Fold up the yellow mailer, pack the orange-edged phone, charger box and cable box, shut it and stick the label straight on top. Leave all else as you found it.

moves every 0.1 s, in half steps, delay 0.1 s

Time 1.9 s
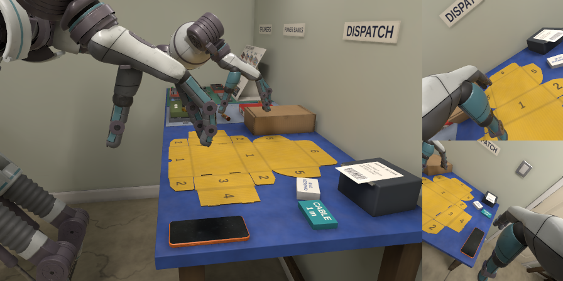C521 R479544364501600500599499515119t521486652i530630654m506630655e366422329 L524564479499600501401499485119t522514652i530370654m506370654e453537577

hold
B500498500
B499492499
B497484498
B496477497
B495471496
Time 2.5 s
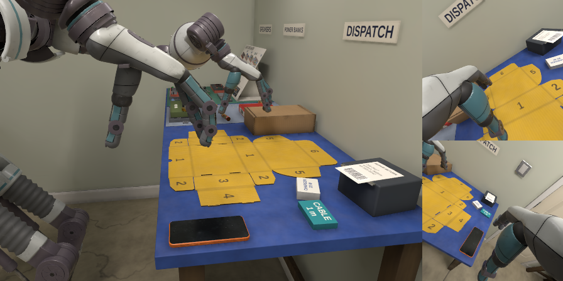C521 R479543362501600500599499515119t521486652i530630654m506630655e366421327 L524564476499600500401499485119t522514652i530370654m506370654e453537575

B495466496
B494464496
B495465496
B495469496
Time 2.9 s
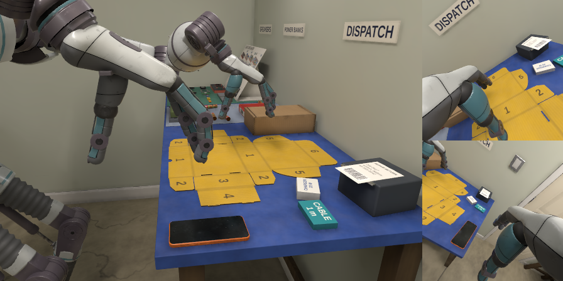C521 R477544347501600500599499514119t521486652i530630654m506630655e364422313 L524564461499600501401499486119t522514652i530370654m506370654e454537560

B496473496
B496480497
B498487498
hold
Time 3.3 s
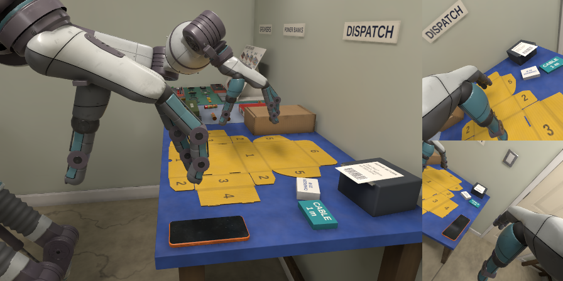C521 R476544333501600500599499513119t521486652i530630654m506630655e362422302 L524564447499600501401499487119t522514652i530370654m506370654e455537548

hold
hold
hold
hold
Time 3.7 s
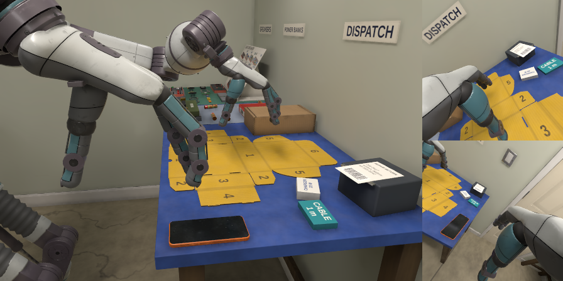C521 R476544333501600500599499513119t521486652i530630654m506630655e362422301 L524564446499600501401499487119t522514652i530370654m506370654e455537546

hold
hold
hold
hold
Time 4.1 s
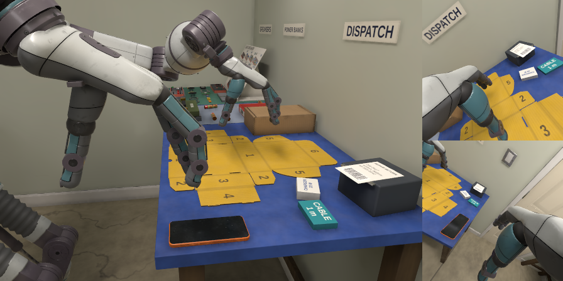C521 R476544332501600500599499513119t521486652i530630654m506630655e362422301 L524564446499600501401499487119t522514652i530370654m506370654e455537546

hold
R500502500 L500502500
Re505500491 Le497496500
R500502500e506500484 Le494490501
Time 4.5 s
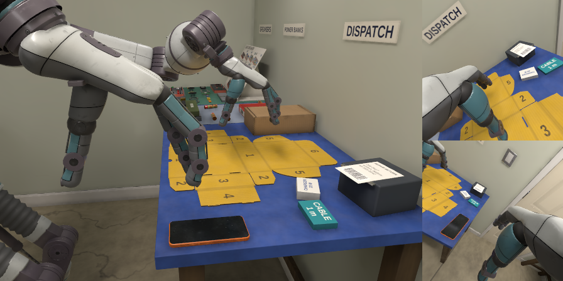C521 R476544332501600500599499513119t521486652i530630654m506630655e362422301 L524564446499600501401499487119t522514652i530370654m506370654e455537546

Re505502475 L500500500e492484501
Re506508468 Le489482501
R500502500e505512463 L498504499e489478501
Re503516459 Le486474501
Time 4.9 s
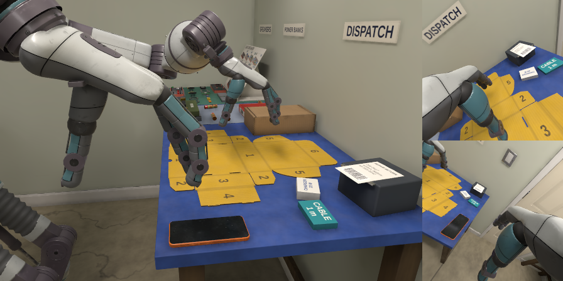C521 R476544333501600500599499513119t521486652i530630654m506630655e363422296 L524564446499600501401499487119t522514652i530370654m506370654e453535547

R498504499e504520454 L500504500e484472500
Re504522454 Le482468500
R500502500e504524454 L500504500e480466499
Re506524458 Le480466499
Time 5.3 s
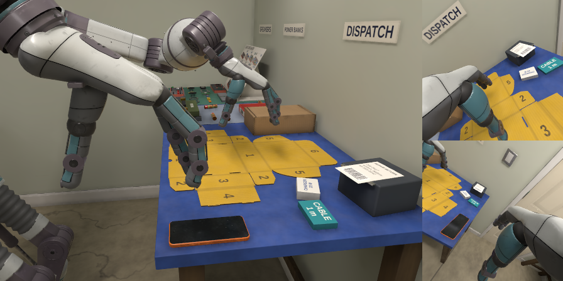C521 R476544332501600500599499513119t521486652i530630654m506630655e364425288 L524564446499600501401500487119t522514652i530370654m506370654e450529547

Re506522461 Le480464496
Re504522464 Le478462495
Re503524466 Le477460494
Re503524469 Le477458494
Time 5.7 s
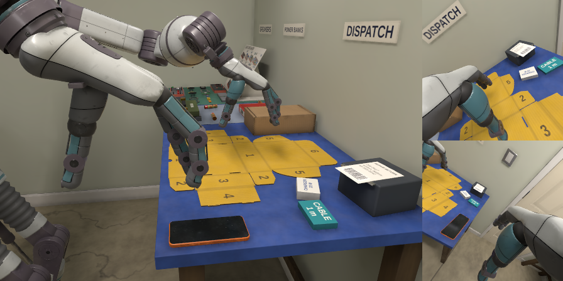C521 R476544332501600500599499513119t521486652i530630654m506630655e365429280 L524565446499600501401499487119t522514652i530370654m506370654e446521546

Re500524472 L500500500e476456491
R500500500e499524476 Le478460492
Re497522482 L500498500e481466492
Re496518486 Le482474493
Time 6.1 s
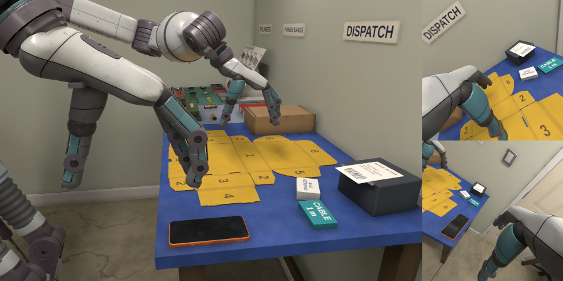C521 R476544332500600500599499513119t521486652i530630654m506630655e365434274 L524564446499600501401499487119t522514652i530370654m506370654e442513544

R500496500e495514491 L500496500e487478494
Re495510493 Le491482495
L500496500
hold
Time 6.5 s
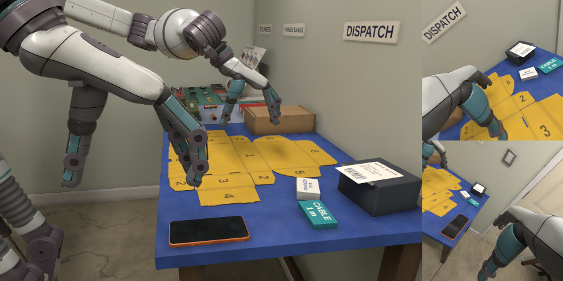C521 R476544332500600500599500513119t521486652i530630654m506630655e364437272 L524564446499600501401499487119t522514652i530370654m506370654e439508543

L502496501
hold
hold
hold
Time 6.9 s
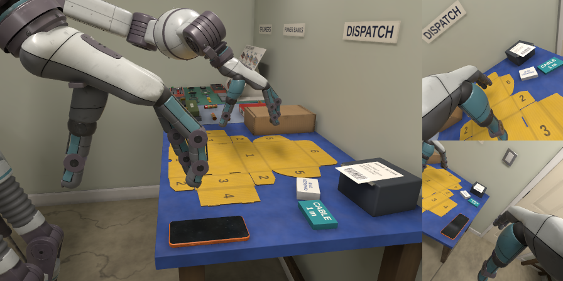C521 R476544332500600500599500513119t521486652i530630654m506630655e364438272 L524564446499600501401499487119t522514652i530370654m506370654e439508543

hold
Li499500500m500505500
Li497500500m500529496
Li494500500m501561476
Li493500499m502562452
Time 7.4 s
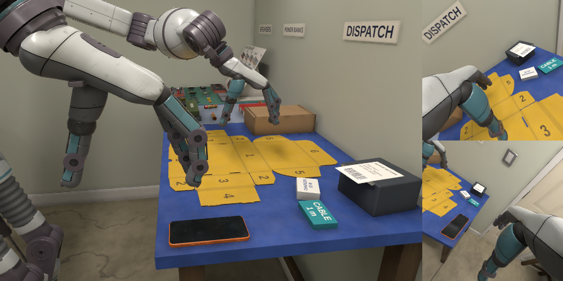C521 R476544332500600500599500513119t521486652i530630654m506630655e364437272 L524564446499600501401499487118t522514652i529370654m506380654e439508543

Lm502539449
Lm502515469
hold
Lm500502493
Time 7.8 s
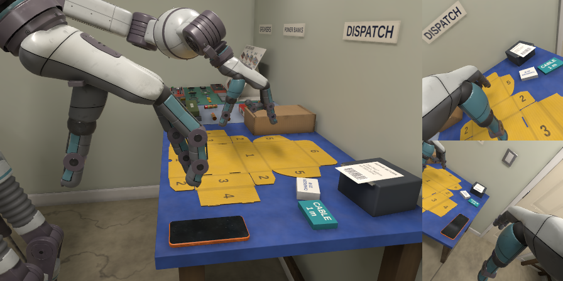C521 R476544332500600500599500513119t521486652i530630654m506630655e364437272 L524564446499600501401499487085t522514652i522374654m508443600e439508543

hold
Ri499500500m500495500
Ri496500500m500471496
Ri494500499m501438475
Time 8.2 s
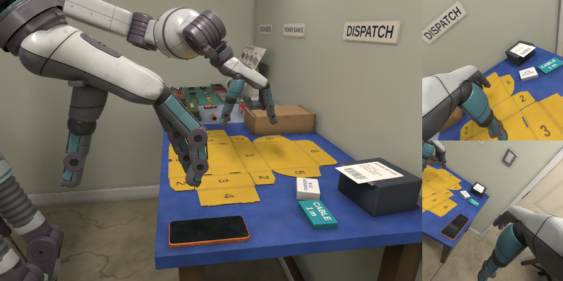C521 R476544332500600500599500513119t521486652i530630654m506629654e364437272 L524564446499600501401499487084t522514652i522374654m508445593e439508543

Ri493500499m502438452
Rm502461449
Rm502485469
Rm501496489
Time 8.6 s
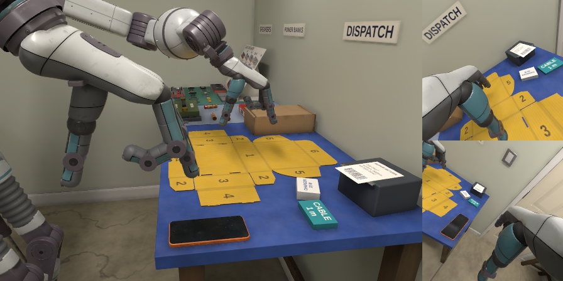C521 R476544332500600500599500513088t521486652i522629653m508559609e364437272 L524564446499600501401499487084t522514652i522374654m508445593e439508543

Rm500498493
hold
hold
hold
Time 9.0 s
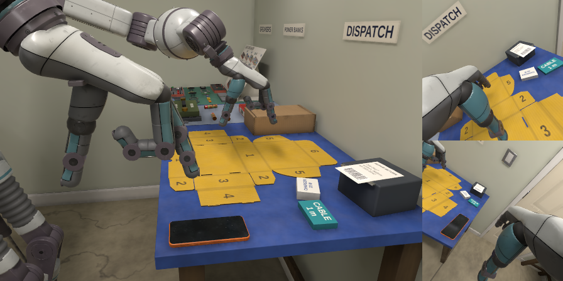C521 R476544332500600500599500513086t521486652i522629653m508555594e364437272 L524564446499600501401499487084t522514652i522374654m508445593e439508543

hold
hold
R520502535500498500500t500503501i500490502 L499502520500502500500t500497501i500503501
R542506571500496500500t500506501i500486502 L498506543500504500500t500494501i500507500
R557508594499494502500t500509501i500486501 L498510558499506502500t500491501i500510500
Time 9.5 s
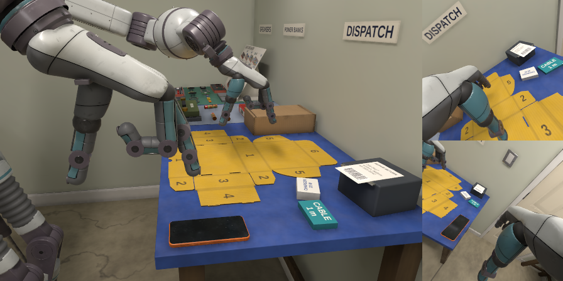C521 R478544336501600500599499514081t521488652i522623654m508554593e365440272 L524564448499600501401500488081t522512652i522376655m508445593e439508544

R558506593499494502500t500510500i500489500 L498508558499506502500t500490500i500510499e473492548
R557504591500494500500t500510500i500490500 L498506558499506502500t499490500i499509500e473488545
R554506592500494500500t500510500i500489496 L498504556500506500500t499490500i499510500e474490544
R551508592t500511500i501489491 L495508556t500489500i500510495e473496542
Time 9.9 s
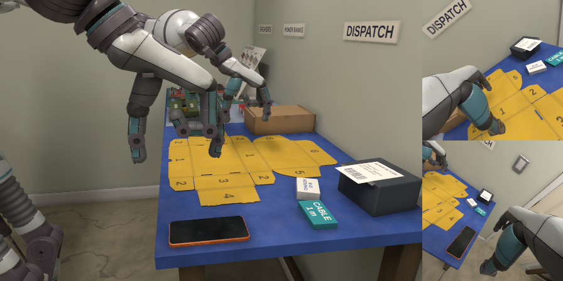C521 R490545354499600500598501517060t522501653i522607654m508554593e377470271 L524566460499600500400499492061t521499653i521390655m508445593e433506553

R552508593500494500500t500510499i502490486 L495510556502504501500t500490499i501511489
R555504593498494499500t500510494i502491485 L499506557499506502500t501490494i503509485
R555508593497494500500t501511487i501497492 L498508556499506502500t502489487i503508486
R554508592499494502500t502511482i501497496e588582573 L497508557499506502500t502489482i501503492
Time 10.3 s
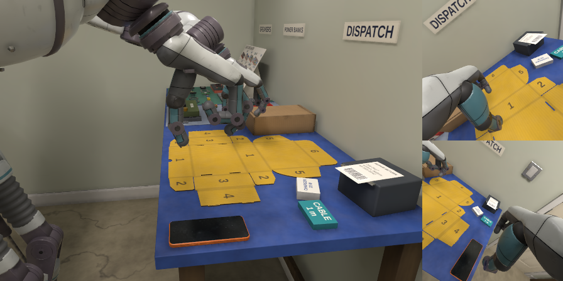C521 R500547372499600500598501521038t522515650i524592637m508554593e393498282 L523567471498600501400498496040t522485650i524405641m508445593e428506561

R554506592t501505490e585566573 L497504557500506500500t501495489i500503496
R553506589500496500500t501504493 L497504557500506500500t500496493
R554508592498494499500t500501501 L497508557t500499501e473488535
R554506592498494499500t501506498i501495498m501500497 L498506556499504502500t501494499i501505498m500500497
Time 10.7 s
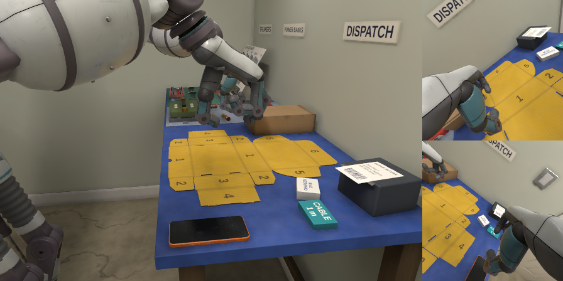C521 R511548391497600500597503524029t524524635i525591636m508554593e411513297 L522569482498600501400498500029t524476635i525409635m508445593e422505569

R554506592500494500500t500501498i500500499m501500500 L498506556499506502500t500499498i500501500m500501500
R552510590500494500500t500500499i500499499 L497510557500506503500t500499499i500502500m500501500
R555508590500494500500t500499499i500502501 L498510556500506500500t500496498i500505499m500500497
R553512589500494500500i500501501 L502516554500506500500t500500499i499498501m500500501
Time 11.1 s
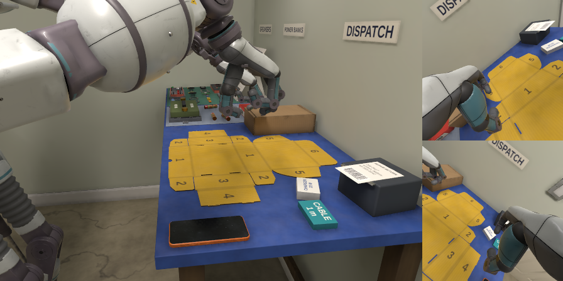C521 R522550409497600499596503529026t524525634i525589634m509554593e425521313 L522570493496600501400496503025t524474634i525412634m508446592e417503576

R553520583500494500500 L504526545499506502500i499497501
R544548563498494499500 L509538536500506503500e491500508
R536578541498494499500 L514544524499506502500e497504500
R527598515500494500500 L517550514500506500500i500499500
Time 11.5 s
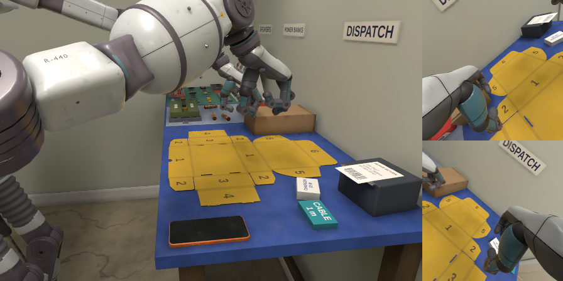C521 R532556424496600498594505533026t524526634i525590635m509554593e436525329 L523576502495600501400495508025t524474633i525410635m508446593e413502579

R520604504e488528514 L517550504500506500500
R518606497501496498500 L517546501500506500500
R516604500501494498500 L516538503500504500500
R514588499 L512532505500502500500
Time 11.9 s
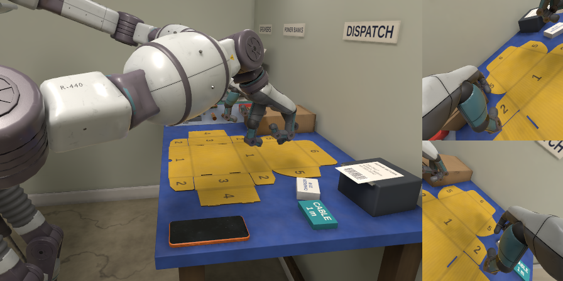C521 R536577425495600498593505536026t524526634i525590635m509554593e435531334 L526586503495600501401495512026t524474633i525409635m508446593e414505577

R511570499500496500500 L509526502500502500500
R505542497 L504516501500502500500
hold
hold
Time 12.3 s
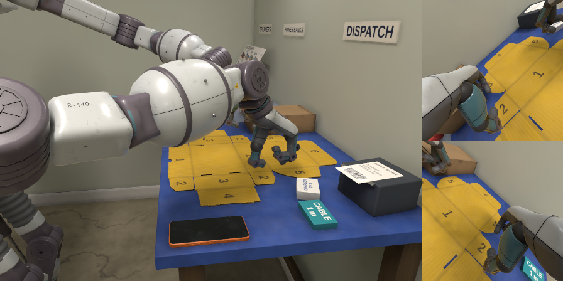C521 R538589425495600498592506538026t524526634i525590635m509554593e434535337 L528590503495600501401494513026t524474633i525409635m508446593e415508575

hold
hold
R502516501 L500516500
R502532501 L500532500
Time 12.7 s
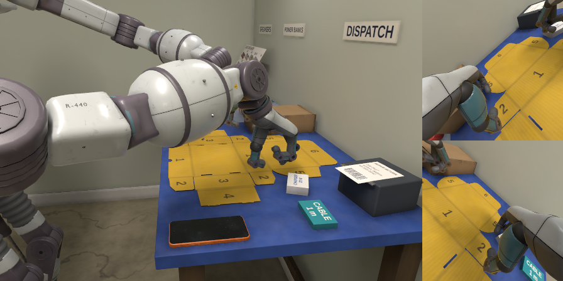C521 R538588425495600498592505538026t524526634i525590635m509554593e433535337 L528590503495600501401495513026t524474633i525409635m508446593e415508575

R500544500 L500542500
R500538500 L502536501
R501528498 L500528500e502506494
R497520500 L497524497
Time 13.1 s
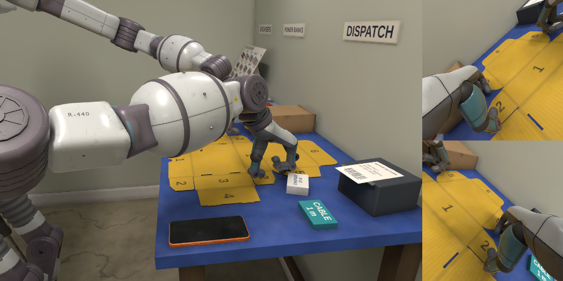C521 R538596425495600498592505538026t524526634i525590635m509554593e432537338 L528597504495600501401495513026t524474633i525409635m508446593e415511573

R487510497 L487512497
R471504497m499500500 L471504497
R452504492 L451504496
R440504491e470504462 L441504493
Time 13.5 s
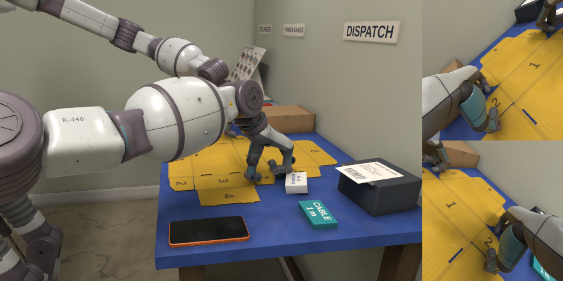C521 R535598425496600498592505538026t524526634i525590635m508555593e430538337 L524599503495600501401495513026t524474633i525409635m508446593e414511574

R435502490 L435502490
R437502491 L435502490
R437502491 L435504493i500501500
R437502491 L435504493e468498526
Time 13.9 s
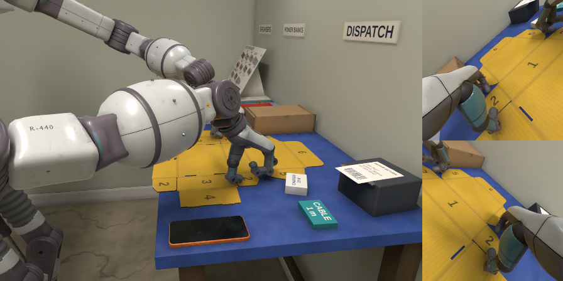C521 R523598423496600498592504538027t524526634i525591635m508554593e424540330 L512599501496600501401495513026t524474633i525409635m508446593e407513579

R437502491 L434502492i500502501e470496524
R438502490 L437502491e471498523
R444502492 L444502492e472500518
R454502493 L453504494
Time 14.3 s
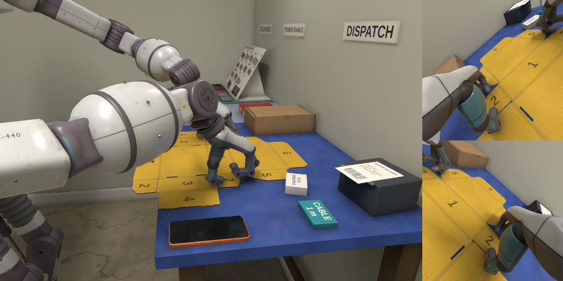C521 R510598421496600498592504538027t524526634i525591635m508554593e417540323 L500599500496600500401496513026t524474633i525410635m508446593e400512584

R471502497i499500500 L471504497
hold
hold
Ri500499500 L498504499
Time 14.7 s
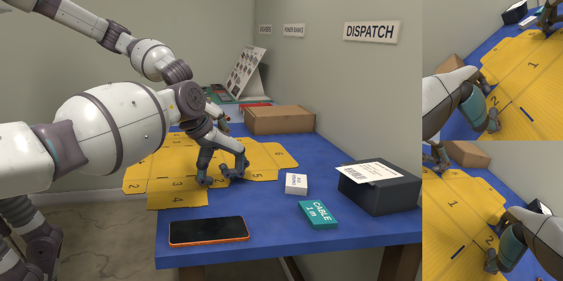C521 R505598421496600498592505538027t524526634i525591635m508554593e413540320 L495599499496600500401496513025t524474633i525410635m508446593e397513586

hold
R506484499 L502486501i500499500
R514454502 L512456502
R519422503 L519424503
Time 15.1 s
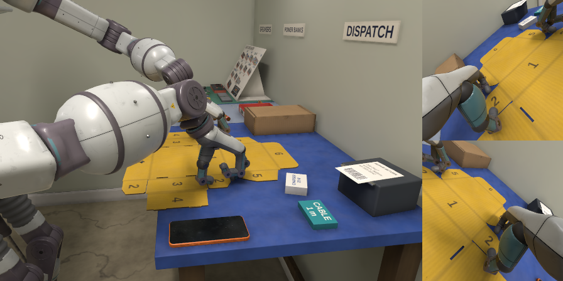C521 R506596421495600498592505538026t524526634i525590635m508554593e414540320 L495598499495600501401495513026t524474633i525410635m508446593e397512586

R514410502e529468493 L514408502e513456513
R506428502e524472494 L504430501
R503462500 L502462501
hold
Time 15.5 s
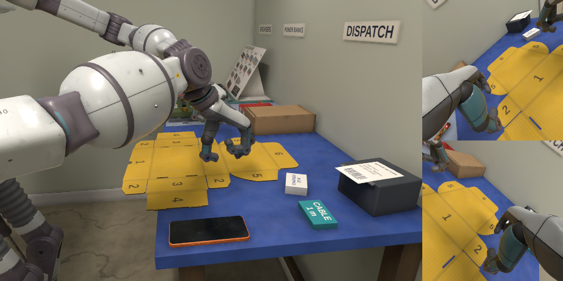C521 R509581421496600498592505538026t524526634i525590635m508554593e419535319 L498582500495600501401495513026t524474633i525409635m508446593e399505589

R500504500
hold
hold
hold
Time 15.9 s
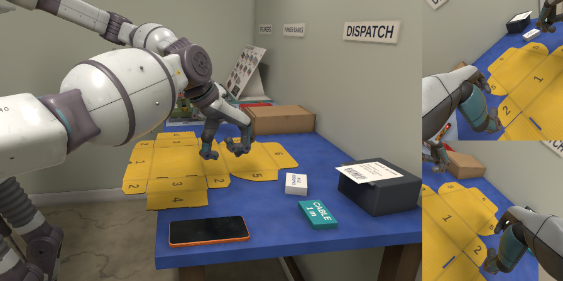C521 R509581421495600498592505538026t524526634i525590635m508554593e419535319 L498582500495600501401495513026t524474633i525409635m508446593e399505589

Lt500501501i500499502
Lt501507510i500491512m500498514
Lt501520519i501476519m498485539
Lt501532517i503469514m497449555
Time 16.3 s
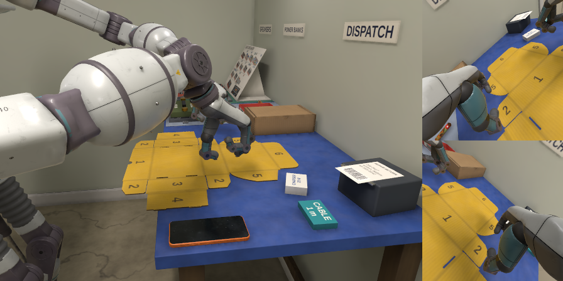C521 R509581421495600498592505538026t524526634i525590635m508554593e419535319 L498582500495600501401495513034t524478640i524403644m508446603e399505589

Lt500530508i505476505m498435544
Lt497518501m500448519
Li503495499m501473502
Lt497503499i501497499m500486499
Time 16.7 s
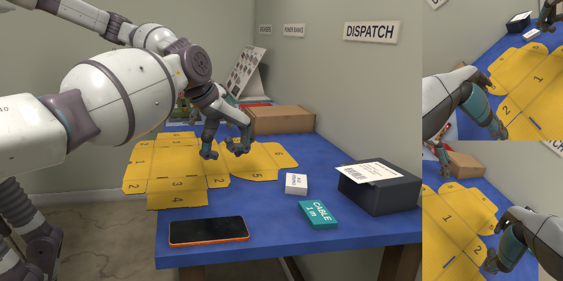C521 R509581421495600498592505538026t524526634i525590635m508554593e419535319 L498582500495600501401495513115t523512653i529373654m506381655e399505589

hold
Li500499500
Lt500501500
Ri500501501
Rt500497505i500506507m500500506
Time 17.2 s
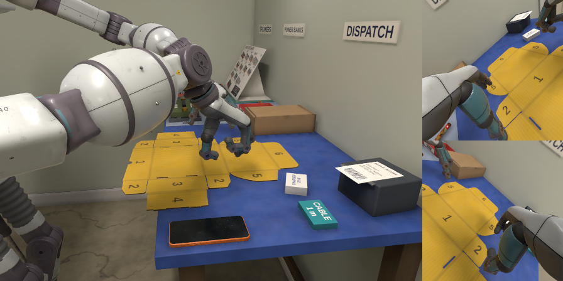C521 R509581421495600498592505538026t524526634i525590635m508554593e419535319 L498582500495600501401495513119t521514652i530370653m506370654e399505589

Rt500486516i500518517m499504527
Rt500473519i502530517m498532552
Rt499468512i505530509m498560551
Rt498475502i505516502m499569530
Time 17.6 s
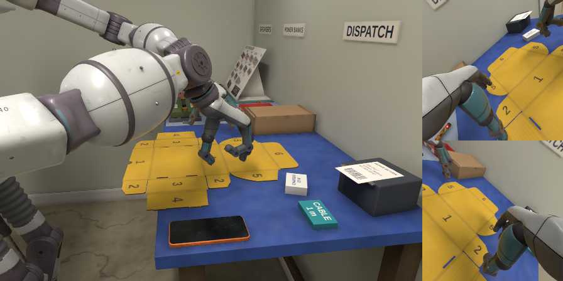C521 R509581421495600498592505538054t524511650i524611653m507560624e419535319 L498582500495600501401495513119t521514652i530370653m506370654e399505589

Rt498487498i503507499m500538510
Rt498495499m500521500
hold
hold
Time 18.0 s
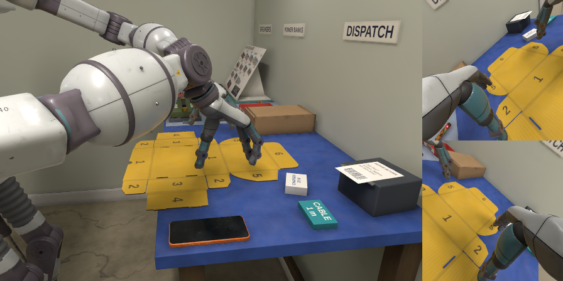C521 R509581421495600498592505538119t522486652i529629654m506625655e419535319 L498582500495600501401495513119t521514652i530370653m506370654e399505589

R468498510501490498500 L502454488501500506500t500496501i500506501m500503500
R436496520503478497500 L506412477501498514500t500493501i500510501m500507500
R415496523503472497500 L525386466502496517500t500490501i500511501m500509500
R417496522503472497500 L544404463502496520500t500489501i500510500m500510500e577458460
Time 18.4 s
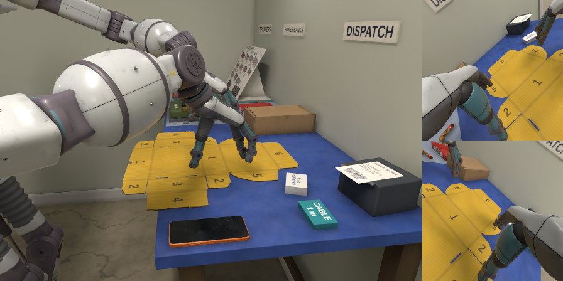C521 R503580424496600498589504544119t521486652i529630654m506630654e417535317 L499574498491600501401491513115t521511652i530377654m506374654e402502588

R417498525503472500500 L579440464502496520500t500490500i500510500m500510500e592470439
R421498526503472500500 L606474466502496520500t500495499i500511500m500511500e601482420
R424498528504472498500 L621500468502496520500t500497498i500511500m500511500e599494406
R424498528503470497500 L621502468503498518500t500495499i500511500m500511500e596492400
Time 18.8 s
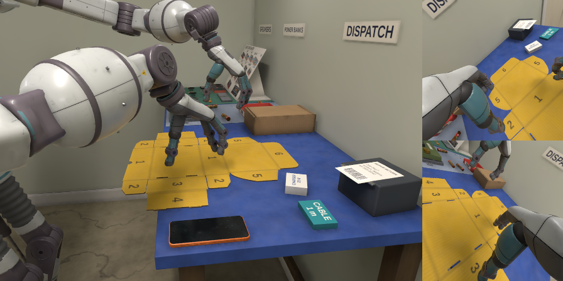C521 R486579428499600499579501561119t521486652i529630654m506630654e412533312 L511561491478598501403478510089t521498654i530391655m506387654e418496577

R423498530503470497500 L619500469503498515500t500492500i500505500m500511500e591490391
R428504533503470500500 L617502470501496514500t500490500i500504500m500505500e587488383
R451518540503470500500 L615504471501496514500t500494500m500504500
R473536545502470501500 L613508474503496513500t500495500
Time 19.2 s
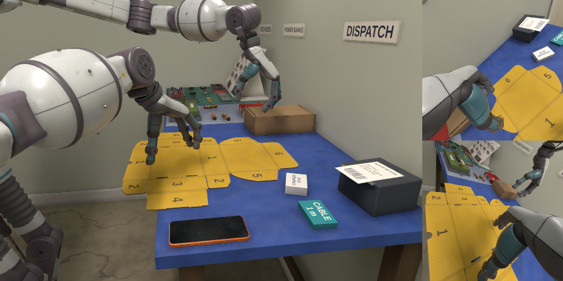C521 R472579435502600501565498576119t521486652i529630654m506630654e409533309 L534561485465594502407465507070t522490653i530400655m506400654e437494555

R493542546502472501500 L603528482504498508500t500495500
R502540541502478501500 L593550492503498503500t500498500i500501500
R504528527502486501500 L562550500503500500500t500492500i500506500m500503500
R500514513 L530528502t500498500i501500500m500501500
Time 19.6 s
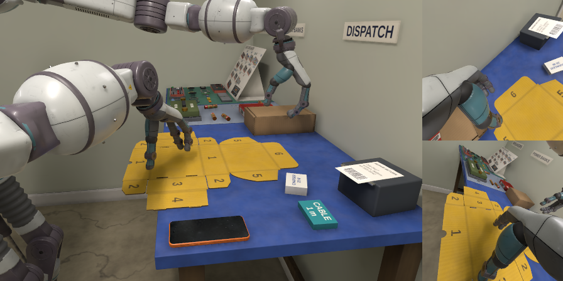C521 R469587443501600501550498587119t521486652i529630654m506630654e412536314 L555566480457590502410457505062t522484653i530402655m506401654e450493527

R500500503 Lt500494500i500503500m500502500
R497500500500500500500 L499500504t500502500i500497500m500499500
hold
hold
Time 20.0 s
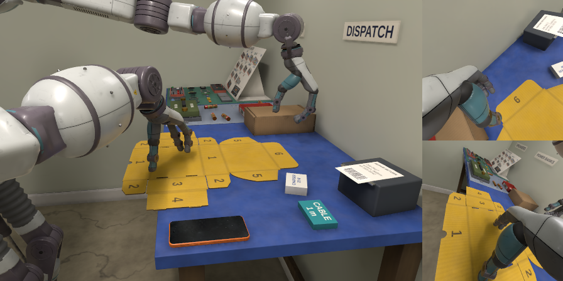C521 R469588445501600502548498588119t521486652i529630654m506630654e413536316 L558569480458591503410458505056t522480653i530404655m506403654e452493521

R503500500
R503500500 L501500498
R501500498 L501500498
hold
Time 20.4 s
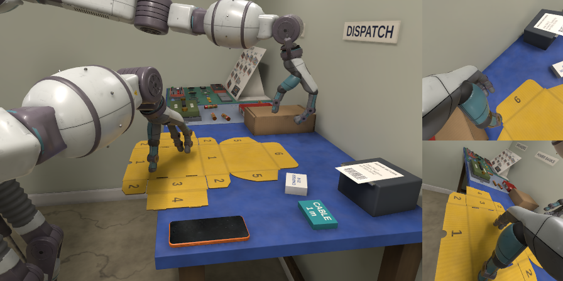C521 R469589445501600502548498588119t521486652i529630654m506630654e413536316 L559570481458591503409458505060t521482653i530402655m506402654e451494521

hold
hold
R502510501
R500522503
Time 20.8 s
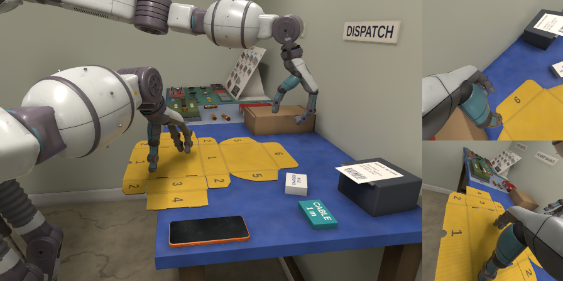C521 R469589445501600502548498588119t521486652i529630654m506630654e413536315 L559570480458591503409458505060t522482653i530402655m506402654e452493520

R499530502
R499526502500498497500
R497516500502500491500
R496508499502500486500
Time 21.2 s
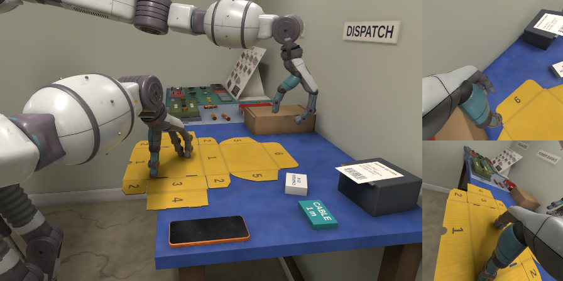C521 R469593445502600502547497588119t521486652i529630654m506630654e412538316 L559570480458591503409458505060t522482653i530402655m506402654e452494521

R493504499501500483500
R493504499502500478500 L502504501
R494504498504500480500t501501500 L500526500
R495504496504500483500 L497550500
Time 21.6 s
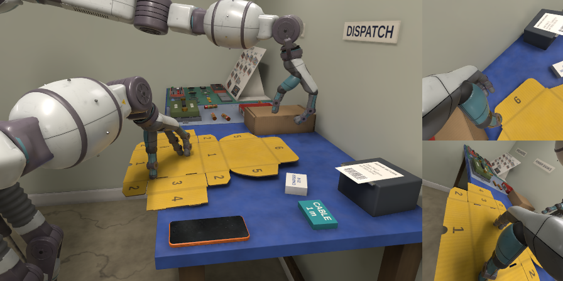C521 R468593445514599502547491588119t520485651i529630654m506631654e408540315 L559570481458591503409458505060t522482653i530402655m506402654e451494520

Rt502501500 L496568499
R501506498t503501501 L493564499
Rt503501501m500499501 L475546495e487522528
R501506498 L454526493e476518566
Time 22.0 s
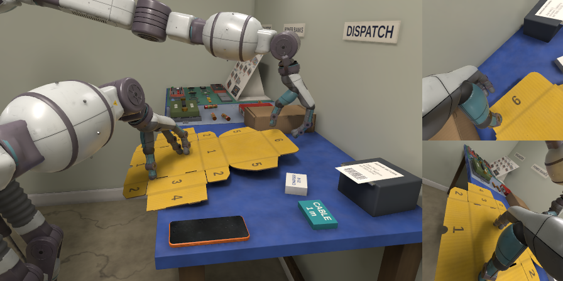C521 R468593445519598503546488588119t521485651i529630654m506631654e405541314 L557582480458591503410458505060t522482653i530402655m506402654e451499518

L439508496e471514585
Rt502502500m500499500 L437502494
R503508500502500507500e511490499 L457494495
R507510498500500518500 L481490495
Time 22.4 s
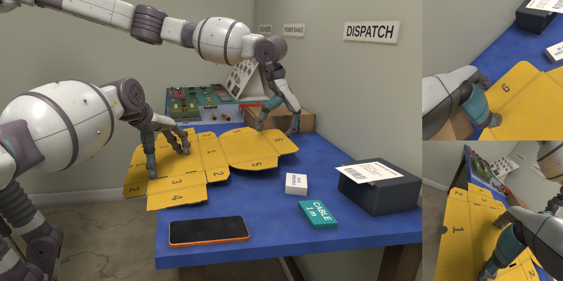C521 R468592445519598503546489588119t520486651i529630654m506631655e405541314 L546584479459591503409459505060t522482653i530401655m506402654e446502532

R511512499499500526500t504502501 L497486497
R511512499498500527500t503503501 L498486499i500501500
R506510499497500519500t503503501m499498500 L493468502498506499500
Rt503504501 L485442503498512496500
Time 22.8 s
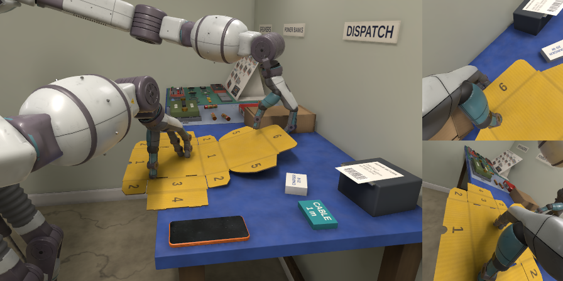C521 R469593445503600502547497588119t522486651i529630654m507631654e411538315 L544582479458591503409458505060t522482653i530401655m506402654e444502535

Rt501503500 L470416501498514493500
R500508497499502502500t501504501 L459402499499512492500i500502500e479460569
R501508498t501504501 L447398498499510492500e475458573
Rt501505501 L439402496499510492500e471462572
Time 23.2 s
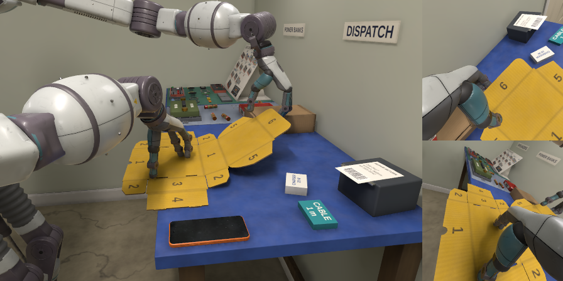C521 R469593445502600503547497588119t523488651i529630654m506631654e412537316 L538565479464593506408463514060t522482653i530401655m506402654e441497546

Rm499498501 L429412495496510492500e464470574
Rt500504501 L421416494496512489500
L414422494495512488500
L407430493495512488500
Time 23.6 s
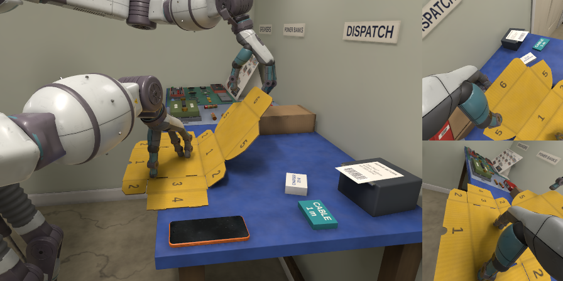C521 R469593445501600502547497588119t523489652i529630654m506631654e412537316 L524548478472596507407472521060t522482653i530402655m506402654e434490561

Rt499503500m499498501 L401440493495512488500
L397450492496514489500e447484563
L393460491496514489500e444486560
Rm499497501 L390468491495514488500e441490558
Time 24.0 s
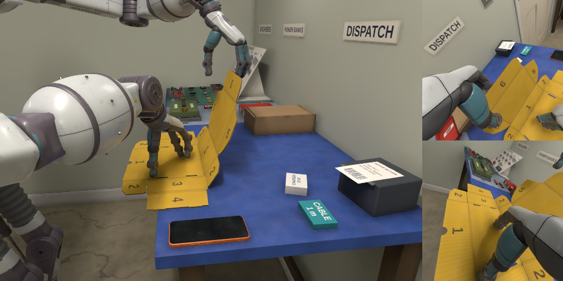C521 R469593445501600502547497588119t523489651i529630654m506631654e412537316 L504536477483598506406482530060t522482653i530402655m506402654e424488574

L387480492495512488500e437500557
Rt499502501 L384490492495512488500e435504553
R501510498 L383502491493514489500e432508550
Rt499503501 L386512490493514489500e432512547
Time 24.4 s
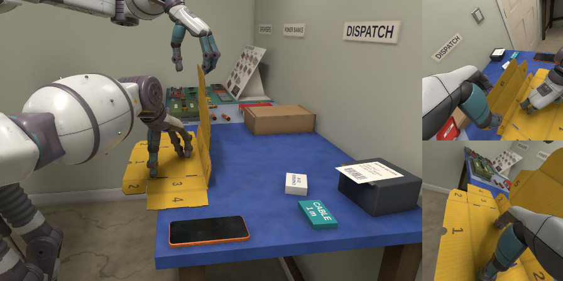C521 R469593445502600502547497588119t523489651i529630654m506630654e412537316 L482532475494600504408493539060t522482653i530402655m506402654e412487586

Rt498503500 L399518494495512491500e438514540
L419520495495510493500e447514529
L454512496495506496500e467506517
Rm499497501 L484506497
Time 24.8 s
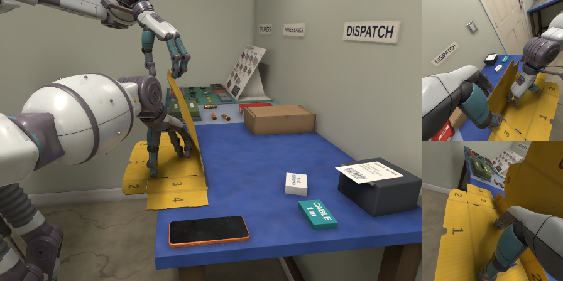C521 R469593445502600502547497588119t522489651i529630654m505631654e412537316 L463535474501600500411501546060t522482653i530402655m506402654e399489594

hold
hold
hold
hold
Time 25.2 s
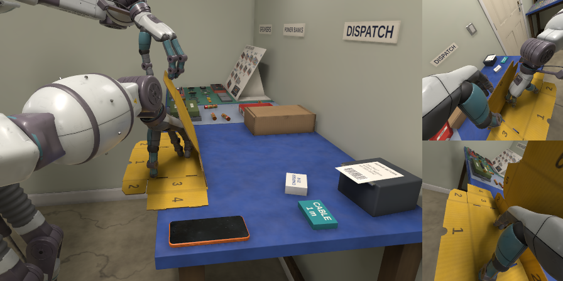C521 R469593445502600502547497588119t522489651i529630654m505630654e412537316 L462535473501600499411501546060t522482653i530402655m506402654e397490595

Rm500497501
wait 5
Rt499503501
Li501500499
hold
Li501500500
hold
hold
Li499500500
hold
hold
hold
L543494505503496503500
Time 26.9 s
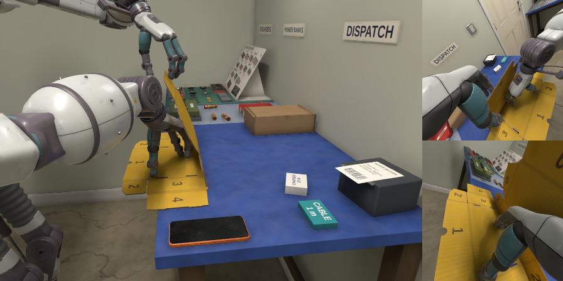C521 R469593445502600502547497588119t522490652i529630654m506630655e412537316 L462535473501600499411501546060t522482653i530402654m506402654e397490595

L586486509503494505500
L614484510505492509500i500500501
Rt500502500 L614494510504490511500e560488462
L612502510504490511500e560490459
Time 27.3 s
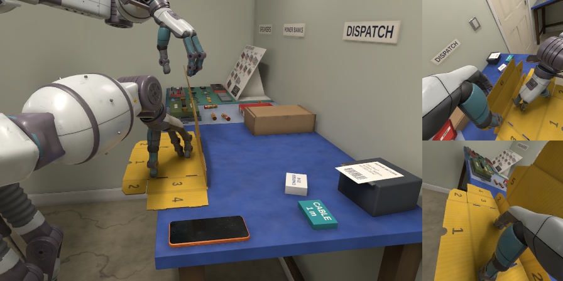C521 R469593445502600502547497588119t522489652i529630654m506630655e412537316 L478533475496600502410496543061t522482653i530401655m506402654e404489591

L610508511505490509500i500501500e557494457
L609518510505490509500e558500452
L610526509505490509500e558502449
L607538509505488509500e555508447
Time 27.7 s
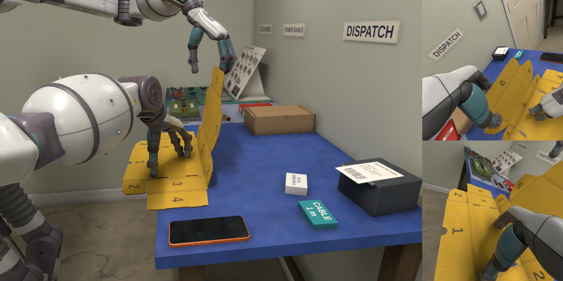C521 R469593445502600502547497588119t522489651i529630654m506630655e412537316 L499535477488599504407487536060t522482653i530401655m506402654e416487582

L604544509505488509500e552510444
L597552508504488511500e550512443
L593560507504488511500
Rm499498500 L589570506504488511500
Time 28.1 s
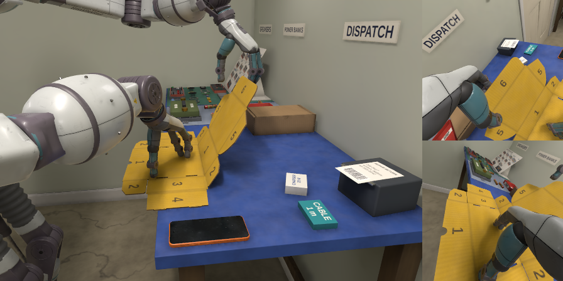C521 R469593445502600502547497588119t522489651i529630654m506630655e412537316 L518544479479598505407478528060t522482653i530402655m506402654e427489571

L582566508505492509500t500501500i500499499m500498500
L565512515500506500500t500505500i500495499m500495500
L543450523495522491500t500508500i500491500m500491500
L506412524493532484500t500511500i500490500m500490500e478466539
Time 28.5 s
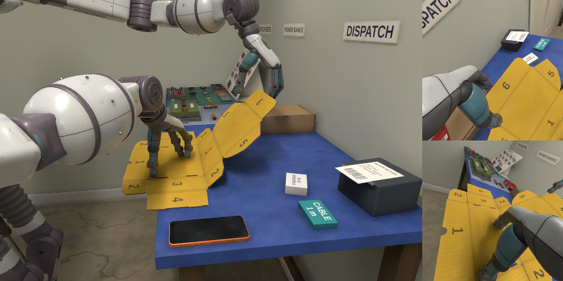C521 R469593445501600502547497588119t522489651i529630654m506630654e412538316 L533551481474596506408473527066t522485653i530399654m506399654e435492559

L464424515491536482500i500493500m500492500e463474557
Rm499498501 L427454504493534484500i500496500
R500506500500502500500t499512504i500498501m500496501 L403484497492534485500
R505486509504512495500t500514503i500495501m500493501 L391500493492534488500
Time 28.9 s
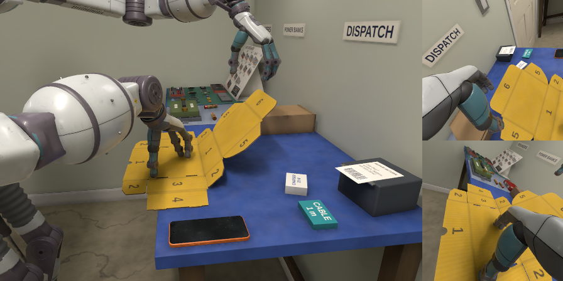C521 R469593445502600502547497588119t522490651i529630654m505630654e412537316 L525538483487599506414486549084t521494653i530390655m506389654e429487569

R509462520508524491500t500517502i500492501m500490500 L390502491492534488500
R510442529512530489500i501491500m500490500 L390506491492532488500e425510562
R507436526512532486500t500507499i501491500m500490500 L391512490492534488500e427508556
R497444519513534485500t500507499i500490500m500489500 L404534487492534494500
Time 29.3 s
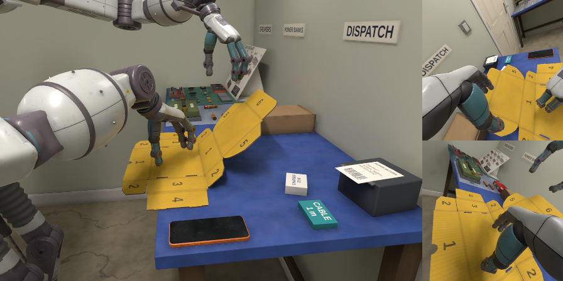C521 R471585449507600507560490579092t522507654i530619655m505619655e410541318 L505538481498600503427497568085t521494653i530389655m506389654e414491583

R485454508513534485500t500509500i500490500m500489500 L419562482496536499500
R471468491513534485500t500510500i500489500m500489500 L434584479499536502500
R458480478513534485500t500510500i500490500m500489500 L441590477500536503500
R444492467513534485500i500489500m500489500 L445592475502534504500
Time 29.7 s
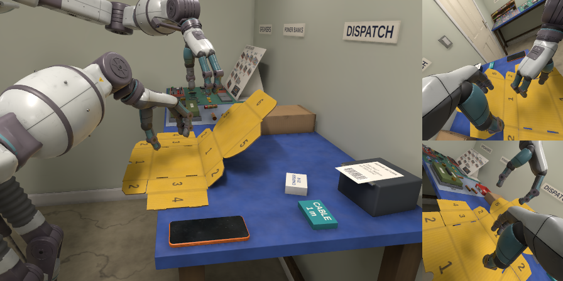C521 R468576450519597512575477562067t522517653i530606655m505605655e401549320 L489549478501600500446500584085t522494653i530389655m506389654e405495589

R440496463512532486500t500501500i500489500m500495500 L445590475502534501500e494532492
R437500460512532486500t500501500i500495500m500495500 L445588475502534501500e496530489
R441502461509530486500t500497500i500499500m500499500 L447592476502534501500e497534487
R461502475505520491500t501512498i500492499m500494499 L457596477502528501500e498540483
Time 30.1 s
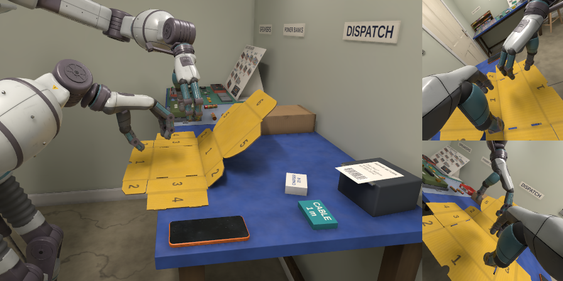C521 R456575443531594516584465542054t522521653i530595655m506596655e381555317 L478567473500600501468499595085t522494653i530389655m506389654e403502587

R485502490t499500500i500498500m500498500 L466602482502522501500e500544482
Rt500503500i500497500m500498500 L484594492500512500500e498538483
Rt499496501i500503500 L494584498
L500548500
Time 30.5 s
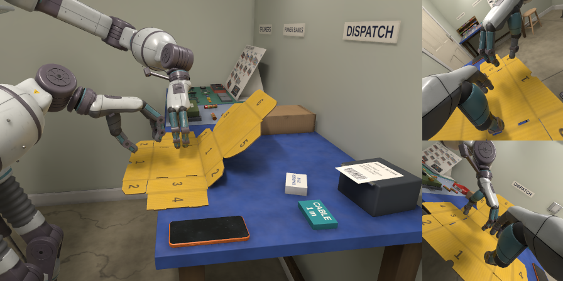C521 R453576441535593515585462536047t522524653i530591655m506593654e371558317 L472586470500600502481498598085t522494653i530389655m506389654e403510584

L498518499500500500500
hold
L500500500
hold
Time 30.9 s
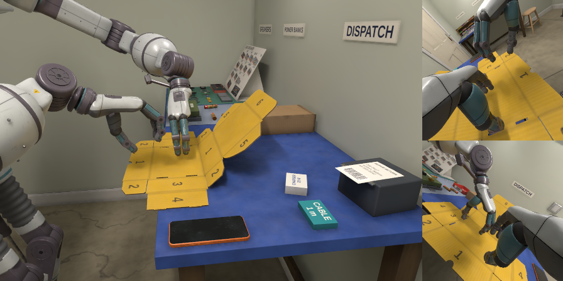C521 R453575441535593515585462536050t521523653i530593654m506593654e372558317 L472590470500600502481498598085t522494653i530389655m506389654e402512583

hold
hold
R497502500 L499500502
hold
hold
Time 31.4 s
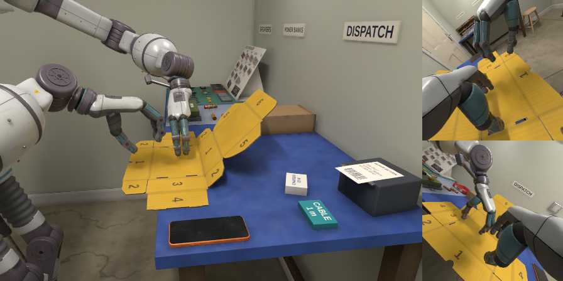C521 R453575441535593514585462536050t521523653i530593654m506593654e371558317 L472590470500600502481498598085t522494653i530389655m506389654e402512583

hold
R502500501 L500500500
R504500501 L503500500 B499500500
R509500502 L507500501 B496500500
R513500503 L514500502 B493500500
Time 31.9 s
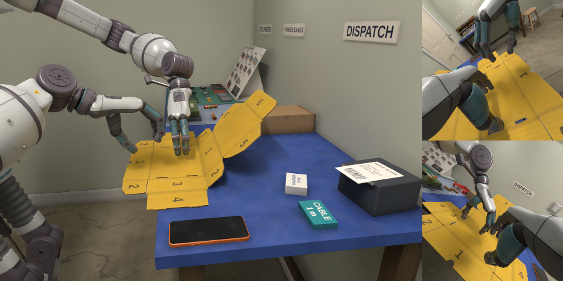C521 R453576441535593515585462536050t521523653i530593654m506593654e371558317 L472590471500600502481498598085t522494653i530389655m506389654e402512583

R517500504 L519498503 B490499500
R522498505 L523498504 B487499500
R527498505e525496505 L526500506 B485499500
R530500504 L530500507 B484500500
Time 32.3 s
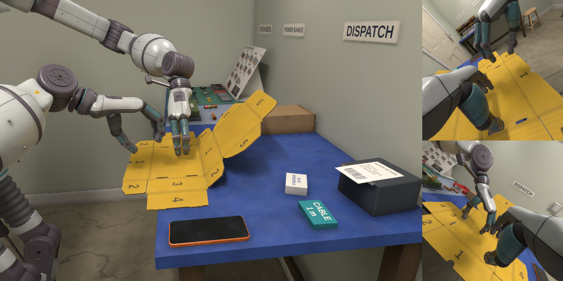C521 R453576441534593514585463536050t521523653i530593654m506593654e370558318 L472590470500600501481499598085t522494653i530389655m506389654e400513581

R532500506 L532498506 B484499500
R532502506 L532502506 B484499500
R530500504 L529500506 B485499500
R526498503 L527498505 B487500500
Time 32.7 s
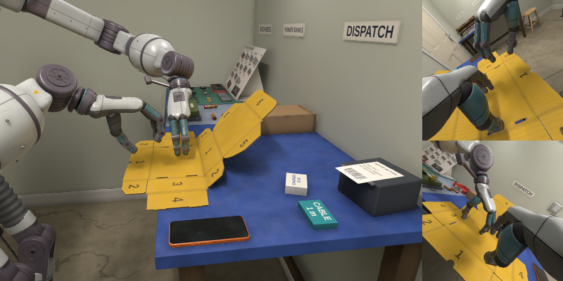C521 R453576441535593514585463536050t521523653i530593654m506593654e369558318 L472590470500600501481499598085t522494653i530389655m506389654e396513577

R522500505 L523500504 B488500500
R519502505 L519502503 B491500500
R513502503 L513502503 B493499500
hold
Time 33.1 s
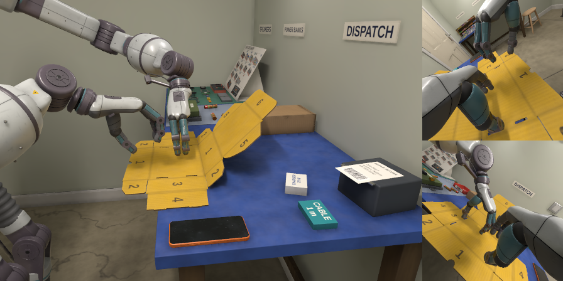C521 R453576441535593514585463536050t521523653i530593654m506593654e367558319 L472590470500600502481498598085t522494653i530389655m506389654e393513575

R504500498 L504502501
hold
hold
hold
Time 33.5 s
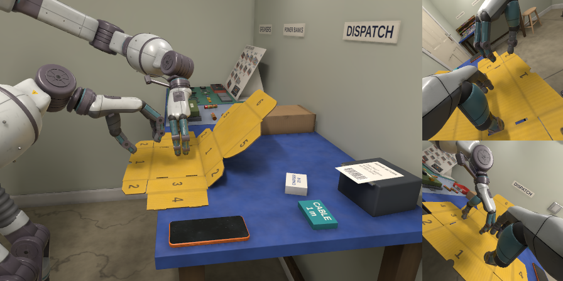C521 R453576441535593515585462536050t521523653i530593654m506593654e366558319 L472590470500600502481498598085t522494653i530389655m506389654e393513574

hold
hold
hold
hold
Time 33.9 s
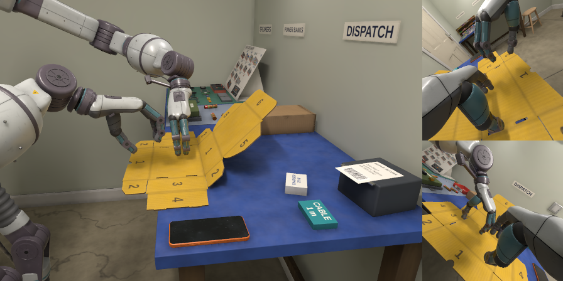C521 R453576441535593515585462536050t521523653i530593654m506593654e367558319 L472590470500600502481498598085t522494653i530389655m506389654e393513574

R497502500501502498500 L500502500
R478512498503512490500 L500512500
R454524496505524481500 L498524499
R437530494506530474500 L494530498
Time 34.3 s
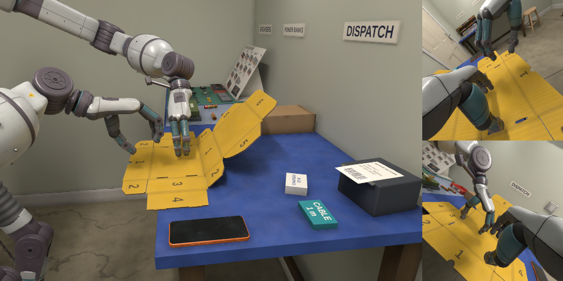C521 R451577441539591514585459532050t521523653i530594654m506593654e363560320 L472592470500600502481498598085t522494653i530389655m506389654e393513574

R439530496507530472500e369542542 L496526499500500500500
R447538498506526477500e386530537 L496522502
R462554499504522483500e407522534
R484568500502514488500e440514525 Lm500500501
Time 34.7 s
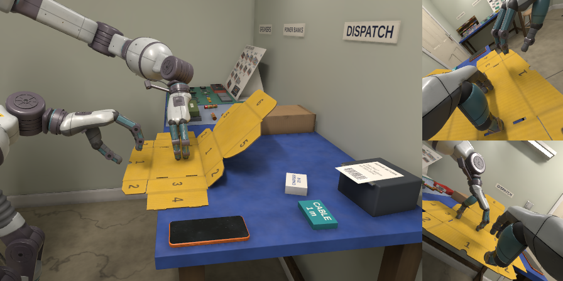C521 R440583439555583509582444513050t521523653i530594654m506593654e339568327 L472594470500600500480500598085t521495653i529390654m506389654e392515573

R507572501
R540552505 Li501499500
R562524507499500502500
R555484506499500507500e551508511
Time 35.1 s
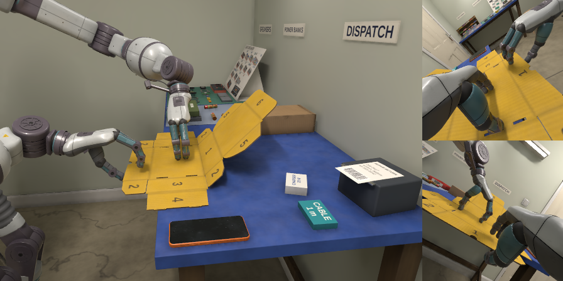C521 R443595440559581507580441510050t521523653i530594654m506593654e332570332 L472594470500600500480500598085t521495653i529390654m505390654e392515574

R530456504500500513500e549502504
R522438502499500517500 Li502498500
R527438505497500519500t501504499
R539444506496498520500t501505499 Lt501499501
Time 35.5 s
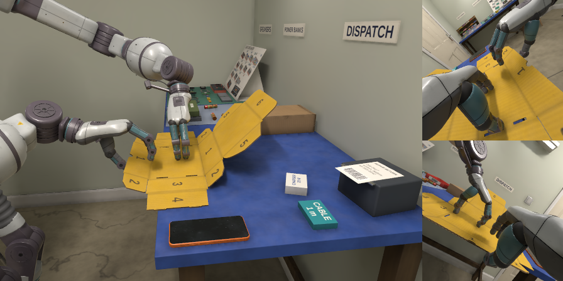C521 R449588440552585506585448510054t521519654i530594654m506593654e341571334 L472594470501600500480500598085t521495653i530390654m506390654e392515574

R548452508496498520500t501506499 Lm501499502
R556460508497500516500t501507499e579500524
R560472509499500510500t501509499 Lm500498501
R562484507501500498500 Lt500499500i499500500m500498501
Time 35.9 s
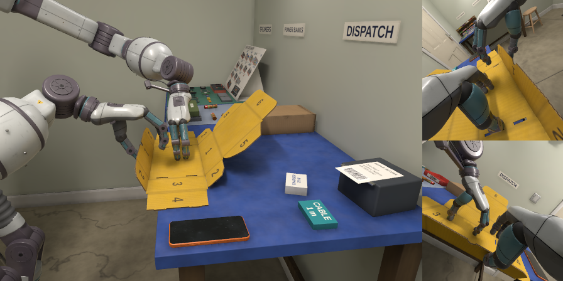C521 R458580442541591505590458511055t521518653i530594654m506593654e354572338 L472594470501600501480500598085t522495654i531388654m506390654e392515574

R559494507502500488500t500511499 Li499501500
R549504507503500484500 Li499501500m500498501
R537508505502500486500t500511499 Li499501500
R524510502501500490500t501509500 Lm501497501
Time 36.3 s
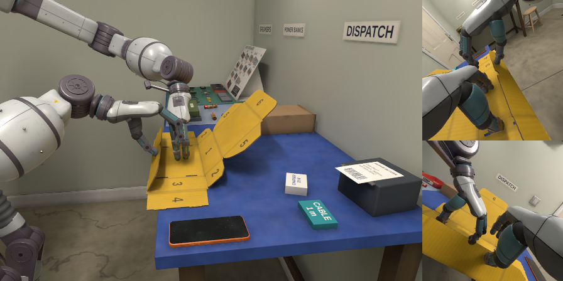C521 R468579443547588506587453511050t521522653i530594654m506593654e361572341 L472594470501600501481499598085t521495654i530389654m506390654e392515574

R513506500
Li499502501
R498502499 Lm501497502
R471496494t500503499e480498486
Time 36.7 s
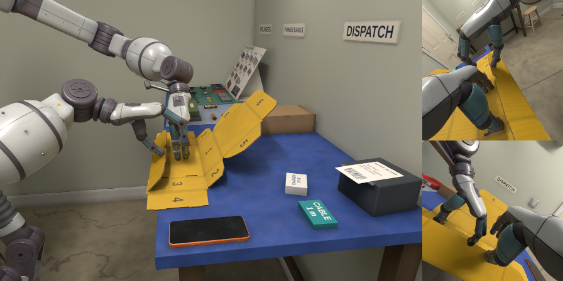C521 R470579443549587506586450511046t522527653i530594654m506593654e360572341 L472594470501600501480500598085t521495654i530389655m506390654e392515574

R441494490t500502499e461498478
R421506489t500499500e442500473 Lt500498500i500500499m500499500
R422516487i500498500m500499500e435500475 Lt500494500i500502500m500502500
R444496477502500501500t500498501e453492469 Lt500490500i500505500m500503500
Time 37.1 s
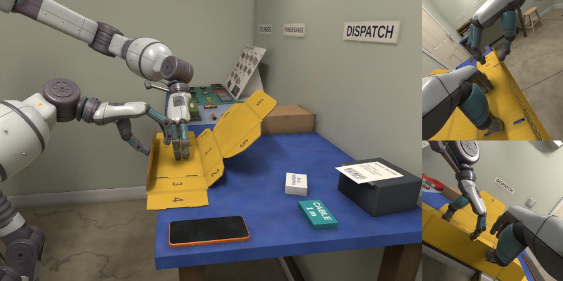C521 R458579442550587506586450511044t522528653i530593654m506593654e354572338 L472594470501600500480500598085t521495653i529389655m506390654e392515574

R470466464504500501500t500497500e476482460 Lt500491500
R479466451504500501500t500497500e482474446 Lt500493500i501503500m500502500
R473492441504500501500e469468435 Lt500496500m500501500
R469516437504500501500e455462429 Lt500498500
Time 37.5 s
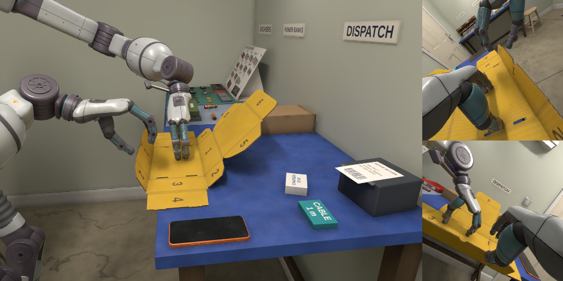C521 R450575434549587508586450510046t521525653i530592654m506592654e347569330 L472594470500600501481500598083t521493653i529390655m506390654e392515574

R468528439504500501500e448458431 Li500502500
R469534440504502501500e447454432 Lt500499500i500501500
R469538440504502501500e447452435
R469538440504500501500
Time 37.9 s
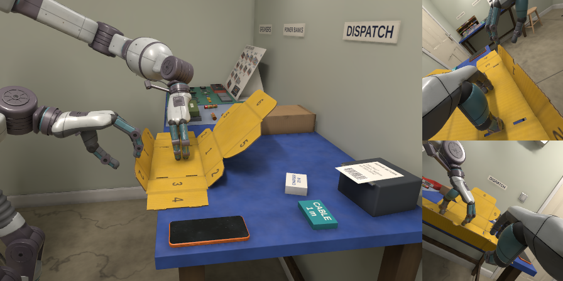C521 R443580422549586511586450508047t521525653i530592654m506592654e337561316 L472594470500600501481499598083t521494653i529390654m506390654e392515574

R472540443504500501500 Lm500500501
R492546460501500506500 Lt501500500
R515552476498500512500 Li501500500
R545530490496500515500e554498495
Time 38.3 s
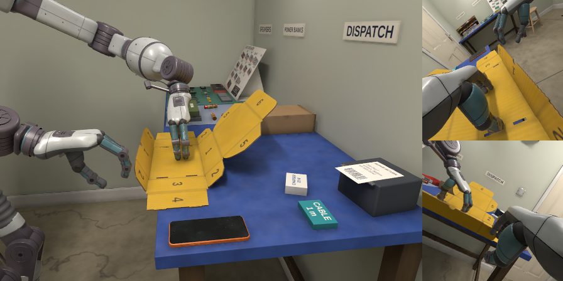C521 R439588412547587513587452507047t521525653i530592654m506592654e328552305 L472594470501600501480500598083t521494653i529390654m505390654e392515573

R565502494496500515500
R576480506496498515500
R573482519494498516500
R564482538492498519500
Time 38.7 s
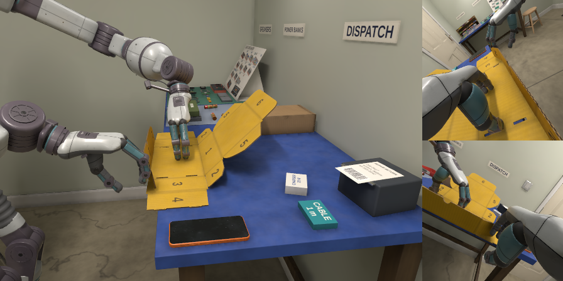C521 R451589412538592511592461509046t521525653i530590654m506592654e341552305 L472594470501600501481500598084t521494653i530390654m506390654e392515573

R554484550491500524500e603530557
R540484562488500529500i500502500e607532571
R524486565487498531500t500501500i500500501m500498500e601532579
R512488554491498524500t500504500i500496500m500495500e573524566
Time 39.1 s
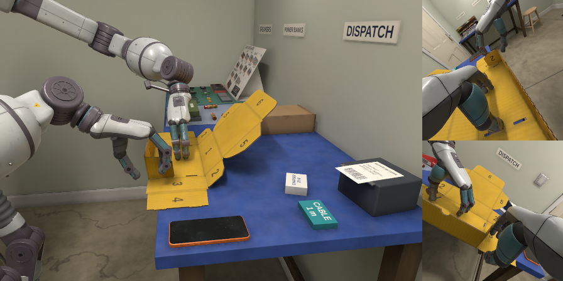C521 R460586421522597505597477511047t521525653i530591654m506592654e361557316 L472594470501600501481500598084t521494653i530390654m506390654e392515573

R505494538494500513500
R500498528499500504500t500504500i500494500m500495500
R494500529t501499500m500495500
R493502528i500495500m500495500
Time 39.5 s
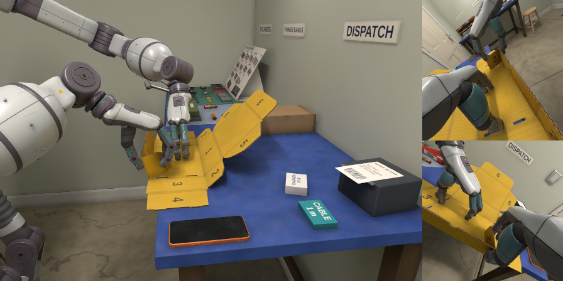C521 R460585429514599502598486512039t520526653i530586655m506586654e371561326 L472594470501600501481500598084t521494653i530390654m506390654e392515574

R494502523t501506499i500497499m500499499
R493502518t501517497i500493498m500498499
R493502512t501520496i500492497m500497498
R494502510i500491498
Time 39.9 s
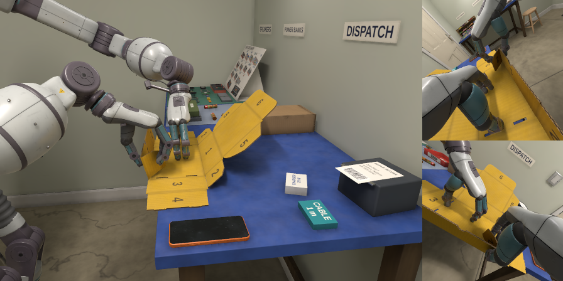C521 R458585433514599502598486512028t521533652i529580654m506582653e371564330 L472594470501600501481500598084t521494653i530390654m506390654e392515574

R495502512t502514497i500491498m500497499
R495502512t502513496i500491497m500497499
R495502509t503514495i500491497m500496499
R495502506t503514495i500492497m501496499
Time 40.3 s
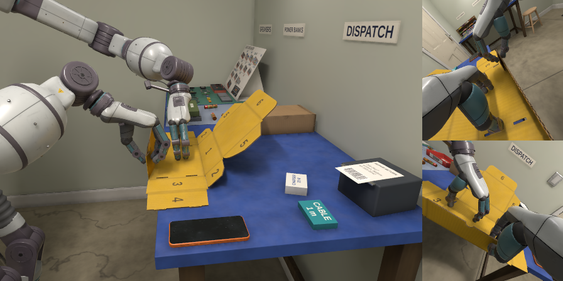C521 R457585435514599502598486512008t521546649i529571651m506578652e371565332 L472594470501600501481500598084t521494653i530390654m506390654e392515574

R496500507t503516494i500490496m501496499
R496500507t503515494
Rt504521492i500482494m500492498
Rm500492499
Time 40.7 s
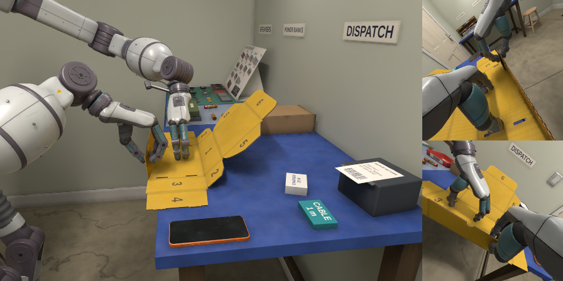C521 R456585435514599502598486512004t521548649i529571651m507573651e370565332 L472594470501600500481500598084t521494653i530390654m506391654e392515574

Rt504521492i500481493m500493499
Rt504524491i499479492m500494499
Rt504526490i499479492m500494498
Ri499479492m500493498
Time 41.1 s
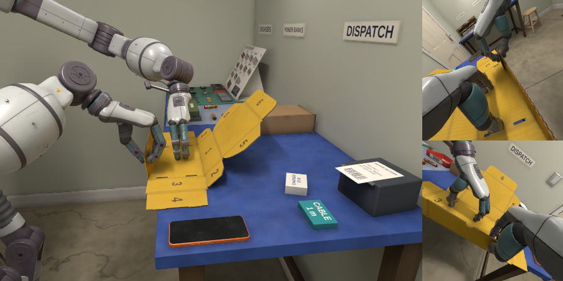C521 R456585435514599502598485512001t521547650i529570652m506568651e370565332 L472594470501600500481500598084t521494653i530390654m506391654e392515574

Rt504528489i500478491
hold
Rt504528488m500493497
hold
Rt501515495i497489496m500496499
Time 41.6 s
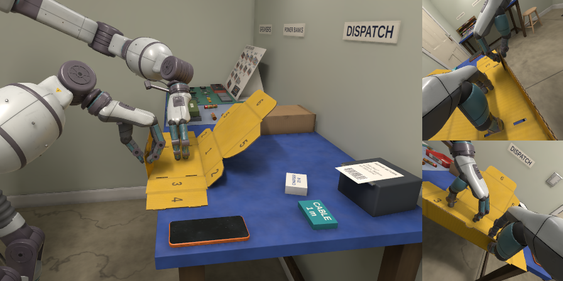C521 R456584435515599502598485511001t522547651i534569653m506567652e370565332 L472594470501600500481500598084t521494653i530390654m506391654e392515574

Rt499500500i499500500m501500500
Ri500501500m500501500
Rt501500500
Rt501500500i500501500m500501500
Rm500502500
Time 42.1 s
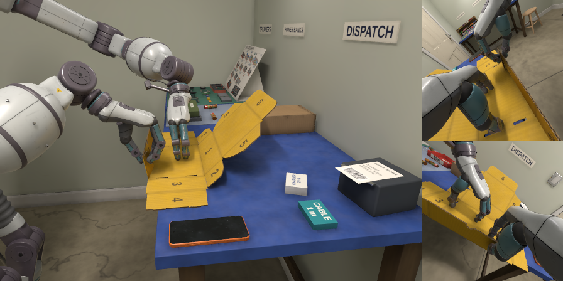C521 R455585436514599502598486512005t520544652i533571654m506568652e370565332 L472594470501600500481500598084t521494653i530390654m506390654e392515574

Rt501496499i500505500m500506500
Rt501490500i500511500m500511501
Rt502485501i500516500m500514502
Rt501486501i498515500m500511502
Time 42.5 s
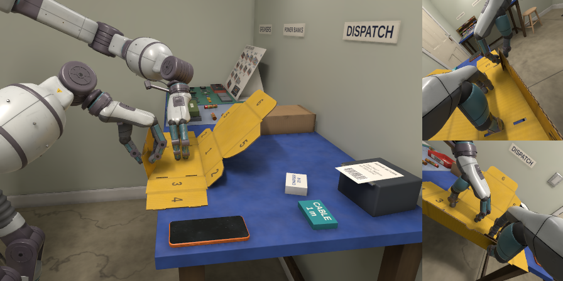C521 R455585436514599502598486512017t521539652i533577654m506574652e370565332 L472594470501600501481500598084t521494653i530390654m506390654e392515574

Rt501492501i497507500
Rt500500501i497499501
R503484500504498501500t499500500i499499500m500505500
R507448498514496502500t499498500i500502500m500506500e511486481
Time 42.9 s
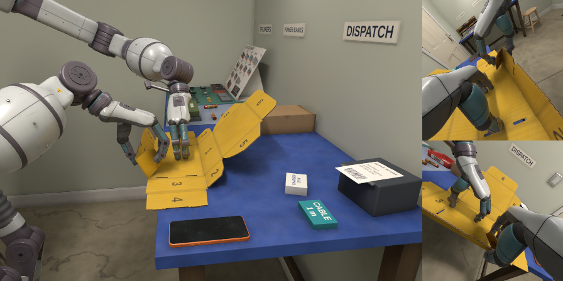C521 R455585436514599502598486512041t522526653i530590654m506585654e370565332 L472594470501600501481500598084t521494653i530390654m506390654e392515574

R517424488523496501500i500503500e514476465
R530424476527494499500
R546448458527494502500
R560470443527494502500
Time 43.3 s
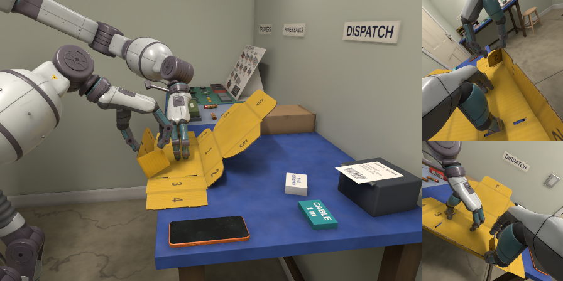C521 R458573434514598515598484513046t521525653i530592655m506591654e372561326 L472594470501600500481500598084t521494653i530390654m506390654e392515574

R571488434526494501500
R574494434527494499500
R575494435527494499500
R578498438527494499500e498450443
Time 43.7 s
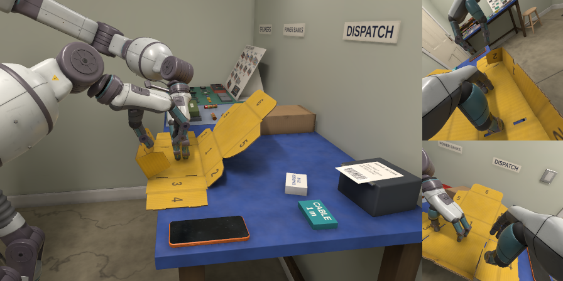C521 R471567423513594532597482515046t521525653i530592655m506591654e370552313 L472594470501600501481500598084t521494653i530390654m506390654e392515574

R583506444526496501500e506456455
R588516454526496501500
R590522463526494501500
R589528468525494498500
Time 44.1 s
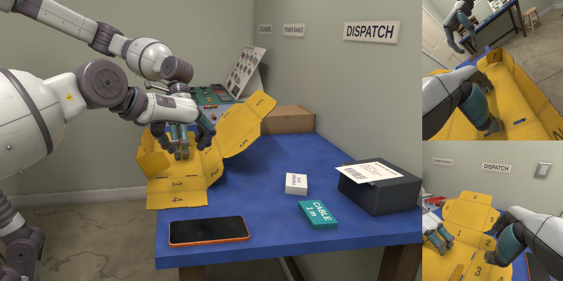C521 R486567413511587549597479515046t521525653i530592655m506591654e372543304 L472594470501600501481500598084t521494653i530390654m506390654e392515574

R590530473527496499500
R588536479526496501500
R586540494526494501500
R581552513525494498500
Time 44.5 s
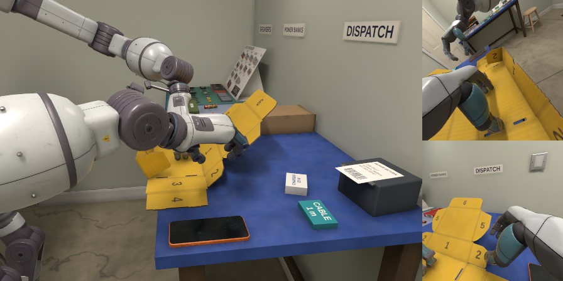C521 R503572408509576564596476515046t521525653i530592655m506591654e380539304 L472594470501600501481500598084t521494653i530390654m506390654e392515574

R568562534524496499500
R555566546521496500500
R534560559516498500500
R510552569509500502500
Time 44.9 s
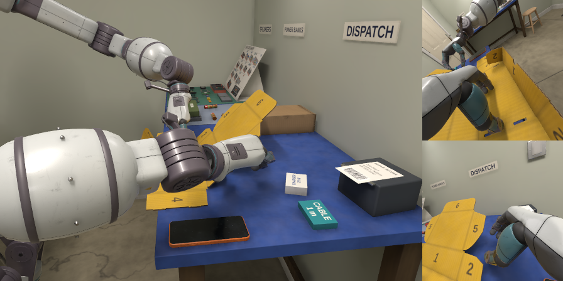C521 R517582412507565576595473514046t521525653i530592655m506591654e389545315 L472594470501600500481500598084t521494653i530390654m506390654e392515574

R493536559501498511500
R489520532497496526500
R484512510495494537500t502496501
R485504496497494541500
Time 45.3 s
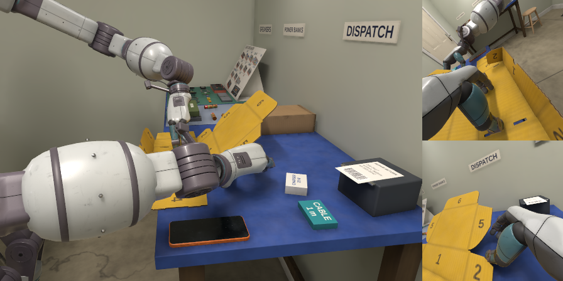C521 R518588423500562578597480516044t520527653i530592655m506591654e393549323 L472594470501600500481500598084t521494653i530390654m506391654e392515574

R484496492497492541500t502497500
R480494493496486539500
R473494501496480536500
R470496508496476533500
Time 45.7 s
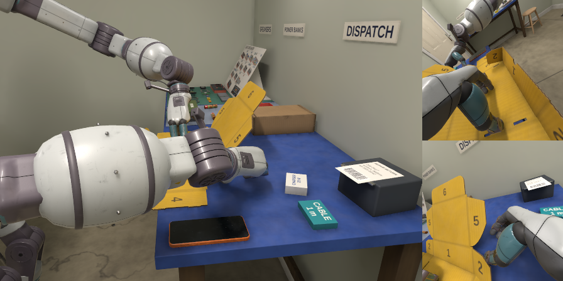C521 R513588422478561576597508522047t522524653i530592655m506591654e399542321 L472594470501600500481500598084t521494653i530390654m506391654e392515574

R464492525497476531500
R457486545503482531500
R458488551503488531500t500503500i500496500m500497500
R469496537498492527500t500504500i500495500m500495500
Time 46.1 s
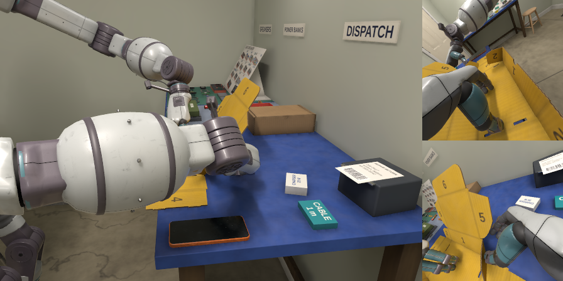C521 R504586426454553571589529536046t521525653i530592655m506591654e406539324 L472594470500600500481500598084t521494653i530390654m506391654e392515574

R481504523495494525500i500495500
R487508518495494525500t500504500i500497500m500497500e527488517
R488508514497500519500i500499500m500496500
R491506508501514506500t500503500
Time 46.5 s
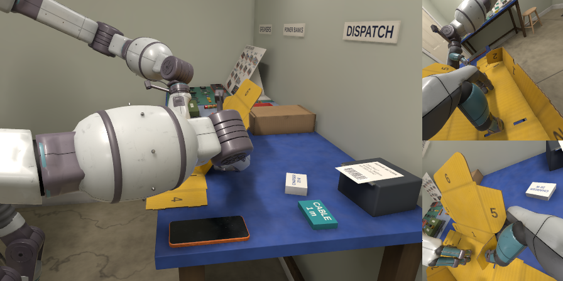C521 R498585432442545568581545539038t521529653i530587655m506586654e410538328 L472594470501600500481500598084t521494653i530390654m506391654e392515574

R490504502504524495500t501504500i500495499m500499500
R490502499508528491500t502517496i500486497m500496498
R489502501508528491500t503528491i500478494m500492497
R492502501508530491500t502523493i500482495m500493498
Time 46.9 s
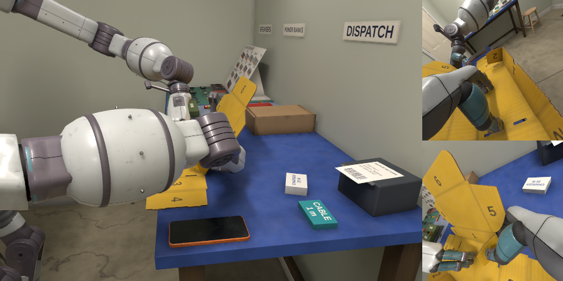C521 R497586433451543576585544530029t521535652i530584654m506583654e405540323 L472594470501600500481500598084t521494653i530390654m506391654e392515574

R491502505509528486500i499486495m500496499
R488502508512526479500t500507499i499486496m500494499
R487502513515520473500t500507498i499486495m500493498
R489502517513512472500t501507498i500486496m500493498
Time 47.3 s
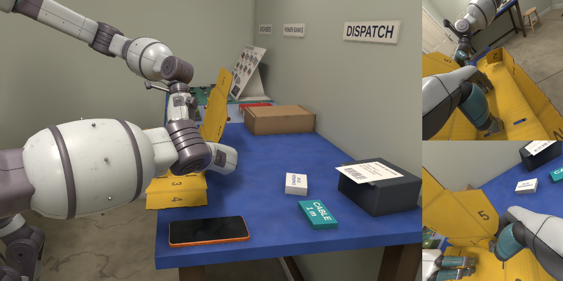C521 R496586434470542585592535516002t522552648i529573652m506575652e395543317 L472594470500600500481500598084t521494653i530390654m506391654e392515574

R491502521511506475500t502512496i500486495m501494498
R494502523508502478500m501494499
R494502523505500478500t502518493i500483494m501492498
R493504520504500480500
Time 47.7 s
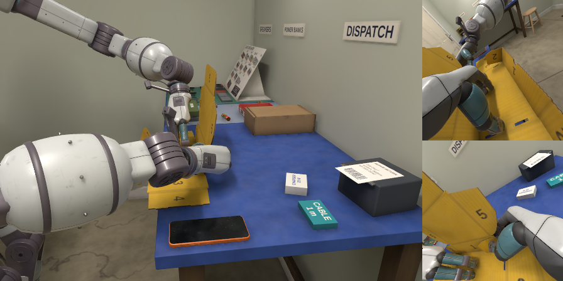C521 R495586436482541590598517512000t522551649i529571652m506573651e387548317 L472594470500600500481500598083t523496653i530392654m506393654e392515574

R495504519504500483500t503520492i500480492m500490497
R499504517503500487500t503521491i500479491m500489496
R500504518t503522491
hold
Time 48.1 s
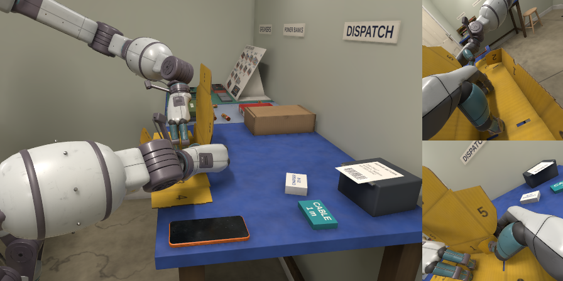C521 R495586437487541590599505511000t522551649i529570653m506571652e384551319 L472594470500600500480500598083t523497653i530394654m506394654e392515574

R497504516
hold
hold
R495504509502498501500t501511496i500489496m500495498
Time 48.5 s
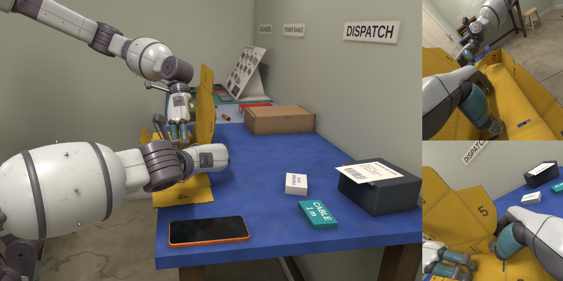C521 R495586438488541590599504511000t522551649i529570653m506570652e384551320 L471594470500600500480500598082t523497653i530394654m506394654e392515574

R495504503501498506500t500499500i500499500m500499500
R497504500498498512500i500501500m500501500e512486489
R498504499497500516500i500499500m500499500
R502502494496500520500i500499499m500499499
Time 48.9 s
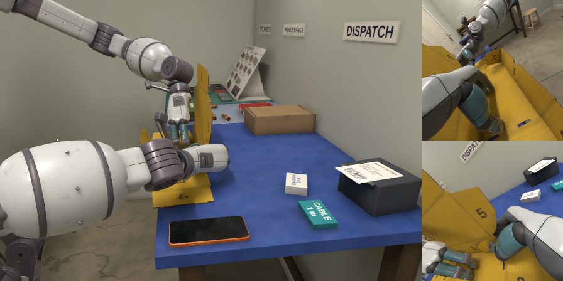C521 R494586438485540590599509512003t522550649i529572653m506573653e384550319 L471594470500600500480500598082t523496653i530393654m506393654e392515574

R505502491495500522500t501500500i500500499
R506502487494498523500t500496500i500503499m500501498
R508502484491498524500
R514502480488490527500t500491501i500506500m500503498
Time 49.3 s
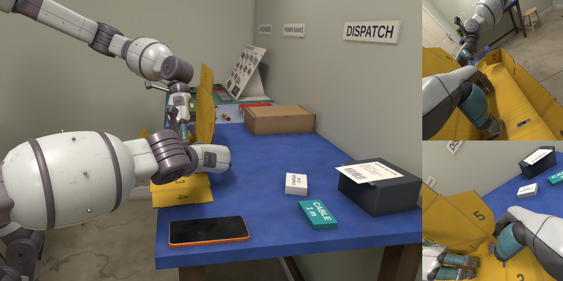C521 R494586436478540589596524512009t522546650i529575653m506578654e389546317 L471594470500600500480500598082t523496653i530393654m506393654e392515574

R518500481487482525500t500490502i500507501m500502499
R517500486488474521500t500486503i500511501m500506500
R514500493490472515500t500488502i501513501m500509501
R513500497491472511500i501512500m500509501
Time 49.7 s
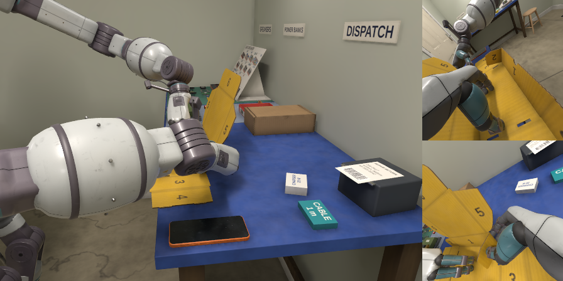C521 R496586433461542582589540522031t521534652i529587654m506583653e397541318 L471594470500600500481500598082t523496653i530393654m506393654e392515574

R511500499492472509500i501508500m500504501
R514502499494472508500m500500501
R514502499493474505500t500496501i500502501m500501501
R516498493498484493500m500502500
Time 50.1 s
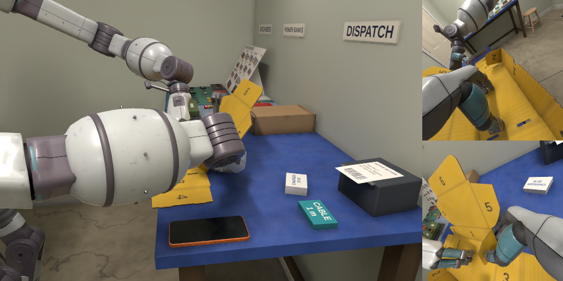C521 R497586432444543571581547536045t521528653i530597654m506589654e407539325 L471594470500600500481500598082t523496653i530393654m506393654e392515574

R519494487503496481500i499497500
R519492471504504477500t500499500i499495500e481498473
R517486457504506480500i500495499e479492466
R516482438503504487500i500495500e480486462
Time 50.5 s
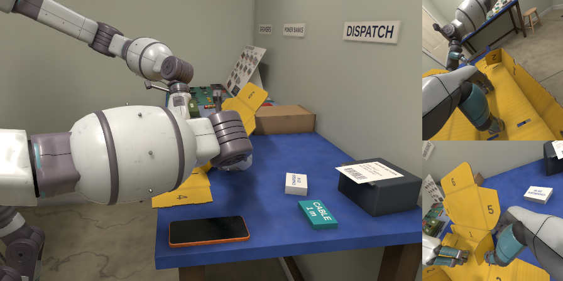C521 R501584429447549570585537538048t521525654i530595655m506591654e409538326 L471594470500600500481500598082t523496653i530393654m506393654e392515574

R513480425501500493500t500498500i500499500m500502500e482484462
R515474426499498486500e482482459
R511472437496496473500e476482457
R506470445495494465500e470482454
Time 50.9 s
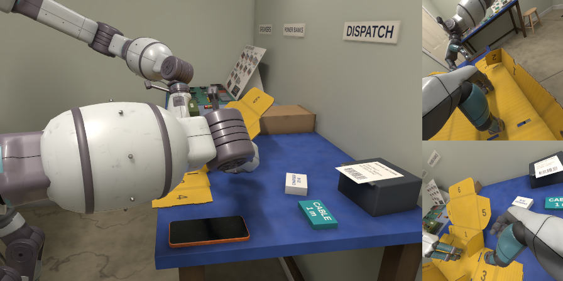C521 R503580415452554570588528539049t521523654i530593655m506593654e405535318 L471594470500600500481500598082t523496653i530393654m506393654e392515574

R504470449495494462500
R494476454495494462500
R484480460495494462500
R465488471495494462500
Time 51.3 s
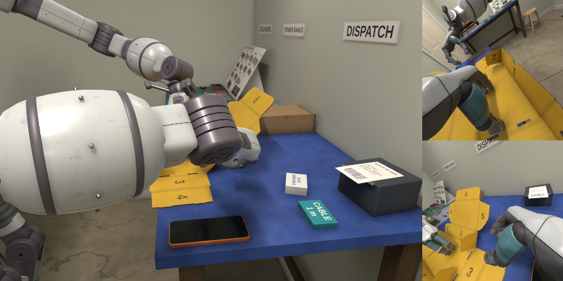C521 R503574405466568565591506541050t521523654i530593655m506593654e398532309 L471594470500600500481500598082t523496653i530393654m506393654e392515574

R450494479497496463500
R439498486495496465500
R435500487495494465500
R437500489495494462500
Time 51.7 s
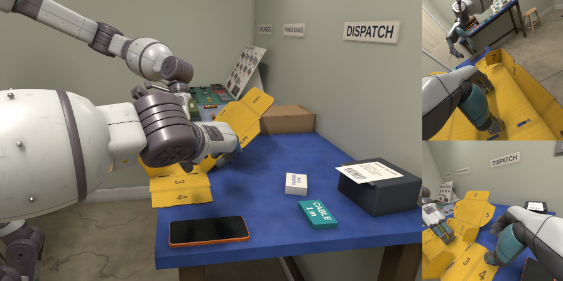C521 R493572401483577561588484544050t521523654i530593655m506593654e385530299 L471594470500600500481500598082t523496653i530393654m506393654e392515574

R435502487495494462500e428482455
R435502487495494462500e429478457
R434504489495494465500
R435512490495494465500
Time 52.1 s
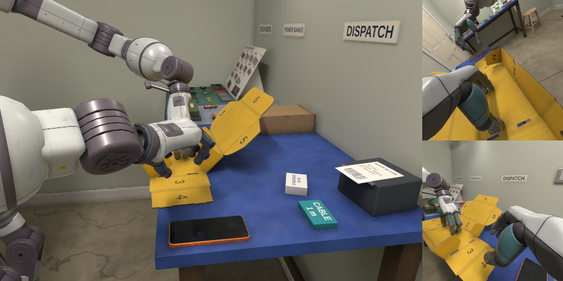C521 R481572398503582557579463549050t521523654i530593655m506593654e370526289 L471594470500600500481500598082t523496653i530393654m506393654e392515574

R438518493497494463500
R441526495497492463500
R443534497497494463500
R446538496495494462500
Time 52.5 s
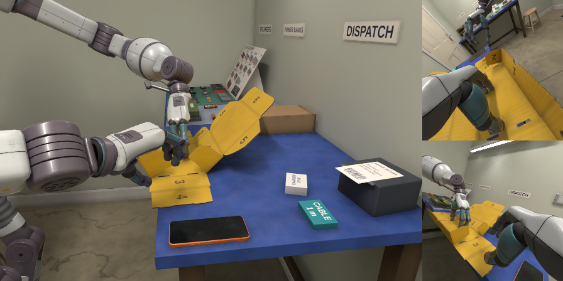C521 R469575396521581555565447554050t521523654i530593655m506593654e355527286 L471594470500600500481500598082t523496653i530393654m506393654e392515574

R447542498494494464500
R454552498496496468500
R467562502498496475500
R501574508497498485500
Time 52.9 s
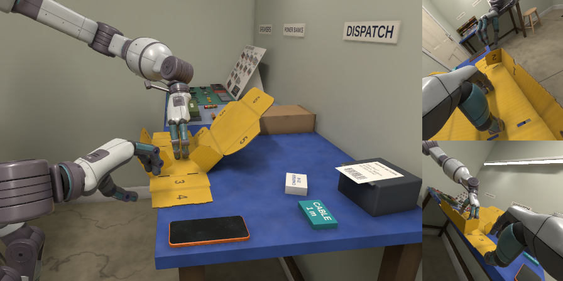C521 R459584396539575553549435557050t521523654i530593655m506593654e332543296 L471594470500600500481500598082t523496653i530393654m506393654e392515574

R537570515e515556560
R560548516e553532534
R559518513e558512512
R539478506
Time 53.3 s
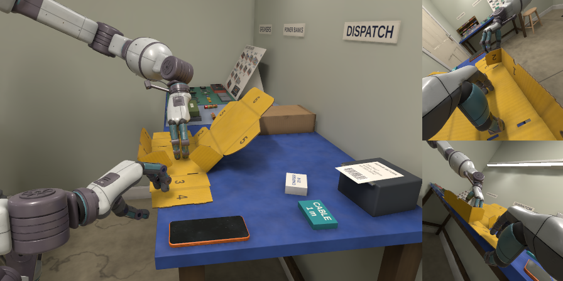C521 R466595399542574553545433558050t521523654i530593655m506593654e330556310 L471594470500600500481500598082t523496653i530393654m506393654e392515574

R517450504497500503500
R507422511493500505500
R508408522491500508500e562420419
R506410536489500509500e572418430
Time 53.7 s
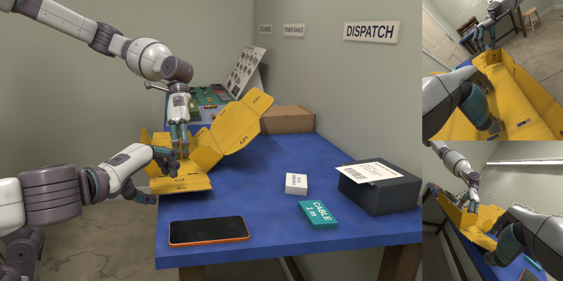C521 R469584400540576550547436560051t521522654i530593655m506593654e339550303 L471594470500600500481500598082t523496653i530393654m506393654e392515574

R503424547489500509500e567442457
R500430560487500510500t500502499e554488498
R497438576484500513500e542542543
R497442588484500513500e547570575
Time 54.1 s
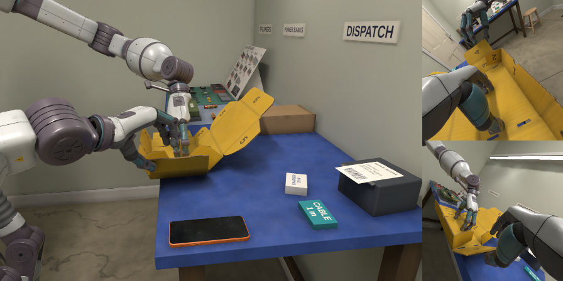C521 R469569410535583544551444566051t521522653i530593655m506593654e352539294 L471594470500600500481500598082t523496653i530393654m506393654e392515574

R497454597484500513500t501502500
R495474605483500514500
R496490611483502514500
R499502567488502511500
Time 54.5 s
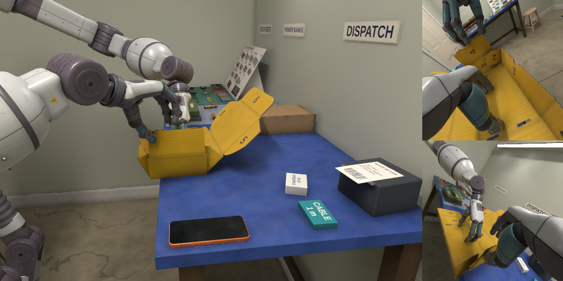C521 R468561430527590534555457571050t521523653i530593655m506593654e363552310 L471594470500600500481500598082t523496653i530393654m506393654e392515574

R507506485493500505500
R514514415t501501500
R514530389e460446417
R515546395
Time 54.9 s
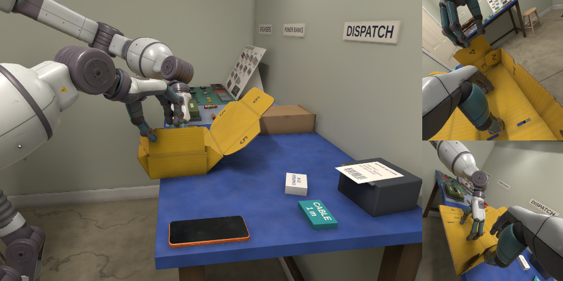C521 R468562426524593529557463573049t521523653i530593655m506593654e368553313 L471594470500600500481500598082t523495653i530393654m506393654e392515574

R514554405
R513544428t500499500
R508526460
hold
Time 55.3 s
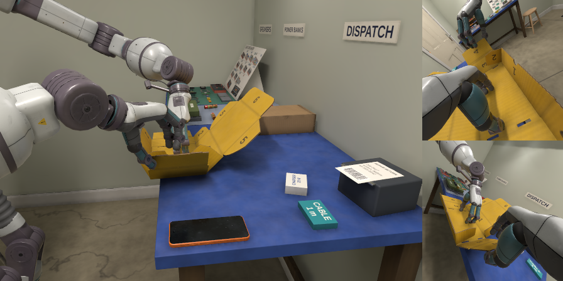C521 R470571409524592530557462573050t522523653i530593655m506593654e360543299 L471594470500600500481500598082t522496653i530393654m506393654e392515574

hold
hold
hold
hold
R503504500
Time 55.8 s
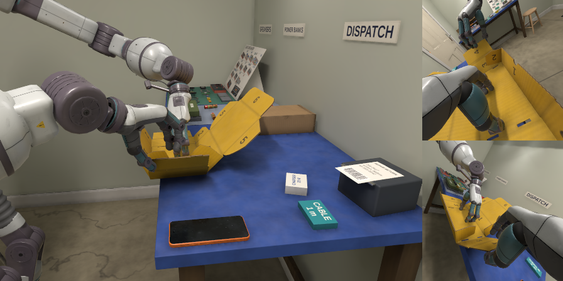C521 R471571408524593529557462573050t521523653i530593655m506593654e360542299 L471594470500600500481500598082t522496653i530393654m506393654e392515574

hold
hold
hold
R503484487495486503500t500496500i500504500m500504500 L500506500m500496500
R501466474489472507500t500495500i500505500m500505500 L498486499502498501500t499496500i500503500m500502500
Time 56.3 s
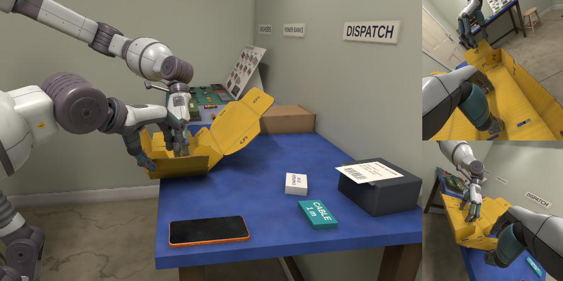C521 R471572408524593529557462573050t521523653i530593655m506593654e359542299 L471594470500600500481500598082t522496653i530393654m506393654e392515574

R503450466486466507500 L496456499498486499500t499493500i500507500m500506500
R496452473486464507500 L492426501494474495500t499491500i500511500m500510500
R499452486486464507500i500501500 L482416506491466492500t500489500i500511500m500511500e457464548
R503456503486464507500 L477420512488464493500t500489500i500505500m500510500
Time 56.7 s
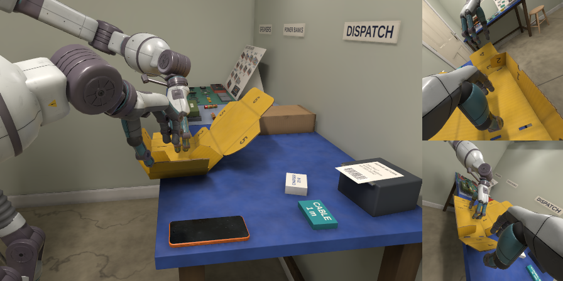C521 R470564403515596526542470586059t521518653i530597655m506598654e369530292 L471586470501600499472501596070t521489653i530399654m506398654e390513578

R512464520485464508500 L470436524488464493500t500490500i500504500m500504500
R517476535485466508500 L461456538487464494500t500497500i500504500m500503500
R517498561485470506500 L451474556487464494500t500498500
R512520583486476504500 L442484566488464493500t500496500i500503500m500502500
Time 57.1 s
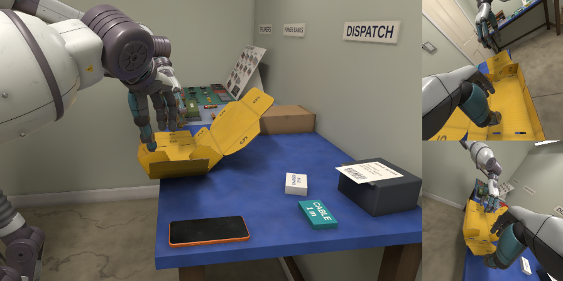C521 R471556405505598519521480596060t521518653i530598655m506598654e384528297 L466572474508599493449510585051t521477653i530406654m506406654e378507588

R505538598487480503500 L437490572488464493500t501481497i500511498m500506499
R506544599487482500500 L435490571488464493500t500499500i500500501m500501500
R507548597487482500500 L438490571488464493500i500497501m500499501
R507548594487484500500 L440496562488464493500
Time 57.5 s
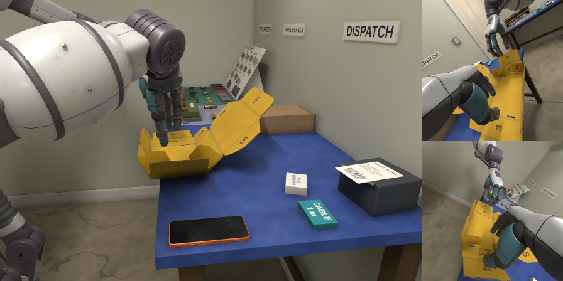C521 R473562423501599510507489599060t521518653i530598655m506598654e399534312 L455569488516598487430520569034t522467652i530414654m506411654e355504599

R507546592487484500500 L448510540491466492500e415488520
R505546590487484500500 L453526513492466491500e439514504
R504558579490486499500 L460534495495466491500e450542492
R504570564493490499500 L461536491493466489500e449556483
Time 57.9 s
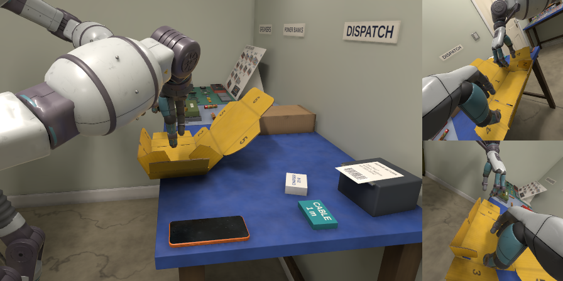C521 R475572441500600502495498600060t521518653i530598655m506598654e410539330 L444570496525596486417529548046t521475653i530408655m506408655e337501604

R502578538496494499500 L460536492493466489500
R499576517 L458538491493464489500
R500560500 L460536492495462488500
R498544499 L459536489495462488500
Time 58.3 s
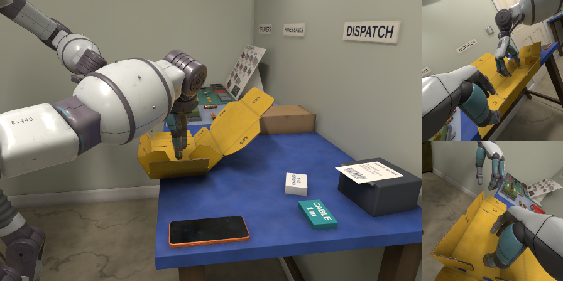C521 R476586450500600497490503599060t521518653i530598655m506598654e412544339 L437576495535593488411537526047t521475653i530408655m506408655e327512600

R500534500 L461538491495462488500
R499530502 L464538490496462489500
R500522500 L465540492495462491500
R500520497 L469542490495462491500e453582435
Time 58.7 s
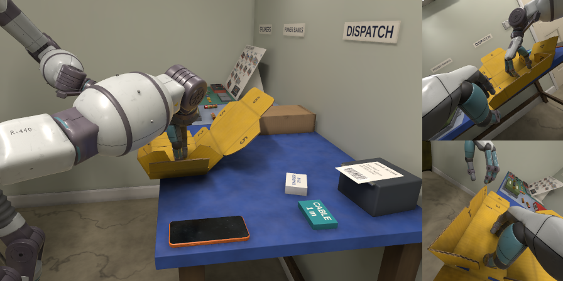C521 R476592450500600498490502599059t521518653i530597654m506598654e411546340 L429582493545589494411545501047t521475653i530408655m506408655e316528592

L484550494497470495500e469568443
Ri500503500 L504556498500482503500e492550460
Ri500503501 L532540511501492511500e521524484
L556506523500498516500e547504503
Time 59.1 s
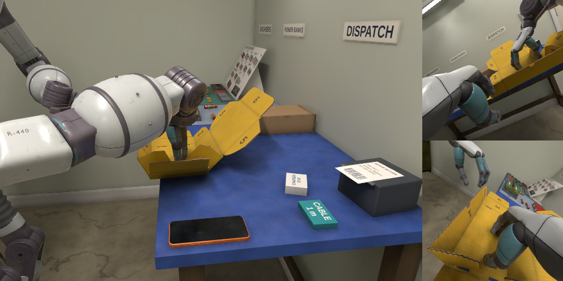C521 R475593450500600500490500599059t521518653i530597654m506598654e410546340 L425591493548588501414548482047t521475653i530408655m506408655e309540581

Ri500503501m500500501 L573482522500500516500e565498510
Ri500504501 L576478512500500516500e571504502
L579478493500500518500e581518487
Ri500505501 L575480476502502523500e590528473
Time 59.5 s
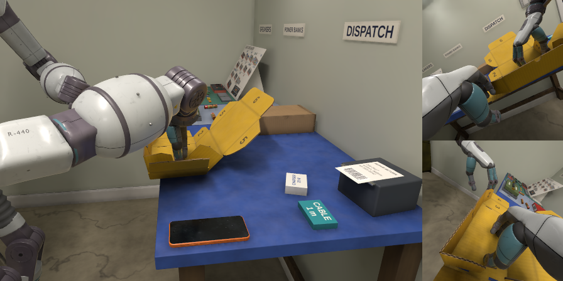C521 R476593450500600500490500599059t521518653i530596654m506598654e410546340 L437591496539592501410539481046t521475653i530409655m506408655e320541581

L561484458503502528500e601536460
Ri500506501 L550484446503500534500i500501500m500501500e610538449
L535484449501500530500t500496501i500504500m500505500
Rm501501501 L521490463500502518500i500505500m500506500
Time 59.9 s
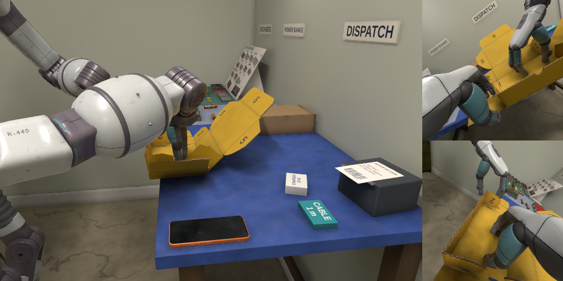C521 R476593450500600500490500599059t521518653i530596655m506598654e410546340 L448588489522598502404522482046t521475653i530409655m506409655e339548574

Ri500507500 L509498474t500495500i500506500m500506500
L505500473t502491498i500506499m500502499
L503500471t503476494i500514496m500506497
R498518499494500501500 L502500473t504464488i500521493m500509496
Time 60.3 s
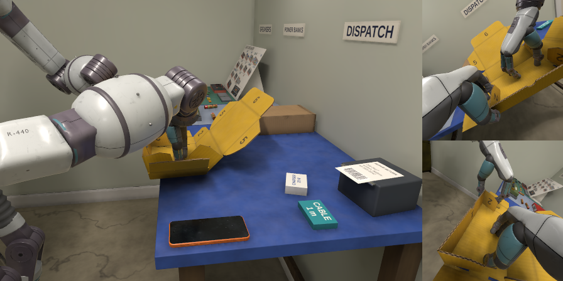C521 R476593450500600500490500599060t521518653i530597654m506598655e410546340 L450587482514599503402514483037t520472653i529415655m506415655e347552568

Ri500507501 L501500480t504467489i500518494m500509497
Ri500507501 L500500484t504475491i500515495m500509498
Rm500500501 L502498486t505480493i500512496m500507499
Rm500501500 L500500484t506479492i500514495m500506499
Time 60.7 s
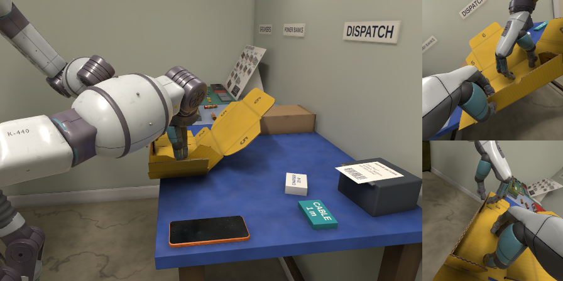C521 R476592450501600500490500599060t522518653i530598655m506598655e410546340 L450587478513599503402514483004t519452649i530430651m506425651e348554565

L501500483t506478491i500517494m500505499
L498502483t506477491i499519493m500505499
L498502483t506476491m501505500
Ri501510500m499501500 L497504485t507475490i500520492m501506499
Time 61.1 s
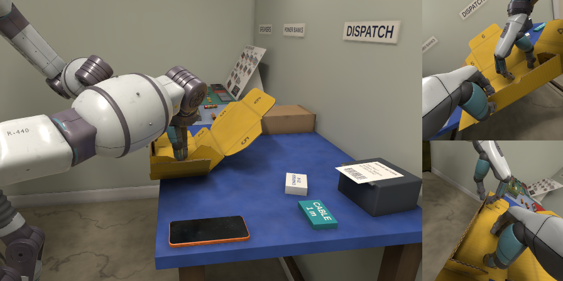C521 R476592450500600500490500599059t522518653i529596654m506598654e410546340 L449587477514599503403514482000t519451649i530430652m506431650e348555563

L499504486t508474490i501521492m501507498
Ri501511501 Lt507473489i500522491m500507497
Ri501511501m500502501
hold
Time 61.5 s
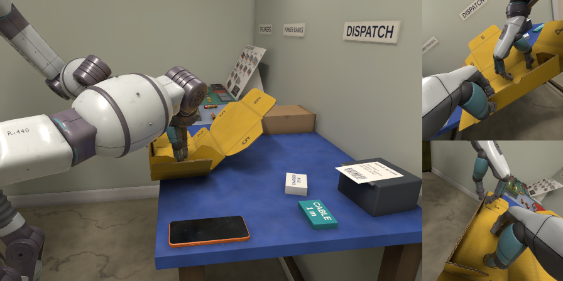C521 R476593450500600500490500599059t521518653i530597654m506598654e410546340 L448586475514599503403514482000t519452651i528430653m507432651e348556563

Ri501511501m500502501
hold
Ri501511501
Lt506481493i503515494m500505497
Ri501511501 Lt502496499i501503499m500501500
Lt500501500i499500500m500499500
Li499499500
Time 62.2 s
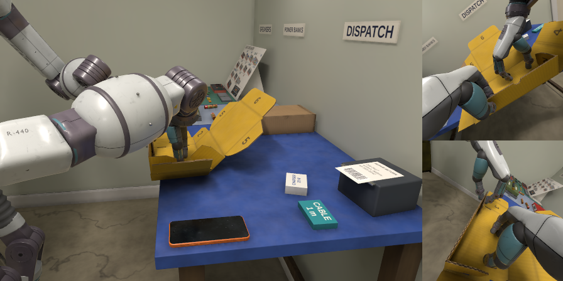C521 R476592450500600500490500599060t521518653i530598655m506598655e410546340 L448586475514599503403514483001t517452651i526430653m506432651e348556562

Ri500511500 Lm500499500
Lt501500500i500499500m500498500
Ri500511500 Lt501502500i500496500m500496500
Lt503509500i500489500m500491501
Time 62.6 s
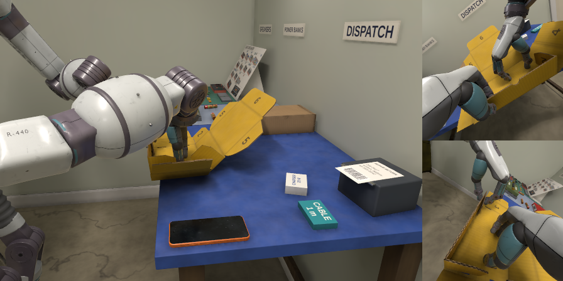C521 R476592449500600500490500599061t521518653i530599655m506599655e410546340 L448587474514599503402514483005t517455651i524428653m506431652e348556562

Lt504515501i503483501m500487502
Ri500509500 Lt505516501i504482501m500488502
Ri500508500 Lt504512501i505489501
Rm500501500 Lt501502501i503499501
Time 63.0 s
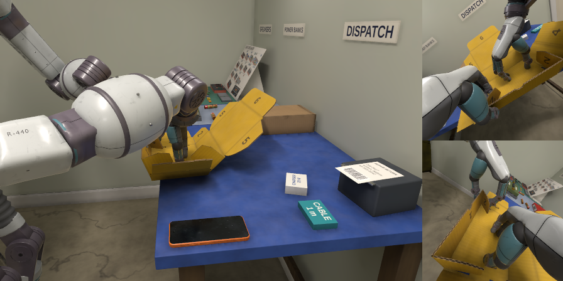C521 R476593450500600500490500599062t521518653i530601655m506599654e410546340 L448587474514599502402514483035t521469652i527411654m506417653e348556562

Ri500507500 L502492501497500500500t499501501i501500501m500495501
Ri500506501 L502458504488502498500t499501501i500499501m500494501e502484520
L508428512480504493500i500498500e496470539
Ri500505501m500501501 L518420528475506489500t500501500e488456555
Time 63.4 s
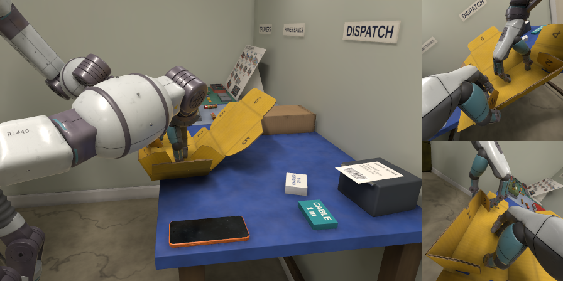C521 R476593450500600500490500599062t521518653i530601654m506599654e410546340 L448584474514599500402514483045t521475653i530408655m506411655e348555563

Rm500500501 L528438547474506491500
Ri500505500m500499500 L539462566475506492500i500501500
Ri500505500 L546480580475506492500i500502500
Ri500505500 L550490586475506492500
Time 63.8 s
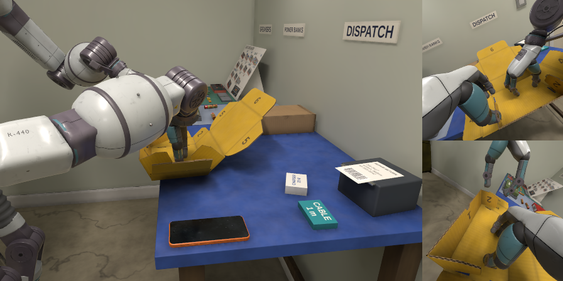C521 R476592450500600501490499599061t521518653i530600655m506599655e410546340 L454571481520596483403517484047t521475654i530407655m506409655e345546575

Ri501504500 L552492588474506491500
L554496585474504491500
L560502578474504491500e479446540
Ri500504501 L568510572475504492500
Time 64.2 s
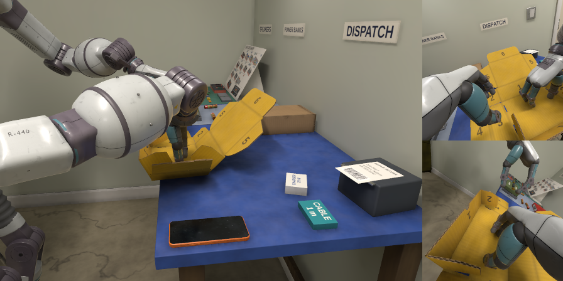C521 R476593450500600500490500599061t521517653i530599654m506598654e410546340 L463569497524591466403520485046t522475653i530408655m506409655e337533587

L573518566476506491500
Ri500503501 L574528562476506491500
L576528558476504491500
Rm501500500 L577532551474504491500
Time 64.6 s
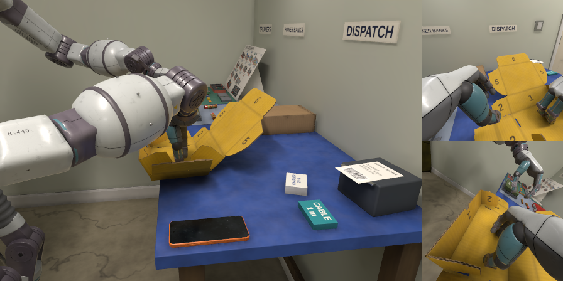C521 R476593450500600500490500599061t521517653i530599655m506598654e410546340 L477571509527583450404522485046t522475653i530408655m506409655e339526591

L574534539475504492500
L559532523482502493500
Ri500503500 L542528506488502495500
Rm499500500 L529528496490502497500e538494495
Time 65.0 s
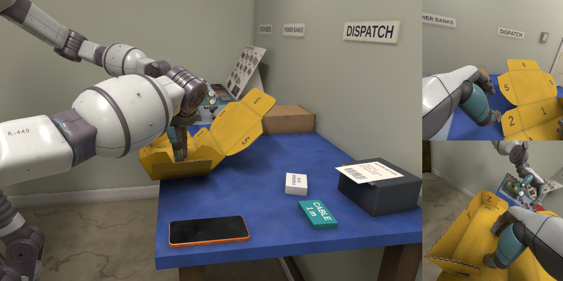C521 R476593450500600500490500599061t521517653i530599655m507598654e410546340 L491576516529572437404525485046t521475653i530408655m506409655e349521593

L529526493490502497500e545482499
Ri500502501 L531530494491500498500e545486496
Ri501502501 L535526495494500498500e526522478
L532530490494500498500e503566459
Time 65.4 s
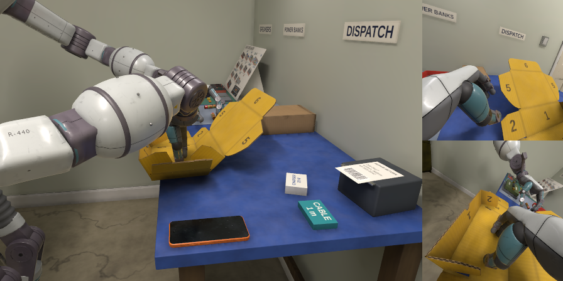C521 R476593450500600500490500599061t521517653i529599654m506598654e410546340 L497581515530567432405526484046t522475653i530408655m506409655e357517592

L526532485491502498500e494586448
L524532484493502496500e498576449
L520532467494500501500e514546462
L515534448496500505500e532508480
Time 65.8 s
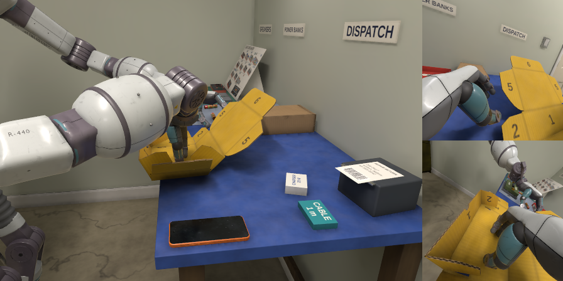C521 R476593450500600501490499599061t521517653i530599655m506598654e410546340 L502586511530563428405527484046t522475653i530408655m506409655e358532583

Ri500502500 L506524453494502516500e547464506
L495514478493506530500e549440523
L487504500492506538500e539436528
Ri500501501 L483500504489508541500e532450521
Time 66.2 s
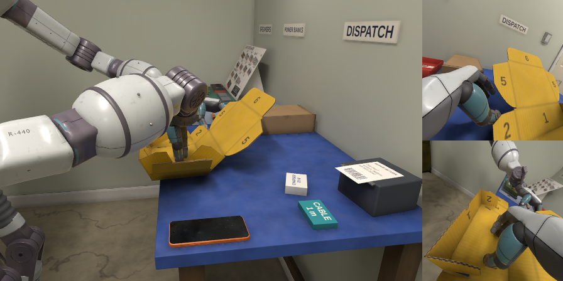C521 R476593450500600500490500599061t521518653i530599654m506598654e410546340 L503590503522562425402516485045t521474653i530408655m506409655e365528582

L480498502489512538500e525466511
L478496495490518536500t501502500e524480502
L476492485493522533500e526488493
L474494478493524530500e530492489
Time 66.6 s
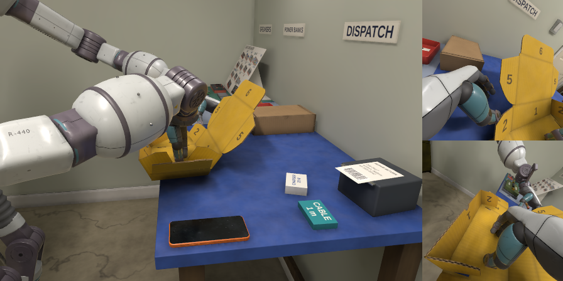C521 R476592450500600500490500599060t521518653i530598655m505598654e410546340 L498590503500560420401489492046t521475653i530408655m506409655e370521584

L473490457490522528500e530496486
L473488439487516528500t500499500i500502500m500502500
L479492441490510528500t500495500i500505500m500506500
L486498460494508526500i500505500
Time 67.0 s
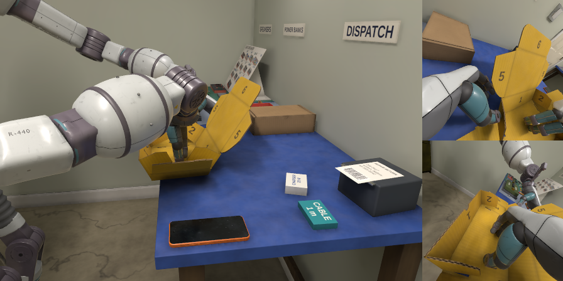C521 R476592450500600501490499599060t521518653i530598655m505598654e410546340 L491587496477552418405470507045t521475653i530409655m506409655e376520582

L492506478496506523500t501500500i500501500m500501500
L493510481496504523500t501494499i500505499m500502499
L493508486497494513500t502484497i500511498m500505498
L492504491497482500500t502483496i500512497m500506498
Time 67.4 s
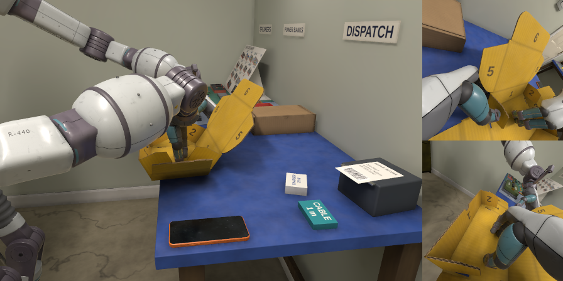C521 R476592450500600501490499599060t521518653i530598655m505598654e410546340 L488587489465544417412455513037t521471653i530413655m506414655e381520579

Ri500502500 L491502495498474490500t502486496i500511497m500505498
L490500497496470489500t501493498m500502499
Ri500501500 L491500498496470489500t500494499i500509498m500504500
L491502495495472488500t500494499i500510498e465488526
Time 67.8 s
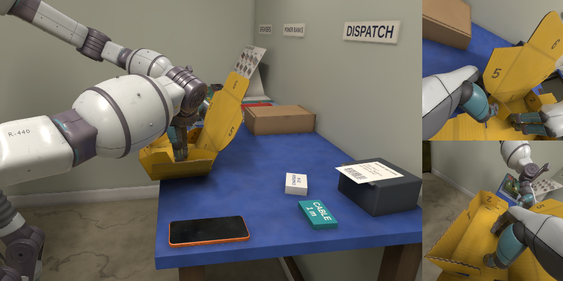C521 R476593450500600501490499599060t521518653i530599655m505598654e410546340 L487587487479543412410457500015t522456650i530421653m506420652e375520583

L492502491495474481500t501490497i500512497m500505499e469490521
L492502485496476473500t501488496i500512496e472496515
L491500482496482471500t501491497i500508497
L494500482497490472500t501488496i499511496m500505499
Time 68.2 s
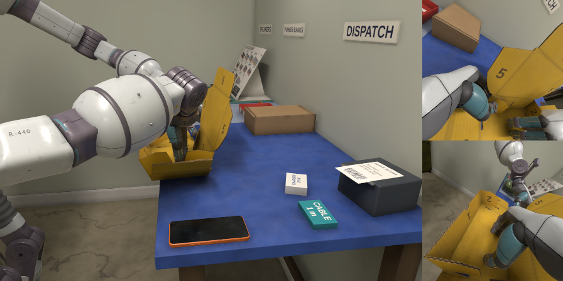C521 R476593450500600500490500599060t521518653i530598654m506598654e410546340 L486588486500542409407468484003t522450649i530428651m506425652e369518587

Rt500500501m501501501 L498502480499496476500t502484494i499515495m501507498
L501502480501500477500t503483493i500516494
L501502480502502478500t503483493i500517494m500506498
Ri501504501 L500504482502500478500t503480492i500520493m500508498
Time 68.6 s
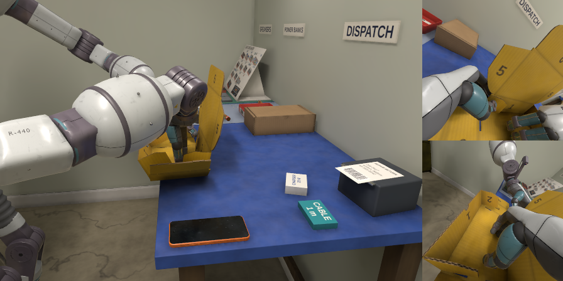C521 R476593450500600500490500599059t522517654i530596654m506597654e410546340 L486588484511541409403484480000t522448648i529428652m506428651e364523586

Rm500503501 L501504483503500484500m500508497
Rt498502500i501506501m500504501 L504504485502500488500t503479492i500521492m501509497
Ri500508501m499504501 L506504484
Rt499502499
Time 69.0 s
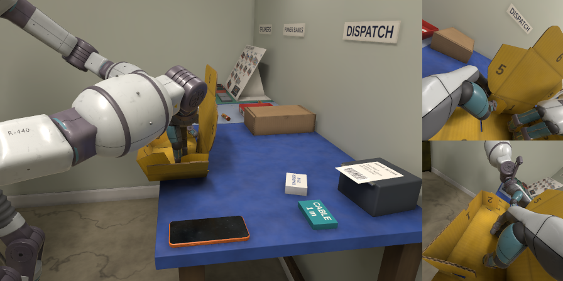C521 R476592450500600500490500599058t522517654i530594654m506596654e410546340 L486588483516541410402495480000t522448649i530429653m506429652e359531583

Rt499502499i500510501m499505501 L502504488
Ri501511501 Li499522491m500509496
Rt500499500i501512501
hold
Ri501513500
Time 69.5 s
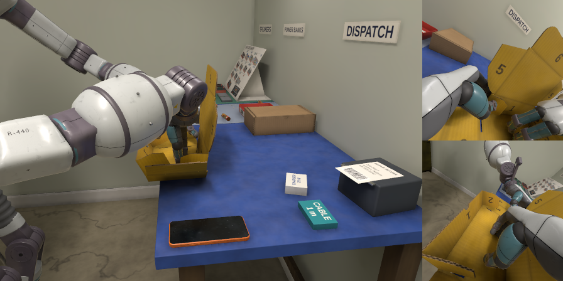C521 R476592450500600500490500599057t521519653i530594654m506598654e410546340 L487587482516540410402496480000t522448650i528429653m506430652e359532582

Ri501514501m500505501 L499506492t501488495i501512495m500505497
L497506495500502503500t500499500i500501500m500501500
Ri500511501 L496504499499502507500t500501500i500499500m500499500
Ri500511500 L496504502497502513500
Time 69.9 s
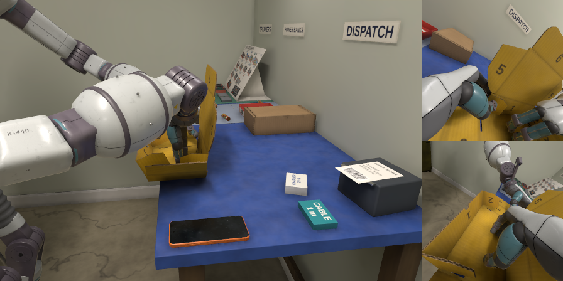C521 R476592449500600500490500599060t521518653i530598655m506599654e410546340 L486587482515540410402494481001t522449650i528427654m506428653e358532582

Ri500511500 L499504504496500517500e532452521
L501504508496500520500
Rm500503501 L501500514498500522500t500503500i500498499m500499499
Rt501501500i500506500m500502500 L502502517501502524500t500511502i500493500m500494500
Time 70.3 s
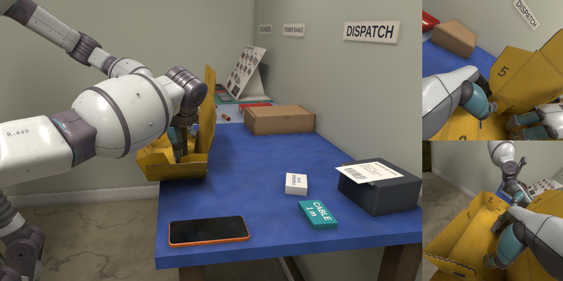C521 R476593449500600500490500599062t521518653i530601655m506600654e410546340 L486588483511540409403482481005t521451650i528426654m506425654e364525585

Rt501504500i500499500m500499500 L503500521504506527500t500509502i501496500m500498499
Rt501508499i499495500m500498500 L508500522504514529500t500513502i501493500m500496499
Rt501511499i499493500m500497500 L510500522503520528500t500507501i502495500m500497499
Rt501508499m500497500 L511500515503526521500t500508501i501492501m500493500
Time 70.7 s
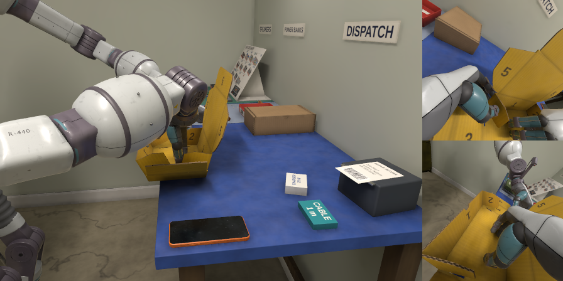C521 R476593450500600500490500599056t522522653i530599654m506598654e410546340 L486588487498542409407465486025t521463652i529417654m506418653e368518587

Rt500501500i500496500m500499500 L510500506504528514500t500508501i501492501m500492501
Rt500497500 L510502503504528511500i501494500m500495501
Rt499495500i500499500m500501500 L512502502505528509500i501496500
Rt499495500 L512502505505528509500
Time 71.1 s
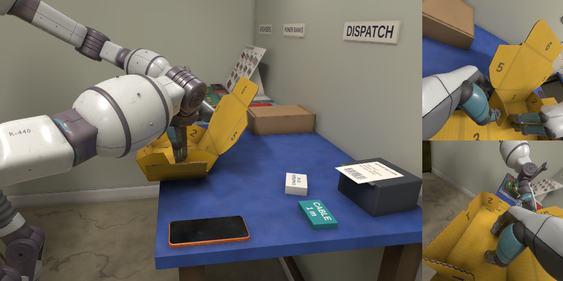C521 R475593451500600500490500599051t522526652i530597654m506596654e410546340 L487587489477542412410456502042t521472653i530407655m506411654e374520583

Rt500496501 L513500506505524504500t500503500i500498500m500498500
Rt500497501i500499501m500501501 L513496513506510490500
Rt500497501 L512494523505500478500i499500499
R499518494i500499500 L505490538504496477500i499503500
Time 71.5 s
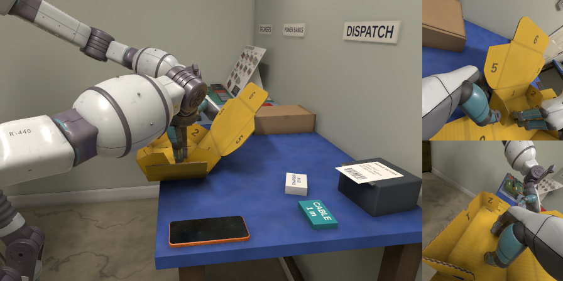C521 R476593450500600500490500599055t522522653i530598654m506597654e410546340 L489587490467546418410458512047t521474653i531405655m506409654e381520579

Rm500501500 L498486553501496483500e465490526
Rt500498500 L492480569e465480533
Ri500499500 L490478565502504494500t500497500i500502500m500503500e473480527
L496478533506514487500t500495500i500505500m500505500e491488511
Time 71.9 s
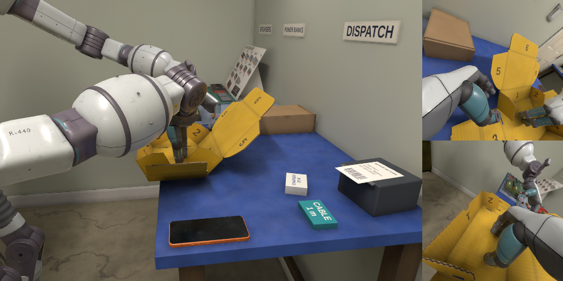C521 R475593450500600500490500599056t521521653i530598654m506597654e410546340 L488583502474550417406467509046t521475653i530408655m506409654e374518584

Rt500498500 L502474501511524478500i500505500
L502474486513528475500i500505500m500503500
L502476486513530475500t501496499i500503499
L500476487513528475500t500501500i500501500
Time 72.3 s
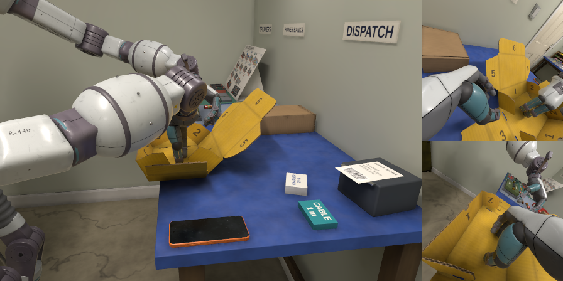C521 R475593450500600500490500599056t521521653i530598654m506597654e410546340 L487579503470560426405480523036t521470653i530413655m506414654e374516586

L500476487515528473500t500498500i500502500
L499476486515528473500t501492499i500506499m500503499
L497476485513528475500t500500501i500501500m500500501
L496476486513528475500
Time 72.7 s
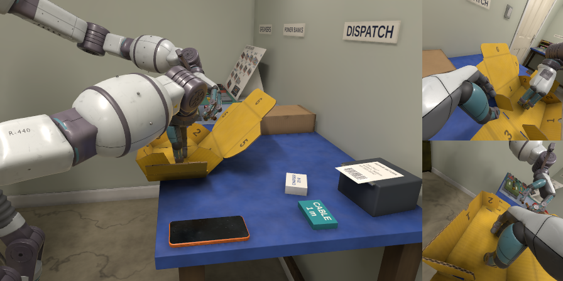C521 R475593450500600500490500599056t521521653i530598654m506597654e410546340 L487574501469572438409495540028t522465652i530418654m506416654e376515585

L495478488513528475500t499505501i500497501m500499501
L495476488513530475500t500502500
L495478488513528475500e510486503
L493478486513528475500
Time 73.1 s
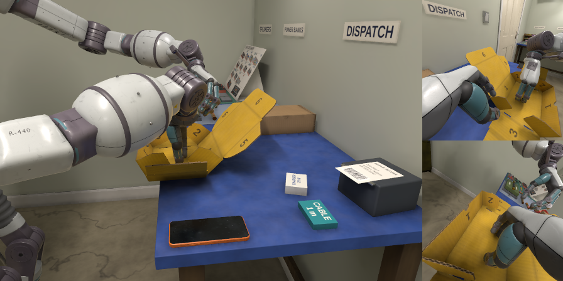C521 R475593450500600500490500599056t521521653i530598654m506597654e410546340 L485569499472583451418506558034t521469654i530415655m506414655e377514585

L492480488513528475500
L490480487513528475500
L492480488513528475500
L489482488513528475500
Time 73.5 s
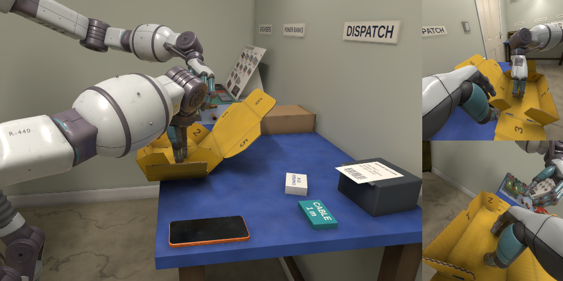C521 R475593450500600500490500599056t521521653i530598654m506597654e410546340 L484565497480591464433514573034t521469653i530415655m506415655e378511586

L492486491512524479500
L495492493
hold
L502502501
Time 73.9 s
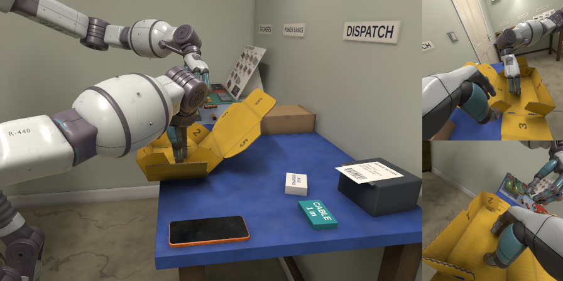C521 R475593450500600500490500599056t521521653i530598654m506597654e410546340 L482563496487595472445517582034t521469653i530415655m506415655e378510586

hold
hold
hold
L503504500
L504504498
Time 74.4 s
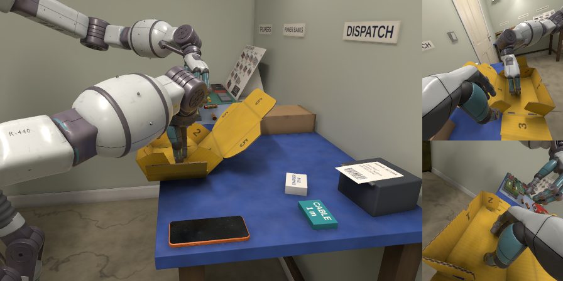C521 R475593450500600500490500599056t521521653i530598654m506597654e410546340 L482563496487595472445516582034t521469653i530415655m506415655e378510586

hold
hold
hold
L501510490503512490500t500498500i500502500m500502500
L501516480509522479500
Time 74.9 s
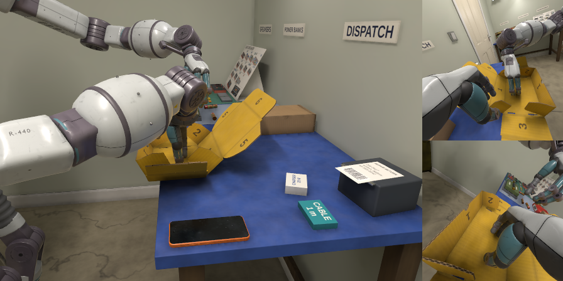C521 R475593450500600500490500599056t521521653i530598654m506597654e410546340 L483563496487595472445516582034t521469653i530415655m506415655e379510586

L500522472513528475500
L502520473513528475500
L499522476513530475500e513504490
L501526477513528475500
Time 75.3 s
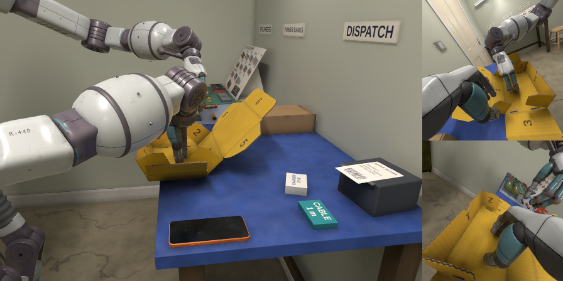C521 R475593450500600500490500599056t521521653i530598654m506597654e410546340 L483566492498598480462518591030t522467653i530417655m506416655e381512584

L504532477512526476500
L504544477510522482500
L505560481506512490500
L509568486
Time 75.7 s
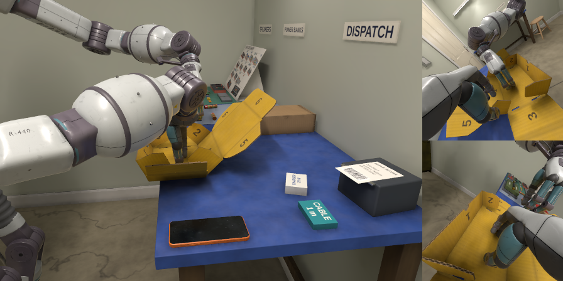C521 R475593450500600500490500599056t521521653i530598654m506597654e410546340 L483573488511599487482515597030t522467653i530417655m506416655e383515581

L509548492
L507520498
hold
Lt500498500i500502500m500503500
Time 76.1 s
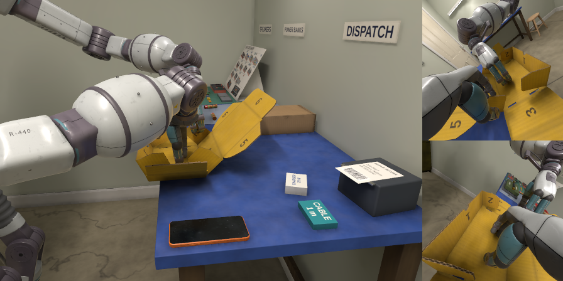C521 R475593450500600500490500599057t521521653i530598654m506597654e410546340 L484582486512598488484514598030t522467653i530417655m506416655e384519578

Lt500495500i500506500m500506500
Lt500495500m500506500
Lt500495500i500506500m500506500
Lt500495500i500506500m500506500
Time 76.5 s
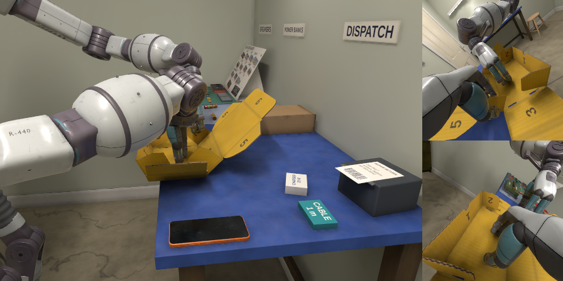C521 R475593450500600500490500599057t521521653i530598654m506597654e410546340 L484582486513598488484514598022t522463654i530422655m506422655e383519578

Lt500495500i500506500m500506500
Lt500495500i500506500m500506500
Lt500495500i500506500m500506500
Lt499495500i500506500m500507500
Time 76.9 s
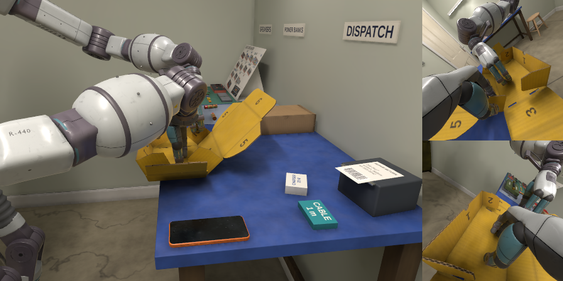C521 R475593450500600500490500599057t521521653i530598654m506597654e410546340 L484582486513598488484514598009t522458654i530429655m506429655e383519578

Lt499495499i500505499m500505499
L498502499t500499499i500502499m500502499
L484506497504498495500t501495498i500503499m500503498
L468512494508496491500t501491498i500504499e474490522
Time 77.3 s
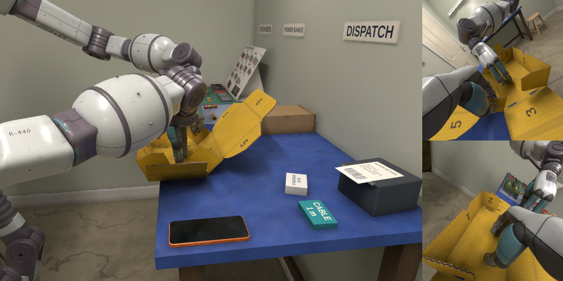C521 R475593450500600500490500599057t521521653i530598654m506597654e410546340 L484582486513598488484514598001t521455654i530434655m506433655e383519578

L460518492506494487500t501489497i500506498m500504498
L458522491503492487500t502490497
L462530489500490487500m501505498
L466532490499490492500
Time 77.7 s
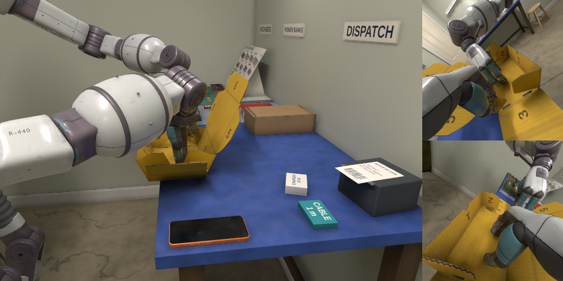C521 R475593450500600500490500599057t521521653i530598654m506597654e410546340 L478584485521597492481512598000t520453653i530435655m505433655e377518583

L480534493500492503500
L495532496501496514500
L507532498503498521500
R499514494i500500501 L508536499504500524500
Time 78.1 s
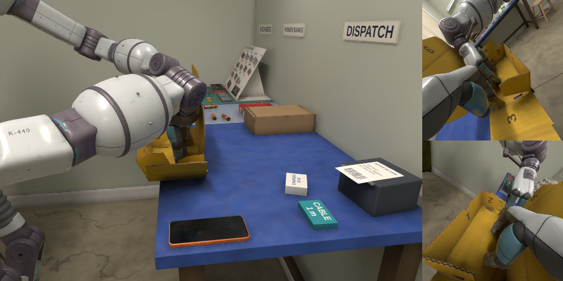C521 R475593450500600500490500599057t521521653i530598654m506597654e410546340 L473589483522597494476511597000t520453653i530435654m506433655e374520583

R495486493497504503500t500493501i500504501m500506501 L508540499504500524500
R490452494498510506500t500484501i500513501m500514501 L507538501503500521500
R487412497499514507500t500480500i500518500m500519500 L504526501501498514500
R485392493498516509500
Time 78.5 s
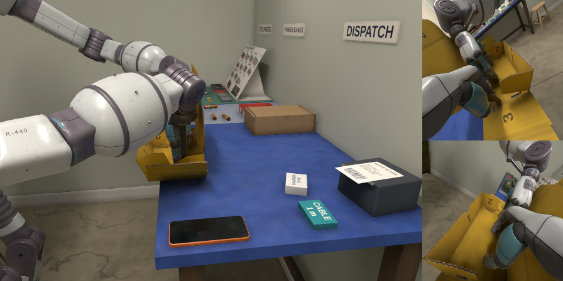C521 R474589449498600500493500600070t521513654i529604655m506604655e410546339 L474593483507600496475505597000t521453653i530435654m506434655e380521579

R486398473499520510500t500492499 L500524500500500503500
R490412450501520511500i500502500
R495442418503520513500m500501500
R499468395503518513500
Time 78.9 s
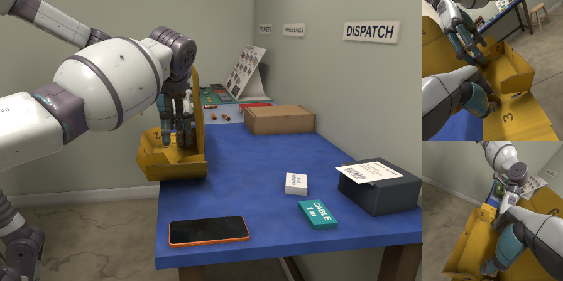C521 R471569445493600500506500600099t521499653i529618655m506618654e411540332 L474594483505600497475504597000t521453653i530435655m506434655e381521578

R502488382503518513500
R505490382501518511500
R505490385501518511500
R505492385501520511500
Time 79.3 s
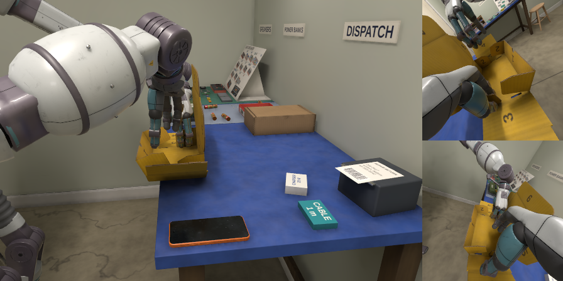C521 R470563423485599504518499598099t521498653i529618655m506618654e402535315 L474594483505600498475504597000t521453653i530435654m506434655e381521578

R504504386503524513500
R503514390504528517500
R501524396506532518500
R502528400507536516500
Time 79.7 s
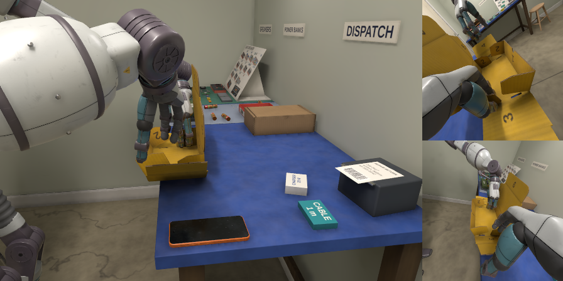C521 R469563401478597509534499594099t521498653i529618655m506618654e390529301 L474594483505600497475504597000t521453653i530435654m506434655e381521578

R501534402507536516500
R500534406509536518500
R494534430508538515500
R488532459505538512500
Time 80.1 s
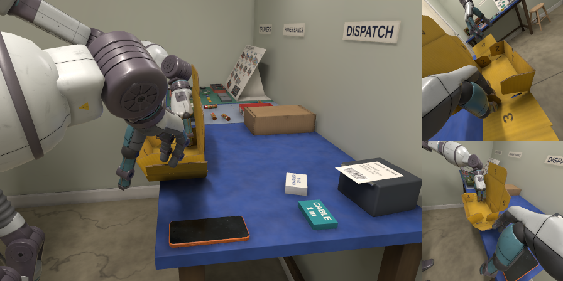C521 R468568381471593521556499583099t521498653i529618655m506618654e376523290 L474594483505600497475504597000t521453653i530435654m506434655e381521578

R482524487502540507500
R482516500502540504500 L500524503
R481512510502540501500
R481512513500540503500
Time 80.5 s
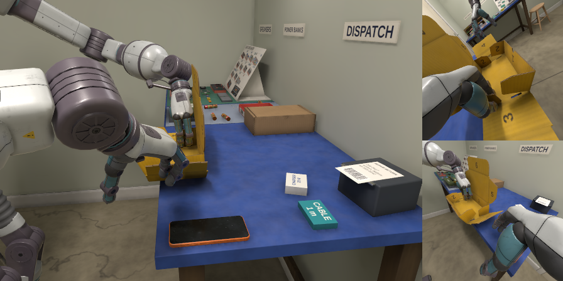C521 R465573376473591532577500564099t521498653i529618655m506618654e365518283 L474594483505600497475504597000t521453653i530435654m506434655e381521578

R483512514500542503500
R484512516502542501500
R486514517502540501500
R486514520500540503500
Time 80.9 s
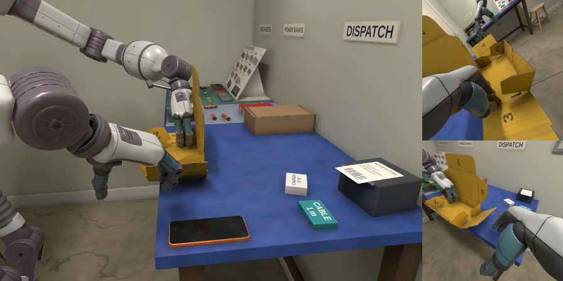C521 R461575379481590539592502540099t521498653i529618655m506618654e357514279 L474594483505600497475504597000t521453652i530435654m506434655e381521578

R488514521502542504500
R486514523502542504500
R488514524502542501500
R491514524500540503500
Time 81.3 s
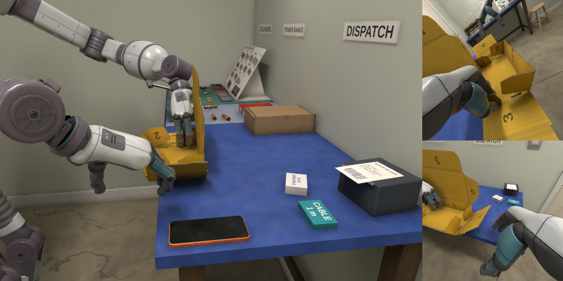C521 R459577383491589545599503513099t521498653i529618655m506618654e350520281 L474594483505600497475504597000t521453652i530435654m506434655e381521578

R492514525500540503500
R495512525500542503500
R494514526500542503500
R495514527500542503500
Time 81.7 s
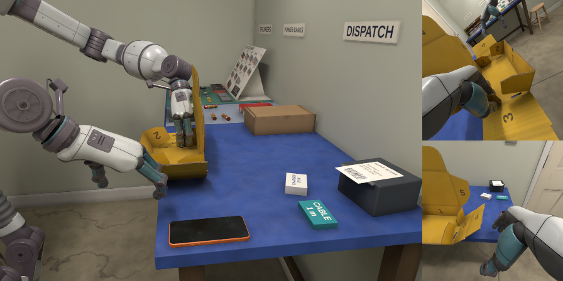C521 R457579388503588547599505485099t521498653i529618655m506618654e341537292 L474594483505600497475504597000t521453653i530435654m506434655e381521578

R500514528500540503500
R500514528500540503500
R501512530502540504500
R502514533501540506500
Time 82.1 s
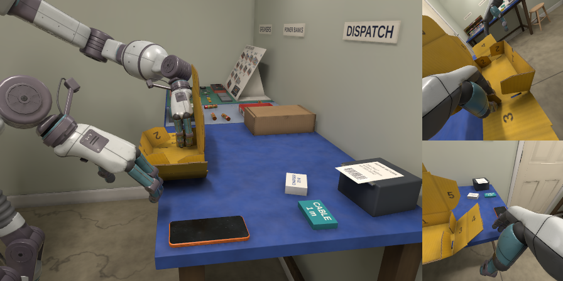C521 R457581393515588545591507458099t521498653i529618655m506618654e336555308 L474594483505600497475504597000t521453652i530435654m506434655e381521578

R501520545499530504500
R498524556497518503500
R498520543499506502500
hold
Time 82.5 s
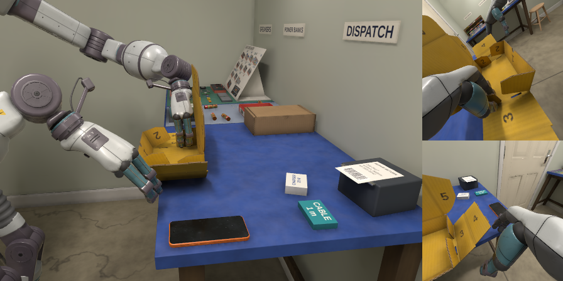C521 R456584401522588542579509440099t521498653i529618655m506618654e335567326 L474594483505600497475504597000t521453652i530435655m506434655e381521578

R502504501
hold
hold
R497502529492506501500e513516532 Lt502483494i499511495m500507496
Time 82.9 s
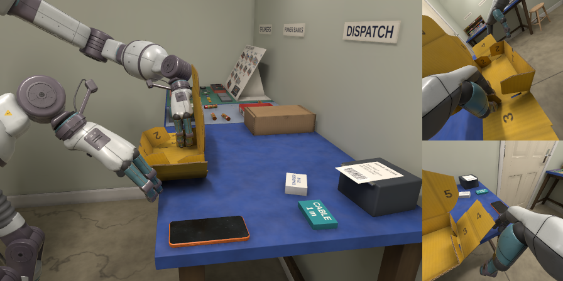C521 R456585403522588542579509439099t521498653i529618655m506618654e335568328 L474594483505600498475504597000t521453652i530435655m506434655e381521578

R491498555483514499500e525534567 L500524500500500503500t504471488i499519491m500511494
R488494573478518498500e531544594 L500524500510500503500t505464483i499523488m501513493
R494494570478516498500e537538593 L500524497522500505500
R516494555482506503500e557526576 L499524494529500506500
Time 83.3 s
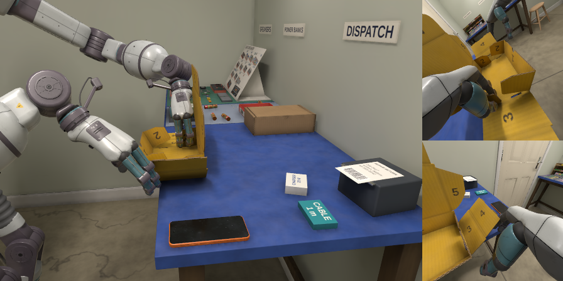C521 R454585410526591532574502433100t521498653i529618655m506618654e338573339 L474594483505600500475501597000t521452652i532436654m505434654e382520578

R540494539482496509500e575512550 L501524496529498506500
R555494525484482507500i501500500e578496516 L501524498530498507500
R553492521487472503500e566486487 L502524501532500506500
R547492518490466499500e554482470 L500526503533502504500
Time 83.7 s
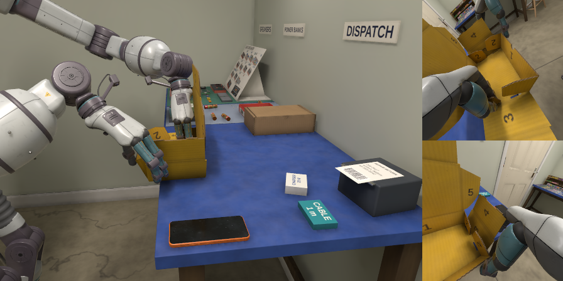C521 R460583419524595521575496434100t521498653i530618655m506618654e351576349 L474594482501598518474482595000t519453653i529437653m507435654e389518574

R544490516491468498500i500501499e550482471 L500526503531500503500
R531494513494480498500e531486482 L499526507523500504500
R515498507t501501501e512494492
Rt502502501e500498497
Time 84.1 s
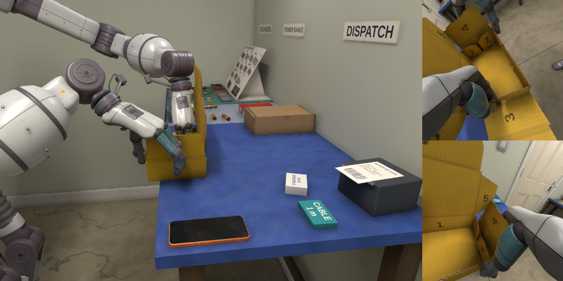C521 R467582421520596519587491451102t520496653i530618654m506618654e361573344 L474594482498594534475466591000t519455653i529437653m507436653e396516569

hold
R502502501500500500500i500500501 L498524512
R502500504498496496500t502502501i500499501
R502496510493490489500t502502501
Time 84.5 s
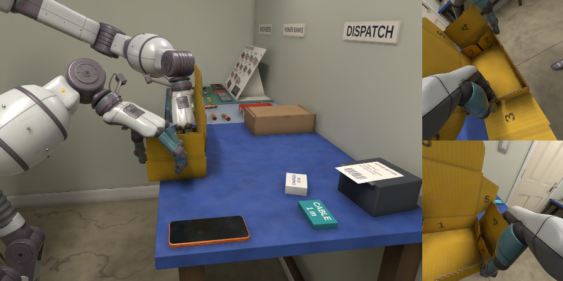C521 R467581421520596519587491451102t521497653i530619654m506618654e361573344 L474594482499594534475467591000t520455653i529437653m507436654e396516569

R503492513490486484500
R501492514490484481500t501503500i500499500m500499500
R500492513491484480500t501507501i500496501m500497500
R498492512492484475500t501512501i500492501m500495500
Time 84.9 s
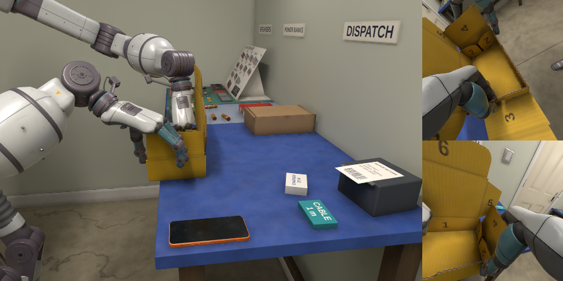C521 R468580423528595516589480460100t521497654i530618655m506618654e360571340 L474594482499594534475467591000t520455653i529437653m507436654e396516569

R497490510493484471500
R495490509493484471500t501508501i500497500
R497490510493482474500t501505500
R498494512495478481500t501502500i500501499e494478454
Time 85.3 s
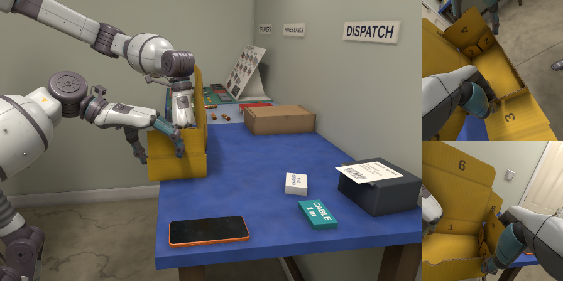C521 R467577425543589514588462471089t520503654i530611656m506614654e356569333 L474594482499594534475467591000t520455653i529437653m507436654e396516569

R500496513497476485500t501501500i500502500m500501500e503472450
R502496510497476487500i500502500
R503496513497474487500t502500500i500501500m500499500
R500498513499474489500m500499500
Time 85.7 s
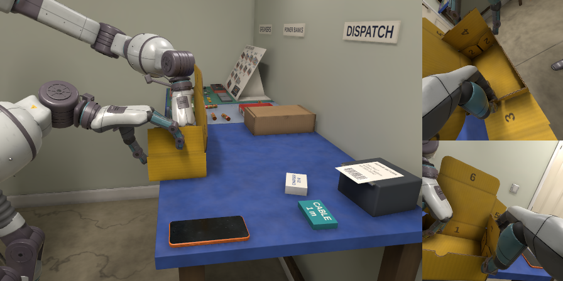C521 R467576427551584518586451486092t520502654i529613655m506614654e355564324 L474594482498594534475467591000t520455653i529437653m507436653e396516569

R503500513497474495500t502501500
R506504515491476505500t501501500i501500500
R510506519485476511500m500501500
R512510520483476517500t501500500
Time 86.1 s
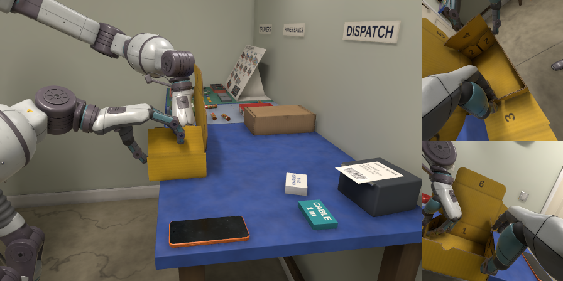C521 R467575429550583524585448503092t521501654i529614655m506613654e358558316 L474594482499594534475467591000t520455653i529437653m507436653e396516569

R510510519483474517500e576456475
R507510519480474515500e575456479
R503510518478474513500i501500500
R503510521478474513500t500501500
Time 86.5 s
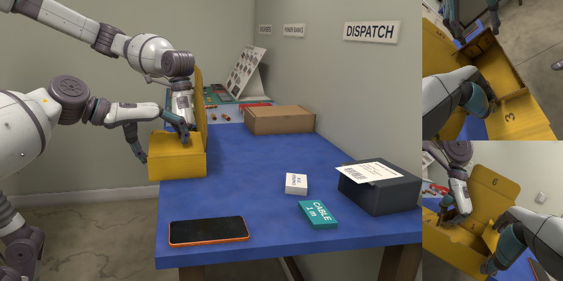C521 R467577433538590521588457523094t521500653i529614655m506614654e372551312 L474594482498594534475467591000t520455653i529437653m507436653e396516569

R505510519478474513500
R505512519478474513500
R504512517477480518500
R508514512476490522500
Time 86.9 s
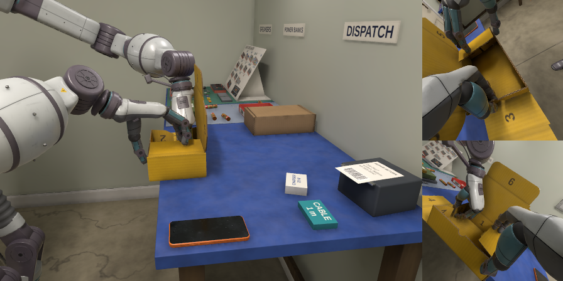C521 R467578436528595513585469543094t521500653i529615655m506614654e384545311 L474594482498594534475467591000t520455653i529437653m507436653e396516569

R511518509477498525500
R511520509475502526500
R510516506478504526500
R509510502479504525500
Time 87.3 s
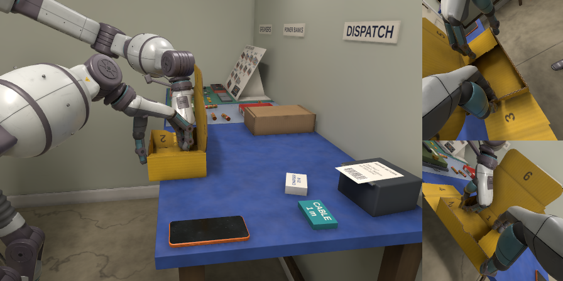C521 R467581437513599498586489550094t522500653i530614655m506614654e396542318 L474594482498594534475467591000t520455653i529437653m507436653e396516569

R507506498482504524500
R505504497482504524500e546486533
R505502497482502524500
R505500497481498523500t500498500i500503500m500502500
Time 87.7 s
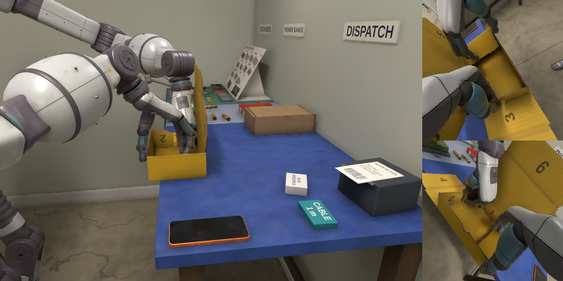C521 R468582436497599486587509548095t522500653i530614655m506616654e404541325 L474594482498594534475467591000t520455653i529437653m507436653e396516569

R506500499481494523500i500504500m499502500
R506498499482494521500t500498500m499502500
R507498498482494521500
R507498498482496521500
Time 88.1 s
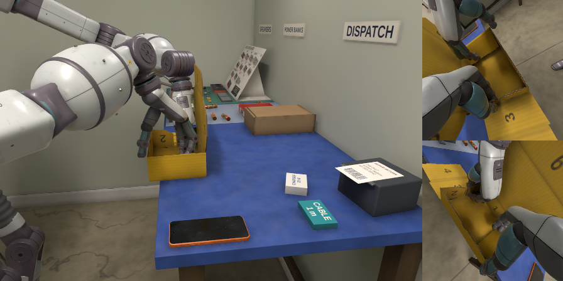C521 R468581435484595474583528548100t521498653i530618655m506619654e413538331 L474594482498594534475467591000t520455653i529437653m507436653e396516569

R507500498483492520500t500502500i500498500m500496501
R510500498490488515500t500506501m500497501
R509502495495486509500t500515501i500492501m500494500
R511500493496484507500t501528500i500484501m500490500
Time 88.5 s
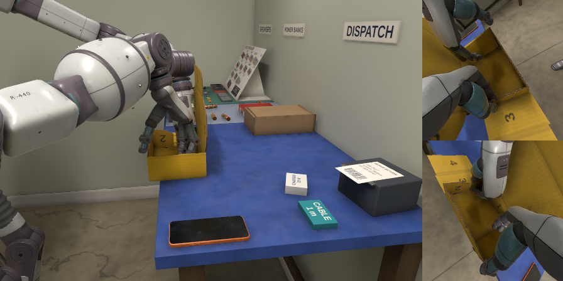C521 R468580435474589463576542550097t522500653i530616655m506619654e418536337 L474594482498594534475467591000t520455653i529437653m507436653e396516569

R511500493496484507500t501526499i500483501m499489500
R512500495496484507500t501527496i500481498m499485499
R508502494499482504500t499484499i500506498m499496500
R506502490500476500500t499476500i500513499m499500500
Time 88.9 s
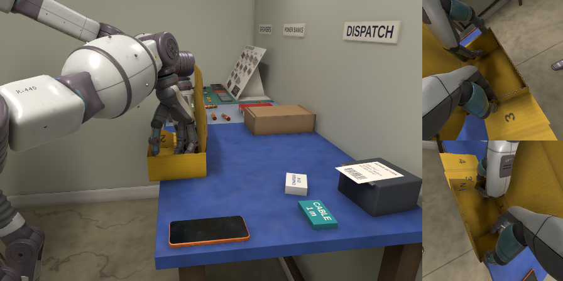C521 R470580433474587459567547557052t523531653i530597656m506609654e420534338 L474594482498594534475467591000t520455653i529437653m507436653e396516569

R505502488500472497500t499485501i500504500m499492501
R505502488501470496500t500496500i500499500m499494501
R506502490501470496500t500499500i500499500m499495500
R503502487501470496500i500503500
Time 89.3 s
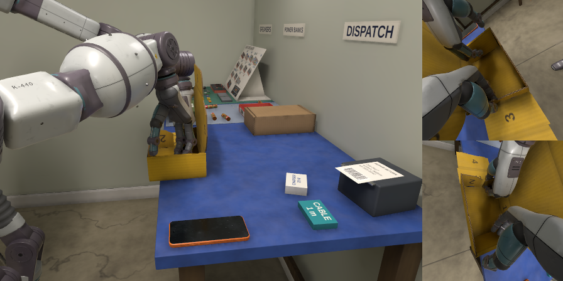C521 R470580431484588455556546569071t522513653i530603655m506604655e421532335 L474594482498594534475467591000t520455653i529437653m507436653e396516569

R503502487501470496500t500499500i500501500m499497499
R503502487501470496500t500501500i500499500
R503506490502472494500t500503500i500497500m500496500
R501510493505472494500t500506500i500496500m500498500
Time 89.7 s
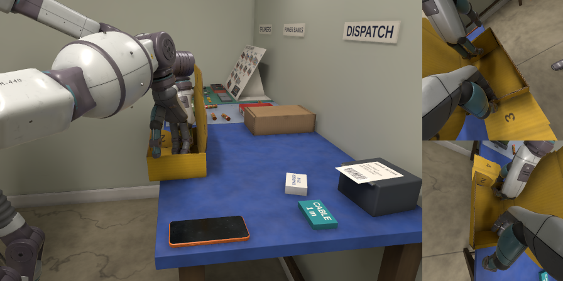C521 R471580429496588453541544580073t521511653i530605655m505604654e420529330 L474594482498594534475467591000t520455653i529437653m507436653e396516569

R498514493509470492500t501516499i500491499m500495499
R497516495511470493500t502528496i500483498m500490498
R497518495511470493500t502527495i500482497m500488498
R497516497511470493500t499491501i500503501m500496501
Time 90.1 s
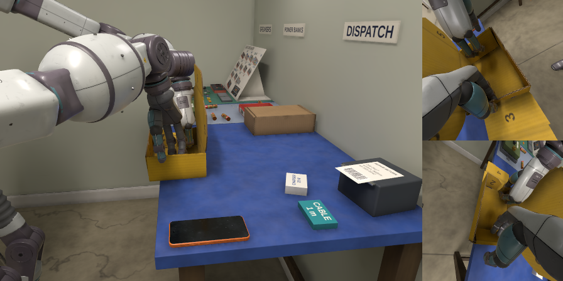C521 R471581428510591459526538589049t522527652i530594654m505601654e416528325 L474594482498594534475467591000t520455653i529437653m507436653e396516569

R498516496511470493500t498484503i500508502m500497502
R495516496511470493500t498483503i500509502
R498518496514474493500t500498501i500499501m501495501e479490466
R501518498518480494500t500501500i500497500
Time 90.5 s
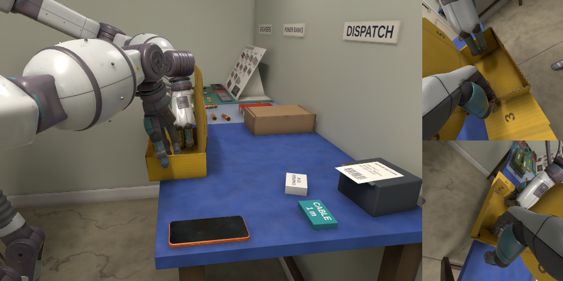C521 R471584428522592469508530595052t521522653i530595655m505595655e412527319 L474594482498594534475467591000t520455653i529437653m507436653e396516569

R504518501522484495500t500505500i500496500m501500500
R503520503524486496500m500499499
R503522503524486496500t500507499i500495499m500497499
R506520502524486496500
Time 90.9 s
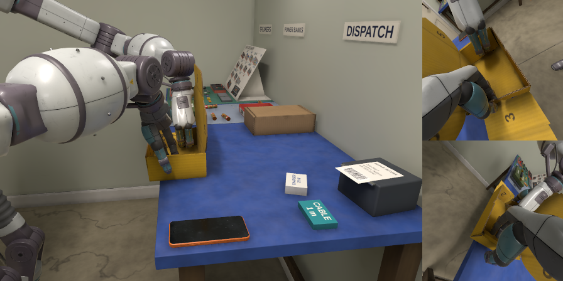C521 R471587429529594485497517599047t521525653i530592655m506593655e407527313 L474594482498594534475467591000t520455653i529437653m507436653e396516569

R505520504525484495500t500505499i500496499
R506520502525486495500i500497500m500498500
R504518501519488495500t500502500
R504510498513494497500t500502500i500497500m500498500
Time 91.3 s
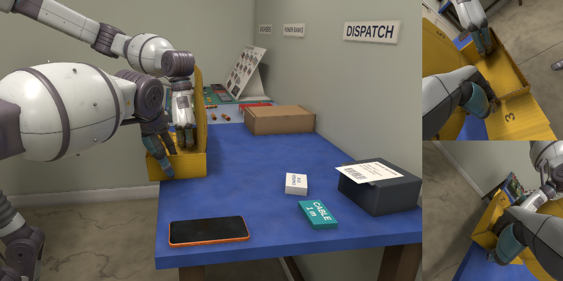C521 R471590430532595503487501599037t521531652i530588654m506589654e402527308 L474594482498594534475467591000t520455653i529437653m507436653e396516569

Rt500502500i500497500m500498500
R503504497504500501500t500502500i500497500
Rt500502500i500496500m500498500
Rt500503500m500498500
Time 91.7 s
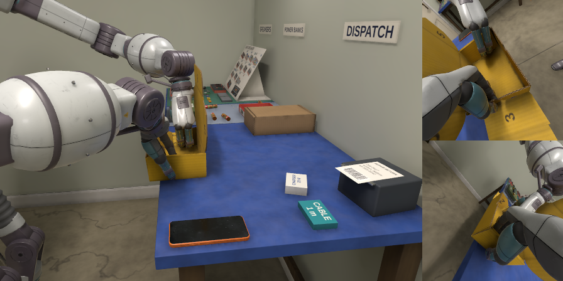C521 R472591430533594510485495599034t522533652i530587654m506587654e400527307 L474594482498594534475467591000t520455653i529437653m507436653e396516569

R503502500t500504499i500495499m500497499
Rt500505499i500494499m500497500
Rt500506499i500493499m500497500
Rt500506499i500493499
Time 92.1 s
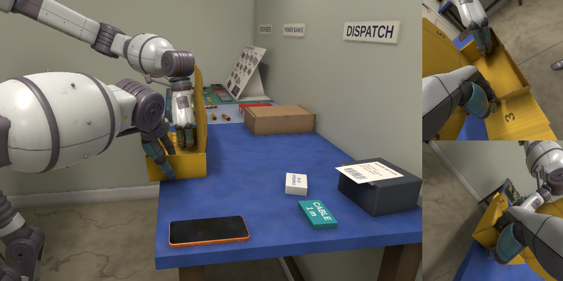C521 R472591429533594511485494599028t522536652i530585654m506584654e399527306 L474594482498594534475467591000t520455653i529437653m507436653e396516569

Rt501508498i500493498m500497499
Rt501509498i500493498m500497499
Rt501510498
Rt501511498i500494499m500498500
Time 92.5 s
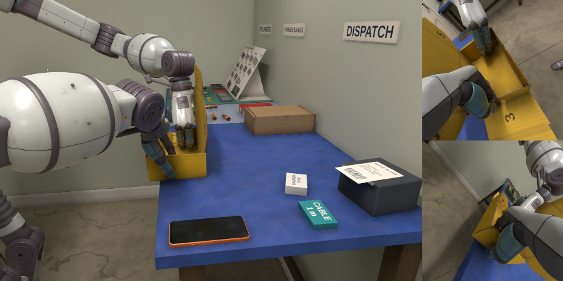C521 R472591429533594510485494599023t522538652i530581654m506580653e399527306 L474594482498594534475467591000t520455653i529437653m507436653e396516569

R502500501500498500500t501512497i500493498
R502500501502498501500t501513496i500491498m500497499
R503502500t501514496i500490498m500496499
R501502498504498501500t501515496i500489498
R501500498t501515496i500489497m500496499
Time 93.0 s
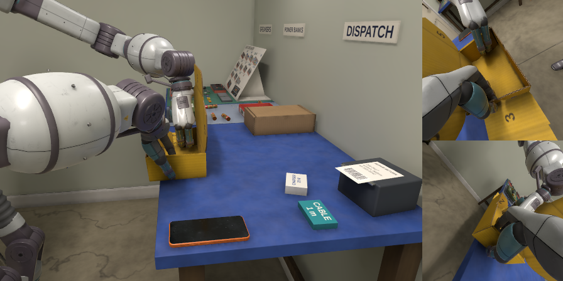C521 R472591429533594511484494599021t522539652i530581654m506579653e399527306 L474594482498594534475467591000t520455653i529437653m507436653e396516569

R503502497t501517495i500487496m500495498
R503502497502498501500t501518495i499486496m500494498
R503500497504498501500
R503500497t501519494i499485496m500494498
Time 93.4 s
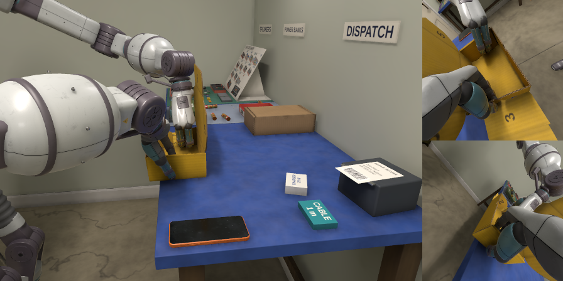C521 R472591429533594514483491598019t522540652i530581655m506579654e399527305 L474594482498594534475467591000t520455653i529437653m507436653e396516569

R503500497503500500500t501520494i500484495m500493498
R503500497t502520493i500484495m500492497
R503500497503498500500t502521493i500484495
R503500497504498501500
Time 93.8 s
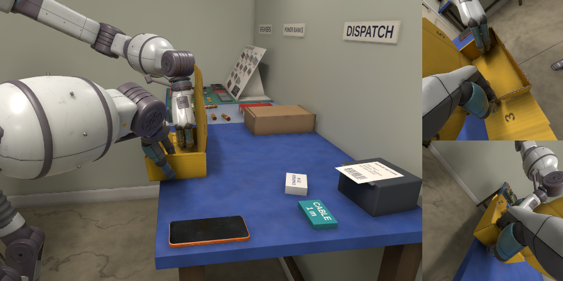C521 R472591428533593516483489598013t522543652i530577654m506576653e398526304 L474594482498594534475467591000t520455653i529437653m507436653e396516569

Rt502521492i500486495m500493498
R500498500t501521492i500487495
Rt501521492i499487496m500494498
Rt501522492i499487496m501494498
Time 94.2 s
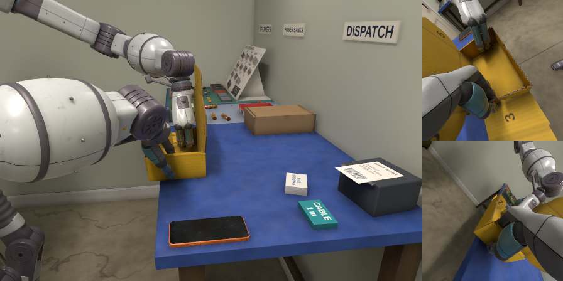C521 R472591427532593518482487598004t523547651i530571653m506572652e397526304 L474594482498594534475467591000t520455653i529437653m507436653e396516569

Rt501521492
Rt502524490i500486494m501493497
R502500504497500500500t502525490i500484494m500491497 L498522509506500499500t506466486i500518492m500509495
R502504507484504500500t501522492i500487495m500492497 L497520510494498498500t505471489i500514494m500507496
R501508508471510497500t500518494i500490497m500494498 L498516512483496496500t504475491i500512495m500506497e471506523
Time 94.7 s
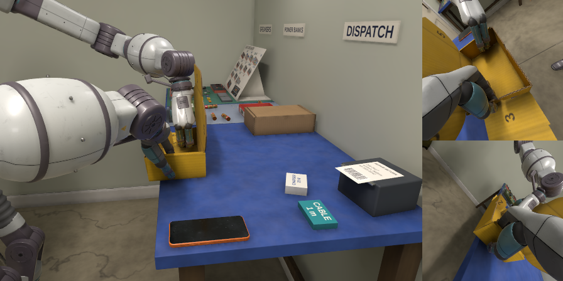C521 R472591427532593518482488598004t523547651i530571653m506572653e397526304 L474594482499594533475467591000t520455653i529437653m506436653e396516570

R502512510465512495500t500515495i499491497m500495498 L499514510478494495500t504478493i500510497m500505498
R504516508470512496500t500514495i499493498m500496499 L499510510475494495500t504480494i500508497
Rt500513495i500494498m500497499 L501508506474494494500t504481494i500507497m500505498
R504514501t500513496i500496499 L502506504471494494500t504482494i500506497
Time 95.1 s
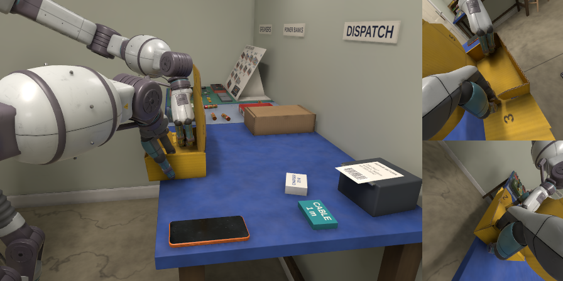C521 R472591428535594498488507599004t522546652i529570653m506571652e402527308 L474594483501598518471483594000t519455653i529438653m506435654e389517575

Rt500512496m500498499 L502504504471494494500t504483495
L502504507475494495500t502490497i500505498m500503498
Ri500497499 L502504504484496497500t500499500i500502500m500501500
Rm500498500 Lt500501500i500501500m501500500
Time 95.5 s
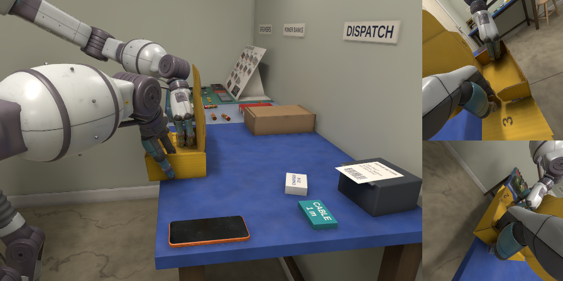C521 R472592428535594495489509599005t522545652i530570653m506571652e403527309 L474593482504600500467501594000t520454653i529436654m505435654e381520579

Lt500502500i500501499m501500500
Li500500499m500499499
Lt500501500i500499500
Lt500505500i500496500m499495500
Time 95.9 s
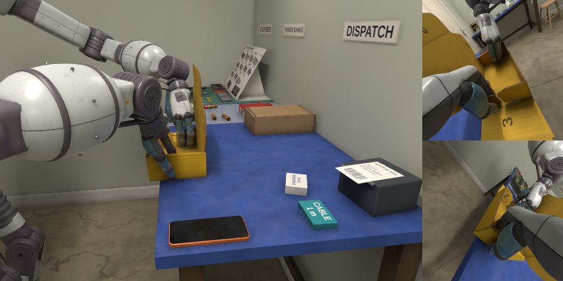C521 R472592428535593495489509599005t522546652i530570653m506571653e403527309 L474593482505600497466504594001t519456653i529435653m506434654e380521579

Lt501507500i500490500m500492500
Lt502508500
Li500494501
L502500501t502507501i501496501m500496500
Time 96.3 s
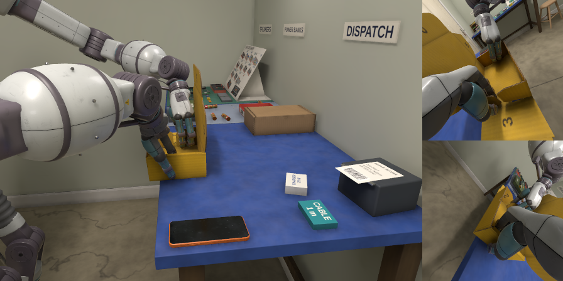C521 R472592428535593495489509599005t522545652i530570653m506571653e403527309 L474593482505600497466504594013t520460652i529427653m506426654e380521579

L502490501t502508501i501496501m500495501
L502482501t502508501
Lt500500501i500498500m500498500
Lt499496500
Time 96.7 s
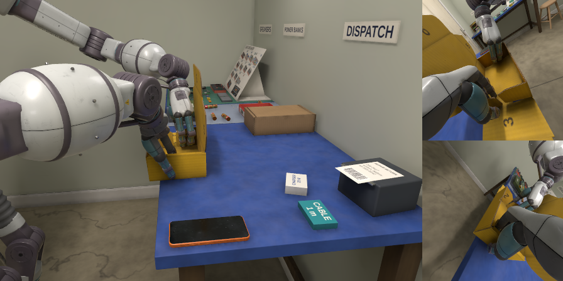C521 R472592428535594495489509599005t522545652i530570653m506571653e403527309 L474591483505600497466504594027t522469653i530422655m506421655e380520580

Lt499494500
hold
L501500498
L501482498
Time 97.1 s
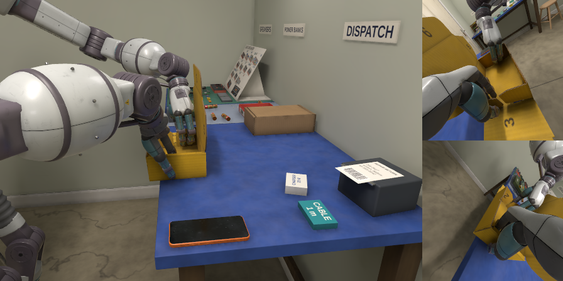C521 R472592428535594495489509599005t522545652i530570653m506571653e403527309 L474591482505600497466504594023t522464654i530421655m506421654e380520580

Ri500498499m500497498 L501458498
L503430497e507468514
L503414490e514462512
L511424459501506496500e532476493
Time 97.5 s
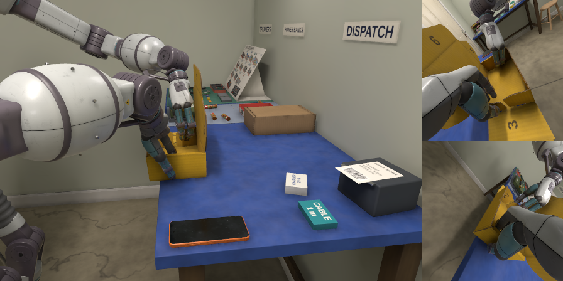C521 R472592428535594495489509599005t522546652i530571653m506571653e403527309 L474583482505600497466504594022t522463654i530421655m506421654e381517581

L514456423501514493500e550500469
L519482396502520491500
L526486391503520490500
L524490390502518488500
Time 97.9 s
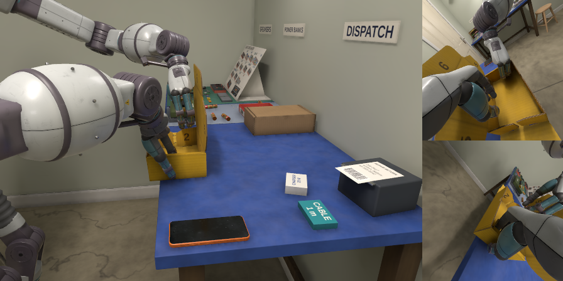C521 R472592428535593495490509599005t522546652i529571653m506571653e403527309 L477572469509600497474505596022t522463654i530421654m506421654e389515577

L523492391502518488500
L520498392501512493500
L519506396501506496500e555512428
L514524421e536514444
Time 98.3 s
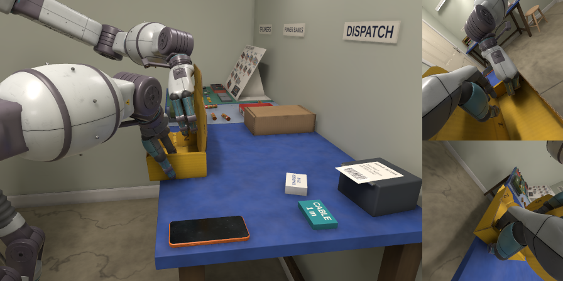C521 R472592428535593495490509599005t522546652i530571653m506571653e403527309 L481570448515599497485505599022t522463654i530421654m506421654e402518563

L510536454
L503544484
L501538498
L502528504498500499500
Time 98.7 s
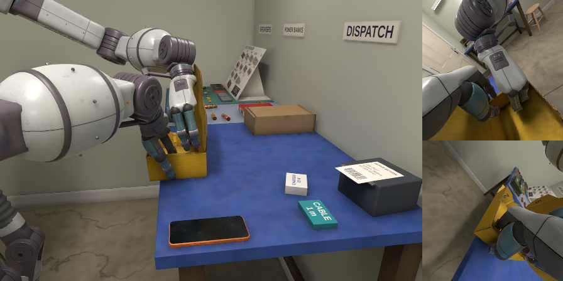C521 R472592428535594495489509599005t522546652i530571653m506571653e403527309 L483576436516599498486504599022t522463654i530421654m506421654e407522554

L500532503i500497501
L502538501
L502544501i500493502
L500544503i500491502m500497502
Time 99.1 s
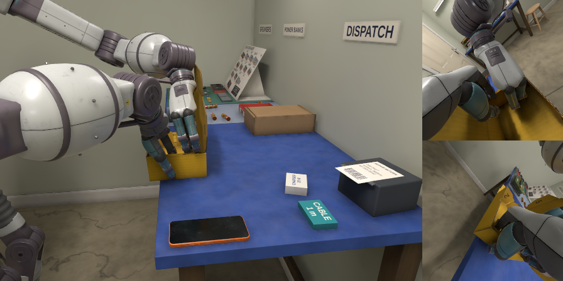C521 R472592428535593495490509599005t522546652i529571653m506572653e403527309 L483579436517598496486507599018t522463654i530427653m506423653e405523554

Li500488503m500496503
Ri500498500m501496498 Li501487504m500495504
Li501485504
Li501484504m501495505
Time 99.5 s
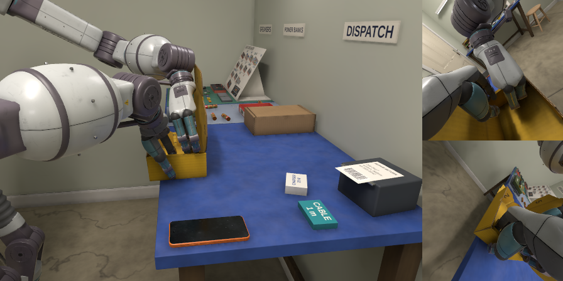C521 R472592428535593495490509599005t521546652i529571653m506572653e403527309 L483579436518598494486508599017t522463654i529428653m506423652e404524554

Li501483504m501495505
R503512500497500500500 Li501482504m501494505
Li501482503
Rt501514496i501496499m499501501 Lm500494503
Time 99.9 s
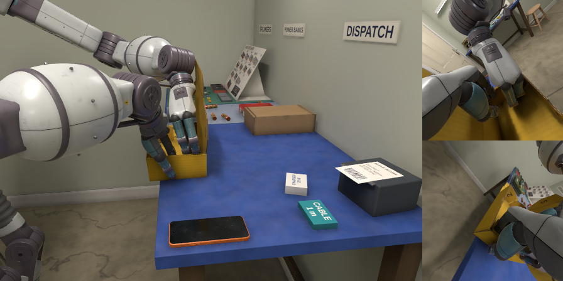C521 R472591428535593495490509599006t521542653i529569652m507569651e403527309 L483581437518598494486508599022t522463654i530419655m506422655e404525554

L503518500i500491501
L503506500i500493501m500497501
L504494498i500494501
L503480497i500496501m499498500
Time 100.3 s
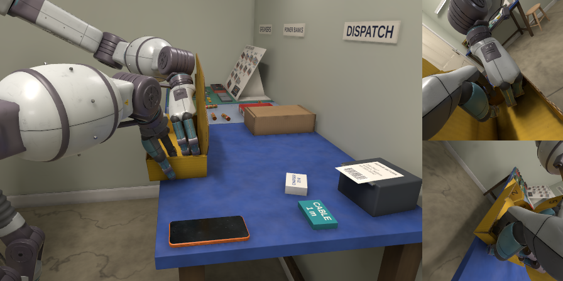C521 R472591428535593495490509599007t522542653i530568652m506570652e403527309 L483581437518598495486508599026t522463654i530416656m506419657e404525554

L501470496i500497500m499499499
L500464497i500498500m500502498
L501472498i500499500m500503498
L502486501i500502500
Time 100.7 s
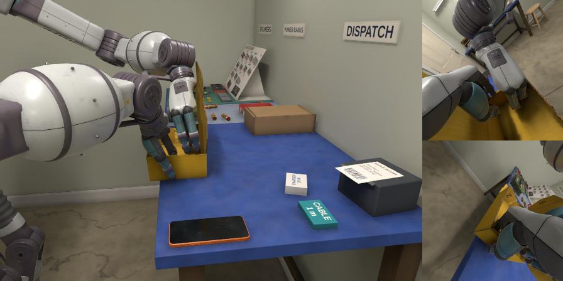C521 R472592428535593495490510599005t522545652i530570653m506571653e403527309 L483576436517599497486506599027t522463654i530415656m506418656e406522554

L500500500i500506499
L500504500i500506499m500501500
hold
hold
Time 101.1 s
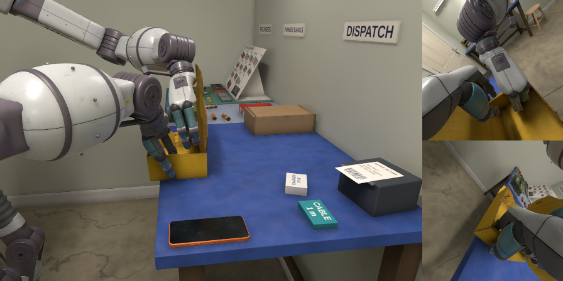C521 R473592428536593494490510599005t522545652i530570653m506571653e403527309 L483574436517599497486505599023t522463654i530419655m506420654e406521554

hold
hold
L499506502
hold
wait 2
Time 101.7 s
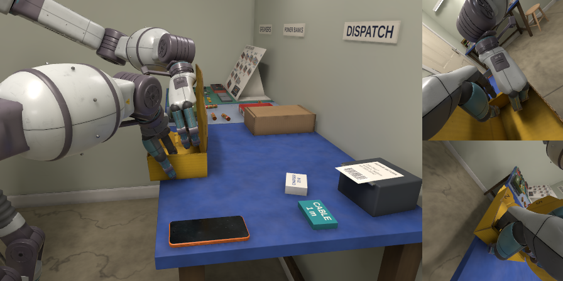C521 R473592428536593494490510599005t522545652i530570653m506571653e403527309 L483574437517599497486505599022t522463654i530421655m506421655e406521555

L504510493500502500500
L506520487500504500500
L506528487
Rt501510497i499494498m501498499 L504528495e502506494
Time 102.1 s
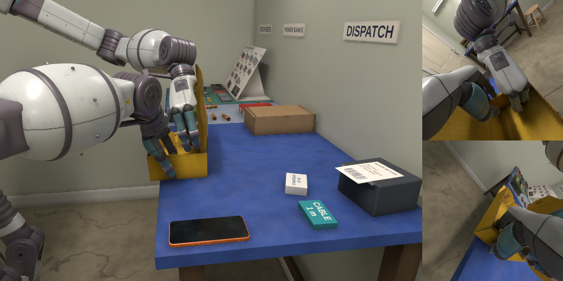C521 R473592428536593494490510599005t522545652i530570653m506571653e403527309 L483576435517599497488505599022t522463654i530421655m506421655e407522553

L502532501e498506499
L501542506
L501552506i500497501
L502560507i500495502
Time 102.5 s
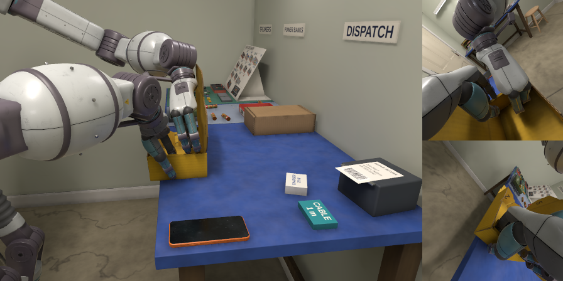C521 R472592428536593494490510599005t521545652i529570653m507571653e403527309 L483577434517598494488508599020t522463654i529425653m506421655e407523552

L501560508506500502500
Li501492504
Li501490505
L502558510i502489505
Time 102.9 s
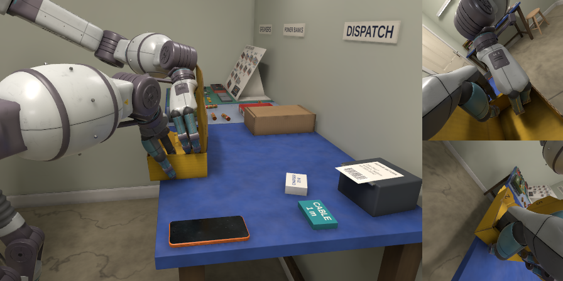C521 R472592428536593495490510599005t520545652i529570653m507571652e403527310 L483577433517598492488510599020t522463654i529426652m506421655e406524552

Li502488505
Rt504510497i501495498 Li502487505
Li502486505
Rt505520493i500489496m500495498 L501548508i503485505
Rt506532486i500481492m500491496 L501526508i503484505
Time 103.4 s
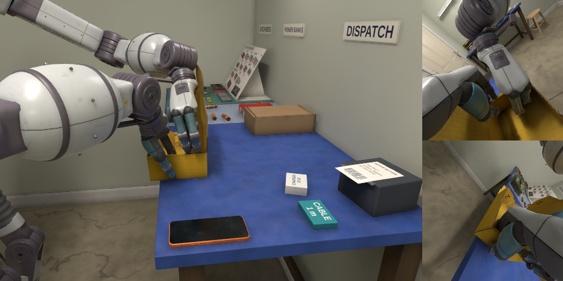C521 R472592428536593495490510599005t520545652i529570653m507571652e403527309 L483577434516598492488510599020t522463654i529426653m506421655e406524553

Rt507533485i500480491m500491496 L501502506i503484504
Rt507534485 L502480501
L493466520t500502500i502486502m500498500
L486460564t500505500i499499498m500495500
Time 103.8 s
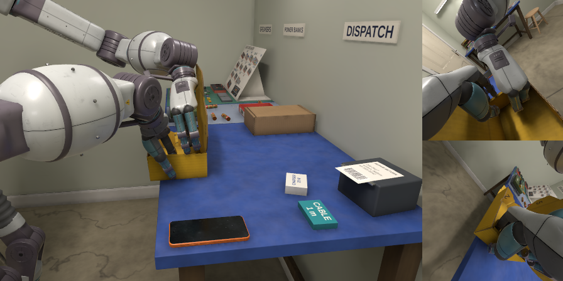C521 R472592428535593495490509599003t521545652i530569652m506569652e403528309 L483576435515599495488507599027t522463654i532412657m506421655e407523553

L471474601498494499500t500509500i498502497m500492500e441472583
L464488608488484495500t500511500i498500498m500490500e412486596
L460494604482474493500t500511500i499494499m500489500e391496599
L458498600478470492500t500511500i500491500m500489500e379500595
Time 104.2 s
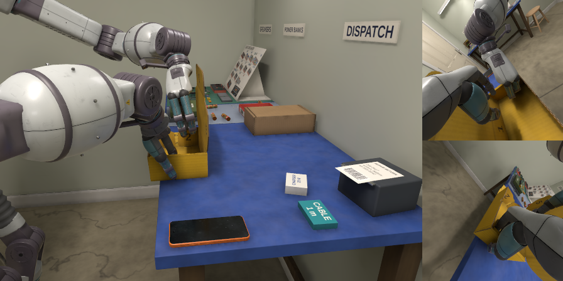C521 R473592428536593495490510599003t521546652i530569652m506570652e403527309 L479569451518598494483509598040t521472654i530410655m506412655e397518568

L456498599475468492500
L455500601475468492500
L452504601475468492500
L449504598476468491500
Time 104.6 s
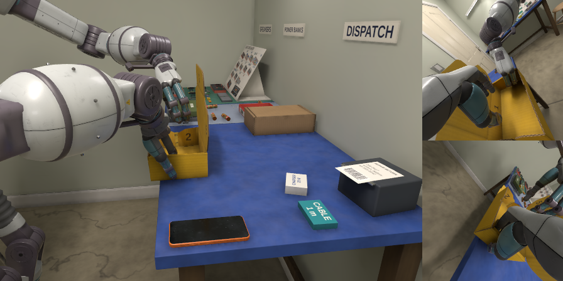C521 R473592428536593495490509599003t521546652i530569652m506570652e403527309 L471567470526595484464525590060t521482654i530402655m506402655e373517586

L446508596476468491500
L442510595476468491500
L448514581478472492500e389460540
L459516562482478493500e415476523
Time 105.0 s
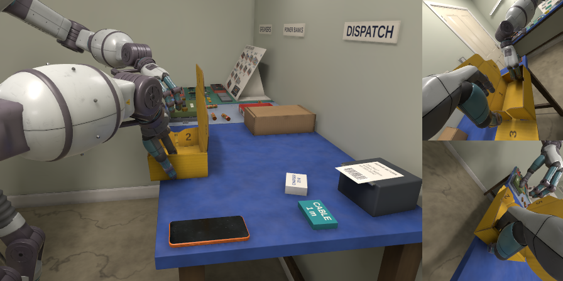C521 R473592428536593495490509599003t521546652i530569652m506570652e403527309 L462567489537590476448541574061t521482654i530402655m506402655e347511598

L471516544487482494500e433496509
R500512497t507530487i499481492 L475522536490484497500e435514500
Rt507531487 L476518535490486497500e433524493
Rt507533486i499480491m500491496 L476526529490486497500e431538486
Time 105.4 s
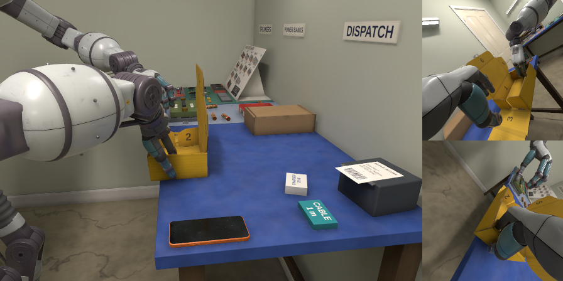C521 R473592428536593495490509599003t521546652i530569653m506570652e403527309 L455569500544585472440551562061t521482654i530402655m506402655e331508602

L477532525488486495500
L478538523490486497500
L479538525490484497500
L477542525490482494500
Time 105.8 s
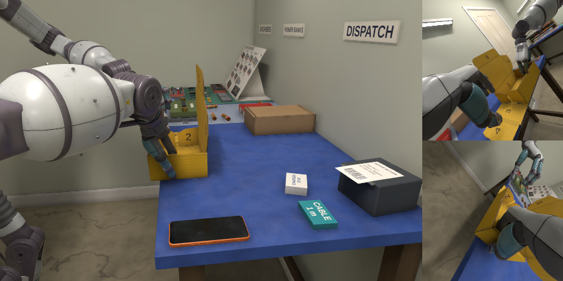C521 R472592428535593495490510599003t521546652i528569653m506570652e403527309 L450574505549582470436557552061t521482654i530402655m506402655e318515599

L471550528487480494500
L468552528487480494500
L481536520
L494518508497494497500
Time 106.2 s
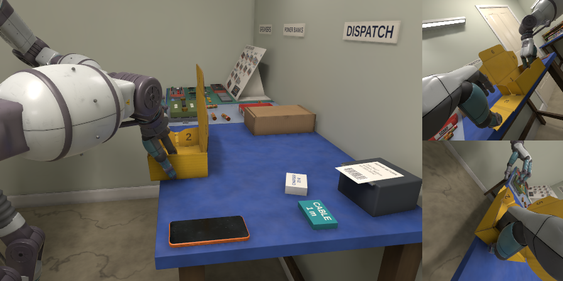C521 R472592428535593495489510599003t521546652i528569653m506570652e403527309 L445582510556577470433563538061t521482654i530402655m506402655e302527590

hold
hold
hold
hold
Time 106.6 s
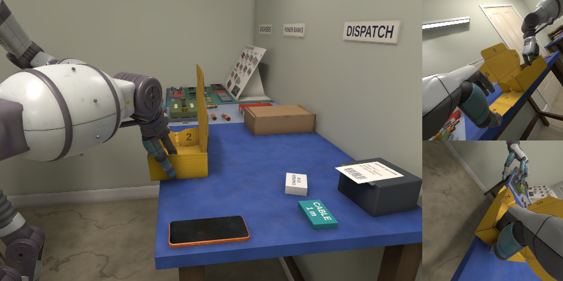C521 R472592428535593495490510599003t521546652i528569653m506570652e403527309 L444584511557576470432565535061t521482654i530402655m506402655e299530587

L500500500
L501498498
hold
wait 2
L503522500
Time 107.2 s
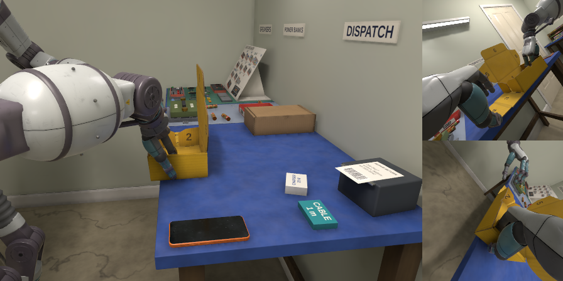C521 R472592428536593495490510599003t521546652i528569653m506570652e403527309 L444584511557576470432565535061t521482654i530402655m506402655e299530587

L507544498
L507558498
L511554499
L523540501
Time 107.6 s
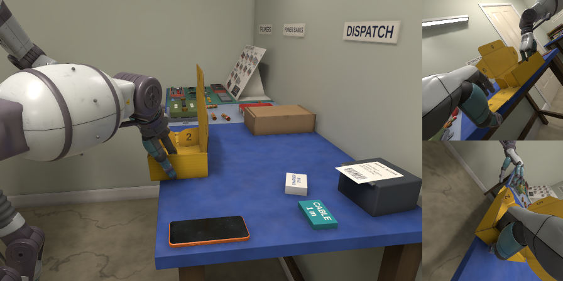C521 R472592428535593495490510599003t521546652i528569653m506569652e403527309 L445592511557576470433565535061t521482654i530402655m506402655e301532586

L539524504
L549508504
Rt509532486i501479491 L546498504
L531474503
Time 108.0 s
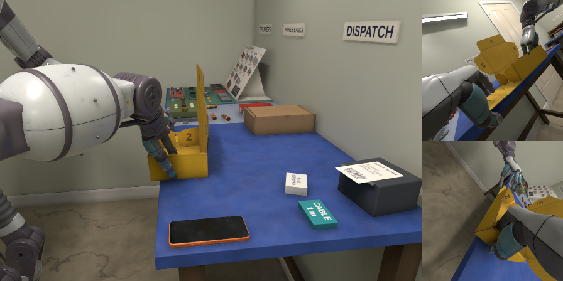C521 R472592428535593494490510599003t521546652i527569653m506569652e403527309 L453596511557576470433565535061t521482654i530402655m506402655e308535585

L517448498502498501500
L511422491500494503500
L514412480500492503500
L517410470502490504500
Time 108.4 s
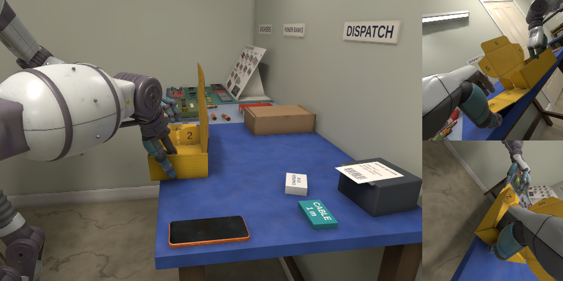C521 R473592428536593494489510599003t520545652i525569652m506569652e403527309 L456585511557577471431564534062t521483654i530402655m506402655e309535585

L519416459503488505500t500498500e496566442
L516424446504486508500t500498499e506582424
L515432435504486508500
L516446422504482508500e532602386
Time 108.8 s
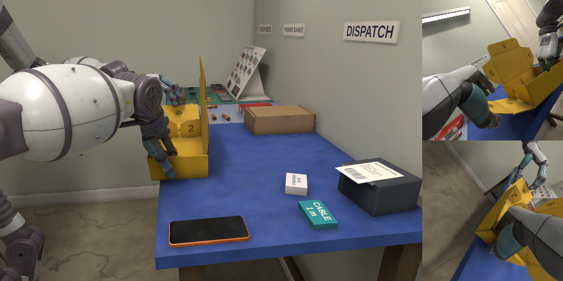C521 R473592428535593495490510599003t521544653i525568652m506567652e403527309 L460569502555580478425560530061t520483653i530402655m506402655e308547575

L518462413502476510500t501498500e543606367
L520482410503470513500t502498500e553602352
L522498414504468517500
L522512430503468521500
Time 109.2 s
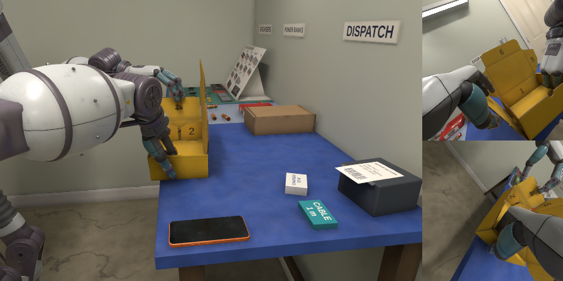C521 R473592428536593494490510599003t521545653i525568652m506568652e403527309 L463562486552585488417553518062t518484653i530402655m506401655e316567551

Rt507533486i504479491m501494497 L521520447503470528500t506496501
L521526460500472531500t511494501m499501500
L521530465499474533500t514492501i500503499
L520538470496474536500t517483502i499507499m498503500
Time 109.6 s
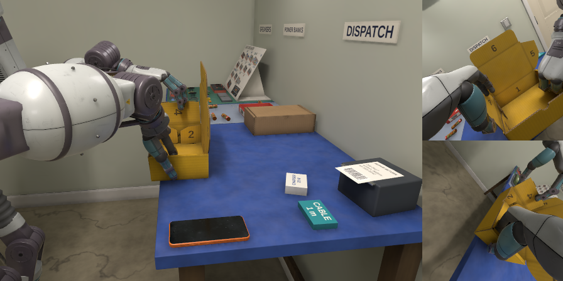C521 R473592427536593494490510599003t521544653i528568653m506568652e403527309 L465565478537593499407537504070t504491651i530402655m508401654e328577527

L520538473496474539500t520471500i499513498m498507499e583504441
Rt505536484i501483492 L520536473497482541500t523459498i499518497m498511498e595492477
L523532475498492540500e594486487
L519536477495496540500t527468500i500504499m497507499e583488478
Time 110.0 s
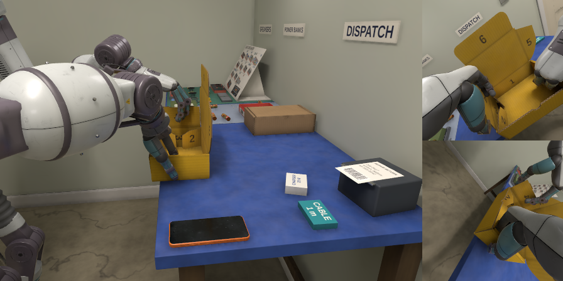C521 R474592427536593494490511599003t521544653i528567653m506568652e403527309 L466571474513599503401513498052t493485648i529419652m509406653e343578520

L519534477495498540500t529478502i500494501m497501500e583482488
L518536481498502540500t530486504i501490502m497498501e580474510
L517534486499506538500t530487505i501495502m497501501e576474509
L515534492502508535500t530489505i500498501m497501501
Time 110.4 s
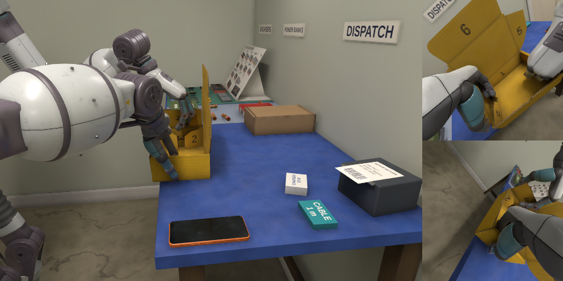C521 R474592427536593494491510599003t520544653i528567653m506568652e403527309 L466575472488599507401488506052t492483647i530414653m508407653e360573522

L509534495503510534500t529492506i500493501m498496501
L507532498503514531500t527492505i500492501
L502532501503518528500t524492504i500492500
L499530504504520524500t521492503i500496500m499498500
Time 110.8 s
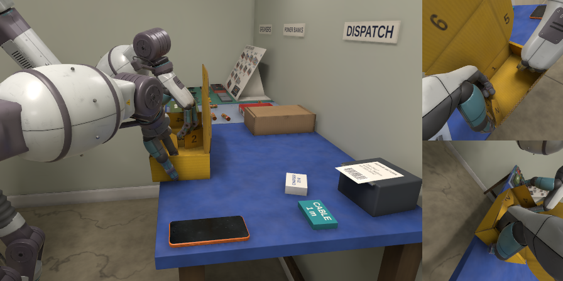C521 R474592427536593494491510599003t520544653i528567653m506568652e403527309 L467578472468593517408465518063t502488650i530407655m507404654e373568523

L495528506505522522500
L492528509505524522500
L493526512505526522500t512489502i500505500m499502501
L494518510503524518500t509491501i500503500m500502500
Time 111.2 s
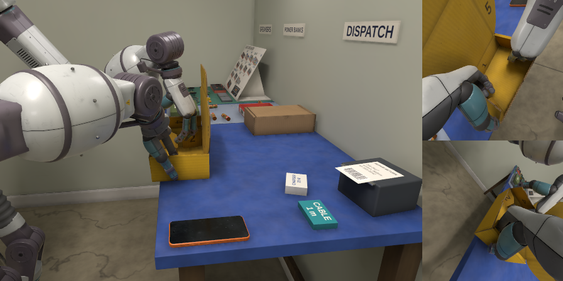C521 R473592427536593494490510599003t520544653i528567653m506568652e403527309 L465581474457585529420449532064t514487652i530404654m506403654e380564524

L494510508503522513500t506494501i500499500m500499500e518478525
L495504509502522510500t504498500i500494500m500496500e522468542
L495502512502524510500t504498500m500496500e523460553
L497502513500526500500t504498500e515462560
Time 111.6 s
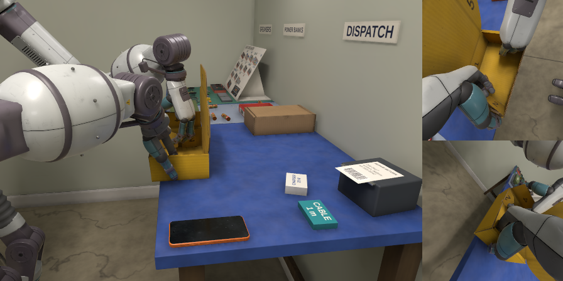C521 R473592427536593494490510599003t520544653i528568653m506568652e403527309 L463581476455580539432440542062t519485653i530403654m506402654e385559528

L498502514498530490500t503498500e500466568
L497502516496532486500t502498500e486476564
L497502516494534485500t501498500
L497502516496534483500
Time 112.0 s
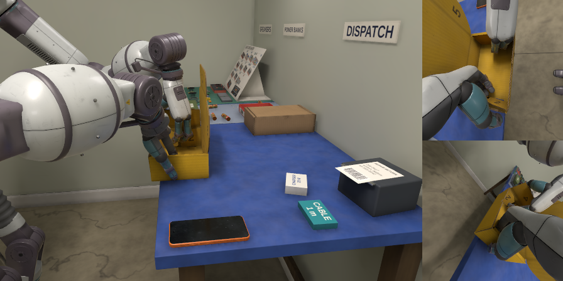C521 R473592428536593494490510599003t520545653i529568653m506568652e403527309 L464581479468583547439445557062t522483653i530401654m506401654e387552540

L496504515496532483500t499499500i500502500m500502500
L497506510493530486500t499497500m500501500
L496510507492528488500t499492500i500505500m500502500
L497514503491528489500t501484498i500509499m500504499
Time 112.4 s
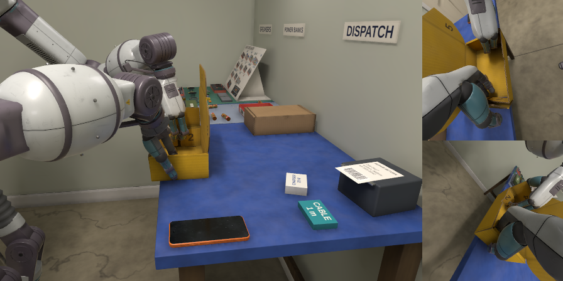C521 R473592428536593494490510599003t520545653i529568653m506568652e403527309 L464582481488587548448453571058t522481653i530403654m506402654e381551548

L496514505489528488500t501482498i500511499m500506499
L497516503489526488500t501488498i500507499m500504499
L498516506489526488500t499507501i500498501m500500501
L499514504491526489500m500501501
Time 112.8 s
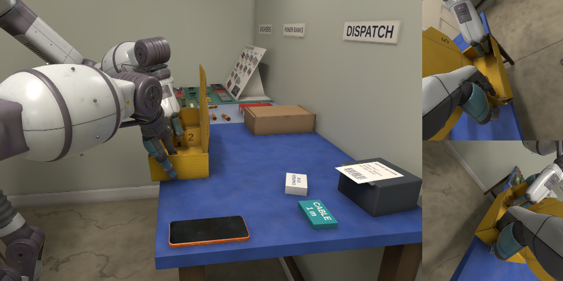C521 R473592428536593494490510599003t520544653i529568653m506568652e403527309 L464584482504590543459463583034t522465651i530413653m506407653e375550555

L498514506489526488500t499507502i500498501m500500501
L497518503482526487500t500502501m500504500
L500522503474524484500t501495500i500503500m500501500
L502524504472522484500t501486497i500508498m500503499
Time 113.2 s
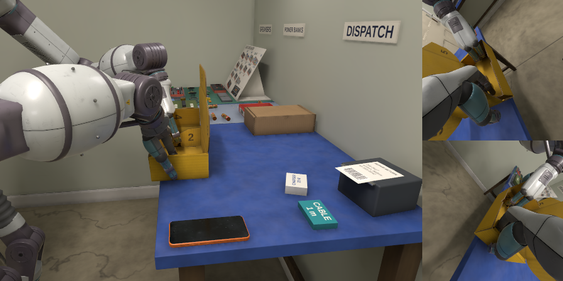C521 R473592428536593494490510599003t520545653i529568653m506568652e403527309 L464587482518593531473475593044t521474653i530410655m506409654e368550560

L503524505469520484500t502479495i500513497m500505498
L505522504469520484500t502474492i500517495m500508497
L503522503470518486500t502481494i500511497m500506498
L503524500481512489500t502474492i500511497m500508499
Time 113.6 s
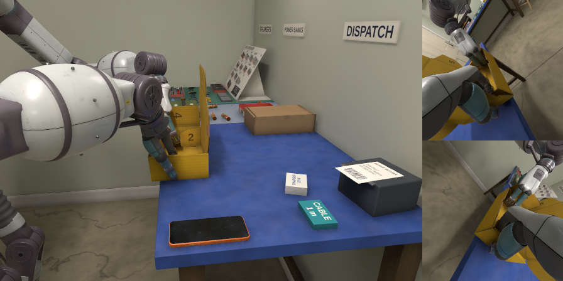C521 R473592428536593494490510599003t520544653i529568653m506568652e403527309 L465590482531595508485497599020t523462651i530427651m506415652e358549566

L504526498490506494500t502475491i500508498m500506499
L504522495494504498500t503477492i500510498m500508499
L504520495496502499500t502477491i500510497m500507499
L504520495
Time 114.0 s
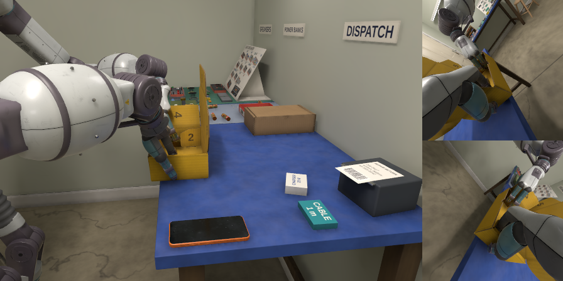C521 R473592428536593494490510599003t520544653i529568653m506568652e403527309 L465590483534594499489505599004t523452649i530431650m506424651e354549569

L504520495498500499500i499510496m500502500
L504520495497502500500
L505520497496502499500
L505518497
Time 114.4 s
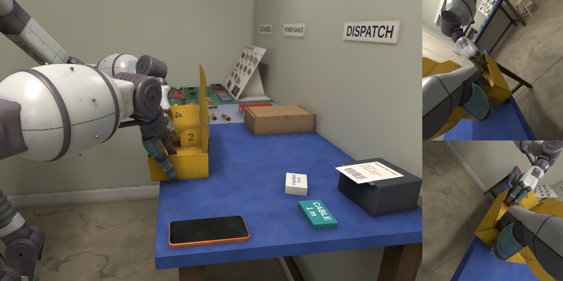C521 R473592428536593494490510599003t520544653i529568653m506568652e403527309 L465590483534594497490507599002t522451649i529431651m506427651e353549569

hold
hold
L505518497
L505518497499502502500
L504518498497502500500
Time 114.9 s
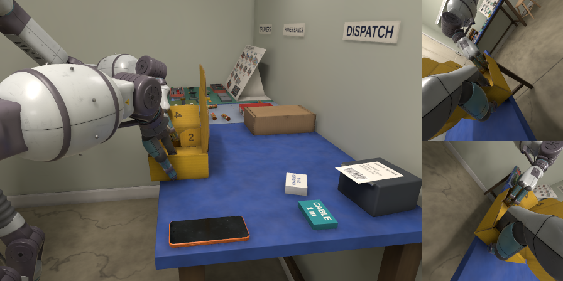C521 R473592428536593494490510599003t520545653i529568653m506568652e403527309 L465590483535593496490508599001t522450648i529430651m506427651e352549570

L504518498497502500500
L504518501497502500500
hold
Rt505535485 L504516501496502502500
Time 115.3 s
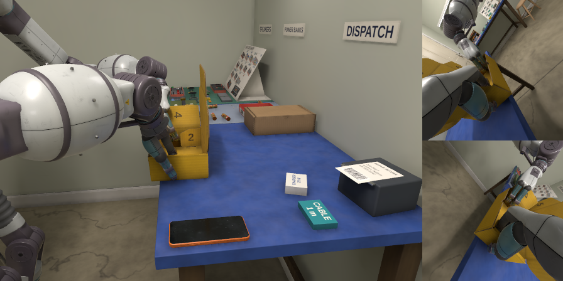C521 R473592428536593494490510599003t520545653i529568653m506568652e403527309 L465590484536593493491511599001t522449648i529429651m506426651e351549570

L504516501t503477491i500518494m500505499
L503516503496502502500
L503516503
hold
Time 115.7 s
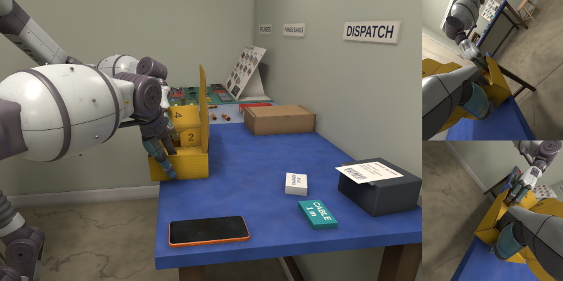C521 R473592428536593494490510599003t520545653i529568653m506568652e403527309 L464590484536593491491513599000t522448649i529428653m506426652e350548570

hold
L507508498500502503500t502489496i500510497m500503499
L508498496500504503500t500501500i500501500m500501500
L509488495i500499500m500499500
L508480494499504502500t500498500i500500499m500500499
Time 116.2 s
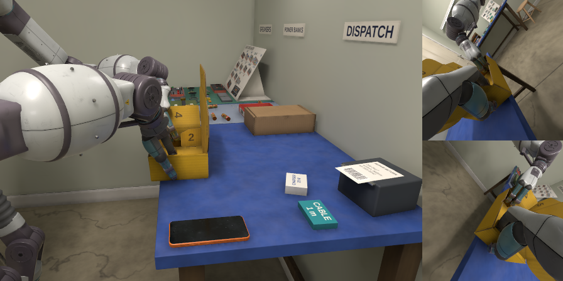C521 R473592428536593494490510599003t520545653i529568653m506568652e403527309 L465590484536593490492513599002t522449649i529428653m506426652e351548571

L502474494493498502500t500496499m500499500
L498474496488492505500t500496498i500499500
L497474497484488507500t500498497i500496500m500496500
L497474497484486507500t500499498i500496501m500497501
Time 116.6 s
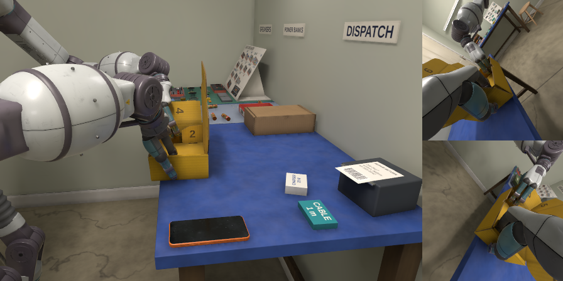C521 R473592428536593495490510599003t521544653i528568653m506568652e403527309 L465585483535593488491516598008t522454651i529427652m506425652e351548571

L496474499484486507500t500503499i500493501m500493501
L496476499484486507500t500505500i500494501
L497474500484486507500t500511502i500491501m500492501
L494478501485486506500t500511502i500495501m500495501
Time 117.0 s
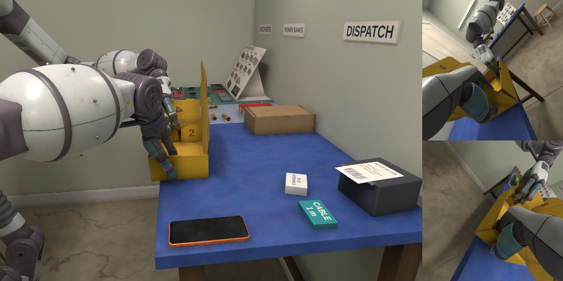C521 R473592428535593495490509599003t521544653i529568652m506567652e403527309 L465580483532593481481526594021t521460650i529420654m506418653e348548572

Rt503535484 L496478505482482503500t500513502i500493501m500494501
L496480507479476500500i500496501
L497480510477474499500t500509501i500494500m500494500
L497480510476474498500t501505501i500497500m500497500
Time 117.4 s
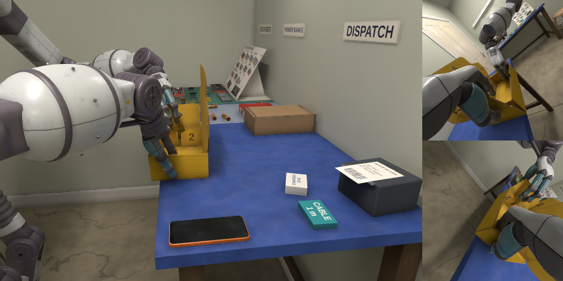C521 R473592428536593494490510599003t520545653i529569653m506568652e403527309 L464575483532591473468537587044t521475653i529412655m506411654e342549572

L499480510477474496500t501506500i500495499m500494500
L498480509478472498500t501503500i500496500m500496500
L497480510478472498500t501505499i500494500m500494500
L497480510478474498500e447526474
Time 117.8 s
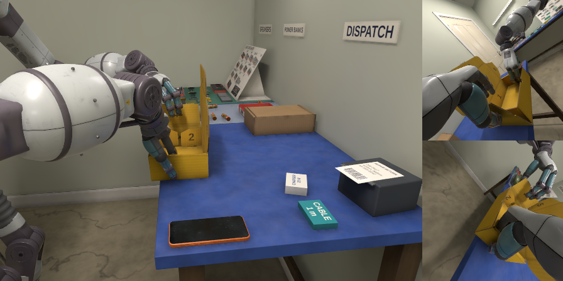C521 R473592428536593494490510599003t520545652i529569653m506569652e403527309 L464570485539586466454550573057t521483653i529406654m505405654e332552570

L498486509481472495500t500505499i500494500m500494500
L499488504485470493500t500503500
L499492504490468494500t500504500i500494500m500494500
L499490507491468492500i500497500m500497500
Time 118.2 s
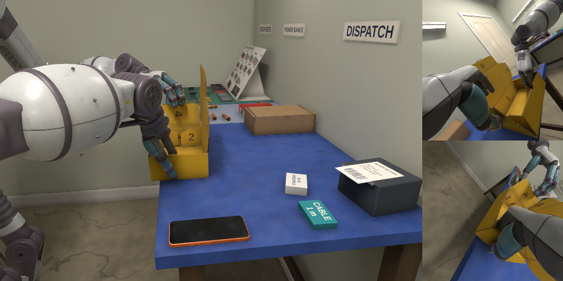C521 R473592428536593494490510599003t520545652i529569653m506569652e403527309 L464566487548580464442560556069t521489653i529400655m505399654e322558564

L499492507491466492500i500498500
L499492507491466492500t501501500i500499500m500499500
L499492504491468492500
L501492506491470492500t501499501
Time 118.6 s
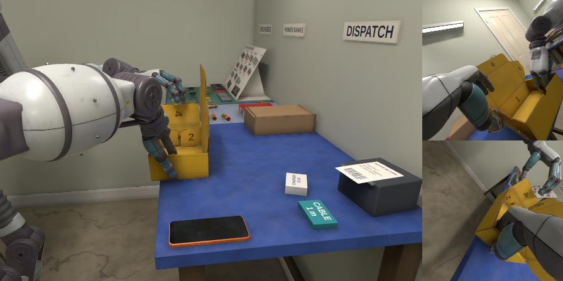C521 R473592428536593494490510599003t520545652i529569653m506569652e403527309 L464564488559575470435566537075t521492653i529397655m505396654e311569546

L500496503494478495500t500498501
L502500501498490499500t500497501
Lt500497500
L502502501t500497500
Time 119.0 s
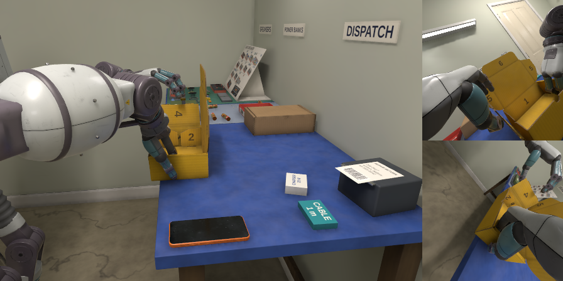C521 R473592428536593495490510599003t520545652i529569653m506569652e403527309 L464562489566572476433570524075t521491654i529396655m505395654e306575529

hold
L501498493502494501500t500498500
L503494481500484503500e500528406
L503490469501476506500e503534372
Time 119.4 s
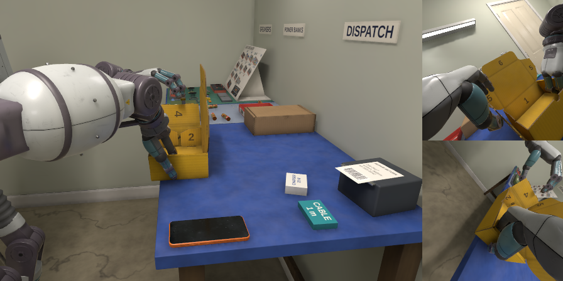C521 R473592428536593494490510599003t520545652i529569653m506569652e403527309 L464562490566572477432569524073t521489653i529396655m505395654e306576527

L504488464501472506500e505528369
L504490470502474507500i500501500e508518384
L505496478502476510500t501496500i500503500m500502500e514512405
L507500482501478511500t501491500i500506500m500503500e517508426
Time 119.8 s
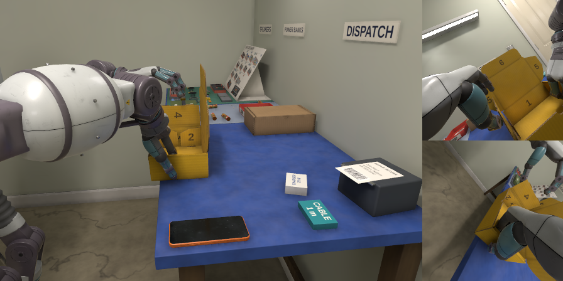C521 R473592428536593495490510599003t520545652i529569653m506569652e403527309 L465560484566574488427567512072t521488653i529396655m505395654e307581504

L507502482500480513500t501486499i500509500m501505500e521506437
L508506481502482517500t501488499i500508500m501505500e528504453
Rt503533485i501480491m500492496 L511510478502486523500t500505500i500497500m500501500e542504472
L512514476499488526500i500495500m499500500e553504490
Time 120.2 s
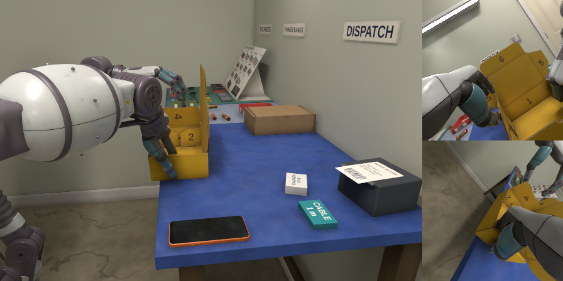C521 R473592428536593494490510599003t520545652i529569653m506569652e403527309 L466560481560580498420560502053t521476653i529405655m506400654e311583491

L512518476500490528500t501510500e558504502
Ri496482492 L512522476498492530500t502506500i501500500m500501500e565502515
L514524477499494533500e575500529
L514528477497496534500t502499500i500501500m501500500e580496538
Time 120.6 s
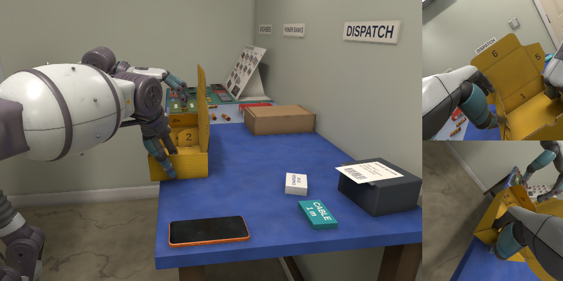C521 R473592428536593495490509599003t521545653i533567652m506568652e403527309 L467564477544590502410544496064t519484653i530401655m505400654e322583491

L515528479496498536500t502494500i500503500m500501500e586492541
L514528480498500537500t503490500i500505500m500502500e590488552
L511528481499504538500t503499501i499500500m500501500e594480568
L510526482499506541500i500498500e598472579
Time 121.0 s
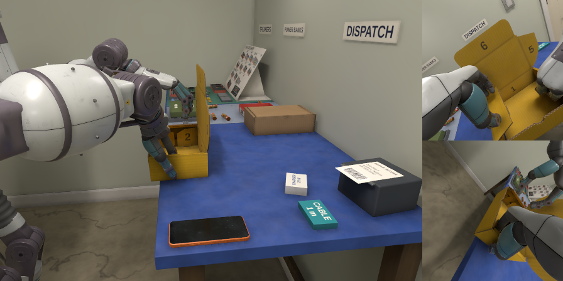C521 R472592428535593495490510599003t519545652i529568652m506569652e403527309 L468570473521598501402521494057t519480653i530404655m506401654e338582499

L507524485499508541500t503506501e600466580
L506524487501512540500t502505500e595460579
L505524491503516537500t501503500e585458573
L507518498506520534500t499500500e577460546
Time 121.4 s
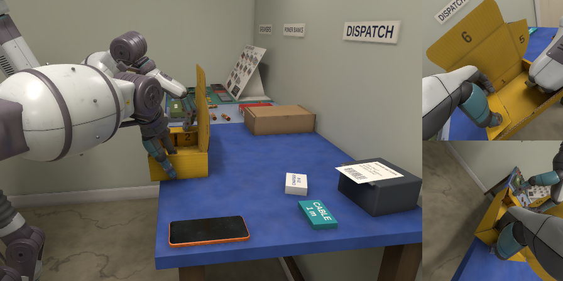C521 R472592428535593495490510599003t519545652i529568652m506569652e403527309 L468575469494600503400494500061t522483654i530402655m506402654e358576515

L504518501507522535500t499499500e566468518
L502520501509524533500
L503516503508528530500
L501516506508530528500
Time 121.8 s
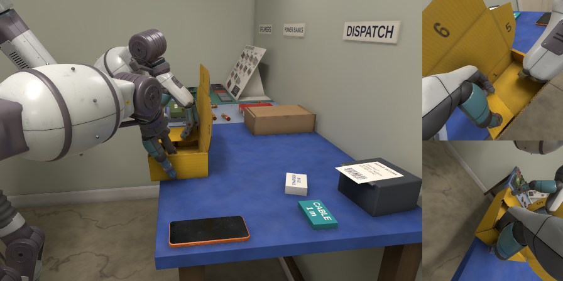C521 R472592428535593495490510599003t519545652i529568652m506569652e403527309 L467578470473596511405471513061t521483654i530402655m506402654e371569521

L499514510509532526500
L497516510509532526500m500498501
L497514510509532523500
L496512507507524519500
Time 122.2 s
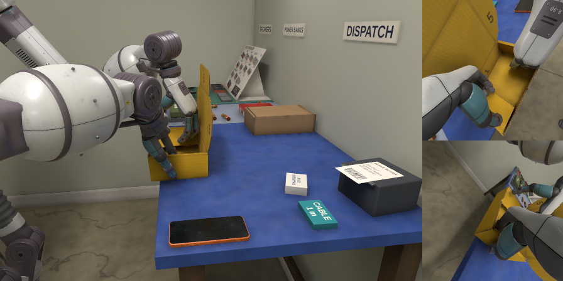C521 R472592428535593495490510599003t519545652i529568652m506569652e403527309 L467580472460588526417454530061t521483654i530402655m506402654e380564523

Rt505533485m501491496 L499506504504512511500m500499501
hold
hold
L486500507502510510500i500499500m499498501e510486522
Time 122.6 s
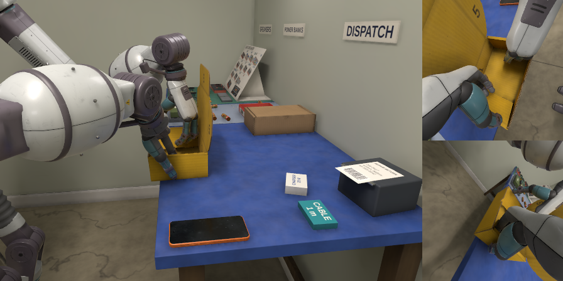C521 R472592428535593495490510599003t519545652i529568652m506569652e403527309 L466581473456584533425446537061t521483654i530402655m506402654e384561523

L476498514504524517500e521470544
L480496517504532508500e519462565
L490498518501532496500e507464573
L496498517497532487500e497466576
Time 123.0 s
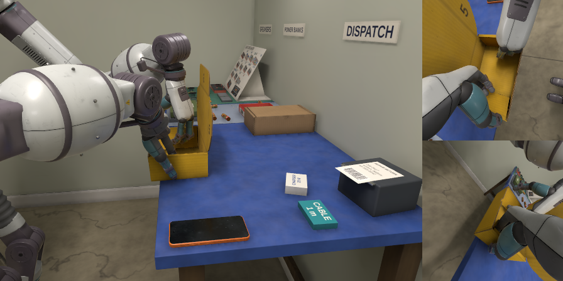C521 R472592428535593495490509599003t519545652i529568652m506569652e403527309 L463580475457580541434441546063t521483654i530401655m505399655e387557531

L497498519497532485500m500503499e487474565
L499500517496534483500
L497502516497534485500t500498500i500502500m500503499
L497504513494530485500m500501500
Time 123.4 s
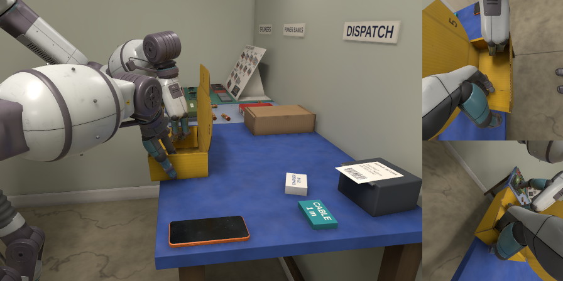C521 R472592428535593495490509599003t519545652i529568653m506569652e403527309 L463580478475584548440448561062t521483653i530401655m506400655e385552543

L498510509492528488500t500492499i500505499m500503499
L498514506489526488500t501482498i500511499m500507499
L499514504489526488500t501479496i500513498m500508499
L496514505489528488500t502477495i499515498m500510499
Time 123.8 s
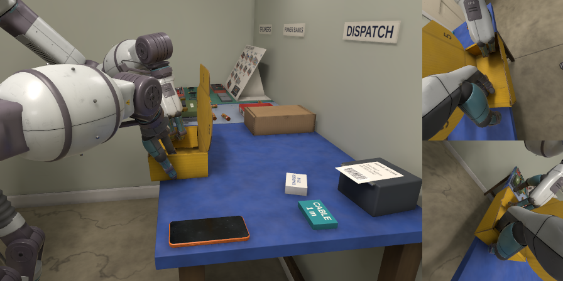C521 R472592428535593495490509599003t519545652i529568652m506569652e403527309 L463581480493588546450457575049t522474653i530407654m506403654e379551550

L496514505492528488500t501488497i500509498
L497516503490528487500t500496500i500502500m500506500
L499516502489526488500t500501501i500499501m500501501
Rt506533486 L500520503482524487500i500498501m500498501
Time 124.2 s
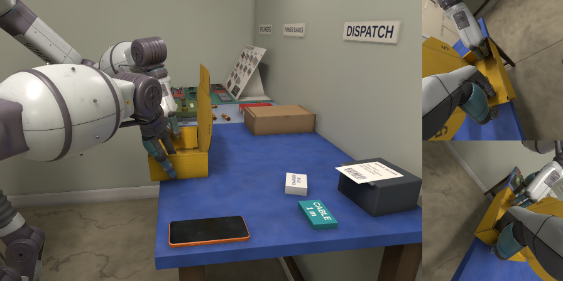C521 R472592428535593495490510599003t519545652i529568652m506569652e403527309 L463584481509591540462466586027t522463651i530419652m506412653e373550557

L503522503476522485500t500506502i500494502m500499501
L503524503470522483500t500507502i500496502m500501501
L505524504470522483500t500504501i500497501m500501500
L505524504470522483500t500501500m500504500
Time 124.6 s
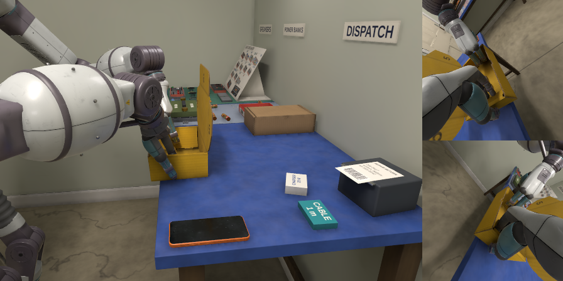C521 R472592428535593495490509599003t520545652i529568653m506569652e403527309 L463588480523595523474483595037t521469653i530412655m506411654e363550563

L503522505472520484500t500492499i500505499m500502500
L503516505479512488500m500501500
Li500505499
L502504501494502498500t501493498i500506499m500501499
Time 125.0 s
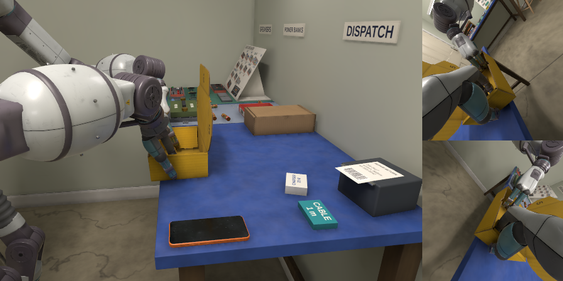C521 R472592428535593495490510599003t520545652i529568653m506569652e403527309 L464591480534594503486502599033t521467653i530413655m506414654e354550567

L502502501496502499500t501493498
L502502504t501491498i500506499
L500500503497502500500m500501500
L500500503496502499500t501491498i500505499
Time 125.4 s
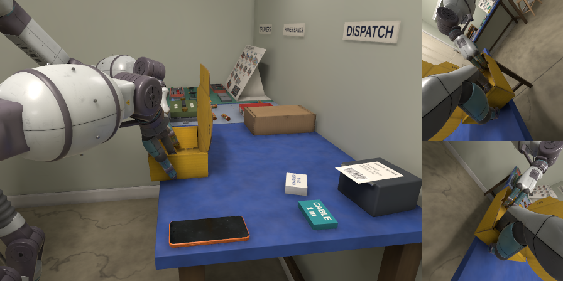C521 R472592428535593495490510599003t520545652i529568652m506569652e403527309 L464592480535594499487506599029t521465652i530416654m506415653e353550568

L500500503t501490498i500506499m500502500
L500500503497500500500t501490498i500506499
L500500503497500500500t501489498i500507499m500502500
L500500503496502499500t501488497i500507498m500503499
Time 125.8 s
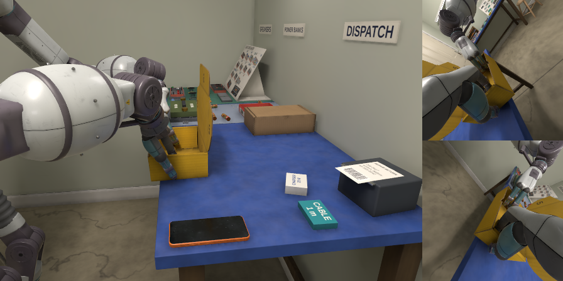C521 R472592428535593495490510599003t520545652i529568652m506569652e403527309 L464591481535594497488508599024t522462652i530419654m506417653e352549569

Lt501488497i500509498m500503499
L500502503497502500500t501487496i500510497m500503499
L500502503t501487496i499511497
L500502503497502500500t501485496i499512497m500502500
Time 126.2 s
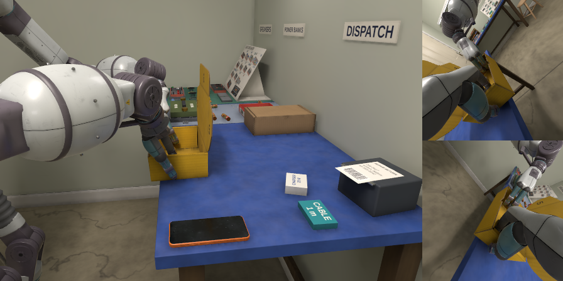C521 R472592428535593495490510599003t520545652i529568653m506569652e403527309 L464591481535593495489510599021t522461652i530418654m506420653e351549569

Rt507533485 L500500503496502499500m500503500
L499500504t501484496i500513497
L500500503497500500500t501483495i500515496m500504499
L500500503
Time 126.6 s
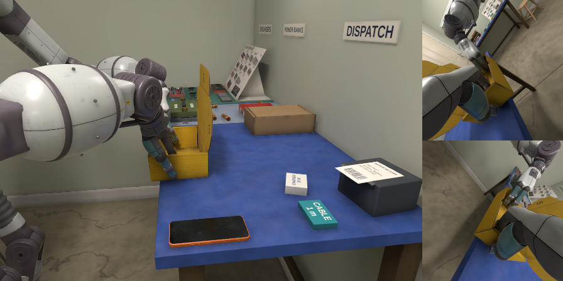C521 R472592428535593495490510599003t520545652i529568652m506569652e403527309 L464591482536593492489512599019t522459652i529418655m506420653e350549570

Lt502481494i500518495m500506498
hold
L502500501t502480493i500518494m501506498
hold
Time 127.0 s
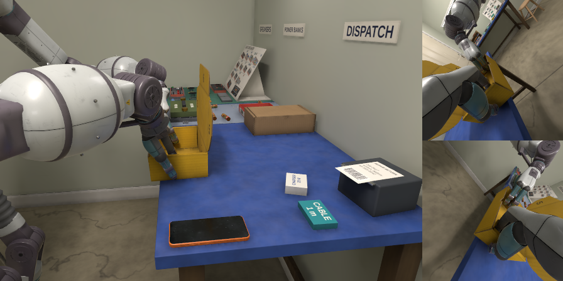C521 R472592428535593495490510599003t520545652i529568653m506569652e403527309 L464591482535593491489513599018t522458652i530419655m505421653e350549570

Lt502478492i499519493m500507497
hold
Lt502476491i499520493
hold
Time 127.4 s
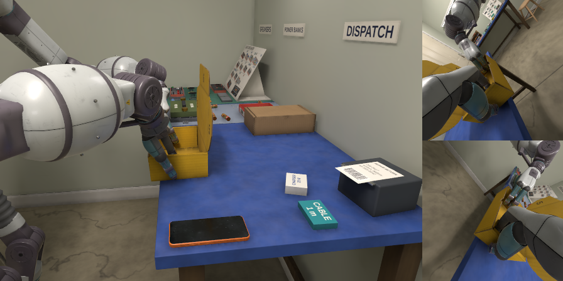C521 R473592428535593495490510599003t520545652i529568653m506569652e403527309 L464591482535593491489513599016t522458652i530421654m506422653e350549570

L502500501498502499500t503476491i500518494m501506498
L500500500496502499500t503475491i500517494
L500500500493502499500
L500498500491504498500t503475490i499516494m500506498
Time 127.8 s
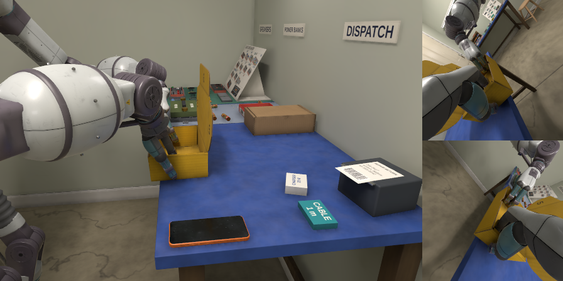C521 R473592428535593495490510599003t520545652i529568652m506569652e403527309 L464591483536593490490514598008t522454651i530427653m506426651e349549570

L500500497491504498500t503475490m500506499
L500500497490504499500t503474489i499516494m500506498
L500500497490504499500t503473489i500517494m500507498
L500500497490504499500t504472488i500517493m500507497
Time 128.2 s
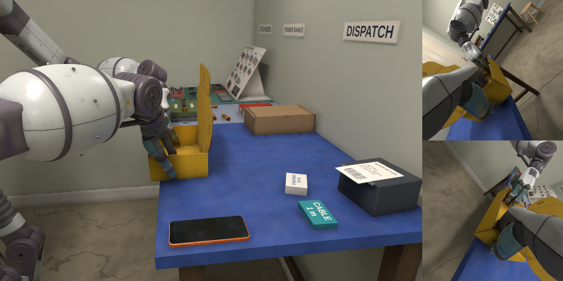C521 R473592428535593495490510599003t520545652i529568652m506569652e403527309 L464591483537592485492520598004t521452651i529429653m506427652e348549571

L500500497490504499500t504471487i500518492m501508496
L500500497490504499500
L500498497491504498500
L500500497491504498500
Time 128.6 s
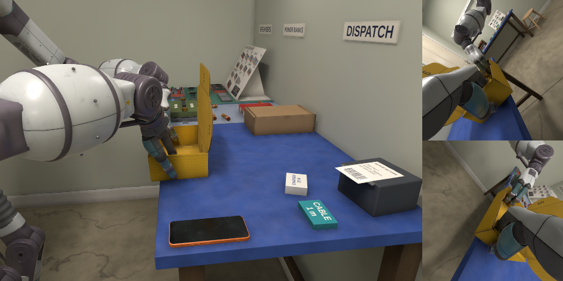C521 R473592428535593495490510599003t520545652i529568652m506569652e403527309 L464591483537591478494525597004t521452651i530428653m506427652e347550571

L500500497491504498500
L500500497493502499500
hold
hold
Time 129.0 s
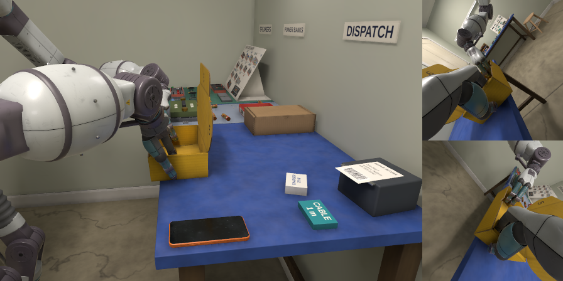C521 R473592428535593495490509599003t520544652i529568652m506569652e403527309 L464591483537589474496530595004t521452651i530428653m507426652e346550570

R502508501503498500500t506530488i500484493 L499502492509498502500
R503504503507496501500t503514495i500492497m500496498 L499504489520494504500t503478491i500515494m500508496
R506500502509496502500t499500500i500501500m500501500 L502504486527490505500t502483494i500512496m500506498
R506496505509496502500t499500500 L502506486529490506500t502486495i500510496m500505498
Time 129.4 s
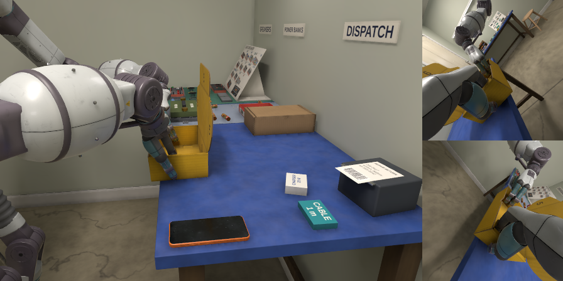C521 R473592428535594497489507599004t520544653i529568652m506568652e403527309 L464591483537591480494524597004t522452651i530428653m507427652e347549571

R505492507509496502500t500501500i500502500 L503508487529490506500t501487496i499508497m500503499
R503492505509494502500t501502499m500502500 L501508490529490506500t501488496i499506498m500502499
R502496504507496501500t501502498i500503500m500503500 L501512490529488506500t501489497i500505499m500501500
Rt501499498i500506501m500506501 L501512490527490505500t501490497i500504499
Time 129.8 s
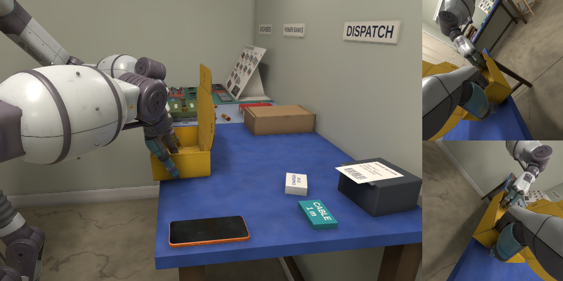C521 R474590429534594504486501599011t520538654i529569652m506570652e402526308 L464592482534594502486503599005t521453652i529429653m507428652e353548570

Ri500507502m500506502 L501512493517494504500
Ri500506502m500505502 Lt502490497m499500500
Rt501502500m500504502 Li500503499
R500500500i501502500
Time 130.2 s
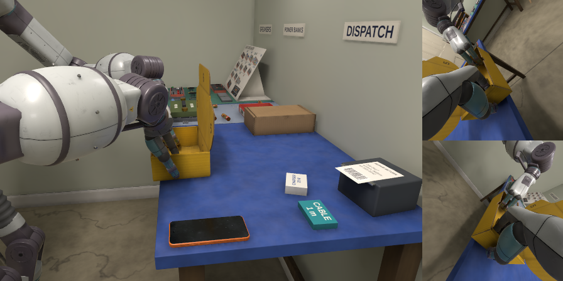C521 R474590429534594505485500599021t521535652i529576654m506576653e402526308 L464593482532594515482491598005t521454652i530429653m506428652e357549567

Rt502504500 Lt502491498
R500488500i500501500 Lt502490498i500505499m500502500
R500464500t501504500
R500432503t500504500 Lt503489497
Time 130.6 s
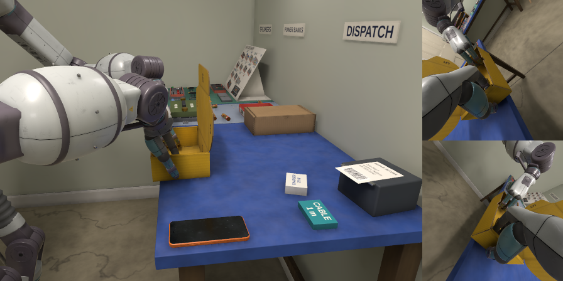C521 R474590429534594505485500599023t522535653i530578654m506579655e402526308 L464593482532594515482491598006t521454652i530429653m506428652e357549567

R502406507t500504500e522464492
R507410532499500504500
R518438569501498511500
R523472603502496517500
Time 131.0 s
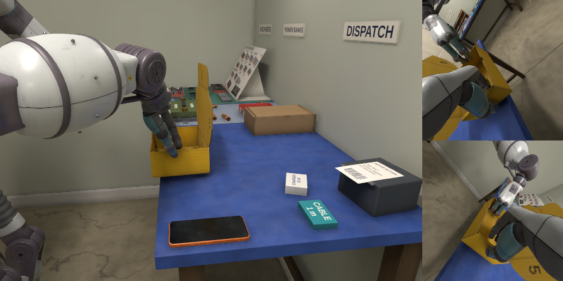C521 R474574431534594505485500599022t522536654i529579654m506579655e406520307 L464592482532593515482491598006t521455653i530429654m506429652e357549567

R527486621502496520500t500512498 L500510497500500500500t501487496i500503499m500499501
R522494630502496520500t503525496 L499508494500500500500t501484495i500501499
R518498635505496519500t507540496 Li500500499
R517500623504498514500t503514497 Li500504499m500501500
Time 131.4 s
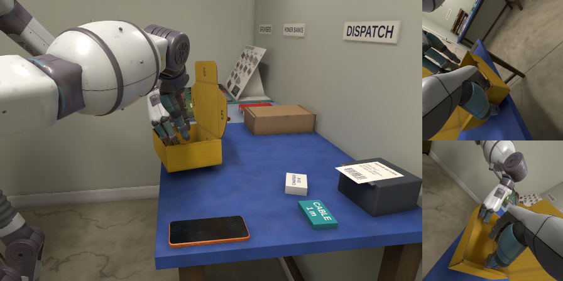C521 R479569451522597506483498598030t519528655i529579654m506579655e420524326 L464593482532593515481490598007t522457653i530431653m506429653e357549567

R508498616504500508500t500498501e544508600 Lt501487497i500506499
R495512597502500504500t499493502
R492526569t500494501
R493532536 Li500508498
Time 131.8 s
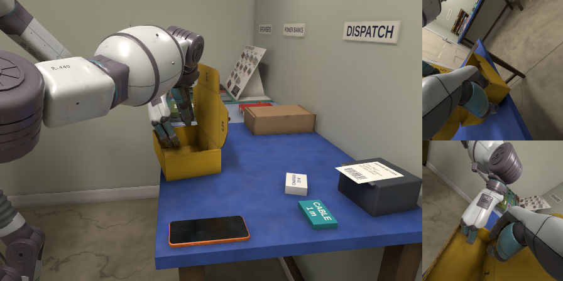C521 R480569474515599507482495598018t521540653i529579654m506579655e430527346 L464593482532593515481490598006t522456654i530430653m506429653e357549567

R497520513 Li500506498
hold
R500500500
Li500508497
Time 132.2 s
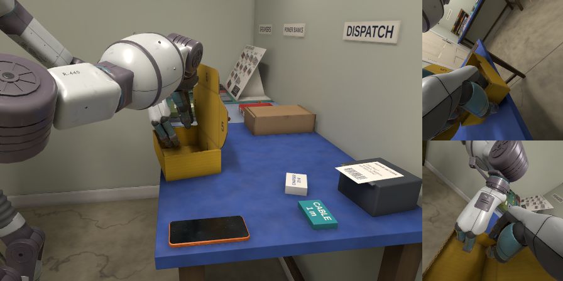C521 R479573479515599508482495598022t522537653i529579654m506579655e430529350 L465593482532593515481491598006t522456654i530430653m506429653e357549567

hold
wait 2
R498500499
hold
hold
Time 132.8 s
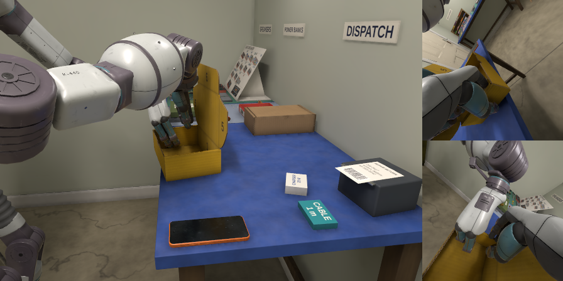C521 R479573479515599508482495598022t522537653i529579654m506579655e430529350 L465593482532593515481491598006t522456654i530430653m506429653e357549567

hold
R502502504500492500500
R504502508500484500500
R505502512500480500500 Lt502488496
R505504512500482500500
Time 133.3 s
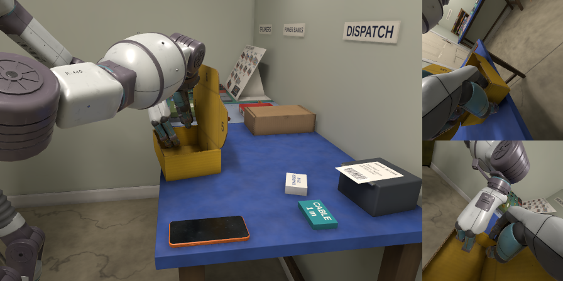C521 R479573480514599509476495597022t522537653i529579654m506579655e430529351 L465593482532593515481491598006t522456654i530430653m506429653e357549567

R502514507499488502500
R502524501
R500530500
R501536498
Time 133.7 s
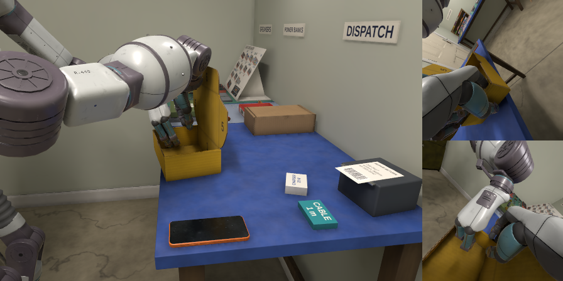C521 R480575482513599510469494595021t522537653i529578654m506579655e432529355 L465593482532593515481491598006t522456654i530430653m506429653e357549567

R501546496i501502501
R502554494i501504502
R504554493i501506503
Ri501508504
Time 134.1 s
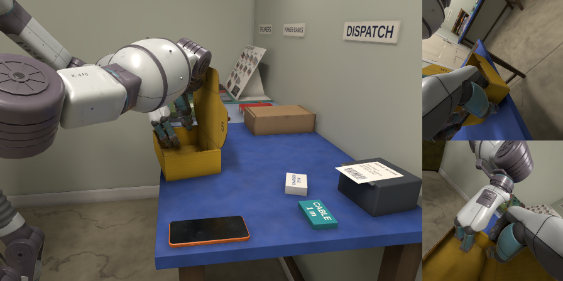C521 R479576483512598513469492595019t522537653i529574652m506579655e431530355 L464593482533593515481491598006t522456654i530430653m506429653e357549567

Ri501510504
Ri502511505
Ri502512505
Ri502513505
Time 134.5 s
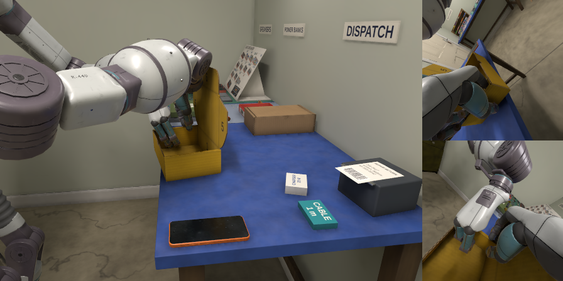C521 R479576483512598513469491595019t522537653i529573652m506579655e431530355 L464593482533593515481491598006t521456654i530430653m506429653e357549567

Ri502515505
R502542491i502515505 Lt504479493i499515494m501503499
R502520491i502516505 Lt506467486i499522490m501507497
R502498494i503516504 Lt507465485i500523489
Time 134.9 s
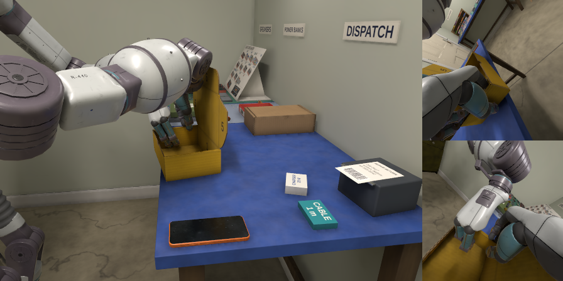C521 R480576482512598513469491595020t522537653i529576654m506579655e431530355 L464593482533593515481491598005t521456653i529431653m506431652e357549567

R501476498i503515503 Lt508463484i502524489m500506497
R504464485t500497500i502515501m499504500 L506500499500496500500
R515466458t500494501i499503499m499507500e504470464 L506498499500488500500
R520482426t500491501i498498498m500509500 L503496497500480500500t508467486i503524489m500505497
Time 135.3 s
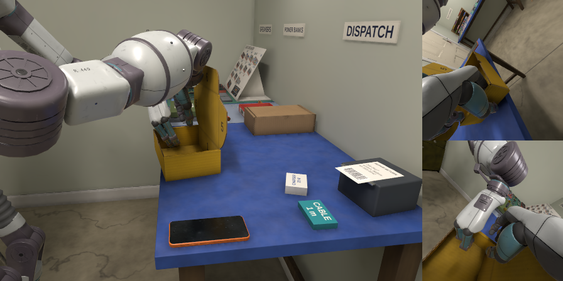C521 R481570480513599510469495595031t522535653i532593657m506581655e432528353 L465593482532593516479491597003t520455653i526431653m506432652e357550567

R522494409t500494500i498495498m500506500 L501494496502478501500t507474490i503519491m500503498
R524492403 L508496499502484501500t507475491i502518492m500503499
R524494403 L520500504500494500500t506472489i500520491m500505498
R524496403498508506500t500499500 L533506507500504500500t506468487i498522490m501507497
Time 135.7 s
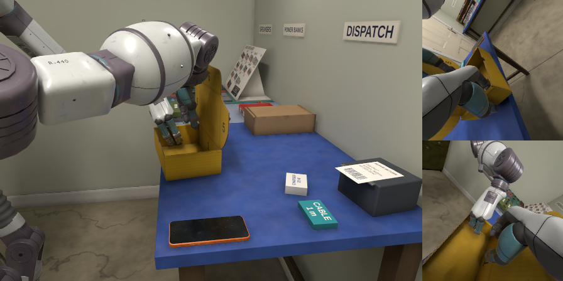C521 R485567462514599510469495595040t521528653i530589655m506588655e430524341 L466591482529593520467490594004t522455653i531432653m506430652e357552565

R520496405494518510500 L548504511500510500500t505473490i498518492m501505498
R517494405492526516500e479474438 L556504511502512501500t504471489i495519491m500506498
R513496407490530518500 L558504512502512501500t504467486i495520490m500507497
R511496415490528515500 L552504510500510500500t507464484i498523488m500509495
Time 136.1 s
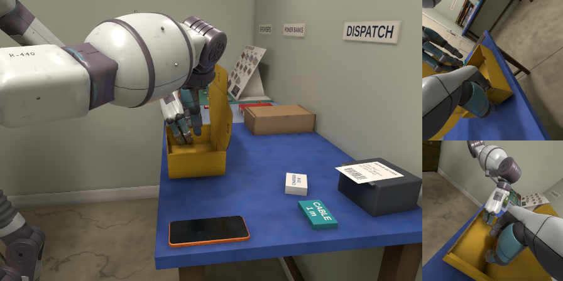C521 R489565442507600505482497598040t521528653i530588655m506588655e425521329 L476591484531593518473490596004t520455653i528433653m506430653e363550563

R508498431493522512500 L542504509500508500500t510464484i503523489m501509496
R504500454495514509500 L529504506500506500500t505481494i502512495m500504498
R502502478 Lt498500500i496502499m500500501
Lt497501500i496499500m500499500
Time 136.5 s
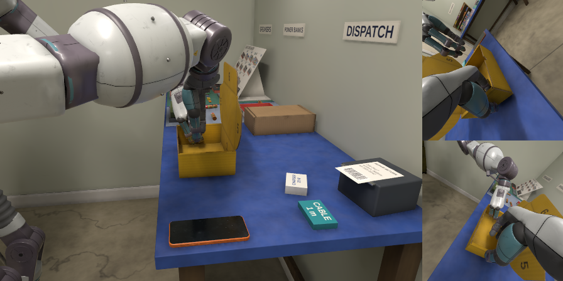C521 R490564430500600500496500600040t521528653i530588655m506588655e421517320 L484591485532593516479490597004t521456654i529432653m506430653e370548561

Li498499500m500499500
Lt500499500i499499500m500499500
Lt500500499i499499500m500499500
Lt501504499i498495500m500495500
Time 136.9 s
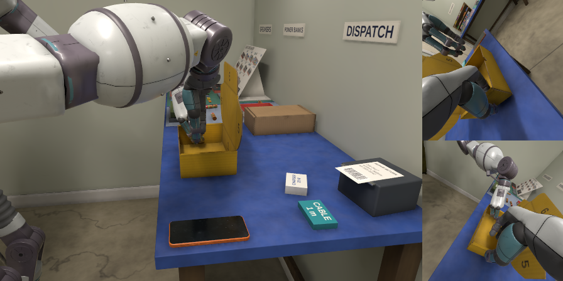C521 R490565430500600500496500600040t521528653i530588655m506588655e421517320 L484592485532593516479490597008t519458654i526430653m506429653e370548561

Lt502509499i500487501m500490501
Lt502509499i503487501
Lt501504500i503492501
Li503499501
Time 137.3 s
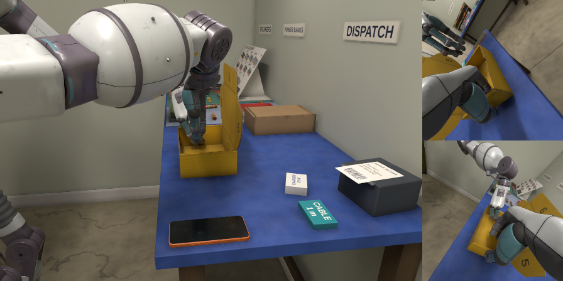C521 R490565430500600500496500600040t521528653i530588655m506588655e421517320 L484592485532593516479490597028t521466653i527418654m506419654e370548561

Li502502501
L500486500498500506500t501504500i502497500m500495500
L502460501492498516500t501506500i501494500m500493500
L506432502485498524500
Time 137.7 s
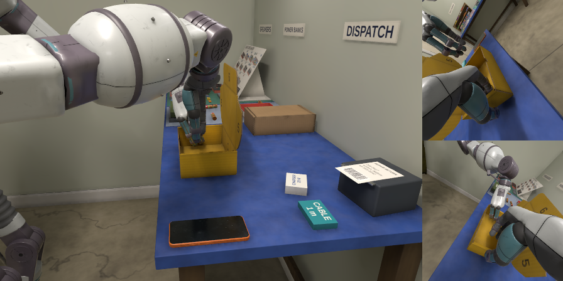C521 R490565430500600500496500600040t521528653i530588655m506588655e421517320 L484590485530594515479491597032t521468653i529416654m506416654e371548561

L506420502483498530500t500503500
L506412505483500533500
L507410504482498534500
L506428502484498528500
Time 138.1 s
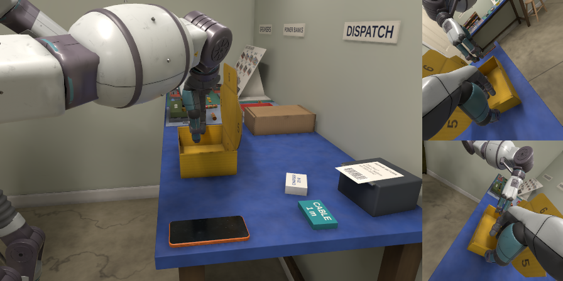C521 R490565430500600500496500600040t521528653i530588655m506588655e421517320 L484574486510599505479497598040t521472653i530412655m506412654e380542561

L503462500492500516500
hold
hold
hold
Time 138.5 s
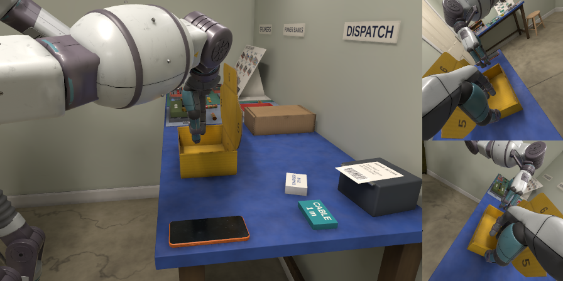C521 R490565430500600500496500600040t521528653i530588655m506588655e421517320 L484567485500600500479500598040t521472653i530412655m506412654e386538560

hold
R500498500 L500500500
R500496500 L500498500e501508498
Re508508494 L500496500e507516501
R500498500e512518489 Le510526506
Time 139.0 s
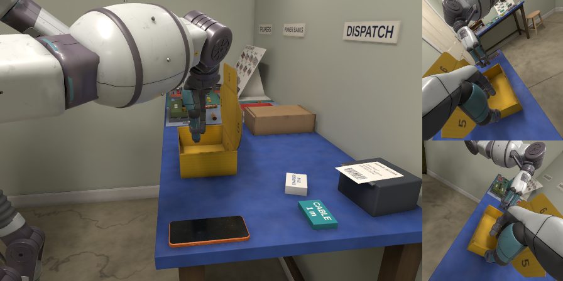C521 R490564430500600500496500600040t521528653i530588655m506588655e421517320 L484566486500600500479500598040t521472653i530412655m506412654e386539560

Re515528489 Le517532511
Re517534488 Le519536511
R501498498e519536490 Le522540511
R501498498e519536490 L500498500e521540509
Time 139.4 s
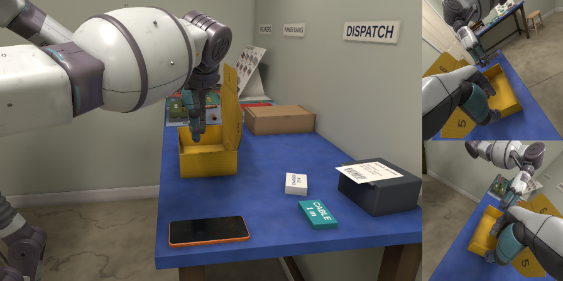C521 R490565430500600500496500600040t521528653i530588655m506588655e424522318 L484567485500600500479500598040t521472653i530412655m506412654e388545562

R500500500e516534493 Le519538508
Re514530496 L500500500e518532507
R502500501e511524496 L500502500e515524504
R500504500e507516498 Le509516502
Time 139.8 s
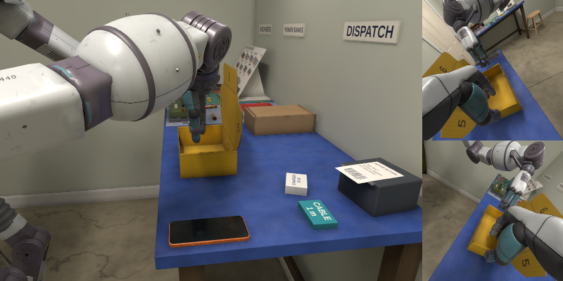C521 R490565430500600500496500600040t521528653i530588655m506588655e427529316 L484567486500600500479500598040t521472653i530412655m506412654e392552563

R500502500
hold
hold
hold
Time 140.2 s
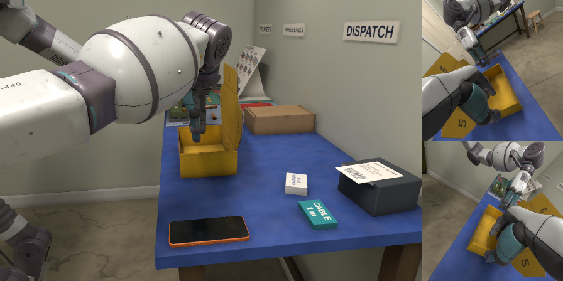C521 R490564430500600500496500600040t521528653i530588655m506588655e428530316 L484566486501600500479500598040t521472653i530412655m506412654e393554564

hold
hold
Rt500498500i500503500m500498499
Rt500488502i498515502m501484489
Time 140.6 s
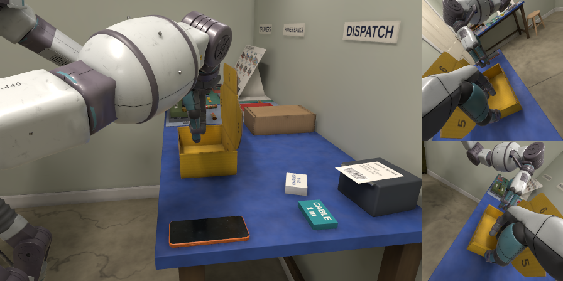C521 R490565430500600500496500600040t521528653i530588655m506588655e428531316 L484567486500600500479500598040t521472653i530412655m506412654e393554564

Rt500473502i495529501m502470468
Rt500466499i493529499m502472452
Rt500471496i494525495m502486456
Rm501496478
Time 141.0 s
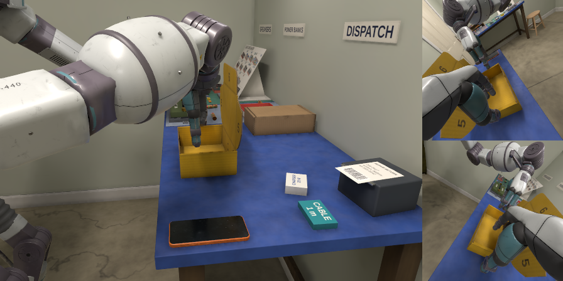C521 R490565430500600500496500600070t521497655i524620656m508556612e428531316 L484567486500600500479500598040t521472653i530412655m506412654e393554564

Ri499507498m500497491 L500500500
Rm500499494
hold
hold
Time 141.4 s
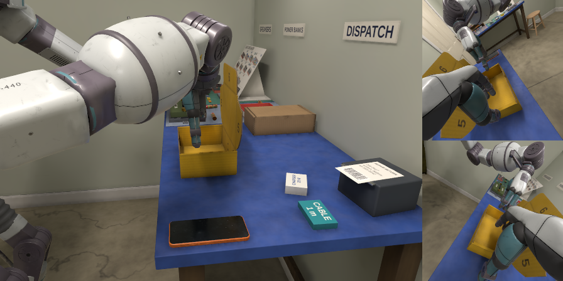C521 R490565430500600500496500600086t521486652i522630653m508554595e428531316 L484567486500600500479500598040t521472653i530412655m506412654e393554564

hold
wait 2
R500506456500498500500t501509502i500497501 L491490524496498492500
R501512412500496500500t500512502i499494502 L482478547491496482500
R501514381500496500500t500514501i499491502 L471466569489494473500
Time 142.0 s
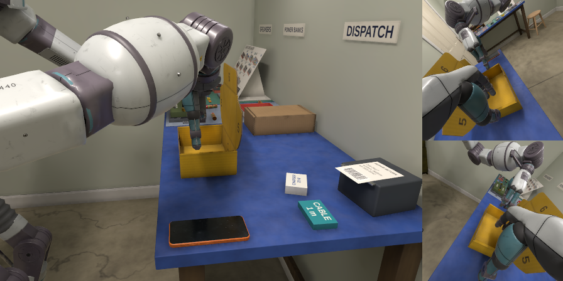C521 R490566425500600500495500600080t521491653i522628653m508554593e427530315 L484566488503600499478502598040t521472653i530412655m506412654e392555565

R498514384500494500500t500511500i500490501 L464460574486494470500
R501514383500494500500t500503500i500490500 L465460583487494468500
R502516385499494502500t500501500i500496499e451472443 L472464578487494471500
R504516386499494502500t500511501i500495501m500500498e453468447 L483478551493496481500
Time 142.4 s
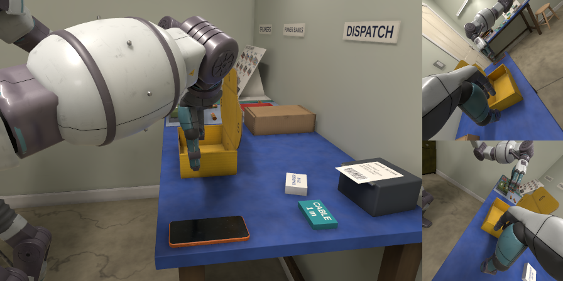C521 R490568401501600501491499600062t521502653i521614655m508554593e416527302 L478558503524597490476516596040t521472653i530412655m506412654e373555576

R502518385499494502500t500502500i500501500m501500500 L493492520496498492500
R502522385499494502500
R504532392499494502500t500507500i500492500m500500498
R502550429t501520500i502480501m500499496
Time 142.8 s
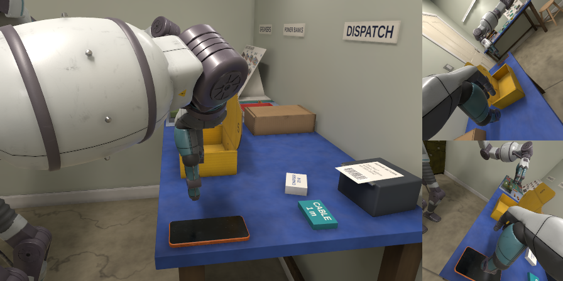C521 R490572378500600500487500599059t521505654i521614655m509554593e406521292 L477556507530595487476520595040t521472653i530412655m506412654e365554580

R500568466t500497499i500503499m500500501
R498554493t500491500i500507499
Rt499488499
Rt500495500i500502500
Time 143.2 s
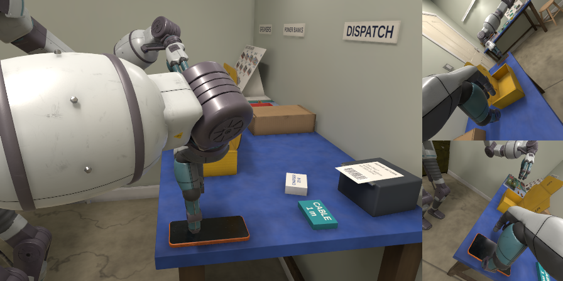C521 R490582371500600500486500599055t522507654i522611655m509554593e402523290 L477556507530595488475520595040t521472653i530412655m506412654e365554580

R500500500i500501500
hold
R500516500
R497542500500502500500e496506499
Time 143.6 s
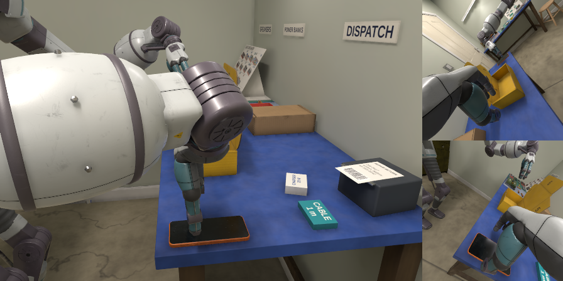C521 R490582371500600500486500599059t521504654i522612655m509554593e403523291 L477556507530595488475520595040t521472653i530412655m506412654e365554580

R494560501500504500500
R496554499
R497534500
R500518500
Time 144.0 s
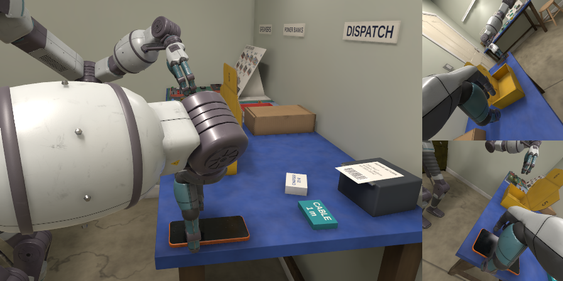C521 R490592371500600500487500599059t521504654i522612655m509554593e402525291 L477556507530595488475520595040t521472653i530412655m506412654e365554580

hold
R500504500
Rt500502500i500498500
Rt500506500i500495500
Rt500509500i500491500
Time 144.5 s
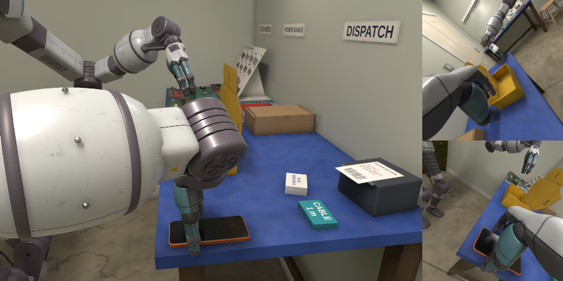C521 R489593371500600501487499599058t521505654i522612655m509554593e401526291 L477556507530595488475520595040t521472653i530412655m506412654e365554580

Rt500510500i500489500
Rt500498500i500488500
Rt500501500i500499500
Rt500506500i500495500m500500498
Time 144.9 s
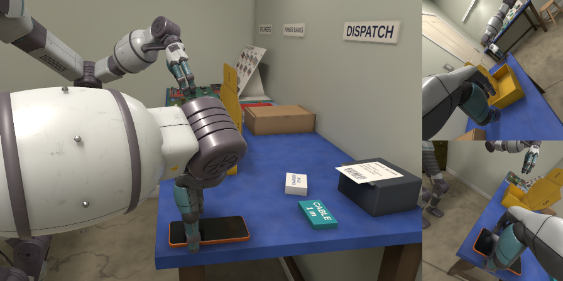C521 R489593371500600501487500599049t521509654i521604655m509554593e401526291 L477556507530595488475520595040t521472653i530412655m506412654e365554580

Rt500512500i501491500m500499496
Rt500513499i501489499
Rt500513499i501489499m500500496
Rt501512499i501488499m500500496
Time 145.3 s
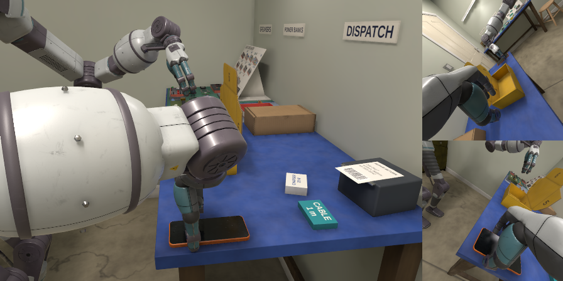C521 R489593371500600500488500599043t521514653i521602654m509554589e401526291 L477556507530595488475520595040t521472653i530412655m506412654e365554580

Rt501512499i501487499m500500496
Rt501512499m500500496
hold
Rt501512499m500500496
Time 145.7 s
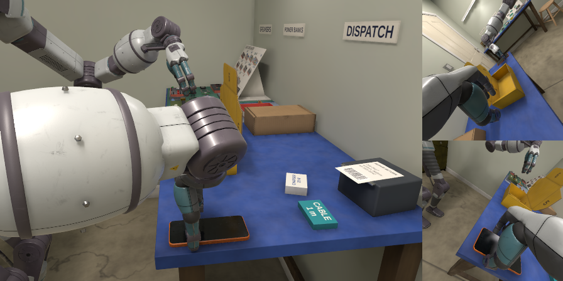C521 R489593371500600500487500599042t521515653i521601654m509554584e401526291 L477556507530595488475520595040t521472653i530412655m506412654e365554580

R498504499
R488504498m500500497
R477504496m500501498
R463502495t501510499i502490500
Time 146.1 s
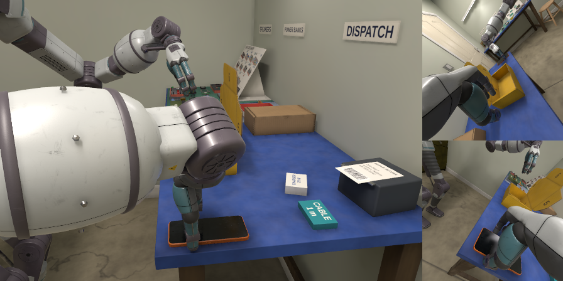C521 R488593371500600500488500599042t521515653i521601654m509554580e401526291 L477556507530595488475520595040t521472653i530412655m506412654e365554580

R454502493t501508500i502492500m500501500
R451502493t501506500i501493500m500500502
R450502492m500500503
R450502495i501493500m500500504
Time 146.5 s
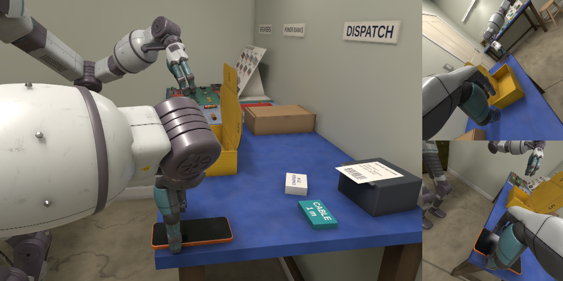C521 R480593370500600500488500599043t521515653i521602654m509555581e395523286 L477556507530595488475520595040t521472653i530412655m506412654e365554580

R451502493
R458502494
R468502494
R481502497
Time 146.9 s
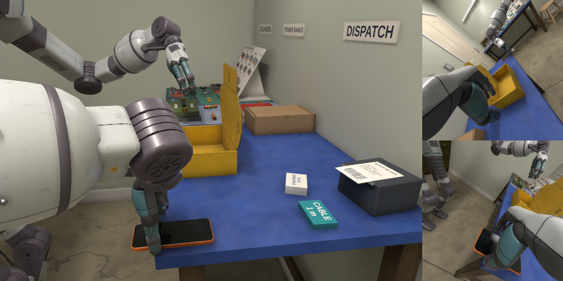C521 R471593369500600500488500599043t521515653i521602654m509555584e389519282 L477556507530595488475520595040t521472653i530412655m506412654e365554580

hold
R497502500t502508500i501491500
Rt502510500i501490500m500500499
hold
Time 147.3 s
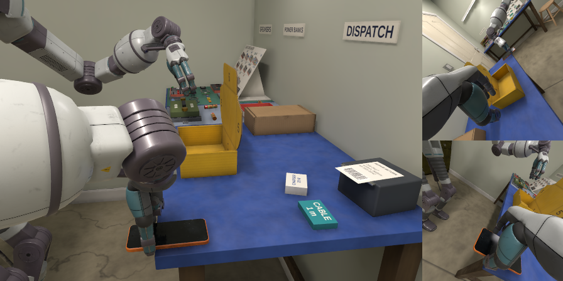C521 R470593369500600500487500599043t521515653i521601655m509555584e388517281 L477556507530595488475520595040t521472653i530412655m506412654e365554580

Rt501505500i501495500
Rt500499500i500500499m500500501
Ri500501500m500500501
Rt500499500i500501500
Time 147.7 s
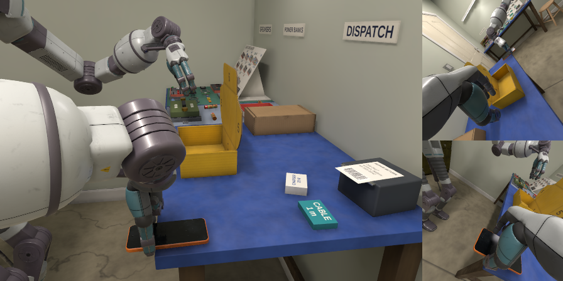C521 R470593369500600500487500599045t520514654i521602654m509555584e388517281 L477556507530595488475520595040t521472653i530412655m506412654e365554580

Rt500499500i500501500
Rt500499500i500501500
Rt500495500i500505500
Rt501494499i500505500m500499504
Rt501496500m500499506
Rm500500506
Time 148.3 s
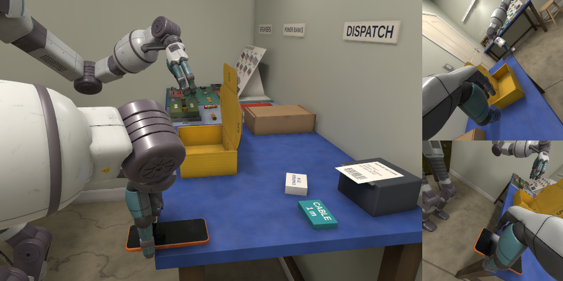C521 R470593369500600500487500599052t520509653i521607654m509555585e388517281 L477556507530595488475520595040t521472653i530412655m506412654e365554580

R497500500m500500504
R490500499m500500503
R486506498
R491512498
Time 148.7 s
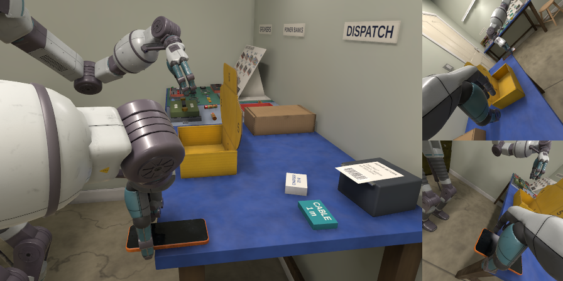C521 R469593369500600500487500599054t521507653i521608654m509554592e387517281 L477556507530595488475520595040t521472653i530412655m506412654e365554580

R497516497
hold
hold
hold
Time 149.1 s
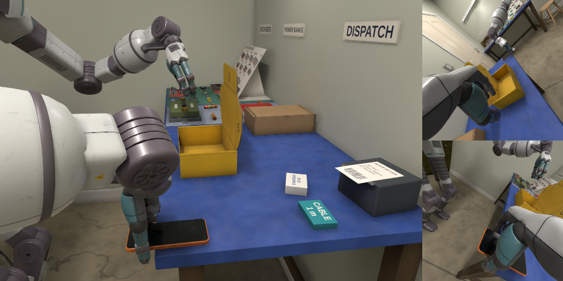C521 R468596368500600500487500599054t521507654i521608654m509554593e387517280 L477556507530595488475520595040t521472653i530412655m506412654e365554580

Rt500502500i500496501
Rt500506500i500492501
Rt500509500i500489500
Rt500499500i500501500
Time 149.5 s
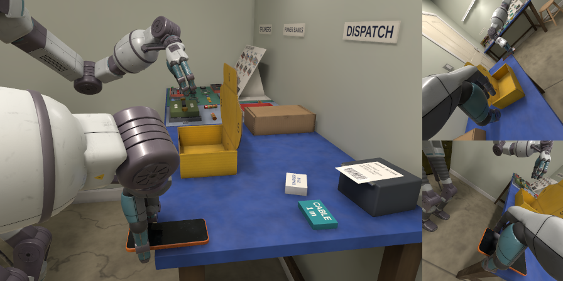C521 R468596368500600500487500599047t521511654i521603655m509554593e387517280 L477556507530595488475520595040t521472653i530412655m506412654e365554580

Rt500502500i501499500m500500499
Rt501507500i502494500m500500496
Rt501512499i502489499
Ri501490499m500500496
Rt500513499i500488499m500500496
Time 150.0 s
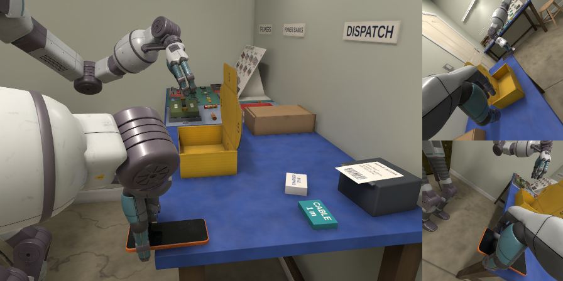C521 R468596368500600500487500599044t522513653i522601655m509554589e387517280 L477556507530595488475520595040t521472653i530412655m506412654e365554580

Rm500500496
Ri501488499m500500496
Rm500500496
hold
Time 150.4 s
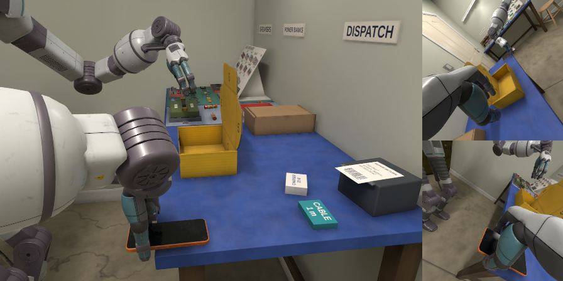C521 R468596368500600500487500599044t521514653i521601655m509554584e387517280 L477556507530595488475520595040t521472653i530412655m506412654e365554580

Rm500500496
hold
R500498500
Rm500502499
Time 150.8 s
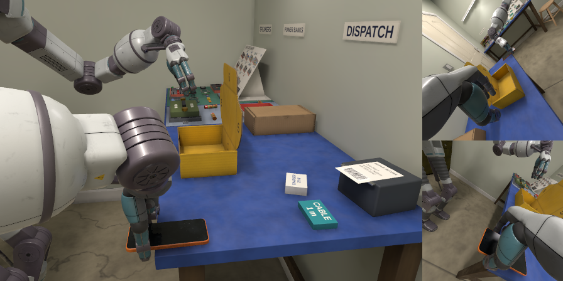C521 R468596368500600500487500599044t521514653i521601655m509554579e387517280 L477556507530595488475520595040t521472653i530412655m506412654e365554580

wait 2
Rt501516499i501484499
Rt502528496i503473496m500499501
R500496500t503536493i505465493
R502486501t503537493i505465493
R502474501t503538493i505463492m500500499
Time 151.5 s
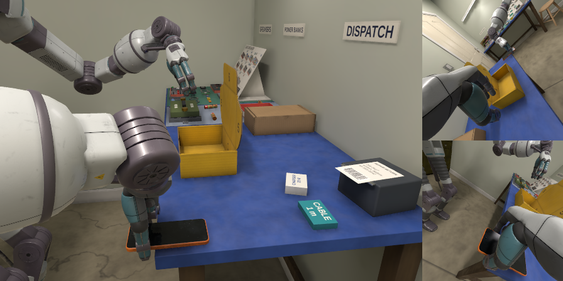C521 R468595368500600500487500599043t521515653i521600655m509555580e387517280 L477556507530595488475520595040t521472653i530412655m506412654e365554580

R502468501
R500468500e501482496
R500478500e503486497
Re501492498
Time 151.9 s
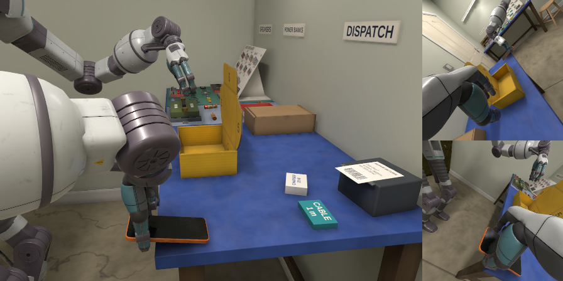C521 R468590369500600500487500599043t522515653i521600655m509555579e387515280 L477556507530595488475520595040t521472653i530412655m506412654e365554580

hold
hold
R500474503500514500500
R501450508500528500500
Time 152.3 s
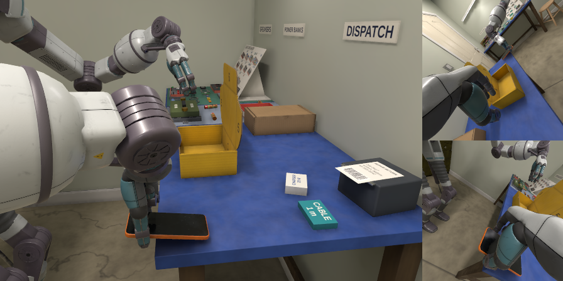C521 R468589369500600500487500599043t522515653i521600655m509555579e387514280 L477556507530595488475520595040t521472653i530412655m506412654e365554580

R498438524500538497500
R495450543501538498500
R495456559501540498500
R499460564501540498500
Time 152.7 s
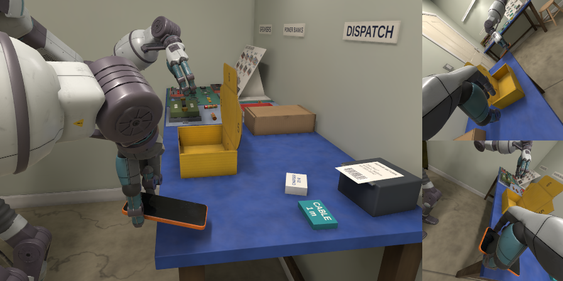C521 R468579373500600500510500600043t522515653i521600655m509555579e384508277 L477556507530595488475520595040t521472653i530412655m506412654e365554580

R496462567501540498500
R495462566501540498500
R495460566501540498500
R495460566501540498500
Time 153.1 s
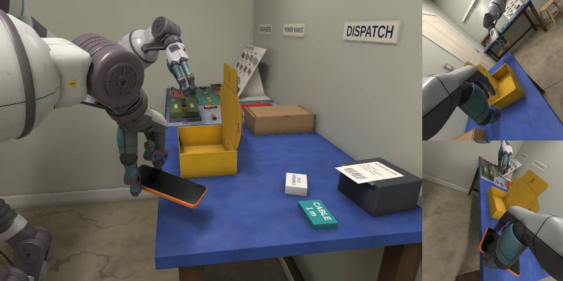C521 R467572386500600500537500593043t522515653i521600655m509555579e386509277 L477556507530595488475520595040t521472653i530412655m506412654e365554580

R497464566500540500500e533526520
R500466568500540500500e541536529
R508472577500540500500e558556546
R518478588500540497500e573574566
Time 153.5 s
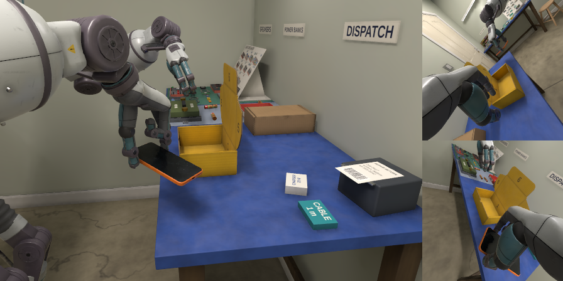C521 R467564399499600500561501580043t522515653i521600655m509555579e392514281 L477556507530595488475520595040t521472653i530412655m506412654e365554580

R530490598500538497500e587586586
R541494604500538497500
R545500605500536500500
R544502607500536500500
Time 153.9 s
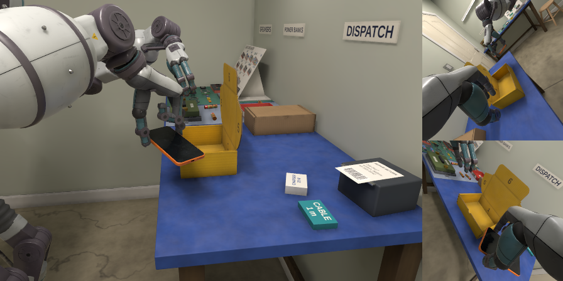C521 R473561417500600500580500561043t522515653i521600655m509555579e408530297 L477556507530595488475520595040t521472653i530412655m506412654e365554580

R544502607498536499500
R544502607498538499500
R544502607498538499500e574540640
R544504607498536499500e566528639
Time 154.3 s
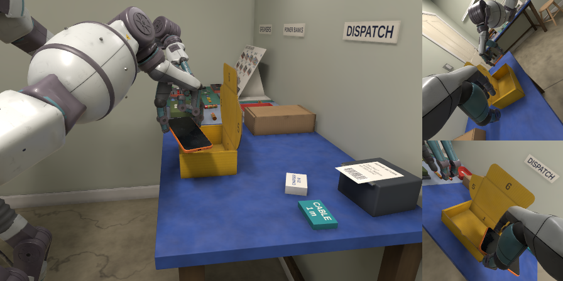C521 R482562438499600501592500539043t522515653i521600655m509555579e425543323 L477556507530595488475520595040t521472653i530412655m506412654e365554580

R541508607497534497500e558522637
R535516605498530499500e546520632
R525526599498518499500
R515530582
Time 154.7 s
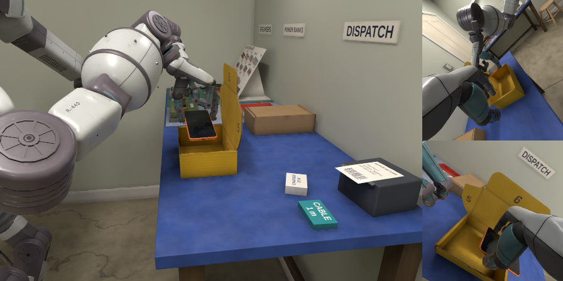C521 R490563459500600501599500516043t522515653i521600655m509555579e437548349 L477556507530595488475520595040t521472653i530412655m506412654e365554580

R506524549
R500512518
hold
hold
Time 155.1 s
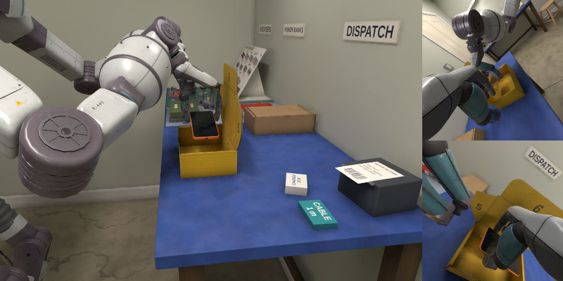C521 R492567471500600500599500512043t522515653i521600655m509555579e439550361 L477556507530595488475520595040t521472653i530412655m506412654e365554580

R500500500
hold
hold
R500500500
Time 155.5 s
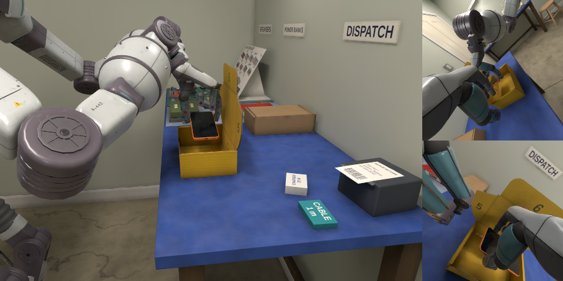C521 R492568471500600500599500513043t522515653i521600655m509555579e439551361 L477556507530595488475520595040t521472653i530412655m506412654e365554580

hold
R500500500
hold
hold
R500528500
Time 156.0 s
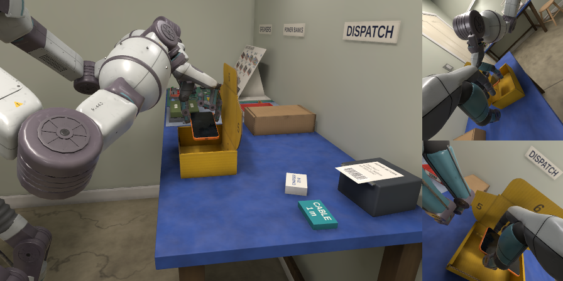C521 R492568471500600500599500513043t522515653i521600655m509555579e439551361 L477556507530595488475520595040t521472653i530412655m506412654e365554580

R500556500t502537492
R498578499e478526489
R501574498e481522489
R501570498e479520491
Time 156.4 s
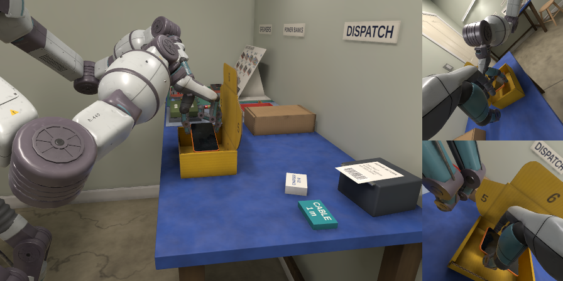C521 R492579471500600500599500513042t522515653i521600655m509555579e436554360 L477556507530595488475520595040t521472653i530412655m506412654e365554580

R500566500e480522493
R500552500e484516497
R497538500t501528496i504472496
R500518500t500510499i501490499
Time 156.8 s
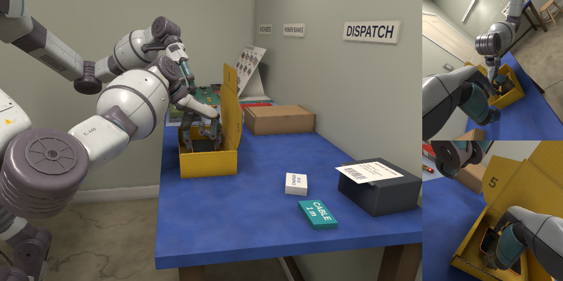C521 R492591471500600500599500513042t521515653i521600655m509555579e432558358 L477556507530595488475520595040t521472653i530412655m506412654e365554580

Rt500499500i499500500
Ri499501500
hold
Rt501500500i500501500
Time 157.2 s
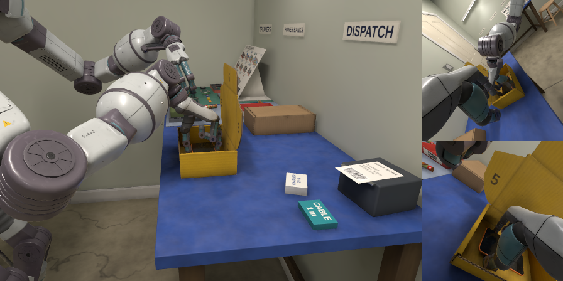C521 R492593471500600500599500513046t521512653i521602655m509555579e431559358 L477556507530595488475520595040t521472653i530412655m506412654e365554580

Rt500498500i500503500
Rt500495500i500506500m500499504
Rt500496500m500499508
Rt500499500m500499510
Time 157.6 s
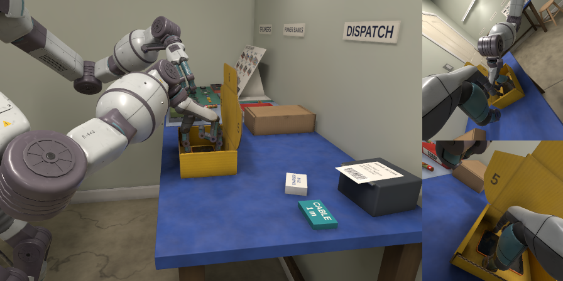C521 R492593471500600500599500513051t521509653i521607655m509555581e431559358 L477556507530595488475520595040t521472653i530412655m506412654e365554580

Ri501499500m500500508
Ri501497500m499500506
Rt500501500i500498500
hold
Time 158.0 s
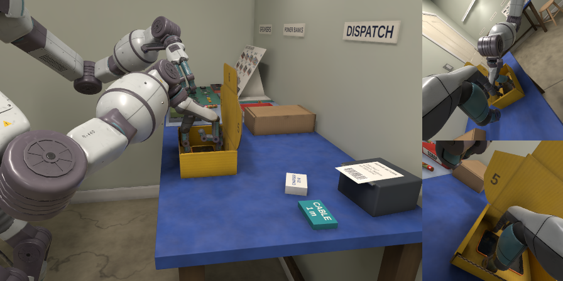C521 R492593471500600500599500513050t521509653i522606655m508554591e431559358 L477556507530595488475520595040t521472653i530412655m506412654e365554580

hold
Rm500500501
R500494500
R498468499
R497438497
R495412488500496500500e526466491
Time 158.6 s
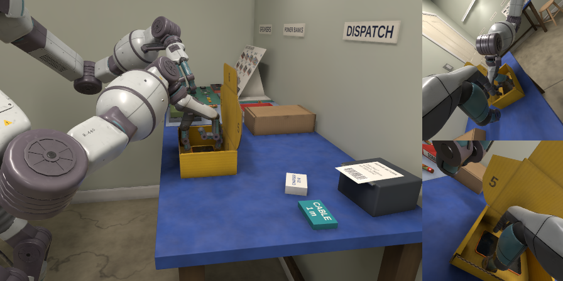C521 R492589470500600500599500513050t521510653i521606655m508554593e432558358 L477556507530595488475520595040t521472653i530412655m506412654e365554580

R495404472499492502500
R499408445499486502500
R502428423499480502500
R507456401500478500500e483462395
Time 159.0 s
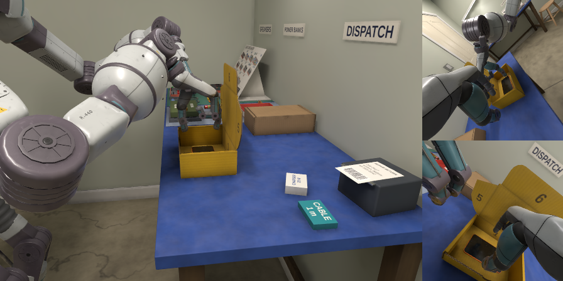C521 R491571463500600500598500519050t521510653i521606655m508554593e436552353 L477556507530595488475520595040t521472653i530412655m506412654e365554580

R512480392502478501500e470464383
R514498387500480503500e458466382
R517500386500480503500e451464387
R517500386500480500500e448460391
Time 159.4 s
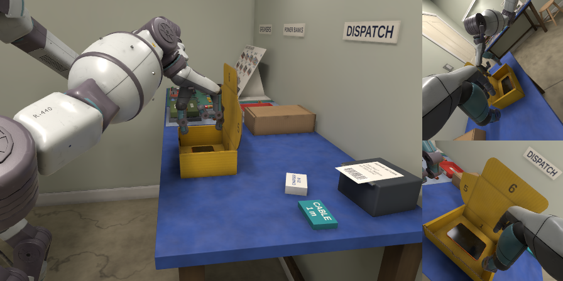C521 R493567442500600500594500534050t521510653i521606655m508554593e430544332 L477556507530595488476520595040t521472653i530412655m506412654e365554580

R517498386500480500500t500498500i500502500e445456394
R515502388500480500500t500495500i500505500e444454401
R520500389502480501500t500494500i500506500e445450410
R526502397502476501500e450450422
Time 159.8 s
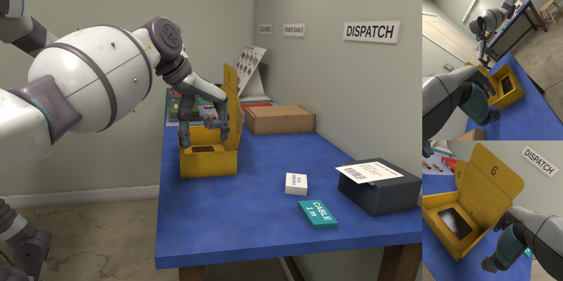C521 R496567420501600500588500547055t521507653i521609655m508554593e420536311 L477556507530595488475520595040t521472653i530412655m506412654e365554580

R533502405500470503500
R541504414499464502500
R549504419500462500500
R556506430502462501500
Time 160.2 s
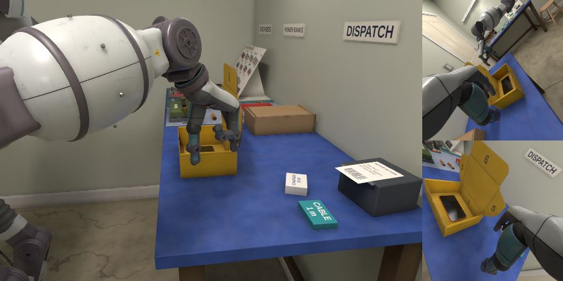C521 R503567401500600499576500565059t521504653i521612655m508554593e411527298 L477556507530595488475520595040t521472653i530412655m506412654e365555580

R560506443502460501500
R565508466500460500500
R571512486500460500500
R579512506500460500500
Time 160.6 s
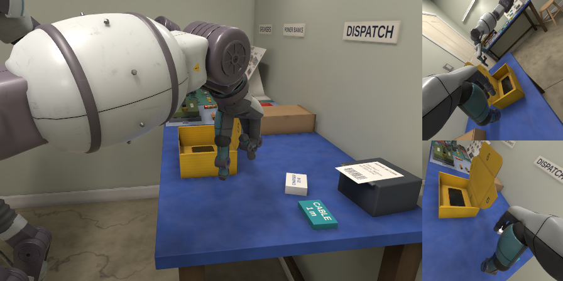C521 R515568391500600500556500583059t521504653i521612655m508554593e413524298 L477556507530595488475520595040t521472653i530412655m506412654e365554580

R582512517500460500500
R582512527498462499500
R580512535498466499500
R581508552498478499500e578492597
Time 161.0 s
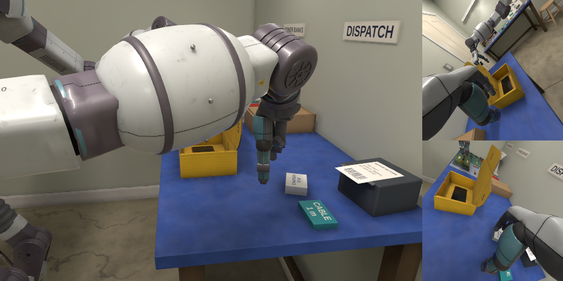C521 R531571394500600501532499595059t521504653i521612655m508554593e427527313 L477556507530595488475520595040t521472653i530412655m506412654e365554580

R581506568
R580508579
R570516579
R547538565
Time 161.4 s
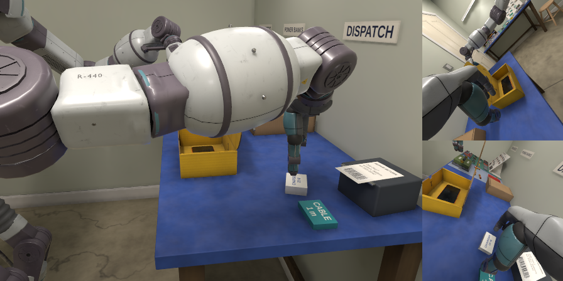C521 R547573408499600501525500597059t521504653i521612655m508554593e442526333 L477556507530595488475520595040t521472653i530412655m506412654e365554580

R522556545
R503550521
hold
L498498499
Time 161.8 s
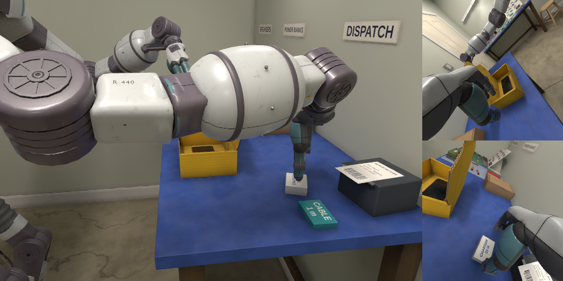C521 R552581416499600500525500597059t521504653i521612655m508554593e447528345 L477556507530595488475520595040t521472653i530412655m506412654e365554580

R500500500
hold
R500516500
R498542496
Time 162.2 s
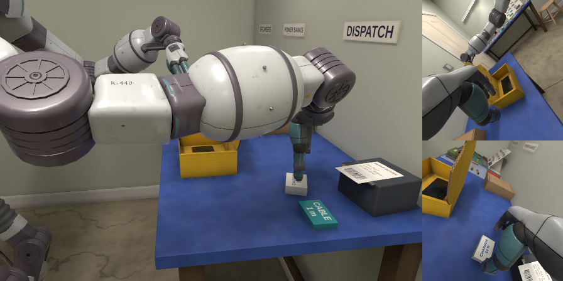C521 R552581416500600500526500597059t521504653i521612655m508554593e447528345 L477556507530595488475520595040t521472653i530412655m506412654e365554580

R497558495500502500500
R500554497e495514506
R500534500
R500516500
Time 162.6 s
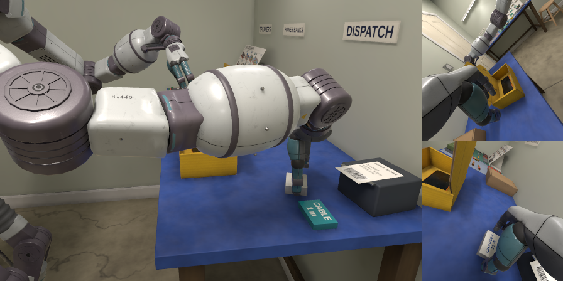C521 R551591415500600500527500596059t521504653i521612655m508554593e446532346 L477556507530595488475520595040t521472653i530412655m506412654e365554580

hold
hold
Rt500504500i500497500
Rt500508500i500494500
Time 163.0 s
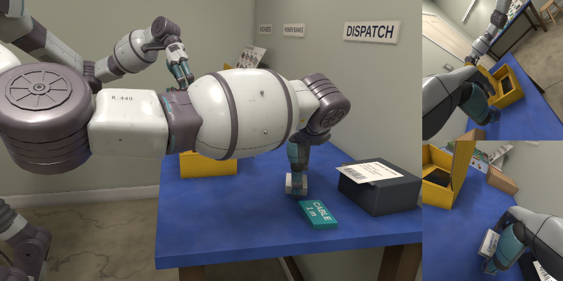C521 R551592415500600500526500596059t521504653i521612655m508554593e446532346 L477556507530595488475520595040t521472653i530412655m506412654e365554580

Rt500511500i500491500
Rt500511500i500490500
Rt500504500i500490500
Rt500502500i500498500m500500499
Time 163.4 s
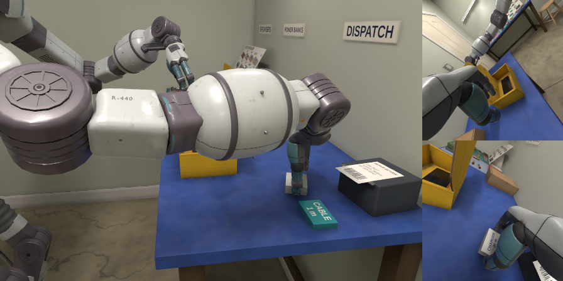C521 R551592415500600500527500596043t521515653i521602655m508554593e446532346 L477556507530595488475520595040t521472653i530412655m506412654e365554580

Rt500506500i501495500m501500497
Rt501512499i502491499m501499496
R500492500m500500496
R500478500t501513499i501488499m500500496
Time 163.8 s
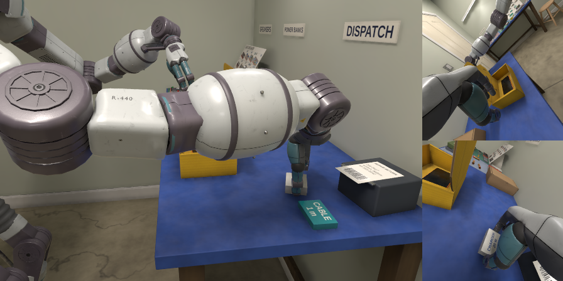C521 R551592415500600500527500596041t522516653i522601655m509553590e446532346 L477556507530595488475520595040t521472653i530412655m506412654e365554580

R500466500m500500496
R500462500m500500496
R500470500m500500496
hold
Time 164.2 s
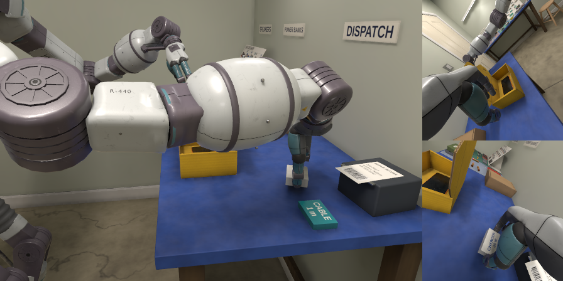C521 R551586415500600500527500596041t522516653i522601654m509554584e446530345 L477556507530595488475520595040t521472653i530412655m506412654e365554580

Rm500500496
hold
hold
R486474486500504500500m500502498
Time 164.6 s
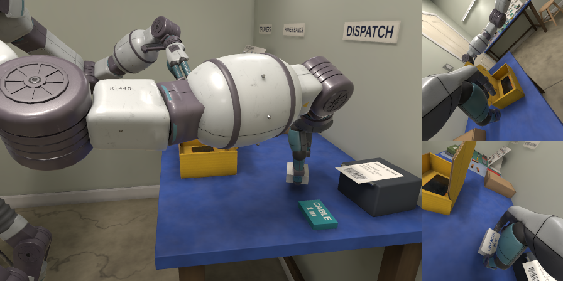C521 R552585415500600500527500596041t522516653i522601654m509554580e446529345 L477556507530595488475520595040t521472653i530412655m506412654e365554580

R472452468500508500500
R452444445500510500500
R434458432500512500500
R422466425500514500500e433494387
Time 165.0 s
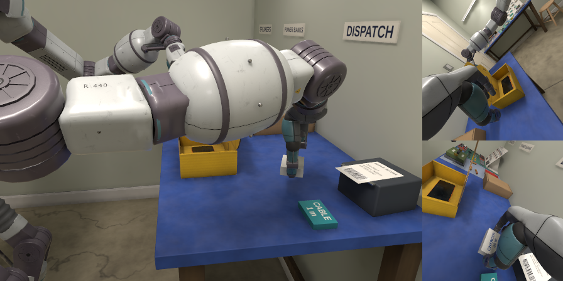C521 R545577408500600500531500595042t522516653i522601654m509556579e442529335 L477556507530595488476520595040t521472653i530412655m506412654e365554580

R417468431502516501500e429488389
R413474445502522501500e425486396
R408480460500532503500
R408482473500538503500
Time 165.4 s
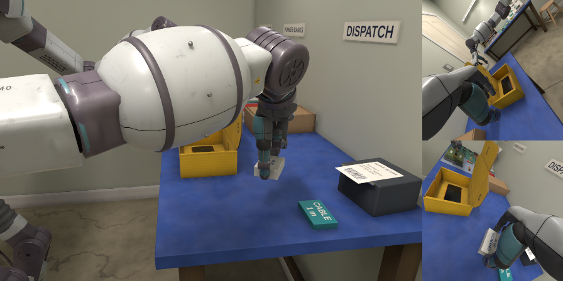C521 R528571396501600500544500590042t522516653i522601654m509556579e428527313 L477556507530595488475520595040t521472653i530412655m506412654e365554580

R408484483502540501500
R413490501502538501500
R425492518502538501500
R440494541502538501500
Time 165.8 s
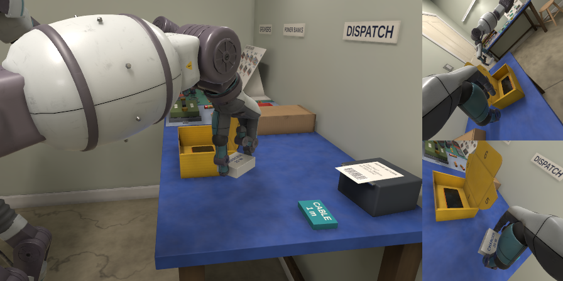C521 R510568394500600500566500575042t522516653i522601654m509556579e413524298 L477556507530595488476520595040t521472653i530412655m506412654e365554580

R451498558500540500500
R459500570499540502500
R464500577499540502500
R469500587500538500500e539542556
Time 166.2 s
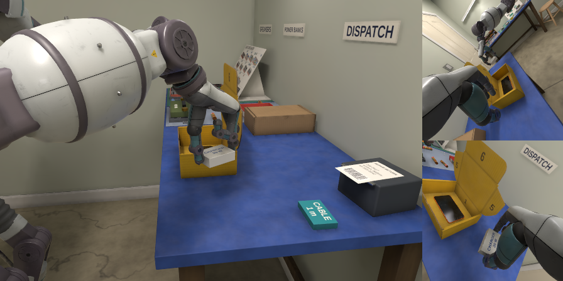C521 R501568405500600500584500554042t522516653i522601654m509556579e411527298 L477556507530595488475520595040t521472653i530412655m506412654e365554580

R472500596500538500500e546548573
R478502604500538500500e557554591
R483502611500538500500e561558608
R489510613498534499500e562556619
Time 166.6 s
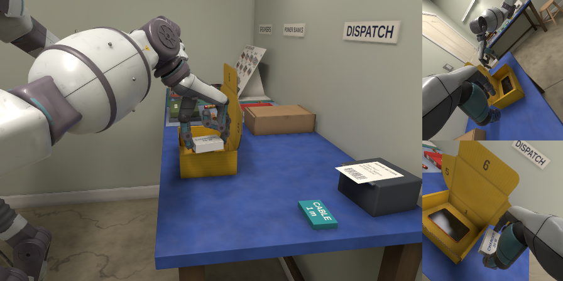C521 R496568424500600501595500530042t522516653i522601654m509556579e420536311 L477556507530595488475520595040t521472653i530412655m506412654e365554580

R493510611498530499500e556546623
R499522601497518500500e544536607
R502526585e530526585
R505522551
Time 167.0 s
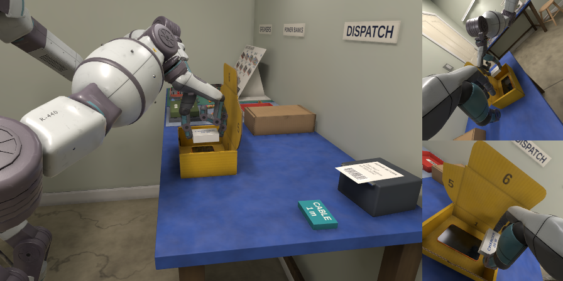C521 R495571445500600500599500513042t522516653i522601654m509556579e431546334 L477556507530595488475520595040t521472653i530412655m506412654e365554580

R502508520501500498500
hold
hold
hold
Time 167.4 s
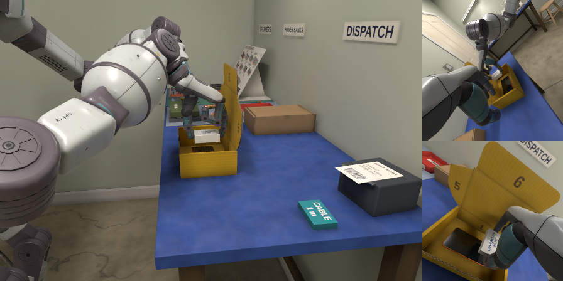C521 R495573449500600500599500513042t522516653i522601654m509556579e432548340 L477556507530595488475520595040t521472653i530412655m506412654e365554580

hold
R500528500
R501556498
R500574497
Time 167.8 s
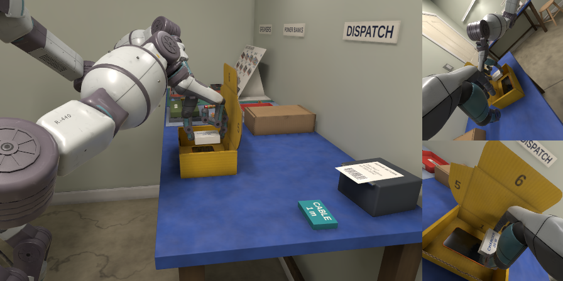C521 R495576450500600500599500513042t522516653i522601654m509556579e432548340 L477556507530595488475520595040t521472653i530412655m506412654e365554580

R501564498e483520496
R500550500e488512498
R499536502t500509499i501491499e491508498
R500518500500502500500t500503500i500497500
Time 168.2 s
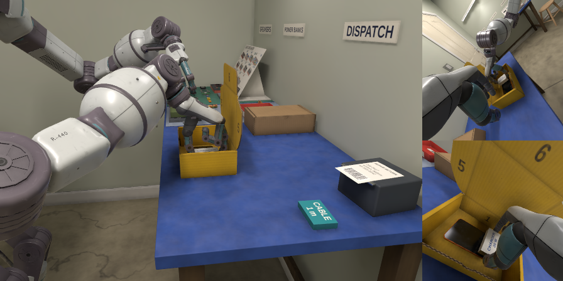C521 R495588449500600500599500513042t522516653i522601654m509556579e428553339 L477556507530595488475520595040t521472653i530412655m506412654e365554580

Rt500499500i500501500
R500500500500500500500
Rt500499500
Rt500499500i500501500
Rt500497500i500503500
Rt500495500i500505500m500499504
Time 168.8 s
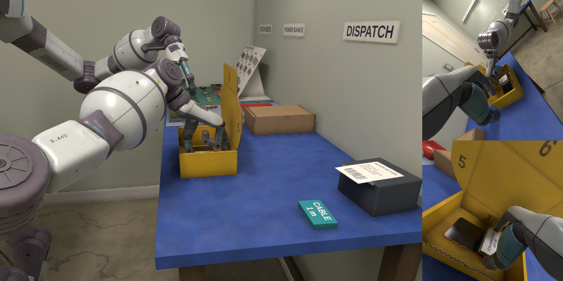C521 R495590449500600500599500512045t521514653i521603654m509556579e427553339 L477556507530595488475520595040t521472653i530412655m506412654e365554580

Rt500496500i500503500m500500507
Ri500501500m500500507
Rm500500508
Rm500500506
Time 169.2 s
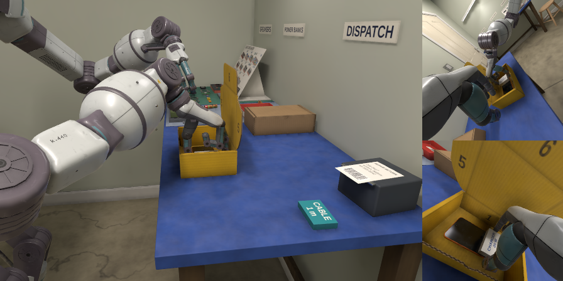C521 R495590449500600500599500512051t521510653i521607654m509555586e427553339 L477556507530595488475520595040t521472653i530412655m506412654e365554580

Rm500499505
Rm500499503
hold
Rm500500501
R498482499t500504500i500496500
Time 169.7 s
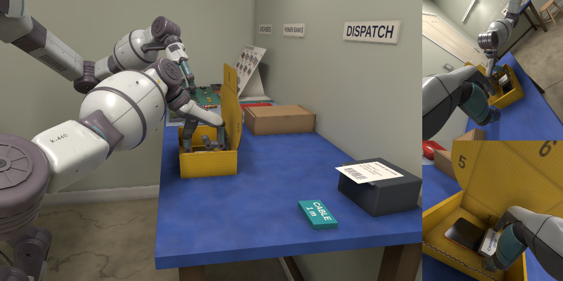C521 R495590449500600500599500512050t521510653i521607654m509554592e427553339 L477556507530595488475520595040t521472653i530412655m506412654e365554580

R497450497t500502500i500498500
R496420486t500506500i500494500m500500499
R491406467500502500500t500502500i500497500m500500501e516462474
R492418438t500502500i500497500m499500500
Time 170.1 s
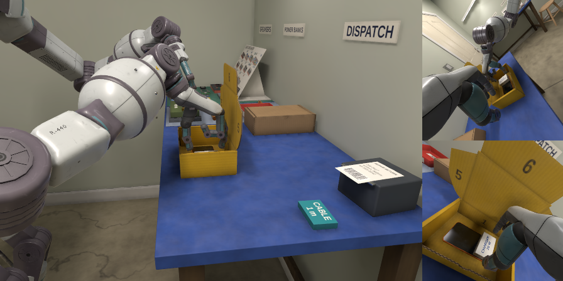C521 R495579448500600500599500512044t521514653i521602654m509554592e429551339 L477556507530595488475520595040t521472653i530412655m506412654e365554580

R502442410t500507500i500493500m500500498
R509474390t500501500i500499500m500501500
R512492382t500499500i500502500m500500501e456464403
R518498382499502502500e452460405
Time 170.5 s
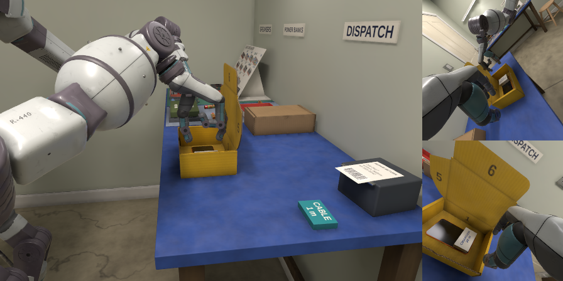C521 R495569430500600500599500512039t522517653i521598655m508555592e426544325 L477556507530595488476520595040t521472653i530412655m506412654e365554580

R522502383e449458411
R535502389e452460423
R549508398e462464440
R568508406500502500500
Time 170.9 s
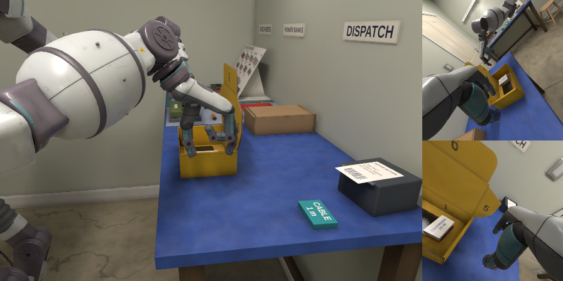C521 R500569407500600500599500511042t521515653i521601655m508554593e416536308 L477556507530595488475520595040t521472653i530412655m506412654e365554580

R580510413
R587512421
R591514428
R597518446
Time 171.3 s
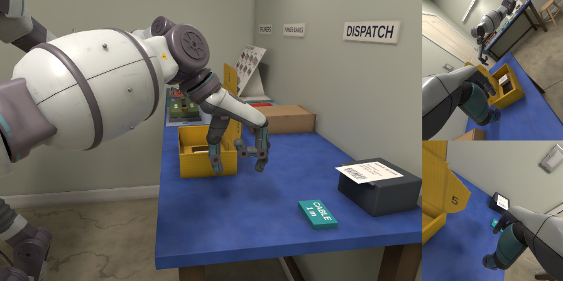C521 R516571390499600500599501510042t521515653i521601655m508554593e413531302 L477556507530595488475520595040t521472653i530412655m506412654e365554580

R607524469e537504536
R611530491e552510554
R617532501e558512564
R607538506e556514567
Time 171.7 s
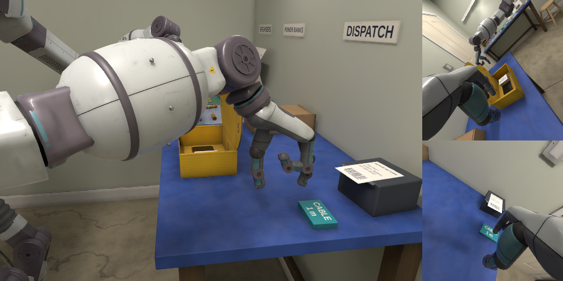C521 R537576383499600500599501510042t521515653i521601654m508554593e420531308 L477556507530595488475520595040t521472653i530412655m506412654e365554580

R593544510
R565538510
R530524507
hold
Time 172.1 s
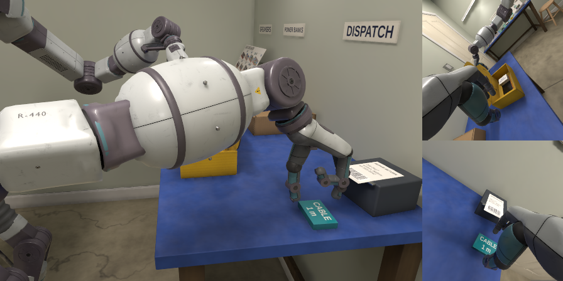C521 R553584384499600500599501510043t521515653i521601654m508554593e430534320 L477556507530595488475520595040t521472653i530412655m506412654e365554580

hold
hold
R505524497500498500500
R509548492500494500500
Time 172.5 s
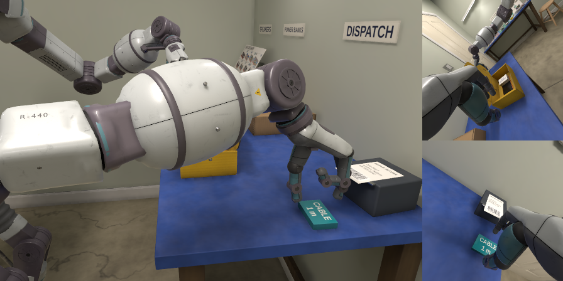C521 R554584385500600500599500510043t521515653i521601654m508554593e430534321 L477556507530595488475520595040t521472653i530412655m506412654e365554580

R506558492
R503542497
R500522500
R499508502
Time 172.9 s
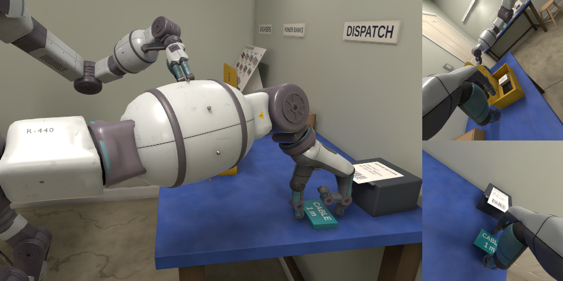C521 R555593383500600500599500513042t521515653i521601654m508554593e429537323 L477556507530595488475520595040t521472653i530412655m506412654e365554580

hold
Rt500502500i500498500
Rt500505500i500494500
Rt500509500i500491500
Rt500512500i501488500
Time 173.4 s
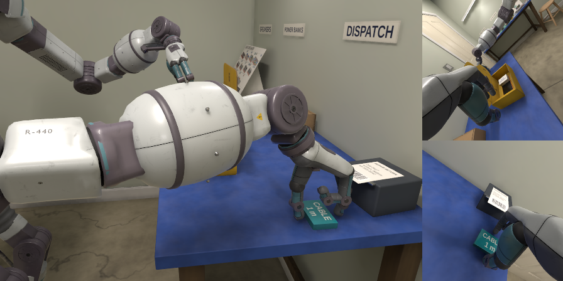C521 R555593383500600500599500513040t521516653i521600654m508554593e429538323 L477556507530595488475520595040t521472653i530412655m506412654e365554580

Rt500511500i501488500
Rt500501500i500498500
Rt501505499i501494499m500500497
Rt501509498i501490498m500499496
R500504500t501511498i502489498
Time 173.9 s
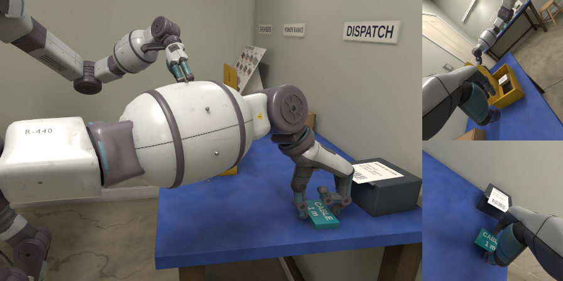C521 R555593383500600500599500512029t521524653i522593655m508554592e429538323 L477556507530595488475520595040t521472653i530412655m506412654e365554580

R497490500t501511498i502488498m500500496
R494476501m501500496
R494462501m501500496
R494462498m500500496
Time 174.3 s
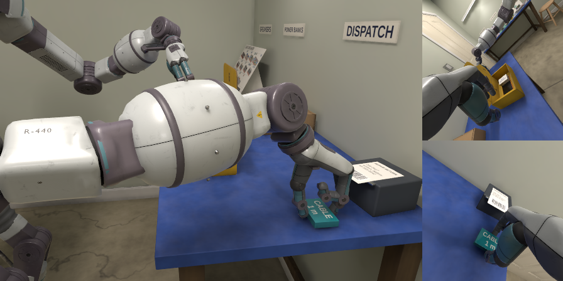C521 R554591383500600500599500513026t522526653i522591654m508554587e429537322 L477556507530595488475520595040t521472653i530412655m506412654e365554580

R496476499
R497490500m500500496
R500500500
Rm500501497
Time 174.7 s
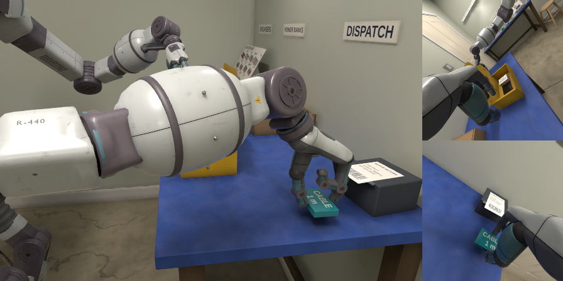C521 R553586383500600500599500513026t522526653i522591654m509554582e429536321 L477556507530595488475520595040t521472653i530412655m506412654e365554580

hold
hold
Rm500501499
R498500499
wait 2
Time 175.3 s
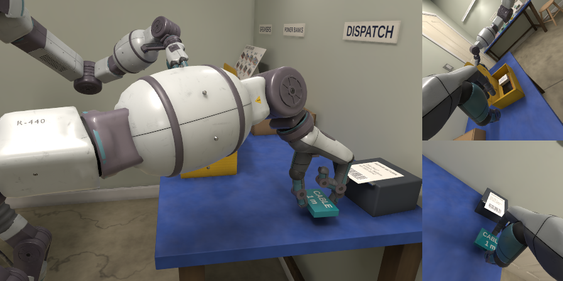C521 R553586383500600500599500513027t522526653i522591654m509556579e429536321 L477556507530595488475520595040t521472653i530412655m506412654e365554580

hold
R476480498e490488478
R450460497e476482457
R422448503e464482444
R404456511e457488446
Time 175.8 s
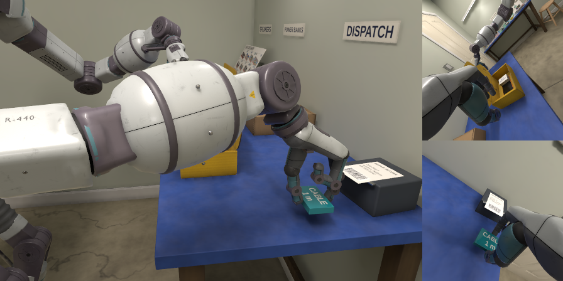C521 R549582383500600499599500512027t522526653i522591654m509556579e426534317 L477556507530595488475520595040t521472653i530412655m506412654e365554580

R394462521e455490447
R393468525e456490453
R390476528e459492458
R392472530e464490462
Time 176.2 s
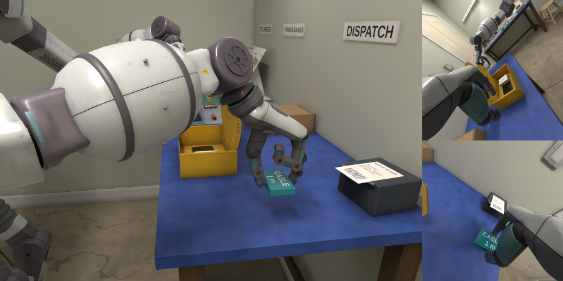C521 R529575386501600499599499512027t522526653i522591654m509556579e417532306 L477556507530595488475520595040t521472653i530412655m506412654e365554580

R394474537e472492471
R402478549
R426482573
R446492596500500503500
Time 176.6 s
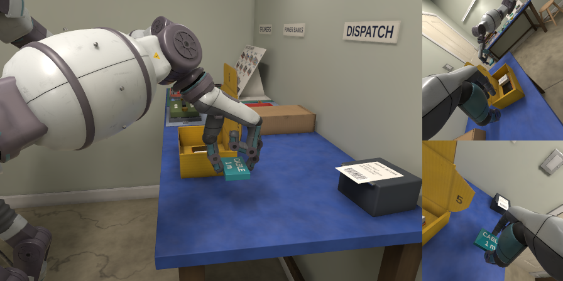C521 R509569394501600500599499512027t522526653i522591654m509556579e411530300 L477556507530595488476520595040t521472653i530412655m506412654e365554580

R465498611
R473500613e554536576
R476500613e554534582
R476498613e552532585
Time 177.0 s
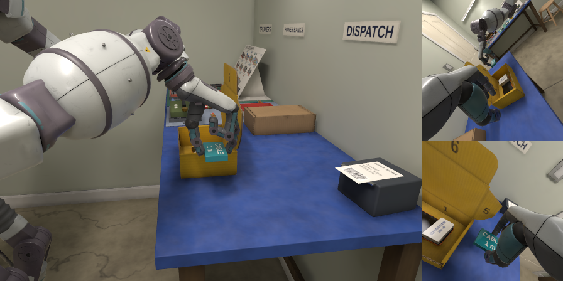C521 R501569414500600500599500512027t522526653i522591654m509556579e419538311 L477556507530595488475520595040t521472653i530412655m506412654e365554580

R475500614e548532589
R476500613e545530592
R475500612e543528596
R476500610e540526596
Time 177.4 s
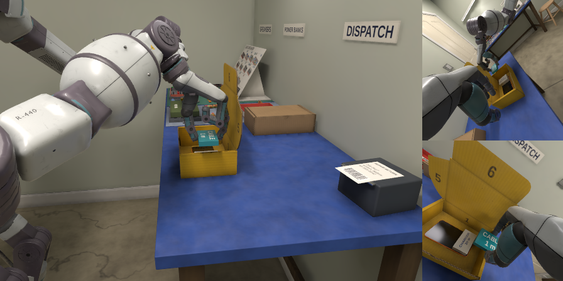C521 R496569436500600500599500512027t522526653i522591654m509556579e429544329 L477556507530595488475520595040t521472653i530412655m506412654e365554580

R480504611e537522599
R483512611e530520598
R492524600e521520590
R500528584e514516574
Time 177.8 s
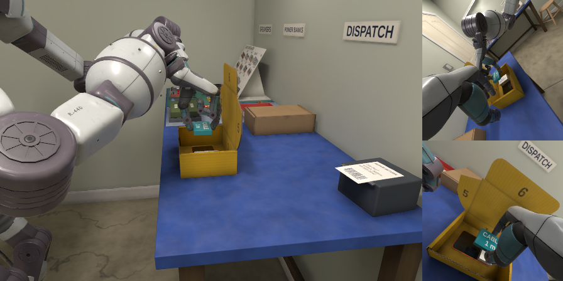C521 R492570459500600500599501512027t522526653i522591654m509556579e436549348 L477556507530595488475520595040t521472653i530412655m506412654e365554580

R503522549
hold
R500500500
hold
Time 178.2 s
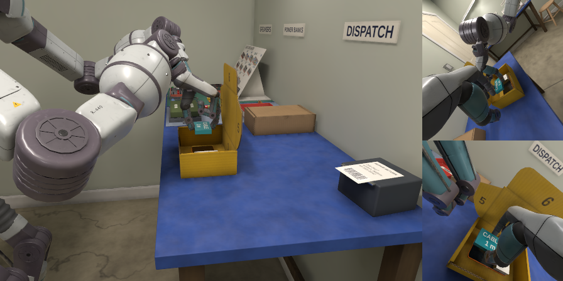C521 R492574470500600499599500512027t522526653i522591654m509556579e438551359 L477556507530595488475520595040t521472653i530412655m506412654e365554580

hold
R500528500
R500556500
R498574499
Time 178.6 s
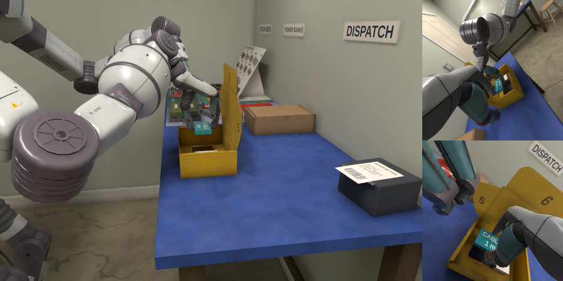C521 R492575470500600500599500512027t522526653i522591654m509556579e438551359 L477556507530595488475520595040t521472653i530412655m506412654e365554580

R501566498e481520492
R500552500e485514493
R500538500t501507499i501492499e490510494
R499520502t500502500i500497500
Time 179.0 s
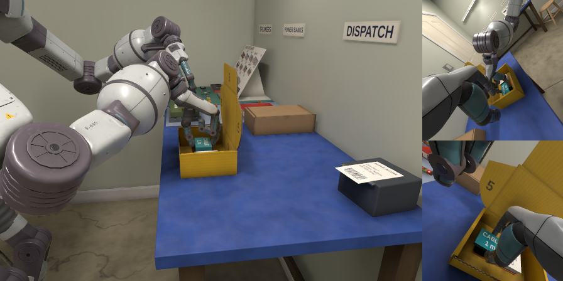C521 R492588470500600500599500512027t522526653i522591654m509556579e434556357 L477556507530595488475520595040t521472653i530412655m506412654e365554580

R500508500t500499500i500501500
hold
Ri500501500
Rt500500499i500502500
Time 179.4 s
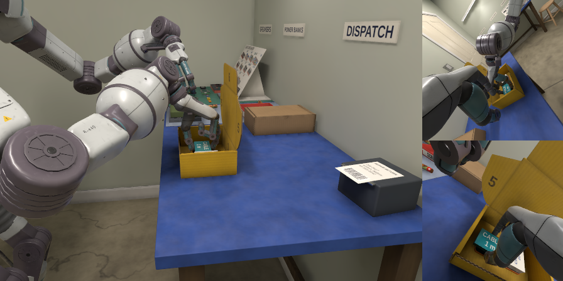C521 R492590470500600500599500512030t522524653i522591654m509556579e433557357 L477556507530595488475520595040t521472653i530412655m506412654e365554580

Rt500498500i500504500
Rt500496500i500507500
Rt500496500
Rt500498500i500506500
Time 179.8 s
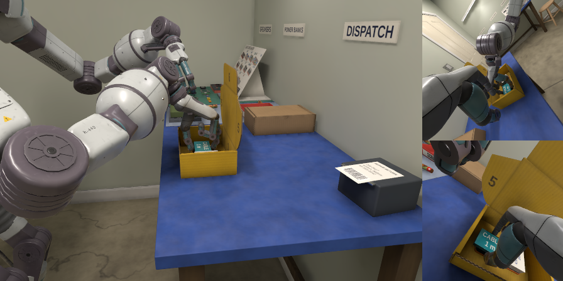C521 R492591470500600500599500512034t521521653i522595654m509556579e433557357 L477556507530595488475520595040t521472653i530412655m506412654e365554580

Rt500499500i499501500m500499506
Ri499499500m500499507
Ri500499501m500499508
Rt500499501i500499501m500500507
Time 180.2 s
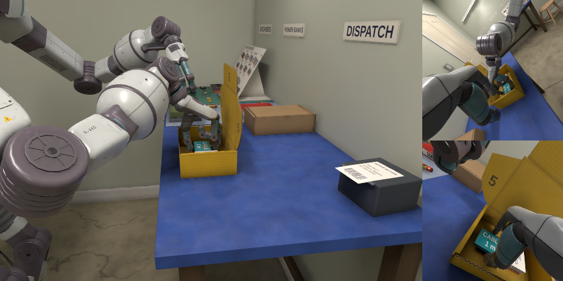C521 R492591470500600500599500512037t521519653i521598654m509554585e433557357 L477556507530595488475520595040t521472653i530412655m506412654e365554580

Rm500500506
hold
R500486500
R500460500
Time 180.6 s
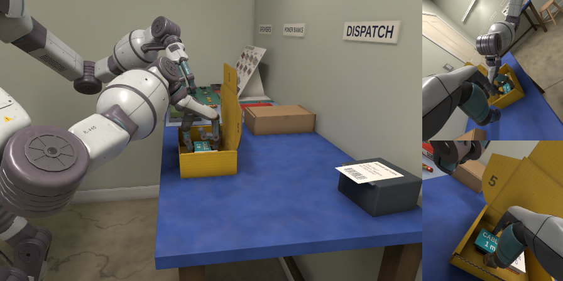C521 R492591470500600500599500512037t521518654i521597655m509554591e433557357 L477556507530595488475520595040t521472653i530412655m506412654e365554580

R497430500500498500500
R491410498500496500500m500500501e526468501
R480404496500488500500e528462492
R467404496500478500500e525460482
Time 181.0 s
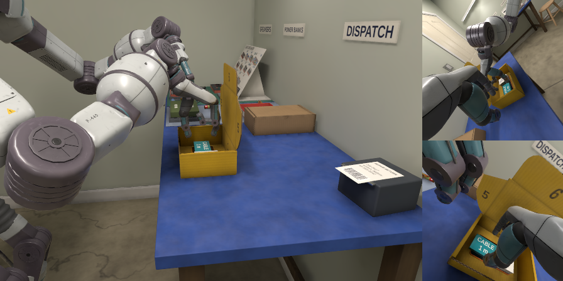C521 R491577470500600500599500514037t521518654i521597655m509554592e436553357 L477556507530595488475520595040t521472653i530412655m506412654e365554580

R465428495499478502500
R480460496499486502500
hold
Ri500501500
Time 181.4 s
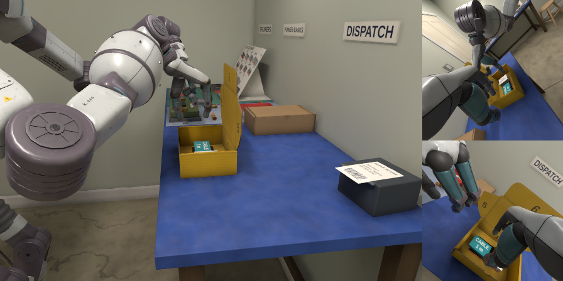C521 R485564469500600500597500526037t521518654i521597655m509554592e439547354 L477556507530595488475520595040t521472653i530412655m506412654e365554580

hold
hold
R500500500
Rt500499500i500502500m500500501
Rt500493501i501509501m499501514
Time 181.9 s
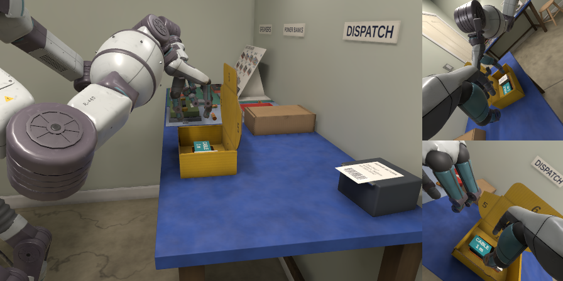C521 R486564469500600500597500526038t521518654i521598655m509554593e440547355 L477556507530595488475520595040t521472653i530412655m506412654e365554580

Rt500481501i504520501m498515539
Rt500474499i506526499m497551556
Rt500477497i507518499m498565545
Rt500486497i505511497m499552519
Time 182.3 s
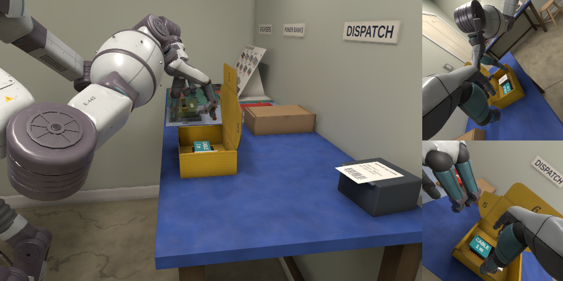C521 R486565469500600500597500526088t521496654i526623655m506585646e440547355 L477556507530595488475520595040t521472653i530412655m506412654e365554580

Rm500527502
Rm500515499
hold
hold
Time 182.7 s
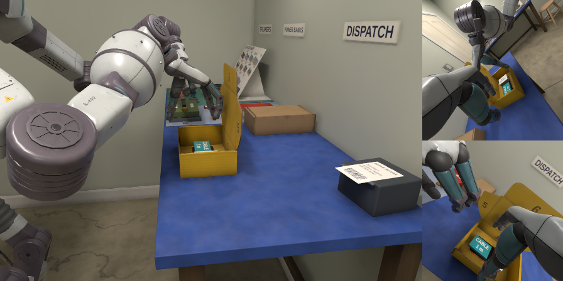C521 R486565469500600500597500526119t521486652i530624655m505628654e440547355 L477556507530595488475520595040t521472653i530412655m506412654e365554580

hold
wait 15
R506496490502486491500t500506501i500503499m500499500 L509502502498510490500t500499500i500501500
R512494476501474483500t500509501i500499499m500495500 L515502504495522481500t500495500i500505500m500504500
R515492466501466480500t500511501i500496499m500492500 L519502505494528476500
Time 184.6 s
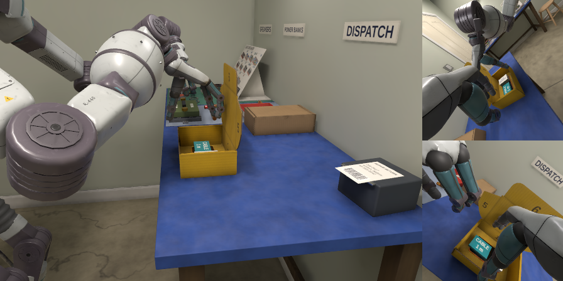C521 R486564469501600500596499529119t521488652i530624655m505630654e439547353 L477556507532594487478521595040t521472653i530412655m506412654e365555580

R514492465501464480500t500511500i500494499m500490500 L519500503494528476500t499500500i500501500m500501500
R514492467504464480500t500511500i500495498m500489500 L520504504494528476500t500494499i500504499m500501500
R513494466504464480500t500511500i500494499m500489500e473476420 L520506507495528475500t500500501i500501500
R513494466502464478500t500511500i500492500m500489500e472472422 L522504508495528475500t500498500i500502500
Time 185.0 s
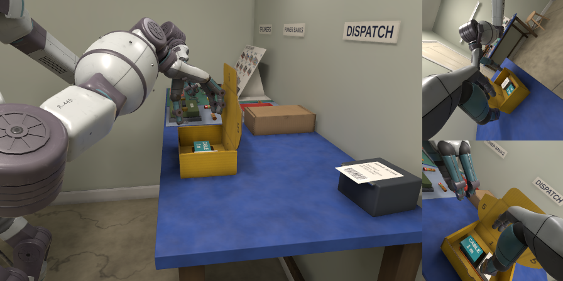C521 R490562462516599502585485551095t521502653i530617655m505619654e435544339 L482556507543587475501528596032t521468653i530416654m506415654e365558577

R514494465502464478500t500511500i500490500m500489500e470470423 L522504508494528476500t501492498i500506499m500504499
R514496465503466481500t500511500i500490500m500489500e468470426 L520506507494528476500t500501500i500499500m500501500
R512498463503466481500t500511500i500490500m500489500 L520508507494528476500t500502500
R512496463502464478500t500509500i500489500m500489500 L522506508496528476500t499505501
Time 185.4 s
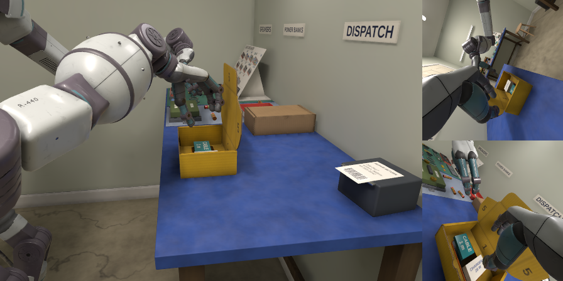C521 R493561456529595509567474569069t521516653i530605654m506605654e430538324 L486557508550577461525530592023t522463652i530421654m506418654e368561573

R511496462502464478500t500508500i500489500m500489500 L524508509496528476500
R514496462503464481500t500508500i500489500m500489500 L524508509496528476500
R514498462503464481500t500508500i500489500m500490500 L525506508494528476500
R514498462503464481500t500501500i500495500m500495500 L530506504494526479500
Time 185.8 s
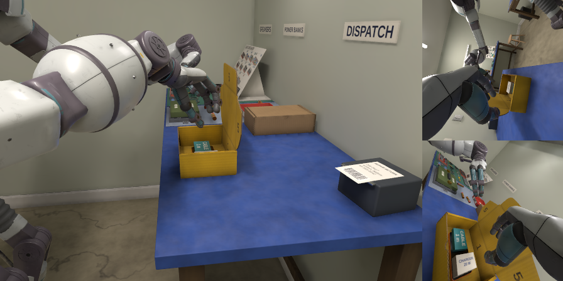C521 R495560449539590517544465583044t521527653i529592655m506590654e423530311 L491557509554566448547528584030t521467653i530417654m506417654e374562569

R512498461503464481500t500502500i500495500m500496500 L541506501497522482500
R512498461503466481500t500499500i500499500m501500500 L550504493499514489500
R511498462501466483500t501507499i500495499m500498499 L557502485
R510500466502470486500t500501500i500499500m500499500 L543500486
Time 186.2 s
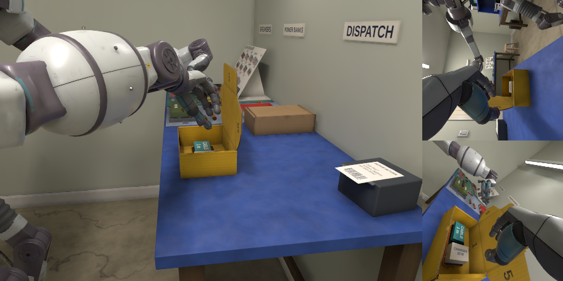C521 R498559442546584529517460590034t521530653i529584655m506584654e420518301 L498558509553557437563524574030t521467653i530417654m506417654e384561564

R512498471500476487500t500502500i500498500 L521500494
R508500475501480490500t500510498i500493499m500496500
R507498480502480488500t500499500i501500500m500501500e484516492
R509498474500476487500t500498500m500501500e472550493
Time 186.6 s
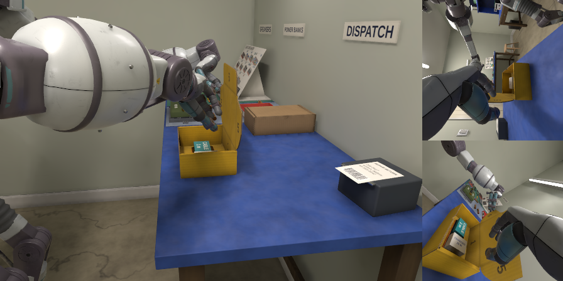C521 R500558436548579537497459591026t522535653i529581654m506582654e420506296 L504558507552557437563524574030t521467653i530417654m506417654e390559561

R508502468502472486500i500504501
R512498463501470483500t500498501e470566501
R514500462503468481500
R513500459502466478500
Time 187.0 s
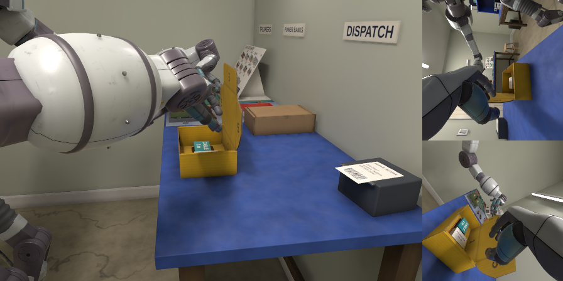C521 R502558430549574546478459589030t522533653i530583655m506583654e414517295 L504558507553557437563523574030t521467653i530417654m506417654e389560561

R515498458502464478500
R516500456501464480500
R519502456501464480500
R519504456500464479500e514510517
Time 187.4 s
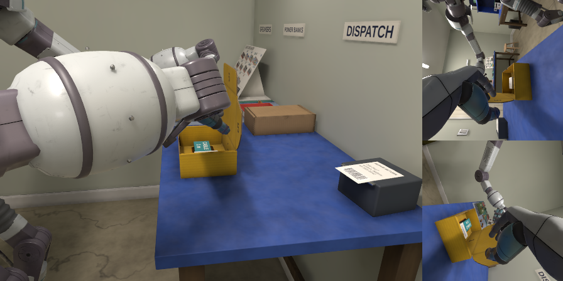C521 R504557422546566559452463579030t522532653i530583655m506583654e411526297 L504558507553557437563523574030t521467653i530417654m506417654e389560561

R520502457500464479500e520504519
R523500460500466479500e528502523
R527504468500466482500e534506531
R540504486499474486500e545506543
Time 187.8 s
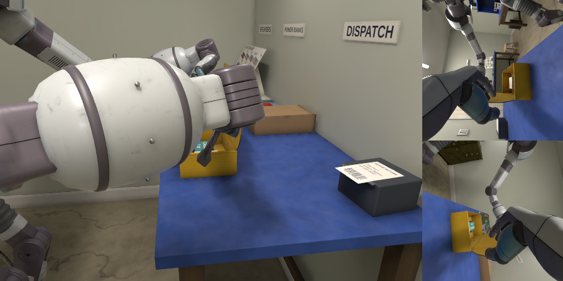C521 R508557414540559570429471564030t522532653i530583655m506583654e414528301 L504558507553557437563523574030t521467653i530417654m506417654e389559561

R555502515e554504553 L502498501
R551502527
R529502519
hold
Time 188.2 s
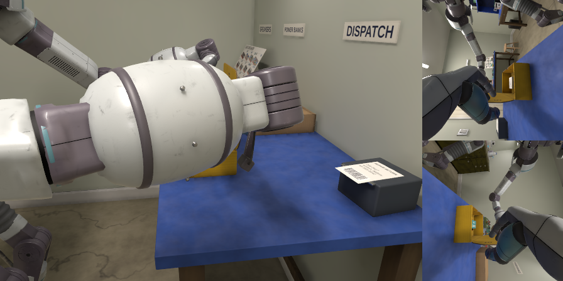C521 R516557415535556575420476555030t522532653i530583655m506583654e423529310 L504558507553557437563523574030t521467653i530417654m506417654e389560561

hold
R498500499498500499500
hold
hold
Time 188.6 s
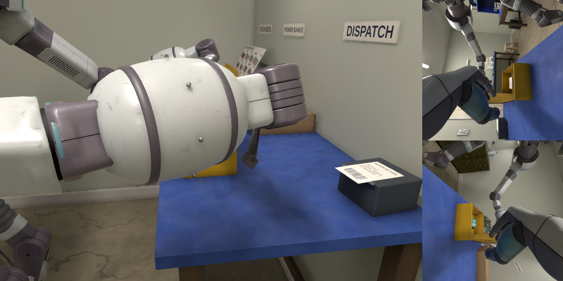C521 R517557415535557574420477556030t522532653i530583655m506584654e424529311 L503558507553557437563523574030t521467653i530417654m506417654e390560561

hold
L502500501
hold
hold
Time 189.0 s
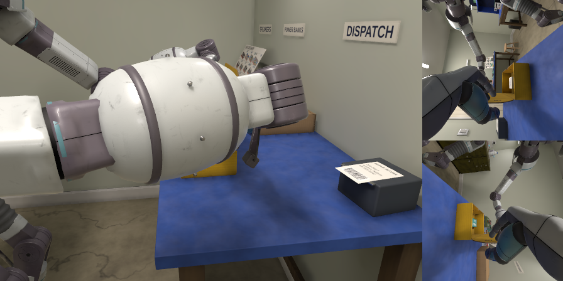C521 R517557415535557574420477556030t522532653i530583655m506584654e424529311 L504558507553557437563524574030t521467653i530417654m506417654e390560561

hold
Re498514506
Re492534516
Re489552525
Re489556532
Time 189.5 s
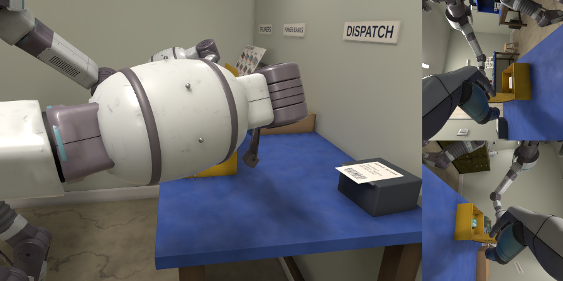C521 R517557415535557574420477556030t522532653i530583655m506584654e424532312 L504558507552557437563524574030t521467653i530417654m506417654e390559561

Re489558535
R502498501e491556539
Re491558542
Re492556548
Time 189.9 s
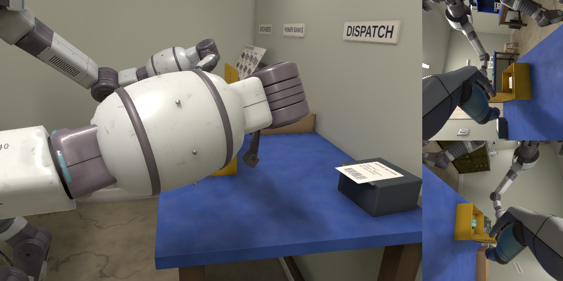C521 R517557415535557574420477556030t522532653i530583655m506584654e422543319 L504558507553557437563523574030t521467653i530417654m506417654e390559561

Re493554552
Re494552557
Re494552560
Re496542554
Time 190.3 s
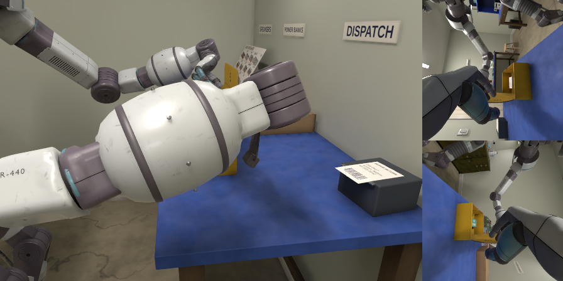C521 R517557415535557574420477556030t522532653i530583655m506584654e420554329 L504558507553557437563523574030t521467653i530417654m506417654e390559561

hold
hold
hold
hold
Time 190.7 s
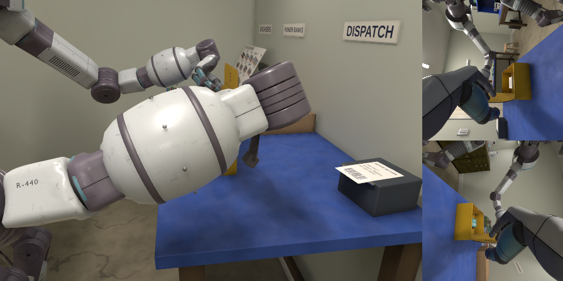C521 R517557415535557574420477556030t522532653i530583655m506584654e420559336 L504558507553557437563524574030t521467653i530417654m506417654e390559561

R498498514 L500500484
R496498530 L500500469
R495498540 L503500459501500498500
R495500537 L505500460
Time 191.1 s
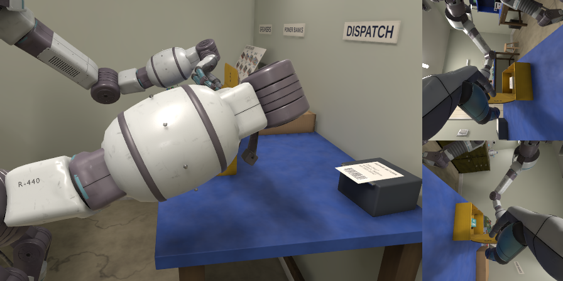C521 R517557418535557574420477556030t522532653i530583655m506584654e420559337 L504558504553557437563524574030t521467653i530417654m506417654e390560560

R495500537 L505498460
R493500536 L504500461
R497500526 L502500476
R498500512500504500500 L501500490499498502500
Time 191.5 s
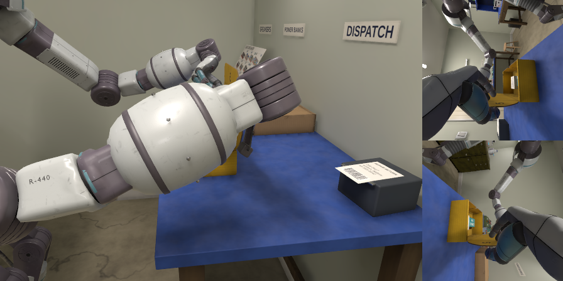C521 R516557425535557574420477556030t522532653i530583655m506584654e421561340 L505558496553557438563523574030t521467653i530417654m506417654e391562557

R493498505501516506500 L495498493498484506500
R485496508498528512500 L489496485497472513500
R480496512498536514500 L483496483497464516500
R480494515500538516500 L483494483496462515500t501499500
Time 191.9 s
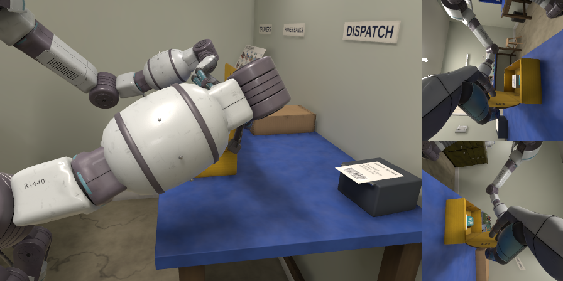C521 R515557427540559570427474563030t522532653i530583655m506583654e417564339 L504558494556559442555526580031t521468653i530417654m506417654e388564557

R481496513500538516500 L486496483496462515500e447520513
R483496514500538516500 L487496481494462516500t501497500
R484496516502538517500t500503499m500502502 L488496483493462515500
R484496516504538517500t500504499 L488498483493462515500t501496500
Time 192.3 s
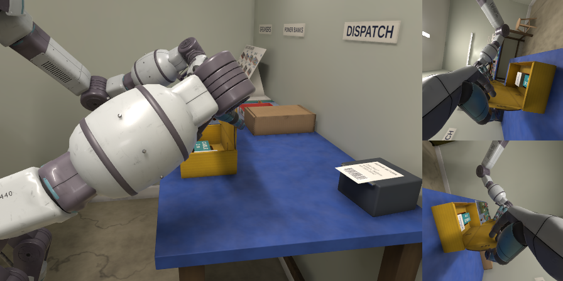C521 R512556429550565557449468580031t521530654i530583655m506581653e408568335 L502557492562565457529532590033t521470653i530417654m506417654e378568559

R486496514504538517500m499503502 L488496483491462514500m499500501
R487496513506538515500m499504502 L490496484491462514500t501496499
R487498513506538515500t501504500m499503501 L492498485490462512500
R487498515507538514500 L493498484488464511500t501495499
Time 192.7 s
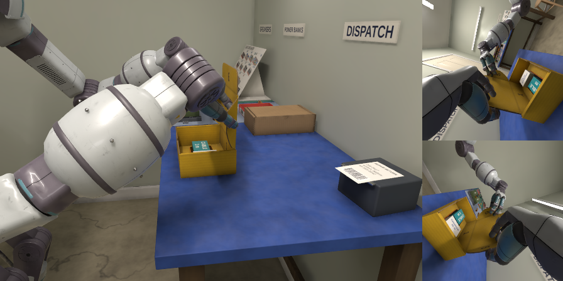C521 R510556431555570545476461589031t520531653i530583655m505583655e401572333 L500557489565570470501538592031t521469654i530417654m506417654e371571560

R486500520509538508500t502504500m500501500 L492500478488462505500
R488500524511538499500 L495502472487462497500t502495499e460550445
R488502529514538493500t503504499m501500499 L494504469489462488500t503495499m500498501e453562425
R490502531513536487500 L497504469490464484500
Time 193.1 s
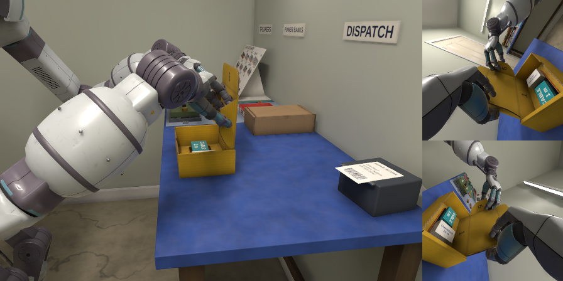C521 R507556434561571535501455589031t520532654i530583655m505584655e394578336 L499557486568571482476545586030t520468653i530417654m505418654e364577554

R492506532513536482500m500499499 L498506467494464479500t504496499m501498500
R493506530509532479500e419562597 L500508469497468479500t504496500
R493508520506522484500 L498508477500478484500
R499504507501508493500t502501500i500502500m500502500 L501502493499492494500t503498500i500498500m500498500
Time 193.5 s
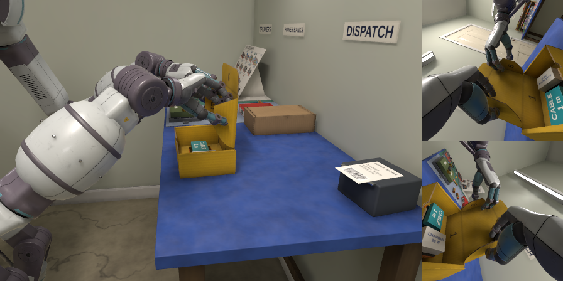C521 R506556439575561524517447583030t521533653i530583655m506584654e380590351 L499557481579561496463553576030t521467653i530417654m506416655e355590536

R505500491496490507500t502500500 L502500510501510508500t503499500
R509498479493474518500i500502500 L505498522503524518500
R512498471489466519500t501500500 L506498531506534521500t502500500e549434616
R512500471487464515500t501500500 L504500529507538519500t500500499
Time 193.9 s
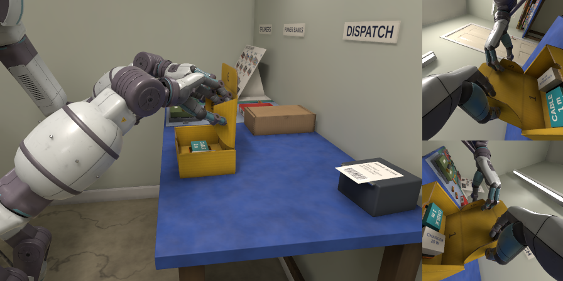C521 R506555438573563526515448584032t522532653i530585655m506585654e383587348 L499556481577563494464552578032t524467653i530415654m506414655e356587540

R510500472485462511500e569436430 L504498529508538515500
R512498473486460507500t500499500e564442449 L504498529512538510500t499501500
R512500476490460499500e551454467 L507500526512540502500t498501500
R511498481494462492500t499499500 L506498524509538495500
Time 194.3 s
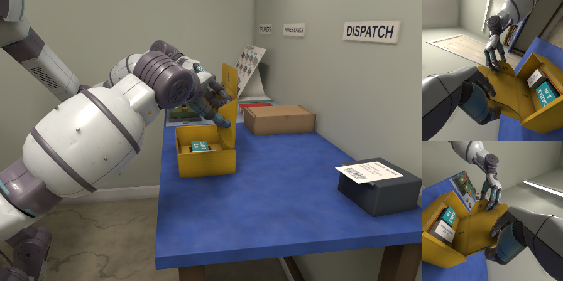C521 R508556434560571536496457590033t523532653i530585655m506586654e396575333 L499557486567571480480543588033t524468653i530415654m506414655e365575558

R501488477497478495500t499499500 L495488522
R489470473499498502500 L482472524500502500500
R475456464502516507500 L467456527498486506500
R471452463504522511500t500498500i500502500m500501500 L461452528494478510500t499503500i500498500m500498500
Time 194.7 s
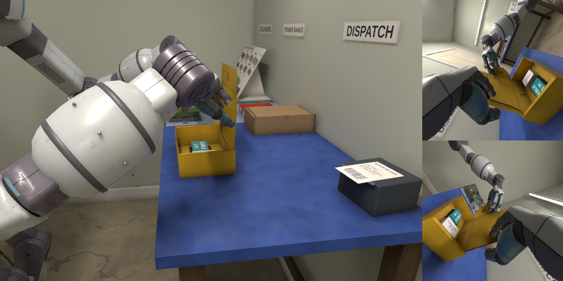C521 R508553429556571543481460590034t522531653i530585655m506586654e400570328 L498554491565571472495540591034t522469653i530415654m506414655e368569564

R482468469505522519500t500495500i500505500m500505500 L474468522489478517500t499506500i500494500m500495500
R498486477508520528500t500494500i500506500m500506500 L492488519485480524500m500495500e496500502
R508502484510518532500i500504500m500504500 L505500519481482529500t500504500
R511502483510518535500 L506502518480482530500
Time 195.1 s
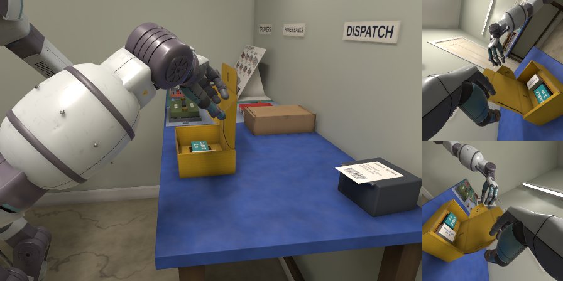C521 R504546423553576538500456590043t522527653i530590655m506590654e397568323 L492548496561576477477544587043t521473653i530410654m506410655e364567568

R508500484509518533500 L503498518481482529500
R505498481510518532500 L500498518481484529500
R505500481510518532500 L500500521481484529500
R508502481510518532500 L502504520481482529500
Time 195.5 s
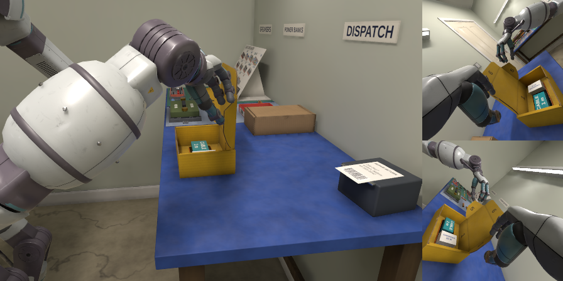C521 R505547419539584538521452585046t522525653i530591655m506591654e398567323 L493548499547584473458548577046t521475653i530409654m506409655e366567568

R508504484509518533500 L503504518481482529500
R508506484509518533500e505502507 L503506518481484529500
R510504485510518532500 L505504519481484529500
R510506485510518532500 L506506518481482529500
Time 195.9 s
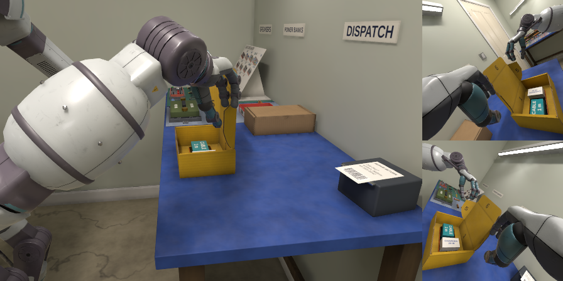C521 R506548416524589540542454578046t522525653i530591655m506591654e400566324 L493549503533588466440547564046t521475653i530409654m506409655e366566568

R513508487510518532500 L510506516481482529500
R513510487511516533500 L511510515481484529500
R518512491516514531500 L515512513478486526500
R524514494520514529500 L521514512474486522500
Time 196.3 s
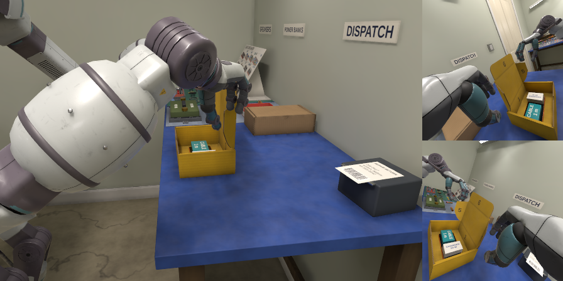C521 R507550413509589545561460568046t522525653i530591655m506591654e401567325 L494550506519589458424540550046t521475653i530409654m506409655e368566568

R535518505524512525500 L532518506470488517500
R542518515526512525500 L545522499469488516500
R548520524528510523500 L553524492466490516500
R550522524528510523500 L555524491466490516500
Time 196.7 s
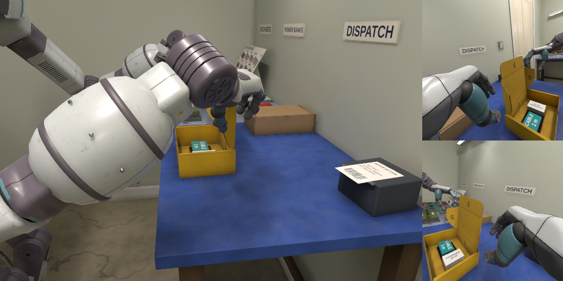C521 R513552414496581559574463556046t522525653i530591655m506591654e403569331 L499553506511581442414537536046t521475653i530409654m506409655e371568563

R550526524528510523500 L555524491467490514500e531524448
R545524522526512522500 L549520491470488514500
R528514516517508514500 L532514493480492509500
R510506506
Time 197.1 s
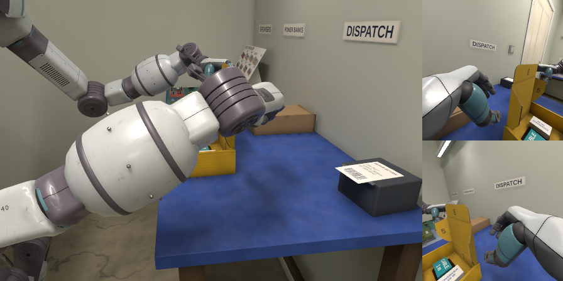C521 R523556420489567573583466544046t522525653i530591655m506591654e407572341 L510557504507567426408534522046t521475653i530409654m506409655e378573553

hold
hold
hold
hold
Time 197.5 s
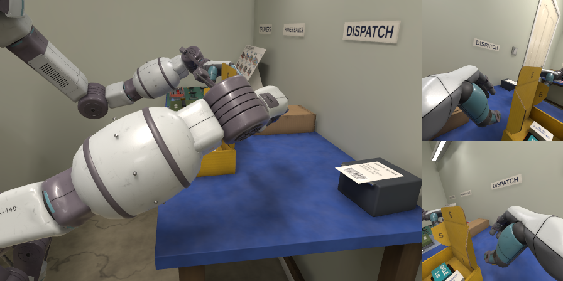C521 R524557421488564576584466542046t522525653i530591655m506591654e407573342 L511558503508564424408533519046t521475653i530409654m506409655e378573552

hold
R501500498
hold
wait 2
R495500527500498503500 L490502481499496502500
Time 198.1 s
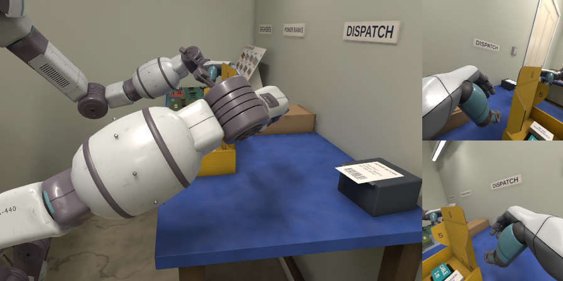C521 R524557420488565575584466542046t522525653i530591655m506591654e407573342 L511558503508564424408533519046t521475653i530409654m506409655e378573552

R485500550500494503500 L477502465497492503500
R466500553503496505500 L463502456496492505500
R452500536506504508500 L458498463493494505500
R449502533508510512500 L462502458488492508500
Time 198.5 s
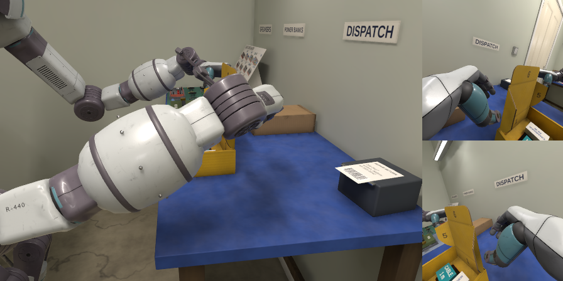C521 R521557428485564576584468544046t522525653i530591655m506591654e407574345 L508558498510563423406532515046t521475653i530409654m506409655e374576551

R456502537508512515500t500502500i500497500m500498500 L474504453487490513500t500498500i500501500m500502500
R474504538507512516500t501503500i500498500m500499500 L489506454488488514500t501497500m500501500
R486508535506510518500t501508499i500495499m500498499 L500506463488488514500t501492499i500504499m500503499
R495508527504510517500t502514498i500491498m500496499 L502508473488490514500t502485498i500509499m500505499
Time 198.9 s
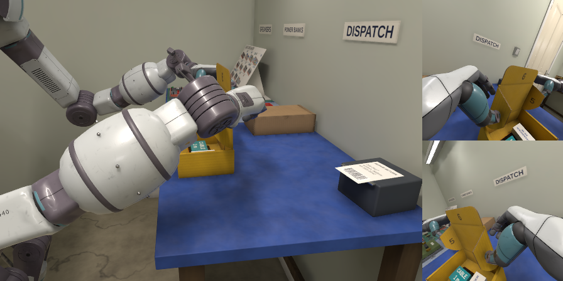C521 R513557434485558580590474535043t520526653i530589655m506590654e400579346 L502558489510558419404526506044t520474653i530410654m506410655e368580547

R498506522504510514500t502515497i500491498m500495499 L505506481490492512500t502485497i500509498m500505498
R499506517504510514500t502509498i500495499 L504506485493492512500t502494499i500504499m500502499
R500506516504508514500t502502500i500499500m500498500 L504506485494492510500t501499500i500502500m500502500
R501506514503508513500t502497502i500501501m500500501 L506504487494492510500
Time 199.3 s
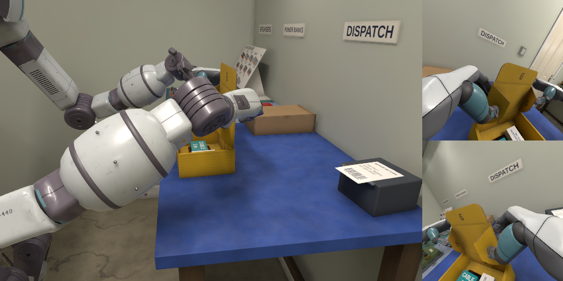C521 R512558439485554583594483529024t520539651i530581653m506586653e399581348 L503559485511554416401517498026t521462651i530417653m506415653e368582544

R503504513501506511500 L506504490494492510500t501503501i500500501m500500501
R503506513501506511500t501500500i500500501m500499500 L506506490494492510500t501501501i500501500m500501500
R504504511504506511500i500498500m500498500 L505506491495494509500
R502506510502508510500t501503500m500497500 L506506492495494509500t501498500
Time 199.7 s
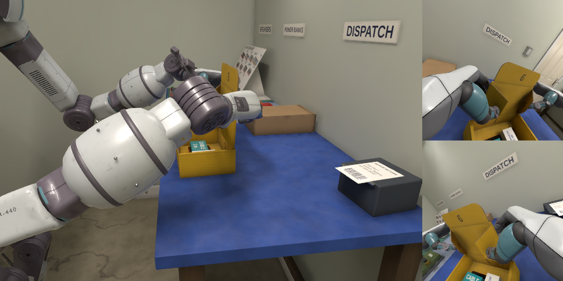C521 R512559441484552584597490524028t521536652i530582654m506585654e399581350 L504560483511551415401509492028t521465652i530417654m506416654e368583541

R504504508499506510500m500498500 L506502492498494509500i500501500m500501500
R504504511498506509500i500499500 L506502492498494509500t500498500
R505502509498506509500t501502500i500498500m500499500 L508502491499496507500i500501500
R504504511498504506500t501503500 L506504492499496507500t501498500i500502500m500501500
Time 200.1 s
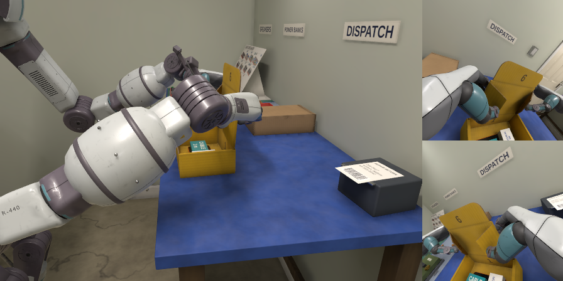C521 R513560443484550585598497520024t521538652i530581654m506583654e399581352 L505560481512550414401503488026t521464652i530417654m506417654e369584540

R504502508498504506500i500498500m500498500 L505502494499496507500t501497500i500502500
R504502508498504506500t501503500i500497500 L505502494499496507500i500502500m500502500
R503502505499504507500t501503499m500498499 L507502495501496506500t501496499i500503499
R505502504499502504500t501505499i500497499m500498500 Lt501495499i500504499m500502500
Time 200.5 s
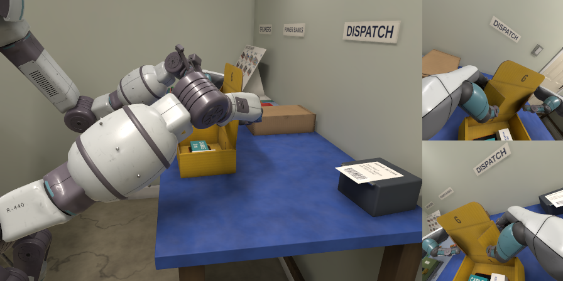C521 R514560445484550585599502517020t521539653i530579654m506581654e400581353 L506561480511550414401498486023t521462652i530419654m506418654e371584539

Rt501506499i500496499m500497500 Lt501495499m500502500
R502500501i500496499 Lt501495499i500503500m500502500
Rt500506498i500496499m500498499 L500500500499500502500t500495499i500504500m500502500
Rt500506498i500495499m500498499 Lt500495499m500502500
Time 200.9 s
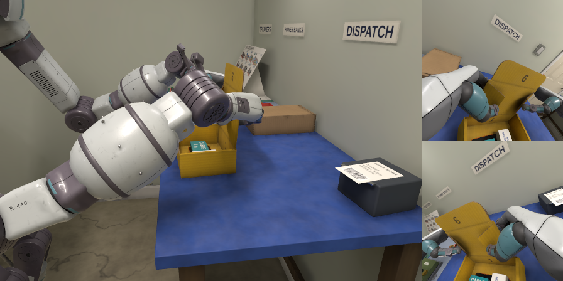C521 R514560445484550585599504516014t522542652i530576654m506578654e401581353 L506561480512550414401497485018t522459652i530421653m506421654e371584538

R498500499500500497500 L498500499500500497500t500495499i500504499m500502500
R487500497503500484500t500504499 L488500498503500484500i500504499m500502500
R475500495506500471500 L477502496506500471500t500495499i500504499
R467504493508500462500m500499500 L467504496508500462500m500502500
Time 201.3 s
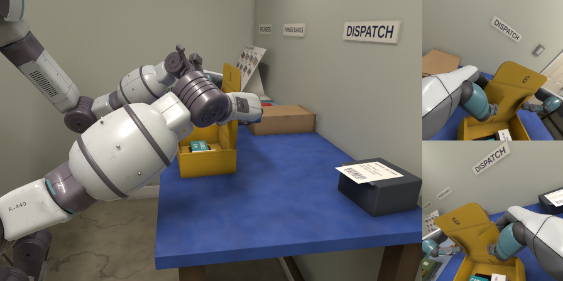C521 R514560445486550585599500516010t522545651i530574654m506576653e399582353 L506561480513550414401500485013t522457652i530424653m506423654e370584538

R465504495508500460500t500506499i500495499m500498500 L465506495508500460500t500494499i500505499
R467508496508500460500t501508498i500494498e432530503 L468510494506500458500t501492498i500507498m500502499
R470512496508500460500t501510497i500492497m500498499e435526506 L470512496505500460500t501491497i500508498m500503499
R471514497508498460500t501509497i500492497m500498499 L470514496505500460500t500490496i500509497
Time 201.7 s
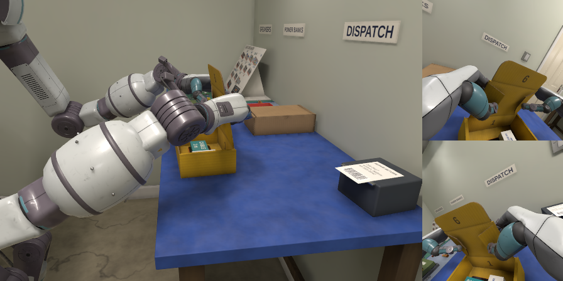C521 R508561444500549587595473515006t522547651i530573654m506575653e386588352 L500562479526549417405527485008t522453651i530425653m506425653e357589536

R473514498508498462500t500510497i500490497m500496500 L471514497505500463500m500502499
R483512499506500477500t500510497i499489497m500497500 L481512497503500474500t500489496i499512496m500504499
R493508499t500512496i499488496m500497499 Lt500488496i499513496
Rt501514495i499487495m500496498 Lm500504499
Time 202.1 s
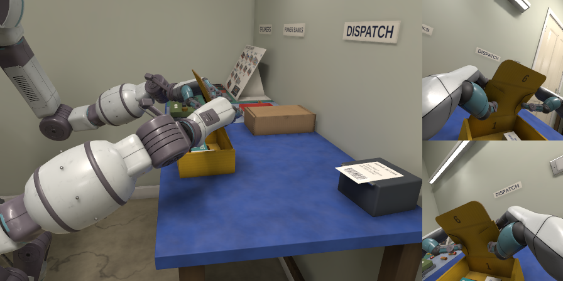C521 R503563443511544589586451514003t522549651i530573653m506572653e376591353 L495564478538544418414549486004t522451650i530426653m506427653e347591536

Rt501513496i500488496m500496499 L502504501t501487496i500513496m500504499
Rt501515495i500486496 Lt501486495
Li500514495m500505498
Rt501516494i499485495m501495498 Lt500486495
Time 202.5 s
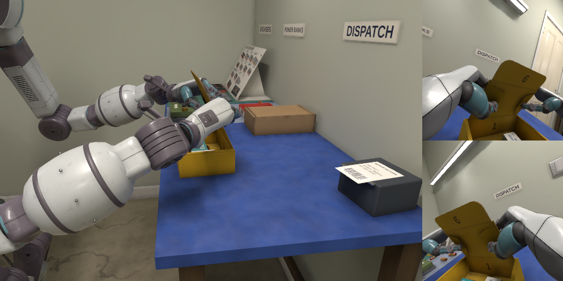C521 R503563443511543590586450513003t522549651i530572654m506572653e375591353 L495564478538543418414550486003t522451651i530427654m506428653e346591536

hold
hold
R512498505497500513500t500508497i500493497m500497499 L512498502498500514500t499491497i500510497m500503499
R522494505494500526500t501500500i501500500m499500500 L520492504495500527500t499495498i500506498m500502499
R527492505492500535500t500499500i501501500m500501500 L528490507495500535500t500498500i500502500m500501500
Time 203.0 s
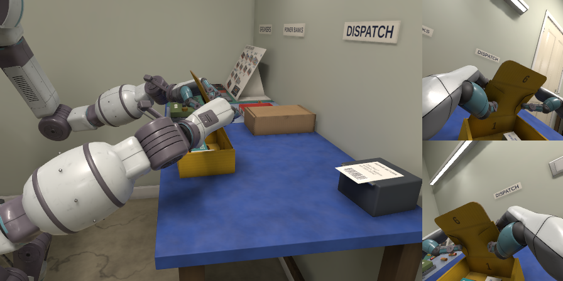C521 R503563443510544589587452514003t522548651i529572654m506571653e376591353 L495564478537544418413548486004t522451651i530427654m506428653e347591536

R525494498493500533500 L522494511495500535500t500499500i499500500m500500499
R516496490494500526500m500501500 L513496516497500526500t500500499i500499500m500499500
R511496481497500516500 L503498521497500516500t500499499i500501499m500501499
R506496471499500507500t500498500i499503500m500504500 L494498529499500507500i500501499m500501500
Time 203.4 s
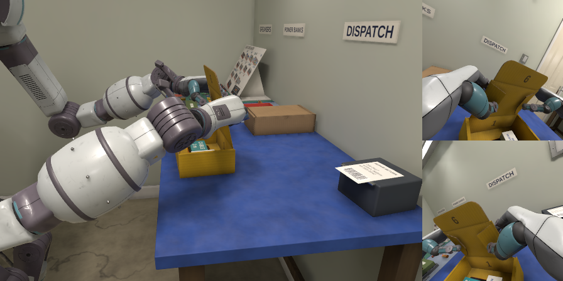C521 R508562443500548588595473515007t522546652i530574654m506573653e385588351 L499562480527548416405527485006t522453651i530425654m506427653e356589538

R502500463i499502500m500502500 L490498536t500501500i500499500m500499500e490494518
R502500454t500495500i499505500m500505500 L487500544t500505500i500495500m500494500e484494523
R502502447t499496500i500502500m500502500 L486502551t500504501i500497500m500496500e480492527
R504502439t499493500i500505499m500505500 L484500560t499508501i500494500m500494500e477488533
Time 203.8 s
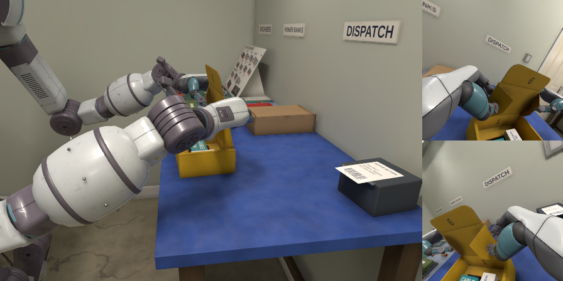C521 R508561436498548587596476515014t522543652i529578655m506577654e386586347 L498562486525548416404524485012t522456651i530423654m506425653e354587542

R504496436497500500500t500496501i500502500m500503501 L484498560502500501500t499506501i500497500m500497500
R502464447486504498500t500495501i500503500m500504501 L491486542509502511500t500508501i500494501m500494501
R497428466472508493500m500501501 L499474517517502520500t500509501i500493501m500493501
R494402476464510490500m500501500e544456453 L504460501522502526500t500509501i500492501m500492501
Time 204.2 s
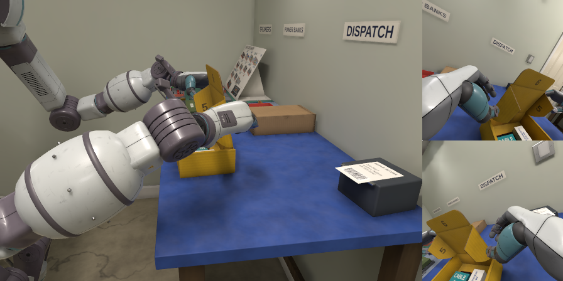C521 R509560424499551586596477515025t521536653i529582654m506581654e385583339 L495562497524551417403522485025t521464653i530418654m506419654e351584549

R492404478462510492500 L503464500524502528500i500496500
R494404479464510493500t500499500 L504462501524502528500
R493408486462510492500 L504462501522502526500t500502500
R492416504462510492500 L503462500522502526500
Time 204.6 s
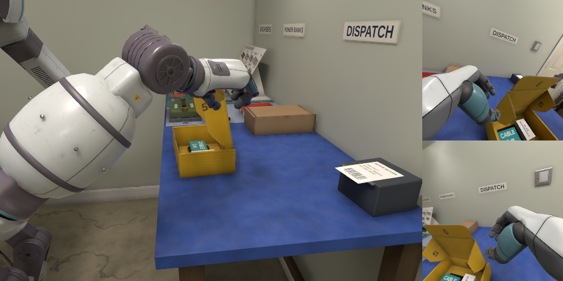C521 R508541419508571570596475515027t521535653i529582654m506582654e395574330 L495555498512566426401506489041t521472653i530411655m506411655e363575559

R489426525462510492500 L503464500524502528500
R488438552464510493500 L504464501525502526500
R487446575462510492500 L506464502525504526500
R485456589462510492500 L504464501522504526500
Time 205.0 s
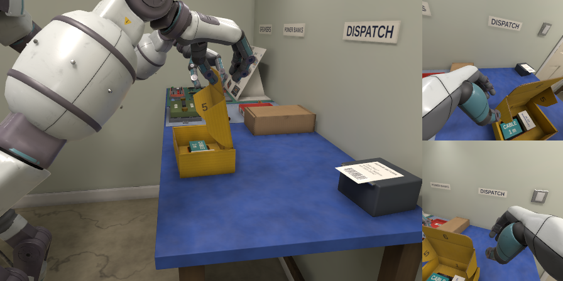C521 R506527422516585549595473514028t521534653i529582654m506582654e410563329 L495548499498578438401490489042t521473653i530411655m506411655e378564565

R484462594462510492500 L504466501521502525500
R482476597464508493500 L503478500514500517500
R482488597465508492500
R484500591465508492500
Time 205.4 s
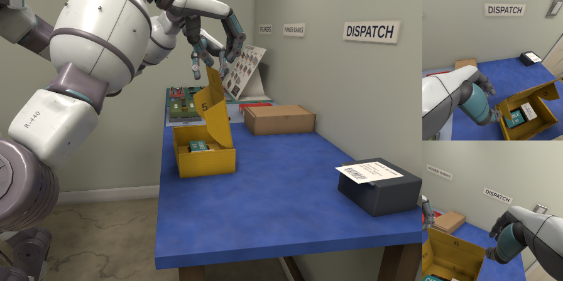C521 R504520439524594525595472514028t521534653i529582654m506582654e430553344 L496542499485585449404475488042t521473653i530411655m506411655e391553566

R486502579470508493500
R490502549483506496500
hold
R500502497500500500500
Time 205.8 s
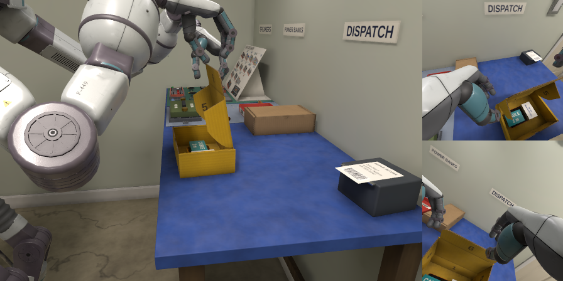C521 R501520454529596505595471515028t521534653i529582654m506582654e441547359 L495543500484585450404475488042t521473653i530411655m506411655e392553566

hold
hold
hold
R500500503
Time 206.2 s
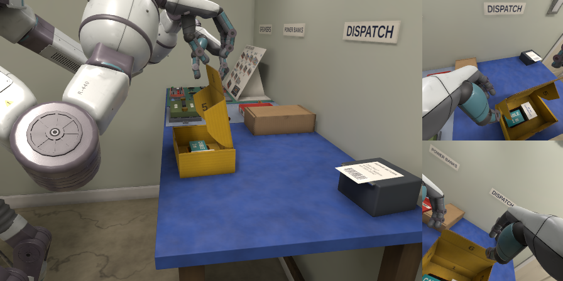C521 R501520453529596504595471515028t521534653i529582654m506582654e441547359 L495542499484585450404475488042t521473653i530411655m506411655e392553566

R500500503 L499500502
hold
hold
hold
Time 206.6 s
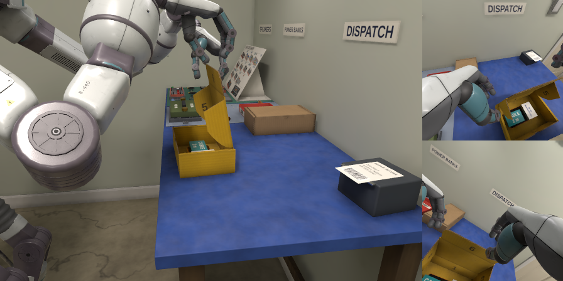C521 R501520454529596504595471515028t521534653i529582654m506582654e441547359 L495542500484585450404475488042t521473653i530411655m506411655e391553566

R499528504501496496500 L498498496500496503500
R498552509501492490500t500501500i501499500m500499500 L498498490499492504500
R499556504502492491500t500505500i501496500m500495500 L498498490499494504500
R503534500
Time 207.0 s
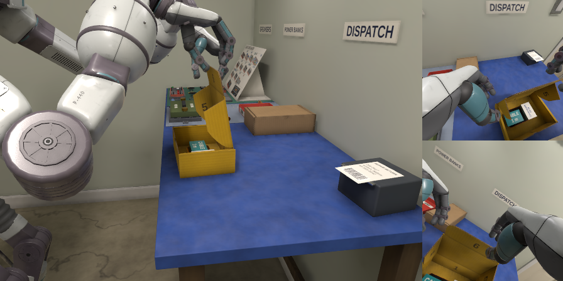C521 R501527455532594505593467518027t521534653i530582654m506582654e438550357 L495542499484584449405473485042t521473653i530411655m506411655e392553566

R504522501t500504500i500496500m500495500
R505522504t500504500i500496500m500495500
R503514503t500504500i500496500m500495500
Rt500504500i500496500m500495500
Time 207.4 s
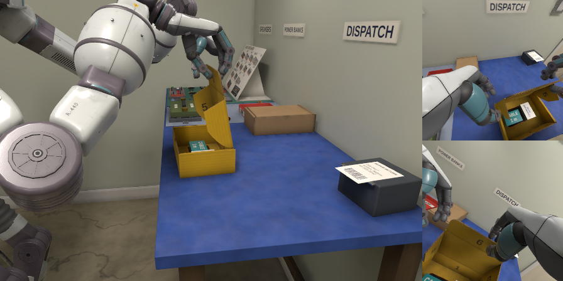C521 R502531455533594507592466518015t522540653i530577654m506575654e434554355 L495542498484584449405473485042t521473653i530411655m506411655e392553566

Rt500504500i500496500m500495500
Rt500504500i500496500m500495500
Rt500504500i500495500m500495500
R500500500t500504500i500495500m500495500
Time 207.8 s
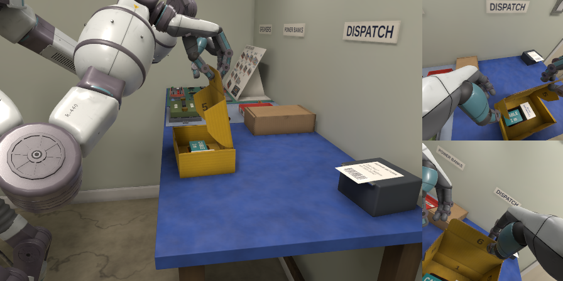C521 R502532455533594507592466518005t522545653i530572655m506569655e434554355 L495542498484584449405473485042t521473653i530411655m506411655e392553566

Rt500504500i500495500m500499500
R498502499500500497500t500499500i500495500
R490506497502500486500t500506498i499497499m500497499e484510479
R478510495505500473500t501514495i499492496m500495498e465522461
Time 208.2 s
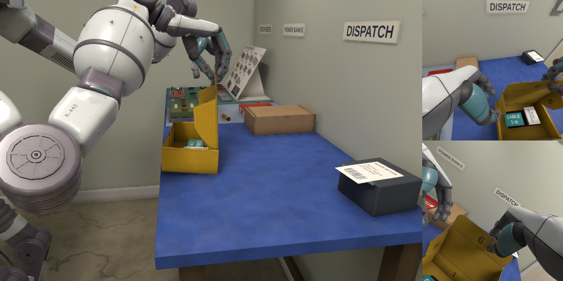C521 R502532455534594507592465518002t522545654i530568656m506567655e434554354 L495542498484584449405473485042t521473653i530411655m506411655e392553566

R470514493508500465500t501519493i499489495m500494497e450534451
R470516493508500462500e443538453
R475518492508500462500i500486495m501495498e439538454
R482522493508500462500t500515495e439536457
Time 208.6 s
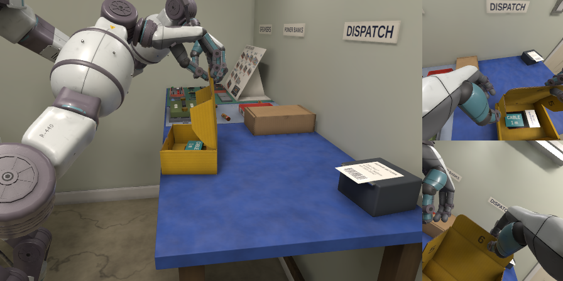C521 R497533455555583511581444516000t522549652i530570655m505565654e426560347 L495542498484584449405473485042t521473653i530411655m506411655e392553566

R488524495508500462500t500514495m501494497e437536460 L503502500
R494528495508500462500e436536465
R497532495508500462500e434534466
R498538493508500462500t500515495i498486495m500494497e433534470
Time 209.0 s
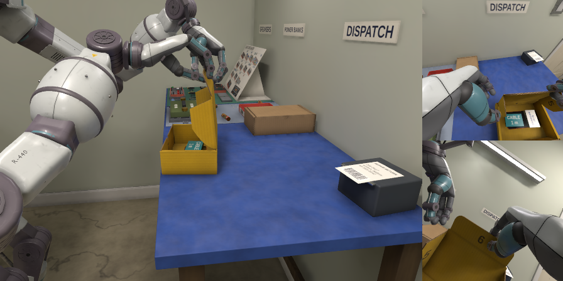C521 R495534454574565515564424513000t523551652i531571656m506566655e415566340 L495542499484584449405473485042t521473653i530411655m506411655e392553566

R499540494508500462500e434534476
R502542494506500461500e437532482
R504546495506500461500e442530488
R507548498508502462500e451526496
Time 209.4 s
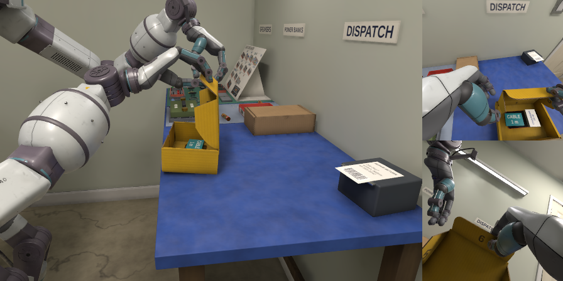C521 R494539454588543518542410509000t523553651i529572656m505569655e403572336 L495542498484584449405473485042t521473653i530411655m506411655e392553566

R511548499508500462500
R516544500508500465500
R511536499505500478500
hold
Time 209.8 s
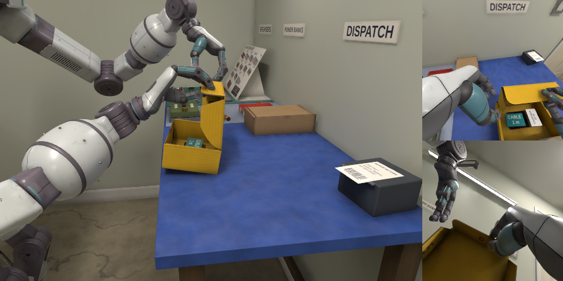C521 R496545454596519519519402504000t523552652i529570655m505570656e395577336 L495542498484584449405473485042t521473653i530411655m506411655e392553566

Rt501514494i500488495
hold
hold
hold
hold
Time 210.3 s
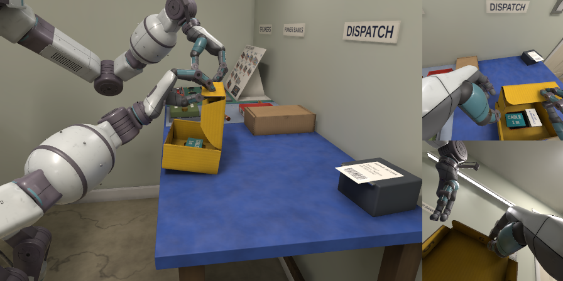C521 R496546454597517519517402504000t523551652i529570655m505570656e395577337 L495542498484584449405473485042t521473653i530411655m506411655e392553566

L503502497
hold
hold
hold
L520500470499508507500
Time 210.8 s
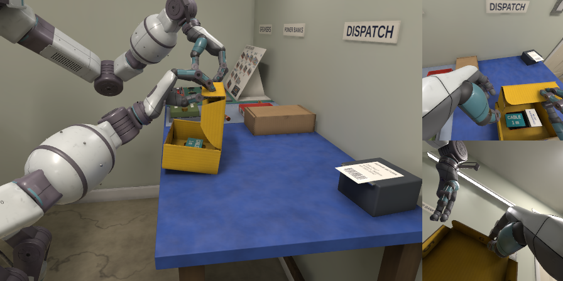C521 R496546454597517519517402504000t523551652i529570655m505570656e395577337 L495542498484584449405473485042t521473653i530411655m506411655e393553565

L538500438498518512500
Rt502515494i500489496m501490496 L551502415498524514500
L549504416500522513500
L533506408498518512500
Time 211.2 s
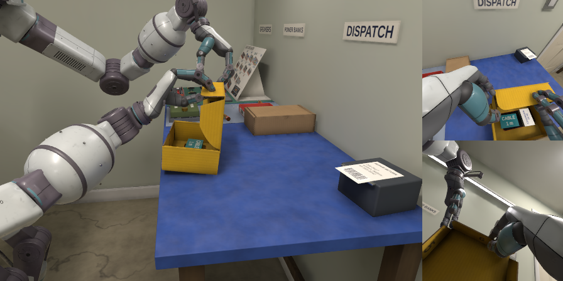C521 R496545454597517518517401504000t521551652i529570655m505570656e395577337 L500542489474583450406467494042t521473653i528411654m506411655e403550559

Rt506516495i500490497 L516510406498512509500
L502520432498506514500
Rt507518494i500492497 L498530462498504524500
L497540482497504531500i503502501e523486485
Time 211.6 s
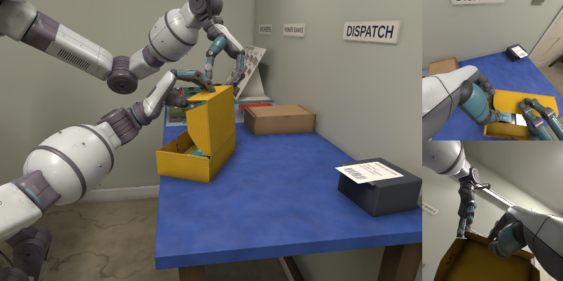C521 R496546454597517518517402504000t520549653i530568655m505569656e395577336 L505541476465581452408460500043t521473653i528410654m506411655e413547549

Rt504513495i499494498m501493497 L499538492497504531500e521474500
Rt501504499i500497499m500498499 L498534490498504524500i503499501e513482503
Rt499499500i500499500m500501500 Li502494501
R506506505500498500500t500498500i500499500 L499512494i501490502
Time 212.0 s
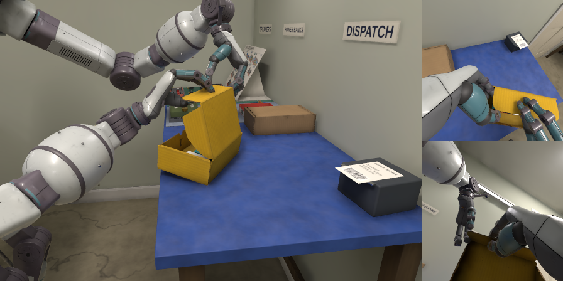C521 R496546453597517518517402503000t522550652i530570655m506569655e395577336 L504546474451572451417445502038t521473653i530419654m506411655e417543548

Rt500498500i500500499m500501500 Li501488502
Rt500498500 Li500487502
Rt500497500i500502499m500503499 Li500485502
Rt500493501i500505500m500507499 Li500484502
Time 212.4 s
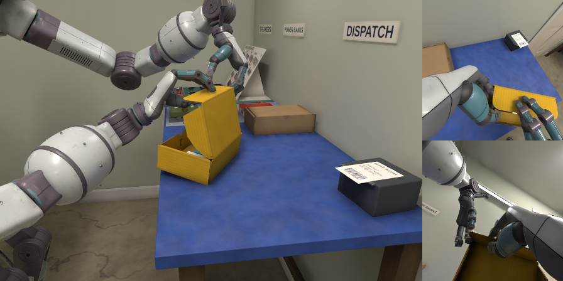C521 R496546454597517519517401504004t521548653i530572655m505572656e395577337 L504546474450572451417444502038t521473653i531419654m506411655e417543548

Rt500490500i500508499m501510498 Li500483502
Rt500488500i500511499m501510499 Li499482502
Ri500509499m500506500 Li499481502
Ri499506499m500502500 Li499481502
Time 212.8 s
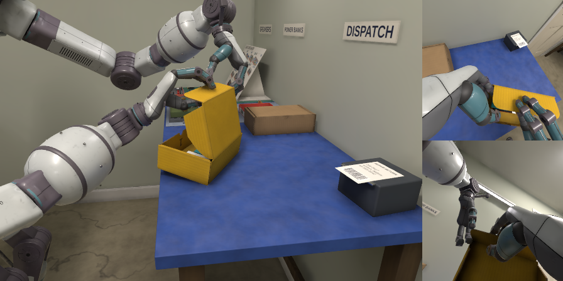C521 R496546454597517519517402504023t521538653i530582654m506582654e395577336 L504546474450572451417444502039t521473653i530417654m506411655e417543548

R498502499500500503500t500497500i499503499 Li499480501
R477500499494502513500t500494500i499505499m500504500 Li499480501
R454498496488506527500t501491501i500507500m500507501 Li499480501
R445496485483508536500t501489500i500510500m500511500e479504488 Li499481501
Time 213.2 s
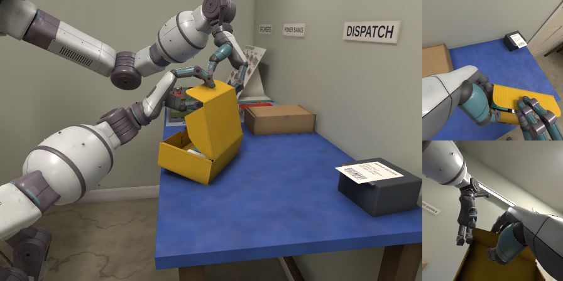C521 R495546454596521519520402505035t521532653i529590653m506585654e394578336 L504546473450572451417444503041t521473653i530413654m506411655e417543548

R450496469484508538500t500489501i501509501m500512500e490494478
R463500451484508538500t500490500m500511499e498482465 Li499487501
R472504440484508538500i500502501m500506500e502476460 Li499490501
R477506434482508537500m500501500e508470460 Li499492501
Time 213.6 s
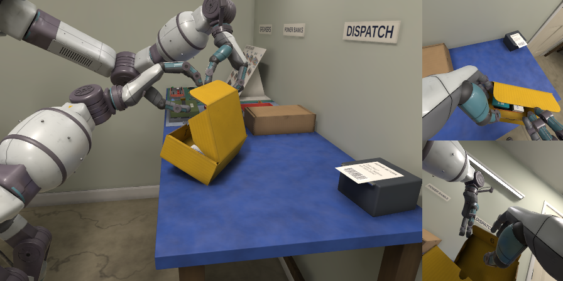C521 R484547448589545510544411513061t521519654i530601654m506600654e391577332 L504546473450572451417444503046t521473653i530404655m506411655e417543548

R479506435482508537500i500499500e512470463 L499510502502500501500i499496500
R480506436484508538500e517470467 L492504501502500494500i500508500
R483506439484508538500e523468472 L482500500503500487500i501512499
R495508446484504538500 L474502499503500484500i501511499
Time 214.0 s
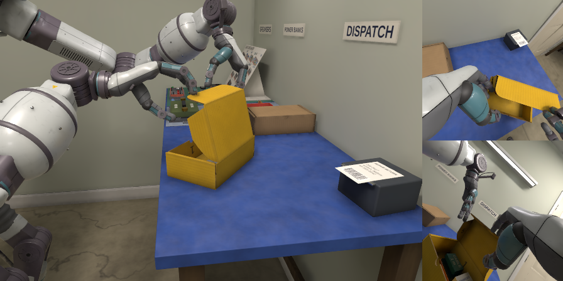C521 R479549435575567500565427520066t521515653i530602654m506601655e393571324 L504547473450572452417445502048t521474653i529399656m506411655e417544548

R510512454483498536500i500498500 L473502501503502484500
R531514466487486534500 L474504499503502484500
R547514472493476530500i500498500 L476504498503502484500i500501500
R559516479494470529500 L476504498501500483500
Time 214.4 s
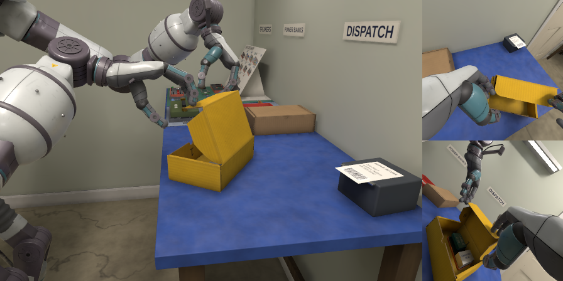C521 R479551425557582493580447528065t522515653i530601654m506601654e398563317 L499548473459579454411455502043t521474653i530410655m506411655e411547552

R567520485496470530500e534426453 L476504498501500483500
R571522489496470530500i500501500m500501501e541428464 L477506499503502484500
R574520489497468531500m500502501e540434474 L480508499503502484500
R573522488496468530500e541442485 L480510499503502484500
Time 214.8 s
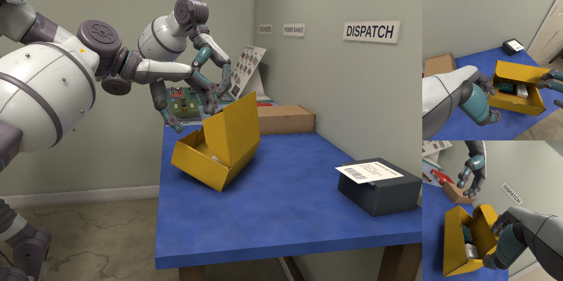C521 R490554422542591499581464547064t522515653i530600654m506600654e405548308 L494548473469584455406466502043t521474653i530411655m506411655e404551556

R573516488497468529500m501501501 L480506499504500483500
R567514491497470529500 L478506498506502484500
R566516495497470529500 L478510498506502484500
R560518509497468529500m500499500 L480512499503502484500
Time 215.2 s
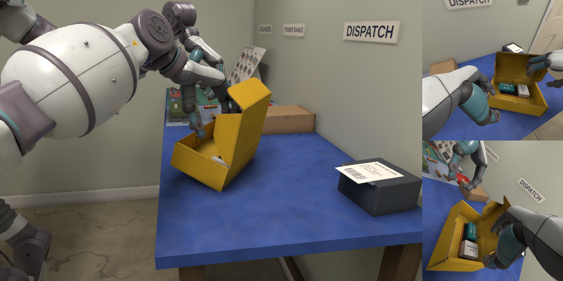C521 R503558420522597502574482564066t522515653i530601654m506602655e414538307 L490550473478588458403477502043t521474653i530411655m506411655e399553560

R553522521498468524500 L482512500503500484500
R537528544500466521500 L482510500503500484500
R526532563500464518500 L480510499506500484500
R518534578502462517500 L480512499506502484500
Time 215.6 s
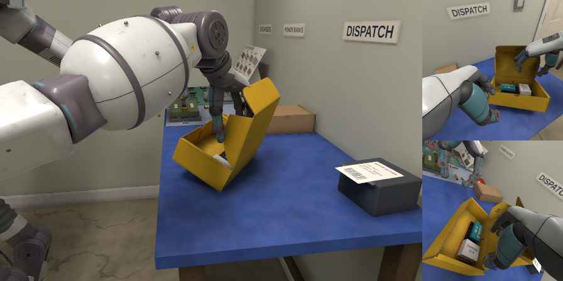C521 R512562423505600503560495580066t521515653i530601654m506601655e425535315 L487552473488591461401488502043t521474653i530411655m506411655e392556563

R516536584501462514500 L481512497504502483500
R512538586501462514500 L483514499504500483500
R511538587503462515500 L481514497504500483500
R512538586502462517500 L482512500506500484500
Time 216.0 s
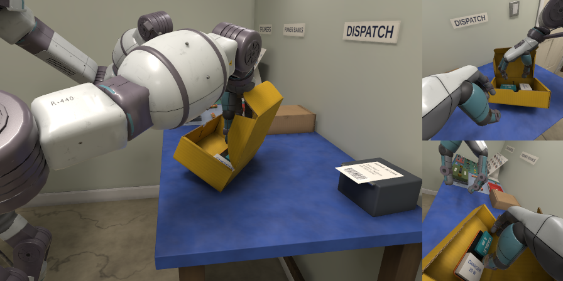C521 R515569439493600504537499593066t522515653i530601654m506601655e436537333 L484554473499593464400500502043t521474653i530411655m506411655e386559565

R510540584501462514500 L483514499506500484500
R504544586501468511500 L483514499506500484500
R494552586499476510500m499502500 L484516497503500484500
R483558577499488507500 L484516500506500484500
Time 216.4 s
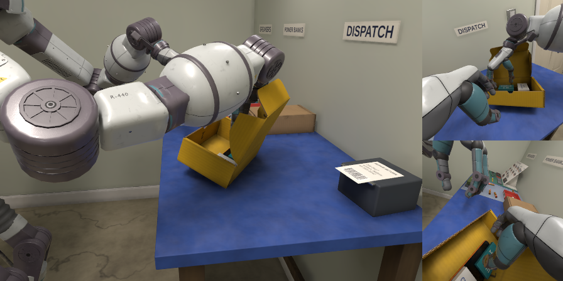C521 R517576456482598502512500599065t522515653i530601654m507599655e445538354 L481557472510594468401512502043t521474653i530411655m506411655e379561567

R480552564m499503500e501516545 L486516498506498484500
R481536536 L486516498506498484500
R481516513 L485514496504500485500e465508507
R482504500m500503499 L491510498503500490500e478504508
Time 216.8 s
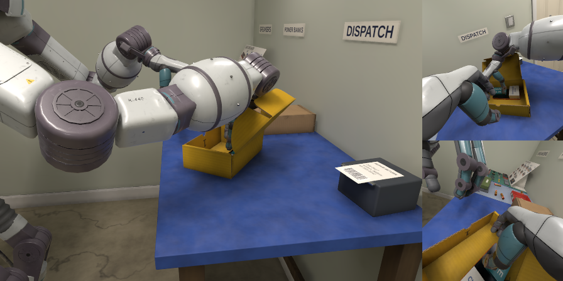C521 R513586469479598501507500600065t522515653i530601654m506600655e446541365 L478560472521593471403522502043t521474653i530411655m506411655e371564568

R483500499
R488502498m500502500 L500502500
hold
hold
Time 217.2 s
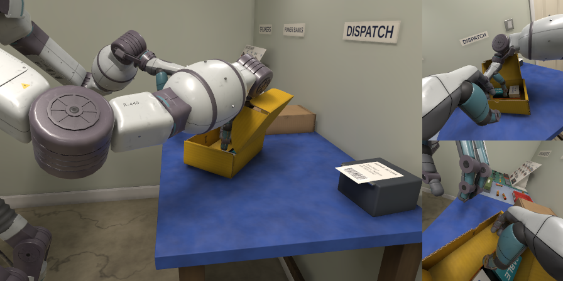C521 R509586469479598501507500600066t522515653i530601654m505602654e445543363 L477561472525593473404527502043t521474653i530411655m506411655e369565569

Rm500499500
hold
Rm500498500 L498500512t500503500i500497500m500497500
L494498529t500504500i500496500m500495500
R498492499 L490496549m500496500
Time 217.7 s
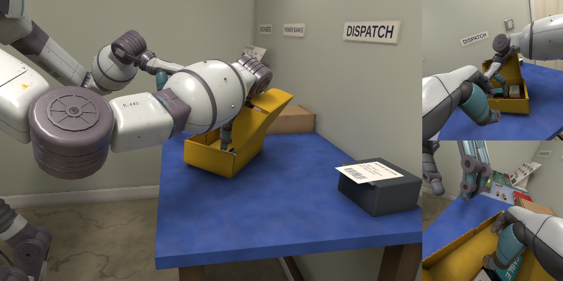C521 R509586469479598501507500600066t522515653i530601654m505601654e445543362 L477561474525593473404527502046t521475653i530409655m506409655e368564569

R493480499 L488496561
R487464500 L490498568
R483452499 L495498569
R477446496 L502498569
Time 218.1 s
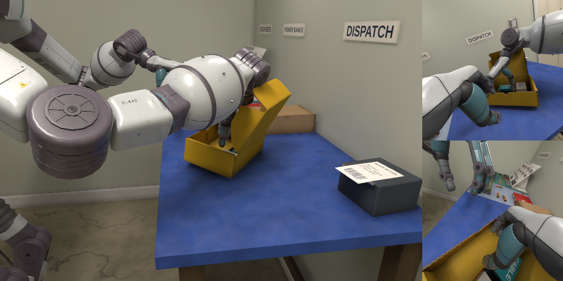C521 R508581469479598501507501600066t522515653i530601654m506601654e445542361 L475560486525593473404527503050t521477653i530407655m506406655e361559578

R471448497 L510500569
R459460499 L519502568e475456539
R449476505 L523504566
R441490505 L526504566
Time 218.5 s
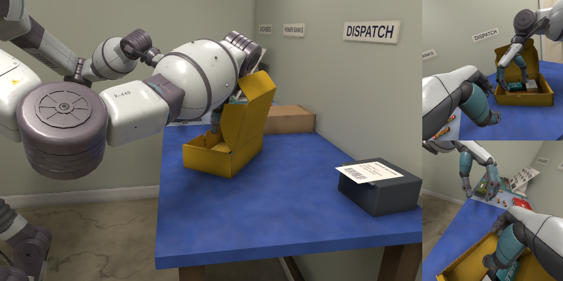C521 R501572469480598501507501600066t522515653i530601654m505601654e445540357 L477560499525593472404527503051t521477653i530407655m506406655e354551586

R439496504 L527504564
R438494500e486508470 L520502551
R437496494 L511500527
R439496488
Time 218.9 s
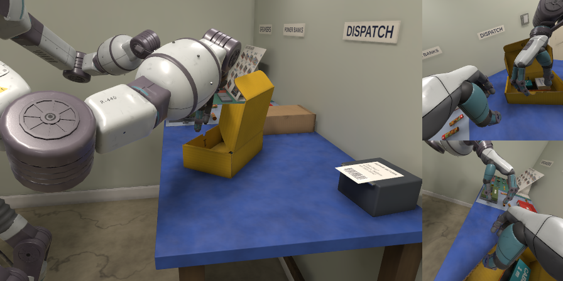C521 R489571469480598501507501600066t522515653i530601654m505601654e442542352 L482561511525593472404526503051t521477653i530407655m506406655e351544591

R439496486 L501500498501500498500
R440496484
R439498486
R454498490
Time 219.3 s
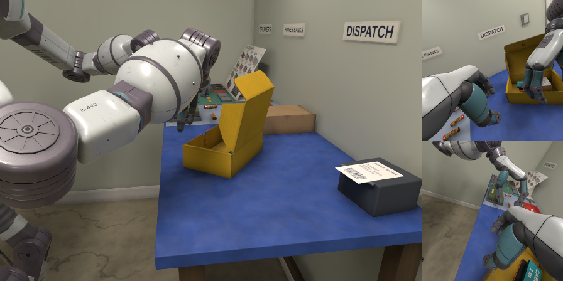C521 R477570467480598501507501600066t522515653i530601654m505601654e438544345 L482561511525593473404527503051t521477653i530407655m506406655e351544592

R475500495
R493500499
hold
hold
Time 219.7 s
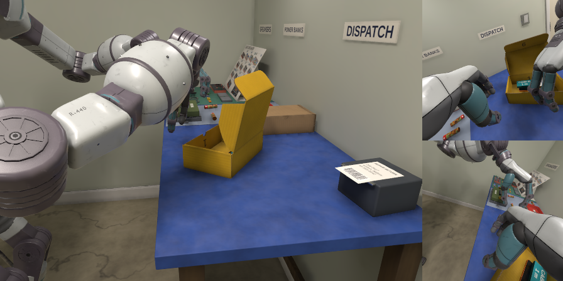C521 R472570466479598501507501600066t522515653i530601654m505601654e435545342 L482561511525593473404527503051t521477653i530407655m506406655e351544592

hold
hold
R501500498 L497500500
R501498496 L497500500
hold
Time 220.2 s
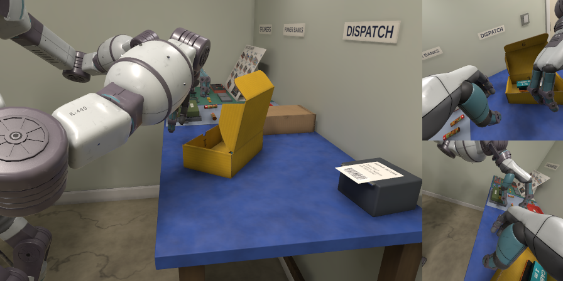C521 R472570465479598501507501600066t522515653i530601654m505601654e435545342 L482561511525593473404527503051t521477653i530407655m506406655e351544592

hold
hold
R507502485496510489500t500502500i500498500m500498500 L500500500
R513500469494520479500t500505500i500495500m500495500
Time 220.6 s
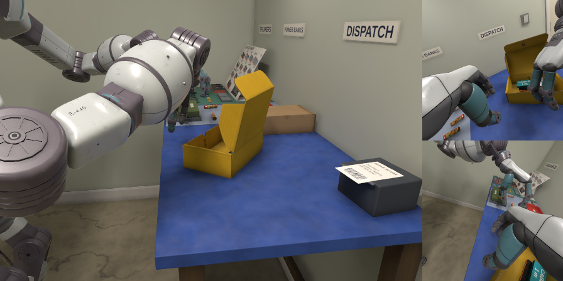C521 R472569465479598501507501600065t522515653i530601654m506601654e435545342 L482561511525593473404527503051t521477653i530407655m506406655e351544592

R516498459492526472500t500508500i500491500m500492500
R515498458493526471500t500510500i500490500m500490500
R516498459493526471500t500511500i500489500m500489500
R518500460493526471500t500510500i500494500m500495500
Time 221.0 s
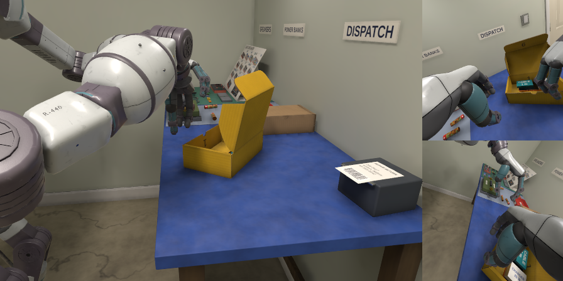C521 R476569457498600497525503597046t522524653i530591654m506591654e432543333 L482561511525593473404527503051t521477653i530407655m506406655e351544592

R518500460492526472500t500502500i500496500m500495500
R516502462492526472500t500503500i500497500m500496500
R519506461492524475500i500498500m500499500
R524514465492520478500t500512498i500493499m500497499
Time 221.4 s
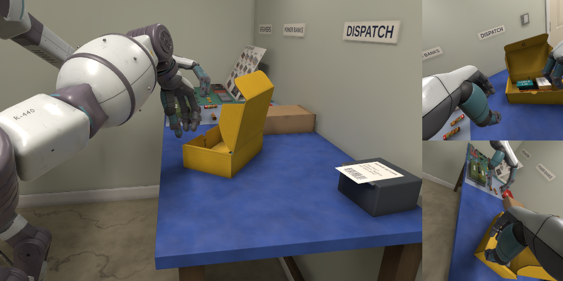C521 R480569449515598491543502590033t522530653i530584654m506584654e427543326 L482561511525593473404527503051t521477653i530407655m506406655e351544592

R531524469496512486500t499502500i500499500m500499500
R536532475t500505499i500497500m500497500e488498483
R527544483t500496501i500502501m500500501
R514552493
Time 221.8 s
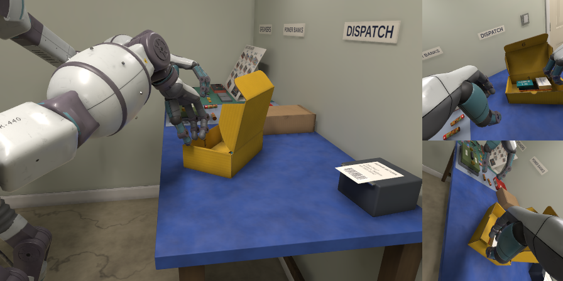C521 R487574443522597487549500587025t522537653i530581654m506582654e424544322 L482561511525593473404527503051t521477653i530407655m506406655e351544592

R505556497i500502500m500501500
R505552497
R504534498
hold
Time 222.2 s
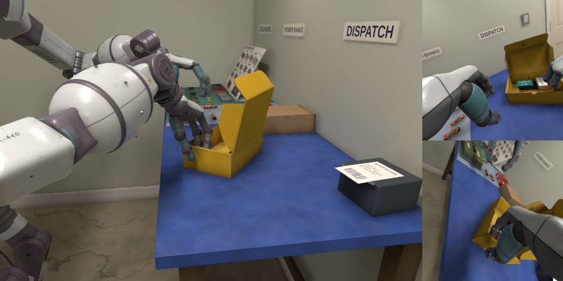C521 R488585442522597487549500587029t522533653i530583655m506583654e421547322 L482561511525593473404527503051t521477653i530407655m506406655e351544592

hold
Rt500503500i500499500m500498500
Rt500506500i500495500m500495500
hold
Rt500505500i500495500m500495500
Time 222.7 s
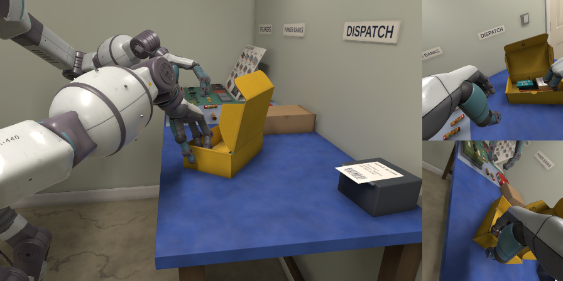C521 R488585442522597487549500587025t522536653i530582655m506581654e420547322 L482561511525593473404527503051t521477653i530407655m506406655e351544592

Rt500505500i500495500m500495500
Rt500505500i500495500m500495500
Rt500505500i500495500m500495500
Rt500505500i500495500m500495500
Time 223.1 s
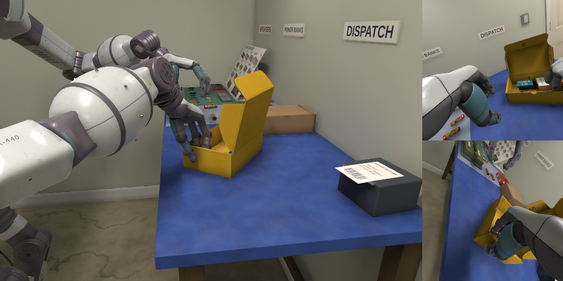C521 R488585442522597487549500587012t522542654i530575655m506574655e420547322 L482561511525593473404527503051t521477653i530407655m506406655e351544592

Rt499500500i500495500m500495500
Rt500502500i500499500m500499500
R500502500t501513496i500494497m500497498
Rt502524491i499488494m501494496
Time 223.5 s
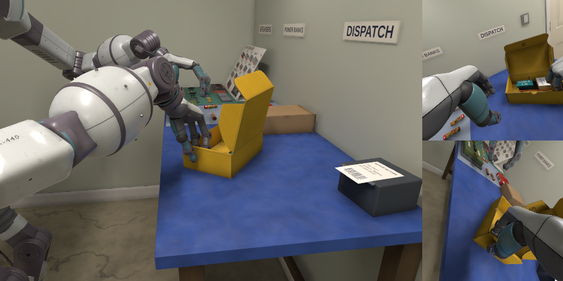C521 R488585442522597487549500587007t522543654i530571655m505571655e421547322 L482561511525593473404527503051t521477653i530407655m506406655e351544592

Rt503531487i499482492m501490495
Rt503529488
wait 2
R501500496500492500500 L502480501497498510500t501496500i500504500m500504500
R501500490500482500500 L504458501493496520500i500502500m500501500
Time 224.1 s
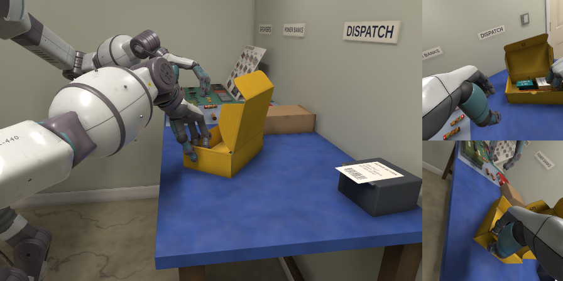C521 R488586442522597487549500587004t522547653i530570654m506571654e420547321 L482561511525593473404527503051t521477653i530407655m506406655e351544592

R500500484500478500500 L507440501493496528500t501490498i500505499m500503499
R499500486500476500500 L506440499490496531500t500499500i500502500m500502500
R497500487500476500500 L506438499490496531500t500496500i500503500m500502500
R499500486499476502500 L507442501490496531500t500503501i500500501
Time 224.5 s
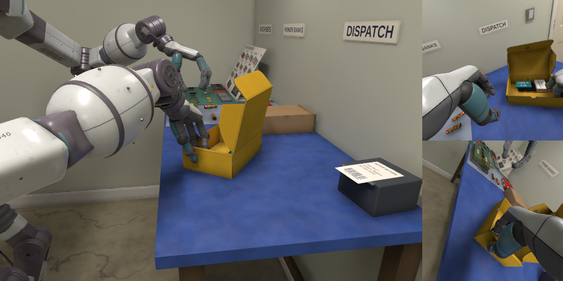C521 R488586440524596490537500593003t522547653i529571654m506570654e420544318 L482551511511594468401511499040t522470652i530411654m506410654e361540592

R499500486499478502500 L515448497491496529500t500502500i500499500
R499500486500478500500 L524454494490494531500
R499500486502476501500 L535462490490494531500
R499500486502476501500 L541468485490496531500
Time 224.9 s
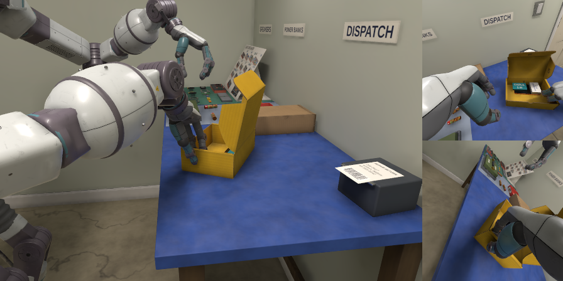C521 R488585437526596494522500598003t523547653i529571654m506569654e420540314 L484541510493592462401490495042t521473653i530411655m506410654e375536589

R500500487500476500500 L549476481491496529500
R499500486500476500500 L555480478493496530500
R499500486500476500500 L558484478491496529500
R499500486499476502500t500527489i500480492m500493497 L559484476491496529500
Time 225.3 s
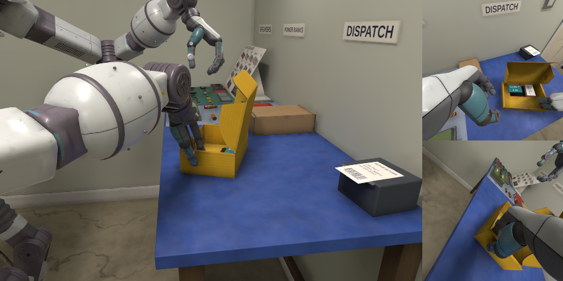C521 R488585435526596498506500600003t523547653i529572654m506569654e420537312 L492535506475586456405469494042t521473653i530411654m506410654e392533581

R500500487499476502500 L556486476491494529500
R500500487500476500500 L556484476491494529500
R497500487500476500500e504486495 L555486478493494528500
R499500486500478500500e505486497 L548486480494496523500e558460462
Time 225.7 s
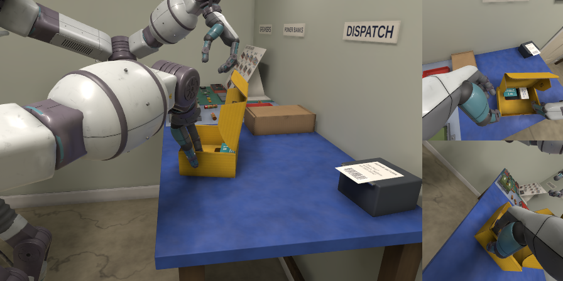C521 R488585432526596502490500600003t524547653i530572655m505568654e420535310 L503532501459576449414449493042t521473653i530411654m506410654e409529570

L530490486496498515500e534466481
R500500497499494502500
hold
hold
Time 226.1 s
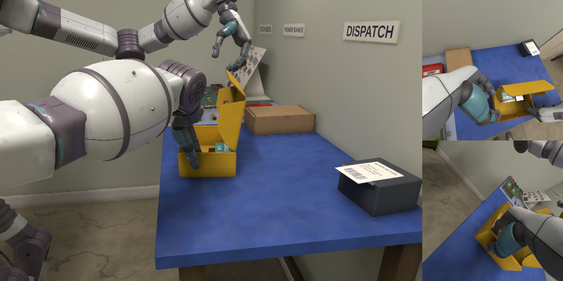C521 R488585430526596505481500598003t524547653i531572655m505568654e421533310 L509529498451569446421439494042t521473653i530411654m506410654e417523564

hold
L518504469501504498500
Rt498527489m501494497 L537506437500510497500
L546508413500512497500
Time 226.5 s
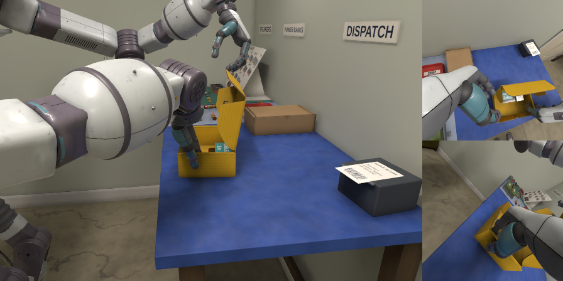C521 R488585431525597504480501598003t524547653i531572655m505568654e421533310 L510530497451569447421440494042t521473653i530411654m506410654e418523564

L548508415501512498500
L541512417501512498500
L536514423500510497500
L518526434500506497500
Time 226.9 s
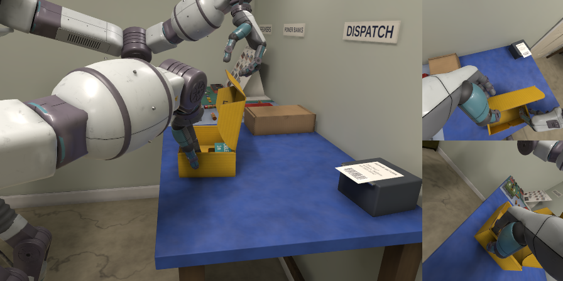C521 R488585431525597505481501598003t524547653i531572655m506568654e421533310 L519531480447570451420440501042t521473653i530411654m506410654e428521550

L506532453
L493532474
L492528491
L487524500
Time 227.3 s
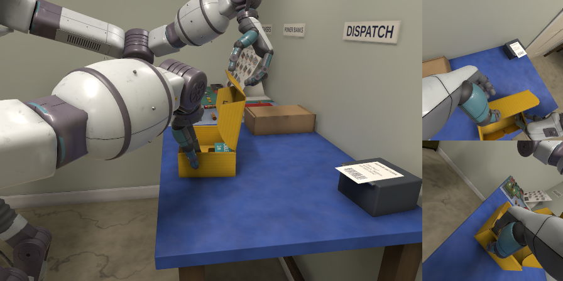C521 R488585431525597505481500598003t524547653i531572655m506568654e421533310 L521537470446570453419441504042t521473653i530411654m506410654e431523544

L483520502
L482520500
L482520500
Rt497527489 L484522500
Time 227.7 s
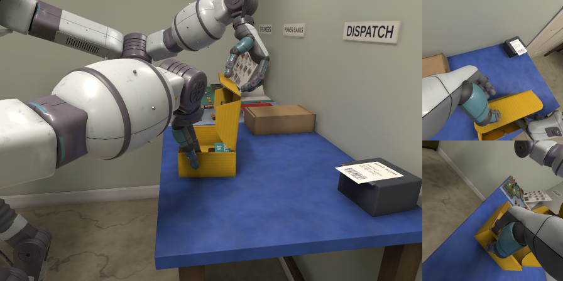C521 R488585431525597505481500598003t524547653i531572655m506568654e421533310 L518541470447570453419441503043t522474653i530411654m506410654e428527545

L484522500e487512515
L487524500t499499500
L490524499
L494514501
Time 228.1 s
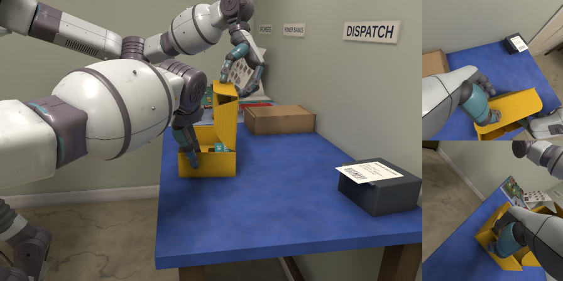C521 R488585431525597505481500598003t523547653i531572655m506568654e421533310 L515546470447570453419441503044t522475653i530411654m506410654e426530548

hold
L502502501t499497500
hold
hold
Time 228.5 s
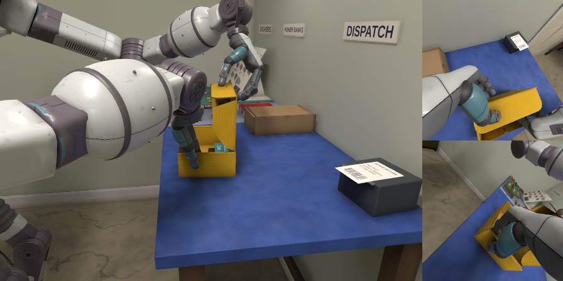C521 R488585431525597505481500598003t523547653i531572655m506568654e421533310 L514547470447570453419441504044t522475653i530411654m506410654e425531548

Lt498496500
Rt498514495i499489496m500497498
Rt500501500i500499500m500499500
Rt500499500i500501500m500501500 Lt498496499
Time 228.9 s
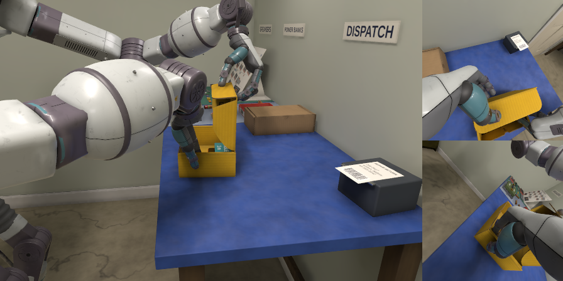C521 R488585431525597505481500598003t524547653i530572655m506569654e421533310 L514547470447570453419441504044t522474654i530411654m506410654e425531548

hold
R500502500t500500499i500501500m500501500 L500502500
Rt500500499m500501500
Rt500496500i500505500m500505500
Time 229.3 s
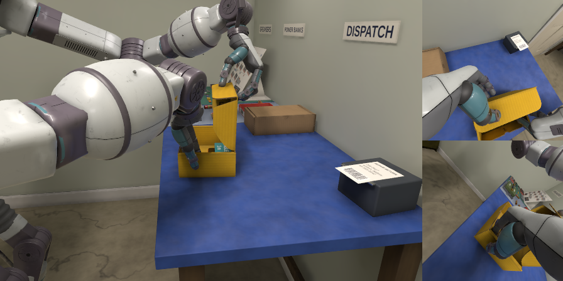C521 R487585431525597505480501598007t524544653i530574655m506570654e421533310 L514547470447570452419441503042t521473653i530411654m506410654e425531548

R500500500t498491500i500509499m500509500
Rt498488500i500511499m500512500
Rt498492500i500506500
Ri499501500
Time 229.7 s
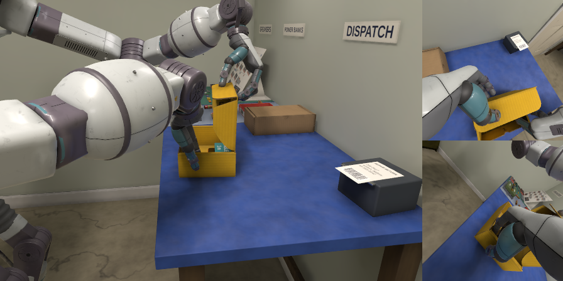C521 R487585431525597505480501598024t522536653i530582654m506579654e421533310 L514547470447570453419441503042t521473653i530411654m506410654e425531548

hold
R497484500502504501500
R492454501501510506500
R490432484501516508500
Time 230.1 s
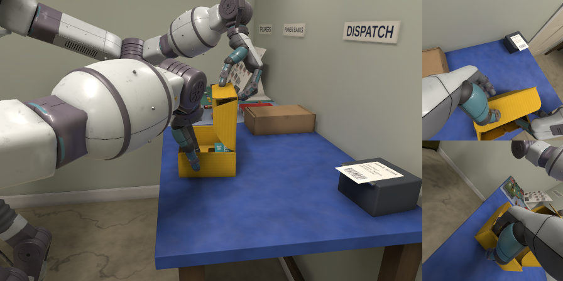C521 R487585431525597505481500598031t521532653i530584654m506583654e421533310 L514547470447570452419441503042t521473653i530411654m506410654e425531548

R493430455498522512500
R505448426498524514500 L492500501501500496500t499498499
R517468408498524514500e467456449 L476500498502502491500
R543484411498518514500t500497500i500504500m500504500 L464500499503502484500
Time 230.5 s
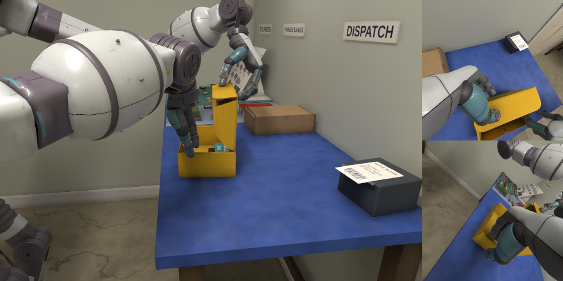C521 R486572423519598501494500600031t521532653i530584654m506583654e418526304 L514547470447570453419442503041t521472653i530411654m506410654e425531548

R572492430500510516500t500493500i500507500m500507500 L460500498503502474500t498500500
R595500452500502518500t500490500i500510500m500510500 L460502501504500467500
R608502465499500517500t500489500i500510500m500511500 L463506500504502464500
R611504483499500520500t500489500i500510500m500511500 L463508500504502464500t499500500
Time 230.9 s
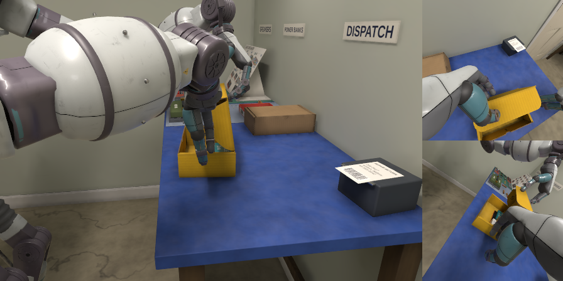C521 R497570408508600501503499600044t521526653i530590654m506590654e418522302 L507547470459579455411455503042t521472653i530411654m506410654e417535556

R605506505499504526500 L460514498507502464500
R595510527498506530500m500503500e587500604 L456518497508502462500t499500501
R583514544497508531500e585494610 L456522497510504464500
R560512540498506524500 L457524498510502464500
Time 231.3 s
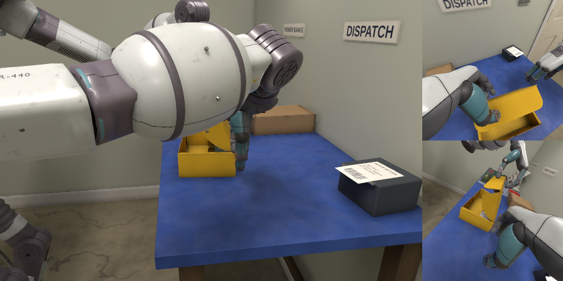C521 R517571407490600501505499600064t521516653i530600654m506601654e433524318 L500550469480589459402479502043t521474653i530411654m506410654e406541564

R531508526498504512500 L459528497510502464500t500499500
L459528497510500464500
L460530495511500462500
L463532495511500465500
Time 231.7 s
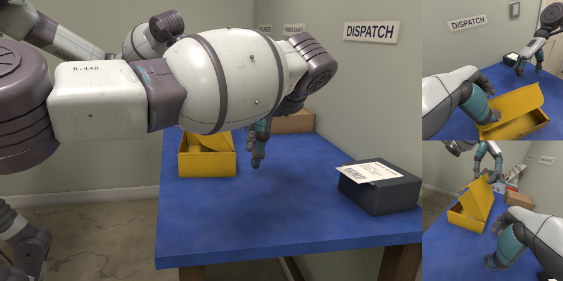C521 R525573412479598501508500600065t521515653i530600654m506601654e442523330 L493554470502594465400503503043t522474654i530411654m506410654e394546570

L469534497511500468500t499499499
L478526498508500475500m500501500e456520513
L488516498504500485500
hold
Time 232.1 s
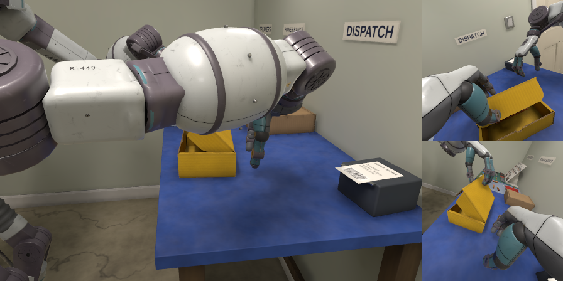C521 R524572412480598501508500600065t521515653i530600654m506601654e441523329 L487560469522593472403524504043t522474653i530411654m506410654e382552574

Lt498499500
Lm500502500
hold
hold
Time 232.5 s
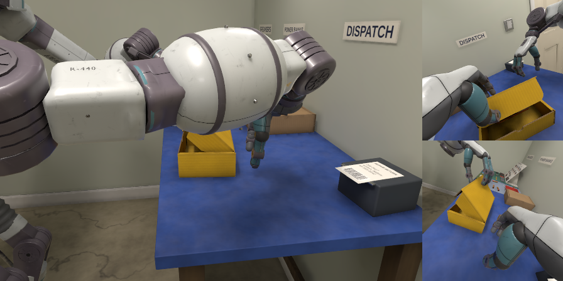C521 R524572412480598501508500600065t521515653i530600654m506601654e441523329 L487560469525593472404527504043t521474653i530411654m506410655e381552574

R503504528
R503510559
R502514588
R505516598e527506559 Lm501502499
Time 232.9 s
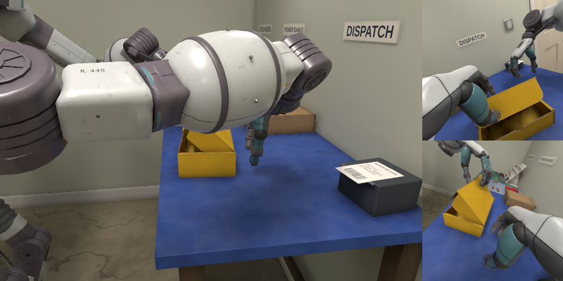C521 R525574419480598501508500600065t521515653i530600654m506601654e443524333 L487560469525593472404527504043t521474653i530411654m506410655e381552574

R505514603 Lt499498500
R505514600500500500500 Lt499498500
R502516601 L499510502502500494500
R502518601 L494518501505500488500
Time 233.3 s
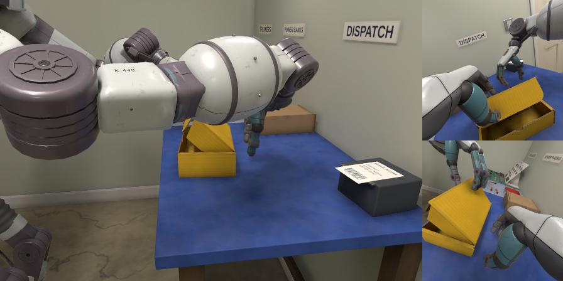C521 R526577439479598501508501600065t521515653i530600654m506601654e448526345 L487560469525593472404527504043t521474653i530411654m506411654e381552574

R496526598e516510565 L490526499506498484500t499498500m499501500
R490534593e511512559 L490526499506498484500
R486540579e506516549 L490526499506498484500
R485536565 L490526499506498484500t499497500
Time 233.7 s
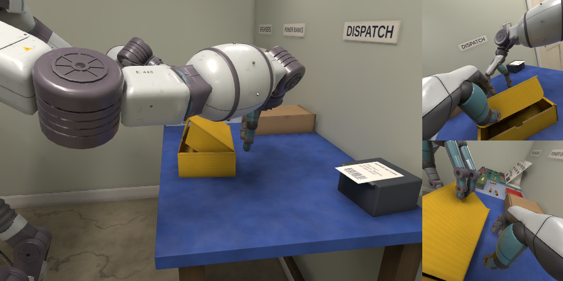C521 R524582458479598501508501600065t521515653i530600654m506601654e452528359 L485564469534591476407536504043t521474653i530411654m506411654e377556574

R485526537 L490526499508496484500
R482510516 L490528499507496485500
R483500499 L491526498507496485500m500501500
R483498499 L491526498506498487500
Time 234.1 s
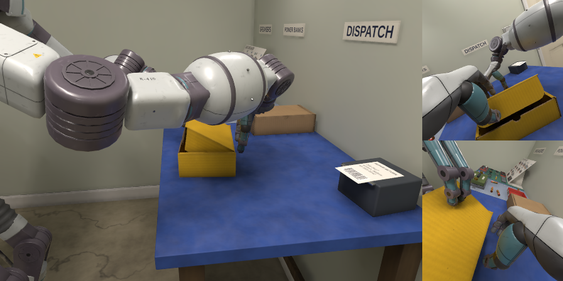C521 R521586465479598501508501600065t521515653i530600654m506601654e452531364 L483569469544588481411546504043t521474654i530411654m506410654e370561572

R490500499 L493518499t499496499
L497510500500500497500
L503504500t500496499
hold
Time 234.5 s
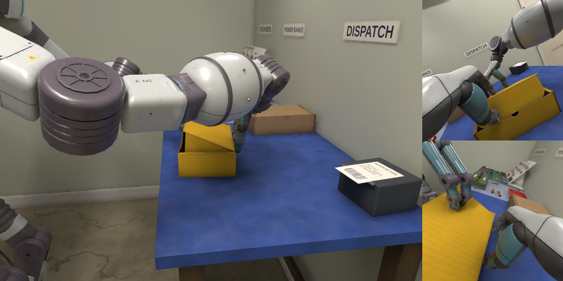C521 R519586465479598501508501600065t521515653i530600654m506601654e451532362 L482571469549586483414550505044t521474653i530411654m506409655e366564571

Lt500496499m500503500
Lm501504500
L503504500500500503500
R500502500 L504510501503498513500
L507514501506498521500t500496499e538484498
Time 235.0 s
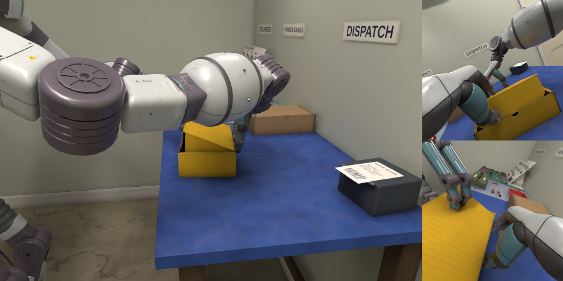C521 R519586465479598501508500600065t521515653i530600654m506601654e451532362 L482571469549586483414550505043t521474653i530411654m506410655e366564571

L507512501504498517500e534484500
Lm499502499e517490501
L502506501500500503500t500496500
hold
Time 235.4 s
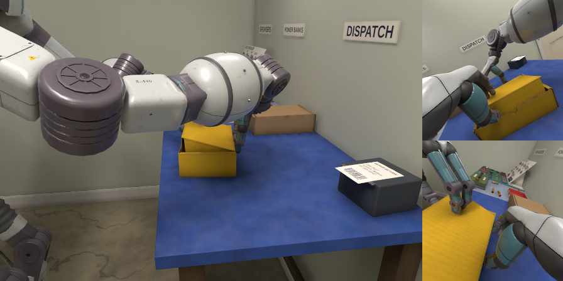C521 R519586465479598501508500600065t521515653i530600654m506601654e451532362 L482573469541590486409542505042t521474653i530411654m506412654e371562571

hold
Ri501501501
L497502500500496503500t500499500i500498500m500499500
L488502498501492506500m500498500
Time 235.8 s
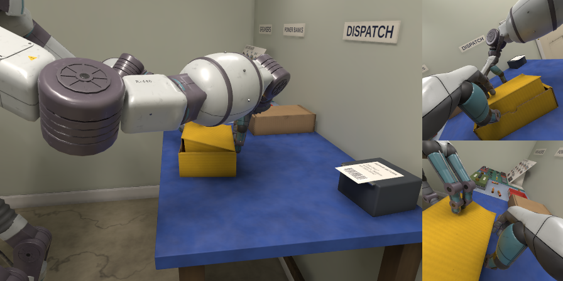C521 R519586465479598501508501600065t521515653i530601655m506601654e451532362 L482573469540590486409541505042t521473653i530410654m506411654e371561571

L481500495501488506500t500501500i500497500m500497500
L475500495501486506500t500504500i500497500m500497500
L477504496500490513500t500505500i500498500m500499500
L480508499501496527500t500506500i500497500m500499499
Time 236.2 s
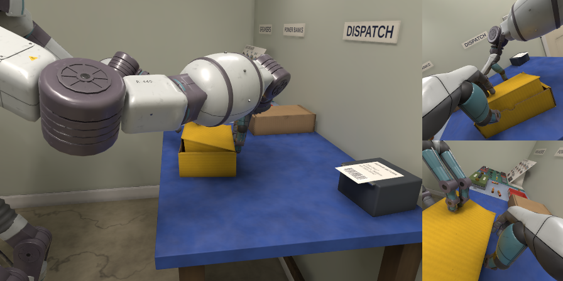C521 R519586465479598501508500600065t521515653i530601655m506601654e451532362 L479573469538592489408538498049t521475653i530407655m506404655e371564568

R508484499500506497500t500504500i500497499m500497500 L486510501500502534500
R521460500501516490500t500507500i500493499m500493500 L489512501500504534500
R534438487501526483500t500510500i500490500m500490500 L493516499499502526500
R537436471502532478500t500511500i500490500m500489500 L496518499500502516500m500502500
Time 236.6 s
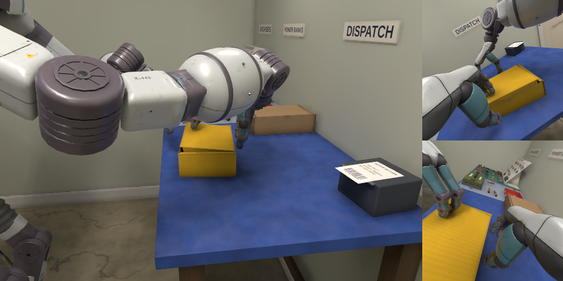C521 R522581465483599502515500599056t521520653i530596654m506596654e451531360 L475576469518598489402518499055t521479653i530405655m506403654e376563567

R538446445502534478500t500510500i500489500m500489500e486476420 L497520500
R537462424502536478500t500509500i500490500m500494500
R539472413501536477500t500502500i500495500m500495500 L500496500500508500500t500496500i500503500m500503500
R537478409502534476500t500503500i500496500m500496500 L501476498503522500500t500492500i500507500m500505500
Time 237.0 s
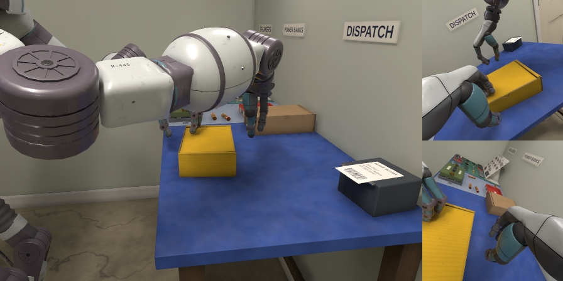C521 R531571453499600505538496593032t521532653i530583655m506584654e448526346 L474578469514598489401514500055t521480653i530405655m506404654e377562566

R537476411502534476500t500499500i500499500m500501500 L504464501504534501500t500489500i500510500m500508500
R539474410502534478500t501508499i499495499m500499500 L505460504504540501500t500489500i500511500m500510501e518444544
R537476411502534478500t500501500i500499500m500499500 L509466508503540500500t500497500i500505500m500510500
R539476410501536477500t500502500i500499500m500499500 L517474514503540500500t500497500i500504500m500504500
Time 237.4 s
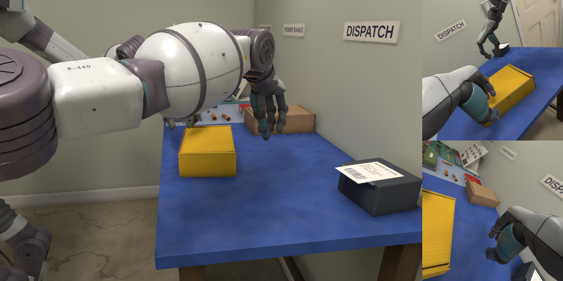C521 R539566435516599505557487581025t522535653i530579654m506582654e441525330 L475572469511599489404513523032t521468653i530416655m506414655e380555572

R536484416504534477500t500508498i500495499m500497499e462500445 L526482519503540500500t500501500i500501500
R535490420506532477500t499500500i500501500m500499500 L530486523504540501500t501495499i500504499m500501500
R532502430511526475500 L534492525504540501500t500499500i500501500
R527512442517522473500t500496501 L536492525503540500500t500499500i500501500m500501500
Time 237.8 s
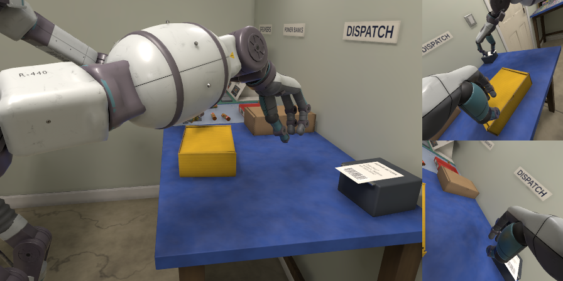C521 R546563418532595502571475566021t521538652i530578654m506580654e433525319 L479569473508599490413512549027t522466653i530419654m506417654e383545579

R524520452523518472500 L535494527503540500500t500493498i500504499m500502499
R523526454526518472500 L535492527503540500500t500499500i500501500m500501500
R523528457527516471500 L534494525504540501500t500495499i500503499m500502499
R523530457526516469500 L535494524504540501500t500503501i500497501m500500501
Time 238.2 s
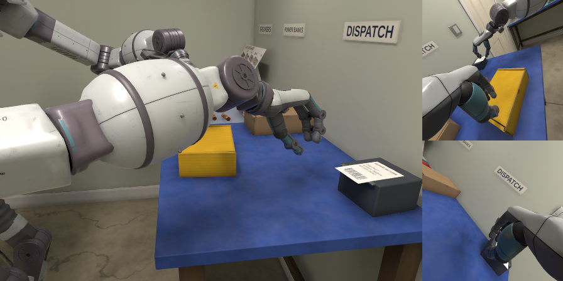C521 R552566409549586511572452550025t521535653i530580654m506581654e423535313 L486567478505599491430510571022t522463652i530421654m506419654e387538582

R525530458526518469500 L535494524504540501500
R525532458526518469500 L534494525503540500500
R525532458527518471500 L534494525506540499500
R526532456527518471500 L534494525506540499500
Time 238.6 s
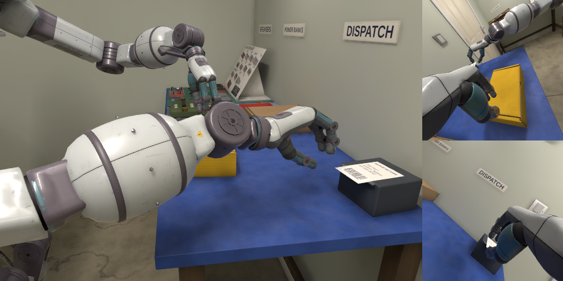C521 R557570400567572519565431532025t521535653i530580654m506581654e410554318 L492566483503600492453508588025t522464653i530419655m506419655e393534580

R528536463522516474500 L533494523506540499500
R532546472517514480500 L534494525504540501500
R528538485510510488500 L532494524504540501500
R515526494 L534494525506540499500
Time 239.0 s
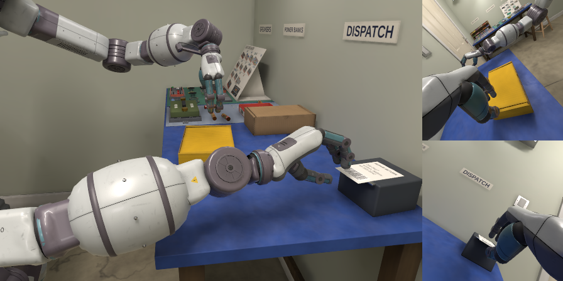C521 R563576393579558522555418516025t521535653i530580654m506581654e400574336 L499565488501600494479506598025t522465653i530419655m506419655e402531575

L527496517506532499500
hold
hold
hold
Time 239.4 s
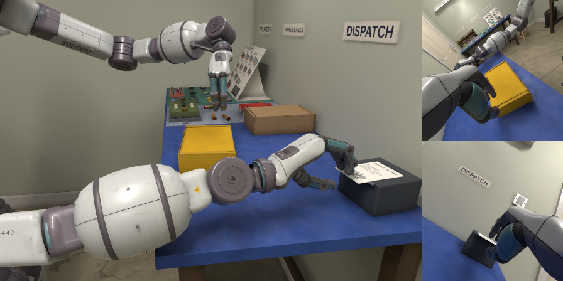C521 R565578393580557521555418515025t521535653i530580654m506581654e400577342 L503564490500600496497504600025t522465653i530419655m506419655e409529569

L500500503
hold
hold
hold
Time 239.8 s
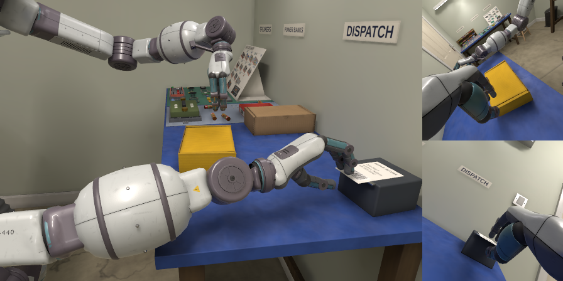C521 R565578393580557521555418515025t521535653i530580654m506581654e400577342 L503564491500600497497503600025t522465653i530419655m506419655e409529570

L502502501
hold
hold
hold
R523500506
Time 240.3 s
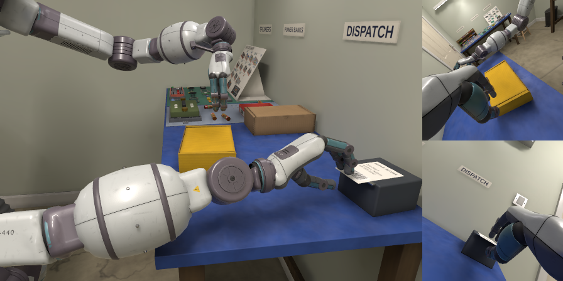C521 R564578393580557521555418515025t521535653i530580654m506581654e400577342 L504564491500600497497503600025t522465653i530419655m506419655e409529569

R542500512t500502500i500499500m500499500
R541500513t500505500i500496500m500496500 L500500500
R525504508t500505500m500495500
R515502504t500501500i500499500m500499500
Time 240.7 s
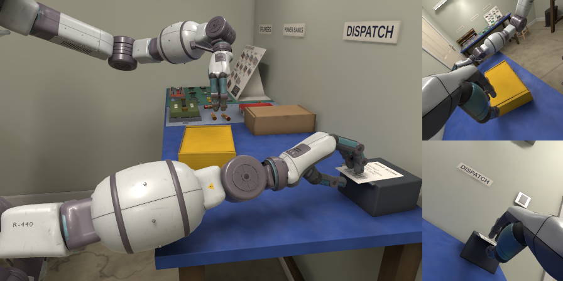C521 R571578395580557521555418515019t522538653i530578654m506578654e405575345 L504564491500600497497503600025t522465653i530419655m506419655e409529570

R513496503t500503500i500498500m500499500
Rt499500500i500499500m500499500
Rt500501500i500499500m500499500
Rt500504499i500497500m500498500
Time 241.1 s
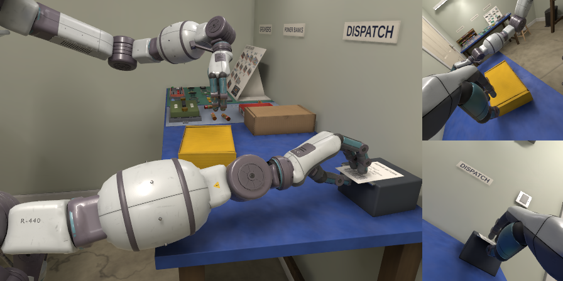C521 R573578396580557521555418514015t521540653i530576654m506576654e408574346 L503564491500600497497503600025t522465653i530419655m506419655e409529570

R500500500t500503500i500498500m500498500
Rt500504500i500496500m500495500
Ri500496500m500495500
Rt500504500i500496500m500495500
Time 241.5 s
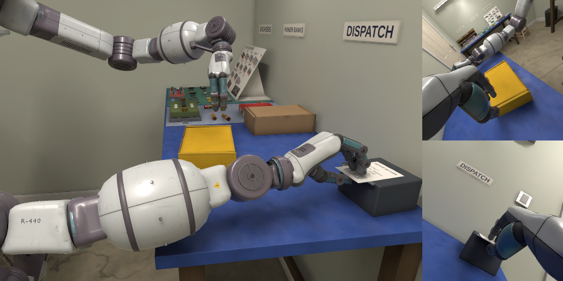C521 R573578396580557521555418514008t522544653i530573654m506572654e408574346 L503564491500600497497503600025t522465653i530419655m506419655e409529570

Rt500504500i500495500m500495500
Rt500502500i500495500m499500500
Ri500499499m500499499
Rt500504499i500498499m500498499
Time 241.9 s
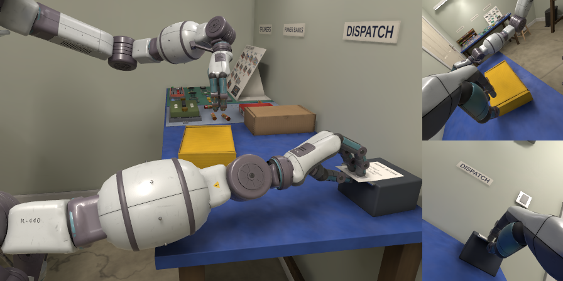C521 R573578396580556521555417515003t522546653i530569655m505570655e408574346 L503564491500600497497503600025t522465653i530419655m506419655e409529570

Rt501508498i500496498m501496499
Rt501509497i500494498
R500494500500500500500i499493498m500495498
R500480500
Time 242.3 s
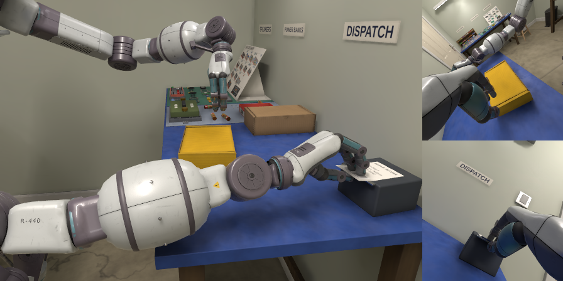C521 R573578396580556521554417514000t522549652i530569655m506570655e408574346 L503564491500600497497503600025t522465653i530419655m506419655e409529570

R497460500m500495498
R491442498
R483432496
R476434491
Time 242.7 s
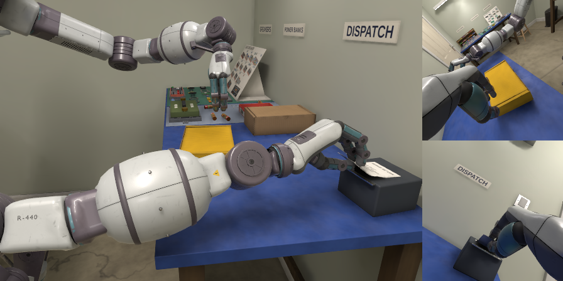C521 R572570396580556521555417514000t522550652i529567654m506567654e408573344 L504564491500600497497503600025t522465653i530419655m506419655e409529570

R474440491
R471444491
R460454508500502500500
R441472534500504500500
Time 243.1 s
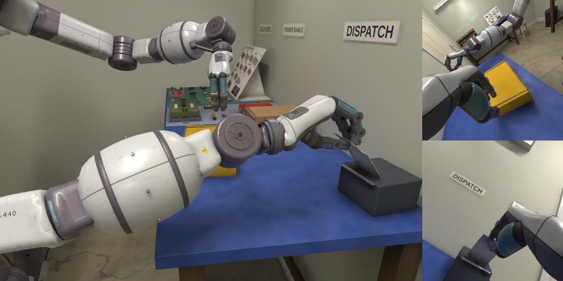C521 R567557394580556521555417514000t522550652i529567654m506567654e406570336 L503564491500600497497503600025t522465653i530419655m506419655e409529570

R424488559500506500500
R420494568500508500500e442564563
R421494567501510498500e443562572
R421496567501510498500
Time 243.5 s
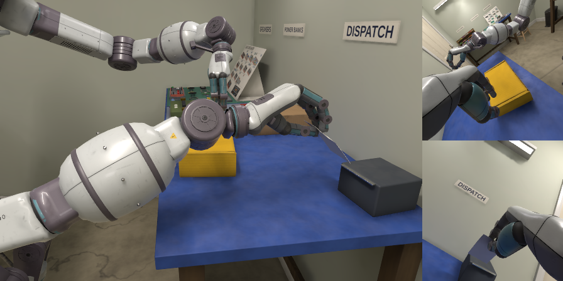C521 R552555405581557517555418512000t522550652i529567654m506567654e397579342 L503564491500600497497503600025t522465653i530419655m506419655e409529570

R421496567500510500500
R421494567498508499500
R421494567498508499500
R421496567500508500500e440536575
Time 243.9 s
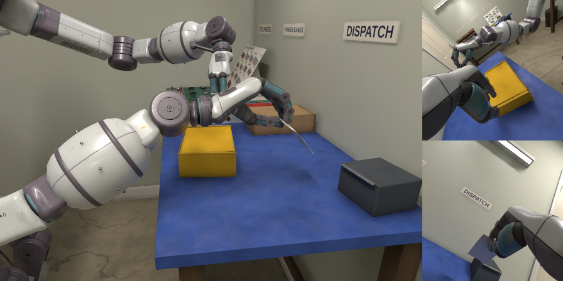C521 R536553418582556512555417509000t522550652i529567654m506567654e386589357 L503564491500600497497503600025t522465653i530419655m506419655e409529570

R421494567500508500500e452524548
R422494565500508500500e465514520
R421496564500510500500e474508507
R422496565500510500500t499505499e475508511
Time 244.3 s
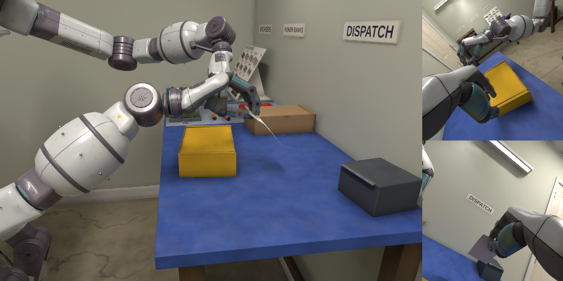C521 R521553431582556508556417505000t522550652i529567654m506567654e376595367 L503564491500600497497503600025t522465653i530419655m506419655e409529570

R421494567500508500500e482506509
R420496568500508500500e489504507
R421496567500508500500e495502506
R425498568500508500500t500506498i500494498m500497499e505500509
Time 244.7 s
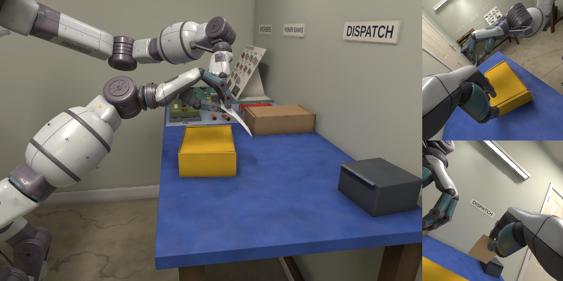C521 R505551444583556502556417502000t521550652i529567654m506567654e372596369 L503564491500600497497503600025t522465653i530419655m506419655e409529570

R438506568e515498510
R458518569499502502500e526494506
R479520553e521496509
R493512528e512498507
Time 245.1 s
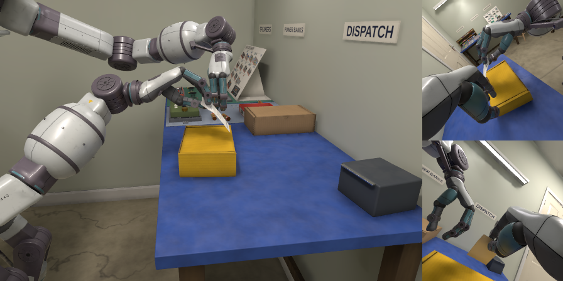C521 R493553457583556500556417500000t521550652i529566654m506567654e374596371 L503564491500600497497503600025t522465653i530419655m506419655e409529570

hold
hold
hold
R497522500 L526498469
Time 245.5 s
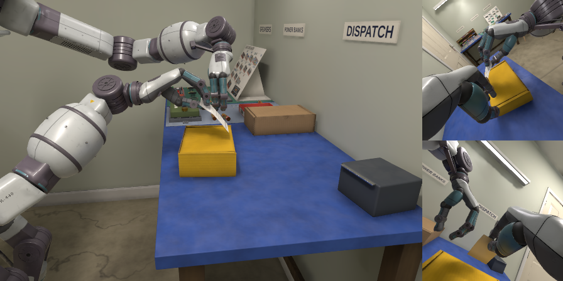C521 R493554459583556500556417500000t521550652i529566654m506567654e375596372 L503564491500600497497503600025t522465653i530419655m506419655e409529570

R496544502 L551496439e555490447
R489558501 L562496411e569488430
R484552497 L553496406
R474550499 L534502403
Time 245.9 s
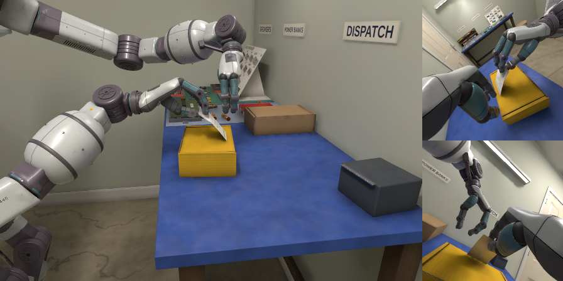C521 R492562460583556500556417500000t521550652i529566654m506567654e371596371 L512564479500600497497503600025t522465653i530419655m506419655e418527561

R472546500e467504486 L520502405
R476540501e472502487 L508504418
R482536500e478502489 L501506436
R490522499e487500494 L480512465
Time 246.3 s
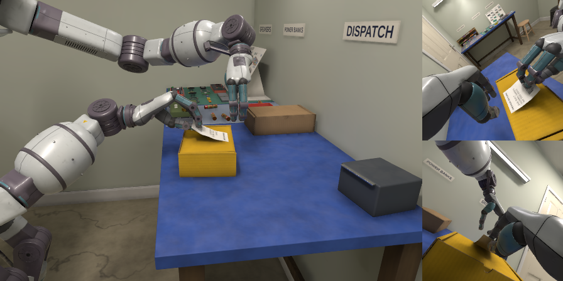C521 R487571459583556500556417500000t521550652i529566654m506567654e365597368 L516564461500600497497503600025t522465653i530419655m506419655e426528549

Re494500498 L456522487
L446530502
L449536502
L469540500
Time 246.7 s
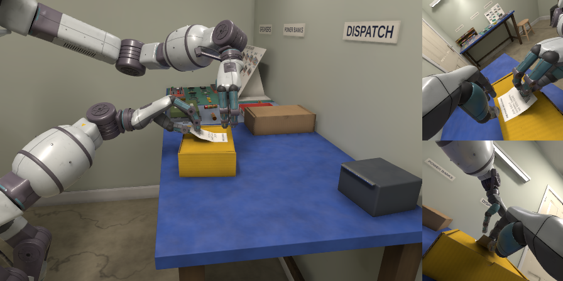C521 R486573459583556500556417500000t521550652i529566654m506567654e363597367 L508569458500600497497503600025t522465653i530419655m506419655e423531551

L486540498
L497530500
L499522502
L502514501
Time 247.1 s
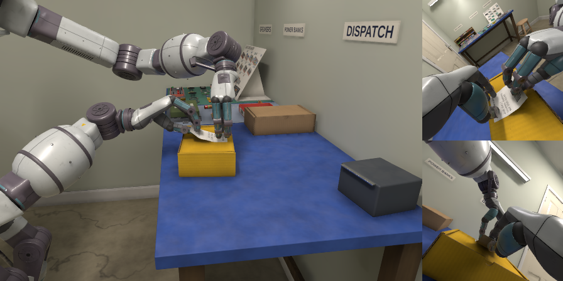C521 R486573459583556500556417500000t521550652i529566654m506567654e363597367 L505576458500600497497503600025t522465653i530419655m506419655e419536552

Rt500505499i500496499 L500512500
R503498500t500502500i500499500m500499500
R506494499t500499500i500501500m500501500 Lt499501501
R507492501
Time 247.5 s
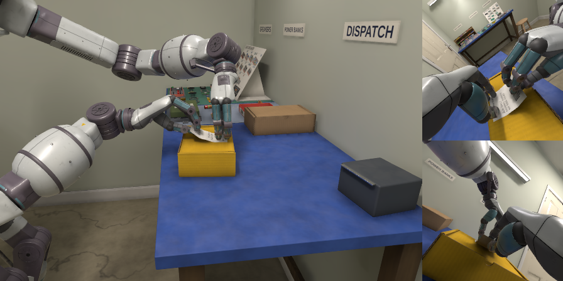C521 R486573459583556500556417500000t521550653i529567655m505567655e363597367 L505576458500600497497503600025t521464653i530419655m506419655e419536552

R507492501t500501500i500499500m500499500
R507492501t500501500i500499500m500499500 Lt500502500
R507492501t500499500i500501500m500501500
R507492501t500495499i500505499m500506499
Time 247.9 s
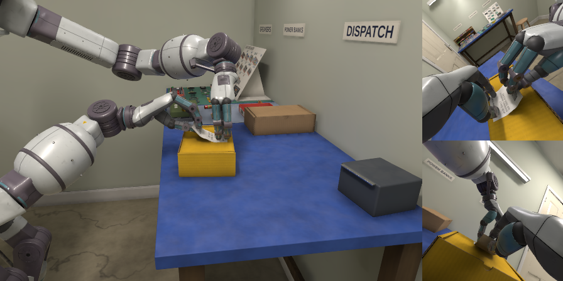C521 R487571459583556500556417500000t521549653i529567655m505568655e364597368 L505576458500600497497503600025t521465653i530419655m506419655e419536552

R506494499t500498499i500502499m500503499
R506496499t500496500i500503500m500504500 Lt500502501
Rt500492500i500505500m500505500
Rt500487500i500509500m500508500
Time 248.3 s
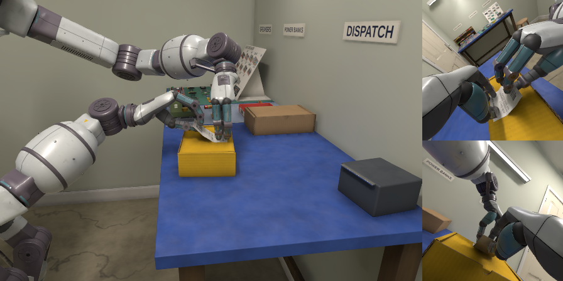C521 R488570459583556500556417500006t521545652i529571654m505572654e365597368 L505576458500600497497503600025t521465653i530419655m506419655e419536552

Rt500483500i500511501m500510501
Rt500483500i500511501m500510501
Rt500487500
Rt500492500 Lt500503501
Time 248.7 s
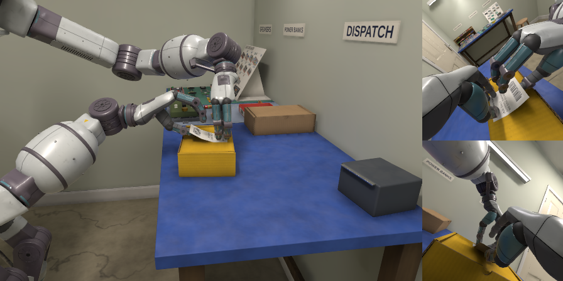C521 R488570459583556500556417500038t522526652i529584655m505584655e365597368 L505576458500600497497503600025t521465653i530419655m506419655e419536552

R500500500t500497500
Rt499500500
Rt499503501 Lt500503500
Rt499504501
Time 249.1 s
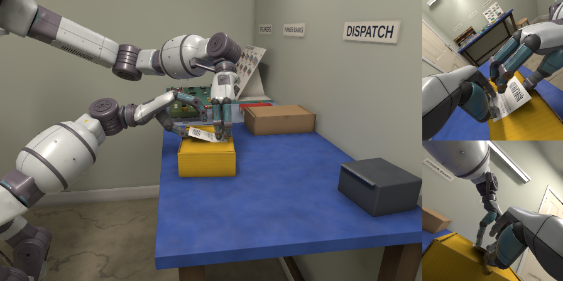C521 R488570459583556500556417500044t522522653i529586655m505586655e365597368 L505576458500600497497503600026t522465654i530419655m506419655e419536552

Rt499505501 L502510501
Rt499505500
Rt499505500
hold
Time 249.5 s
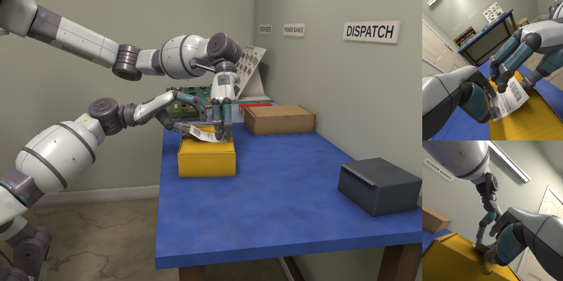C521 R488570459583556500556417500038t521527654i529586655m505586655e365597368 L505576458500600497497503600026t522465653i530419655m506419655e419536552

R503502500t500503500 Lt499503501
hold
Lt499504501
Rt499501499
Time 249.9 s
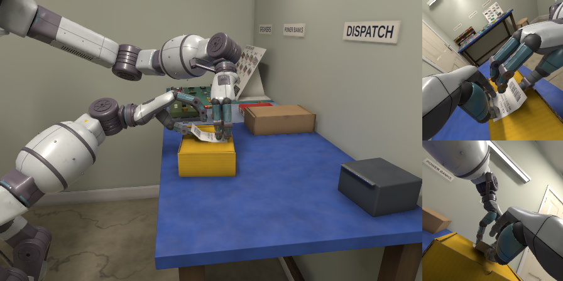C521 R488570459583556500556417500035t522530654i529586655m505586655e365597368 L505576458500600497497503600026t522465653i530419655m506419655e419536552

hold
hold
Rt499499500
hold
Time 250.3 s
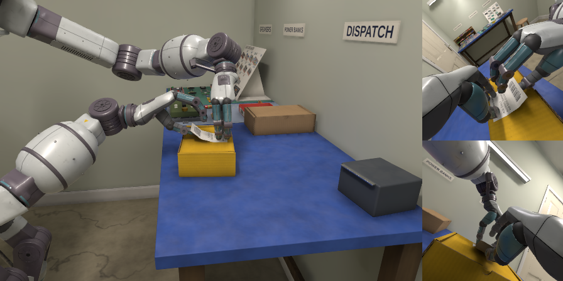C521 R488570459583556500556417500034t521531653i529586655m505586655e365597368 L505576458500600497497503600026t522465653i530419655m506419655e419536552

R490502499t499494500i500503500m500503500
R467500499t499490500i500507500m500507500e480502493
R450498485t500486500i500510500m500510500e467502477
R447490461t501489501i500511500m500511500e461498457 L500510500
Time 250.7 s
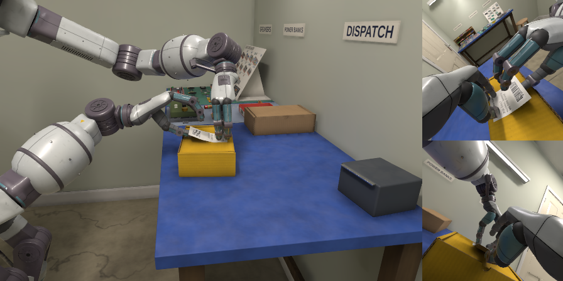C521 R484570459583556500556417500046t520524653i530591655m505591655e363597368 L505577458500600497497503600026t522465653i530419655m506419655e419536552

R456484437t501490501i500511500m500511500e460492438
R468480423t500491500i500509500m500509500e467486428 Lt499504501
R478480417t500495500i500506500e474480421
R488480414500502500500e481476419
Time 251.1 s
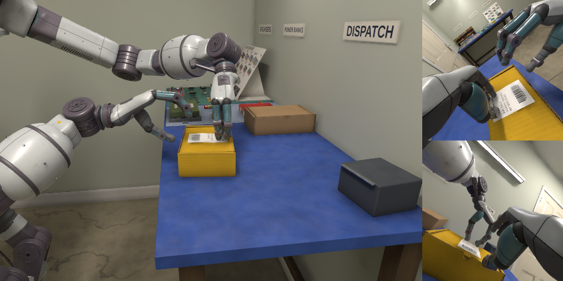C521 R475566447583556500556417500072t521511653i530604655m505604655e355596357 L505576458500600497497503600027t521466653i530419655m506419655e419536552

R499478413e489472420
R511480415e494470422
R516482415e499466421 L492498501
R521482416e500464422 L475476502
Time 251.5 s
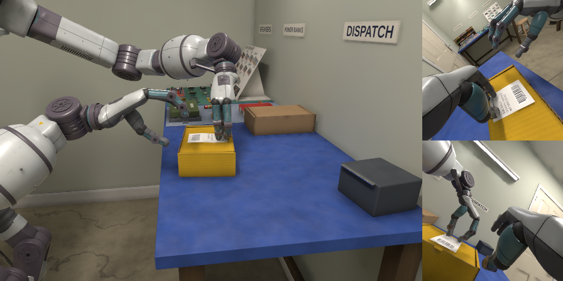C521 R475562430583556500556417500075t521510654i530605655m505605655e353591340 L505576458500600497497503600026t521466653i530419655m506419655e419536552

R522478414e500460422 L452464501
R521478416e499456423 L431472502t501498500e468496544
R518480416e497452422 L420498499t501497499e461506543
R519482414e496448424 L428518499
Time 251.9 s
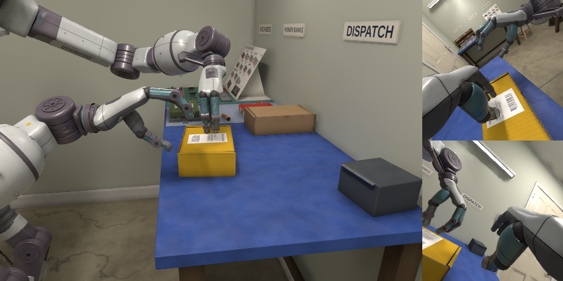C521 R479558412583556500556417500075t521510654i530605655m505605655e353582324 L494572458501600497497503600028t521468654i530419655m506419655e415536558

R518486432e496458439 L449528499
R510492464 L474534499
L493526499
L500514500
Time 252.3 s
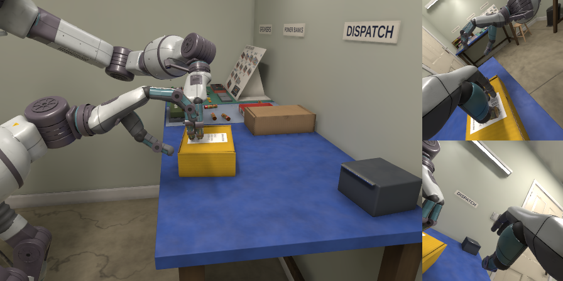C521 R481555401583556500556417500075t521510654i530605655m505605655e352574312 L485577458501600497497503600026t521465653i530419655m506419655e409539563

L509504502
L523504501
L537504500
R503502500 L543504499
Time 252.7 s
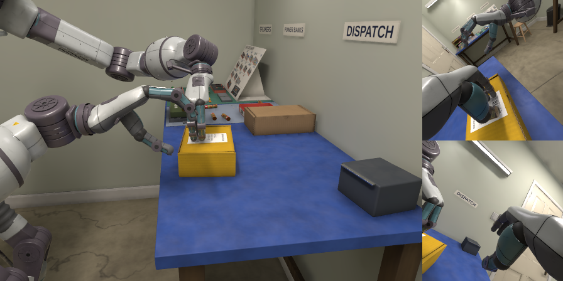C521 R481555401583556499556417500075t521510654i530605655m505605655e352574313 L488577458500600497497503600026t523465653i530419655m506419655e409539562

L543504502t498501501
L541506501
L543506502t497501501
L543506502t496502500
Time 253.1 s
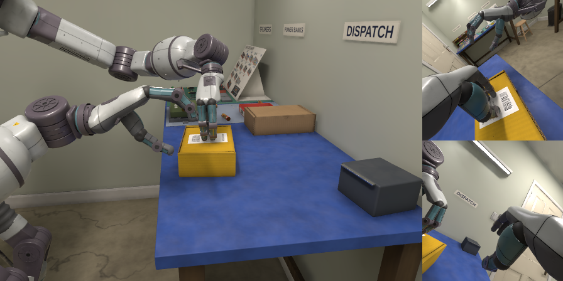C521 R481555401583556499556417500075t521510654i530605655m505605655e352574313 L496577458500600497497503600025t524464653i530419655m506419655e414538558

L543508502
L543508502t495503500
L536508501
Lt494503500
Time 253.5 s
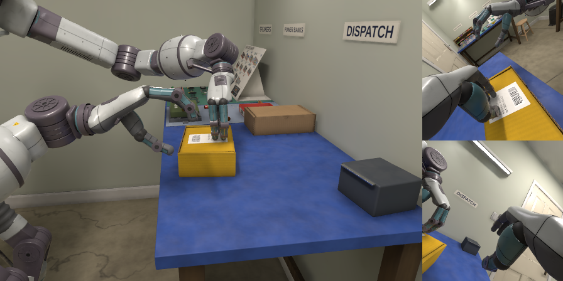C521 R481555401583556499556417500075t521510654i530605655m505605655e352574313 L503577458500600497496503600025t523464653i530419655m506419655e418537553

Lt494503500
hold
hold
L503478503t495507501i500497500m500496500
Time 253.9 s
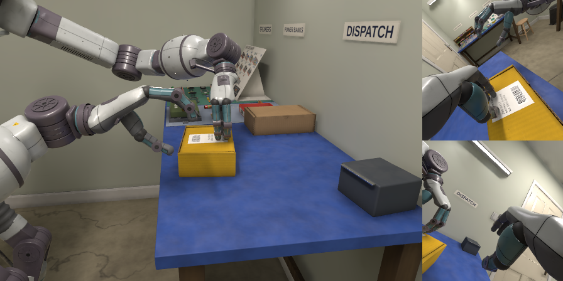C521 R481555401583556499556417500075t521510654i530605655m505605655e352574313 L504577458500600497496503600025t521464653i530419655m506419655e419536552

L499450510t495512500i500493500m500493500e506474515
L489430538t500512500i500490500m500490500
L474440572t503509500i500489500m500489500
L466452594t504508500i500490500m500490500
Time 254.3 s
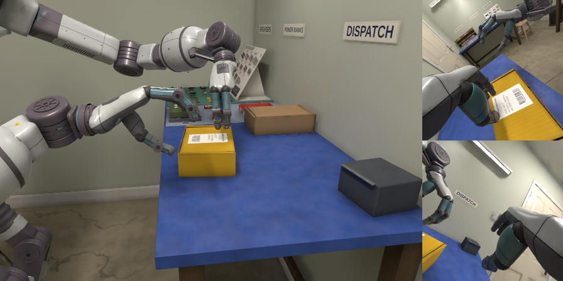C521 R482555401583556500556417500075t521510654i530605655m505605655e352574313 L504567463500600497497503600046t518476653i530410655m506410655e419532555

L464460600
L464466603
L465468601e446474567
L462468601
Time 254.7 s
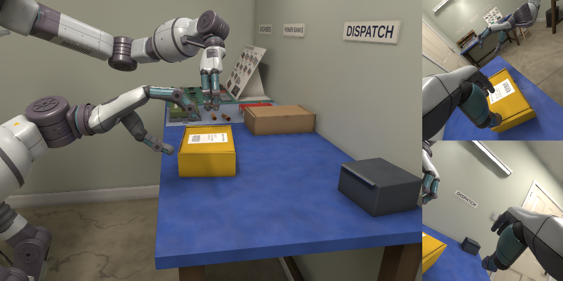C521 R482555402583556500556417500075t521510654i530605655m505605655e352574312 L496559483501600497497503600060t521482653i530402655m506402655e410529569

L462466601
L462466601
L467468595
L479478563
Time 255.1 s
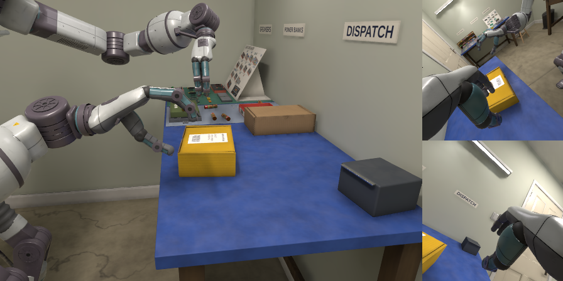C521 R481555401583556500556417500075t521510654i530605655m505605655e352574312 L489552503501600496497504600060t521482653i530402655m506402655e398524581

hold
L500502500
hold
hold
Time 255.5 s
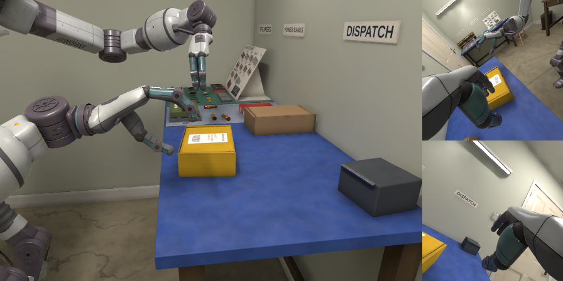C521 R482555401583556499556417500075t521510654i530605655m505605655e352574313 L487550508500600496497504600060t521483653i530402655m506402655e394522585

hold
hold
hold
hold
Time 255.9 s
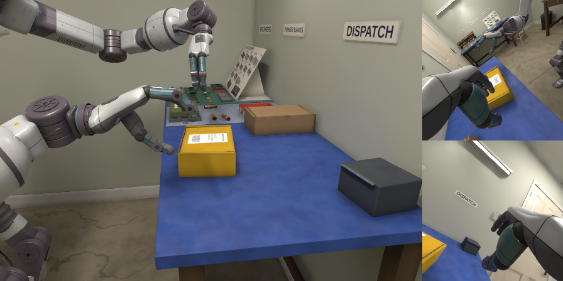C521 R481555402583556499556417500075t521510654i530605655m505605655e352574313 L487551508500600497497503600060t521483653i530402655m506402655e394522585

hold
hold
hold
hold
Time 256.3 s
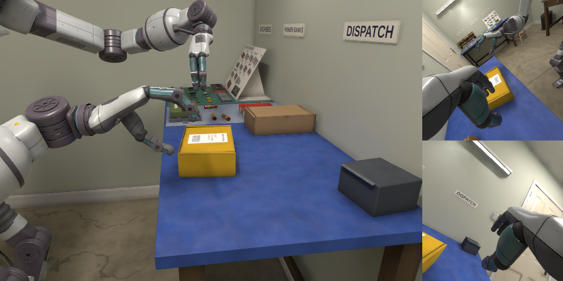C521 R482555401583556499556417500075t521510654i530605655m505605655e352574313 L487551508500600497497503600060t521483653i530402655m506402655e394522585

hold
hold
hold
hold
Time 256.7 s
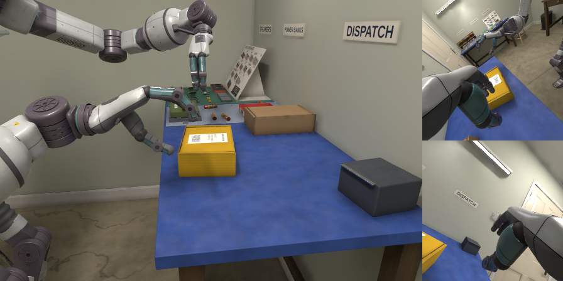C521 R481555401583556499556417500075t521510654i530605655m505605655e352574313 L487551508500600497497503600060t521483653i530402655m506402655e394522585

done
